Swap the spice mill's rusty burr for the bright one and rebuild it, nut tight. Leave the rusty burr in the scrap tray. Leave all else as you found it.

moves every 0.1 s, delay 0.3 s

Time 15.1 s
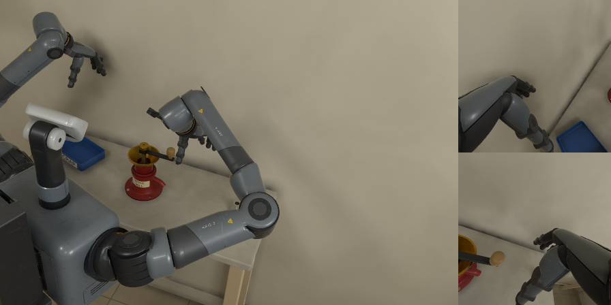C540 R498738534501600500563500578096t517487622i529606624m506607625r482607621e538710448 L409717591500600500438500421096t517513622i529394623m506393625r482393621e337734545

hold
R500498500 L500498500
R500493500e500493500 L500493500e500493500
R500486500e500486500 L500486500e500486500
R500480499e500480500 L500479499e500480500
R500475499e500477500 L500475499e500476500
R500472500e499475500 L500472500e500473501
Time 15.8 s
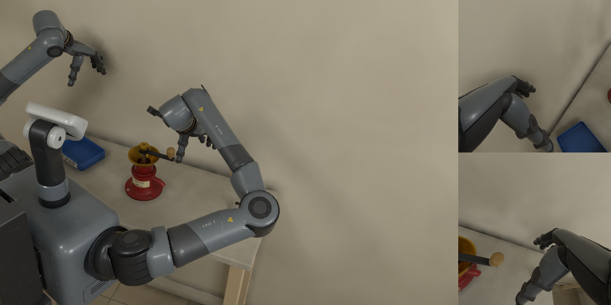C540 R498733535501600500563500578096t517487622i529606624m506607625r482607621e538707448 L409713591500600500438500421096t517513622i529394623m506393625r482393621e337730545

R500479500e500480500 L500479500e500479500
R500481500e500481500 L500481500e500481500
R500481500e500481500 L500481500e500482500
R500481500e500481500 L500482500e500482500
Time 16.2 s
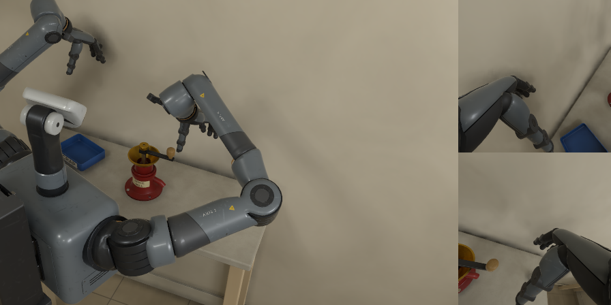C540 R498724534501600500563499578096t517487622i529606623m506607625r482607621e538698448 L409703591500600500438500421096t517513622i529394623m506393625r482393621e337720545

R500482499e500481500 L500482500e500482500
R500481500e500481500 L500481500e500481500
R500481500e500482500 L500481500e500481500
R500482500e500482500 L500482499e500482500
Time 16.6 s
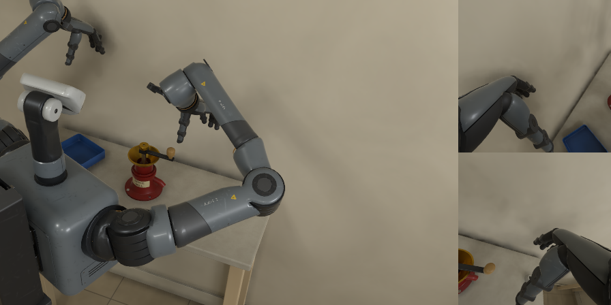C540 R498716534501600500563500578096t517487622i529606623m506607625r482607621e538689448 L409695591500600500438500421096t517513622i529394623m506393625r482393621e337712545

R500482500e500482500 L500482499e500482500
R500483500e500482500 L500482500e500483500
R500483500e500483500 L500483500e500483500
R500487500e501485500 L500487500e500486499
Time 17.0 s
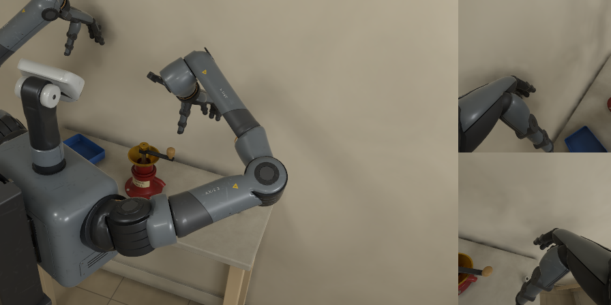C540 R498708534501600500563500578096t517487622i529606624m506607625r482607621e538681448 L409687591500600500438500421096t517513622i529394623m506393625r482393621e337704545

R500493499e501489499 L500493500
hold
R500500500
hold
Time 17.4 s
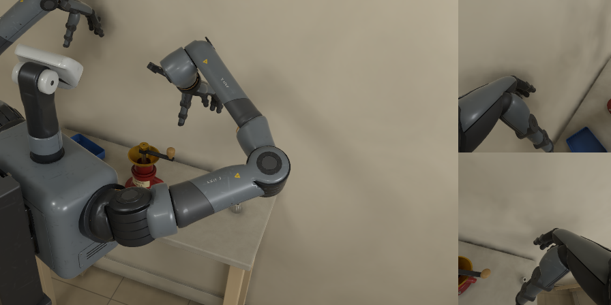C540 R498702534501600500563499578096t517487622i529606623m506607625r482607621e538675448 L409682591500600500438500421096t517513622i529394623m506393625r482393621e337698545

hold
hold
B496500507
B488500521
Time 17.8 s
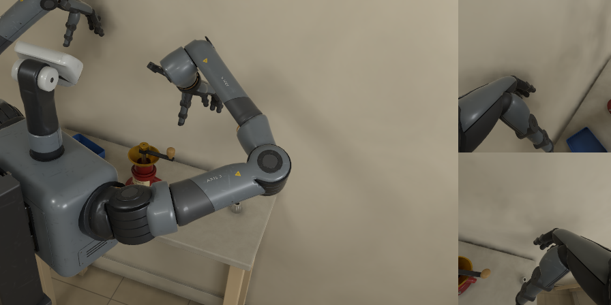C540 R498703534501600500563500578096t517487622i529606623m506607625r482607621e538675447 L409682591500600500438500421096t517513622i529394623m506393625r482393621e337698545

L498499499 B477499541
R495497498 L494498497 B468498556
B464498564
B464498562
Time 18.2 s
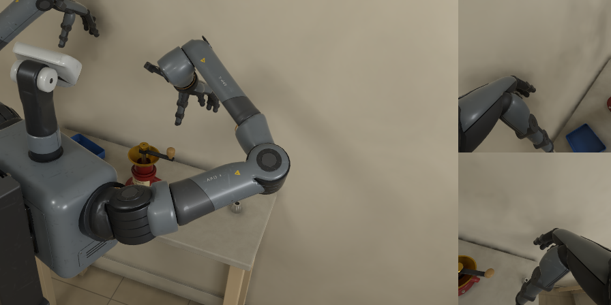C540 R491703536500600500559500581096t517487622i529606623m506607625r482607621e534675450 L399682588499600500442499418096t517513622i529394623m506393625r482393621e328698536

B467498555
B475499541
B486499522
L504501503
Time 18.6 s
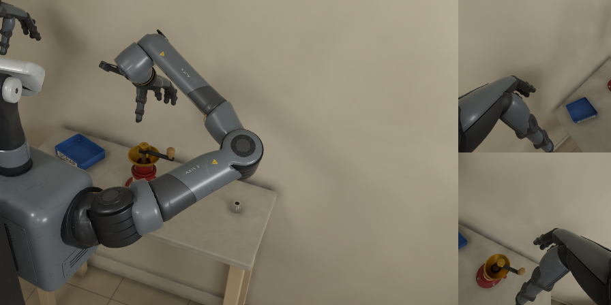C540 R461702534501600500543499590096t517487622i529606623m506607625r482607621e521675460 L361682568500600500459500409096t517513622i529394623m506393625r482393621e303699506

R504502503
hold
hold
hold
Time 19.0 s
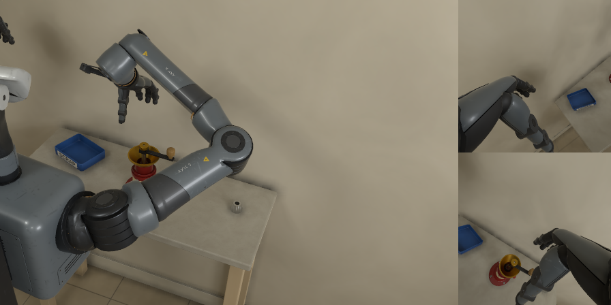C540 R456702534501600500539499592096t517487622i529606623m506607625r482607621e519675461 L355682564500600500462500407096t517513622i529394623m506393625r482393621e298698499

hold
hold
hold
hold
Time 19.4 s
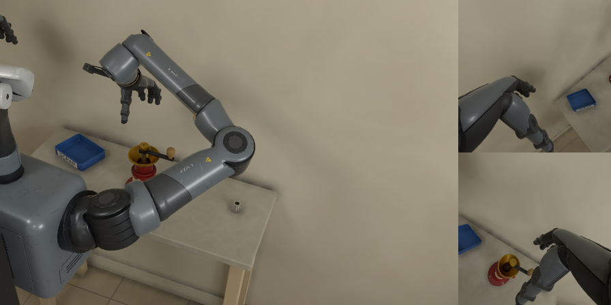C540 R457702533501600500539499592096t517487622i529606623m506607625r482607621e519675461 L355682563500600500462500407096t517513622i529394623m506393625r482393621e299698499

hold
R508499496t500504501i500496501m500495500r500495500 L507503497500506500500t500496501i500504501m500505500r500505500e497497496
R519500493500499500500t500510502i499490501m500489500r501490500 L517509496500512500500t500490502i499510501m500511500r501511500e497495496
R533502489t500510501i499489501m500488500r501488500 L530515494500520500500t500490501i499511501m500512500r501512500e500498500
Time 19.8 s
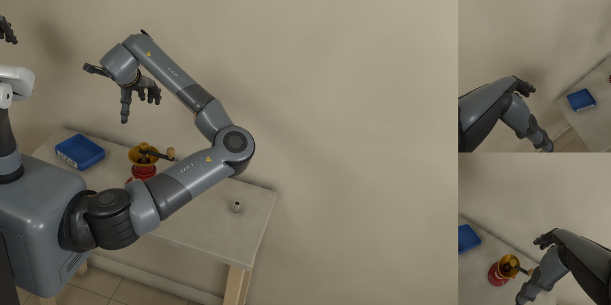C540 R457702534500600500539500592096t517487622i529606623m506607625r482607621e519675461 L355682564500600500462500407096t517513622i529394623m506393625r482393621e298698499

R543504486500499500500t500512501i499488500m500488500r501489500 L540519493500527500500t500488500i499512500m500512500r501512500
R550506484500498500500t500511500i499489500m500488500r501488500 L545521492500532499500t500489500i499512500m500512500r501512500
R553510483500498500500t500511500i499489500m500488500r501488500 L547524492500534499500t500488500i499511500m500512500r501512500
R553514483500498501500t500511500i499488500m500488500r501488500 L547525492500534499500t500486500i499512500m500512500r501512500
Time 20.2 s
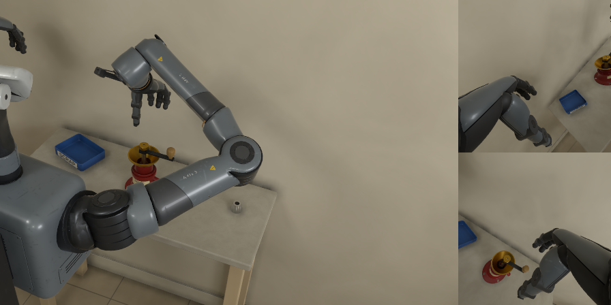C540 R469703530501600501538499593078t517499624i528593625m506594625r483594621e526676450 L366688562499600500438500421078t517501624i528407625m506406625r483406621e298697499

R551517483t500511500i500495500m500495500r500495500 L548524491500534499500t500488500i499511500m500512500r501512500
R551521483500498500500t500503500i500495500m500495500r500495500 L548524491500535499500t500496500i500502500m500501500r500505500
R550524484t500502500i500497500m500497500 L548524492500535499500t501481497i499511498m500506499r500504500
R548527485500499500500t500499500i500499500m500499500 L548524492500534499500t500499500i500503500m500503500
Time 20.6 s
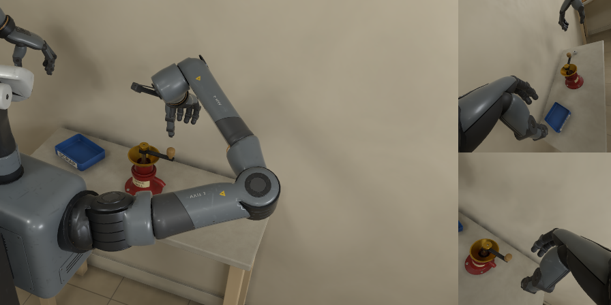C540 R492709523500600501535500594051t517512624i527580625m506580625r484580621e533679427 L387698559499600500408499461048t517486624i526422625m506421625r485422621e305700507

R546529486500499500500t500513498i499493499m500497499 L548523492500534499500t500499500i500502500m500502500
R541530487500498500500t500501500i500499500m500499500r500499500 L548523491500534500500m500501500
R535527488t500508499i500495499m500497499 L547522491501534500500
R526521491t500496500i500503500m500500501 L547522492501534499500m500501500
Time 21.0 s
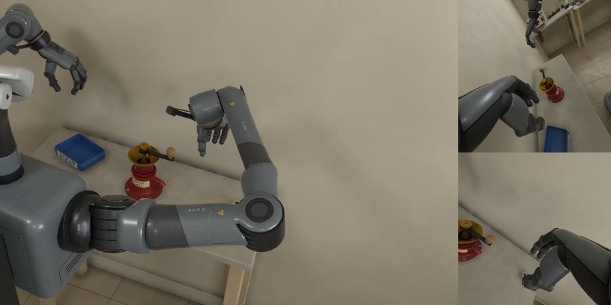C540 R515722516500600500532500595040t517519623i526575624m506577624r485578621e532677409 L410710556500600499402500518037t517480623i526427625m506425624r485425621e321707520

R517514494 L547521492500534499500
R508506498500500500500 L547521492500534499500
L547522491501534499500e559492509
L548522491501534500500e555480505
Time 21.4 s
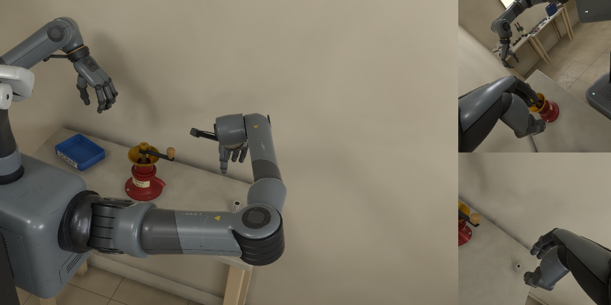C540 R525729513500600500531500595042t517518623i526576624m506577625r485577621e531676402 L428718553500600500419500559038t517480623i526426625m506426624r485425621e344710529

L547521492501534500500e558473501
L543520492500532499500e558471496
L538519493500528499500e556474490
L525518497501518499500e539484490
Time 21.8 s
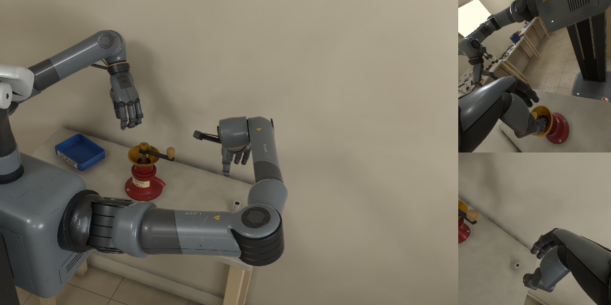C540 R525730513500600500531500595044t517516623i526577624m506577625r485577621e531675402 L448728550499600500459500591038t517480623i526426625m506426624r485425621e369703532

L512516499501509499500e519496493
L503510500
hold
hold
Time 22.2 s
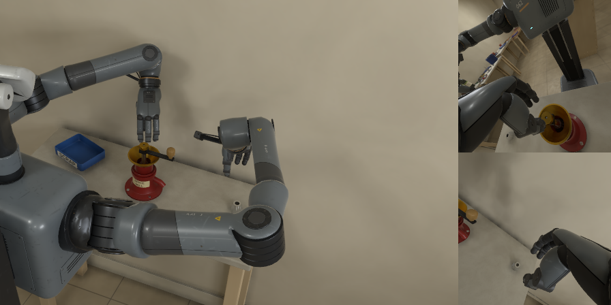C540 R526730513500600500531500595044t517516623i526577624m506577625r485577621e531675402 L460736549500600500487500599038t517480623i526426625m506426624r485425621e387696529

L500500500
hold
hold
hold
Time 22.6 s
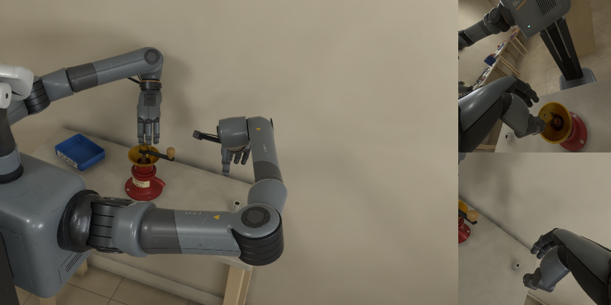C540 R525730513500600500531500595044t517516623i526577624m506577625r485577621e531675402 L460737549500600500487500599038t517480623i526426625m506426624r485425621e387696529

L498510501t500499500i500502500m500502500r500502500
L497519502t500493499i500504499
L497522501t500499500i500501500m500501500
L498519501t500491498i500505499m500503499
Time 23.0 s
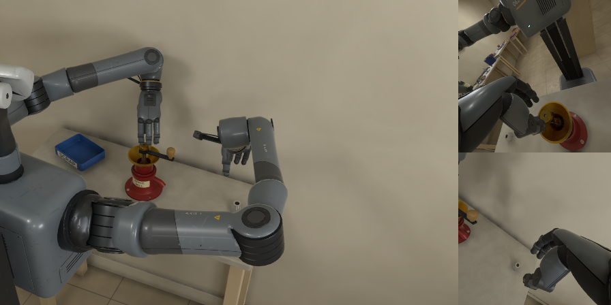C540 R525730513500600500531500595044t517516623i526577624m506577625r485577621e531675402 L460738549500600500487500599037t517480623i526426625m506426624r485426621e387697529

L499511500t500503501i500499501m500500501
L500503500t500503501m500500501
Lm500499500
Li500499500
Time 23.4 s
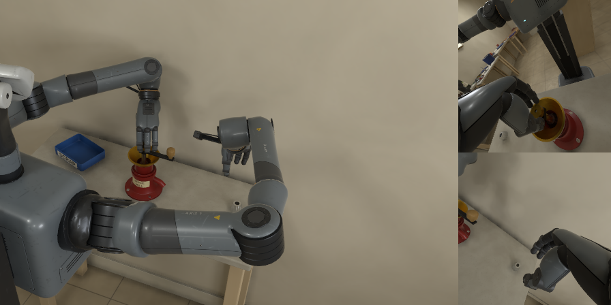C540 R525730513500600500531500595044t517516623i526577624m506577625r485577621e531675402 L459746550500600500487500599028t517474622i526430624m506429624r485427621e386701528

Lt500497500i500504500m500504500r500503500
Lt500494500i499506500m500505500r500505500
Lr500505500
Lt500495500i499506500m500505500r500505500
L500500500500499500500t500501500i500501500m500505500r500505500
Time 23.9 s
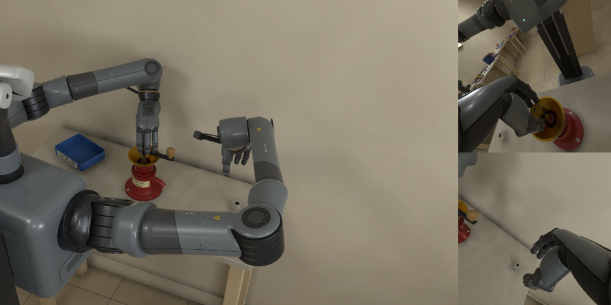C540 R525730513500600500531500595044t517516623i526577624m506577625r485577621e531675402 L459746549500600500487500599031t517477624i526430625m506430625r485429621e386701528

Lt500492498i499507498m500502499r501506500
Lt503472490i499517494m500506497
Lt505457480i498526490m500511495
L500500500500499500500t506458480i498525490m500512495
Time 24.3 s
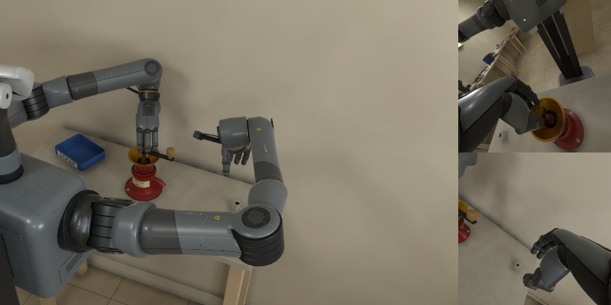C540 R525730513500600500531500595044t517516623i526577624m506577625r485577621e531675402 L459746549500600500487500599025t517475624i525433625m506434625r486435621e386701528

Lt507458478i498527488m500514494
R500500499 L501499499500497500500t508457477i498528488m500515494
L500499499500483500500t509459478i498527488
L500499498500467500500t508462481i498525490m500514494e462508511
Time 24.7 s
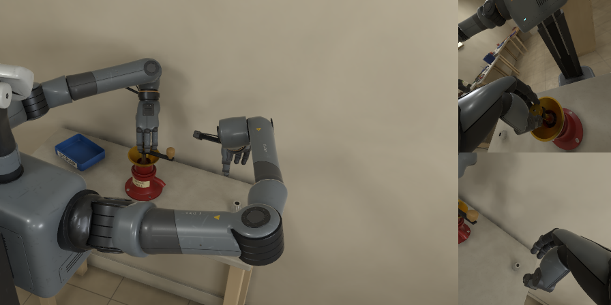C540 R525730513500600500531500595044t517516623i526577624m506577625r485577621e531675402 L459746550500600500486500599020t515470623i525434625m506433624r486439621e385701529

L500499498500456500500t508466484i498522491m500512495
L500499498500450500500t507469487i498521493m500511496
L500499498500447500500t506471488i498519493m500510496
L499500498500447500500t505472489
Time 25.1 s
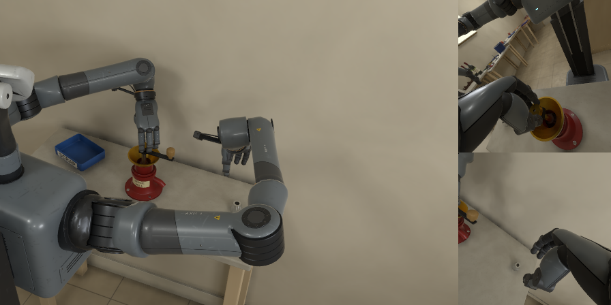C540 R525730513500600500531500595044t517516623i526577624m506577625r485577621e531675402 L459746550500600500454500589020t515470623i525434625m506433624r486439621e372704532

L499500498499448500500t505474490i499518494m500509497e457497498
L499500498499450500500e471501497
L499500498500449500500t505473489e482512495
L500500498500448500500t505471489i498520493m500511496
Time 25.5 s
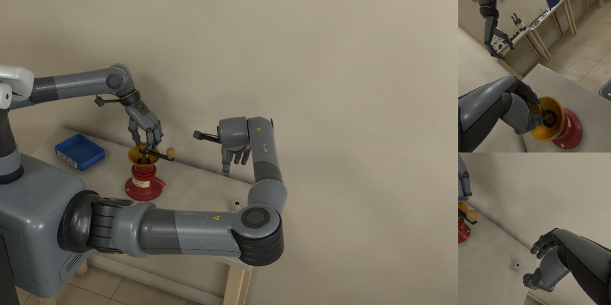C540 R525730513500600500531500595044t517516623i526577624m506577625r485577621e531675402 L459746549499600500405499532021t516471623i525434625m506433624r486439621e352706532

L500500498500447500500t506470487i498521492
L500500498500446501500t506469487i498522492m500512495
L500500499500446501500m500513495
L500500499500447502500t506467485i498523491e539507500
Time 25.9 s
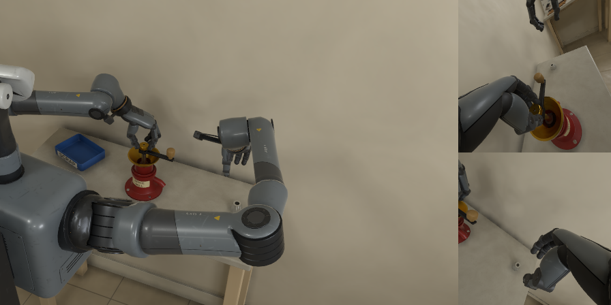C540 R525730513500600500531500595044t517516623i526577624m506577625r485577621e531675402 L459746549500600499409500458021t516470623i525434625m506432625r486439621e348711530

L500500499500446502500t506466485i498524491m500514495e546502499
L500500499500446502500t507466484
L500500499500446502500i498525490e549489496
L500501499499447502500e547464500
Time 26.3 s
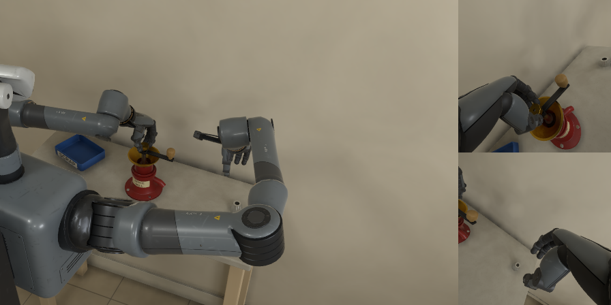C540 R525730513500600500531500595044t517516623i526577624m506577625r485577621e531675402 L460746548501600499475500403020t516470623i525433625m506432624r486439621e363714530

L500501499500447503500e544442500
L499501499500447503500t505467485m500513495e544438494
Re500500500 L499501499499451502500e539450488
L499501499499458502500e532467485
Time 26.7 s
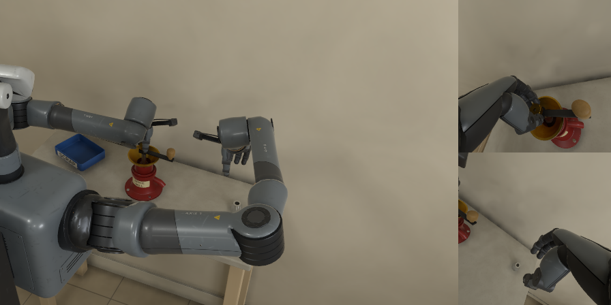C540 R525730513500600500531500595044t517516623i526577624m506577625r485577621e531675402 L460746549502600500550499414020t518470623i525433625m506433624r486439621e382701530

L498501499499473501500e521482489
Re499499500 L498501499499489501500
Li498524491m500511496
hold
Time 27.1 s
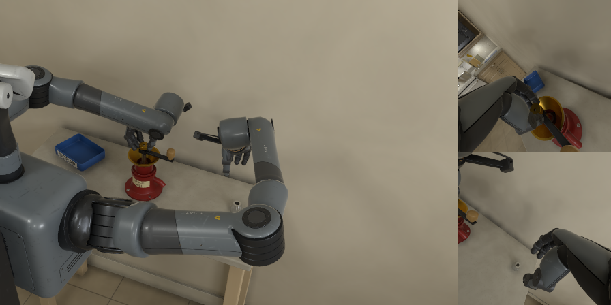C540 R525730513500600500531500595044t517516623i526577624m506577625r485577621e531675402 L460746549501600501589500454020t518470623i525433625m506434624r486439621e395685525

L499499500500500500500
hold
hold
hold
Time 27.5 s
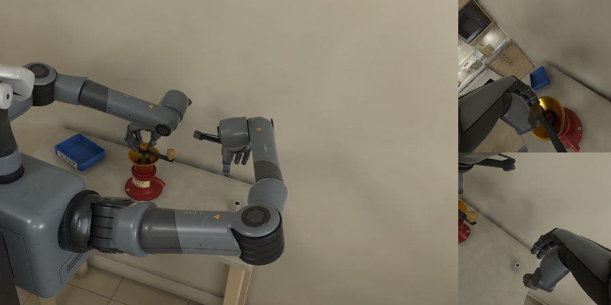C540 R525730513500600500531500595044t517516623i526577624m506577625r485577621e530675402 L460746549501600501591499458020t518470623i525433625m506434624r486439621e395685525

L500500500500500500500t503467485
hold
hold
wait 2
L498500499t501482495i499512497m500506498
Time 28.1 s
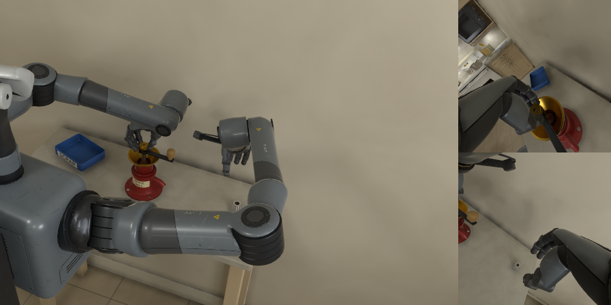C540 R525730513500600500531500595044t517516623i526577624m506577625r485577621e530675402 L461745549501600501591500458020t518470623i525434625m506433624r486439621e395685525

L498501498499501501500t501500500i500501500m500501500e500493499
Lt500501500i500499500m500499500r500499500e502491498
L499501498499504500500t500501499i500498500m500498500r500498500e500489499
L499501498500518500500i500498500m500497500r500497500e493476500
L498501499500534500500t500501500i500498500m500497500r500496500e484466502
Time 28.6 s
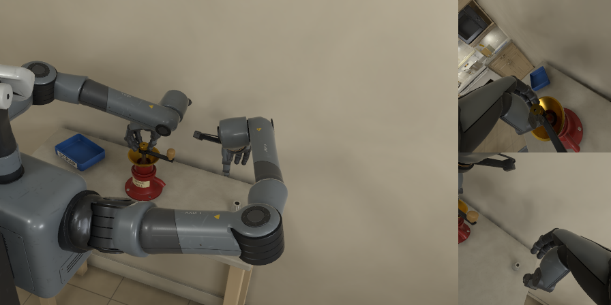C540 R525730513500600500531500595044t517516623i526577624m506577625r485577621e530675402 L460746549500600500590500457024t518473623i525432625m506433624r486439621e396683525

L497500499500546500500t499508500i501494499m500493500r499489500
L498499499499552500500t499509500i500495499m500496500
L498500499499555499500t499506501i500498500
L498500500500555499500
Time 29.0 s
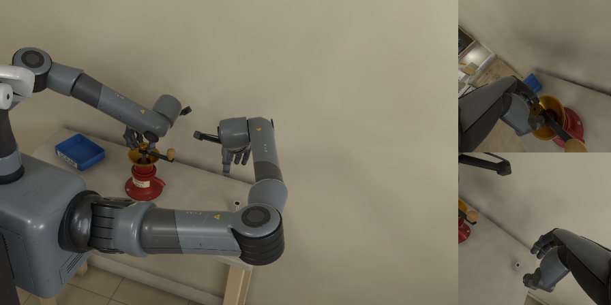C540 R525730513500600500531500595044t517516623i526577624m506577625r485577621e530675402 L460746548500600500563500423030t518475623i526428625m506429624r486433621e389672526

L498500500500555499500t500499500e450495509
L499499500499555499500t500499500
L499499500499555499500e453500503
L499499501499554498500
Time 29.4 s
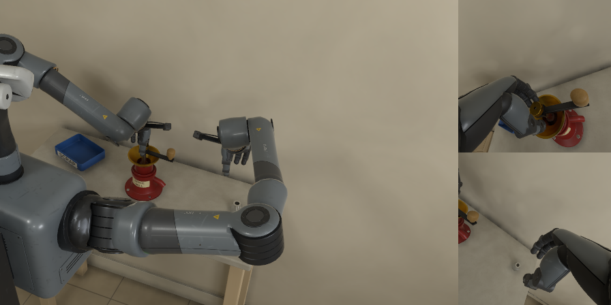C540 R525730513500600500531500595044t517516623i526577624m506577625r485577621e530675402 L459746548499600500487500401038t517481624i526426625m506426624r485426621e370669530

L499500501499549498500e472498498
L500500502499543499500
L500499502500539499500
L500499502500535499500
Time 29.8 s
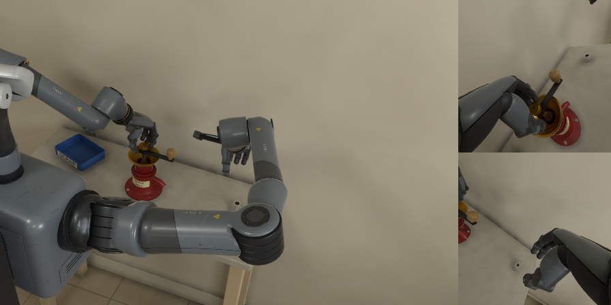C540 R525730513500600500531500595044t517516623i526577624m506577625r485577621e530675402 L459746548499600500420499440038t517480624i526426625m506426624r485426621e353668530

L501498502500532499500
L501499502500531499500
L500500501500533500500
L500500501500538500500
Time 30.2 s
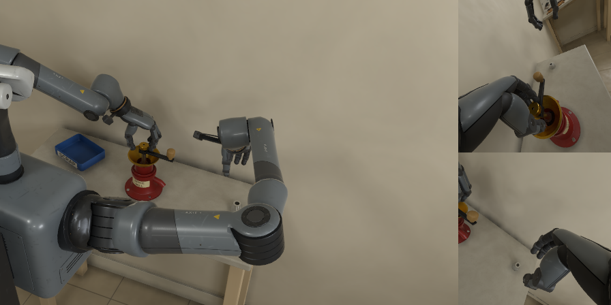C540 R525730513500600500531500595044t517516623i526577624m506577625r485577621e530675402 L459746549500600500401500488038t517480624i526426625m506426624r485426621e353666529

L500499500500542499500
L501500500500547500500
L501500501501552500500e546524501
L502500501500556500500
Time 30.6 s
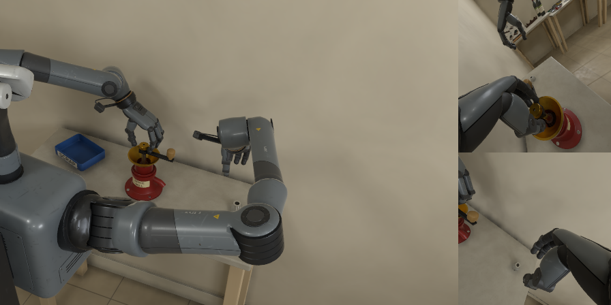C540 R525730513500600500531500595044t517516623i526577624m506577625r485577621e530675402 L459746549500600500409500541038t517480624i526426625m506426624r485426621e357680533

L502500501500556500500e563510487
L501501500501551500500
L501500500501544501500
L500499500501528501500
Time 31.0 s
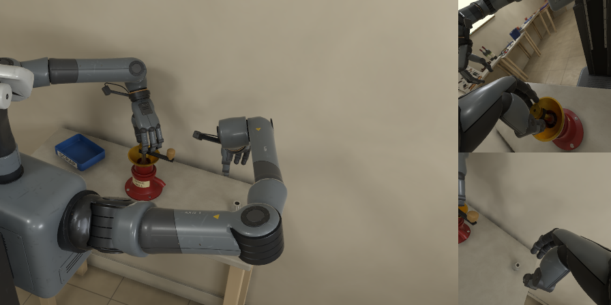C540 R525730513500600500531500595044t517516623i526577624m506577625r485577621e530675402 L459746550501600499465501594037t517480624i526426625m506426624r485426621e378688532

L499499500
hold
hold
L500500501501500501500
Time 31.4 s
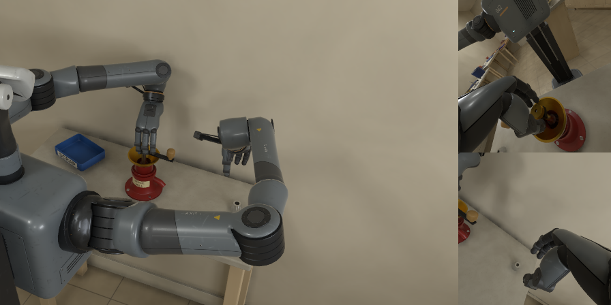C540 R526730513500600500531500595044t517516623i526577624m506577625r485577621e530675402 L460746549501600499508501600037t517480624i526426625m506426624r485426621e393690527

hold
Lt500495500i499506500m500504500r500505500
Lt500490500m500510500r501510500
Lt500493500i499506500r500505500
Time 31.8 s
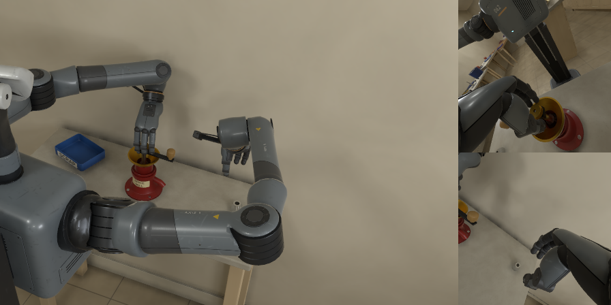C540 R525730513500600500531500595044t517516623i526577624m506577625r485577621e530675402 L459746549500600500508500600037t517480624i526426625m506426624r485426621e393690526

L499500500500499500500i499506500m500505500r500506500
Lt500495499i500505499r500505500
Lt502475491i499514495m500506497
Lt504465486i499519493m500509496
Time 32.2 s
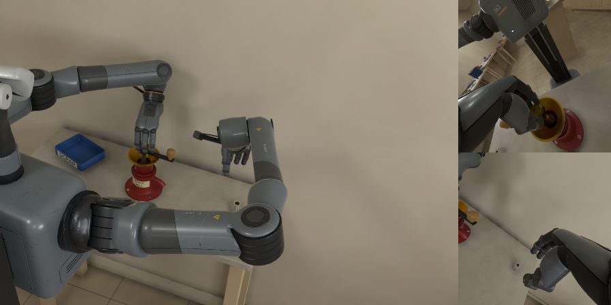C540 R525730513500600500531500595044t517516623i526577624m506577625r485577621e530675402 L459746549500600500507500600024t517474624i525433625m506434625r486433621e393690526

L500500500500499500500t504468487i499517494
L500499499500491500500t504469487i498519493m500511496r500502500
Re500501500 L500499499500476500500t505470488e472496513
L499499499500461500500
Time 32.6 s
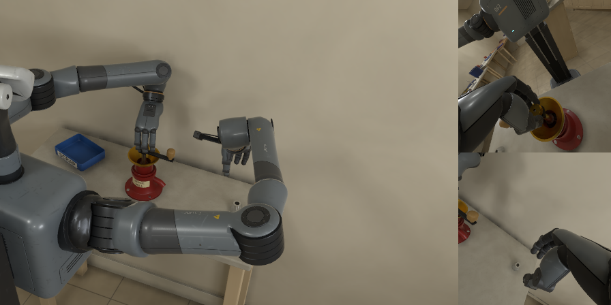C540 R525730513500600500531500595044t517516623i526577624m506577625r485577621e530675402 L459746550500600500506500600020t516471623i525434625m506434624r486438621e393690527

L499499499500451500500t505473489i499517494m500510496e442492516
L498499499500446500500t505475491i499515495m500510497
L498500499500444500500t505474491i499516495e442480506
L498500499500446500500t505472489i499517494m500511496
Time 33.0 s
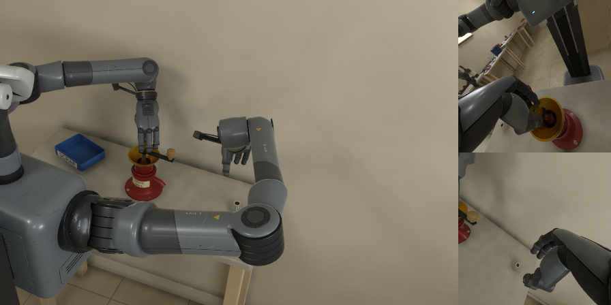C540 R525730513500600500531500595044t517516623i526577624m506577625r485577621e530675402 L459746550499600500456499590020t516471623i525434625m506434624r486440621e376688532

L498500499500452500500
L498501499500456500500t505475491i499516495m500510496e480462492
L498501499500462500500t506476491
L498501499500468500500i499515495e501460488
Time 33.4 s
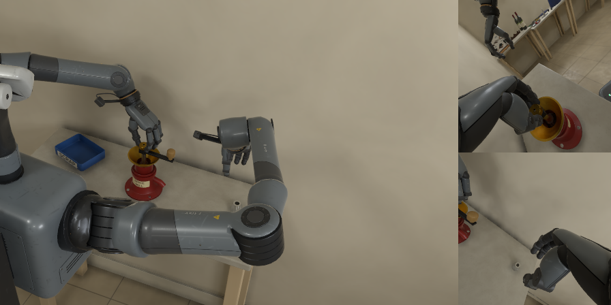C540 R525730513500600500531500595044t517516623i526577624m506577625r485577621e530675402 L459746549499600500406499533020t515470623i525434625m506433625r486440621e356678533

L498501500501471501500t506477492
L497501499501472501500t506475491i499516495m500511496e508474490
L497502498500470501500t505474490i499518494
L497502498500466501500m500512496
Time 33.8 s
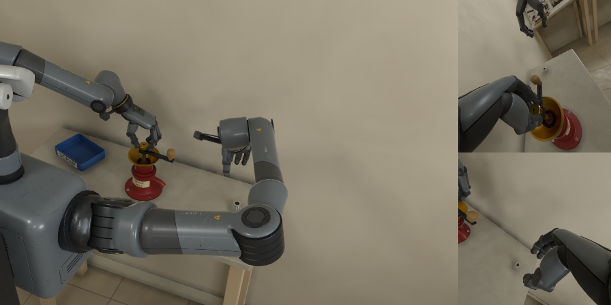C540 R525730513500600500531500595044t517516623i526577624m506577625r485577621e531675402 L459746549500600500401500483020t516470623i525434625m506433624r486440621e355662528

L498501499501463501500
L498502499501457501500t506474490i498520493m500513495e516505503
L498502499501449502500
L498502499501445502500e542498497
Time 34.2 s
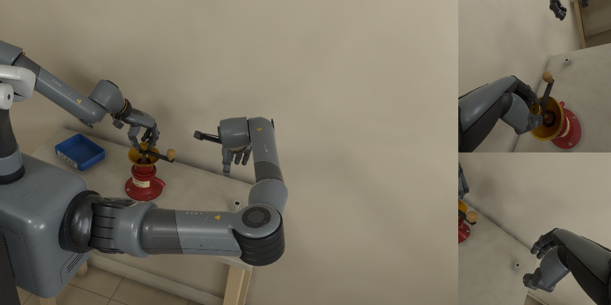C540 R525730513500600500531500595044t517516623i526577624m506577625r485577621e530675402 L460745549501600499421500439020t517469623i525433625m506432625r486440621e356661528

L498502499501444502500t504473489i498522493
L498502500500444502500t504472488i498522492e551503491
L498502500500444502500t503471488m500513496
L498502500500444503500
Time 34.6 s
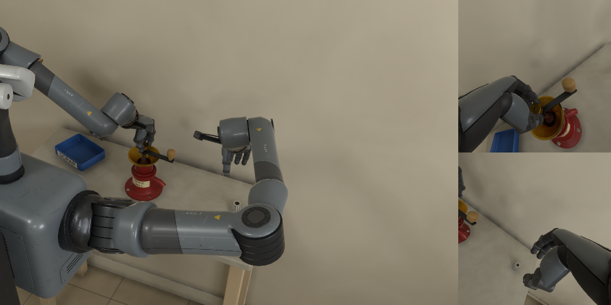C540 R525730513500600500531500595044t517516623i526577624m506577625r485577621e530675402 L460745549502600500486500401020t518469623i525432625m506433624r486440621e371661527

L498502500500444503500e545516487
L498501500500448502500
L498502500500455502500t503472489i498519494m500510496e533512485
L498502499500471502500t503474490e523505487
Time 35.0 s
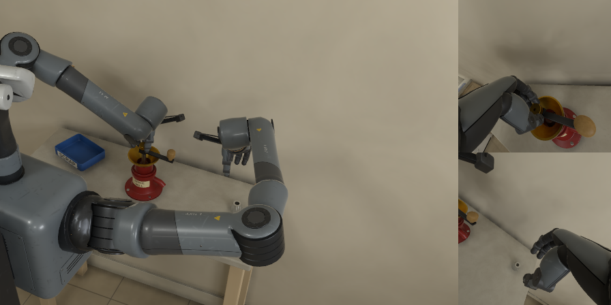C540 R525730513500600500531500595044t517516623i526577624m506577625r485577621e530675402 L460745549501600500563499423020t518470623i525433624m506434624r486440621e391666523

L498501499500488501500i499517494
Lt503475491i499517495m500509497
hold
L499500500500500500500
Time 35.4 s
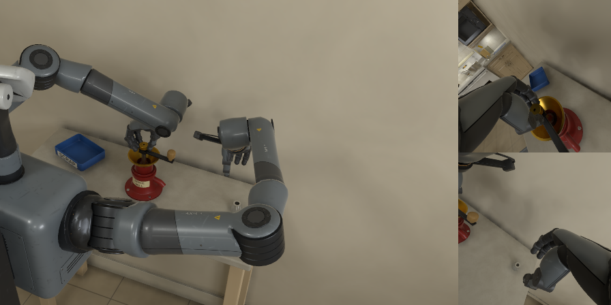C540 R525730513500600500531500595044t517516623i526577624m506577625r485577621e530675402 L461745549501600501591499458020t518471623i525434624m506434624r486440621e400669519

hold
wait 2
L500500500500500500500
hold
hold
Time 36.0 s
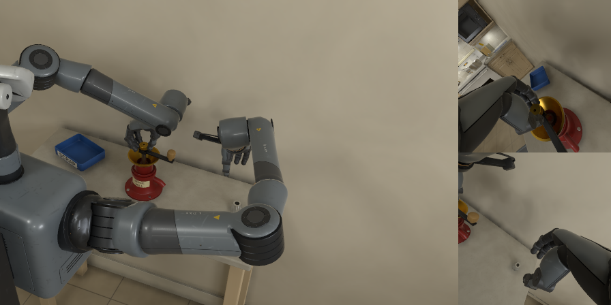C540 R525730513500600500531500595044t517516623i526577624m506577625r485577621e531675402 L461745549502600501591499458020t518471623i525434625m506434624r486440621e400669519

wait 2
L499501499500500501500t501485495i499509497m500505498
L498502498499501502500t500499500i500501500m500501500
Lt500501500i500499500m500499500r500499500
L498502498499504500500t500501500i500498500m500498500r500498500
L499501498500518500500t500501500i500498500m500497500r500497500
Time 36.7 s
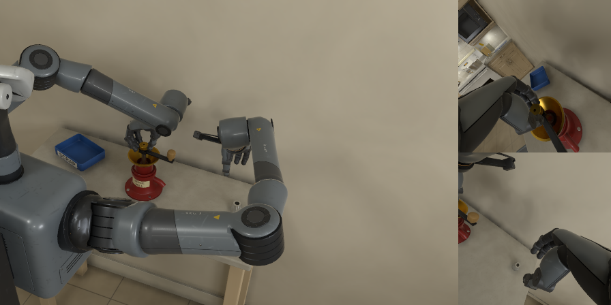C540 R525730513500600500531500595044t517516623i526577624m506577625r485577621e530675402 L460745549501600501591500458021t518472623i525434625m506434624r486440621e400669519

L499500499500534500500t500502500i500498500m500497500r500496500
L498499500500546500500t500507500i501494500m500493500r499489500e471480509
L498499500500552499500t499506500i501494499m500495500r499489500
L498500499500555499500i500497500e458483511
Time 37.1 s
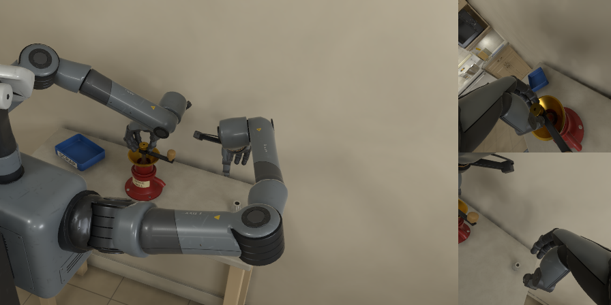C540 R525730513500600500531500595044t517516623i526577624m506577625r485577621e530675402 L460746548500600500581500442027t518474623i526430625m506432624r486438621e396666521

L498500499499555499500
L499499499499555499500i500501500e452493510
L499499500499555499500i500501500
L499500501500556499500e455501506
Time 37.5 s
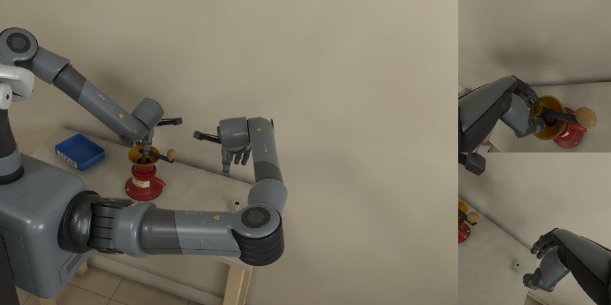C540 R525730513500600500531500595044t517516623i526577624m506577625r485577621e530675402 L460746548500600500517500401038t517480623i526425625m506426624r485427621e379659525

L498500501500554499500
L499499501499547499500
L499500502499539499500e492489495
L500500502499535499500i500501500m500501500
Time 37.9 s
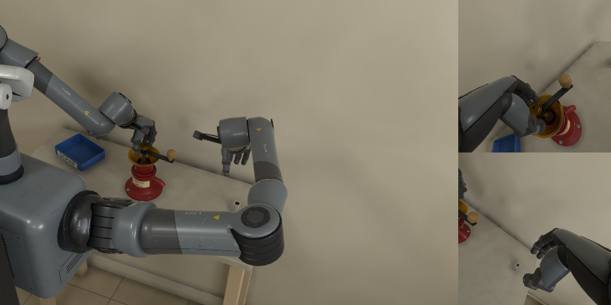C540 R525730513500600500531500595044t517516623i526577624m506577625r485577621e530675402 L459746548499600500439500421038t517480623i526426625m506426624r485426621e360659527

L500499502500530499500
L501498502501524499500e505498498
L501498502501522499500
L500500500500522500500e484537517
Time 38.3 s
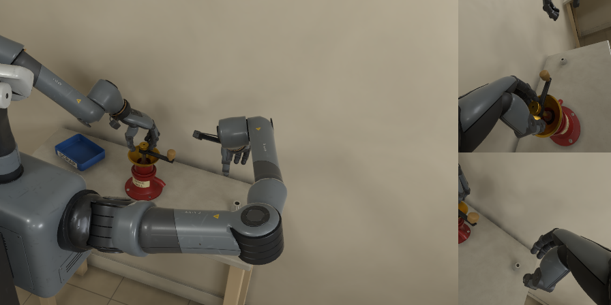C540 R525730513500600500531500595044t517516623i526577624m506577625r485577621e531675402 L459746548499600500406499467038t517480623i526426625m506426624r485426621e360653524

L499500501500522500500e485542517
L500500501500529500500e491551516
L501499500500538500500e501558514
L501499501500544500500
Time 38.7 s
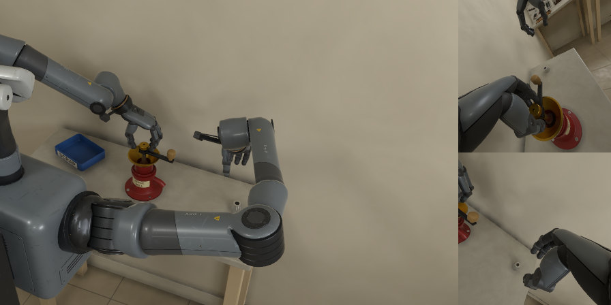C540 R525730513500600500531500595044t517516623i526577624m506577625r485577621e530675402 L459746549500600500400500499037t517480623i526427625m506427624r485426621e355665529

L501499502500550500500
L502500501500555500500
L502500501500556500500e560516493
L502500500501554500500
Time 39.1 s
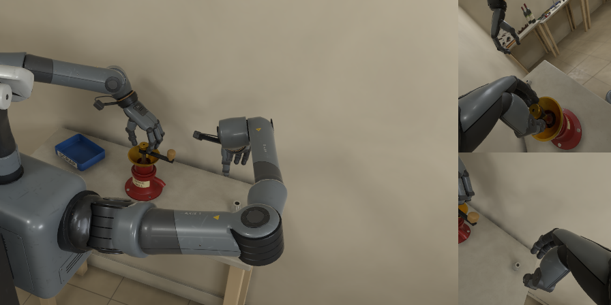C540 R525730513500600500531500595044t517516623i526577624m506577625r485577621e530675402 L459746549500600500415500553037t517480623i526427625m506427624r485426621e362685533

L502500500501549500500e560498482
L502500500501540500500
L501498500502523501500
L500498500
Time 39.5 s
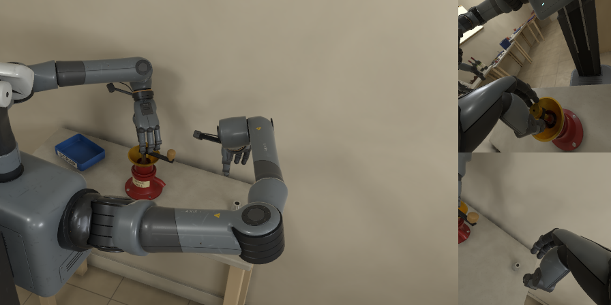C540 R525730513500600500531500595044t517516623i526577624m506577625r485577621e531674402 L459746549501600499488501599037t517480623i526427625m506427624r485426621e386690529

hold
hold
hold
L501500500500500500500
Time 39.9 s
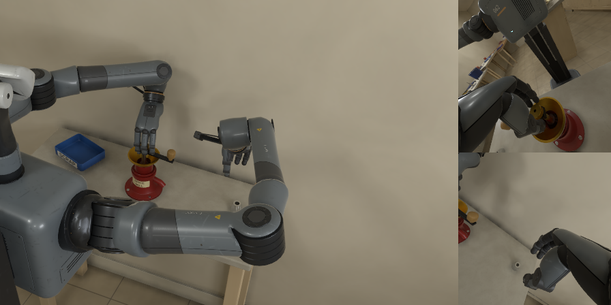C540 R525730513500600500531500595044t517516623i526577624m506577625r485577621e531675402 L459746549500600500508500600037t517480623i526427625m506427624r485426621e393689526

L501500500
L501500500
hold
hold
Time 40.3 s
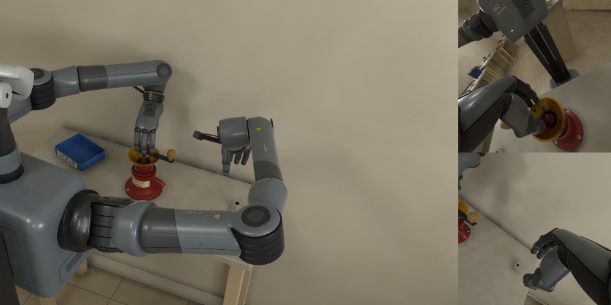C540 R525730513500600500531500595044t517516623i526577624m506577625r485577621e531675402 L460746549500600500508500600037t517480623i526427625m506427624r485426621e393689526

Lt500499500i500502500m500501500r500502500
Lt500493500i499506500m500506500r500505500
L499500500500499500500t500490500m500510500r500505500
Lt500496500i499506500m500505500r500505500
Li500505500m500505500r500505500
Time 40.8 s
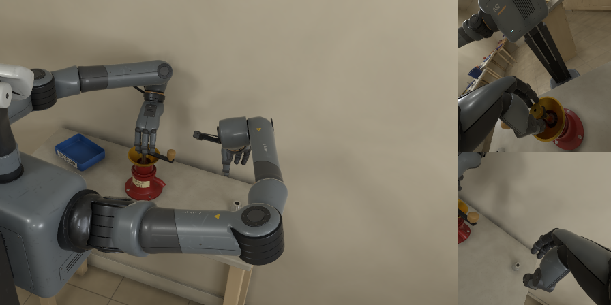C540 R525730513500600500531500595044t517516623i526577624m506577625r485577621e531675402 L460746549500600500508500600036t517480623i526428625m506427624r485427621e393689526

Lt502483495i499511497m500504498r501507500
L500500500500499500500t504464486i498520493m500509496
L500500501500496500500t505460482i498522491m500510495
L499499500500482500500t504467486i498519492m500509496
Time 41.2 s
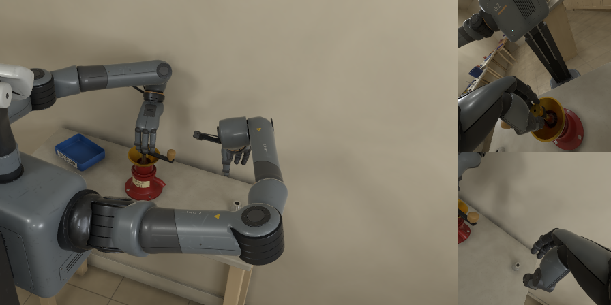C540 R525730513500600500531500595044t517516623i526577624m506577625r485577621e531675402 L460746549500600500507500600025t517475624i525433625m506434625r486434621e393689526

L499499499500466500500t506465485i498523492m500512496r500502500e461495517
L499499498500454500500t507467486i498522492
L499499498500448500500t507472489i498519494m500511496e440489514
L499499499500445500500
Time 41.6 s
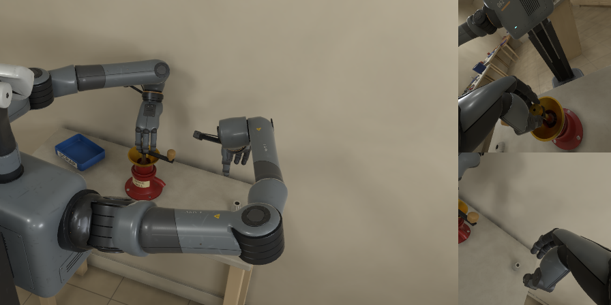C540 R525730513500600500531500595044t517516623i526577624m506577625r485577621e531675402 L459746550499600500488500599020t514471623i525434624m506433624r486438621e384689530

L499499499500445500500t507472490i499517494e448476502
L499500499500450500500t506473490
L499500499500454500500t506476492i499516495m500509497e474464493
L499500499500460500500t506479493i499514496e487458490
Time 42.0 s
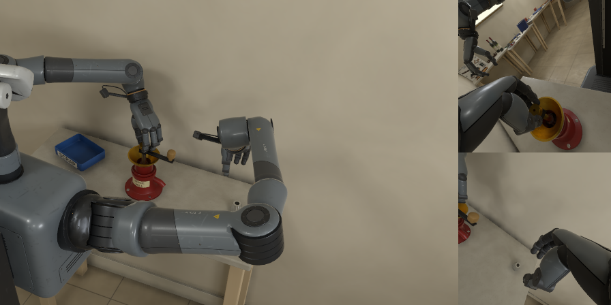C540 R525730513500600500531500595044t517516623i526577624m506577625r485577621e530675402 L459746549499600500423499563020t515471623i525434625m506434624r486440621e361682533

L498500499500469500500e500456488
L498501499501475500500t505480494i499513496m500509497e511455485
L498501499501477501500t505479493i499515495e519454481
R499500500 L497501500500477501500t504477492i499516495m500510497
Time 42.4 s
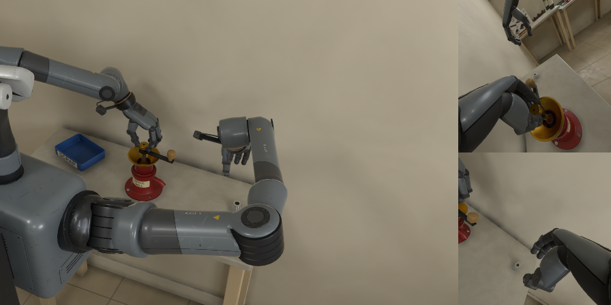C540 R525730513500600500531500595044t517516623i526577624m506577625r485577621e530675402 L459746549500600500400500505021t516471623i525434625m506433625r486440621e355666529

R499499500 L497501499500475502500t505476491i499517494m500511496
L497501498501471502500t505474491i498518494m500512496
L497501499501468501500t506474490m500513495
L497501499501464500500i498519493e505509505
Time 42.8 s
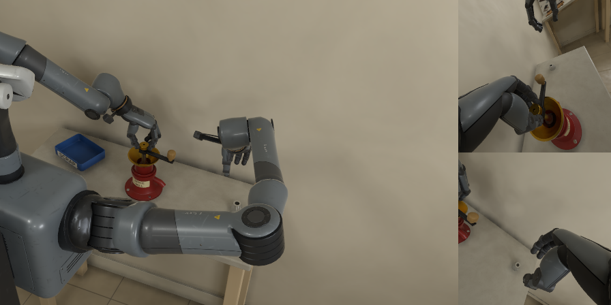C540 R526730513500600500531500595044t517516623i526577624m506577625r485577621e531675402 L460745548500600499406500466020t516470623i525434625m506432625r486440621e360652524

R499499498 L498502499501455501500t505476491
L499502499501447502500e535499497
L498501499501444502500
L498501500501444502500t503475490i498521493e549500490
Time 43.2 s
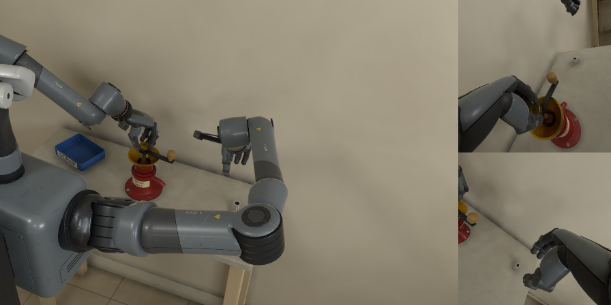C540 R525730514500600500531500595044t517516623i526577624m506577625r485577621e531675402 L460745548501600499431500428020t518469623i525432625m506432625r486440621e362656526

L498501500501444502500
L498501500501444502500t503473489m500513495
L498501500500444502500e545517488
L498501500500445502500
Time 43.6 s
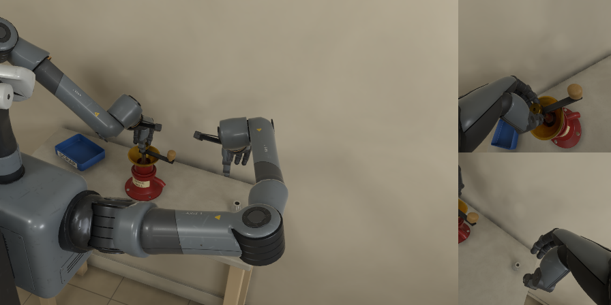C540 R526730513500600500531500595044t517516623i526577624m506577625r485577621e530675402 L461745549502600500515500401020t518469623i525433625m506433625r486440621e381656523

L498501499500450502500m500512496
L498501499499460502500t502473490
L498501498499478502500
Lt502475491i499518494m500511496
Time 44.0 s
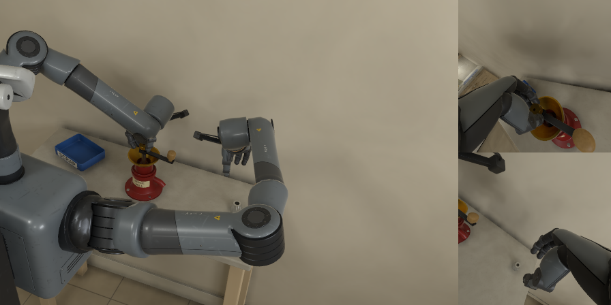C540 R525730513500600500531500595044t517516623i526577624m506577625r485577621e530675402 L461745549502600501575499434020t518470623i525434625m506433624r486440621e397664519

Lt503476491i499517494m500510496
Lt502478492i499515495m500509497
L499499499500500500500
hold
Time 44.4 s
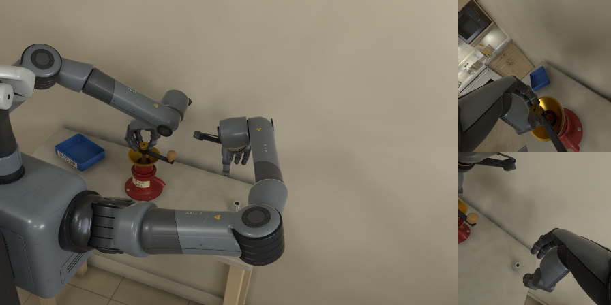C540 R525730513500600500531500595044t517516623i526577624m506577625r485577621e530675402 L461745549501600500591499458020t517471623i525434625m506434624r486440621e401667518

hold
hold
L500499499500500500500
hold
hold
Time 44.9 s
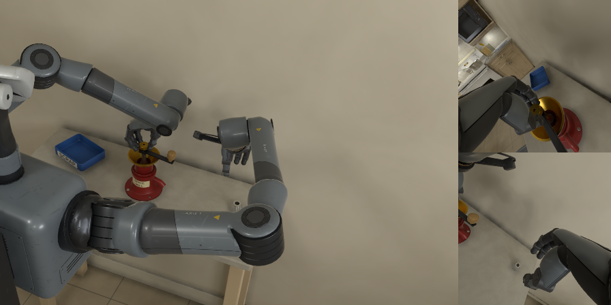C540 R525730513500600500531500595044t517516623i526577624m506577625r485577621e530675402 L461745549502600501591499458021t517471623i525434625m506434625r486440621e400667518

hold
L500500499500500500500
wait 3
Lt502479493
L499500498500501501500t501490497i499507498m500505498
L498501497499502502500t500501500i500499500m500500501
Lm500499500r500499500
L499501497500504501500t500501500i500498500m500498500r500498500
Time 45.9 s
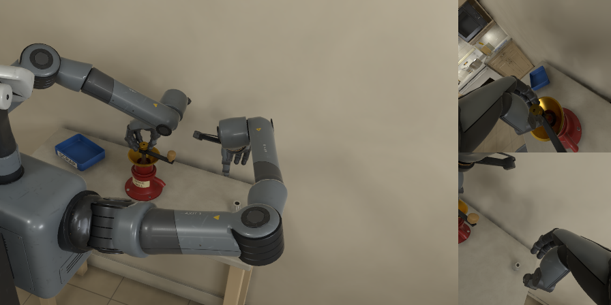C540 R525730513500600500531500595044t517516623i526577624m506577625r485577621e530675402 L461745549502600501591499458021t517471623i525434625m506434625r486440621e400667518

L499500498500518501500t500501500i500499500m500497500r500497500
L499499499500534500500t500503500i500498500m500496500r500496500
L498499500500546500500t499507500i501495500m500494500r499489500e471479508
L498499500500553500500i501495499m500496499r499489500
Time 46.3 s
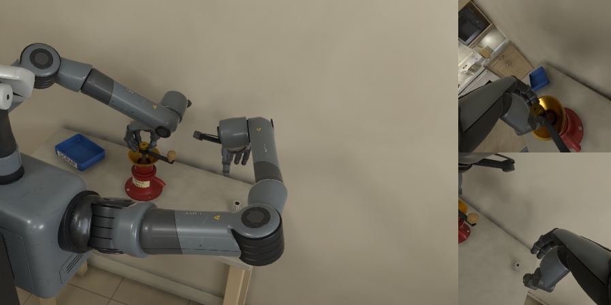C540 R525730513500600500531500595044t517516623i526577624m506577625r485577621e530675402 L460746548500600500585500447026t517474623i526431625m506432625r486438621e399666519

L498499499500555500500t500504500
L498500499499555499500i500499500e455487511
L499500500499555499500i500501500
L499500500499555499500e452497509
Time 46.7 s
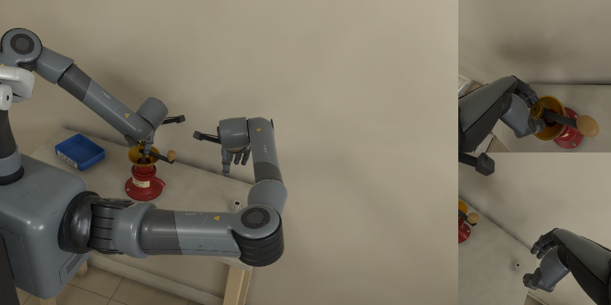C540 R525730513500600500531500595044t517516623i526577624m506577625r485577621e530675402 L460745548499600500527501404037t517480623i526426624m506427624r485427621e384658523

L498500500499555499500i500501500
L499499501500554499500e462502504
L499500502500547499500
L499500502499538499500m500500501e492490495
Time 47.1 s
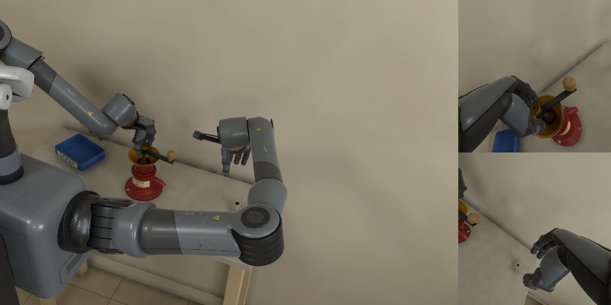C540 R525730513500600500531500595044t517516623i526577624m506577625r485577621e530675402 L459746548499600500448499415038t517480623i526426624m506426624r485426621e365657526

L499500502499534499500
L501499502500529499500
L501498502501524499500m500502500e503500500
L501498501501522500500m500501500
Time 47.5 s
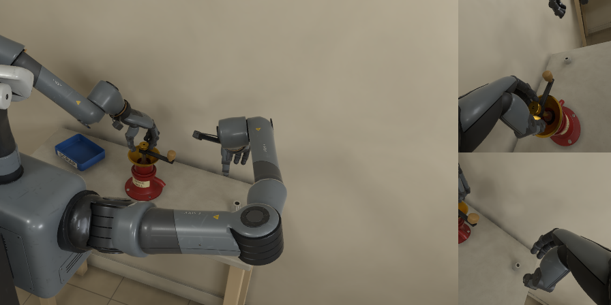C540 R525730513500600500531500595044t517516623i526577624m506577625r485577621e530675402 L459746548499600500408499461038t517480623i526426625m506425625r485426621e360653524

L499500501500522500500e482540519
L499500501499523500500
L500500501500528500500e489552517
L502499500500537500500e499560515
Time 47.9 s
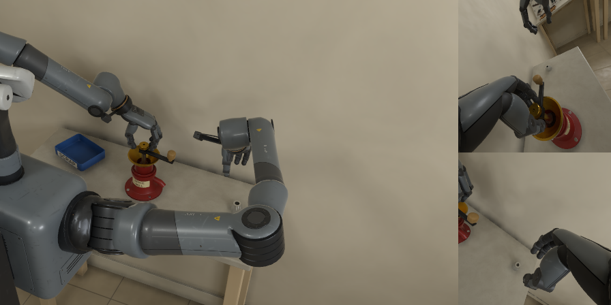C540 R525730513500600500531500595044t517516623i526577624m506577625r485577621e530675402 L459745548500600501400500494037t517480623i526426625m506427625r485426621e357660527

L501500501500544500500e514555510
L501499502500550499500
L502499502500554499500
L502499500500556500500
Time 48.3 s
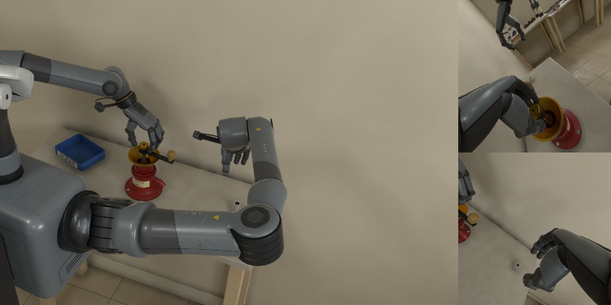C540 R525730513500600500531500595044t517516623i526577624m506577625r485577621e530675402 L459746549499600500410499544037t517480623i526426625m506427625r485426621e357682533

L503500499501555500500e564504487
L503499500501550500500
L502498500501541500500e550497480
L501499500501524501500
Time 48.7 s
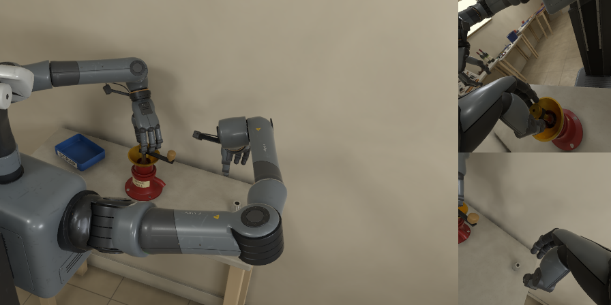C540 R525730513500600500531500595044t517516623i526577624m506577625r485577621e530675402 L459746549501600499469501595037t517480623i526426625m506427625r485426621e379691531

hold
L499499501502501501500
hold
hold
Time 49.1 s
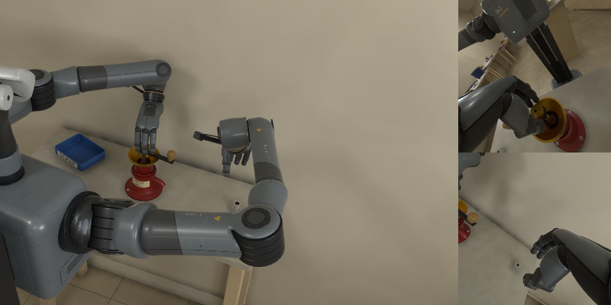C540 R525730513500600500531500595044t517516623i526577624m506577625r485577621e530675402 L460746549500600499508501600037t517480623i526426625m506427625r485426621e393690526

L501500500t500498500i500503500m500504499r500504500
Lt500492500i499509500m500506499r501509500
Lt500490500i499510500m500505500r500505500
Lt500497500i500505500m500504500r501506500
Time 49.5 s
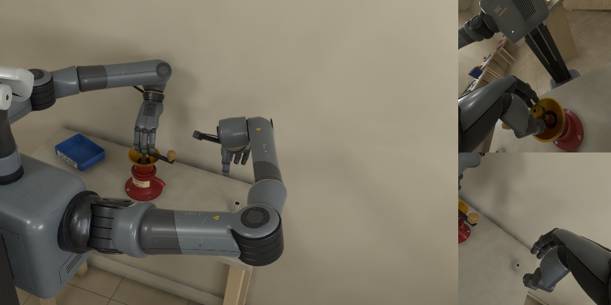C540 R525730513500600500531500595044t517516623i526577624m506577625r485577621e530675402 L459745549500600500507500600036t517480623i526427625m506427625r485427621e393690526

L499500500500499500500t500502500i500500499m500504500
Lt501492498i499507498m500502499r501506500
Lt503472491i499517495m500506498
L500500501500497500500t504464486i498522493m500509496
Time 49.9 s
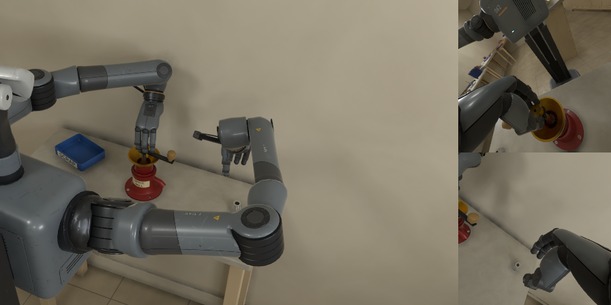C540 R525730513500600500531500595044t517516623i526577624m506577625r485577621e530675402 L459745549500600500507500600026t517475623i525433625m506433625r486435621e393690526

L500500500500482500500m500510496
Re500500501 L499500499500466500500t504466486i498523492m500512496r500501500e459496517
L499499499500454499500t506463483i498526490m500513495
L499500499500447500500t507465485i498523491m500512496e439489514
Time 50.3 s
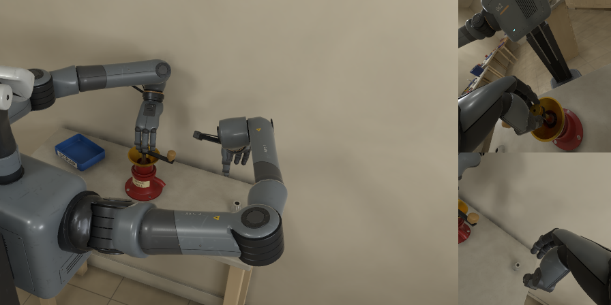C540 R525730513500600500531500595044t517516623i526577624m506577625r485577621e530675402 L459746550499600500496500600020t516471623i525434625m506434624r486439621e389690528

L499500499500444500500t508466485
L499500499500445500500t509468487i498521492
L499500499500450499500t508472489i498519493m500510496e459474498
L499501499500456500500t508476492i499517495m500509497e475465494
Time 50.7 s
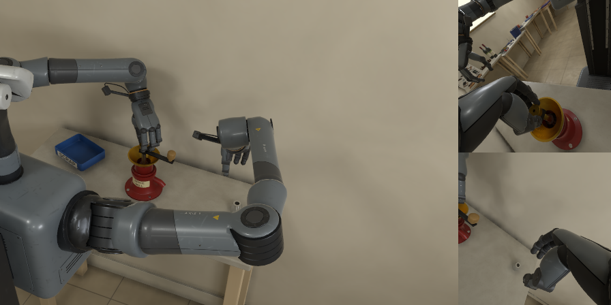C540 R525730513500600500531500595044t517516623i526577624m506577625r485577621e531675402 L459746549499600500429499571020t513471623i525435625m506433624r486440621e365685533

L498501499500460500500t507480493i499514495m500508497e487460491
L498501500500464500500t506481494
L498501499500468500500t505482495i499514496
R499499501 L497502499500470501500t504478493i499516495m500509497e499485495
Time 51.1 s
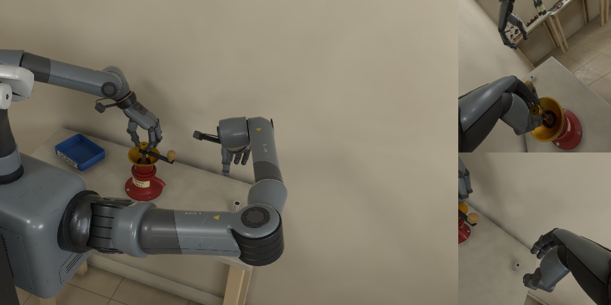C540 R525730513500600500531500595044t517516623i526577624m506577625r485577621e531675402 L459745549500600500400500504021t516471623i525435625m506433624r486440621e354672531

L497502499500468501500t505472489i498520493m500511496
L497502498500464501500
L497502499501460501500i498521492
L498502499501454501500t506473489i498523492m500513495
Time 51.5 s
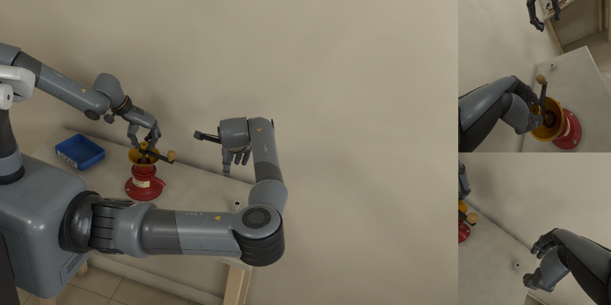C540 R525730513500600500531500595044t517516623i526577624m506577625r485577621e531675402 L460745549500600499406500465020t516470623i525434625m506432625r486440621e353665529

R499499499 L498502499501449501500t506472489
L498502499500445502500t505473489e540502500
L498502499500444502500t504474490
L498502499501444502500e551502493
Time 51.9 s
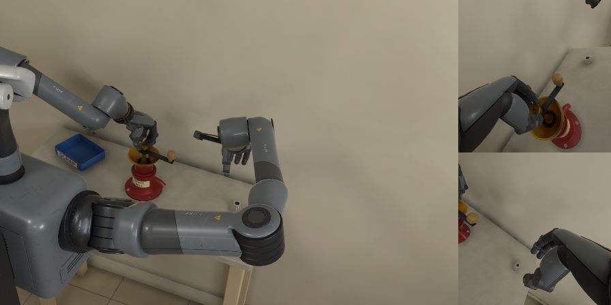C540 R525730513500600500531500595044t517516623i526577624m506577625r485577621e531675402 L460745549501600500448500415020t517469623i525433625m506432624r486440621e359668530

L498502499501444502500t503475490i498522492m500511496
L498502499500443502500t503476491i498521493
L498502499499444502500m500510497e545515487
L497502499499449502500t503476492i498520493e542501481
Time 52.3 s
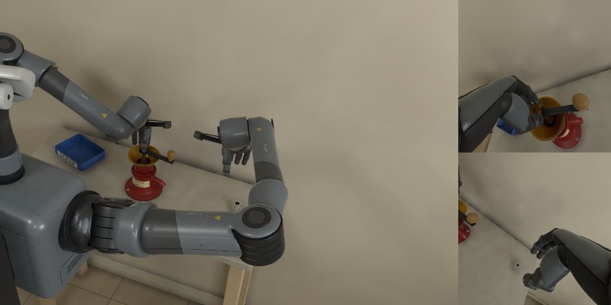C540 R526730513500600500531500595044t517516623i526577624m506577625r485577621e531675402 L461745549502600501527500404020t518470623i525434625m506433624r486440621e379669528

R499499499 L497502498499455502500e539492477
L498502498500470502500t503476491i498518493m500508497e527494482
L498502497
L498502497499498501500t502477492i499517494m500507498
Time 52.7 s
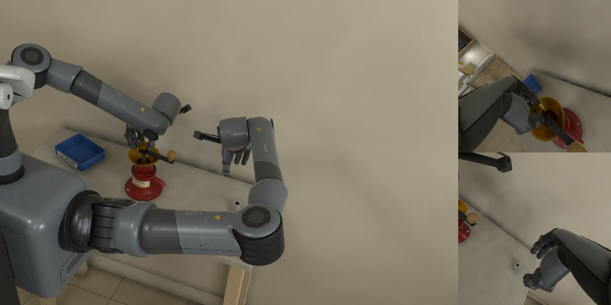C540 R525730513500600500531500595044t517516623i526577624m506577625r485577621e531675402 L460745549501600500585499448020t518472623i525435625m506434624r486440621e396670522

Lt502472489i498519493m500508497
Lt502474490i499517494
L498502497t501489497i499507498m500503499e502498498
L498502498t500501500i500499500m500499500e503495496
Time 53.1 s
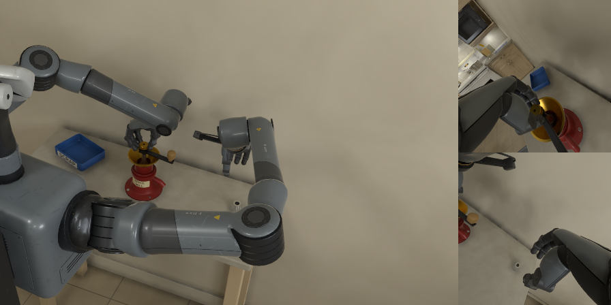C540 R525730513500600500531500595044t517516623i526577624m506577625r485577621e531675402 L460745549501600500591499458020t518472623i525435624m506434624r486440621e399670520

L498502499t500501500r500499500e503495496
L498502500500502501500t500502500i500498500m500498500r500497500e502496497
L498501500500514500500t500501500i500498500m500497500r500496500e494489500
L499500500500530500500t500504500i500496500m500495500r499494500
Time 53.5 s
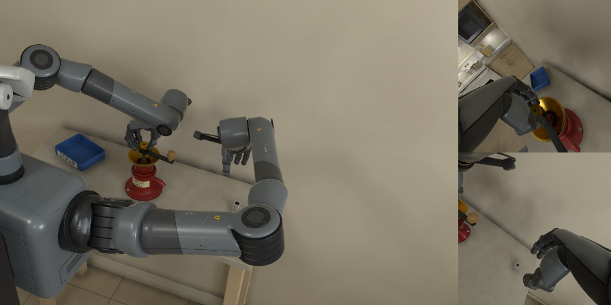C540 R525730513500600500531500595044t517516623i526577624m506577625r485577621e531675402 L460745549500600500591500457024t518474623i525433625m506433624r486439621e400668519

L498499499500543500500t499506500i501494500m500495500r499489500e472485511
L498499498500550500500
L498499499500553499500t499502500
L499499499499553499500
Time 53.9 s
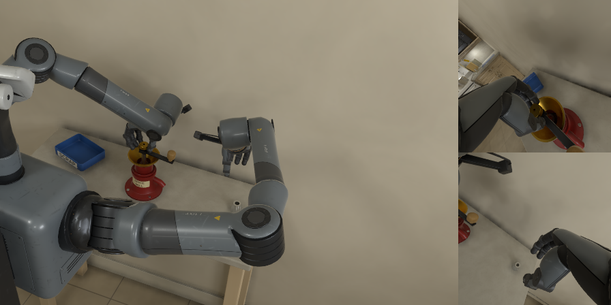C540 R525730513500600500531500595044t517516623i526577624m506577625r485577621e530675402 L460746549500600500567500426033t518478623i526429625m506429624r486432621e394663520

L499500499499553499500e455491510
L499500499500553499500
L499499499500553499500e455499506
L498500500499553499500
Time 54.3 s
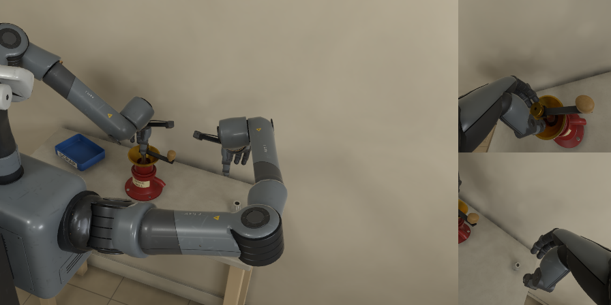C540 R525730513500600500531500595044t517516623i526577624m506577625r485577621e531675402 L459746549500600500495500400037t517480623i526426625m506427624r485426621e376658525

L498499501499550499500e469500501
L499500501499546499500i500501500
L499500502499541499500
L500499502500532499500i500502500m500500501
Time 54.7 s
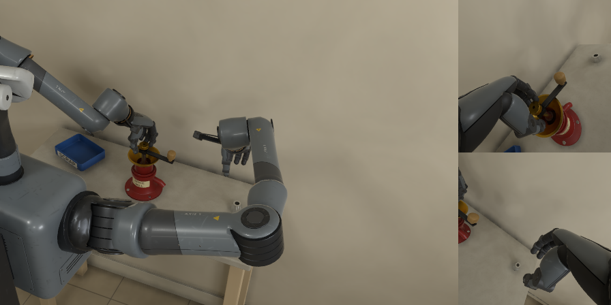C540 R525730513500600500531500595044t517516623i526577624m506577625r485577621e530675402 L459746548499600500426499432038t517480623i526425625m506427624r485426621e359658526

L501498502501526499500e504496498
L501499501501524500500e494516508
L500500500500524500500e485535515
L499500501500529500500m500500499e485551518
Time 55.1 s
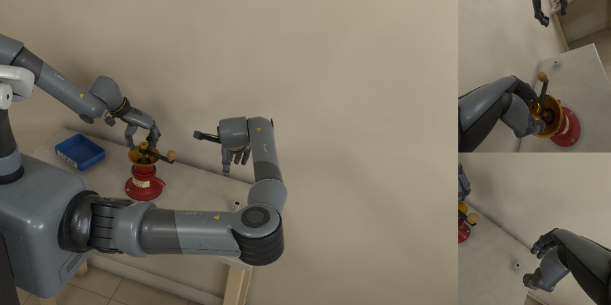C540 R525730513500600500531500595044t517516623i526577624m506577625r485577621e531675402 L459745549500600500403500477037t517480623i526427625m506426625r485426621e359654525

L500499502500535500500e494559517
L500499502500540500500
L501499501500546499500
L502499501500550499500
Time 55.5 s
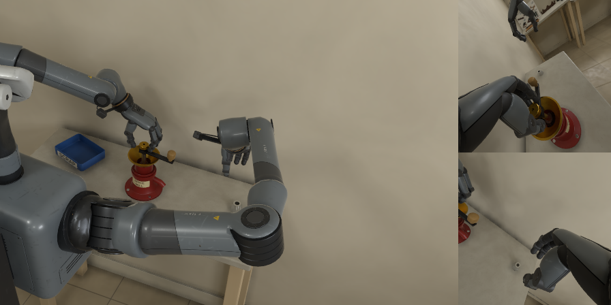C540 R525730513500600500531500595044t517516623i526577624m506577625r485577621e530675402 L458746549499600500403499526037t517480623i526427625m506426624r485426621e354674531

L502500501500548500500
L502500501500540500500
L501500500501523500500
hold
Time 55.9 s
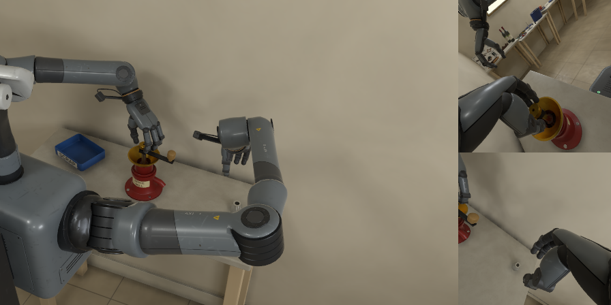C540 R525730513500600500531500595044t517516623i526577624m506577625r485577621e531675402 L459746549500600500436500577037t517480623i526427625m506426624r485426621e367688533

hold
hold
hold
hold
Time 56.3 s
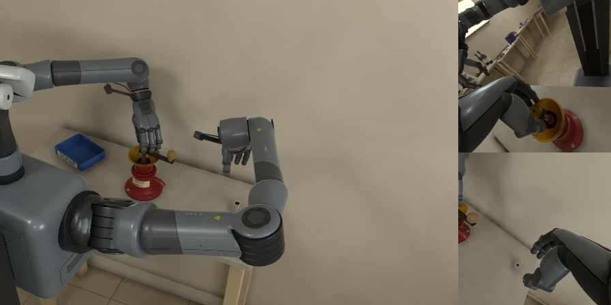C540 R525730513500600500531500595044t517516623i526577624m506577625r485577621e531675402 L459746549500600500453500588037t517480623i526427625m506426624r485426621e373690533

hold
hold
Li500501500r500501500
Lt500494500i499505500m500505500r501506500
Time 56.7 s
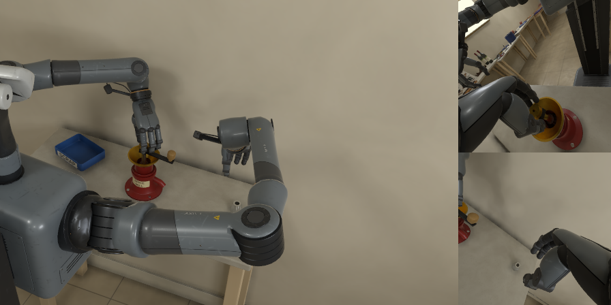C540 R525730513500600500531500595044t517516623i526577624m506577625r485577621e531675402 L459746549500600500453500588037t517480623i526427625m506426624r485426621e373689533

Lt500490500m500511500
L501500501i499506500r501506500
L501500500500499500500t500497500i499506500m500499500r501506500
Lt500494498i500505499m500503499r501506500
Lt502474490i499514495m500508496
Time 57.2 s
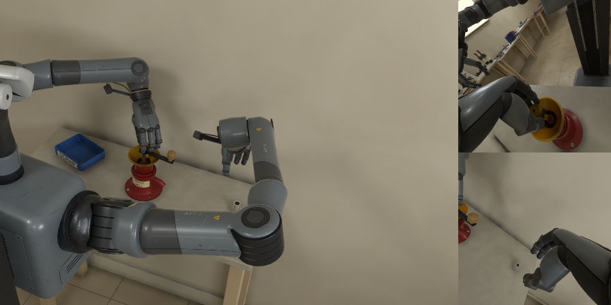C540 R525730513500600500531500595044t517516623i526577624m506577625r485577621e531675402 L459746549500600500453500588024t517473624i525432625m506432625r486432621e374689533

Lt504465485i498519493m500512496
L501500501500497500500
L501499500500483500500t504464483i498522491m500513495e484492503
L500499499500467500500t505461480i498525490m500515494
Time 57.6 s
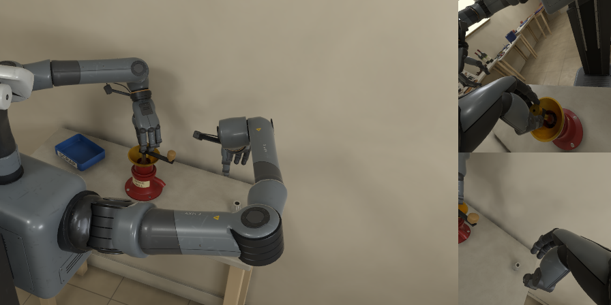C540 R525730513500600500531500595044t517516623i526577624m506577625r485577621e531675402 L459746549500600500452500588021t517470623i525434625m506432624r486438621e373690533

L500500499500455500500t507459478i498526489
L500500499500450500500t508461480i498524490e459476499
L500500499500454500500t508464483i498522491m500514495
L500500500500460500500t507468485i498521492m500514495e482464493
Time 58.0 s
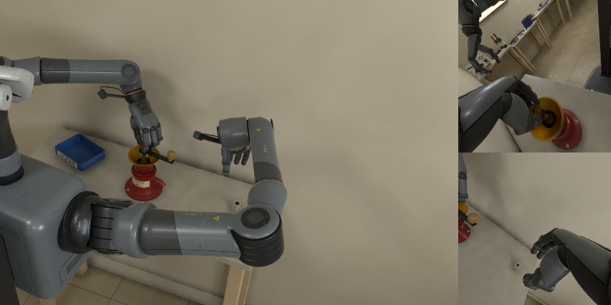C540 R525730513500600500531500595044t517516623i526577624m506577625r485577621e530675402 L459746549499600500415499552020t515469622i525434624m506432624r486438621e361685533

L499500500500464500500t507470487i498519493m500513495
L499501500500466500500t507472489i499518494m500512496e498464490
L498501500500468500500t507473489i499517494
R499499501 L497501500499470501500t506474490m500511496e503484495
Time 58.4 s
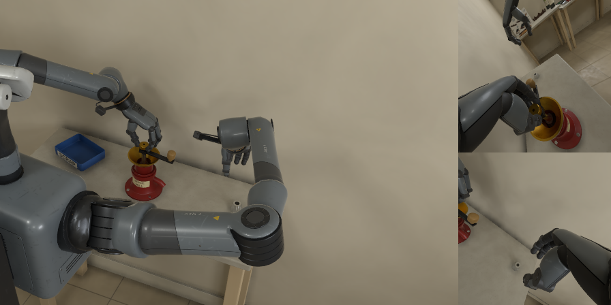C540 R525730513500600500531500595044t517516623i526577624m506577625r485577621e531675402 L459745549500600500400500497020t515469622i525434624m506432625r486438621e352671531

L497501500499466501500t506475490i499517494
L498501500500459501500t506474489i498519493m500513495
R498500500 L498501500501453501500t506469487i498522492m500514495e515507503
L498501500500449501500t506466484i498525491m500515495
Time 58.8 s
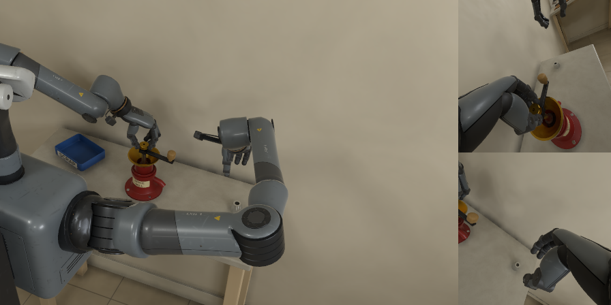C540 R526730513500600500532500595044t517516623i526577624m506577625r485577621e531675402 L459745549500600500413500450020t517469622i525432625m506431625r486438621e353664529

L498501500500447501500t506464482i498527490m500516494e538499499
L498502501500446502500t505464482
R500499499 L498502501500446502500t505465483i498526490
L497501502500446502500t504466484i498525490m500515494e548506492
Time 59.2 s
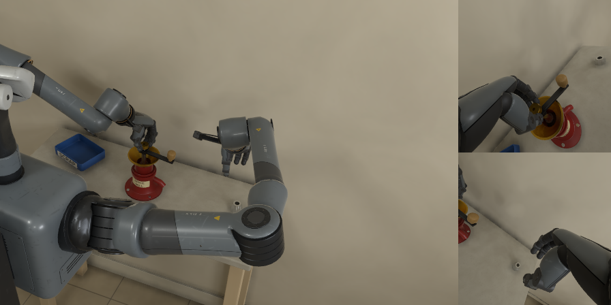C540 R525730513500600500531500595044t517516623i526577624m506577625r485577621e531675402 L460745548501600499460500408020t518468622i525432625m506431625r486438621e363665530

L497501502500445502500t504467485i498524491m500514495
L497501502500445503500t504469486i498522492m500513495
L496501502500447503500t504471488i498520493m500512496e540514487
L496502501500452502500t504472489i498519494m500511496e537503482
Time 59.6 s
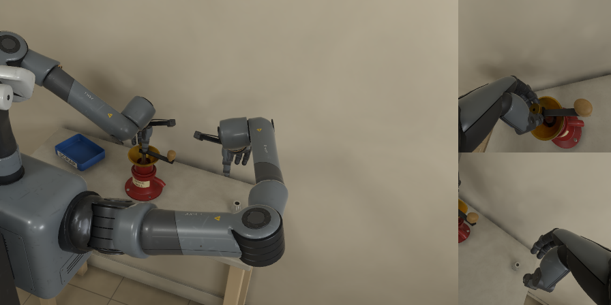C540 R526730513500600500531500595044t517516623i526577624m506577625r485577621e530675402 L461745549502600500537499407020t518469623i525433624m506432624r486438621e382668527

L496501500499462502500t503472489i499517494m500510496e531494480
L496499500499478501500t503473490i499515495m500509497e520491485
L496499500t503474490i499514495m500508497e508493493
hold
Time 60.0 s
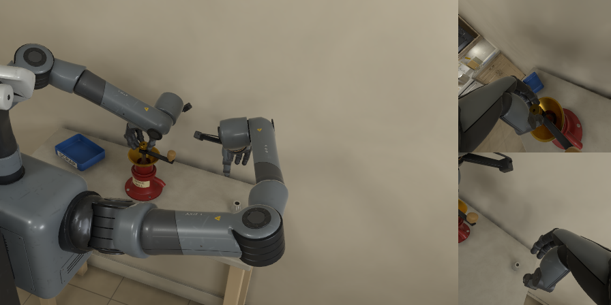C540 R526730513500600500531500595044t517516623i526577624m506577625r485577621e531675402 L460745549501600501587500451020t517471623i525435624m506434624r486438621e398669521

L496499499
Lt504471489i499514495
Lt505468487i499516494m500510496
hold
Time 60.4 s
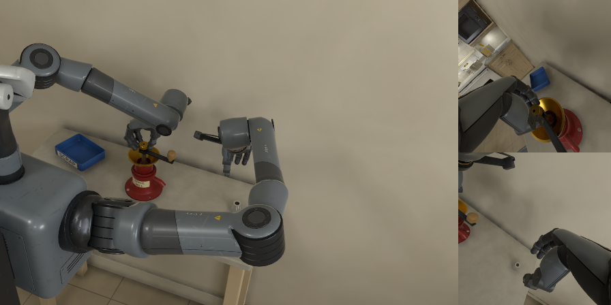C540 R526730513500600500531500595044t517516623i526577624m506577625r485577621e531675402 L460745550501600501590499457021t517472623i525435624m506434624r486438621e400667519

hold
L497494499
L497488499e501490495
L496483501499504501500e499482493
L494481504499509501500e493481496
L492487508499518501500t504476492i499514496m500509497
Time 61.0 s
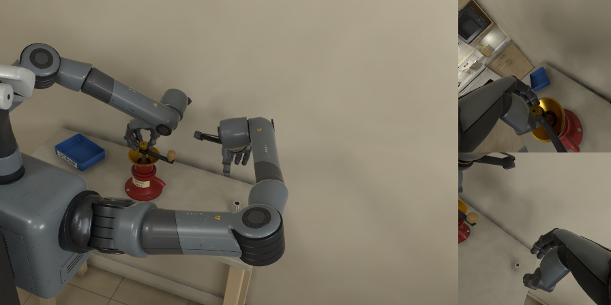C540 R526730513500600500531500595044t517516623i526577624m506577625r485577621e531675402 L460744550501600501591499457020t517472623i525435624m506434624r486438621e400666518

R498500501 L489496513500527501500t504477492i499513496
R492501506 L487501516500532500500t504473490i499516495m500510496
R484503511 L486501517499534500500t505471488i499518494m500511496
R473504518 L485501518499535500500t505469486i498519493m500512495
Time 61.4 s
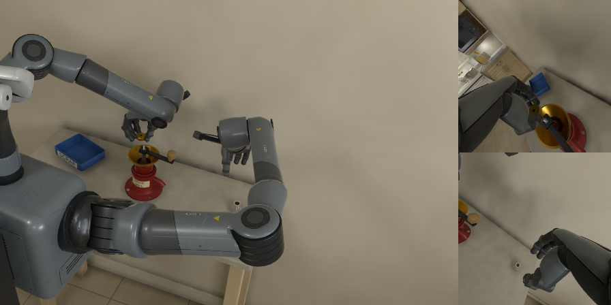C540 R525730513500600500531500595044t517516623i526577624m506577625r485577621e531675402 L457737552500600500581500441021t517471623i525434624m506433625r486438621e393658519

R464505524 L486501518500534499500t505468486i498520493
R457506529 L486501518500534499500t506467485i498520492m500513494
R453507531 L486502517500534499500t506466485i498521492
R452507532 L486504517500534500500
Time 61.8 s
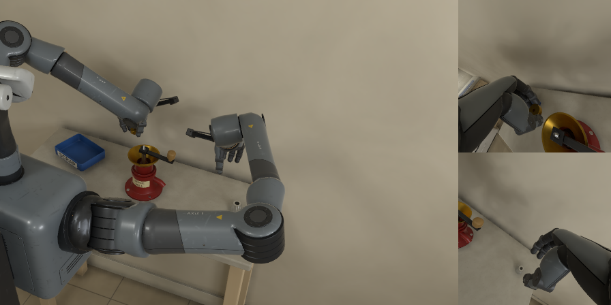C540 R517731519500600500531500595044t517516623i526577624m506577625r485577621e533681412 L452738560500600500541500409020t517470622i525434624m506432625r486438621e376655523

R453507531e495514552 L487505517499534500500t506467485e460505504
R457506529500500500500 L487508517499534499500m500513495e463507503
R462506525 L488514516500534499500e468510503
R472505518 L489525514500534499500t506468486i498520493e476516504
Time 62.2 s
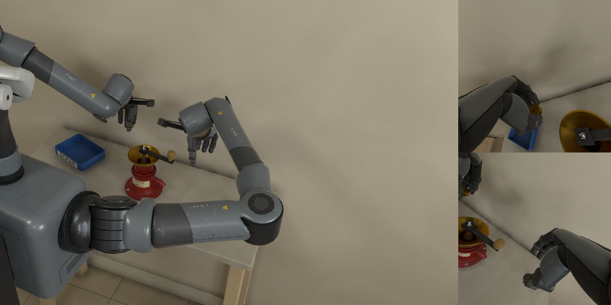C540 R497734532500600500532500595044t517516623i526577624m506577625r485577621e533690433 L445739567499600500491500400020t516470623i525434624m506432624r486438621e359656525

R483503511 L491537512500532499500e485521506
R492501505 L495549507500526499500
L500558502500520499500
L501562500499517499500t506469487i498519493
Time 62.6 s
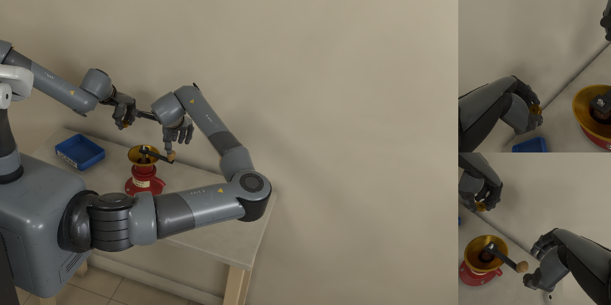C540 R482737541500600500532500595044t517516623i526577624m506577625r485577621e529693447 L440748573500600500444500417020t516470622i525434624m506432624r486438621e348662527

L500560500499515499500
L500550500500512500500
L501539500500508500500
L501526500500504499500
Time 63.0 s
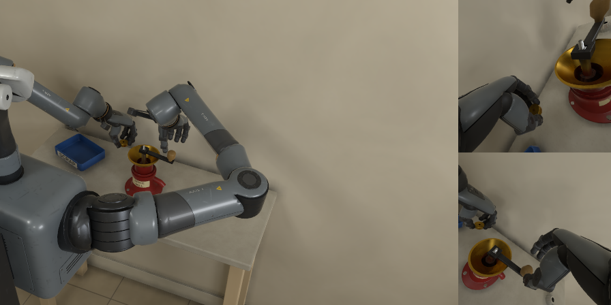C540 R481737542500600500532500595044t517516623i526577624m506577625r485577621e528693447 L440772574500600500421500439020t517470623i525434624m506432624r486438621e350678532

L500516500
L500507500t505472489i499518494m500512496
Lt504479493i499514496m500509497
Li499513496
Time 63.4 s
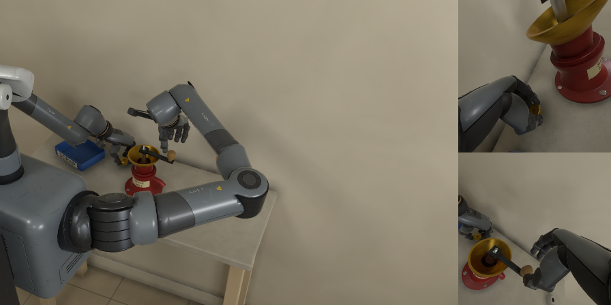C540 R481737542500600500532500595044t517516623i526577624m506577625r485577621e528693447 L440787574500600500415500448020t517470623i525434624m506432624r486438621e352688533

Lt504479493
R501501500t500502500i500498500m500498499r500498500 Lt503484495i499510497m500507498
R503507499500499500500t500507500i500497500m500497499 Lt501494499i500503499m500502499
R505514499t500502500i500499500m500499499 Lt499500500i500499500m500499500r500499500
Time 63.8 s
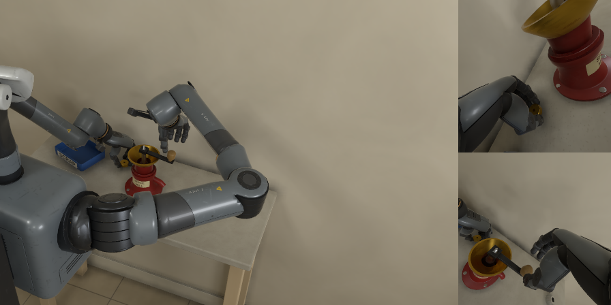C540 R481737541500600500532500595044t517516623i526577624m506577625r485577621e528693447 L440788574500600500415500448021t517471623i525434624m506432624r486438621e351688533

R504517499t500507500i500496500m500497500 Lt500501500i500499500m500498500r500498500
R502518499t500498500i500500501m500501500 L500499500t500501500i500498500m500498500r500497500
R500517499 L500491500t500502500i500498500m500498500r500497500
R500514500i500501500m500501500 L500483501t500506500i500495500m500495500r499494500e504479499
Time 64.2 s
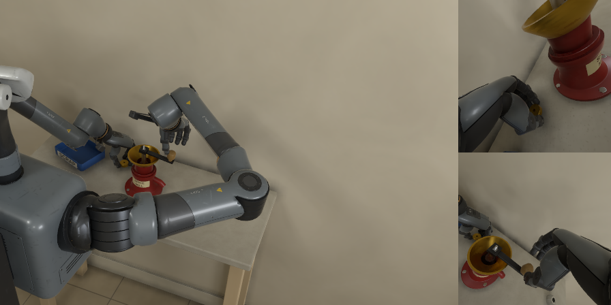C540 R482741541500600500531500595038t517520623i526575624m506575624r485575621e529694446 L439788574500600500415500447024t517472623i525432625m506431624r486438621e351688533

R500507500 L500479500i500496500m500497500r499492500e503475498
L500481499i500498500m500499500e502481498
L500489500m500501500e501491499
hold
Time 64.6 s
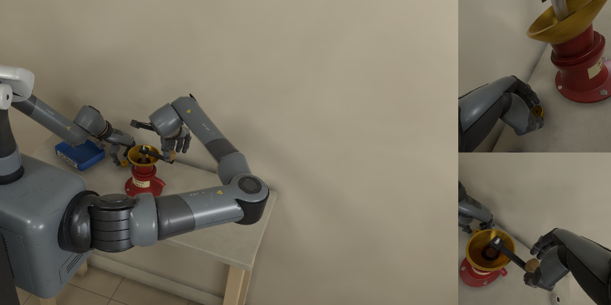C540 R482747541500600500531500595039t517519623i526574625m506575624r485575621e529696446 L439783575500600500415500447032t517476623i526429625m506427624r486432621e352682533

hold
L500500500
hold
hold
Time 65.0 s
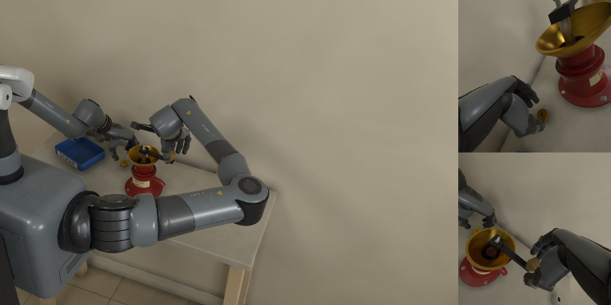C540 R482747541500600500531500595039t517519623i526574625m506575624r485575621e529696446 L440779574500600500415500447035t517479623i526428625m506427624r485427621e352679532

hold
L499499499
hold
hold
hold
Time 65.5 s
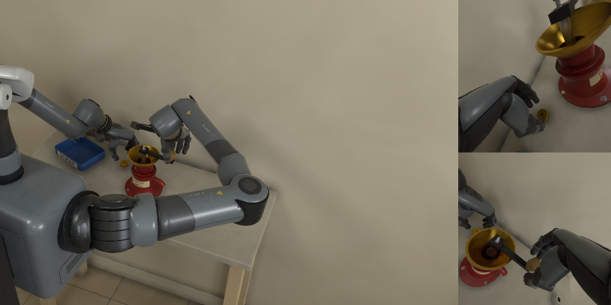C540 R482747541500600500531500595039t517519623i526574625m506575624r485575621e529696446 L439779574500600500415500447035t517479623i526428625m506428624r485427621e352679532

Rt500502500i500497500m500498500r500497500 Lt500498500i500502500m500502500r500502500
Rt500505500i500495500m500496500r500495500 Lt500497500m500501500
Rm500496500r500495500 Lt501489498i500506499m500503499
Ri500495500m500496500r500495500 Lt500499500i500501500m500501500
Rt500503500i500495500m500496500r500494500 Lt501491498i500506499m500504499
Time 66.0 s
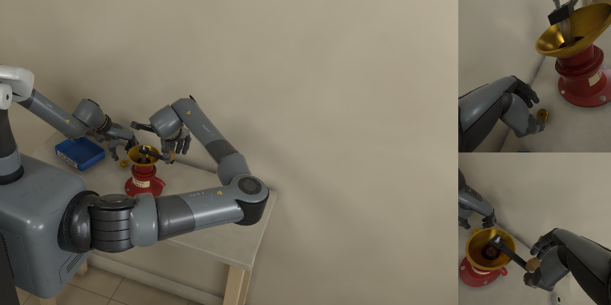C540 R482747541500600500531500595036t517520623i526572625m506573624r485573621e529696446 L439779574500600500415500447032t517477623i526429625m506429624r485429621e352679532

Ri500495500m500496500r500495500 Lt499505502i500498501m500500501
Rt500503500i500495500m500496500r500494500 Lt499504501
Rt500503500i500495500m500496500r500494500
Rt500503500i500495500m500496500r501494500 Lt500502500i500499500
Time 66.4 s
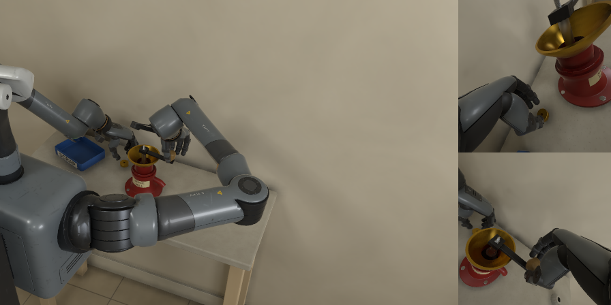C540 R482747541500600500531500595026t517525623i525566625m506568624r486566621e529696446 L439779574500600500415500447022t517471622i525433624m506431624r485429621e352679532

Rt500499500i500500499m500496500r501494500
Ri500500499m500496500r501494500
Rm500496500r501494500
Rt500502500m500501500r500501500
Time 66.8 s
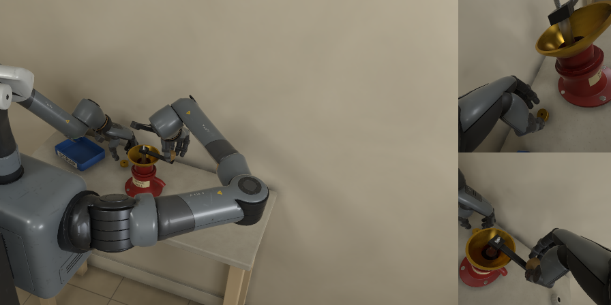C540 R482747541500600500531500595021t517525623i525563625m506563624r486558621e529696446 L439779574500600500415500447029t517476623i526430625m506430625r485429621e352679532

Rt501511498i500495499m500499499
Rt501516496i499493498m500497498
Rt501517496i499491498m500495498
R499499500t501516496i499490497m500494498 L500498500
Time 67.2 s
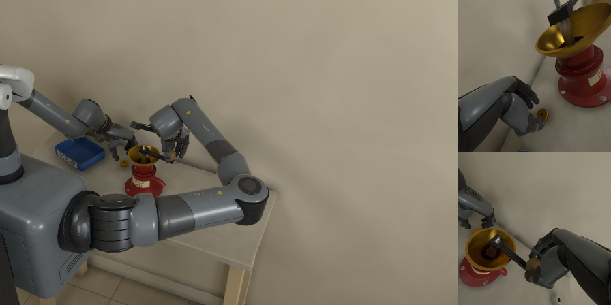C540 R482747541500600500531500595020t517526623i525563624m506562624r487557621e529696446 L439779574500600500415500447029t517476623i526430625m506430625r485429621e352679532

R500492500t502517495i499488496m500493497r500499500 L500489500501502497500
R500484500t502518495m500492497r500498500 L499478499503504492500
R501474500i499487496 L497464496504506486500
R504469501t502521493i499486495 L496453493505507482500
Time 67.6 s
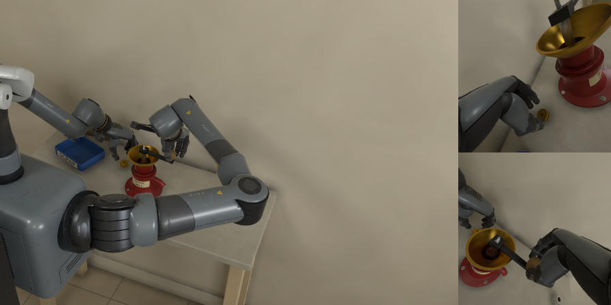C540 R482747541500600500531500595018t516528623i525563625m506562624r486558621e529696446 L440777574502600501414502448029t517476623i526430625m506430625r485429621e350679532

R518478505t503523492i499485495m500491497 L496452485507508479500
R532492509t503524492 L495458477507509478500
R538500511 L494466474506509479500
R535504511t504524492 L494474472506508481500
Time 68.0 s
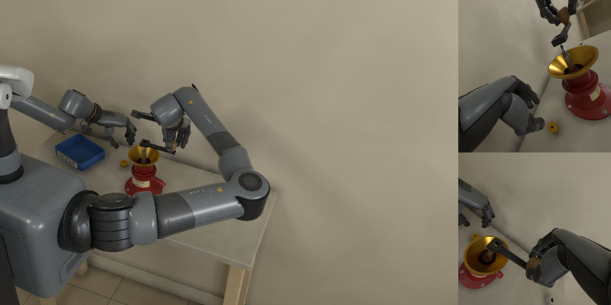C540 R485736542500600500531500595017t516529623i525562624m506562624r487556621e529692445 L439760571526596508413527459029t517476623i526430625m506430625r485429621e330685527

R531507510 L494481470505507482500
R528511509 L494484468505507482500
R523524507 L496488466506508481500
R518539506500501500500 L499493467506509479500
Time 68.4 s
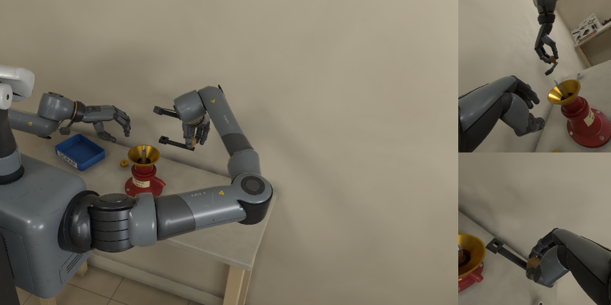C540 R500738547500600500531500595017t516529623i525562625m506562625r487556621e530693443 L438747559552584513420553473029t517476623i526430625m506430625r485429621e313703515

R511550503 L503502477505507482500
R504553501 L508511491504504487500
R500555500501500500500 L508510498502502492500
R499555500 L504505499500501497500
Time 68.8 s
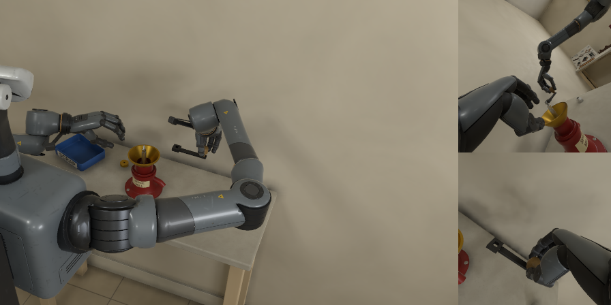C540 R508753550500600499531501595017t516529623i525562625m506562625r487556621e530699443 L438744546573567512434574488029t517476623i526430625m506430625r485429621e308725501

R499548500
R499538499
R500526499
R500517500
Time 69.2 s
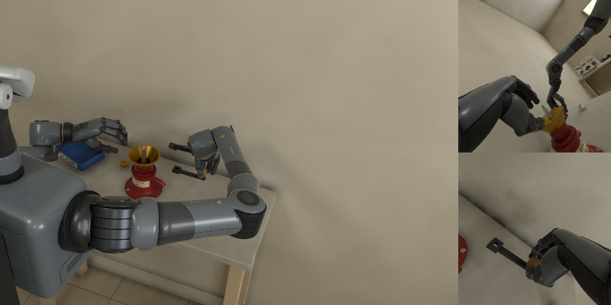C540 R508776550500600500531500595017t516529623i525562625m506562625r487556621e528708444 L441747546578562512439579491029t517476623i526430625m506430625r485429621e311732499

R500508500
hold
hold
hold
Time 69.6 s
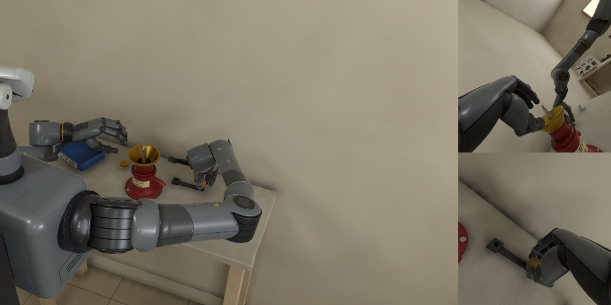C540 R508784550500600500531500595017t516529623i525562625m506562625r487556621e527711445 L441747546578562512439579491029t517476623i526430625m506430625r485429621e311732499

hold
Rt504520494i499487495m500492497 L505508501t500499500i500502500m500502500r500502500
Rt502509498i500494498m500497499 L510517502t500497499m500502499r500503500
Rt500499500i500501500m500501500 L514522502t501488498i499507499m500504499
R500499500r500501500 L515521503t500498500i500502500m500501500
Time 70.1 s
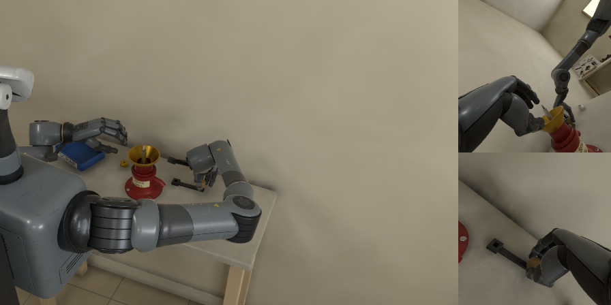C540 R508784550500600500531500595017t516529623i525562625m506562625r487556621e527711445 L441748546578562512439579490029t517476623i526431625m506430625r485430621e312733499

R500493500t500499500i500502500m500502500r500503500 L513518502t501491498i500506498m500503499
R500485500t500498500i500502500m500502500r500504500 L511514501t500505501i500498500m500500501
R500475500t500496500i500505500m500505500r499506500 L506508500
R500471500t500491500i501510500m500511500r499513500
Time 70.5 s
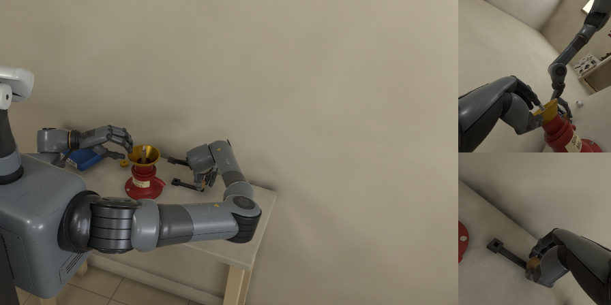C540 R508784550500600500531500595021t516526623i525564625m506563625r487557621e527711445 L447756547578562512439579490019t517470623i525435624m506433624r486432621e318739500

R500475500t500493500r499511500
R500483500r499512500
R500491500t500499500
Lm500500499
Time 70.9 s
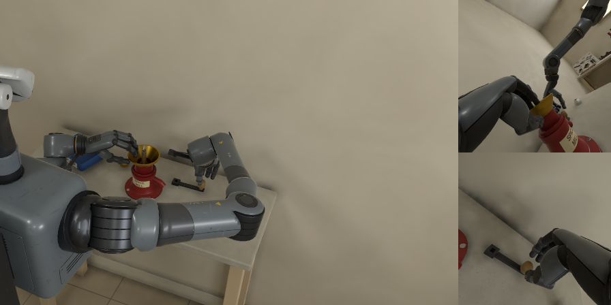C540 R508774550500600500531500595034t516521624i526571625m506571625r486567621e528706444 L449759547578562512439579491023t517473623i525434624m506433625r486432621e320740500

R500500500
hold
hold
Rt500497501i500505501m500496498r500499499
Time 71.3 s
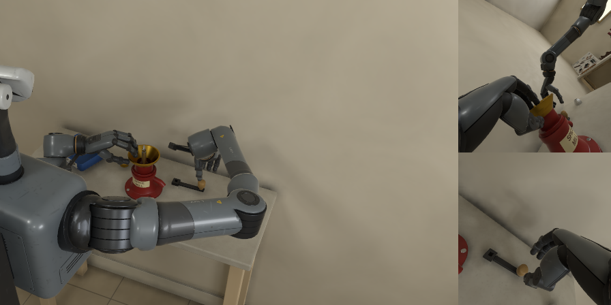C540 R508770550500600500531500595040t516518623i526575625m506575625r485576621e529705443 L449759547578562512439579490024t517474623i525433624m506433624r486432621e320740500

Rt500488502i501515502m500483488r501487494
Rt500477500i502524500m500471469r502470477
Rt501474498i503524498m500475459r502467458
Rt501480497m500487465r501480456
Ri501507498m500497485r500494470
Rm500499494
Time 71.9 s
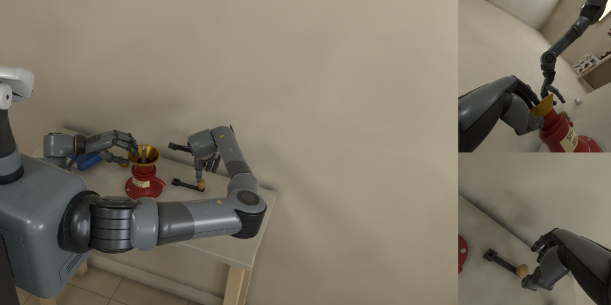C540 R508770550500600500531500595054t516502625i528594626m506551603r487552606e529705443 L449759547578562512439579490024t517474623i525433624m506433624r486432621e320740500

Rm500500497r500500495
hold
Rt500506502i500495501m500500498 Lt500499500m500501500r500502500
R506499496500501501500t500511502i499488501 Lt500496500i500504500m500504500r501506500
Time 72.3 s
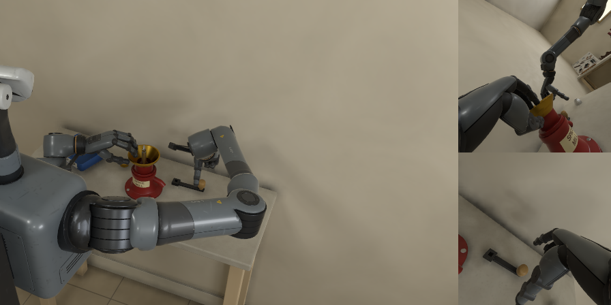C540 R508770550500600500531500595071t517487622i529605624m506544578r487540568e529705443 L449759547578562512439579490024t517474623i525433624m506433624r486432621e320740500

R513497491500501503500t500515502i499484499
R524497484501502505500t500511499i499487495 Lt500496500m500504500r500501500
R534498478501503507500t500509494i499488488 Lt500496500i500504500m500504500
R541505473501504509500t500510488i499489486 Li500504500m500504500
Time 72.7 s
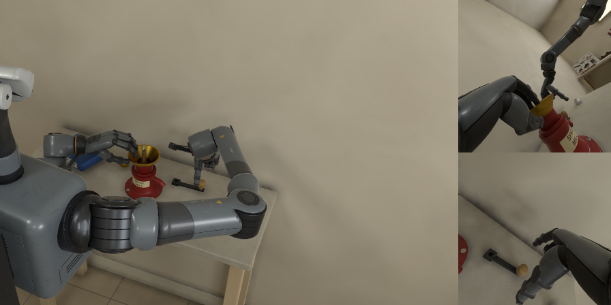C540 R510770549499600500532500595058t517495624i528596625m506544575r487540567e530705441 L449759547578562512439579491020t517472623i525435624m506435624r486435622e320740500

R544511471501504509500t500511485i500496493 Lt500497500i500504500m500504500r500500499
R541518473501503508500t500504493i500497496 Lt499497500i500504500m500504500
R534520478501503507500t500503494i500499498 Lt499497500i500504500m500504500
R524518484501502506500t500504501i500495498m500500499 Lt500496500i500504500m500504500
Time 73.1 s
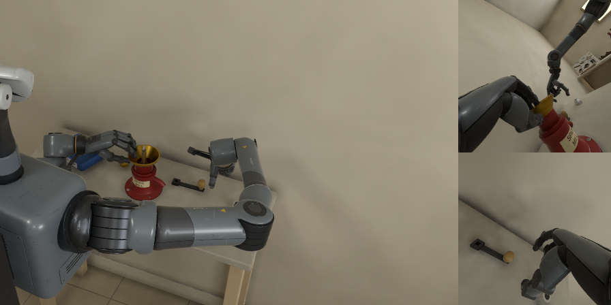C540 R524771540488599501536503593035t517510616i527578611m506544575r487540567e533704428 L449759547578562512439579491011t517467623i525440624m506440624r486434622e320740500

R516513490501501504500t500500499i500500499m500501500 Lt500496500i500504500m500502500
R508507495t500501499m500501500 L499494500t500501500i500505500m500499500
R502503498m500500501 L499486500t502486495i499508497m500505498r500502500
L500472500t505467484i499517491m500510495r500504499
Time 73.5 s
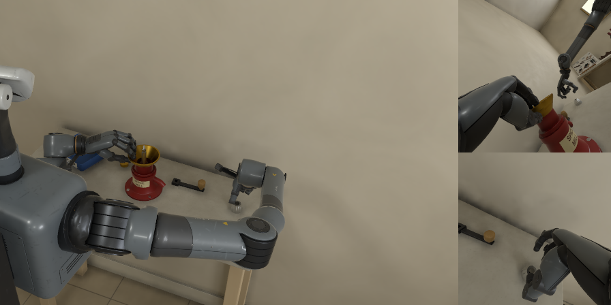C540 R538779531478597503539506592027t518516610i527575609m506544574r487540567e533707422 L449759547578562512439579491004t517465624i524444625m506444625r486434621e320740500

L500460500t508453470i498524485m500514492r500507498
L499449499i498525485m500515491
L496444498t509457472i498526485m500517491r500504499
L484451494500496499500t510459474i498527485m500520490r500503500
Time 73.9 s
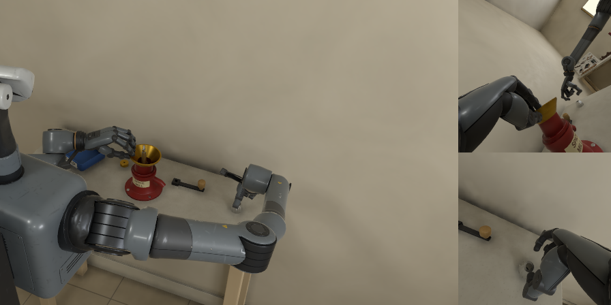C540 R539780531478597503539506592028t518516608i527577609m506544575r487540567e533707422 L449751547578562512439579490001t516463623i524446624m506444625r486437620e318735503

L468464490500492499500m500520489
L454483486500488500500
L447497484500486500500r500503499
L450514485501487499500
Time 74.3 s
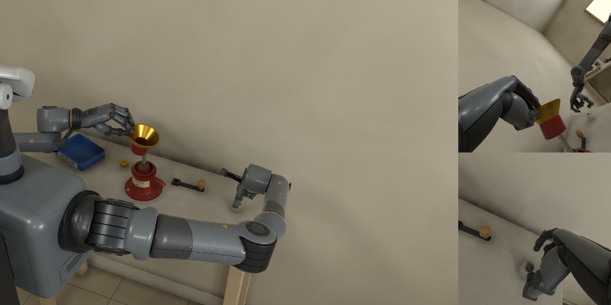C540 R539780531478597503539506592028t518516608i527577609m506544575r487540567e533707422 L445730546577562515439579488000t515460622i524446624m506442626r486442619e309725502

L456527487501488499500
L469541492500491499500
L483550496500495500500i498527484m500521488r500502500
L493557498500497500500
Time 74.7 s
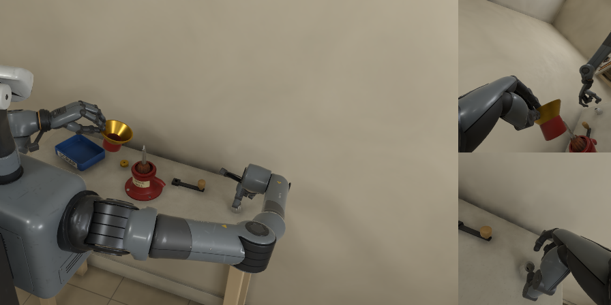C540 R538779531478597503539506592028t518516608i527577609m506544575r487540567e533707422 L424731539573562529443579477000t515460622i524445624m506442626r487445618e297731475

L498557500
L500556500
L500555500t509467477i498523487m500513493r500502500e519521486
L500545500
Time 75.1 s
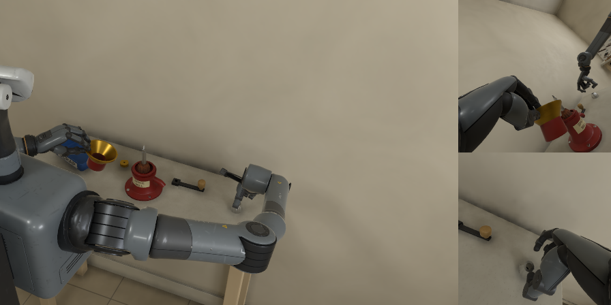C540 R538780531478597503539506592028t518516608i527577609m506544575r487540567e533707422 L417753537571562535445579473000t515453619i524449623m506447623r487447618e302741460

L500525500
L500508499t510467477i498523487m500514493r500502500
R500500500 Lm500515492
L500500500r500502500
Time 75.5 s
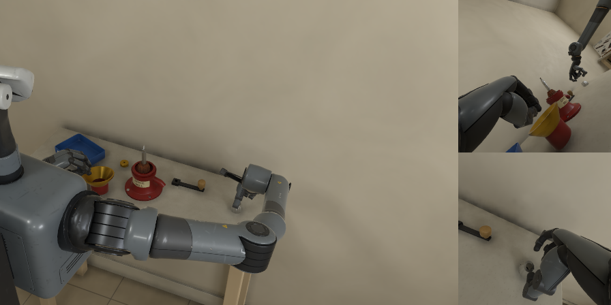C540 R538780531478597503539506592028t518516608i527577609m506544575r487540567e533707422 L417774537571561535445579473000t514451619i524451622m506447624r487448618e308748455

L500500500500500500500t508473482i499518490m500512494r500501500
Lt506479487i499514493m500510496
Lt505485491i499510496m500507497r500499501
Lt503492495i500506498m500505498r500498501
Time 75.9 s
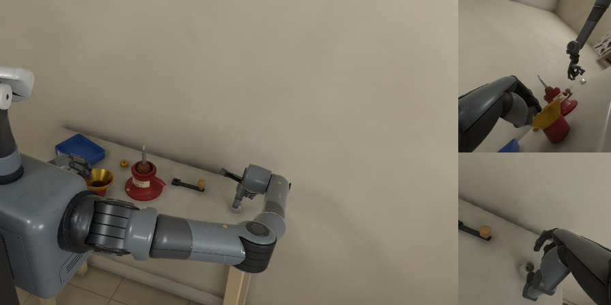C540 R538780531478597503539506592028t518516608i527577609m506544575r487540567e533707422 L417774537571562534445579473000t514451619i524451623m506446624r487450619e308748455

Lt502499499i500502500m500503500r500497501
R500503500i500499500 L497497499t501506501i500498501m500500501r500497501
R500510500 L491491495t501507502i500496502m500499501
R499517500 L484484490t500506501r500498501
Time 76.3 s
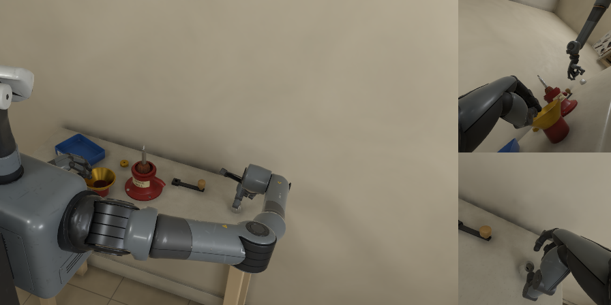C540 R538780531478597503539506592028t518516608i527577609m506544575r487540567e533707422 L417774537571561534445579473000t514453619i524450624m506446625r487449619e308748455

R500519500 L477477486i500498501
R500517500 L475475485t502488495i499508496m500504498r500501500
R500515500 L480479487t505470485i498520490m500510494r500504498
R499512500 L487487492t501509503i500499501m500501500r500500501
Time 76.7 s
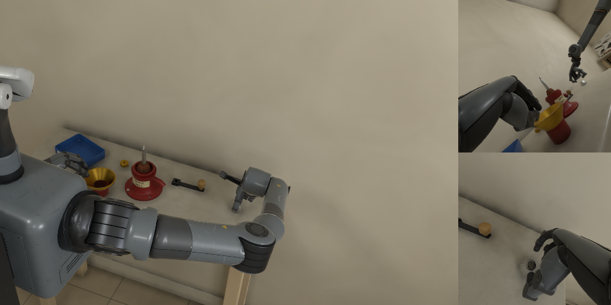C540 R538785531478597503539506592028t518516608i527576609m506544575r487540567e532711423 L412769534571562534445579473000t514460620i524446626m506446626r487446620e303742450

R500507500 L494494497t501510504r500501501
Lt501508504
Rm500500499
Li500501500
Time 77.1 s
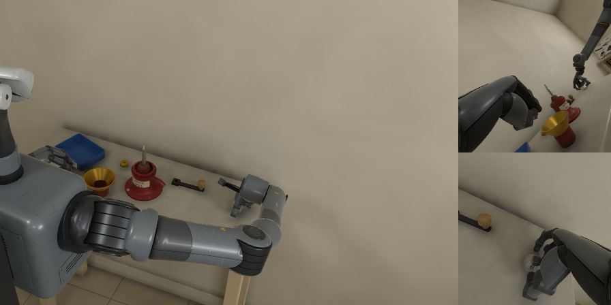C540 R538791531478597503539506592028t518516608i527576609m506544575r487540567e531713424 L405762529571562534445579473000t515457620i524448625m506447625r487447621e298735445

Lt501498501m500501500
Lt501498500
L500501500t501497500
Lt501497500
Lt501497500i500501499m500501499
Lt502488496i499509496m500505497
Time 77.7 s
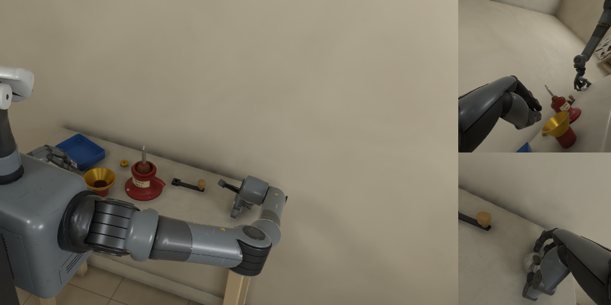C540 R538791531478597503539506592028t518516608i527576609m506544575r487540567e531713424 L405762529571561534445579473000t516461623i524448625m506448625r487448621e298736445

Lt505470485i498519490m500510494
Lt503480491i499512494m500504498
Lt503482492i499507497m500504498
Lt502498499i501491503m500509489r500504497
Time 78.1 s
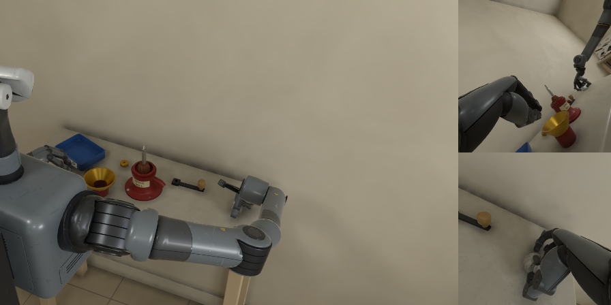C540 R538791531478597503539506592028t518516608i527576609m506544575r487540567e531713424 L405762529571561534445579473000t515458623i524451624m506450624r487448621e298736445

Lt498526504i503469504m500513473r501515481
Lt495548502i504455501m500508459r501516461
Lt497545500i504455496m500501464r500506454
Lt503532497i503473495m500494478r499498469
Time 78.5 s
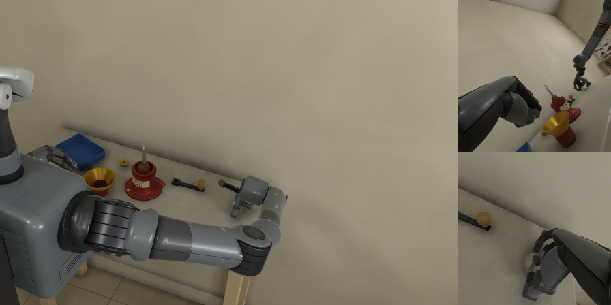C540 R538791531478597503539506592028t518516608i527576609m506544575r487540567e531713424 L405762529571561534445579473000t516458622i524445626m506452620r487451619e298736445

Lt504518496i501487496
Li500496499r500499496
Lm500500499r500498497
Lt500501500i500499500m500501499
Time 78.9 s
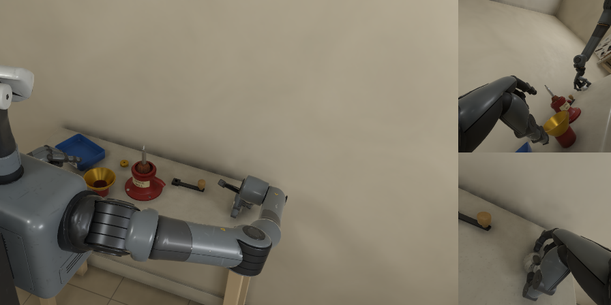C540 R538791531478597503539506592028t518516608i527576609m506544575r487540567e531713424 L405762529571561534445579473064t515507624i529396624m506456577r487462571e298736445

hold
Rt500503499i500498500 L501500501t501491502i500502501
Rt500505499i500495500 L507496503496498502500t500488502i499507501
Rt500505499 L516491505491494506500t500489501i499512501
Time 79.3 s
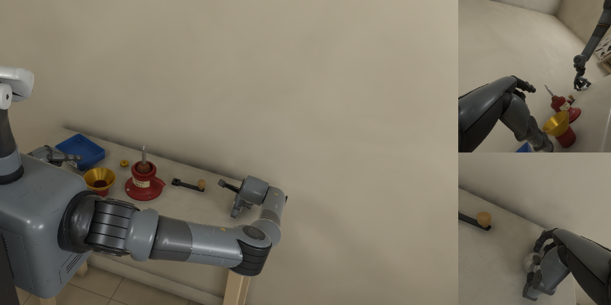C540 R538791531478597503539506592028t518516608i527576609m506544575r487540567e531713424 L405762529571561534445579473072t516513622i529394624m506456575r487460567e298736445

Rt500504500i500495500 L529484509485490510500t500490498i499512500
Ri500495500 L539478512480487513500t500489492i499511494
Rt500502500i500495500 L542475514478486514500t500487486i499511489e514500582
Rt500499500i500498500 L541476515478485515500t500489486i499512485e535511582
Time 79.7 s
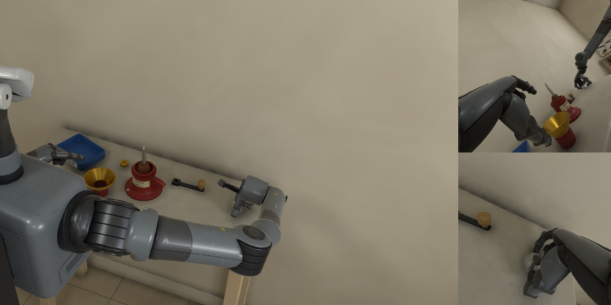C540 R538791531478597503539506592021t518520607i526572609m506544575r487540567e531713424 L409760531565568533442573463054t517501624i528405625m506456575r487460567e298736454

Rt500506498i499494497m500500498r500500498 L541478515477485516500t500497500i500503500r500500499e560526575
R500501499t501513496i499489494m500500497r500500497 L543477514477486516500t501493499i500508498m500500498r500500497e585532568
Rt501515496i499487494m500500497r500500497 L547478514478487516500t500500498i500501497m500500501r500501500e598521561
Rt502515496i499484493m500500497r500500497 L554481517480487515500t501495496i500506495m500500499r500500499e600500557
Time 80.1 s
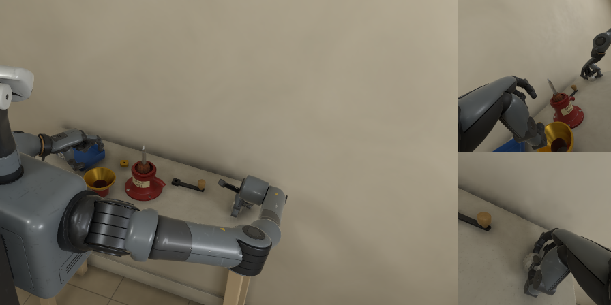C540 R538791531478597503539506592020t517520608i526569609m506544574r487540567e531713424 L426750538544588519443544430030t517486610i527421612m506456575r487460567e311741487

Rt503516495m500500497r500500497 L556491518484489512500t500491498i499508497m500500497r500499498
Rm500500497r500500497 L551506517489492509500t500501498i500498498m500500501r500499501
R500498499m500500497r500500497 L537522513494495505500i500496498m500500502r500500502
R500492500 L518535508
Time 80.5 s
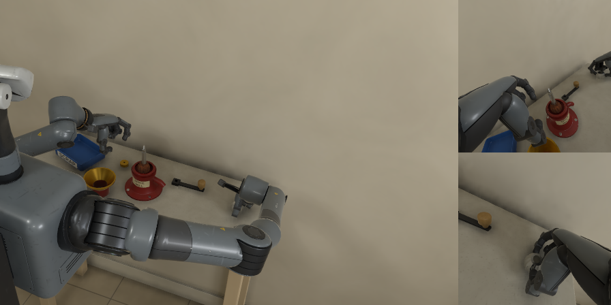C540 R538791531478597503539506592018t515522608i526569609m506544571r487540563e531713424 L446743545524597495454507412025t518482609i526425611m506456574r487460565e351744512

R500480500t505515495m500500497r500501497 L503539504
R499464500 L497532502
R493453501 L497520500
R484448502m500501498r500501499 L499509500
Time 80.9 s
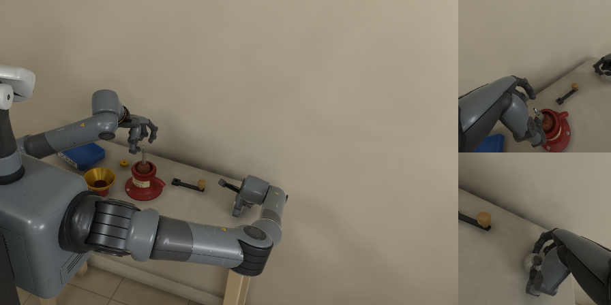C540 R539789531478597503539506592018t515522608i526569609m506544567r487540559e532711423 L460753549518598488459496409027t518484608i527424609m506456575r487460567e359744512

R475450503
R470453504
R471461503
R478473502
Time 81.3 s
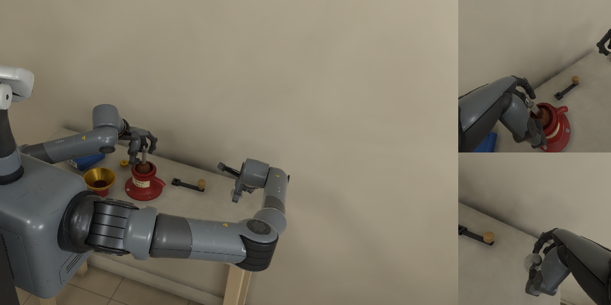C540 R534769531478597504539505592018t516522608i526569609m506545564r487542557e534701420 L459761549519598489459497409028t517484608i527423609m506456575r487460567e358746510

R487484501
hold
R499498500
hold
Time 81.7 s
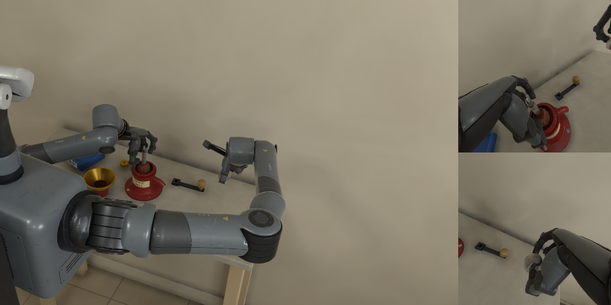C540 R523755532478598504539505592019t516522608i526569609m506545564r487542557e534695420 L459761549519598489459497409028t517484608i527423609m506456575r487460567e358746510

hold
hold
L499507501
L499515502
L499519501
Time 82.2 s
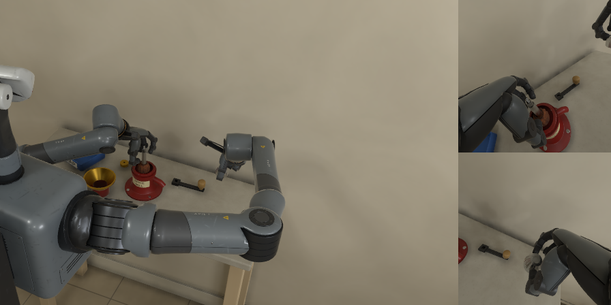C540 R523754532478597503539506592019t516522608i526569609m506545564r487542557e534695420 L459761549519598489459497409028t517484608i527423609m506456575r487460567e357746510

Rt506516494r500501499 L500519500
L500515500
L500510500e497500499
hold
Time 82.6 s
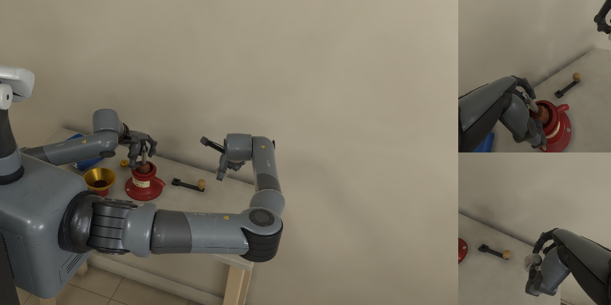C540 R523754532478597503539506592019t516522608i526569609m506545564r487542557e534695420 L459767550519598489459497409028t517484608i527423609m506456575r487460567e356748508

L499501500
hold
hold
hold
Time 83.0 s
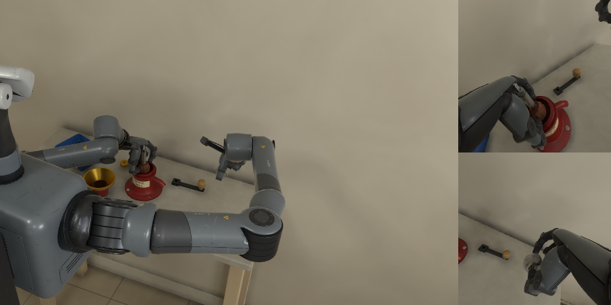C540 R523754532478597503539506592019t517521608i526569609m506545564r486543556e534695420 L459770550519598489459497409028t517484608i527423609m506456575r487460567e355748508

L500500500
Rt504517493i499483492 Lt500495500i500505500
hold
Li500505500
Lt500497500i500505500
Li500505500
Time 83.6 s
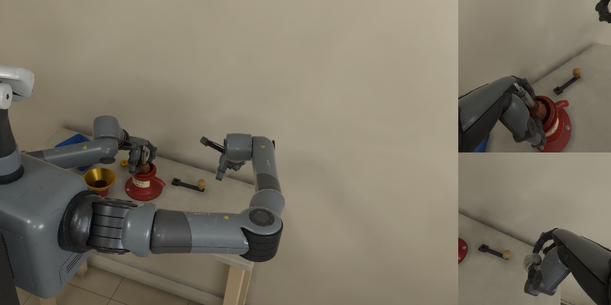C540 R523754532478597503539506592019t517522608i526569610m506545564r486543556e534695420 L459771550519598489459497409023t517481608i526427609m506456575r487460567e355748508

Lt500503500i500505500
Lt500499500i500503499
Lt501492498i500508496m500500497r500500498
Lt501485496i499513493r500500497
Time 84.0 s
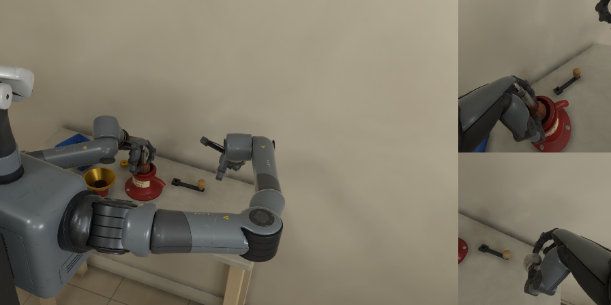C540 R523754532478597503539506592019t517522608i526569610m506545564r486543556e534695420 L459771550519598489459497409020t517480608i526432610m506456575r487460567e355748508

Lt501484495i499515492m500500497
L500497500t502482494i499518491m500500497r500500497
L500492500m500500497r500500497
L500482500m500500497
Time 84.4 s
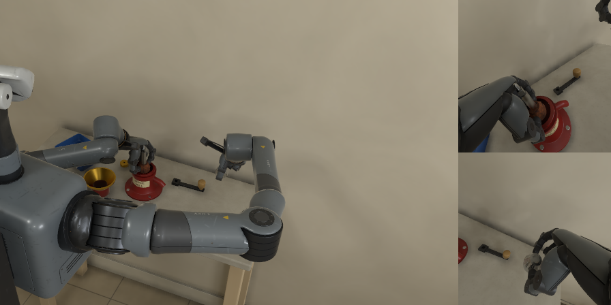C540 R523754532478597503539506592019t517522608i526569610m506545564r486543556e534695420 L459770550519598489459497409018t517479608i526432609m506456572r487460564e355748508

L499471499m500500497r500500497
R495497501 L499464499
R487495503 L499461500m500500497r500499497
R476492507 L499461500
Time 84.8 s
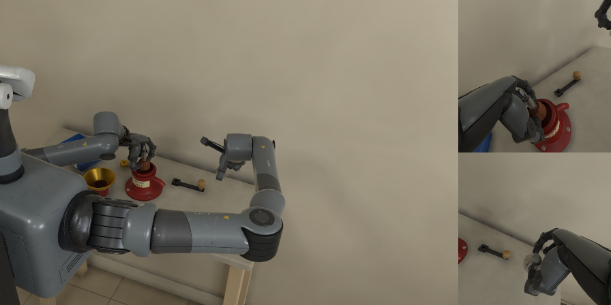C540 R523754532478597503539506592019t517522608i526569610m506545564r486543556e534695420 L459762550519598489459497409018t517479609i526432610m506456568r487460560e357746510

R464490510 L499461500t503482493m500500497r500499498
R455487513 L491467505500497501500
R450485514 L478477513499490501500e495492508
R448484515499500500500 L464492521499483502500m500499499r500499499e484497503
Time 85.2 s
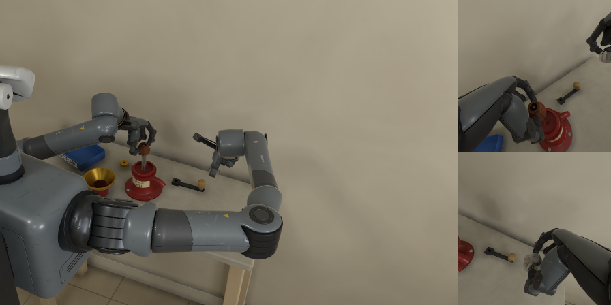C540 R513751535478597504539505592019t517522608i526569610m506545564r486543556e534695424 L459747550519598489459497409018t516479609i526432610m506456565r487459558e361742514

R447485515 L455508527499479503500
R446487515 L450518530499477503500
R446491515 L449521531499476503500
R448494514t504518493 L449521531499475503500
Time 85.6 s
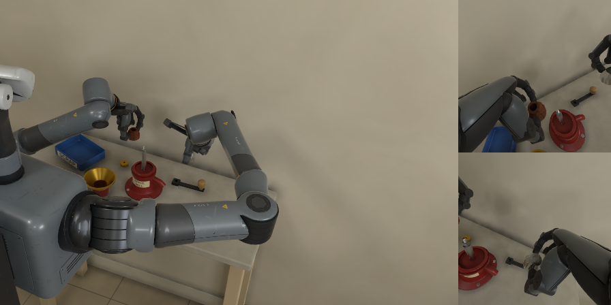C540 R491745540478597503539506592019t517522608i526569610m506545564r486543556e532696436 L445743558519598492480495402019t516479609i526432610m506455563r486458557e355741515

R454498513 L450522531499475503500
R463500510 L450522531500476503500e480502493
R474501507 L451524530500477503500e482501494
R486501504 L458529525499480503500e486503493
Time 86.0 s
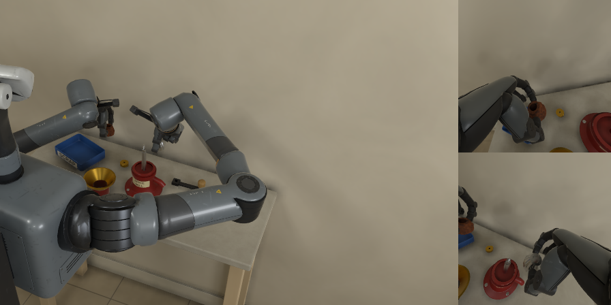C540 R469743546478597503539506592019t517522608i526569610m506545564r486543556e526698451 L423752571517598496517493402019t516479609i526432610m506455563r486457556e346744510

L469537518499485502500e490506490
L482537511500491502500e494507490
R501499499 L493530504e497506492
L499518500e498504495
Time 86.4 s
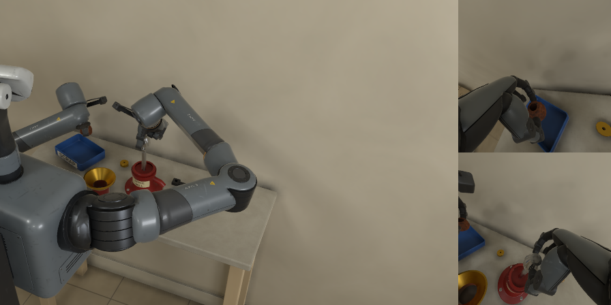C540 R462743548478597503539506592019t517522608i526569610m506545564r486543556e523699457 L404765581514599500545493411019t516479609i526432610m506455563r486457556e339745507

L501507499e499501498
L500501499500499500500
hold
hold
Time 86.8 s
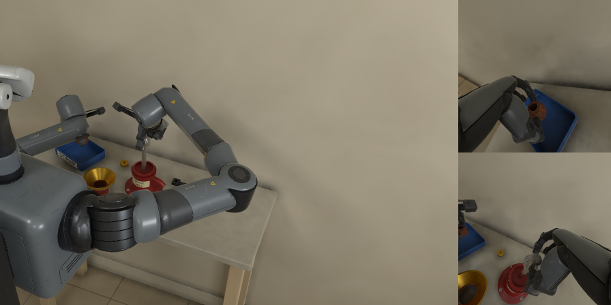C540 R462743548478597503539506592019t517522608i526569610m506545564r486543556e523699457 L402774582513599500547494412019t516479609i526432610m506455563r486457556e339747504

hold
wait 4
L497508500500502500500t504482492i498517491
L495519501500503500500
L496529501
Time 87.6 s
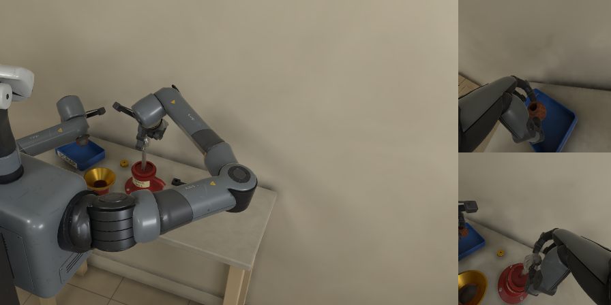C540 R462743548478597503539506592019t517522608i526569610m506545564r486543556e523699457 L402774582513599500548494413019t516479609i526432610m506455563r486457556e339747504

L499531501
L500526500
L500515499501501500500
L500506499
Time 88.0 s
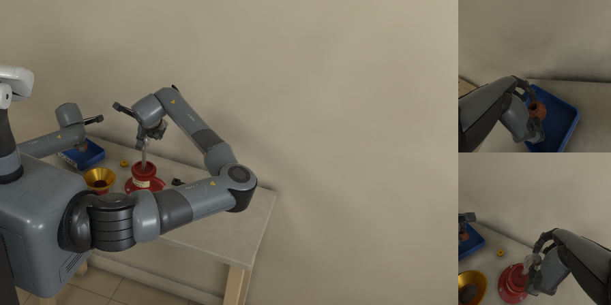C540 R462743548478597503539506592019t517522608i526569610m506545564r486543556e523699457 L401785583513599500546494411019t517478609i526432610m506455563r486457556e337749501

hold
R499500500
hold
hold
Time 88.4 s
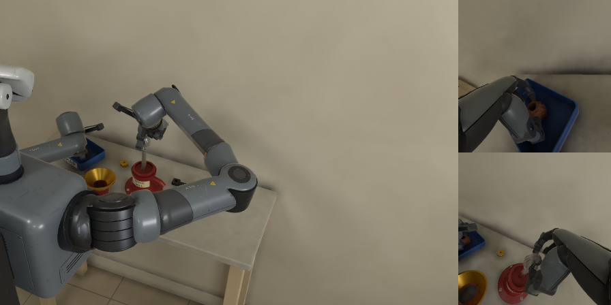C540 R462743548478597503539506592019t517522608i526569610m506545564r486543556e523699457 L401789583513599501545495411019t517478609i526432610m506455563r486457556e337750500

R500502500
R500504500
R500505500
R501505501
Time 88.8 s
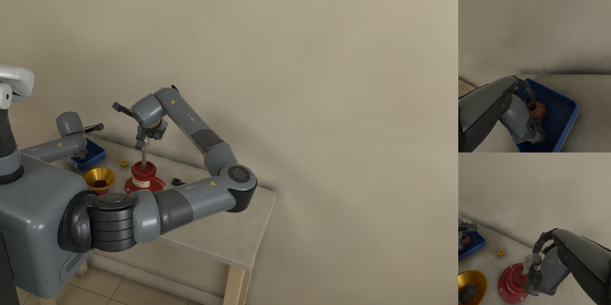C540 R462744548478597503539506592019t517522608i526569610m506545564r486543556e523699457 L401789583513599501545495411019t517478609i526432610m506455563r486457556e337750500

R500505500
R500505500
R500505500
R500505500
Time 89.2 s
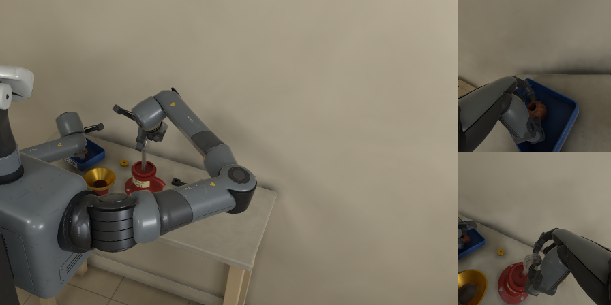C540 R462746548478597503539506592019t517522608i526569610m506545564r486543556e523700457 L401789583513599501545495411019t517478609i526432610m506455563r486457556e337750500

R500505500
R500505500
R500505500
R500506500
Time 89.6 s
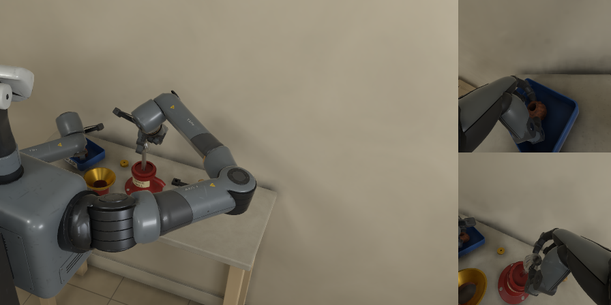C540 R462749548478597503539506592019t517522608i526569610m506545564r486543556e523701457 L401789582513599501545495411019t517478609i526432610m506455563r486457556e337750500

R500506500
R500505500
R500505500
R499505500
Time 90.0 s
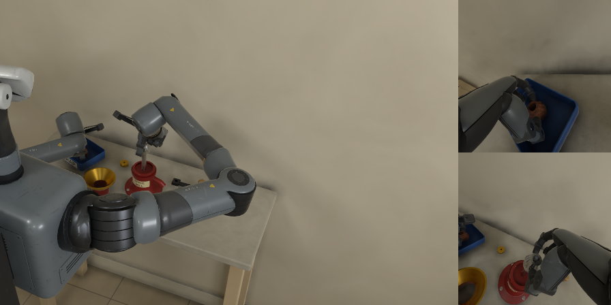C540 R462751548478597503539506592019t517522608i526569610m506545564r486543556e523702457 L401789582513599501545495411019t517478609i526432610m506455563r486457556e337750500

hold
R500500500
hold
hold
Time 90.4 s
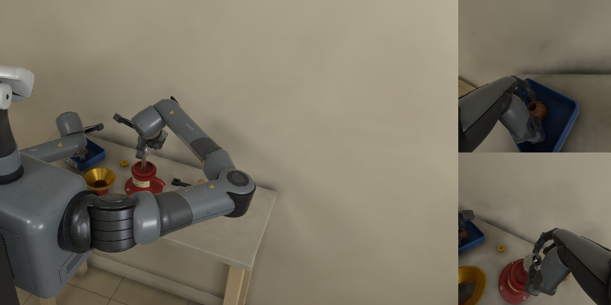C540 R462753548478597503539506592019t517522608i526569610m506545564r486543556e523703457 L401789582513599501545495411019t517478609i526432610m506455563r486457556e337750500

R500508500 L500501500t504486495i499513495
R500517500 Lt501495499i499505499
R500524500 Lt500501500i500499500
R500525500
R500524500 Lt500502500i500497500
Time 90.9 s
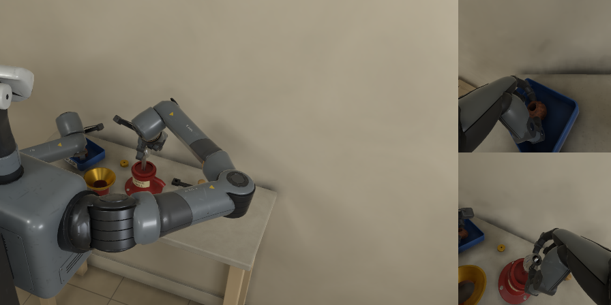C540 R462758548478597503539506592019t517522608i526569610m506545564r486543556e522704457 L401789582513599501545495411019t517479609i526432610m506455563r486457556e337750500

R500522500 L500498500t500503500i500497500
R500516500 L500489500t500507500i501493500m500500502r500501502
R500510500 L500477500t500504499m500501506r500501505e498494507
R500504500 L500464500t500501499i500496499m500502507r500501505e498491510
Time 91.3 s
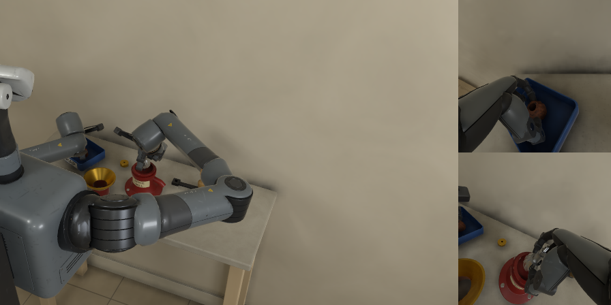C540 R462768548478597503539506592019t517522608i526569610m506545564r486543556e521708456 L401789582513599500545494411023t517481609i526429610m506455563r486457557e337750500

Rt506518493 L500455500m500501507r500501506e501491512
L500451500m500500506r500501505e503490513
L500453501r500501504e504490513
L500463501e504491511
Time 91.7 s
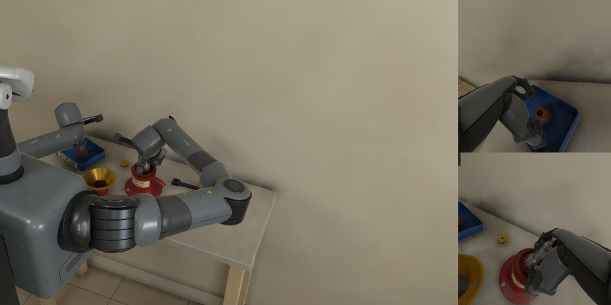C540 R462770548478597503539506592019t517522608i526569610m506545564r486543556e521709456 L401775582513599501545495411027t517484608i527424609m506457571r487459562e337747504

L500475500r500500501
L499487500r500500501
hold
L500500500
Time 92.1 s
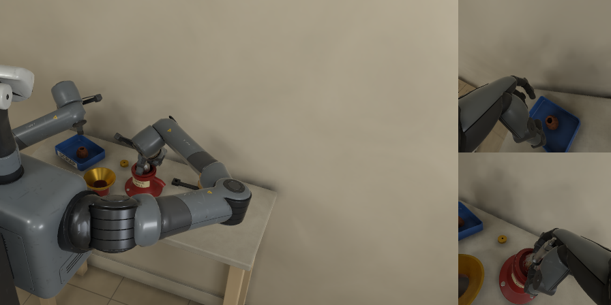C540 R462770548478597503539506592019t518521608i526569610m506545564r486543556e521709456 L401759583513599501545494411027t517484608i527424609m506456574r487460566e338743508

hold
hold
hold
L500501500
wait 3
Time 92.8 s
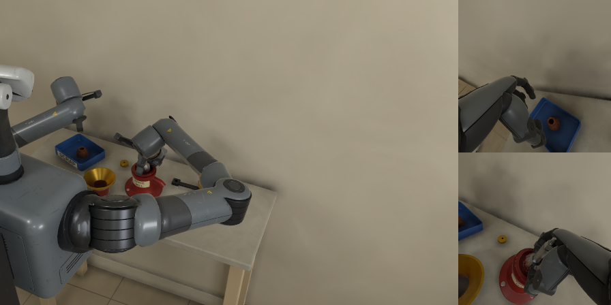C540 R462770548478597503539506592019t518521608i526569610m506545564r486543556e521709456 L401758583513599500545494411027t517484608i527424609m506456574r487460567e338743509

Rt502510497i499491497
R500500500500501500500t500501500i500499500
Rt500499500i500501500
R500501500500500500500t500498500i500502500
Rt500497500i500503500
R500499500t500496500i500503500
R500489500t500495500i501506500m500499504r500499504
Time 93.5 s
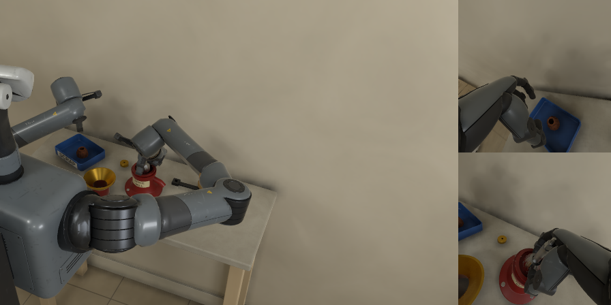C540 R462770548478597503540506592020t518521609i526570610m506545564r486543556e521709456 L401759583513599500545494411027t517484608i527424609m506456574r487460567e338743508

R500478499t500497499m500500506r500497506
R505467497t500499499i500503499m500500506r500497507
R512462494m500500506r500499506
R530470486m500499505r500500505
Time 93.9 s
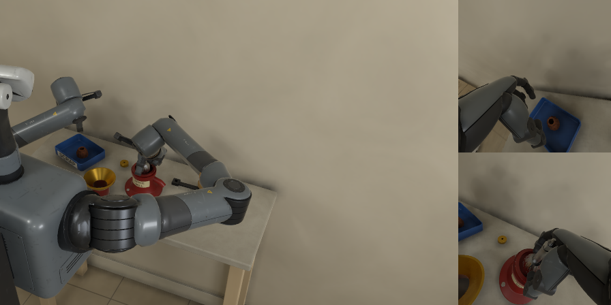C540 R462766548478597504540506592028t517515608i527576610m506544567r487541559e522707456 L401759583513599500545494411027t517484608i527424609m506456574r487460567e338743508

R545483478
R551491476m500500502
R547494478
R535496484
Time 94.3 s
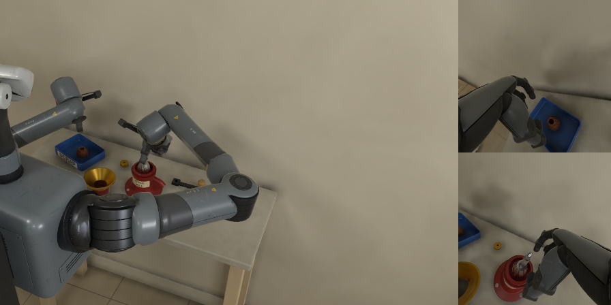C540 R471754544478597504540506592028t517516608i527576609m506544573r487540566e528700447 L400759583513599500545494411027t517484608i527424609m506456574r487460567e338743508

R522498489
R511499495
hold
hold
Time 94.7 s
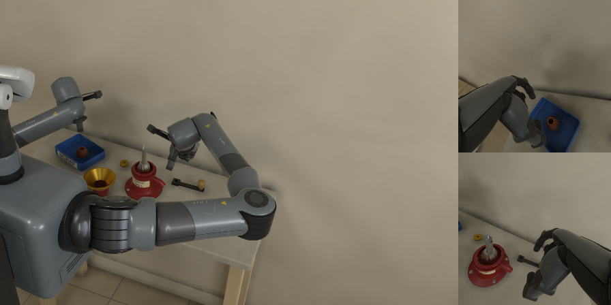C540 R490751536478597504539506592028t517516608i527576609m506544575r487540566e533696433 L401758582513599500545494411027t517484608i527424609m506456574r487460567e338743508

hold
Lt500500501i500499502m500500501
Lt500504507i500493510m500499512r500501505
Lt500514514i501482515m500490532r500499524
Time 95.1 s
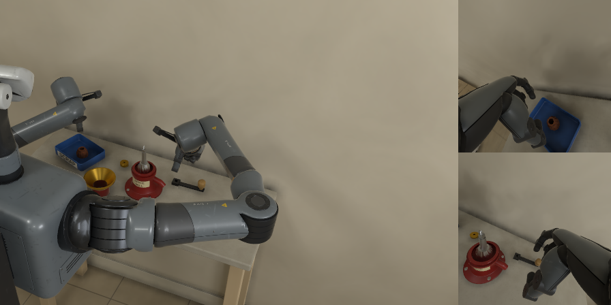C540 R490751536478597503539506592028t517516608i527576609m506544575r487540566e533695432 L401759583513599500545494411027t517484608i527424609m506456574r487460567e338743508

Lt500524513i502477512m500462546r499472549
Lt500524507i502483505m500440536r496445549
Lm500455518r495437527
Lt500507499i500495499m500473501r497462506
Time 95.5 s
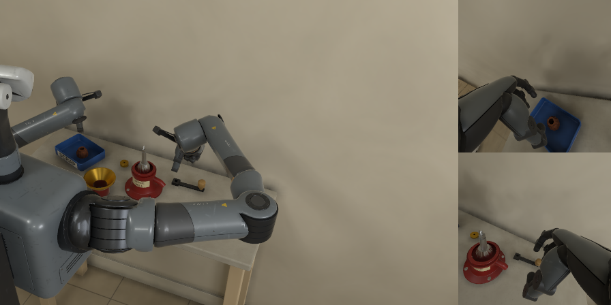C540 R490751536478597503539506592028t517516608i527576609m506544575r487540566e533695432 L401759583513599500545494411055t517497621i528405624m506446608r487458594e338743508

Lm500488499r498482498
Lr499492499
Ri500501501
Rt500498506i500506508m500500508r500499503
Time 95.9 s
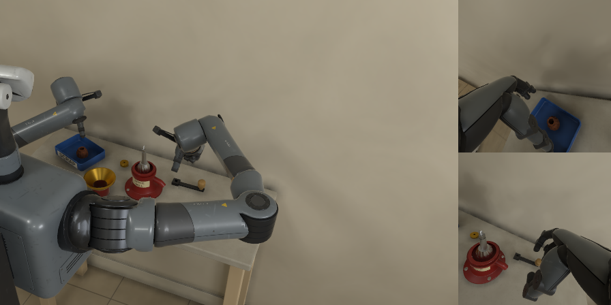C540 R490751536478597503539506592028t517516608i527576609m506544575r487540566e533695432 L401759583513599500545494411096t517513622i529394624m506397625r482398622e338743508

Rt499489513i501516514m500510529r501498519
Rt499478514i502524513m500537546r499519545
Rt500475508m500560539r496552551
Ri501509501m500546521r495566533
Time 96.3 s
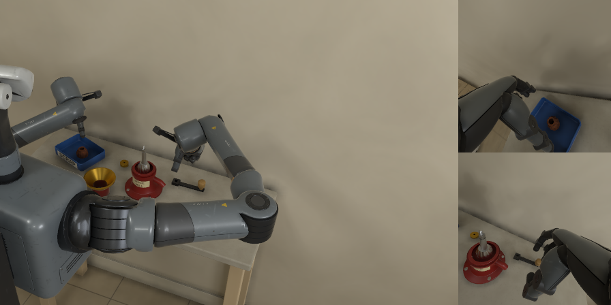C540 R490751536478597503539506592035t517512614i527584618m506544586r487538572e533695432 L401759583513599500545494411096t517513622i529395624m506393625r482393621e338743508

Ri500504499m500527502r496549509
Ri500503499m500512499r498520498
Rr499507498
Ri500497501m500498500r500501499 Lt500494502i500501501m500501500r500501500
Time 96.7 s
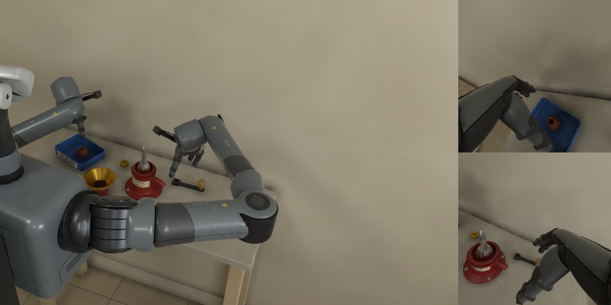C540 R490751536478597503539506592096t517488622i529604624m506600625r483599623e533695432 L401759583513599500545494411096t517513622i529395624m506393625r482393621e338743508

R504505503500499499500t500506502i499490501m500490500r500495500 L500500495502503499500t500487502i499507501m500507500r501507500
R509512507500498496500t500511502i499485501m500488500r501488500 L500501489505507499500t500483502i499511501m500512500r501512500
R517522514499497493500t500511501m500488500r501488500 L500501481509512498500t500487500i499513500m500512500r501511499
R524530520499497491500t500512500i499490500m500488500r501488500 L501502472514518496500t500491500i499511500m500512500r501510499
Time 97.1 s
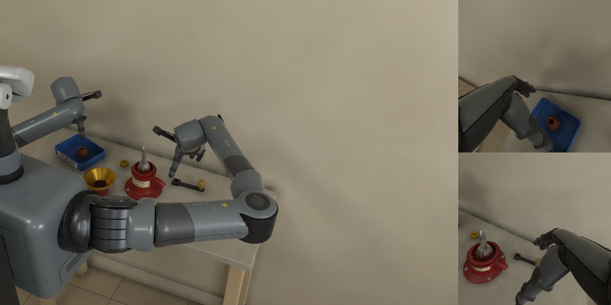C540 R491752536478598503539506592096t517488622i529601625m506601625r482603621e533696433 L401759582514599501543495410095t517508623i529398624m506395625r482395622e337744508

R527535522499496490500t500510500i499489500m500488500r501488500 L501503466517522495500t500491500i499511500m500512500r501511500
R527535522499496489500t500511500i499489500m500488500r501488500 L501502462518524495500t500487500i499512500m500512500r501512500
R522528518499497491500t500512500i500495500m500495500r501490500 L501502461519525495500t500488500i499512500m500512500r501512500e451490455
R515520512500498494500t500510500i500496500m500495500r500495500 L501503461519525495500t500491500i499512500m500512500r501512500
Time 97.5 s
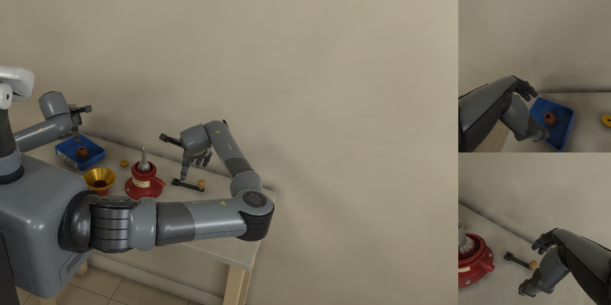C540 R502766545492600500534502594062t517505624i527583625m506584625r484585621e531701439 L402760570521596518516515402060t517490624i527415625m506413625r484412621e323746495

R509510507501499496500t500502500i500496500m500498500r500497500 L500503462519525495500t500493500i500505500m500512500r501512500
R504504502i500499500m500499500r500499500 L500502462519525495500t500498500i499505500m500505500r500505500
Rt500499500i500499500m500499500r500499500 L501502462519525495500t500497500i500503500m500504500r500504500
R500500500500500500500t500512498i500493499m500496499 L501504463519526494500t500496499i500504500r500502500
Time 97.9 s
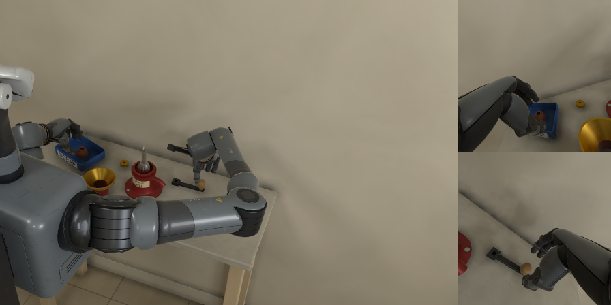C540 R508773550500600500531500595047t517515624i526578625m506579625r485578621e528705444 L403760556534588532486539409037t517480624i526427625m506426625r485425621e305741475

Rt500503500i500499500m500499500 L501506465519526495500t500499500i500501500m500501500r500501500
Ri500501500 L501507467519525495500t500499500m500501500r500501500
L503510474518524495500
L506515484516522496500
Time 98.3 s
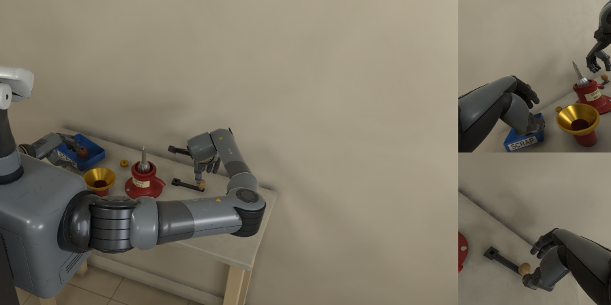C540 R508773550500600500531500595038t517520623i526573625m506576624r485578621e528705444 L405761540553576539458563435030t517476624i526430625m506430625r485429621e300739451

R500500500 L508516495512517497500
L507514502508511497500
L504509503505506498500
hold
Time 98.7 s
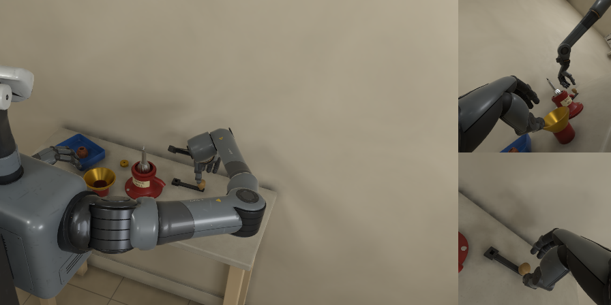C540 R508773550500600500531500595044t517516624i526577625m506577625r485577621e528705444 L409766531568564536445577467030t517476624i526430625m506430625r485430621e308746441

hold
L500500500
hold
hold
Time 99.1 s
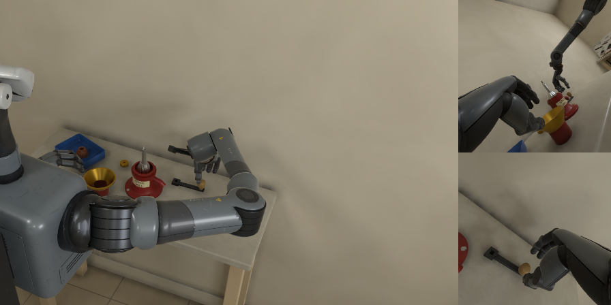C540 R508773550500600500531500595044t517516624i526577625m506577625r485577621e528705444 L410768532571561535445579473030t517476624i526430625m506430625r485430621e310748442

hold
L499497500
L498495500
L498498500
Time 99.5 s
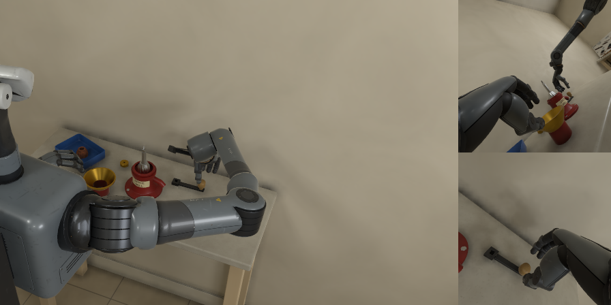C540 R508773550500600500531500595044t517516624i526577625m506577625r485577621e528705444 L410768532571561535445579473030t517476624i526430625m506430625r485430621e310748442

L499504499
hold
hold
L500500500
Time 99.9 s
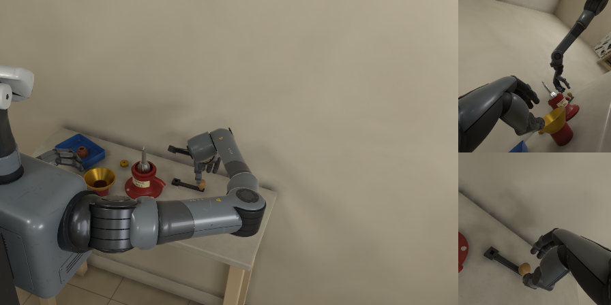C540 R508773550500600500531500595044t517516624i526577625m506577625r485577621e528705444 L409768532571561535445579473030t517476624i526430625m506430625r485430621e310748442

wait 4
L505508503t500497499i500502499m500501499r500503500
L511517505t501488497i499507498m500504499
L514521506t500497499i500502500m500501500
L514521506t501489497i500505499m500503499
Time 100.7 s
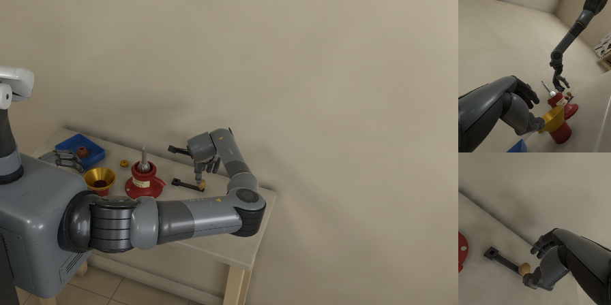C540 R508773550500600500531500595044t517516624i526577625m506577625r485577621e528705444 L409768532571561535445579473030t517476624i526430625m506430625r485430621e311749442

L512518506t502482494i499510497m500505498
L510514505t500502501i500500501m500501500
L505508503t499511503i500495502m500498501
Lt498517504i501493502
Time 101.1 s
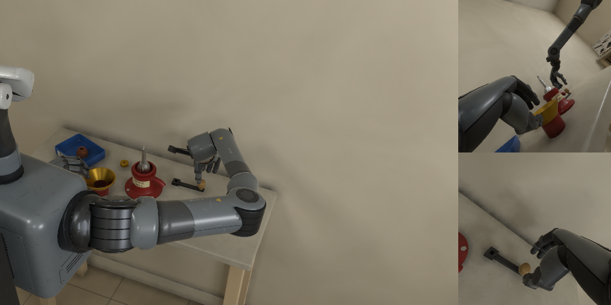C540 R508773550500600500531500595044t517516624i526577625m506577625r485577621e528705444 L415777535571561535445579473016t518467621i525435624m506433624r486432621e317754445

Lt499508502
Lt500502501i500499500
L500500500t500499500
L502498500r500502500
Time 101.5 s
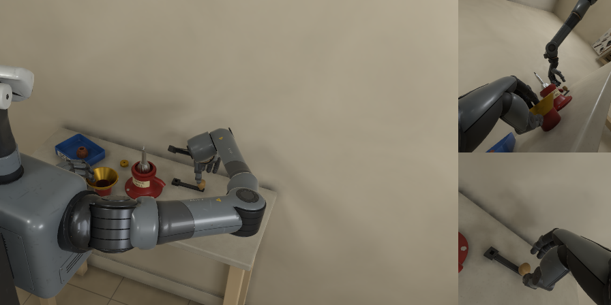C540 R508773550500600500531500595044t517516624i526577625m506577625r485577621e528705444 L417780536571561535445579473025t517474623i525433625m506433624r486432621e319755446

L503496500
L504497500
L504500500
Lr500499500
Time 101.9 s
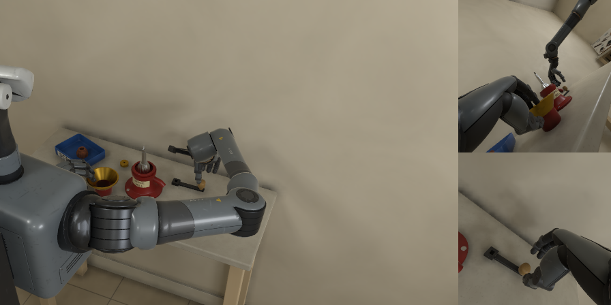C540 R508773550500600500531500595044t517516624i526577625m506577625r485577621e528705444 L418779536571561535445579473025t517474624i525432625m506433624r486433621e318755446

L500501500
hold
hold
L500500500
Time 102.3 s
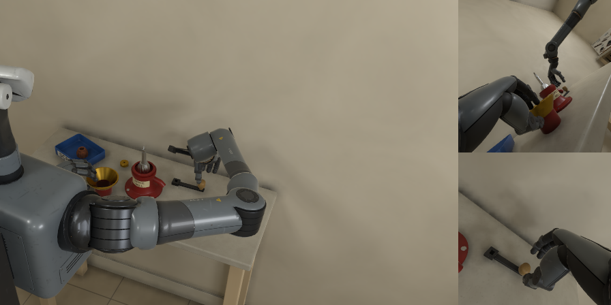C540 R508773550500600500531500595044t517516624i526577625m506577625r485577621e528705444 L419780536571561535445579473025t517474624i525432625m506433624r486433621e319755447

hold
R500501500t500502500i500498500m500498500r500498500 Lt500497500i500503500m500502501r500503500
R500507501500498500500t500507499i500496500 Lt500495500i500505500m500504501r500505500
R501515501500496500500t500502500i500499500 Lt500495500i500505500m500505500r500505500
R501519501500496500500 Lt500495500i499505500m500506500r500501500
R500518500i500501500 Lt500495500i499505500m500506500
R499516500 Lt500495500i499505500m500505500
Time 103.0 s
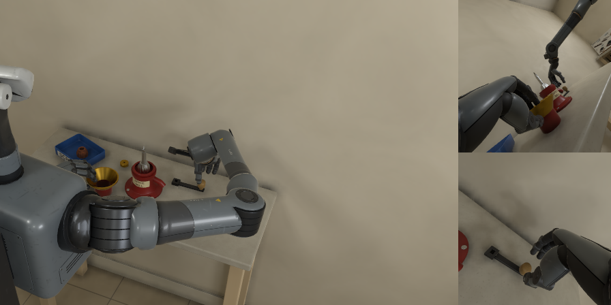C540 R508777550500600500528500596038t517520624i526574625m506575625r485576621e528706445 L419780536571561535445579473016t517469624i525437625m506437625r486435622e319756446

R499514500 Lt500495500i499506500m500506500
R500509500 Lt500500499i499506500m500506500
Lt500501500i499506500m500506500
Lt501489497i500505498m500503498r500503499
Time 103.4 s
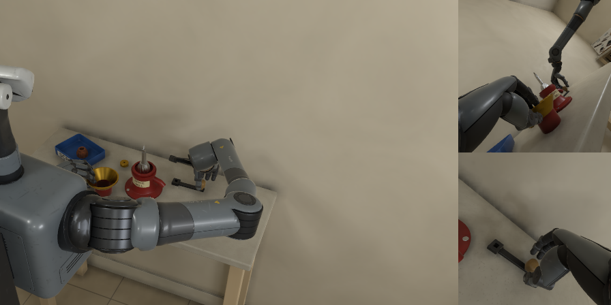C540 R508784550500600500527500596040t517519624i526575625m506575625r485576621e527709445 L419780536571561535445579473005t517465624i524443625m506443625r486434621e319756446

L500500500t504469487i499514492m500507495r500505498
L500496500t507455474i498523486m500512492r501507498
L500489500t508453470i498526485m500515491r501507498
L500486500t508455471i498527485
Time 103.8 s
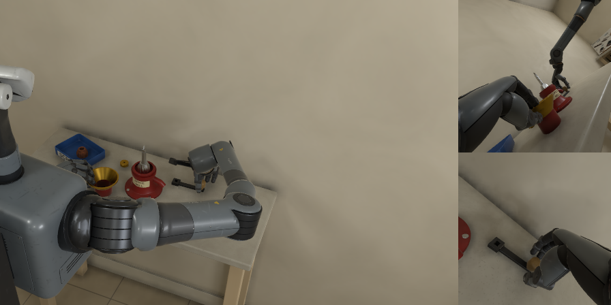C540 R508784550500600500527500596040t517519624i526575625m506575625r485576621e527710445 L419780536571561535445579473002t517464623i524446625m506445625r486436621e319756447

L500486499i498528484r501507498
L500490499
Lt508457472
L499498500
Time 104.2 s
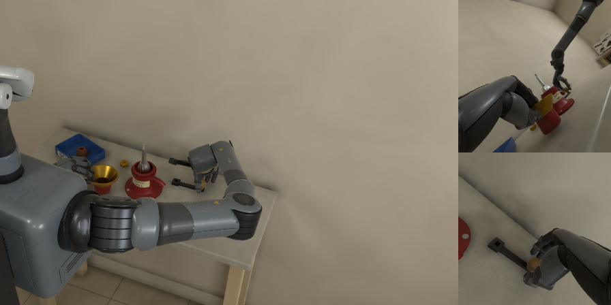C540 R508784550500600500527500596040t517519624i526575625m506575625r485576621e527710445 L419775536571562535445579473000t517461623i524445625m506445625r486436621e316754448

hold
hold
hold
L500491499
L500482500
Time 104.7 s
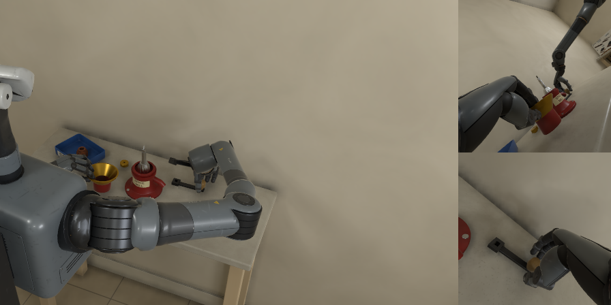C540 R508784550500600500527500596040t517519624i526575625m506575625r485576621e527710445 L419774536571562535445579473000t517461622i524445625m506445625r486436621e316754448

L500471500
L499463499
L499456499
L500453499500501499500m500516491r501508497
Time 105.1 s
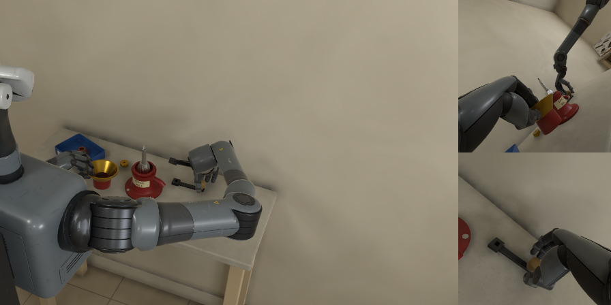C540 R508784550500600500527500596040t517519624i526575625m506575625r485576621e527710445 L419768536570562535445579473000t517461622i524445625m506445625r486436621e312751450

L501451499
L502452500
L508454502500502500500
L516458505500505500500
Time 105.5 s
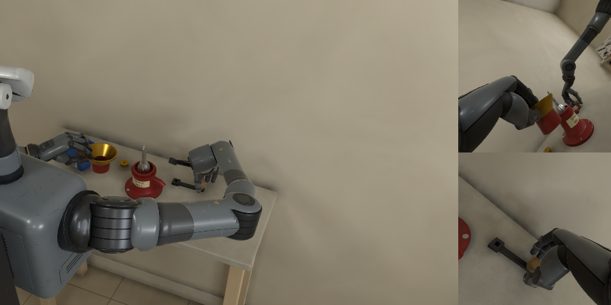C540 R508784550500600500527500596040t517519624i526575625m506575625r485576621e527710445 L419748536571562534445579473000t517461622i524445625m506445625r486437621e303742460

L526467510501508499500
L535477513501510499500
L540486515500511499500
L542492515500511499500
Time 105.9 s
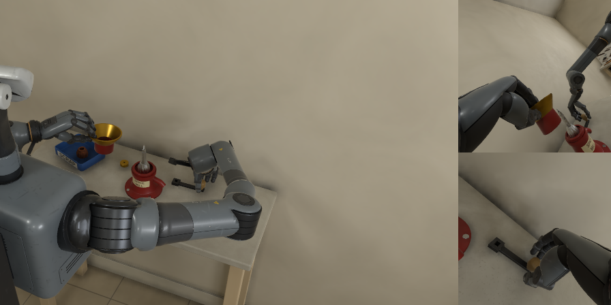C540 R508784550500600500527500596040t517519624i526575625m506575625r485576621e527710445 L425731538573562530443579477000t517461622i524445625m506445625r486437621e299730480

L541500515501511499500
R500499499 L537507513501510500500e537510531
L525520509500507500500
L512531504500504499500
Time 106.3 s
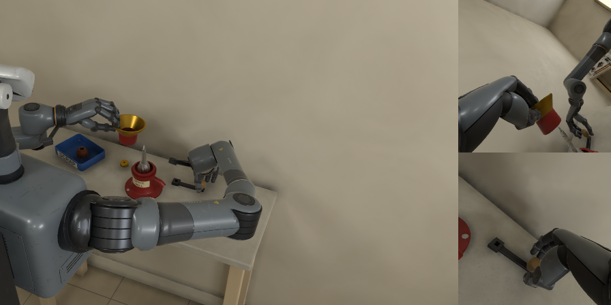C540 R508784550500600500527500596040t517519624i526575625m506575625r485576621e527710445 L443727545577561518440579486000t517461622i524445625m506445625r486437621e311728502

L503537500
L500536499
L499532499
L500526499
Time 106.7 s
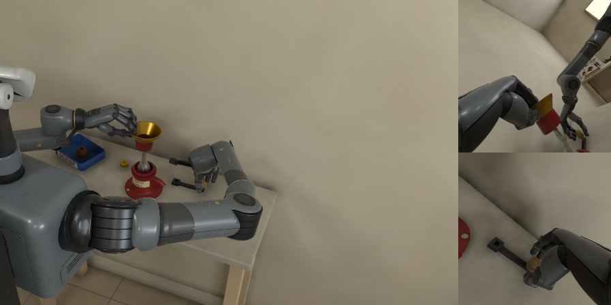C540 R508784550500600500527500596040t517519624i526575625m506575625r485576621e527710445 L450739548578561512439579491000t517461623i524445625m506445625r486437621e320737503

L500520500
L500515500
L499507499
hold
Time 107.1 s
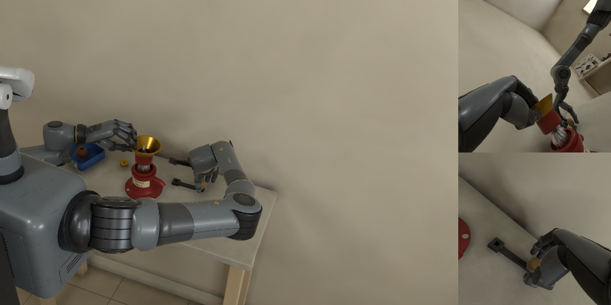C540 R508784550500600500527500596040t517519624i526575625m506575625r485576621e527710445 L450752548578561512439579491000t517461623i524445625m506445625r486437621e323745497

hold
Lt508458473m500516490
L500499500
hold
hold
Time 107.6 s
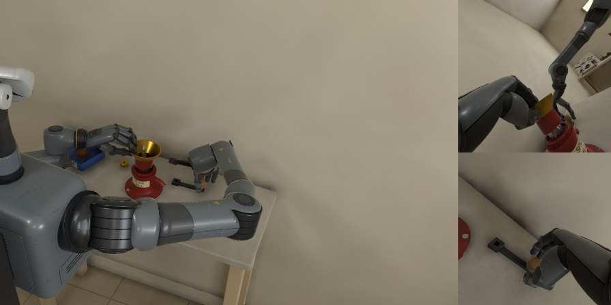C540 R508784550500600500527500596040t517519624i526575625m506575625r485576621e527710445 L450753548578562512439579491000t517461623i524445625m506445625r486437621e323746496

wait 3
L500498499
hold
hold
L499498500
hold
L499499499
L498504498503500499500
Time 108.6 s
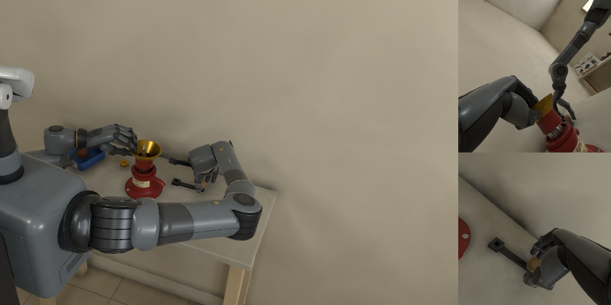C540 R508784550500600500527500596040t517519624i526575625m506575625r485576621e527710445 L450753548578562512439579491000t517461623i524445625m506445625r486437621e323746496

L496507497505500498500
L496505498504500498500
L498502499
L499501500
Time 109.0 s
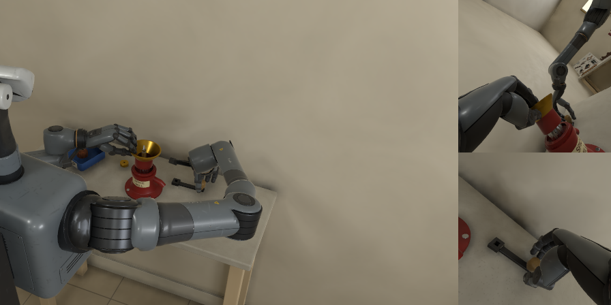C540 R508784550500600500527500596040t517519624i526575625m506575625r485576621e527710445 L449754547578561514439579493000t517461623i524445625m506445625r486437621e324747494

L500503500
L500504500
L500503499
L500502499
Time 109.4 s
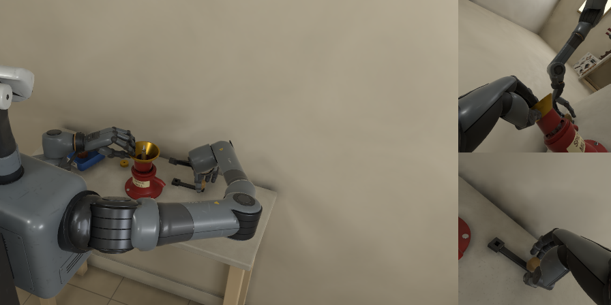C540 R508784550500600500527500596040t517519624i526575625m506575625r485576621e527710445 L449756547579560515440580495000t517461623i524445625m506445624r486437621e324749493

L501501499t507458474i498529483m500516490
L502501500
L503501501
L501501500
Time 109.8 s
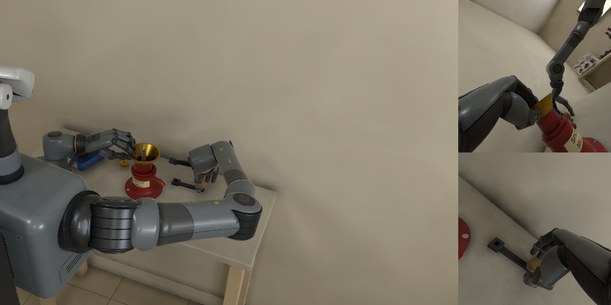C540 R508784550500600500527500596040t517519624i526575625m506575625r485576621e527710445 L449758547579560515440580495000t517461623i524445625m506445624r486437621e325749492

L500502499
hold
L500501500
hold
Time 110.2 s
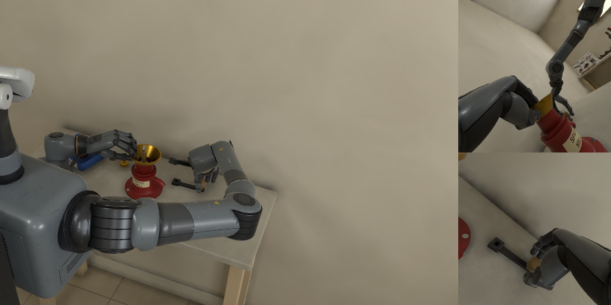C540 R508784550500600500527500596040t517519624i526575625m506575625r485576621e527710445 L450759547579560515440580495000t517461623i524445625m506445624r486438620e326750492

hold
Rt500504500i500497500m500497500r500497500 Lt505467483i498523489m500513493r500505498
Rt500506500i499495500m500495500r500495500 Lt501488496i499508497m500504498r500502500
Ri499495500m500495500r500495500 Lt500501500i500499500m500499500r500499500
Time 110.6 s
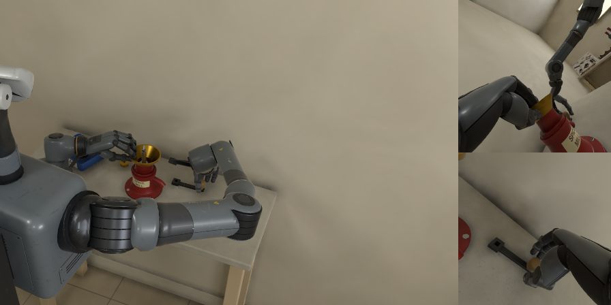C540 R508784550500600500527500596040t517519624i526575625m506575625r485576621e527710445 L450759547579560515440580495000t517461623i524445625m506445624r486438620e326750492

Rt500505500i499494500m500495500r500495500 Lt500501500i500499500m500499500r500499500
Rt500505500i499494500m500495500r500495500 Lt500501500i500498500m500498500r500498500
Rt500505500i499494500m500495500r500495500 Lt500501500i500498500m500498500r500497500
Rt500505500i499494500m500495500r500495500 Lt500504500i501495500m500494500r499494500
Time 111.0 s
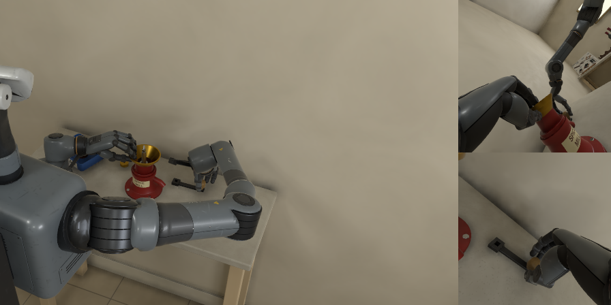C540 R508784550500600500527500596027t517525624i525568625m506569625r485569621e527710445 L450759547579560515440580495005t517464623i524443625m506444625r486436621e326750492

Rt500500499i500499500m500495500r500495500 Lt500511500i501490500m500489500r499489500
Rm500495500r500495500 Lt500516500i501487500m500487500r499487500
Rt501511497i499493498m500498499r501494500 Lt500512500r499492500
Rt502522494i499488496m500497498 Lt500505500r500498500
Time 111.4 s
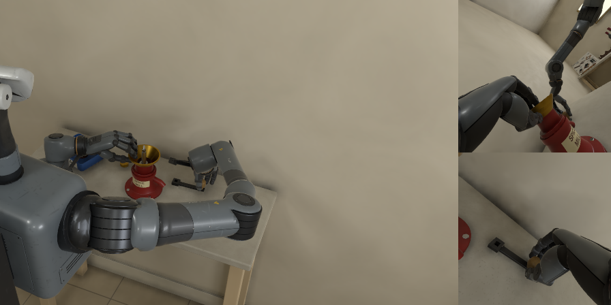C540 R508784550500600500527500596020t517527624i525564625m506564625r486564621e527710445 L450759547579559515441580495015t517469623i525438625m506438625r485430621e326750492

Rt502522494 Lt500499500r500502500
R500499500m500495498 L499499500r500504500
R500493500i499488496 L494492499r500504500
R500484500i499487496 L487483499500500501500r500504500
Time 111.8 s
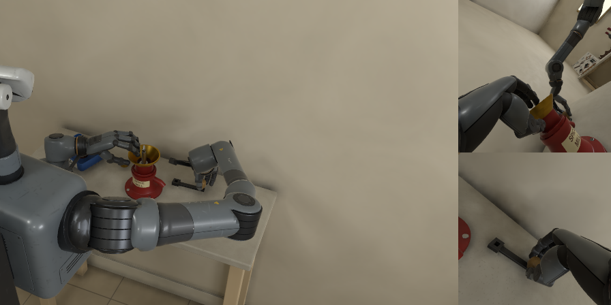C540 R508784550500600500527500596017t516530623i525563625m506564625r486558621e527710445 L450759547579560515441580495035t517480623i526428625m506428625r485423621e326750492

R500470500500501500500t503519494m500494497 L480474503499498504500
R499460500t503520494m500493497 L478472508497497508500
R499457500500501500500t503522492i499485495 L486483517495495513500
R500459500500501500500t504525491i499484494m500492497 L496497525493493517500
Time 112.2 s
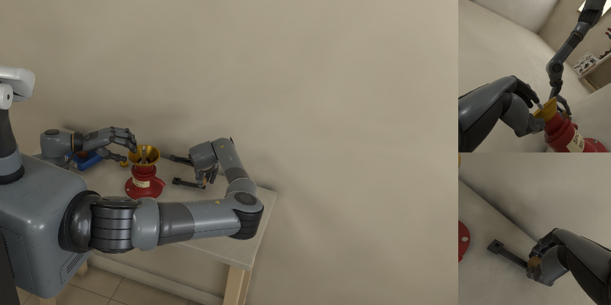C540 R508778550500600500528500596017t516530623i525563625m506564625r486558621e528707444 L445753548577562516438579493034t517478624i526428625m506428625r485427621e319745494

R501461501 L502504529492492519500
R501465501500501500500 L502506527493492518500
R501469500 L501507524494493516500
R499470499500501500500 L500508521494494515500
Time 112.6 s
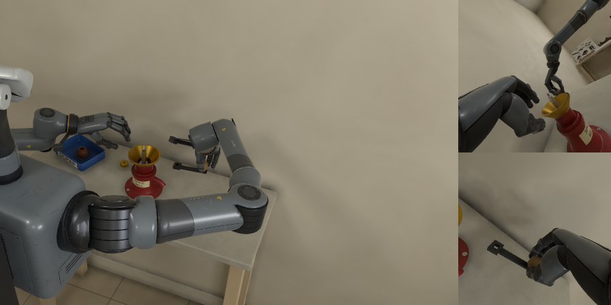C540 R508760550500600500529500596017t516530623i525563625m506564624r486558621e530699443 L441750557560579515424562480034t517478624i526428625m506428625r485428621e314719511

R499470499 L500509520495494515500
R496469499500501501500 L501516519494493517500
R492470497499501501500 L502525517493492518500
R489469497499501500500 L501529517494492519500
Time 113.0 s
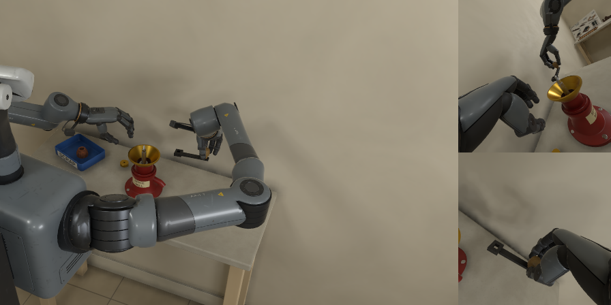C540 R508747550500600501530499595017t516530623i525563625m506564624r486558621e530694442 L440753567540591512415542466034t517478624i526428625m506428625r485428621e323694523

R479476494500501500500 L500536513495493518500
R465486489500502500500 L500544507495493517500
R457496486 L499541502496494514500
R456501486 L500529501497496510500
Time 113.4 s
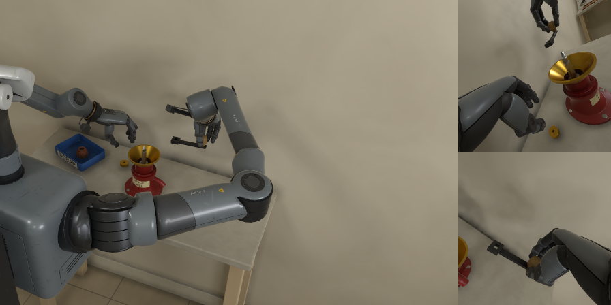C540 R501734548500600500532500595017t516530623i525563625m506564624r486558621e530689443 L440768574512599504413513452034t517478624i526428625m506428625r485428621e343675530

R465502489 L500516500
R474501492500501500500 L500507498500500502500
R485500495
hold
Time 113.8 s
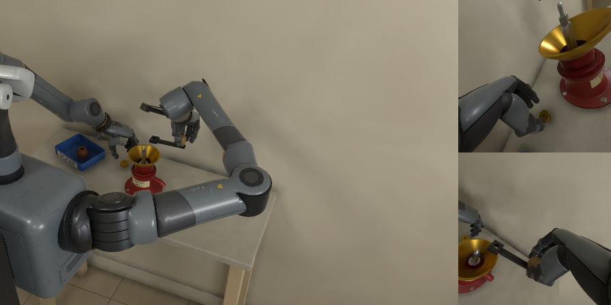C540 R486734543500600500533500594017t516530623i525563625m506564624r486558621e529688446 L440779575501600500415500447034t517478624i526428625m506428625r485428621e359674532

hold
hold
Rt505525491
hold
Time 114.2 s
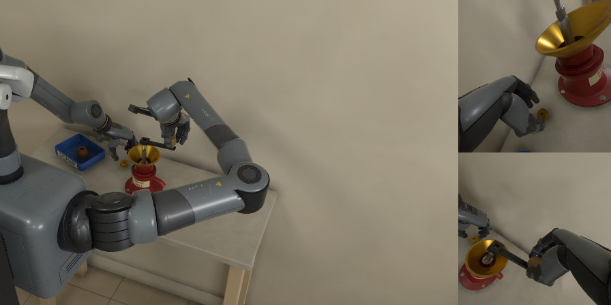C540 R482735541500600500534500594017t516530623i525563625m506564624r486558621e529688447 L440779574500600500415500448034t517478624i526428625m506428625r485428621e359674532

hold
hold
L501500500t500501500m500499500r500499500
L501501499
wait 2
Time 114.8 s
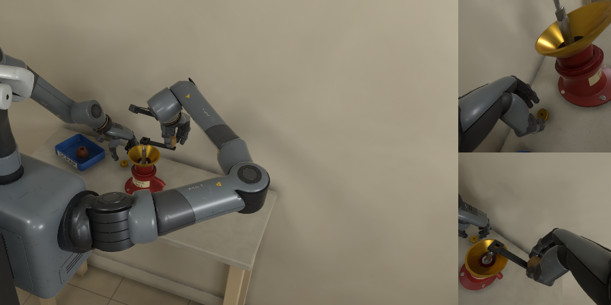C540 R482735541500600500534500594017t516530623i525563625m506564624r486558621e529688447 L440779574500600500415500448034t517478624i526428625m506428625r485428621e359674532

hold
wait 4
R499504499501501502500 Lt500502500i500498500m500498500r500498500
R498508498501502504500
Li500498500
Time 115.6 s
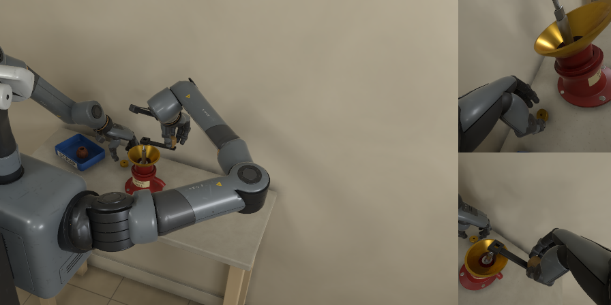C540 R482735541500600500534500594017t516530623i525563625m506564624r486558621e529688447 L440779574500600500415500448035t517479624i526428625m506427625r485427621e359674532

R499502499
hold
R499502500
R500503500
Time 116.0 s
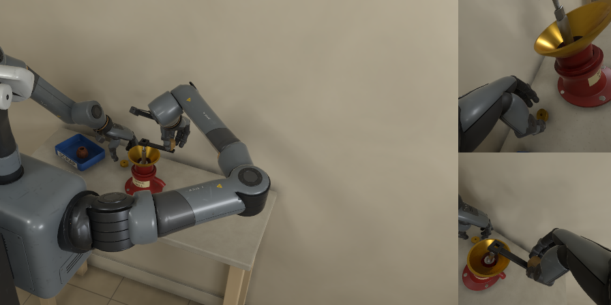C540 R482737541497600501536501593017t516530623i525563625m506564624r486558621e529690446 L440779574500600500415500448039t517481624i526426625m506425625r485425621e359674532

R501504500t506525491i499483494
R501506499
R500508499
R500507499
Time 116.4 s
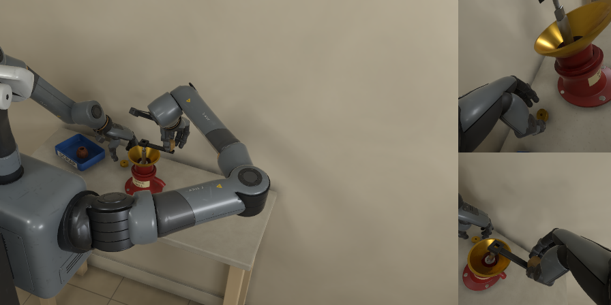C540 R481738541497600501536500593017t517530623i525563625m506564624r486558621e529690446 L440779574500600500415500448039t517481624i526426625m506425625r485425621e359674532

R500506500
R500505500
R499505500
R499504500
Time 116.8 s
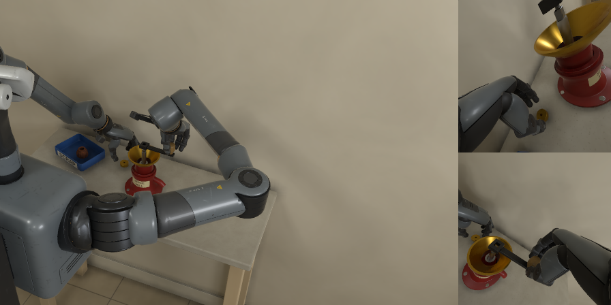C540 R482741541497600501536501593017t518530623i525563625m506564624r486558621e529691446 L440779574500600500415500448039t517481624i526426625m506425625r485425621e359674532

R499505500 L500501501
R499505500 L500509502
R499504500 L500518503
R499502501 L500521502
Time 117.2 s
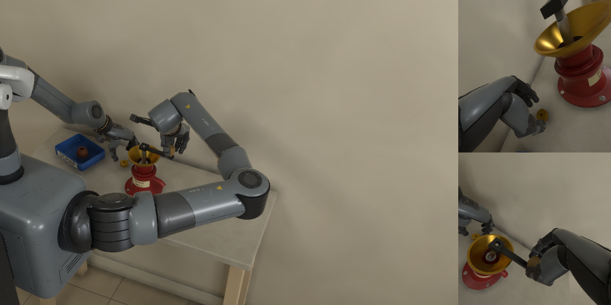C540 R482743541497600501536500593017t518530623i525563625m506564624r486558621e529692446 L440779574500600500415500448039t517481624i526426625m506425625r485425621e360674532

R499501501 L500518501
L500511500
Rt504525491
hold
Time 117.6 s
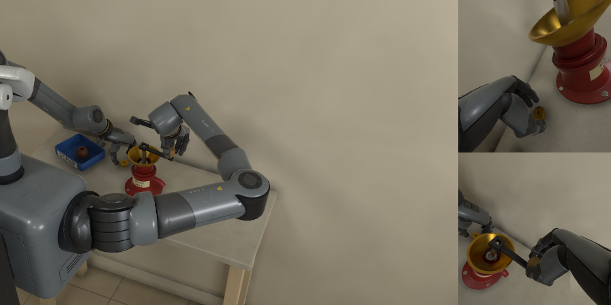C540 R482745541496600501536500593017t518530623i525563625m506564624r486558621e529693446 L440786575500600500415500448039t517481624i526426625m506425625r485425621e360681533

Li500499500
R499499500
R499491500
R499482500 Lm500499500
R500479501
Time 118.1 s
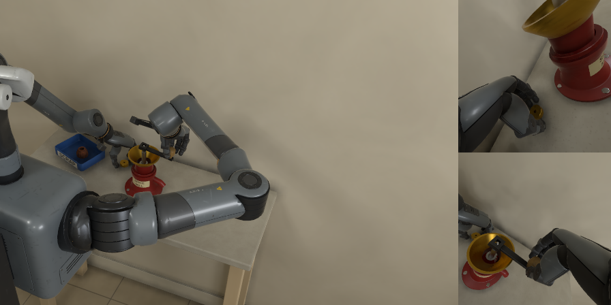C540 R482745541496600501536500593017t517530623i525563625m506564624r486558621e529693446 L440788575500600501415500448038t517481624i526426625m506426625r485425621e360682533

R500481501 Li500499500
R500489500 Li500499500
hold
hold
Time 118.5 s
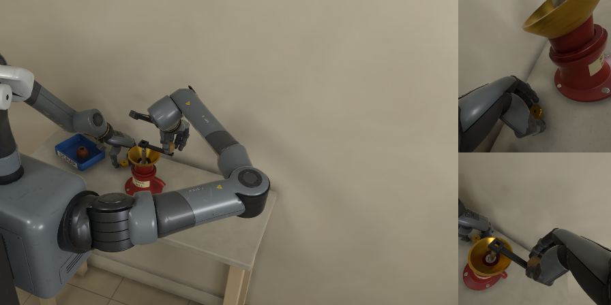C540 R481738541497600501536500593017t518530623i525563625m506564624r486558621e529690446 L440788575500600501415501448039t517481623i526426625m506425624r485425621e360682533

hold
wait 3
R501501501500498499500t503524491
R502503501499497497500
R502503501 Lt499500500
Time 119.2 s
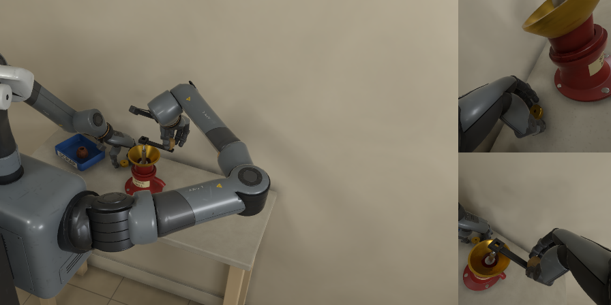C540 R481736541497600501536500593017t518530623i525563625m506564624r486558621e529689446 L440788575500600500415500448039t517481623i526426625m506425624r485425621e360682533

R500502501
R500503500
R500505500
R501507500
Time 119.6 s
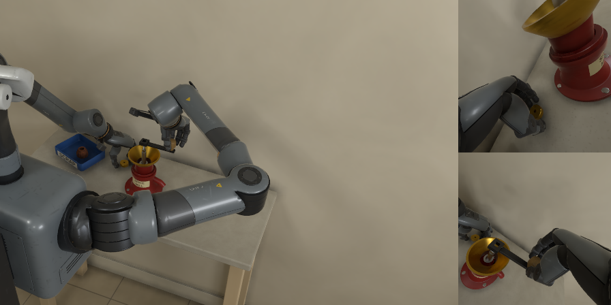C540 R482737541499600500533500594017t517530623i525563625m506564624r486558621e529689447 L440788575500600500415500448039t517481623i526426625m506425624r485425621e360682533

R501508500500499500500
R500507500
R500506500
R500505500 Lt500501500
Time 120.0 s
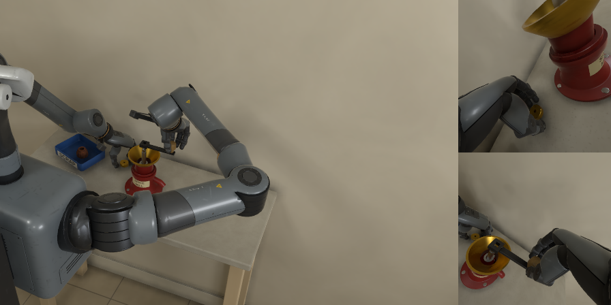C540 R482740541499600500533500594017t517530623i525563625m506564624r486558621e529690446 L440788575500600500415500448039t516481623i526426625m506425624r485425621e360682533

R499505500
R499505500 Lt501501501
R499505500
R499505500 Lm500500501
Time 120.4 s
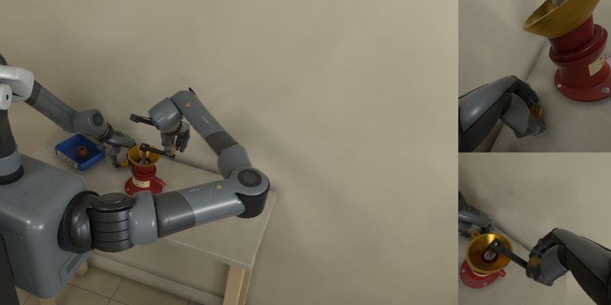C540 R482742541500600500533500595017t517530623i525563625m506564624r486558621e529691446 L440788575500600500415500448039t516481623i526426625m506425624r485425621e360682533

R500504500 Lt501500500
R500502500 Lm500501500
Li500501500
hold
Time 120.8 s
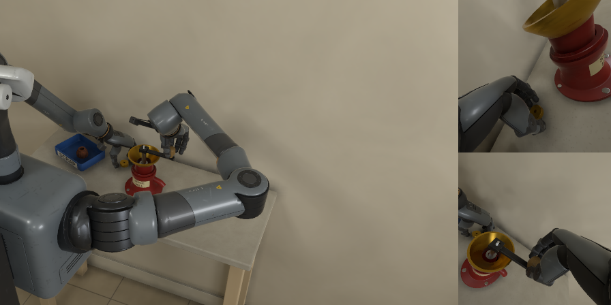C540 R482745541499600500533500595017t517530623i525563625m506564624r486558621e529692447 L440788575500600500415500448040t517482624i526425625m506425625r485425621e360682533

hold
L499492499t500495499i500502500m500501500r500502500
L499482499t501485497i499507499m500504499
L500477499t501476494i499512497m500507498
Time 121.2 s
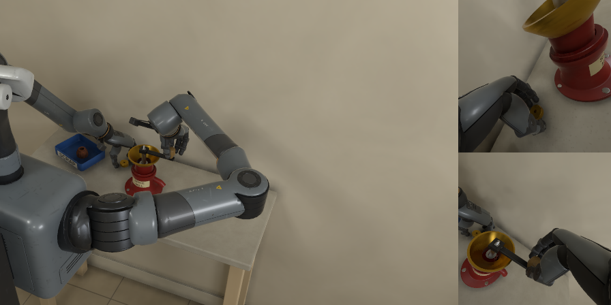C540 R482745541500600500533500595017t517530623i525563625m506564624r486558621e529692447 L440788575500600501415500448039t517481624i526426625m506426625r485425621e360682533

L499481497t499503500i500499500m500501500
L499490497t499511502m500498501
L500497499
hold
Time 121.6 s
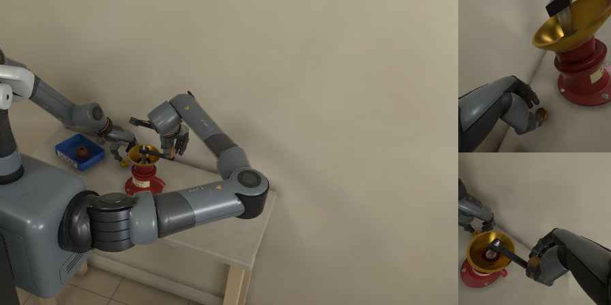C540 R482745541499600500533500595017t517530623i525563625m506564624r486558621e529692447 L440780574500600500415500448016t518465620i525434623m506431623r485427621e360675532

L500500500m500499500
L499506500t500503500i500498500m500498500r500498500
L499515500m500498500
L499519500
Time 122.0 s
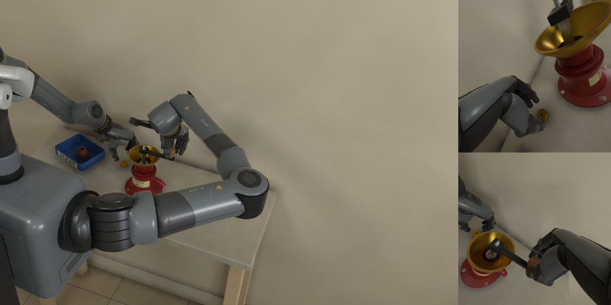C540 R482745541500600500533500595017t517530623i525563625m506564624r486558621e529692447 L440780574500600500415500448035t517479623i526427624m506428625r485427621e360674532

Rt502524492 L500518501
L501512500
hold
hold
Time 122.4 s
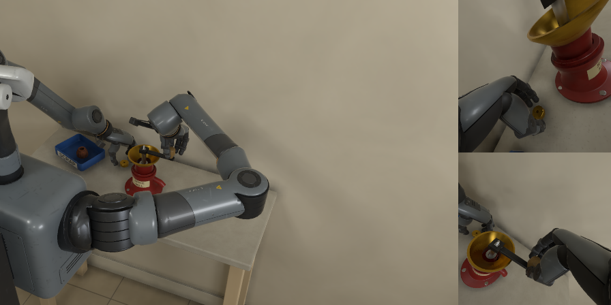C540 R482745541500600500533500595017t517530623i525563625m506564624r486558621e529692447 L440786574500600500415500448039t517481623i526426624m506426625r485425621e360680533

Rt502522492i499484494m500493497 Lt500499500i500501500m500501500r500501500
Rt501510497i499493498m500497499 L499500500t500495500i500504500m500505500r500505500
Rt500499500i500501500m500501500
Rt500499500r500501500 Lt500496500i500504500m500505500r500505500
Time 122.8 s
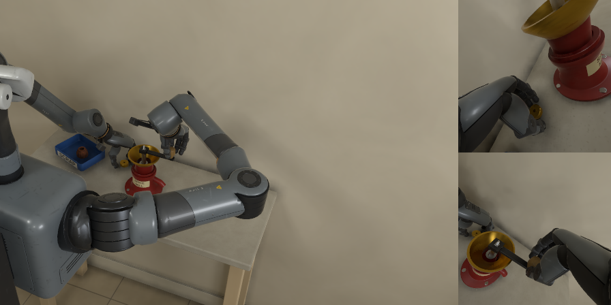C540 R482745541500600500533500594017t517530624i525563625m506564624r486558621e529692447 L440788574500600500415500448039t517481623i526426624m506426625r485425621e360681533

Rt500499500i500502500m500502500r500502500 Lt500497500i500504500m500505500r500505500
Rt500499500i500502500m500502500r500503500 Lt500497500i500504500m500505500r500505500
Rt500497500i500504500m500504500r500505500 Lt500497500i500504500m500506500r500505500
Rt500490500i501508500m500509500r499511500 Lt500501500i500504500m500501499r500505500
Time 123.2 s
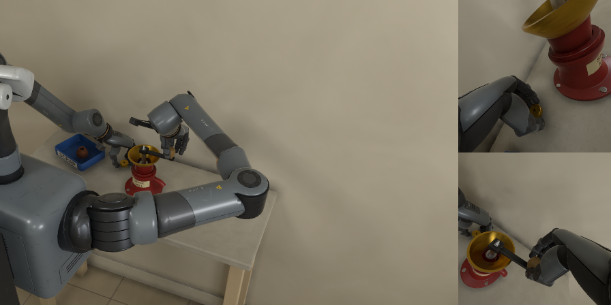C540 R482745541500600500533500595021t517528624i525565625m506566624r486559621e529692447 L440788574500600500415500448028t517476623i526431624m506432625r485431621e360681533

Rt500489500i501510500m500511500r499516500 Li500504500m500500499r500505500
Rm500507500r499512500 Lt500499500i500499500m500502499r500504500
Rr499507500 Lt501490498i500502499m500504499
Lt501486497i500504498m500505499
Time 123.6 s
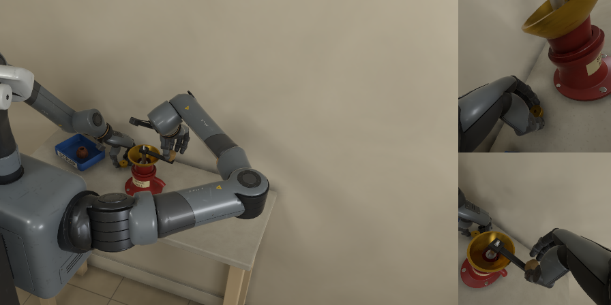C540 R482745541499600500533500595037t517520624i526573625m506574624r485570621e529692447 L440788574500600500415500448025t517476624i525435625m506434624r486438621e360681533

Lt501491498i500504499m500503499
Rr500501500 Lt501491498i500505499m500505499
Lt501489498i499506499
R500493500 L500493500500498500500
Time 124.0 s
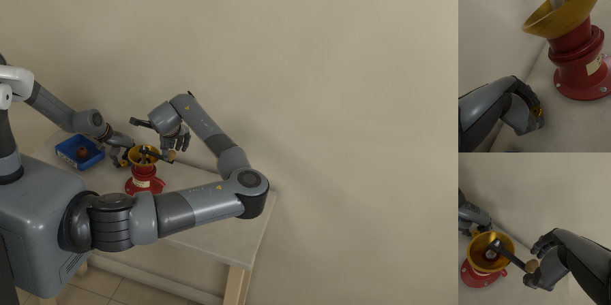C540 R482745541499600500533500595044t517516624i526577625m506577625r485577621e529692447 L440788574500600500415500448022t517474623i525435624m506435625r486440621e360681533

R500482500 L500485500500495500500t501488497i499507498m500506498r500501500
R503477497 L500478500500492500500
R508480493 L500476499500489500500t501488497
R512484491 L501474500500487500500t502486496i499508498m500507497
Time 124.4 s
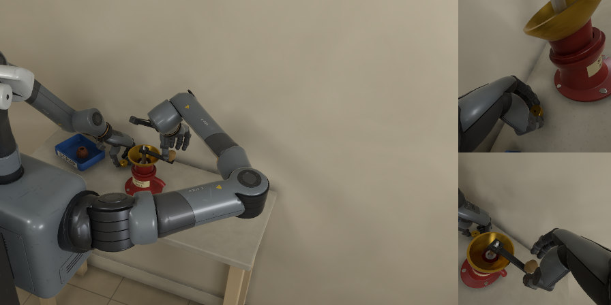C540 R482741541499600500533500595044t517516624i526577625m506577625r485577621e529691447 L440785575500600500417500445022t517473623i525435624m506435625r486440621e361677533

R513485491 L501475500500486500500t502484496i499509498e511471490
R519487487 L501471501500483501500t502482495m500508497e506470488
R531492479 L498462501500477501500e508463483
R541496472 L498451500500472501500i499509497e511456476
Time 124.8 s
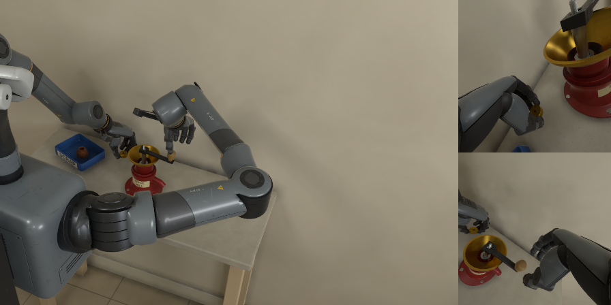C540 R486734538499600500533500595044t517516624i526577625m506577625r485577621e530687442 L441774574501600500428501431022t517473623i525435624m506435625r486441621e366664529

R548498466 L500445499501468501500e511458473
R551498464 L503445497501466502500e507467477
R550497467 L506454492500465502500e504483487
R544498471 L508466487500465501500e505497498
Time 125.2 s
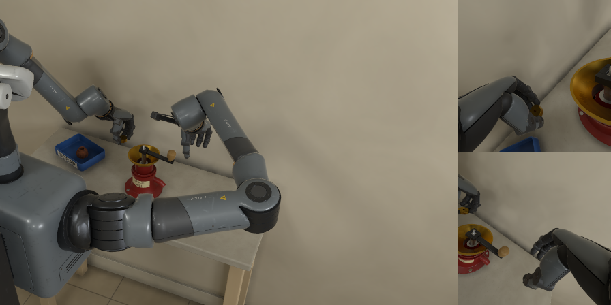C540 R505731526500600500533500595044t517516624i526577625m506577625r485577621e534683424 L440752575501600500466501406021t516473623i525435624m506435625r486441621e369648520

R533499479 L512477484500465501500e516504500
R522499486 L516484482500465501500
R511500493 L519492478500464501500
L521496475501464500500
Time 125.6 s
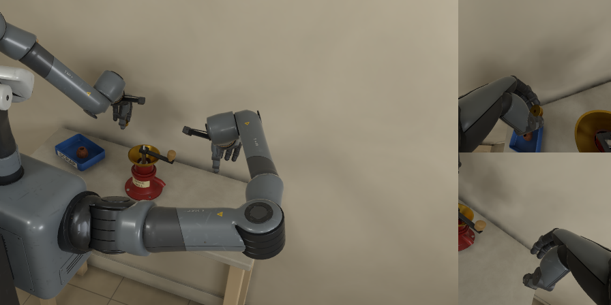C540 R521730515500600500532500595044t517516624i526577625m506577625r485577621e531676405 L443739570500600500511500401021t516473623i525435624m506435625r486441621e372644517

R501500500 L522499474501465500500
L521500474500465500500e543516489
L520501475500467500500e540518488
L518501477500470501500e535516485
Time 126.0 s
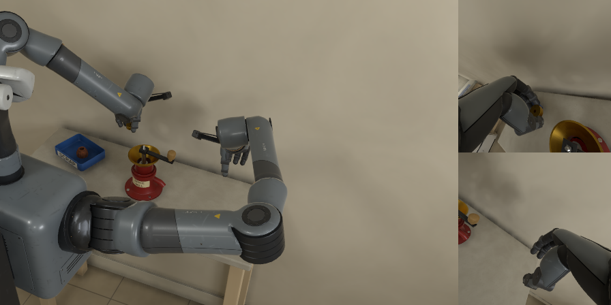C540 R525730514499600500532501595044t517516624i526577625m506577625r485577621e531675403 L451737560500600500559500420021t516473623i525435624m506435625r486441621e389647514

L513501483500477501500e526513488
L509500489500485500500
L504500495500493500500
hold
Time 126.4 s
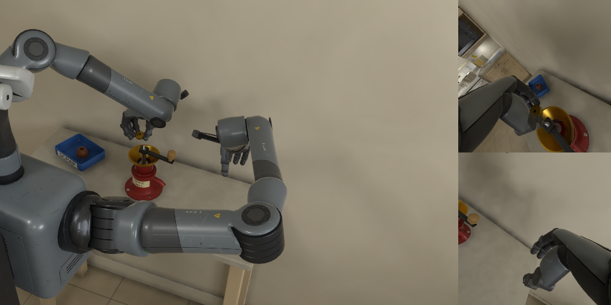C540 R525730514499600500533501595044t517516624i526577625m506577625r485577621e531675403 L459737550500600500588500452021t516473623i525435624m506435625r486441621e403654509

R499500500
hold
hold
hold
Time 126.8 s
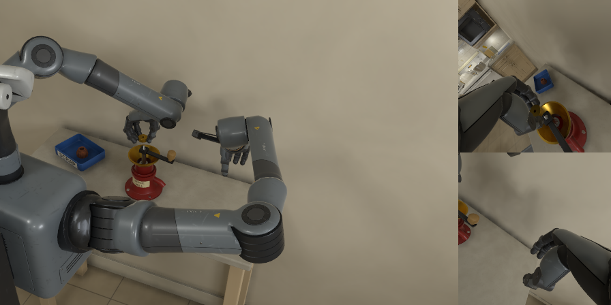C540 R524731514499600500533501595044t517516624i526577625m506577625r485577621e531675403 L460738549500600500591500458021t516473623i525435624m506435625r486441621e405655508

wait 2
L500500500
L500502500
L501504500
L501505500
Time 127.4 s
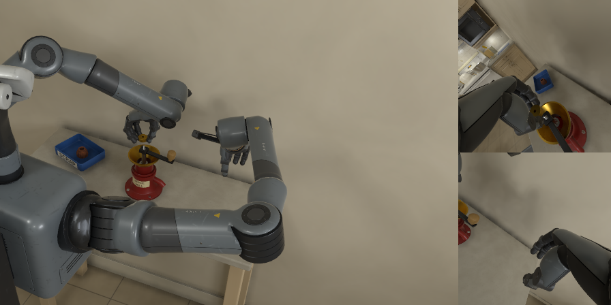C540 R524731514499600500533501595044t517516624i526577625m506577625r485577621e531675403 L460738549500600500591500458021t516473623i525435624m506435625r486441621e405655508

L501505500t503483496m500509497
L500505499
L500505499
L499505500
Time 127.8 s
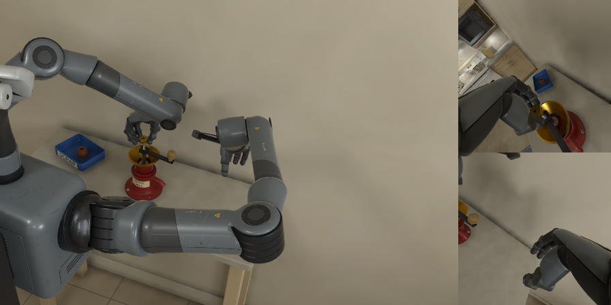C540 R524731514499600500533501595044t517516624i526577625m506577625r485577621e531675403 L460739549500600500591500458021t516473623i525435624m506435625r486441621e406657509

L500505500
L500505500
L500505500
L499505500t501488497i500506498m500506497
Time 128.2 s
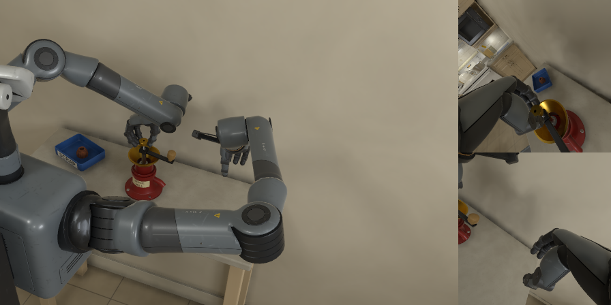C540 R524731514499600500533501595044t517516624i526577625m506577625r485577621e531675403 L460742549499600500591500458021t517474624i525436624m506436625r486441621e406658509

L499505500
L500505500
L500505500
Lt502487497
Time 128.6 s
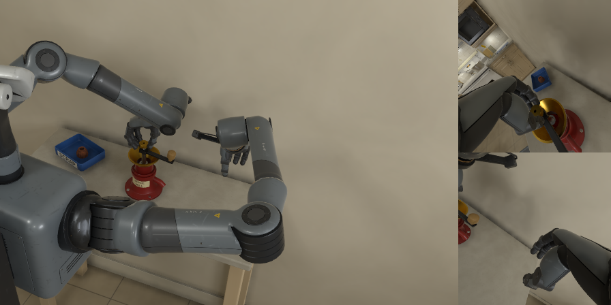C540 R524731514499600500533501595044t517516624i526577625m506577625r485577621e531675403 L460744549500600500591500458022t517474624i525435624m506436624r486441621e407659509

L500499500t502484496i499508498m500507497
hold
hold
L499500500
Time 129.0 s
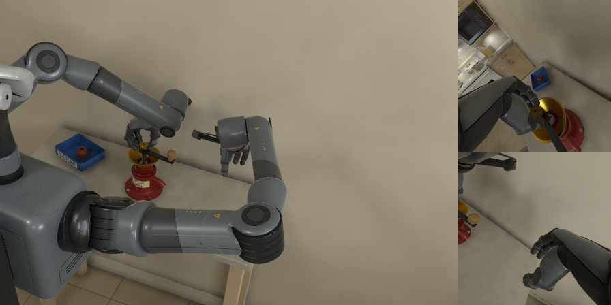C540 R524730514499600500533500595044t517516624i526577625m506577625r485577621e531675403 L460745549500600500591500458022t517474624i525435624m506436624r486441621e407659510

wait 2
L499500500500517499500
L499500499500536499500t502475492i499512496m500510496
L498500499500547499500t503472490i499514495m500511496e474471502
L498500499500552500500t503468488i499517494m500512495
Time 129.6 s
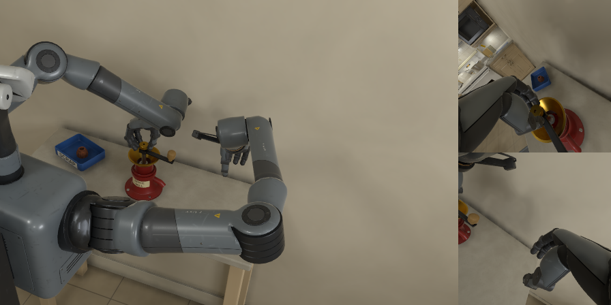C540 R525731514499600500533501595044t517516624i526577625m506577625r485577621e531675403 L460745549500600500589500455021t517474623i525435624m506436624r486441621e405657510

L498500499500555500500t504465486i499518494m500513495
L497500498499556500500t504465485i498519493e460480509
L496500498499556499500t504467487i499518494
L496501498499556499500t503471489i499516494m500513495e450499519
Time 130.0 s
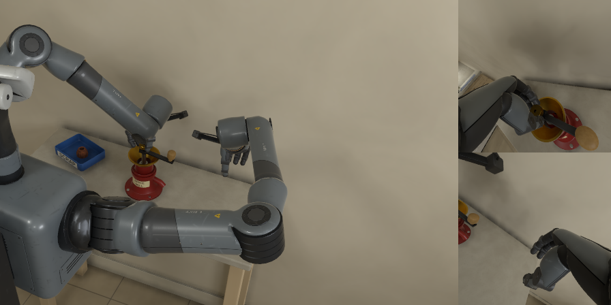C540 R525731514499600500533501595044t517516624i526577625m506577625r485577621e531675403 L461745549500600501539501408020t517473623i525436624m506436624r486441621e392646512

L496500498499556499500t502475491i499515495m500512495e451507520
L496500498499556499500t501480493i499513496m500510496e461506513
L496501499499554500500t501483495i499512497m500510496e477500504
L496501499499551500500t500485496m500511496e503490491
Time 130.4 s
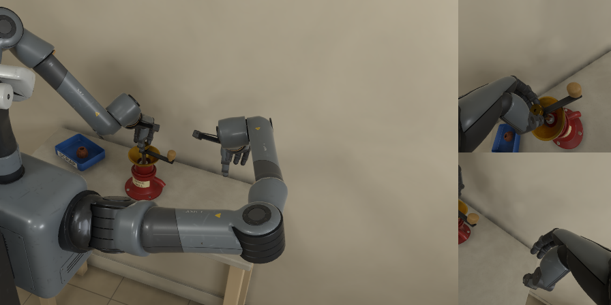C540 R525731514499600500533501595044t517516624i526577625m506577625r485577621e531675403 L460745549500600500458500409020t518471623i525434625m506435625r486441621e373644517

L497501499500539499500t501483494i499516495m500513495e519485485
L497500500500525499500t501482494e520489487
L498499500500516499500t502480494i499516495e512497495
L497499500499514500500t503475491i499518494m500515494e500506506
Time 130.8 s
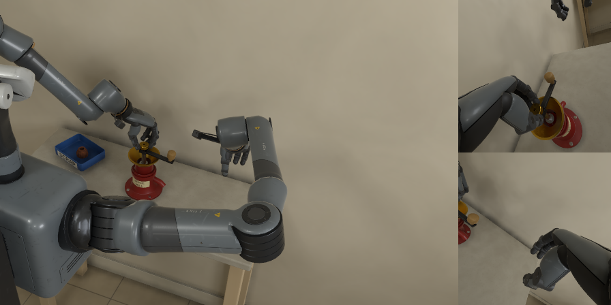C540 R525731514499600500533501595044t517516624i526577625m506577625r485577621e531675403 L460745549500600500407500464021t517471623i525433625m506433625r486441621e371641515

L496500500499514500500t503474491
L496500500499514501500t504475491e500507506
L497500500500514501500t504476491i499517494
L498500500500518500500t504478492i499516495m500514494
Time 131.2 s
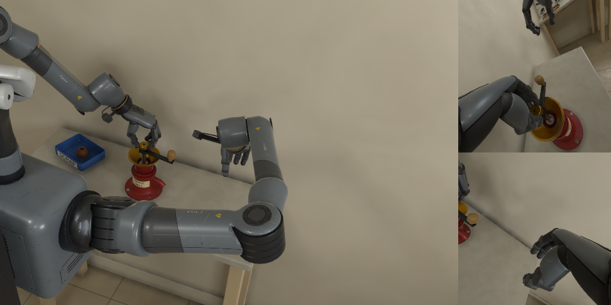C540 R525731514499600500533501595044t517516624i526577625m506577625r485577621e531675403 L460745549501600500400501491020t516471623i525434625m506434625r486441621e373642516

L499499500500533499500e502523515
L499499500499548499500t503479493i499515495e503540524
L499499501499555500500e510551525
L499499501500557500500e520556520
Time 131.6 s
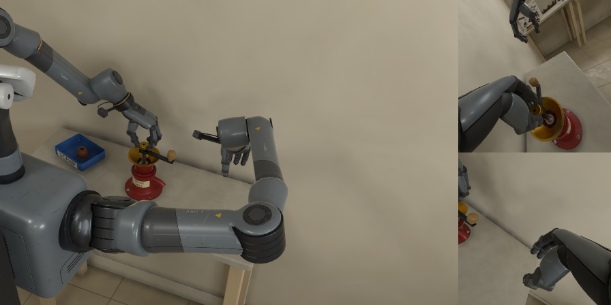C540 R525731514499600500533501595044t517516624i526577625m506577625r485577621e531675403 L460745549501600501401501515020t516471623i525435625m506434625r486441621e374648520

L499499501500556500500t504478493i499513496m500512495e533553509
L499499501500554500500e540548498
L498499501500549500500i499514496m500513495
L498499500500540500500
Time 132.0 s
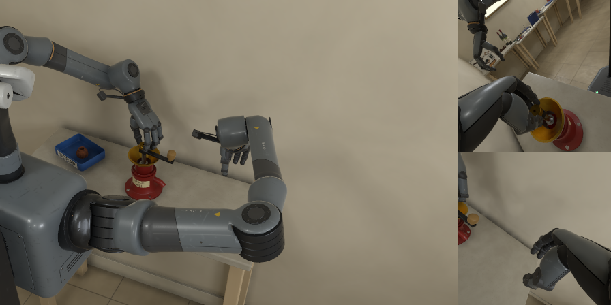C540 R524731514499600500533501595044t517516624i526577625m506577625r485577621e531675403 L460745549501600500443500582020t516472623i525435624m506435625r486441621e382670528

L498499500500523501500
Lt503482495i499511497m500511496
Lt503486496i499509497m500509496
Lt503484495m500510496
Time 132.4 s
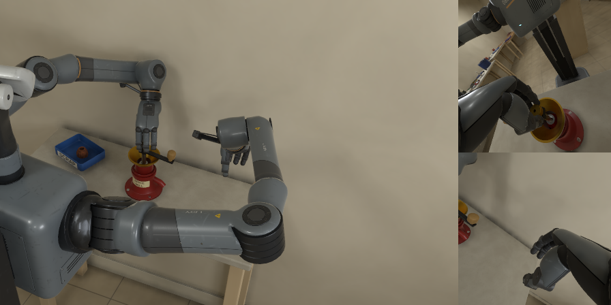C540 R525731514499600500533501595044t517516624i526577625m506577625r485577621e531675403 L460745549501600500505500600021t517472623i525435625m506435624r486441621e397682524

L499499500500500500500t503482495i499510497
Li499509497
hold
hold
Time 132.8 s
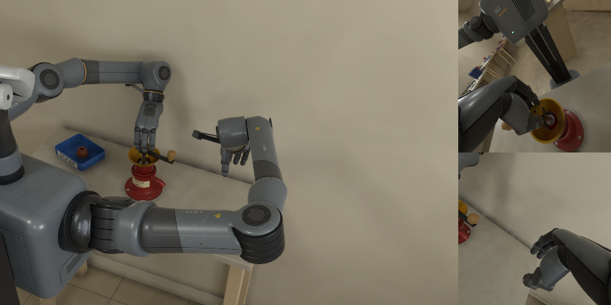C540 R525731514499600500533501595044t517516624i526577625m506577625r485577621e531675403 L460745549500600500508500600021t517473623i525436624m506436624r486441621e398683524

Lt503480494i499511497
Lt504472490i499515495m500513495
L498499500500499500500t504471489i499516494m500513494e500495500
Lt504472490i499516495r500501500e502490498
L498499501t502486497i499508498m500507498
Lt500501500i500499500m500500501r500499500
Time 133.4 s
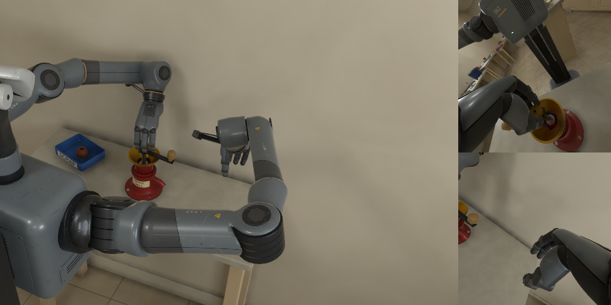C540 R525731514499600500533501595044t517516624i526577625m506577625r485577621e531675403 L460745549500600500508500600020t517473623i525436624m506435624r486441621e398682523

L498499501500498500500i500499500m500499500r500498500
Lt501502500i500498500m500498500r500497500
L499500501500488500500t501502500i500498500m500498499r500497500
L499500500500471500500t501503500i500497500m500498499r500496500
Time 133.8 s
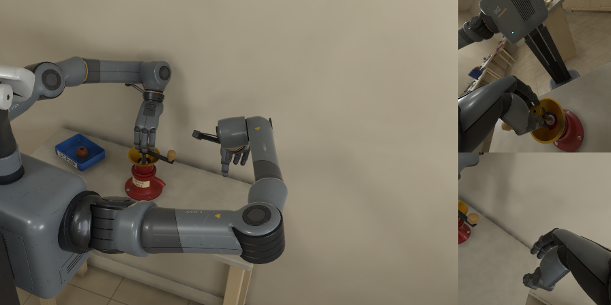C540 R525731514499600500533501595044t517516624i526577625m506577625r485577621e531675403 L459745549500600500507500600024t516475623i525434625m506433625r486440621e398681523

L499499500500457500500t500505500i501494500m500493499r499489500
L499499499500449500500m500493499r499489500
L500498498500444500500
L500498498500442500500i500498500m500499500
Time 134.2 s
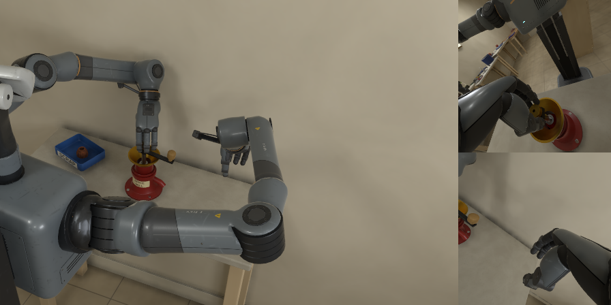C540 R524731514499600500532501595044t517516624i526577625m506577625r485577621e531675403 L459746550500600500472500596031t517478623i526431625m506430624r486435621e388674527

L500498497500443500500m500501501e460465494
R501500499 L500499497500443500500r500499500
L500499497500443500500
L500499497500443499500
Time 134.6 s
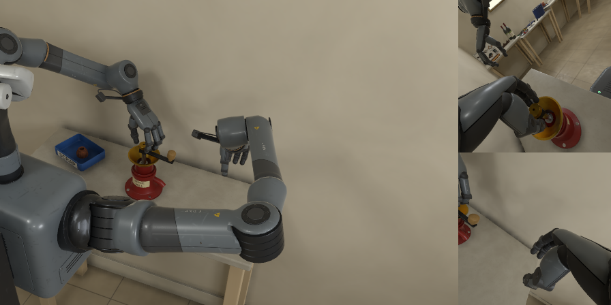C540 R524731514499600500532501595044t517516624i526577625m506577625r485577621e531675403 L459745549499600501411499546038t517480623i526427625m506425624r485427621e369660527

R499500500 L499499499500454499500
L499499500500471500500
L500500500500483500500
L502499500501487499500
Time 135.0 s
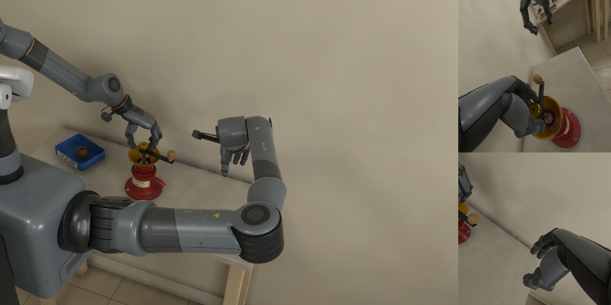C540 R524731513499600500533501595044t517516624i526577625m506577625r485577621e531675403 L459745548500600500404500471038t517480623i526426625m506426625r485426621e369645518

L500499500501487500500e508491490
L498500500500487501500
L495503500500487502500
L498501500501487501500
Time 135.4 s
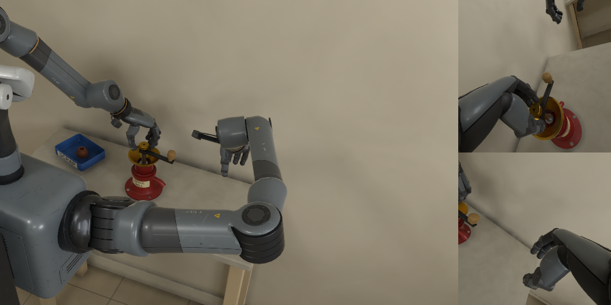C540 R524731514499600500533501595044t517516624i526577625m506577625r485577621e531675403 L461744549502600500413502451038t517480623i526426625m506426625r485426621e374640513

L500500500501487500500
L501500500500477500500e513495491
L502500500500460500500e517500493
L501500499501448500500e517510503
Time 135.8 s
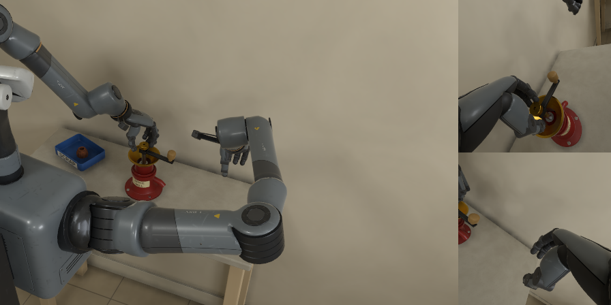C540 R524731514499600500533501595044t517516624i526577625m506577625r485577621e531675403 L459745549500600500424500435038t517480623i526426625m506426625r485426621e378637510

L501501499501445501500e519519510
L501500501500444501500
L501501501500444501500
L502500500500444501500
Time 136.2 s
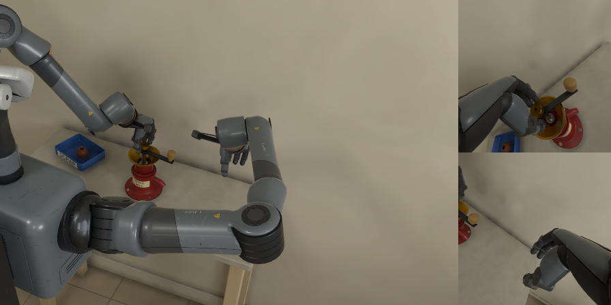C540 R524730513499600500533500595044t517516624i526577625m506577625r485577621e531675403 L460745549501600500483501402038t517480623i526426625m506426625r485426621e384641511

L502500499500445501500e537527494
L501500500500448501500
L501500501500453501500
L500500501500467501500
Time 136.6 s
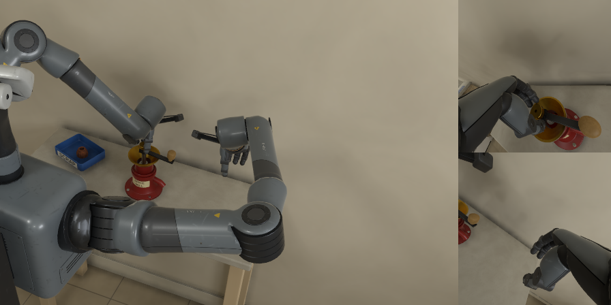C540 R524731514499600500533501595044t517516624i526577625m506577625r485577621e531675403 L460745549501600500561499421038t517480623i526426625m506426625r485426621e400650509

L500500500500486500500
hold
hold
Li500501500m500501500
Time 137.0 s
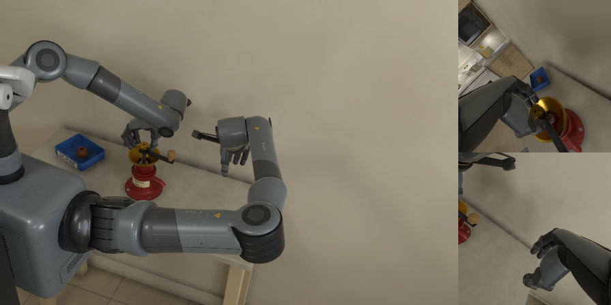C540 R524731514499600500533501595044t517516624i526577625m506577625r485577621e531675403 L460745549500600500591500458038t517480623i526426625m506426625r485426621e407659509

Lt500494500i499506500m500507500r501506500
Lt500492500i499508500m500505500r501507500
Lt501487498i499507499m500504499
Lt500501500i500502500m500502500r500501500
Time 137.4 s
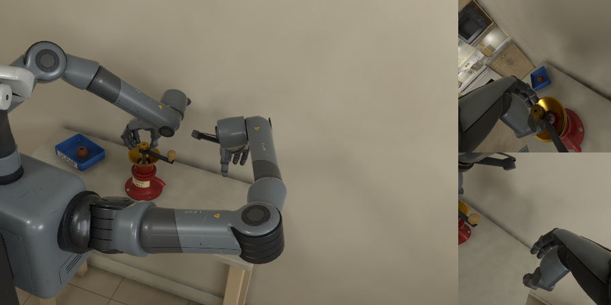C540 R524731514499600500533501595044t517516624i526577625m506577625r485577621e531675403 L460745549501600500591499458035t517479623i526428625m506428625r485427621e407659509

L500500500t501496499i500503499m500502499r500505500
L500500500500501500500t502477493i499514496m500507498r501506500
Lt505460482i498524491m500512495
L499499500500504500500t504466486i498520493m500509497r500502500
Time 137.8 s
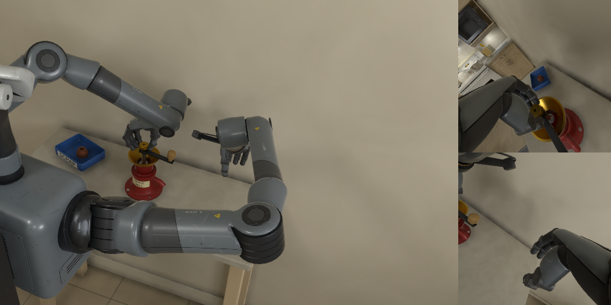C540 R524731514499600500533501595044t517516624i526577625m506577625r485577621e531675403 L460745549500600500591500458026t517475623i525433625m506433624r486433621e407659509

L498499500500518500500t505464483i498523491m500510496e493485497
L498499500500534500500t506461480i498525489m500512495
L497499499500546500500t508457477i498527488m500513494
L497499500500552499500t507459479i498526489m500513495
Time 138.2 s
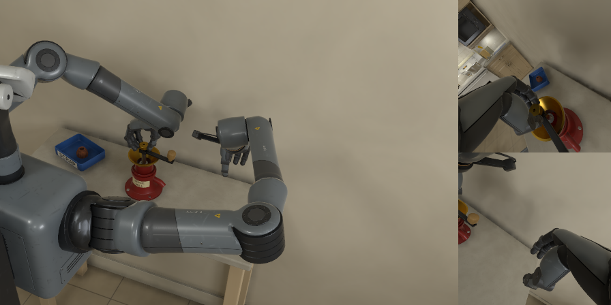C540 R525731514499600500533501595044t517516624i526577625m506577625r485577621e531675403 L461745549500600500585499447020t516471623i525435624m506434624r486438621e406656509

L496499500500555499500t507462481i498525490m500512495e464473505
L496499500500556500500t506465484i498522491m500511496e461477506
L496500499499556500500t506469487i498520493m500509497e456487513
L496500499499557499500t505471488i498519493e445504526
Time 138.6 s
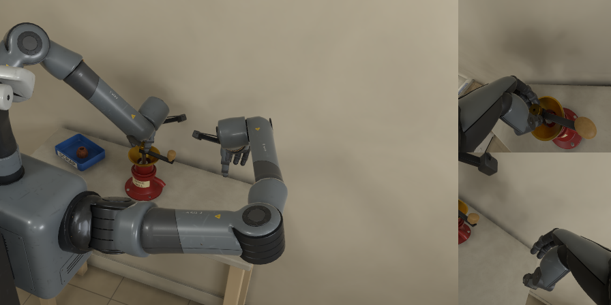C540 R525731513499600500533501595044t517516624i526577625m506577625r485577621e531675403 L461745549501600500528500404020t516471623i525435624m506434624r486438621e394645510

L496499499499557499500t504473490i499518494m500508497e440517531
L496499499499556499500t503475491e454512519
L497500499500552499500t503476491e477500504
L497500499500549499500
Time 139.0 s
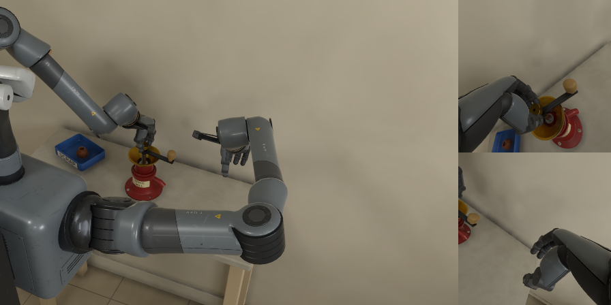C540 R524731514499600500533501595044t517516624i526577625m506577625r485577621e531675403 L460745549500600500448500414020t517470623i525433625m506434624r486438621e373645518

L497500500499539500500t503475490i498520493
L498499501500527499500t503471488i498523492m500511496
L499498500500519499500t504468485i498524490m500512495e511497495
R499499500 L498498500500517500500t504467485i498525490e498508507
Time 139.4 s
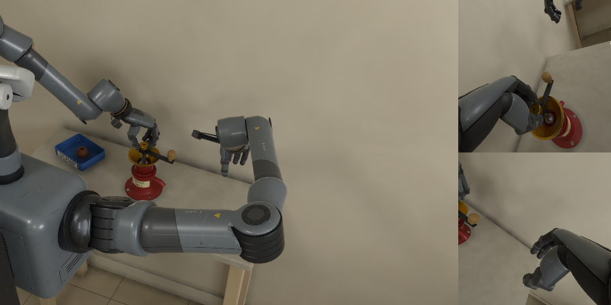C540 R524731514499600500533501595044t517516624i526577625m506577625r485577621e531675403 L460745549500600500406500467020t517470622i525433625m506433624r486438621e372642515

L497499500499516501500i498524491
L498499500499516500500e500507506
L498499500500516500500t505469486i498524491
L499498500500528499500e501517512
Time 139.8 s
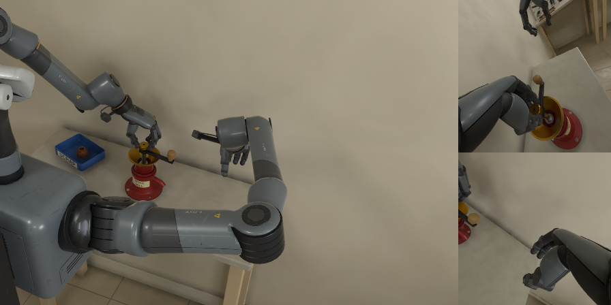C540 R524731514499600499533501595044t517516624i526577625m506577625r485577621e531675403 L460745549500600500400500493020t516469622i525433625m506433624r486438621e374643516

L500498500500544499500t505470487i498522491e503533521
L500498500500553500500t505470488i498521492e507545524
L501498500500555500500t505471488m500511496e516553521
L500498500500556500500t505472488e526555514
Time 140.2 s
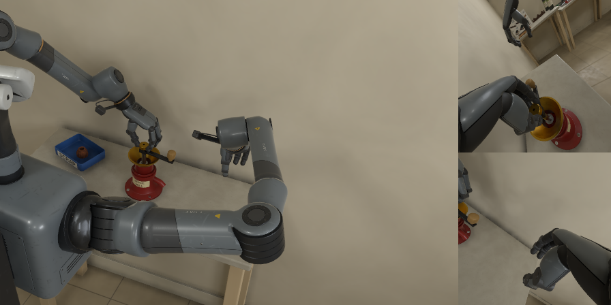C540 R524731514499600500533501595044t517516624i526577625m506577625r485577621e531675403 L459745549501600500411501545020t516470622i525434624m506433624r486438621e374651522

L500498501500556500500t505472489i498520493e539552503
L500498501499551500500
L499498500499545500500
L499498499500531500500
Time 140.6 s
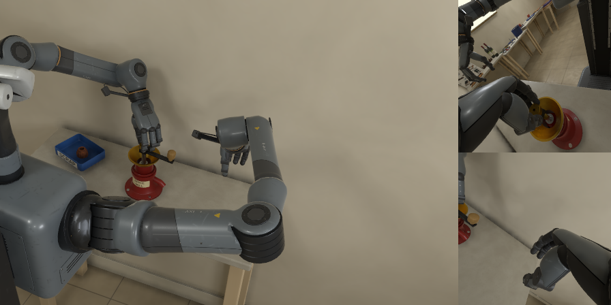C540 R525731514499600500533501595044t517516624i526577625m506577625r485577621e531675403 L459746550500600501463499593020t516470623i525434624m506433624r486438621e385673528

hold
Lt505473489i498519493m500510496
L498498499500500500500
Lt505474490
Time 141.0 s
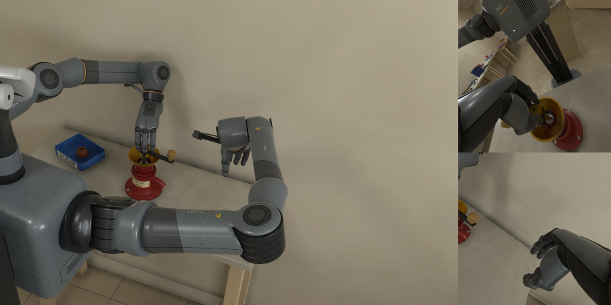C540 R525731514499600500533501595044t517516624i526577625m506577625r485577621e531675403 L460746550500600500507500600020t516471623i525434624m506433624r486438621e397683524

L499499499t505473489
hold
hold
hold
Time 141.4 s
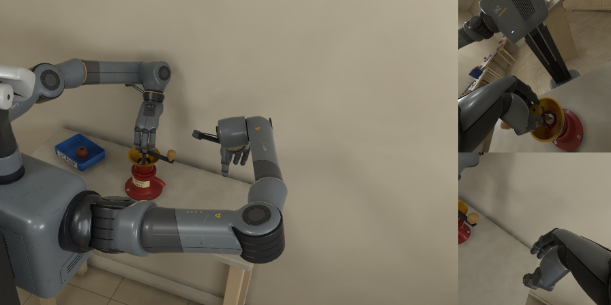C540 R525731514499600500533501595044t517516624i526577625m506577625r485577621e531675403 L460746550500600500508500600020t517471623i525434624m506434624r486438621e398683524

hold
L499499500500500500500
hold
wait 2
Lt505471488i498520493m500510496
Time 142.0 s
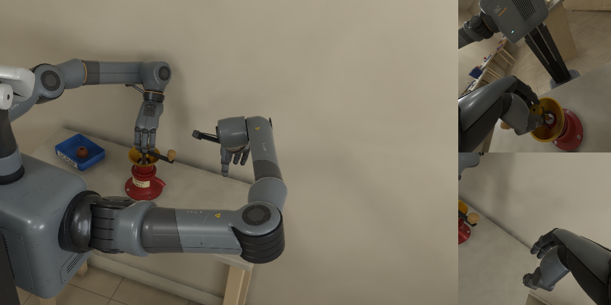C540 R525731514499600500533501595044t517516624i526577625m506577625r485577621e531675403 L460746550500600500508500600020t517471623i525434624m506434624r486438621e398684523

hold
Le501493498
L499499499500499500500t504477492i499516495m500508497
Lt501492498i500505499m500503499
L499498500t500501500i500499500m500499500
L499498500500499500500t500501500i500499500r500498500
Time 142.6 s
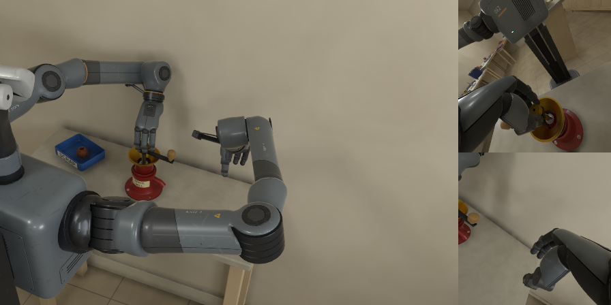C540 R524731514499600500533501595044t517516624i526577625m506577625r485577621e531675403 L460746550500600500508500600020t517471623i525434624m506434624r486438621e398682523

L499498500500496500500t500501500i500498500m500498500r500497500
L499499500500482500500t500501500i500498500m500498500r500497500
L500500500500466500500t501506500i501495500m500494500r499493500
L499499500500454500500t501508500i501495500m500494500r499491500
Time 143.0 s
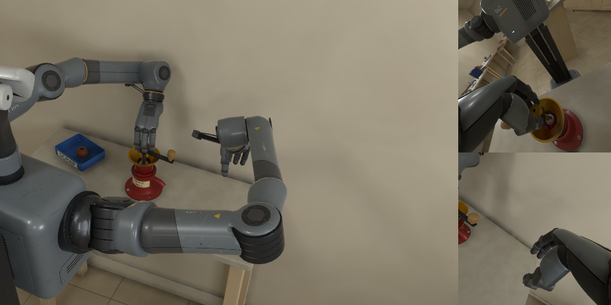C540 R525731514499600500533501595044t517516624i526577625m506577625r485577621e531675403 L460745550500600500502500600026t516474623i525432625m506431624r486436621e398681523

L498499499500447500500t501506500m500496500e450463510
L499499498500444500500t500502500m500500501
L499499497500443500500
L499499497500444500500m500501500
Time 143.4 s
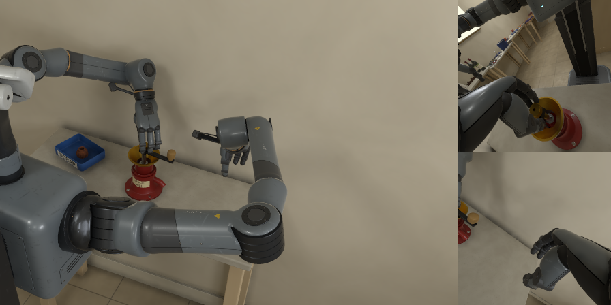C540 R524731514499600500533501595044t517516624i526577625m506577625r485577621e531675403 L459746550500600500446500584037t517480623i526427625m506425624r485428621e381669528

L499499498500444500500
L500500498500444500500
L500500498501447500500
L499500499501462500500
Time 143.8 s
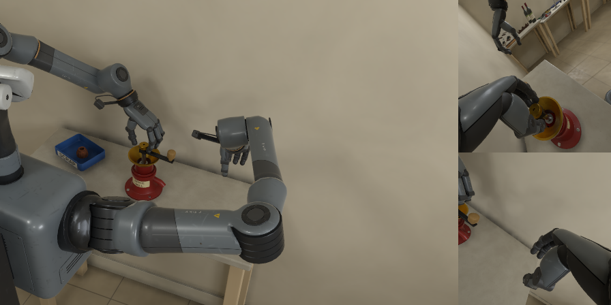C540 R524731514499600500533501595044t517516624i526577625m506577625r485577621e531675403 L459745549500600500402500517037t517480623i526426625m506427625r485427621e366655525

L499500500501478500500
L500501501500486500500
L502499502500489499500
L500499501500489500500e507492492
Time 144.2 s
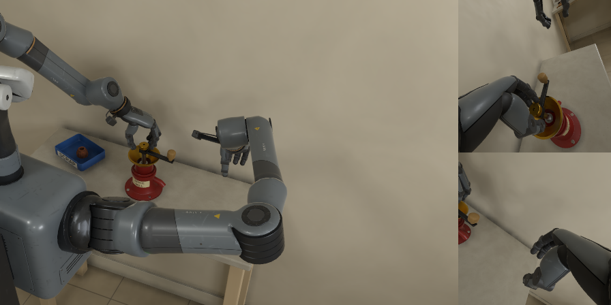C540 R525731513499600500533501595044t517516624i526577625m506577625r485577621e531675403 L459745548501600500408500462037t517480623i526426625m506427625r485427621e371643516

L498500500501489501500
L496503499501488502500
L499501499501488501500e507496494
L500500500500489500500
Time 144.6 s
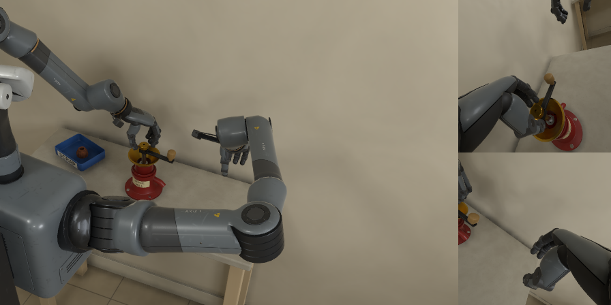C540 R524731514499600500533501595044t517516624i526577625m506577625r485577621e531675403 L460745549501600500415501447037t517480623i526426625m506427625r485427621e374639513

L500500500500484500500e508497494
L502499500501467500500e513499494
L502500499501452501500e515509503
L501501498500446501500e522514505
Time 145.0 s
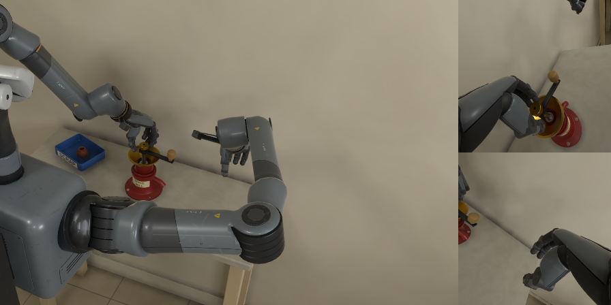C540 R524731514499600499533501595044t517516624i526577625m506577625r485577621e531675403 L459745549501600500432501426037t517480623i526426625m506427625r485427621e377637510

L500501500500444501500
L501500501500444501500
L502500500500444501500
L503500499501444501500e539524491
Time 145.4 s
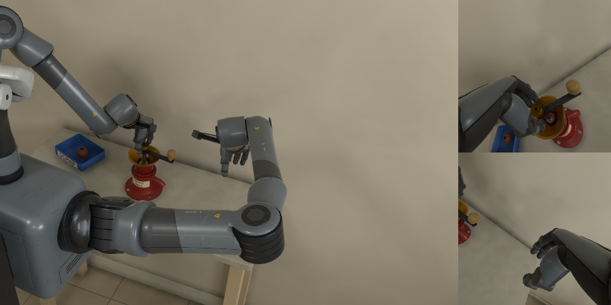C540 R524730514499600500533500595044t517516624i526577625m506577625r485577621e531675403 L460745549501600500495500400037t517480623i526426625m506427625r485427621e386642511

L502500500501446501500
L502500500500451501500
L501500501500461500500
L501500501500479500500
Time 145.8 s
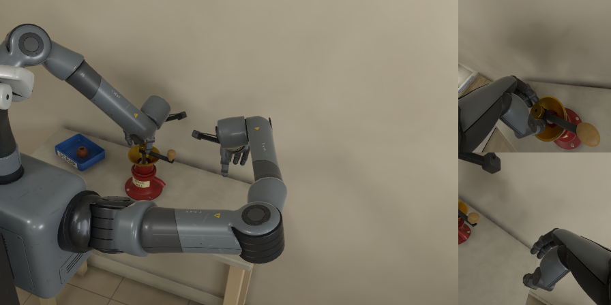C540 R524731514499600500533501595044t517516624i526577625m506577625r485577621e531675403 L460745549501600500570500428037t517480623i526426625m506427625r485427621e402651508

hold
hold
hold
L500500500t500497501i500504500m500504500r500504500
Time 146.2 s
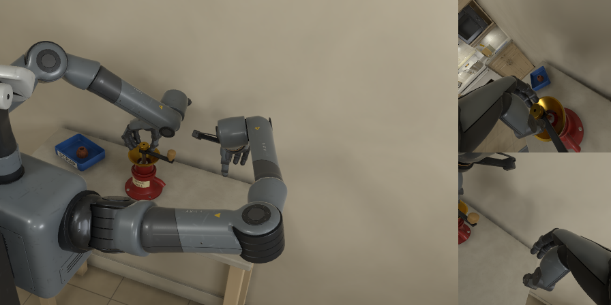C540 R524731514499600500533501595044t517516624i526577625m506577625r485577621e531675403 L461745549500600500591499458037t517480623i526426625m506427625r485427621e407659509

Lt500491501i499505500m500509500r500505500
Lt500490500i499506500m500505500r500505500
Lt500495500i499506500m500505500r500505500
Lt500500499i500503500m500501500r500505500
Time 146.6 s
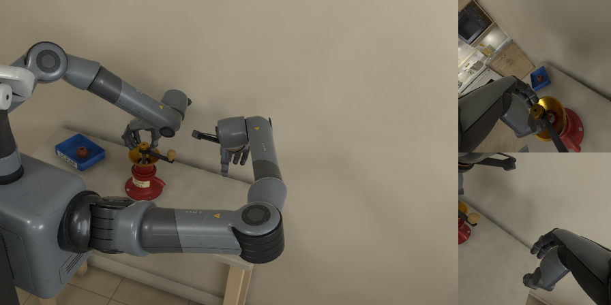C540 R524731514499600500533501595044t517516624i526577625m506577625r485577621e531675403 L461745549500600500591500458027t517475624i526430625m506432625r485430621e407659509

L500500500500501500500t502481494i499510497m500506498r501506500
Lt504464485i498519493m500510496
L500500500500503500500t504464485i498519493m500510496e501496496
L499499499500518500500i498520493m500511496
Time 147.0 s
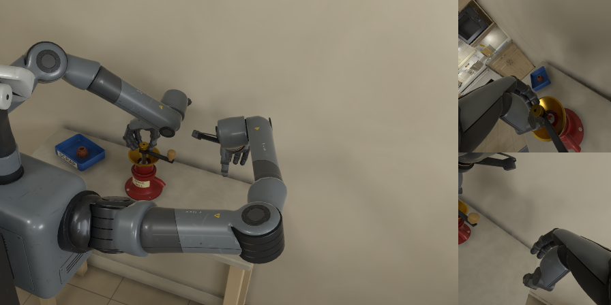C540 R524731514499600500533501595044t517516624i526577625m506577625r485577621e531675403 L461745549500600500590500457023t517473623i525433625m506434625r486436621e407659509

L498499499500534500500t506467486r500501500
L497499499500546499500t505469487i498519493
L497499500500552499500t506467486i498520493m500512495e469470503
L497499500500555500500
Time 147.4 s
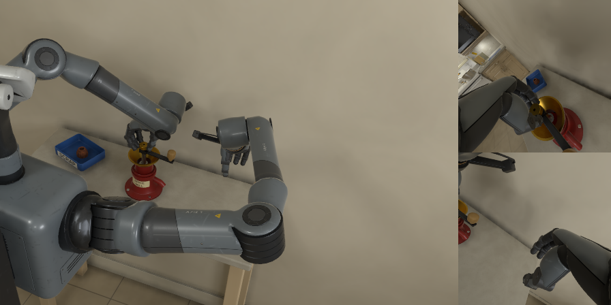C540 R525731514499600500533501595044t517516624i526577625m506577625r485577621e531675403 L461745549500600500576500435020t516470623i525433625m506434625r486438621e404653508

L497499500500556500500t505465485
L497500499499556499500t504468487i498519493m500511496
L497500498498556499500t503470488i499518494m500510496e443505528
L497499499499556499500t503473489i499517494
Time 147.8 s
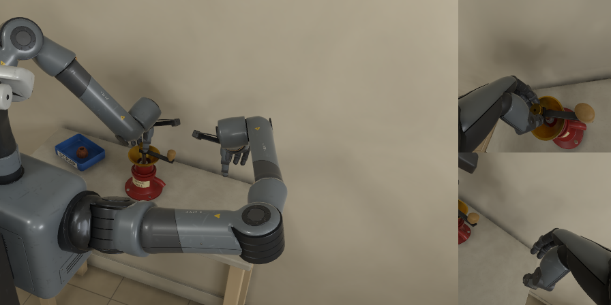C540 R525731513499600500533501595044t517516624i526577625m506577625r485577621e531675403 L461745548500600501507501400020t517471623i525433625m506434624r486439621e390643510

L497499500499556499500t502475490
L497500500500553499500t502476491m500510496e476500504
L498500499500550499500t502476491m500511496
L498500500499540499500t502474490i498519494
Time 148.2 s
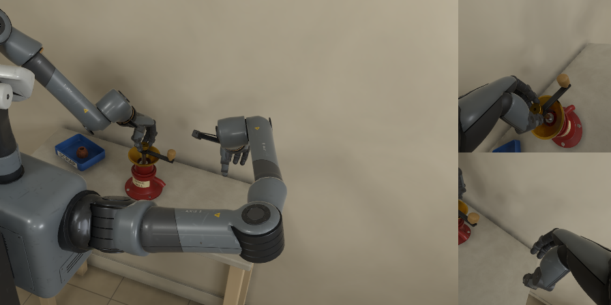C540 R524731514499600500532501595044t517516624i526577625m506577625r485577621e531675403 L460745549500600500432500427020t518469623i525432625m506433625r486439621e369645519

L498499500499526499500t503473489i498520493m500513495
L499498500500518499500t503472488i498521493e510498496
L499499500500516500500e498508507
L498499500499516500500t502476491i499518495m500511496
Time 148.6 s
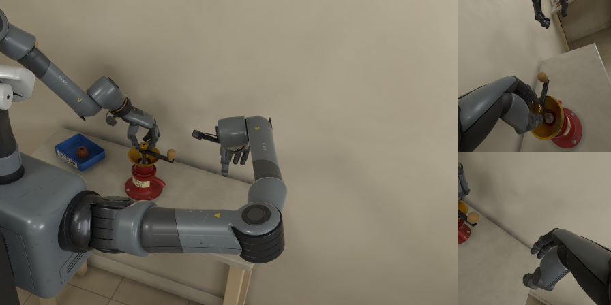C540 R525731514499600500533501595044t517516624i526577625m506577625r485577621e531675403 L460745549500600500403500476020t517469623i525432625m506433625r486439621e374641514

L498499500499516500500t502480493i499515495m500510496e501507506
L499499499500517500500t503477491i499518494m500512496
L500498499500530500500t503474490i498520494e502519513
L500498499500545499500t503471488i498520493m500513495e503535522
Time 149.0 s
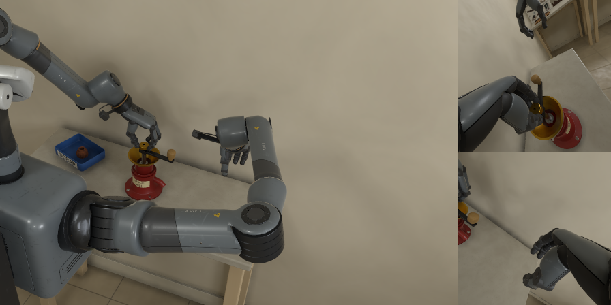C540 R525731514499600500533501595044t517516624i526577625m506577625r485577621e531675403 L459745549501600500400501500021t517469623i525432625m506433625r486439621e374644517

L500498500499554499500t504469487e508548525
L501498500499556500500t505471488i499518494e517555521
L501498500500555500500t505472489i499517494e528555513
L500498500500555500500m500512495e540551502
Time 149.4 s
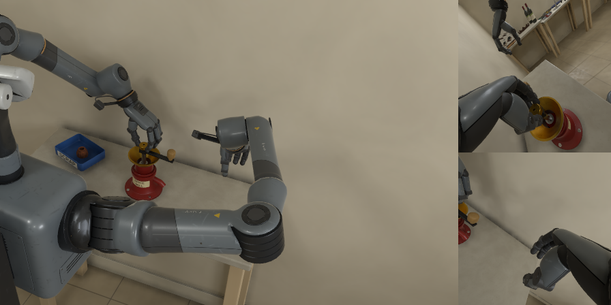C540 R524731514499600500533501595044t517516624i526577625m506577625r485577621e531675403 L459746549501600500417501556020t516470623i525434624m506433625r486439621e375657525

L500498500500551500500t504473490m500511496
L500498500500544500500
L499498499500529500500
L499498499t503475491i499516495
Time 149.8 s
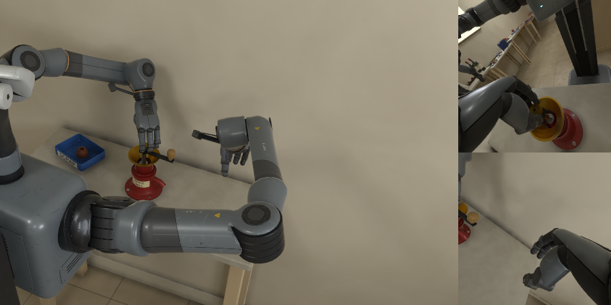C540 R525731514499600500533501595044t517516624i526577625m506577625r485577621e531675403 L460746550500600500481500598020t517470623i525433625m506433625r486439621e390678527

L499498499500502500500
Lt503474490
hold
hold
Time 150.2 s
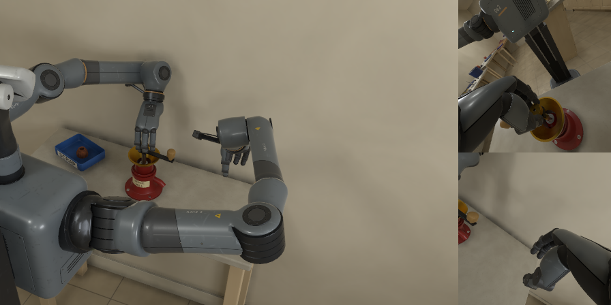C540 R525731514499600500533501595044t517516624i526577625m506577625r485577621e531675403 L460746550501600500507500600020t517471623i525434624m506434625r486439621e397683524

Le502495499
hold
L499498500t502487496i499508498m500506498
Lt501500500i500501500m500501500
Lt500501500i500499500m500499500r500499500
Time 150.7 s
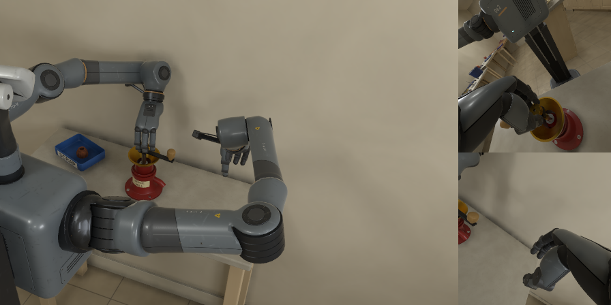C540 R525731514499600500533501595044t517516624i526577625m506577625r485577621e531675403 L460746550500600500507500600020t517471623i525434624m506434625r486439621e398682523

L499499500500499500500t500501500i500499500m500498500r500498500
L499499500500490500500t500501500i500498500r500497500
L499500500500474500500t500502500i500497500m500498500r500496500
L499500500500459500500t500508500i501493500m500494500r499489500e461471514
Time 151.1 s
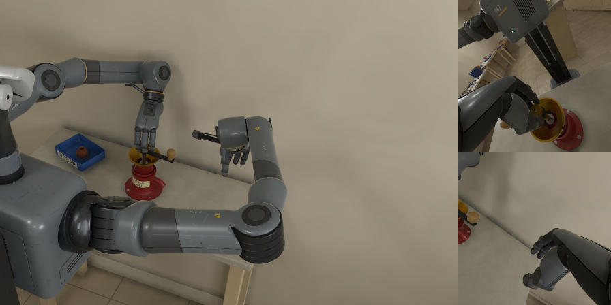C540 R524731514499600500533501595044t517516624i526577625m506577625r485577621e531675403 L460745550500600500505500600025t517473623i525432625m506431625r486438621e398682523

L498499499500449500500t500507500
L498499498500445500500t500505500i500498500m500497499
L499498498500444500500t500501500e453465501
L499499498500444500500m500501500
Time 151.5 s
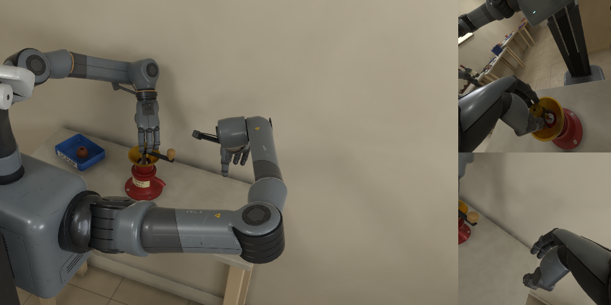C540 R524731514499600500532501595044t517516624i526577625m506577625r485577621e531675403 L459746550500600501455499589036t517479623i526426625m506426625r485429621e383671528

L499500498500444500500
L499500498500443500500
L500500498500443500500
L500500499500453500500
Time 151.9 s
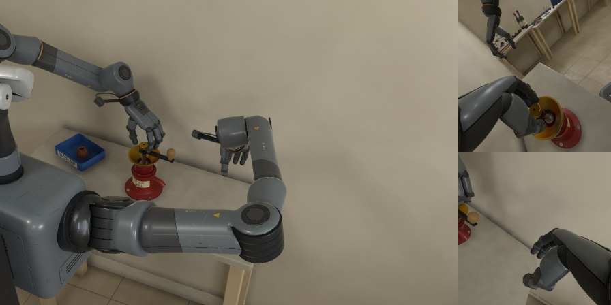C540 R524731514499600500533501595044t517516624i526577625m506577625r485577621e531675403 L459745549499600500401499517037t517480623i526426625m506426625r485426621e367657526

L499500500501470500500
L500500500501481500500
L501500500501486500500
L499500501500487500500e511490488
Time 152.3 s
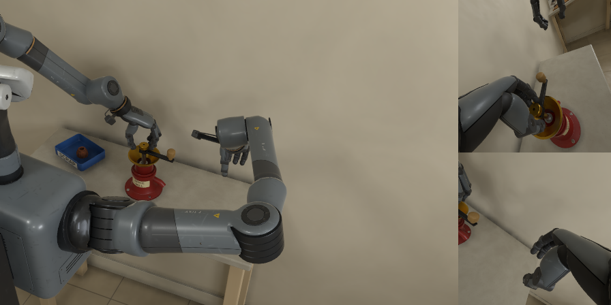C540 R524731513499600500533501595044t517516624i526577625m506577625r485577621e531675403 L459745548500600500407500463037t517480623i526426625m506427625r485426621e371643517

L498501501500486501500e509491490
L498501499501486501500
L500500499501486501500
L501500500500479500500
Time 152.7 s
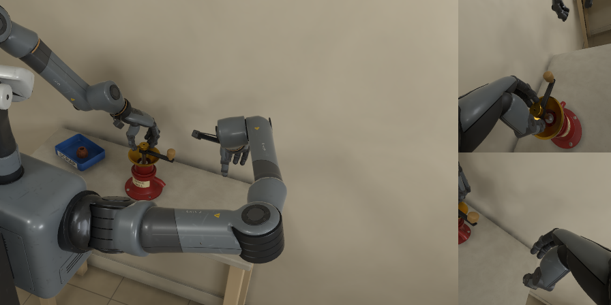C540 R524731514499600500533501595044t517516624i526577625m506577625r485577621e531675403 L459745549501600499417500444037t517480623i526426625m506427625r485426621e376638512

L501500500500466500500e536487467
L501499500501457501500e547489456
L502499500502455501500e538498470
L502500499501455501500e518511500
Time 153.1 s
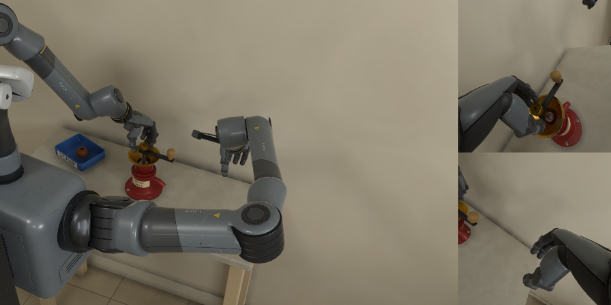C540 R524731514500600499533501595044t517516624i526577625m506577625r485577621e531675403 L459745549501600499448500415037t517480623i526426625m506427625r485426621e385634504

L501501500500453501500e514519512
L500501502500448501500
L501501501501445501500
L504500498501445500500
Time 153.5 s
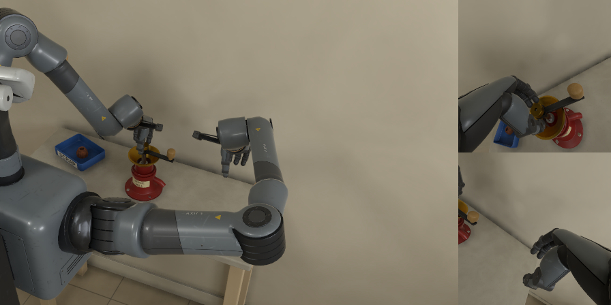C540 R525731513499600500533500595044t517516624i526577625m506577625r485577621e531675403 L460745549501600500504500400037t517480623i526426625m506427625r485426621e396637500

L505500497500448500500e517540520
L503500500500453500500e512541522
L499501503499467501500
L499500502499486500500
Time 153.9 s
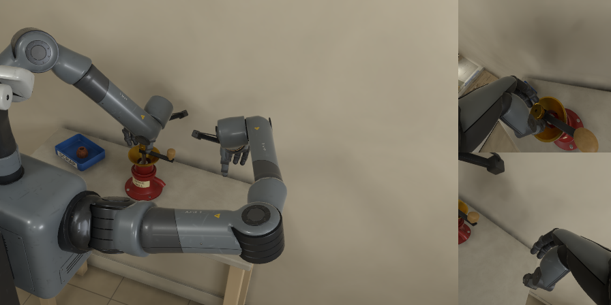C540 R525731513499600500533500595044t517516624i526577625m506577625r485577621e531675403 L461745548501600501574500433037t517480623i526426625m506427625r485426621e406650504

L500499500500497500500
hold
Li500501500m500501500
Lt500494500i499506500m500506500r501506500
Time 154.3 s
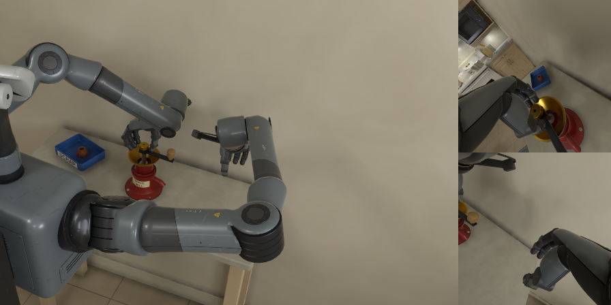C540 R524731514499600500533501595044t517516624i526577625m506577625r485577621e531675403 L460745549500600500591500458037t517480623i526426625m506427625r485426621e409658507

Lt500490500r501510500
L500500500t500496500i499506500m500506500r500505500
L500500499500501500500t500496500i499506500m500505500r500505500
Lt501490497i499507498m500503498r500504500
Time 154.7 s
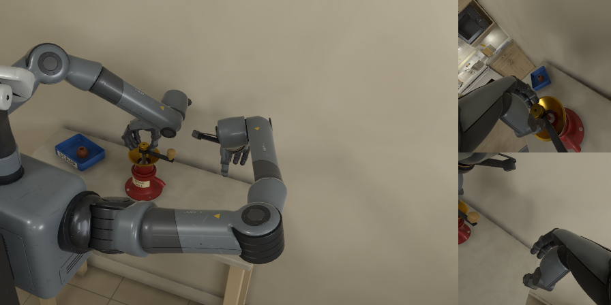C540 R524731514499600500533501595044t517516624i526577625m506577625r485577621e531675403 L461745549500600500591500458028t517475623i526431625m506431625r485431621e409658507

Lt503471489i499517494m500508496
Lt506456478i498526489m500512494
L500499500500501500500t507455476i498528488m500513495
L499499500500512500500t508455476i498530487m500515494r500502500
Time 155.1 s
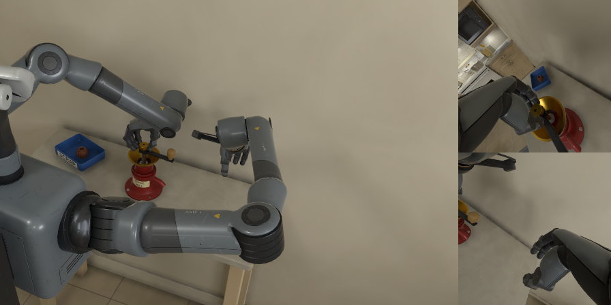C540 R524731514499600500533501595044t517516624i526577625m506577625r485577621e531675403 L461745549500600500590500457022t516472623i525433625m506434624r486437621e409658507

L498499500500528499500t508462482i498526490m500513496
L498499499500542499500t508468487i498522492m500511496e479471499
L497499500500550499500t509471489i498519494m500510497
L497499500500554499500t508473490i498518494m500509497
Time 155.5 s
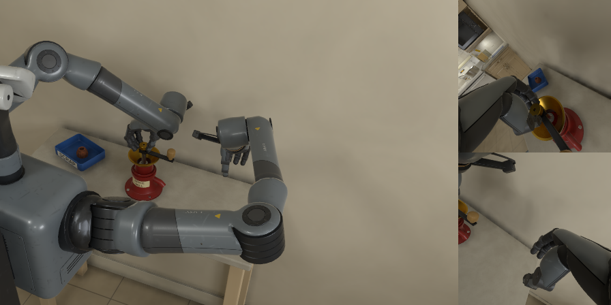C540 R525731514499600500533501595044t517516624i526577625m506577625r485577621e531675403 L461745549500600500580500440020t513470622i525434625m506434624r486439621e406654507

L498499500500556500500t506474490m500508497e464475505
L498500499499556500500t504477492i499516495m500506498e458485513
L498500498499556499500t503479493i499515495e444503531
L498500499499556499500i499516495
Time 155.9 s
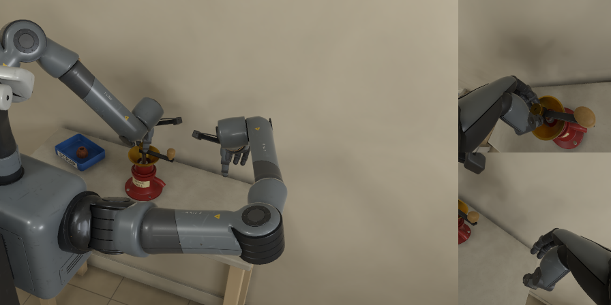C540 R524731514499600500533501595044t517516624i526577625m506577625r485577621e531675403 L460745549500600501516501401021t517471623i525433625m506435624r486440621e393642507

L498500499499556499500t503477492i498519494m500507497e455507519
L498500498499556499500t503473490i498521493m500509497
L498500498499556499500t503471488i498523492m500510496
L498500499499547499500t504470487i498525491m500511496
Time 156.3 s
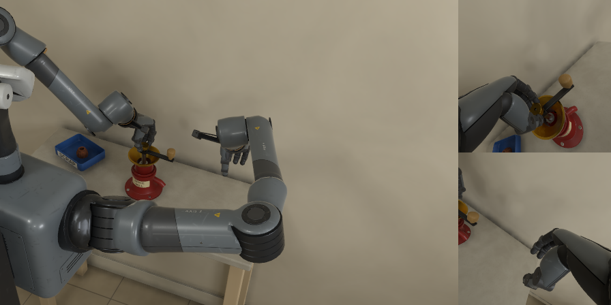C540 R524731514499600500532501595044t517516624i526577625m506577625r485577621e531675403 L460745549500600500438500421021t518470623i525432625m506434624r486440621e372644517

L499499499499534499500e520490488
L499498499500525499500t506471488e510501498
L499499499500521500500i498523492e502507505
L498499499499521500500t506472489i498522492e501509507
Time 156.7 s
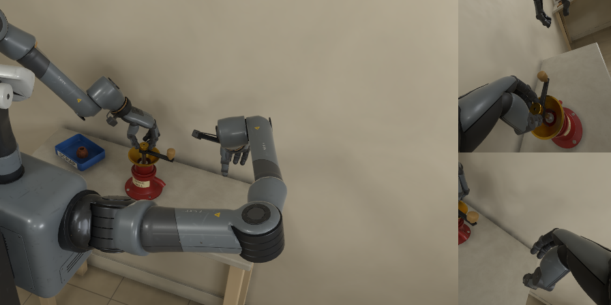C540 R525731514499600500533501595044t517516624i526577625m506577625r485577621e531675403 L460746549501600500403501477020t515470622i525432625m506434625r486440621e373641515

L499498498499527500500t505475491i498521493m500509497e502515511
L500498498499540500500t505477492i498520494e502529519
L500498498499551500500t505477492i498519494e505543524
L500498499500555500500t505478492i499517494m500508497e512552524
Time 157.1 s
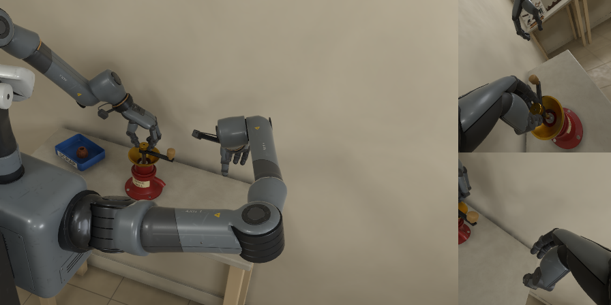C540 R525731514499600500533501595044t517516624i526577625m506577625r485577621e531675403 L460746549501600501402501519021t516470623i525432625m506434625r486440621e374646518

L500498499500556500500t505479493i499516495e522556518
L499498499499556500500t504480493m500507497e535554507
L499499500499553500500t504478493
L499499500500548500500t504477492i499518494m500508497
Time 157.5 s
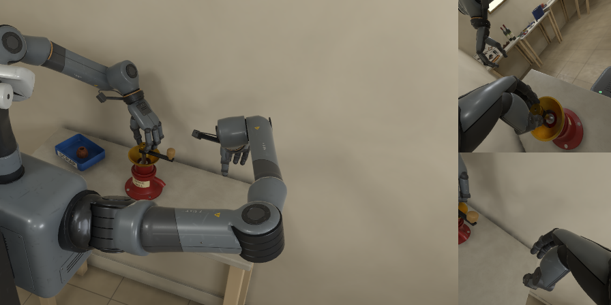C540 R525731514499600500533501595044t517516624i526577625m506577625r485577621e531675403 L460746550500600501438500578021t516471623i525433625m506434625r486440621e379666528

L499498500500537500500t504474491i498520494
L498498500499520500500t504473490i498520493m500509497
L498498500
Lt504474491m500508497
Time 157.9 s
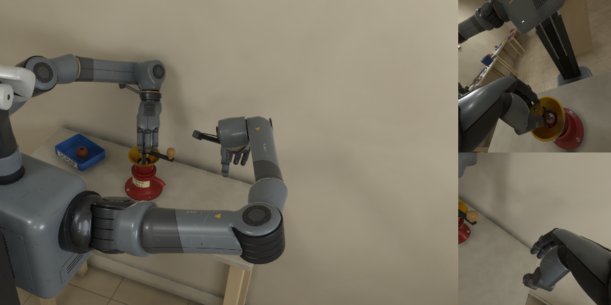C540 R525731513499600500533501595044t517516624i526577625m506577625r485577621e531675403 L460746550501600500502500600021t517471623i525433625m506435624r486440621e396682524

hold
L499499500500500500500t505475491i498518494
hold
hold
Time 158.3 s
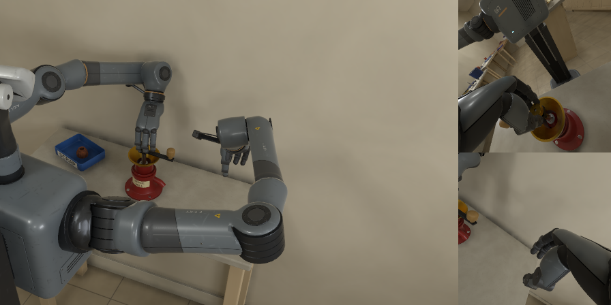C540 R525731514499600500533501595044t517516624i526577625m506577625r485577621e531675403 L460746550501600500508500600021t516471623i525433625m506435625r486440621e398684523

hold
L499500500500500500500
hold
hold
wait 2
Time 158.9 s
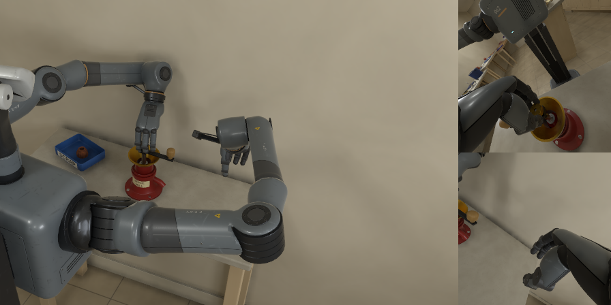C540 R525731514499600500533501595044t517516624i526577625m506577625r485577621e531675403 L460746550501600499509500600021t516471623i525433625m506435624r486440621e399685523

L499499500500499500500t505476492m500507497
L499499500501498500500t505477492e500491500
Lt505478493i499517495e501489499
L498499500t502489497i499508498m500503499
L498498501500499500500t499500500i500499500m500500501
L498498501t500501500m500499500r500499500
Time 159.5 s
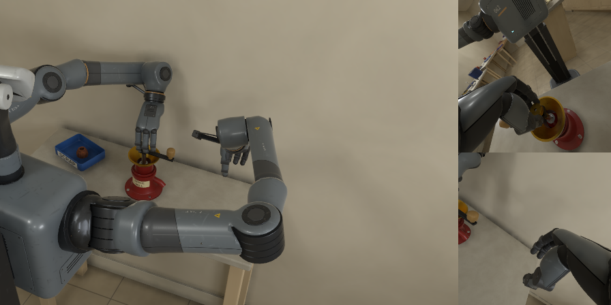C540 R524731514499600500533501595044t517516624i526577625m506577625r485577621e531675403 L460746550501600500508500600021t517471623i525433625m506435624r486440621e399682523

L498499501500498500500t500501500i500499500m500499500r500498500
L498499500500488500500t501502500i500499500m500498499r500497500
L498499500500472500500t501503500i500497500m500497500r500496500
L498499500500458500500t501507500i501494500m500493500r499488500
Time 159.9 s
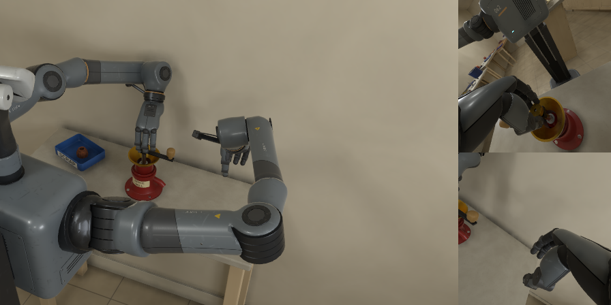C540 R524731514499600500533501595044t517516624i526577625m506577625r485577621e531675403 L460746550500600500507500600025t516474623i526431625m506432625r486439621e399682523

L498499499500450500500i500496500m500495500
L499499498500446500500t500504500
L500499497499445500500t500501500e454467502
L500499497499445500500
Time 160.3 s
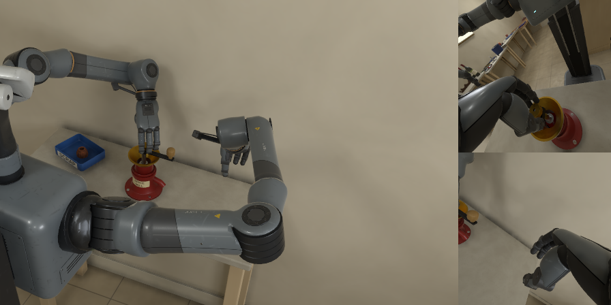C540 R524731514499600500532501595044t517516624i526577625m506577625r485577621e531675403 L459746550500600501455499589036t517479623i526426625m506427625r485428621e384671528

L499499498500445500500
L499499498500445500500
L500499498500445500500
L500500498501455500500
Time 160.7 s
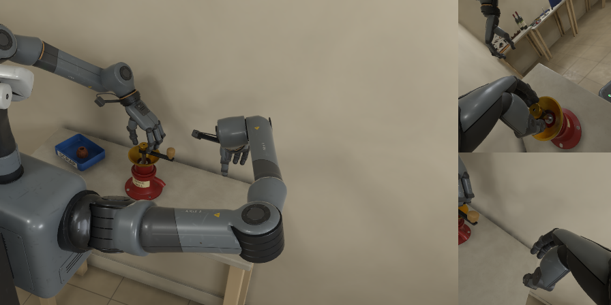C540 R524731514499600500532501595044t517516624i526577625m506577625r485577621e531675403 L459746549499600500405499530038t517480623i526426625m506426625r485426621e368657526

L499500499501472500500
L499500500500483500500
L499500501500487500500
L500499501500488499500
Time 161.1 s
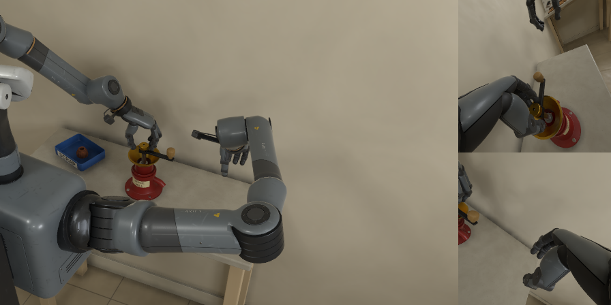C540 R524731513499600500533501595044t517516624i526577625m506577625r485577621e531675403 L459745548500600500405500468038t517480623i526426625m506426625r485426621e370644518

L502498499501489499500
L500500499501488500500e506494492
L499501499500488501500e504496494
L497502500500488502500
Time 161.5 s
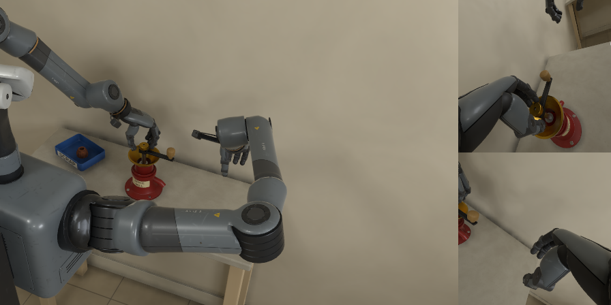C540 R524731514499600500533501595044t517516624i526577625m506577625r485577621e531675403 L460745549501600500414501450038t517480623i526426625m506426625r485426621e374640514

L500500500501477500500e510496494
L501500500501460500500e512501497
L501500499500450501500e512511506
L501501498500447501500e521515505
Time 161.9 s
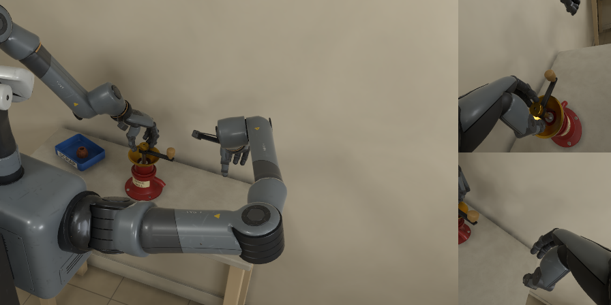C540 R524730514499600500533501595044t517516624i526577625m506577625r485577621e531675403 L460745549501600500427501432038t517480623i526426625m506426625r485426621e377638511

L501501499500446501500
L502500500501446501500
L502500499501449501500
L502500499501454501500e534518492
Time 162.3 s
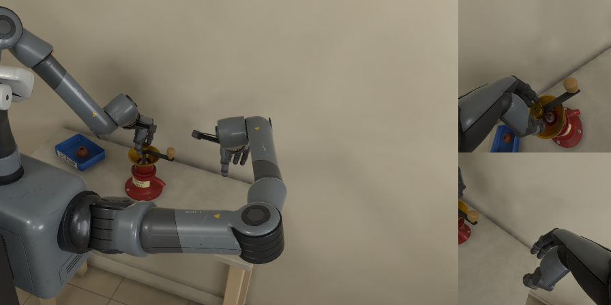C540 R524731514499600500533501595044t517516624i526577625m506577625r485577621e531675403 L460745549501600499504499400038t517480623i526426625m506426625r485426621e386643512

L501500500500468500500
L501499500500486500500
hold
hold
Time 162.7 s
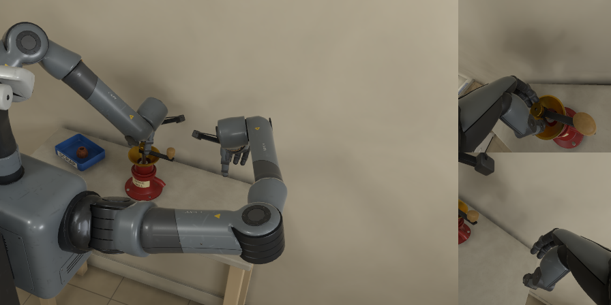C540 R525731514499600500533501595044t517516624i526577625m506577625r485577621e531675403 L460746548500600500555500417038t517480623i526426625m506426625r485426621e399649509

L500500500
hold
hold
L501501501
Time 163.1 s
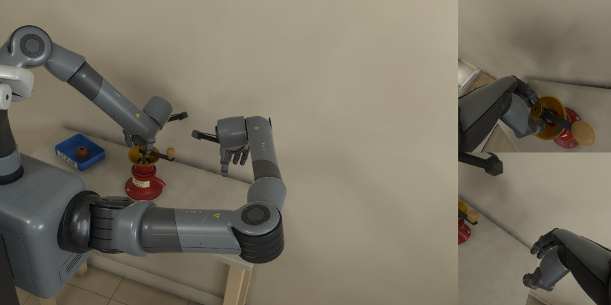C540 R524731514499600500533501595044t517516624i526577625m506577625r485577621e531675403 L460745548500600500557500418038t517480623i526426625m506426625r485426621e399650509

hold
L500500501
hold
hold
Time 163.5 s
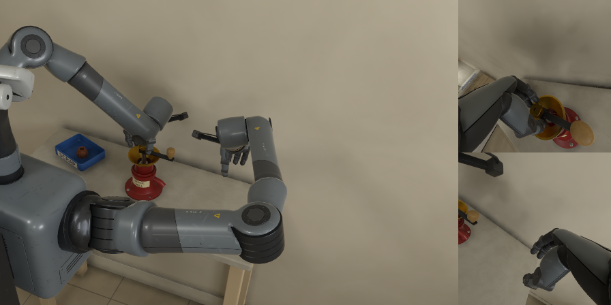C540 R524731514499600500533501595044t517516624i526577625m506577625r485577621e531675403 L461746549500600500557500418038t517480623i526426625m506426625r485426621e400650509

Lt500497500i499506499m500504500r500503500
Lt500491500i499507499m500509500r501509500
L499500501t500489500i499507500m500511500r501511500
Lt500496500i500505500m500506500r500505500
L499500500500501500500t500501500i500501500m500501500r500504500
Lt502482494i499509497m500505497r500503500
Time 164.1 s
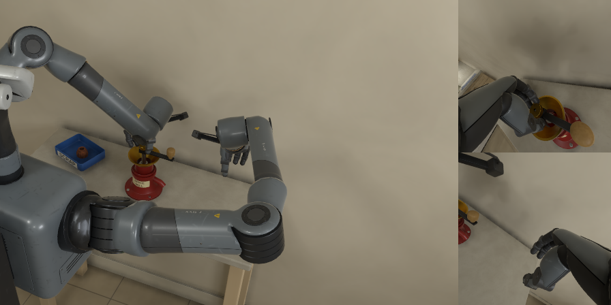C540 R524731514499600500533501595044t517516624i526577625m506577625r485577621e531675403 L460746549500600500557500418024t517474624i525432625m506434625r486435621e399650510

Lt504463485i498519493m500510495
L500500500500503500500t507452474i498527488m500514493r500502500
L499500500500515500500t507454475m500514494
L498499500500528500500t508455475i498528488m500516493r500502500
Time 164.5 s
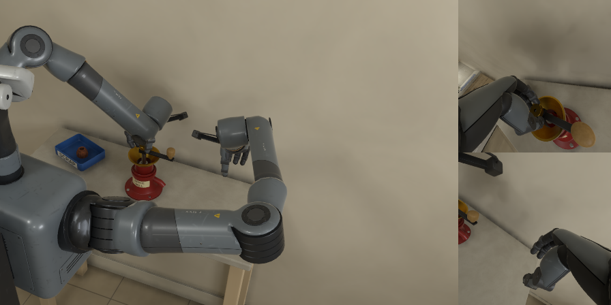C540 R525731514499600500533501595044t517516624i526577625m506577625r485577621e531675403 L461746549500600500556500417020t516472623i525434624m506435624r486438621e399650510

L497499501500538499500t509456476m500517493e474483504
L497499501500544499500t508458478i498526489m500516494
L497499500499547500500t508461482i498523491m500515495e464488509
L497500500499547500500t507465485i498521492m500513495
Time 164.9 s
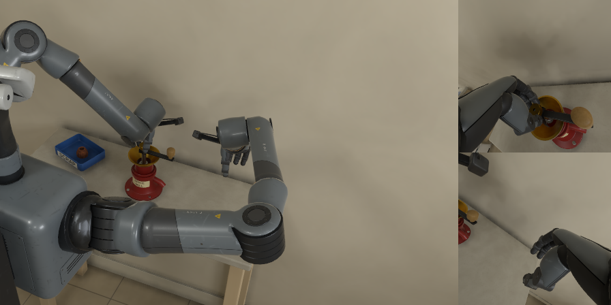C540 R525731514499600500533501595044t517516624i526577625m506577625r485577621e531675403 L461746549500600500524500403020t515471623i525434624m506435624r486440621e393646511

L498499500499548499500t505469487i498519493m500511496
L500499499499546499500t503474491i499518495m500507497
L501499498500534499500t502483494i499515496m500503498
R502500498 L501499497500522500500t501486495m500502499
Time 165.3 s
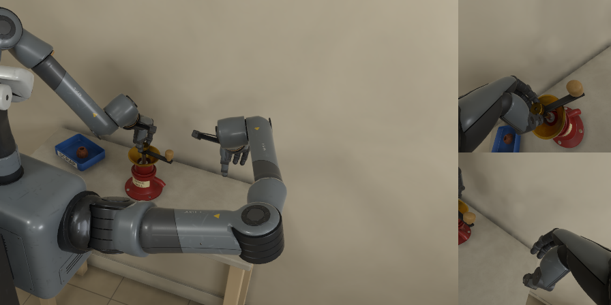C540 R524730514499600500532501595044t517516624i526577625m506577625r485577621e531675403 L459746549500600500457500410018t517469623i525431625m506438624r486440621e377643515

L501499497499517500500t502488497
L501499497499516500500t503482494i498519494m500505498
L501499497499515499500t505471489i498524492m500508497
L500499497500517499500t506467485i498526490m500509496
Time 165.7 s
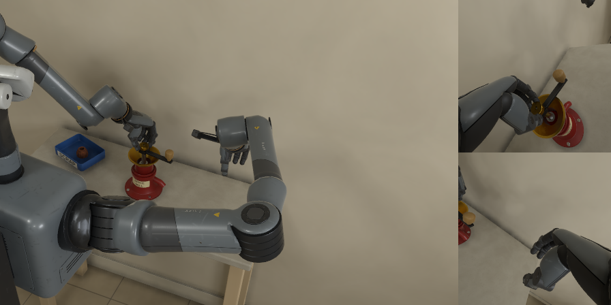C540 R525731514499600500532501595044t517516624i526577625m506577625r485577621e531675403 L459746550500600501425500434019t516470623i526431625m506437624r486440621e369645518

R499499499 L500500497500528500500t506466484i498527490m500509496
L501499497499538500500t507467485e526485484
L501498497499535500500t507468485e520495493
R501500499 L500498497499527500500t508470487i498524492m500509497
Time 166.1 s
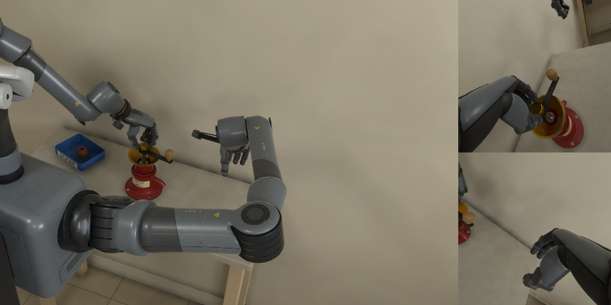C540 R524731514499600499533501595044t517516624i526577625m506577625r485577621e531675403 L459746550501600501408501460018t515468622i526431625m506437624r486440621e369644518

L499499496499523500500t507472489i498521493m500508497e503509506
L499498496500525500500t507475490i498520493m500507497e503513508
L499498495500529500500t506478492i498519494m500506498e502519512
L500498495499531500500t506480493i498518495e502524515
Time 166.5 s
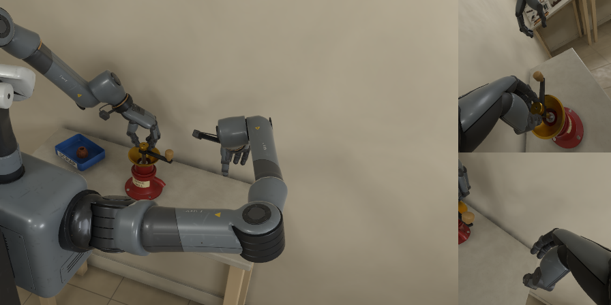C540 R525731514499600499533501595044t517516624i526577625m506577625r485577621e531675403 L460746550501600500400501503018t515469623i526431625m506437624r486440621e374644517

L499498495499529500500t505480493i498520494e502526516
L498498495499522500500t504480493m500505498e502520511
R498498497 L498498497500500500500t503481493m500504498e500500500
L498498497
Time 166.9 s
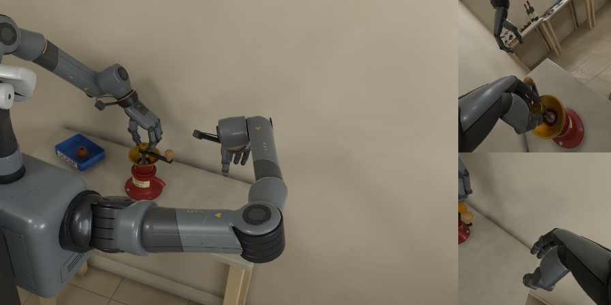C540 R525731514499600499533501595044t517516624i526577625m506577625r485577621e531675403 L460746551501600501412500548018t518469623i526430625m506438624r486440621e375654523

hold
hold
hold
L498498497500501500500t503480493i498521493
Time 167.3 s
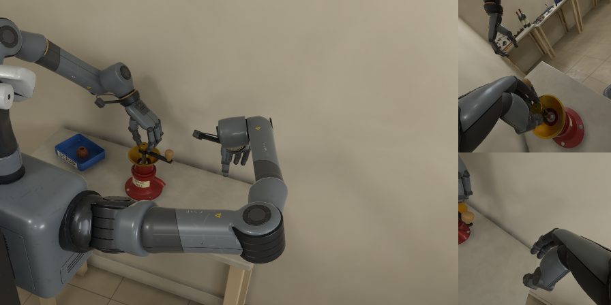C540 R525731514499600500533501595044t517516624i526577625m506577625r485577621e531675403 L460746551501600501410500544019t517469623i526430625m506437624r486440621e375654523

L498498496500507500500t504473489i498525491m500507497e501505502
L498498495499513501500e503512505
L497498494498516501500e504514506
L497498494499516501500t505473489i498525491e503514506
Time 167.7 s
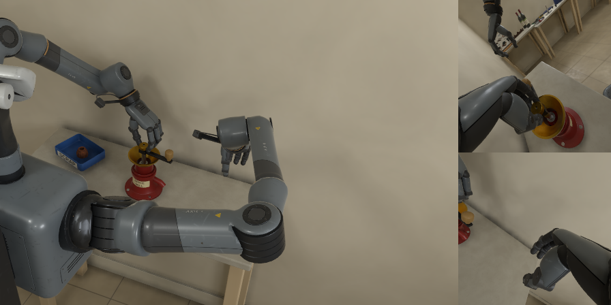C540 R525731514499600500533501595044t517516624i526577625m506577625r485577621e531675403 L460746551501600501412500548018t517469623i526431625m506437624r486440621e375655524

L496498493499510500500
L496497493499504500500
Lt504472489i498521494m500508497
hold
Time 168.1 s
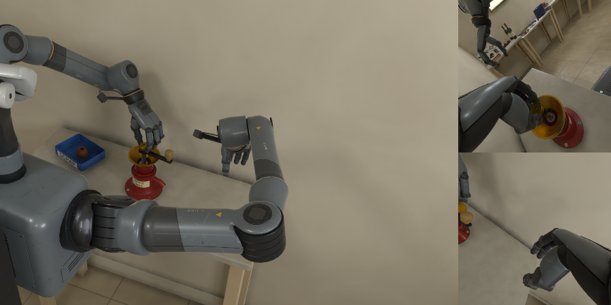C540 R525731514499600499533501595044t517516624i526577625m506577625r485577621e531675403 L460746551501600500423500564018t516469623i526431625m506437624r486440621e376661526

L497498498500500500500t504474490i498520494
hold
hold
L498498497500500500500
L498499499
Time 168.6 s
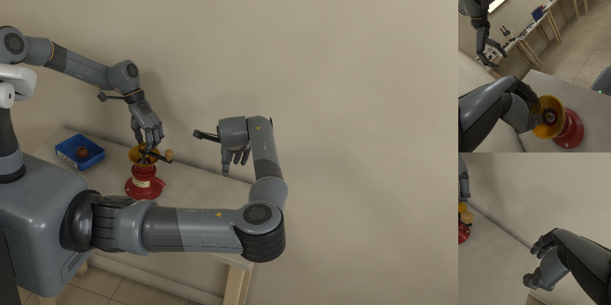C540 R525731514499600500533501595044t517516624i526577625m506577625r485577621e531675403 L460746551501600501423500564018t516468623i526430625m506437624r486440621e376661526

hold
hold
hold
L498499500500500500500
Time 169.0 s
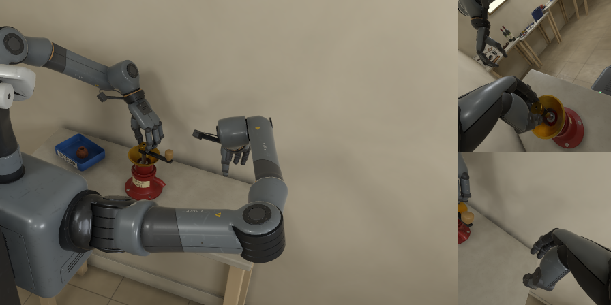C540 R525731514499600500533501595044t517516624i526577625m506577625r485577621e531675403 L460746551501600501424500564018t516468623i526430625m506437624r486440621e376662527

hold
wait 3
L498498496t502486495i499512497m500504498
L497498493500500501500t500499500i500501500m500501500e496499501
L497498493499500501500t500501500i500499500m500499500r500499500e496502502
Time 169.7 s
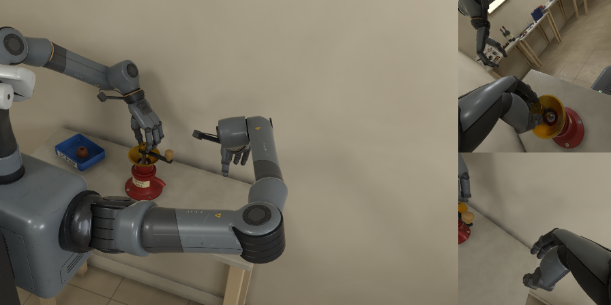C540 R525731514499600500533501595044t517516624i526577625m506577625r485577621e531675403 L460746551501600501424501565018t516468623i526430625m506437624r486440621e376662527

Lt500501500i500498500m500499500r500498500e496503502
R498498498 Lt501501500i500498500m500499500r500497500
L498499496500497500500t501501500i500497500m500500499r500496500e494502502
L499499499500484501500t502507500i501494500m500495499r499489500e482501503
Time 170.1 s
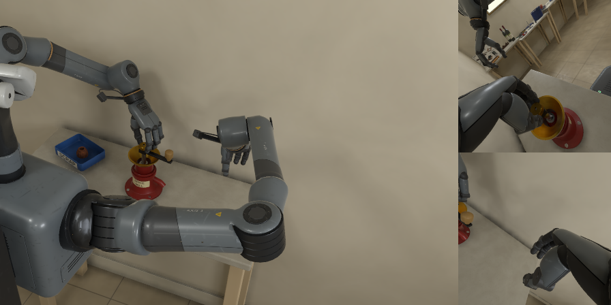C540 R525731514499600499533501595044t517516624i526577625m506577625r485577621e531675403 L460746550501600500424500565024t515471623i526429626m506433625r486439621e375662527

L500499500500470501500t502509500i500497499m500494498r499489500
L500498500500464500500t501507500i500500499m500494498
L500497499500466499500t500503500i500502499m500498499
L500498499500478499500i500502500m500500501
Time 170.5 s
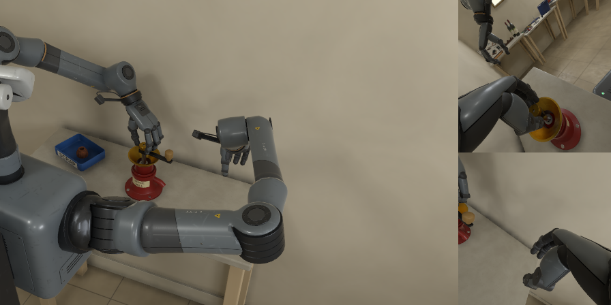C540 R525731514499600500532501595044t517516624i526577625m506577625r485577621e531675403 L459746549499600500412499547035t517478623i526424625m506428625r485430621e368661528

Lt500499500
Lm500501501
hold
Lt500498500i500503500m500503500r500503500
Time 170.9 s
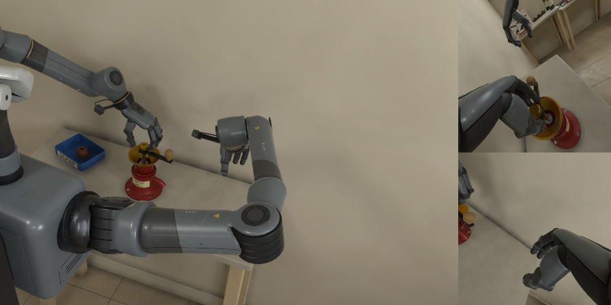C540 R524730514499600500533500595044t517516624i526577625m506577625r485577621e531675403 L459745549501600500401501516038t517481623i526426625m506425625r485426621e364656525

L501499499t500493500i499508500m500508500r501509500
L502499500t500495500i499506500m500506500r501506500
L503500501t501488498i499507499m500503499r500505500
Lt502474491i499514495m500506497
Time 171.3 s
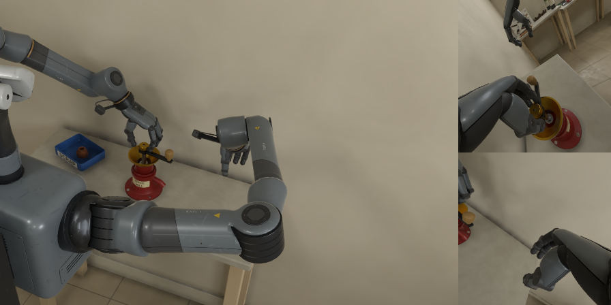C540 R524730514499600500533501595044t517516624i526577625m506577625r485577621e531675403 L459745549501600500401501516032t517478623i526429625m506429625r485430621e364656525

L501500501500501500500t504461482i498521491m500510495
Lt505459479i498522490m500511495
L502499502t505459478i498523490m500512495
Lt506457477i498526489m500516494r500502500
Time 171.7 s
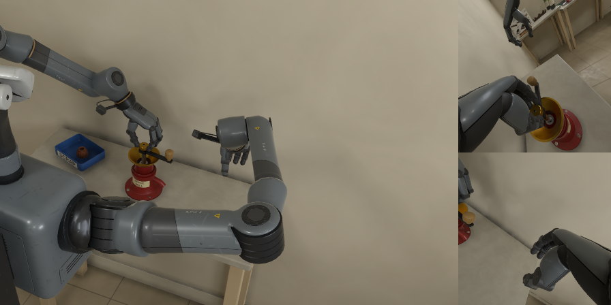C540 R524730514499600500533501595044t517516624i526577625m506577625r485577621e531675403 L460745549500600500401500517021t517471622i525435624m506433624r486434621e365656526

Lr500504500
L502499503501503500500
L502499503500513500500
L501500503500523500500
L501500502500529499500
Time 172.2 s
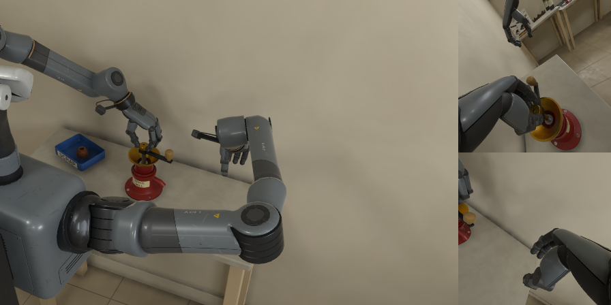C540 R524730514499600500532500595044t517516624i526577625m506577625r485577621e531675403 L459745549500600500402500517019t518469622i525436624m506432624r486437621e365657526

L501500502500529499500
L501500501500519500500
Lt501459477
hold
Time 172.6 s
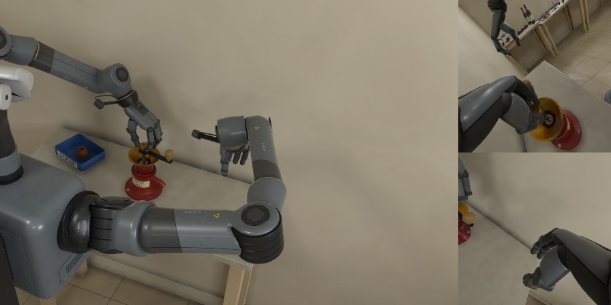C540 R524730514499600500533500595044t517516624i526577625m506577625r485577621e531675403 L459745549500600500412501548018t521469622i525435624m506433624r486438621e369663528

hold
L500500500500500500500
Lt499459477
hold
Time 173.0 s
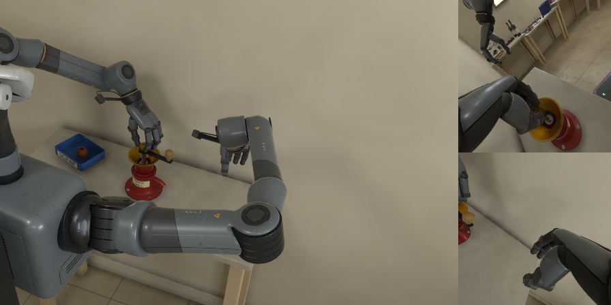C540 R524730514499600500533501595044t517516624i526577625m506577625r485577621e531675403 L459745549500600500418500557018t522469622i525435624m506433624r486438621e371664528

hold
hold
Lt499477491i499514495m500509497
Lt501500500i500501500m500501500
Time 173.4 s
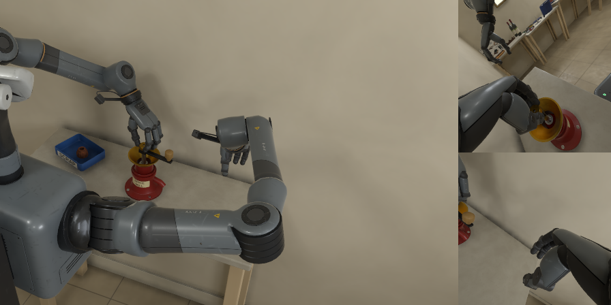C540 R524730514499600500533501595044t517516624i526577625m506577625r485577621e531675403 L459745549500600500417500556018t520469622i525435624m506432624r486438621e370664528

Lt500501500i500499500m500499500r500499500
Lt500501500i500499500m500499500r500498500
Lt500500499i500498500m500498500r500497500
L500499500t500501500i500498500m500497500r500496500
L500491500500499500500t498511500i501491500m500491500r499488500
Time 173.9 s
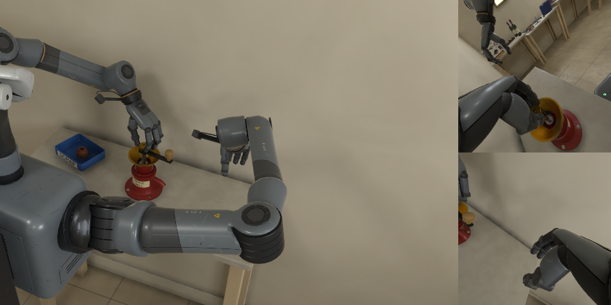C540 R525730514499600500533501595044t517516624i526577625m506577625r485577621e531675403 L459745549500600500418500557023t521472623i525433624m506431624r486438621e370664528

L498481500500496500500t496517500i501487500m500487500r499484500
L489472501500491500500t496514500i501491500m500491500
L477469502501486500500t498506500m500498500
L461474505501481500500t499501501e451480491
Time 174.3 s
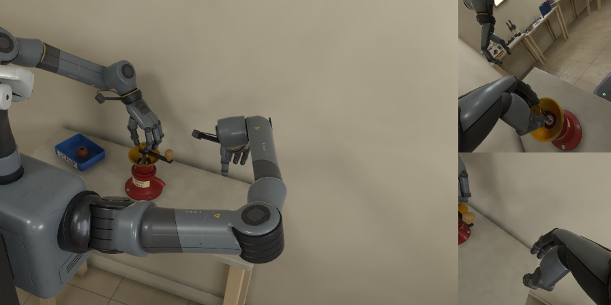C540 R525730514499600500533501595044t517516624i526577625m506577625r485577621e531675403 L459743549500600500417500556035t520477623i526427624m506425624r485429621e369662528

L449483506500478501500e438490490
L444488507499477500500e434498486
L444489507499477500500e436503482
L449489506500479501500e442508480
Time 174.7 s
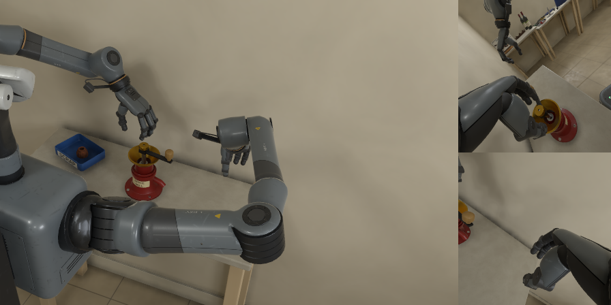C540 R525730514499600500533501595044t517516624i526577625m506577625r485577621e531675403 L444731550500600501405500531051t517487623i527421624m506420624r484420621e349654523

L456490505500481501500e452510480
L468493504500486501500e467508483
L479496503500491501500e480506488
L490498502499496501500
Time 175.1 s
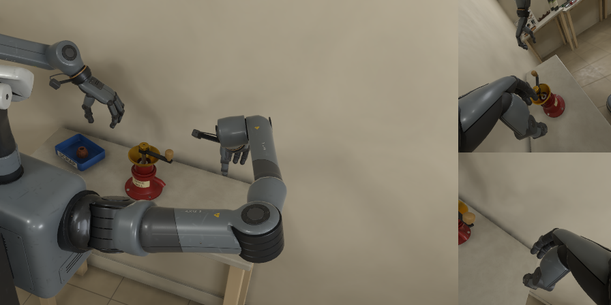C540 R524730514499600500532501595044t517516624i526577625m506577625r485577621e531675403 L424727552500600501400500503050t517487624i527421624m506420624r484420621e324656514

hold
L500500500500500500500
hold
hold
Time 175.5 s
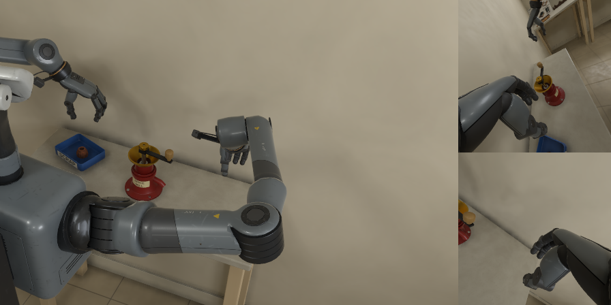C540 R524730514499600500533501595044t517516624i526577625m506577625r485577621e531675403 L416725553500600500400500491050t517487624i527421624m506420624r484420621e319658511

hold
hold
hold
hold
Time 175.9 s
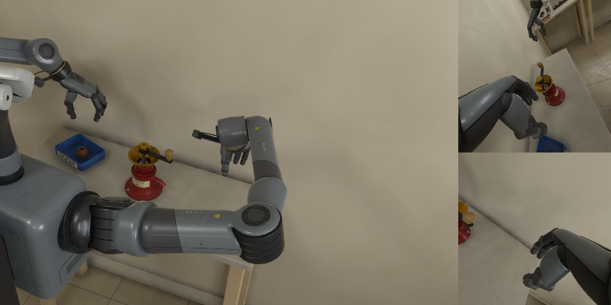C540 R524730514499600500533501595044t517516624i526577625m506577625r485577621e531675403 L416725553500600500400500491050t517487624i527421624m506420624r484420621e319658510

hold
hold
hold
hold
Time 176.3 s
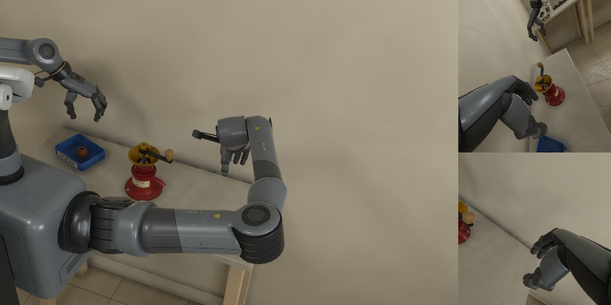C540 R524730514499600500533501595044t517516624i526577625m506577625r485577621e531675403 L416725553500600500400500491050t517487624i527421624m506420624r484420621e319658510

hold
L500500500
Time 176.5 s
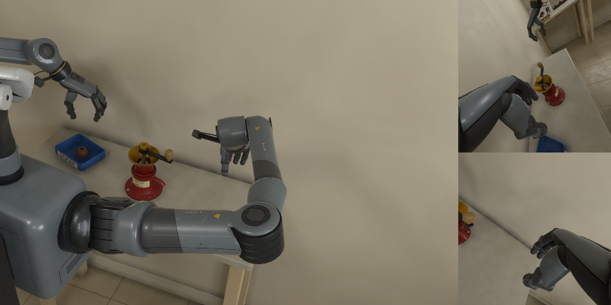C540 R524730514499600500533501595044t517516624i526577625m506577625r485577621e531675403 L416725553500600500400500491050t517487624i527421624m506420624r484420621e319658510

done
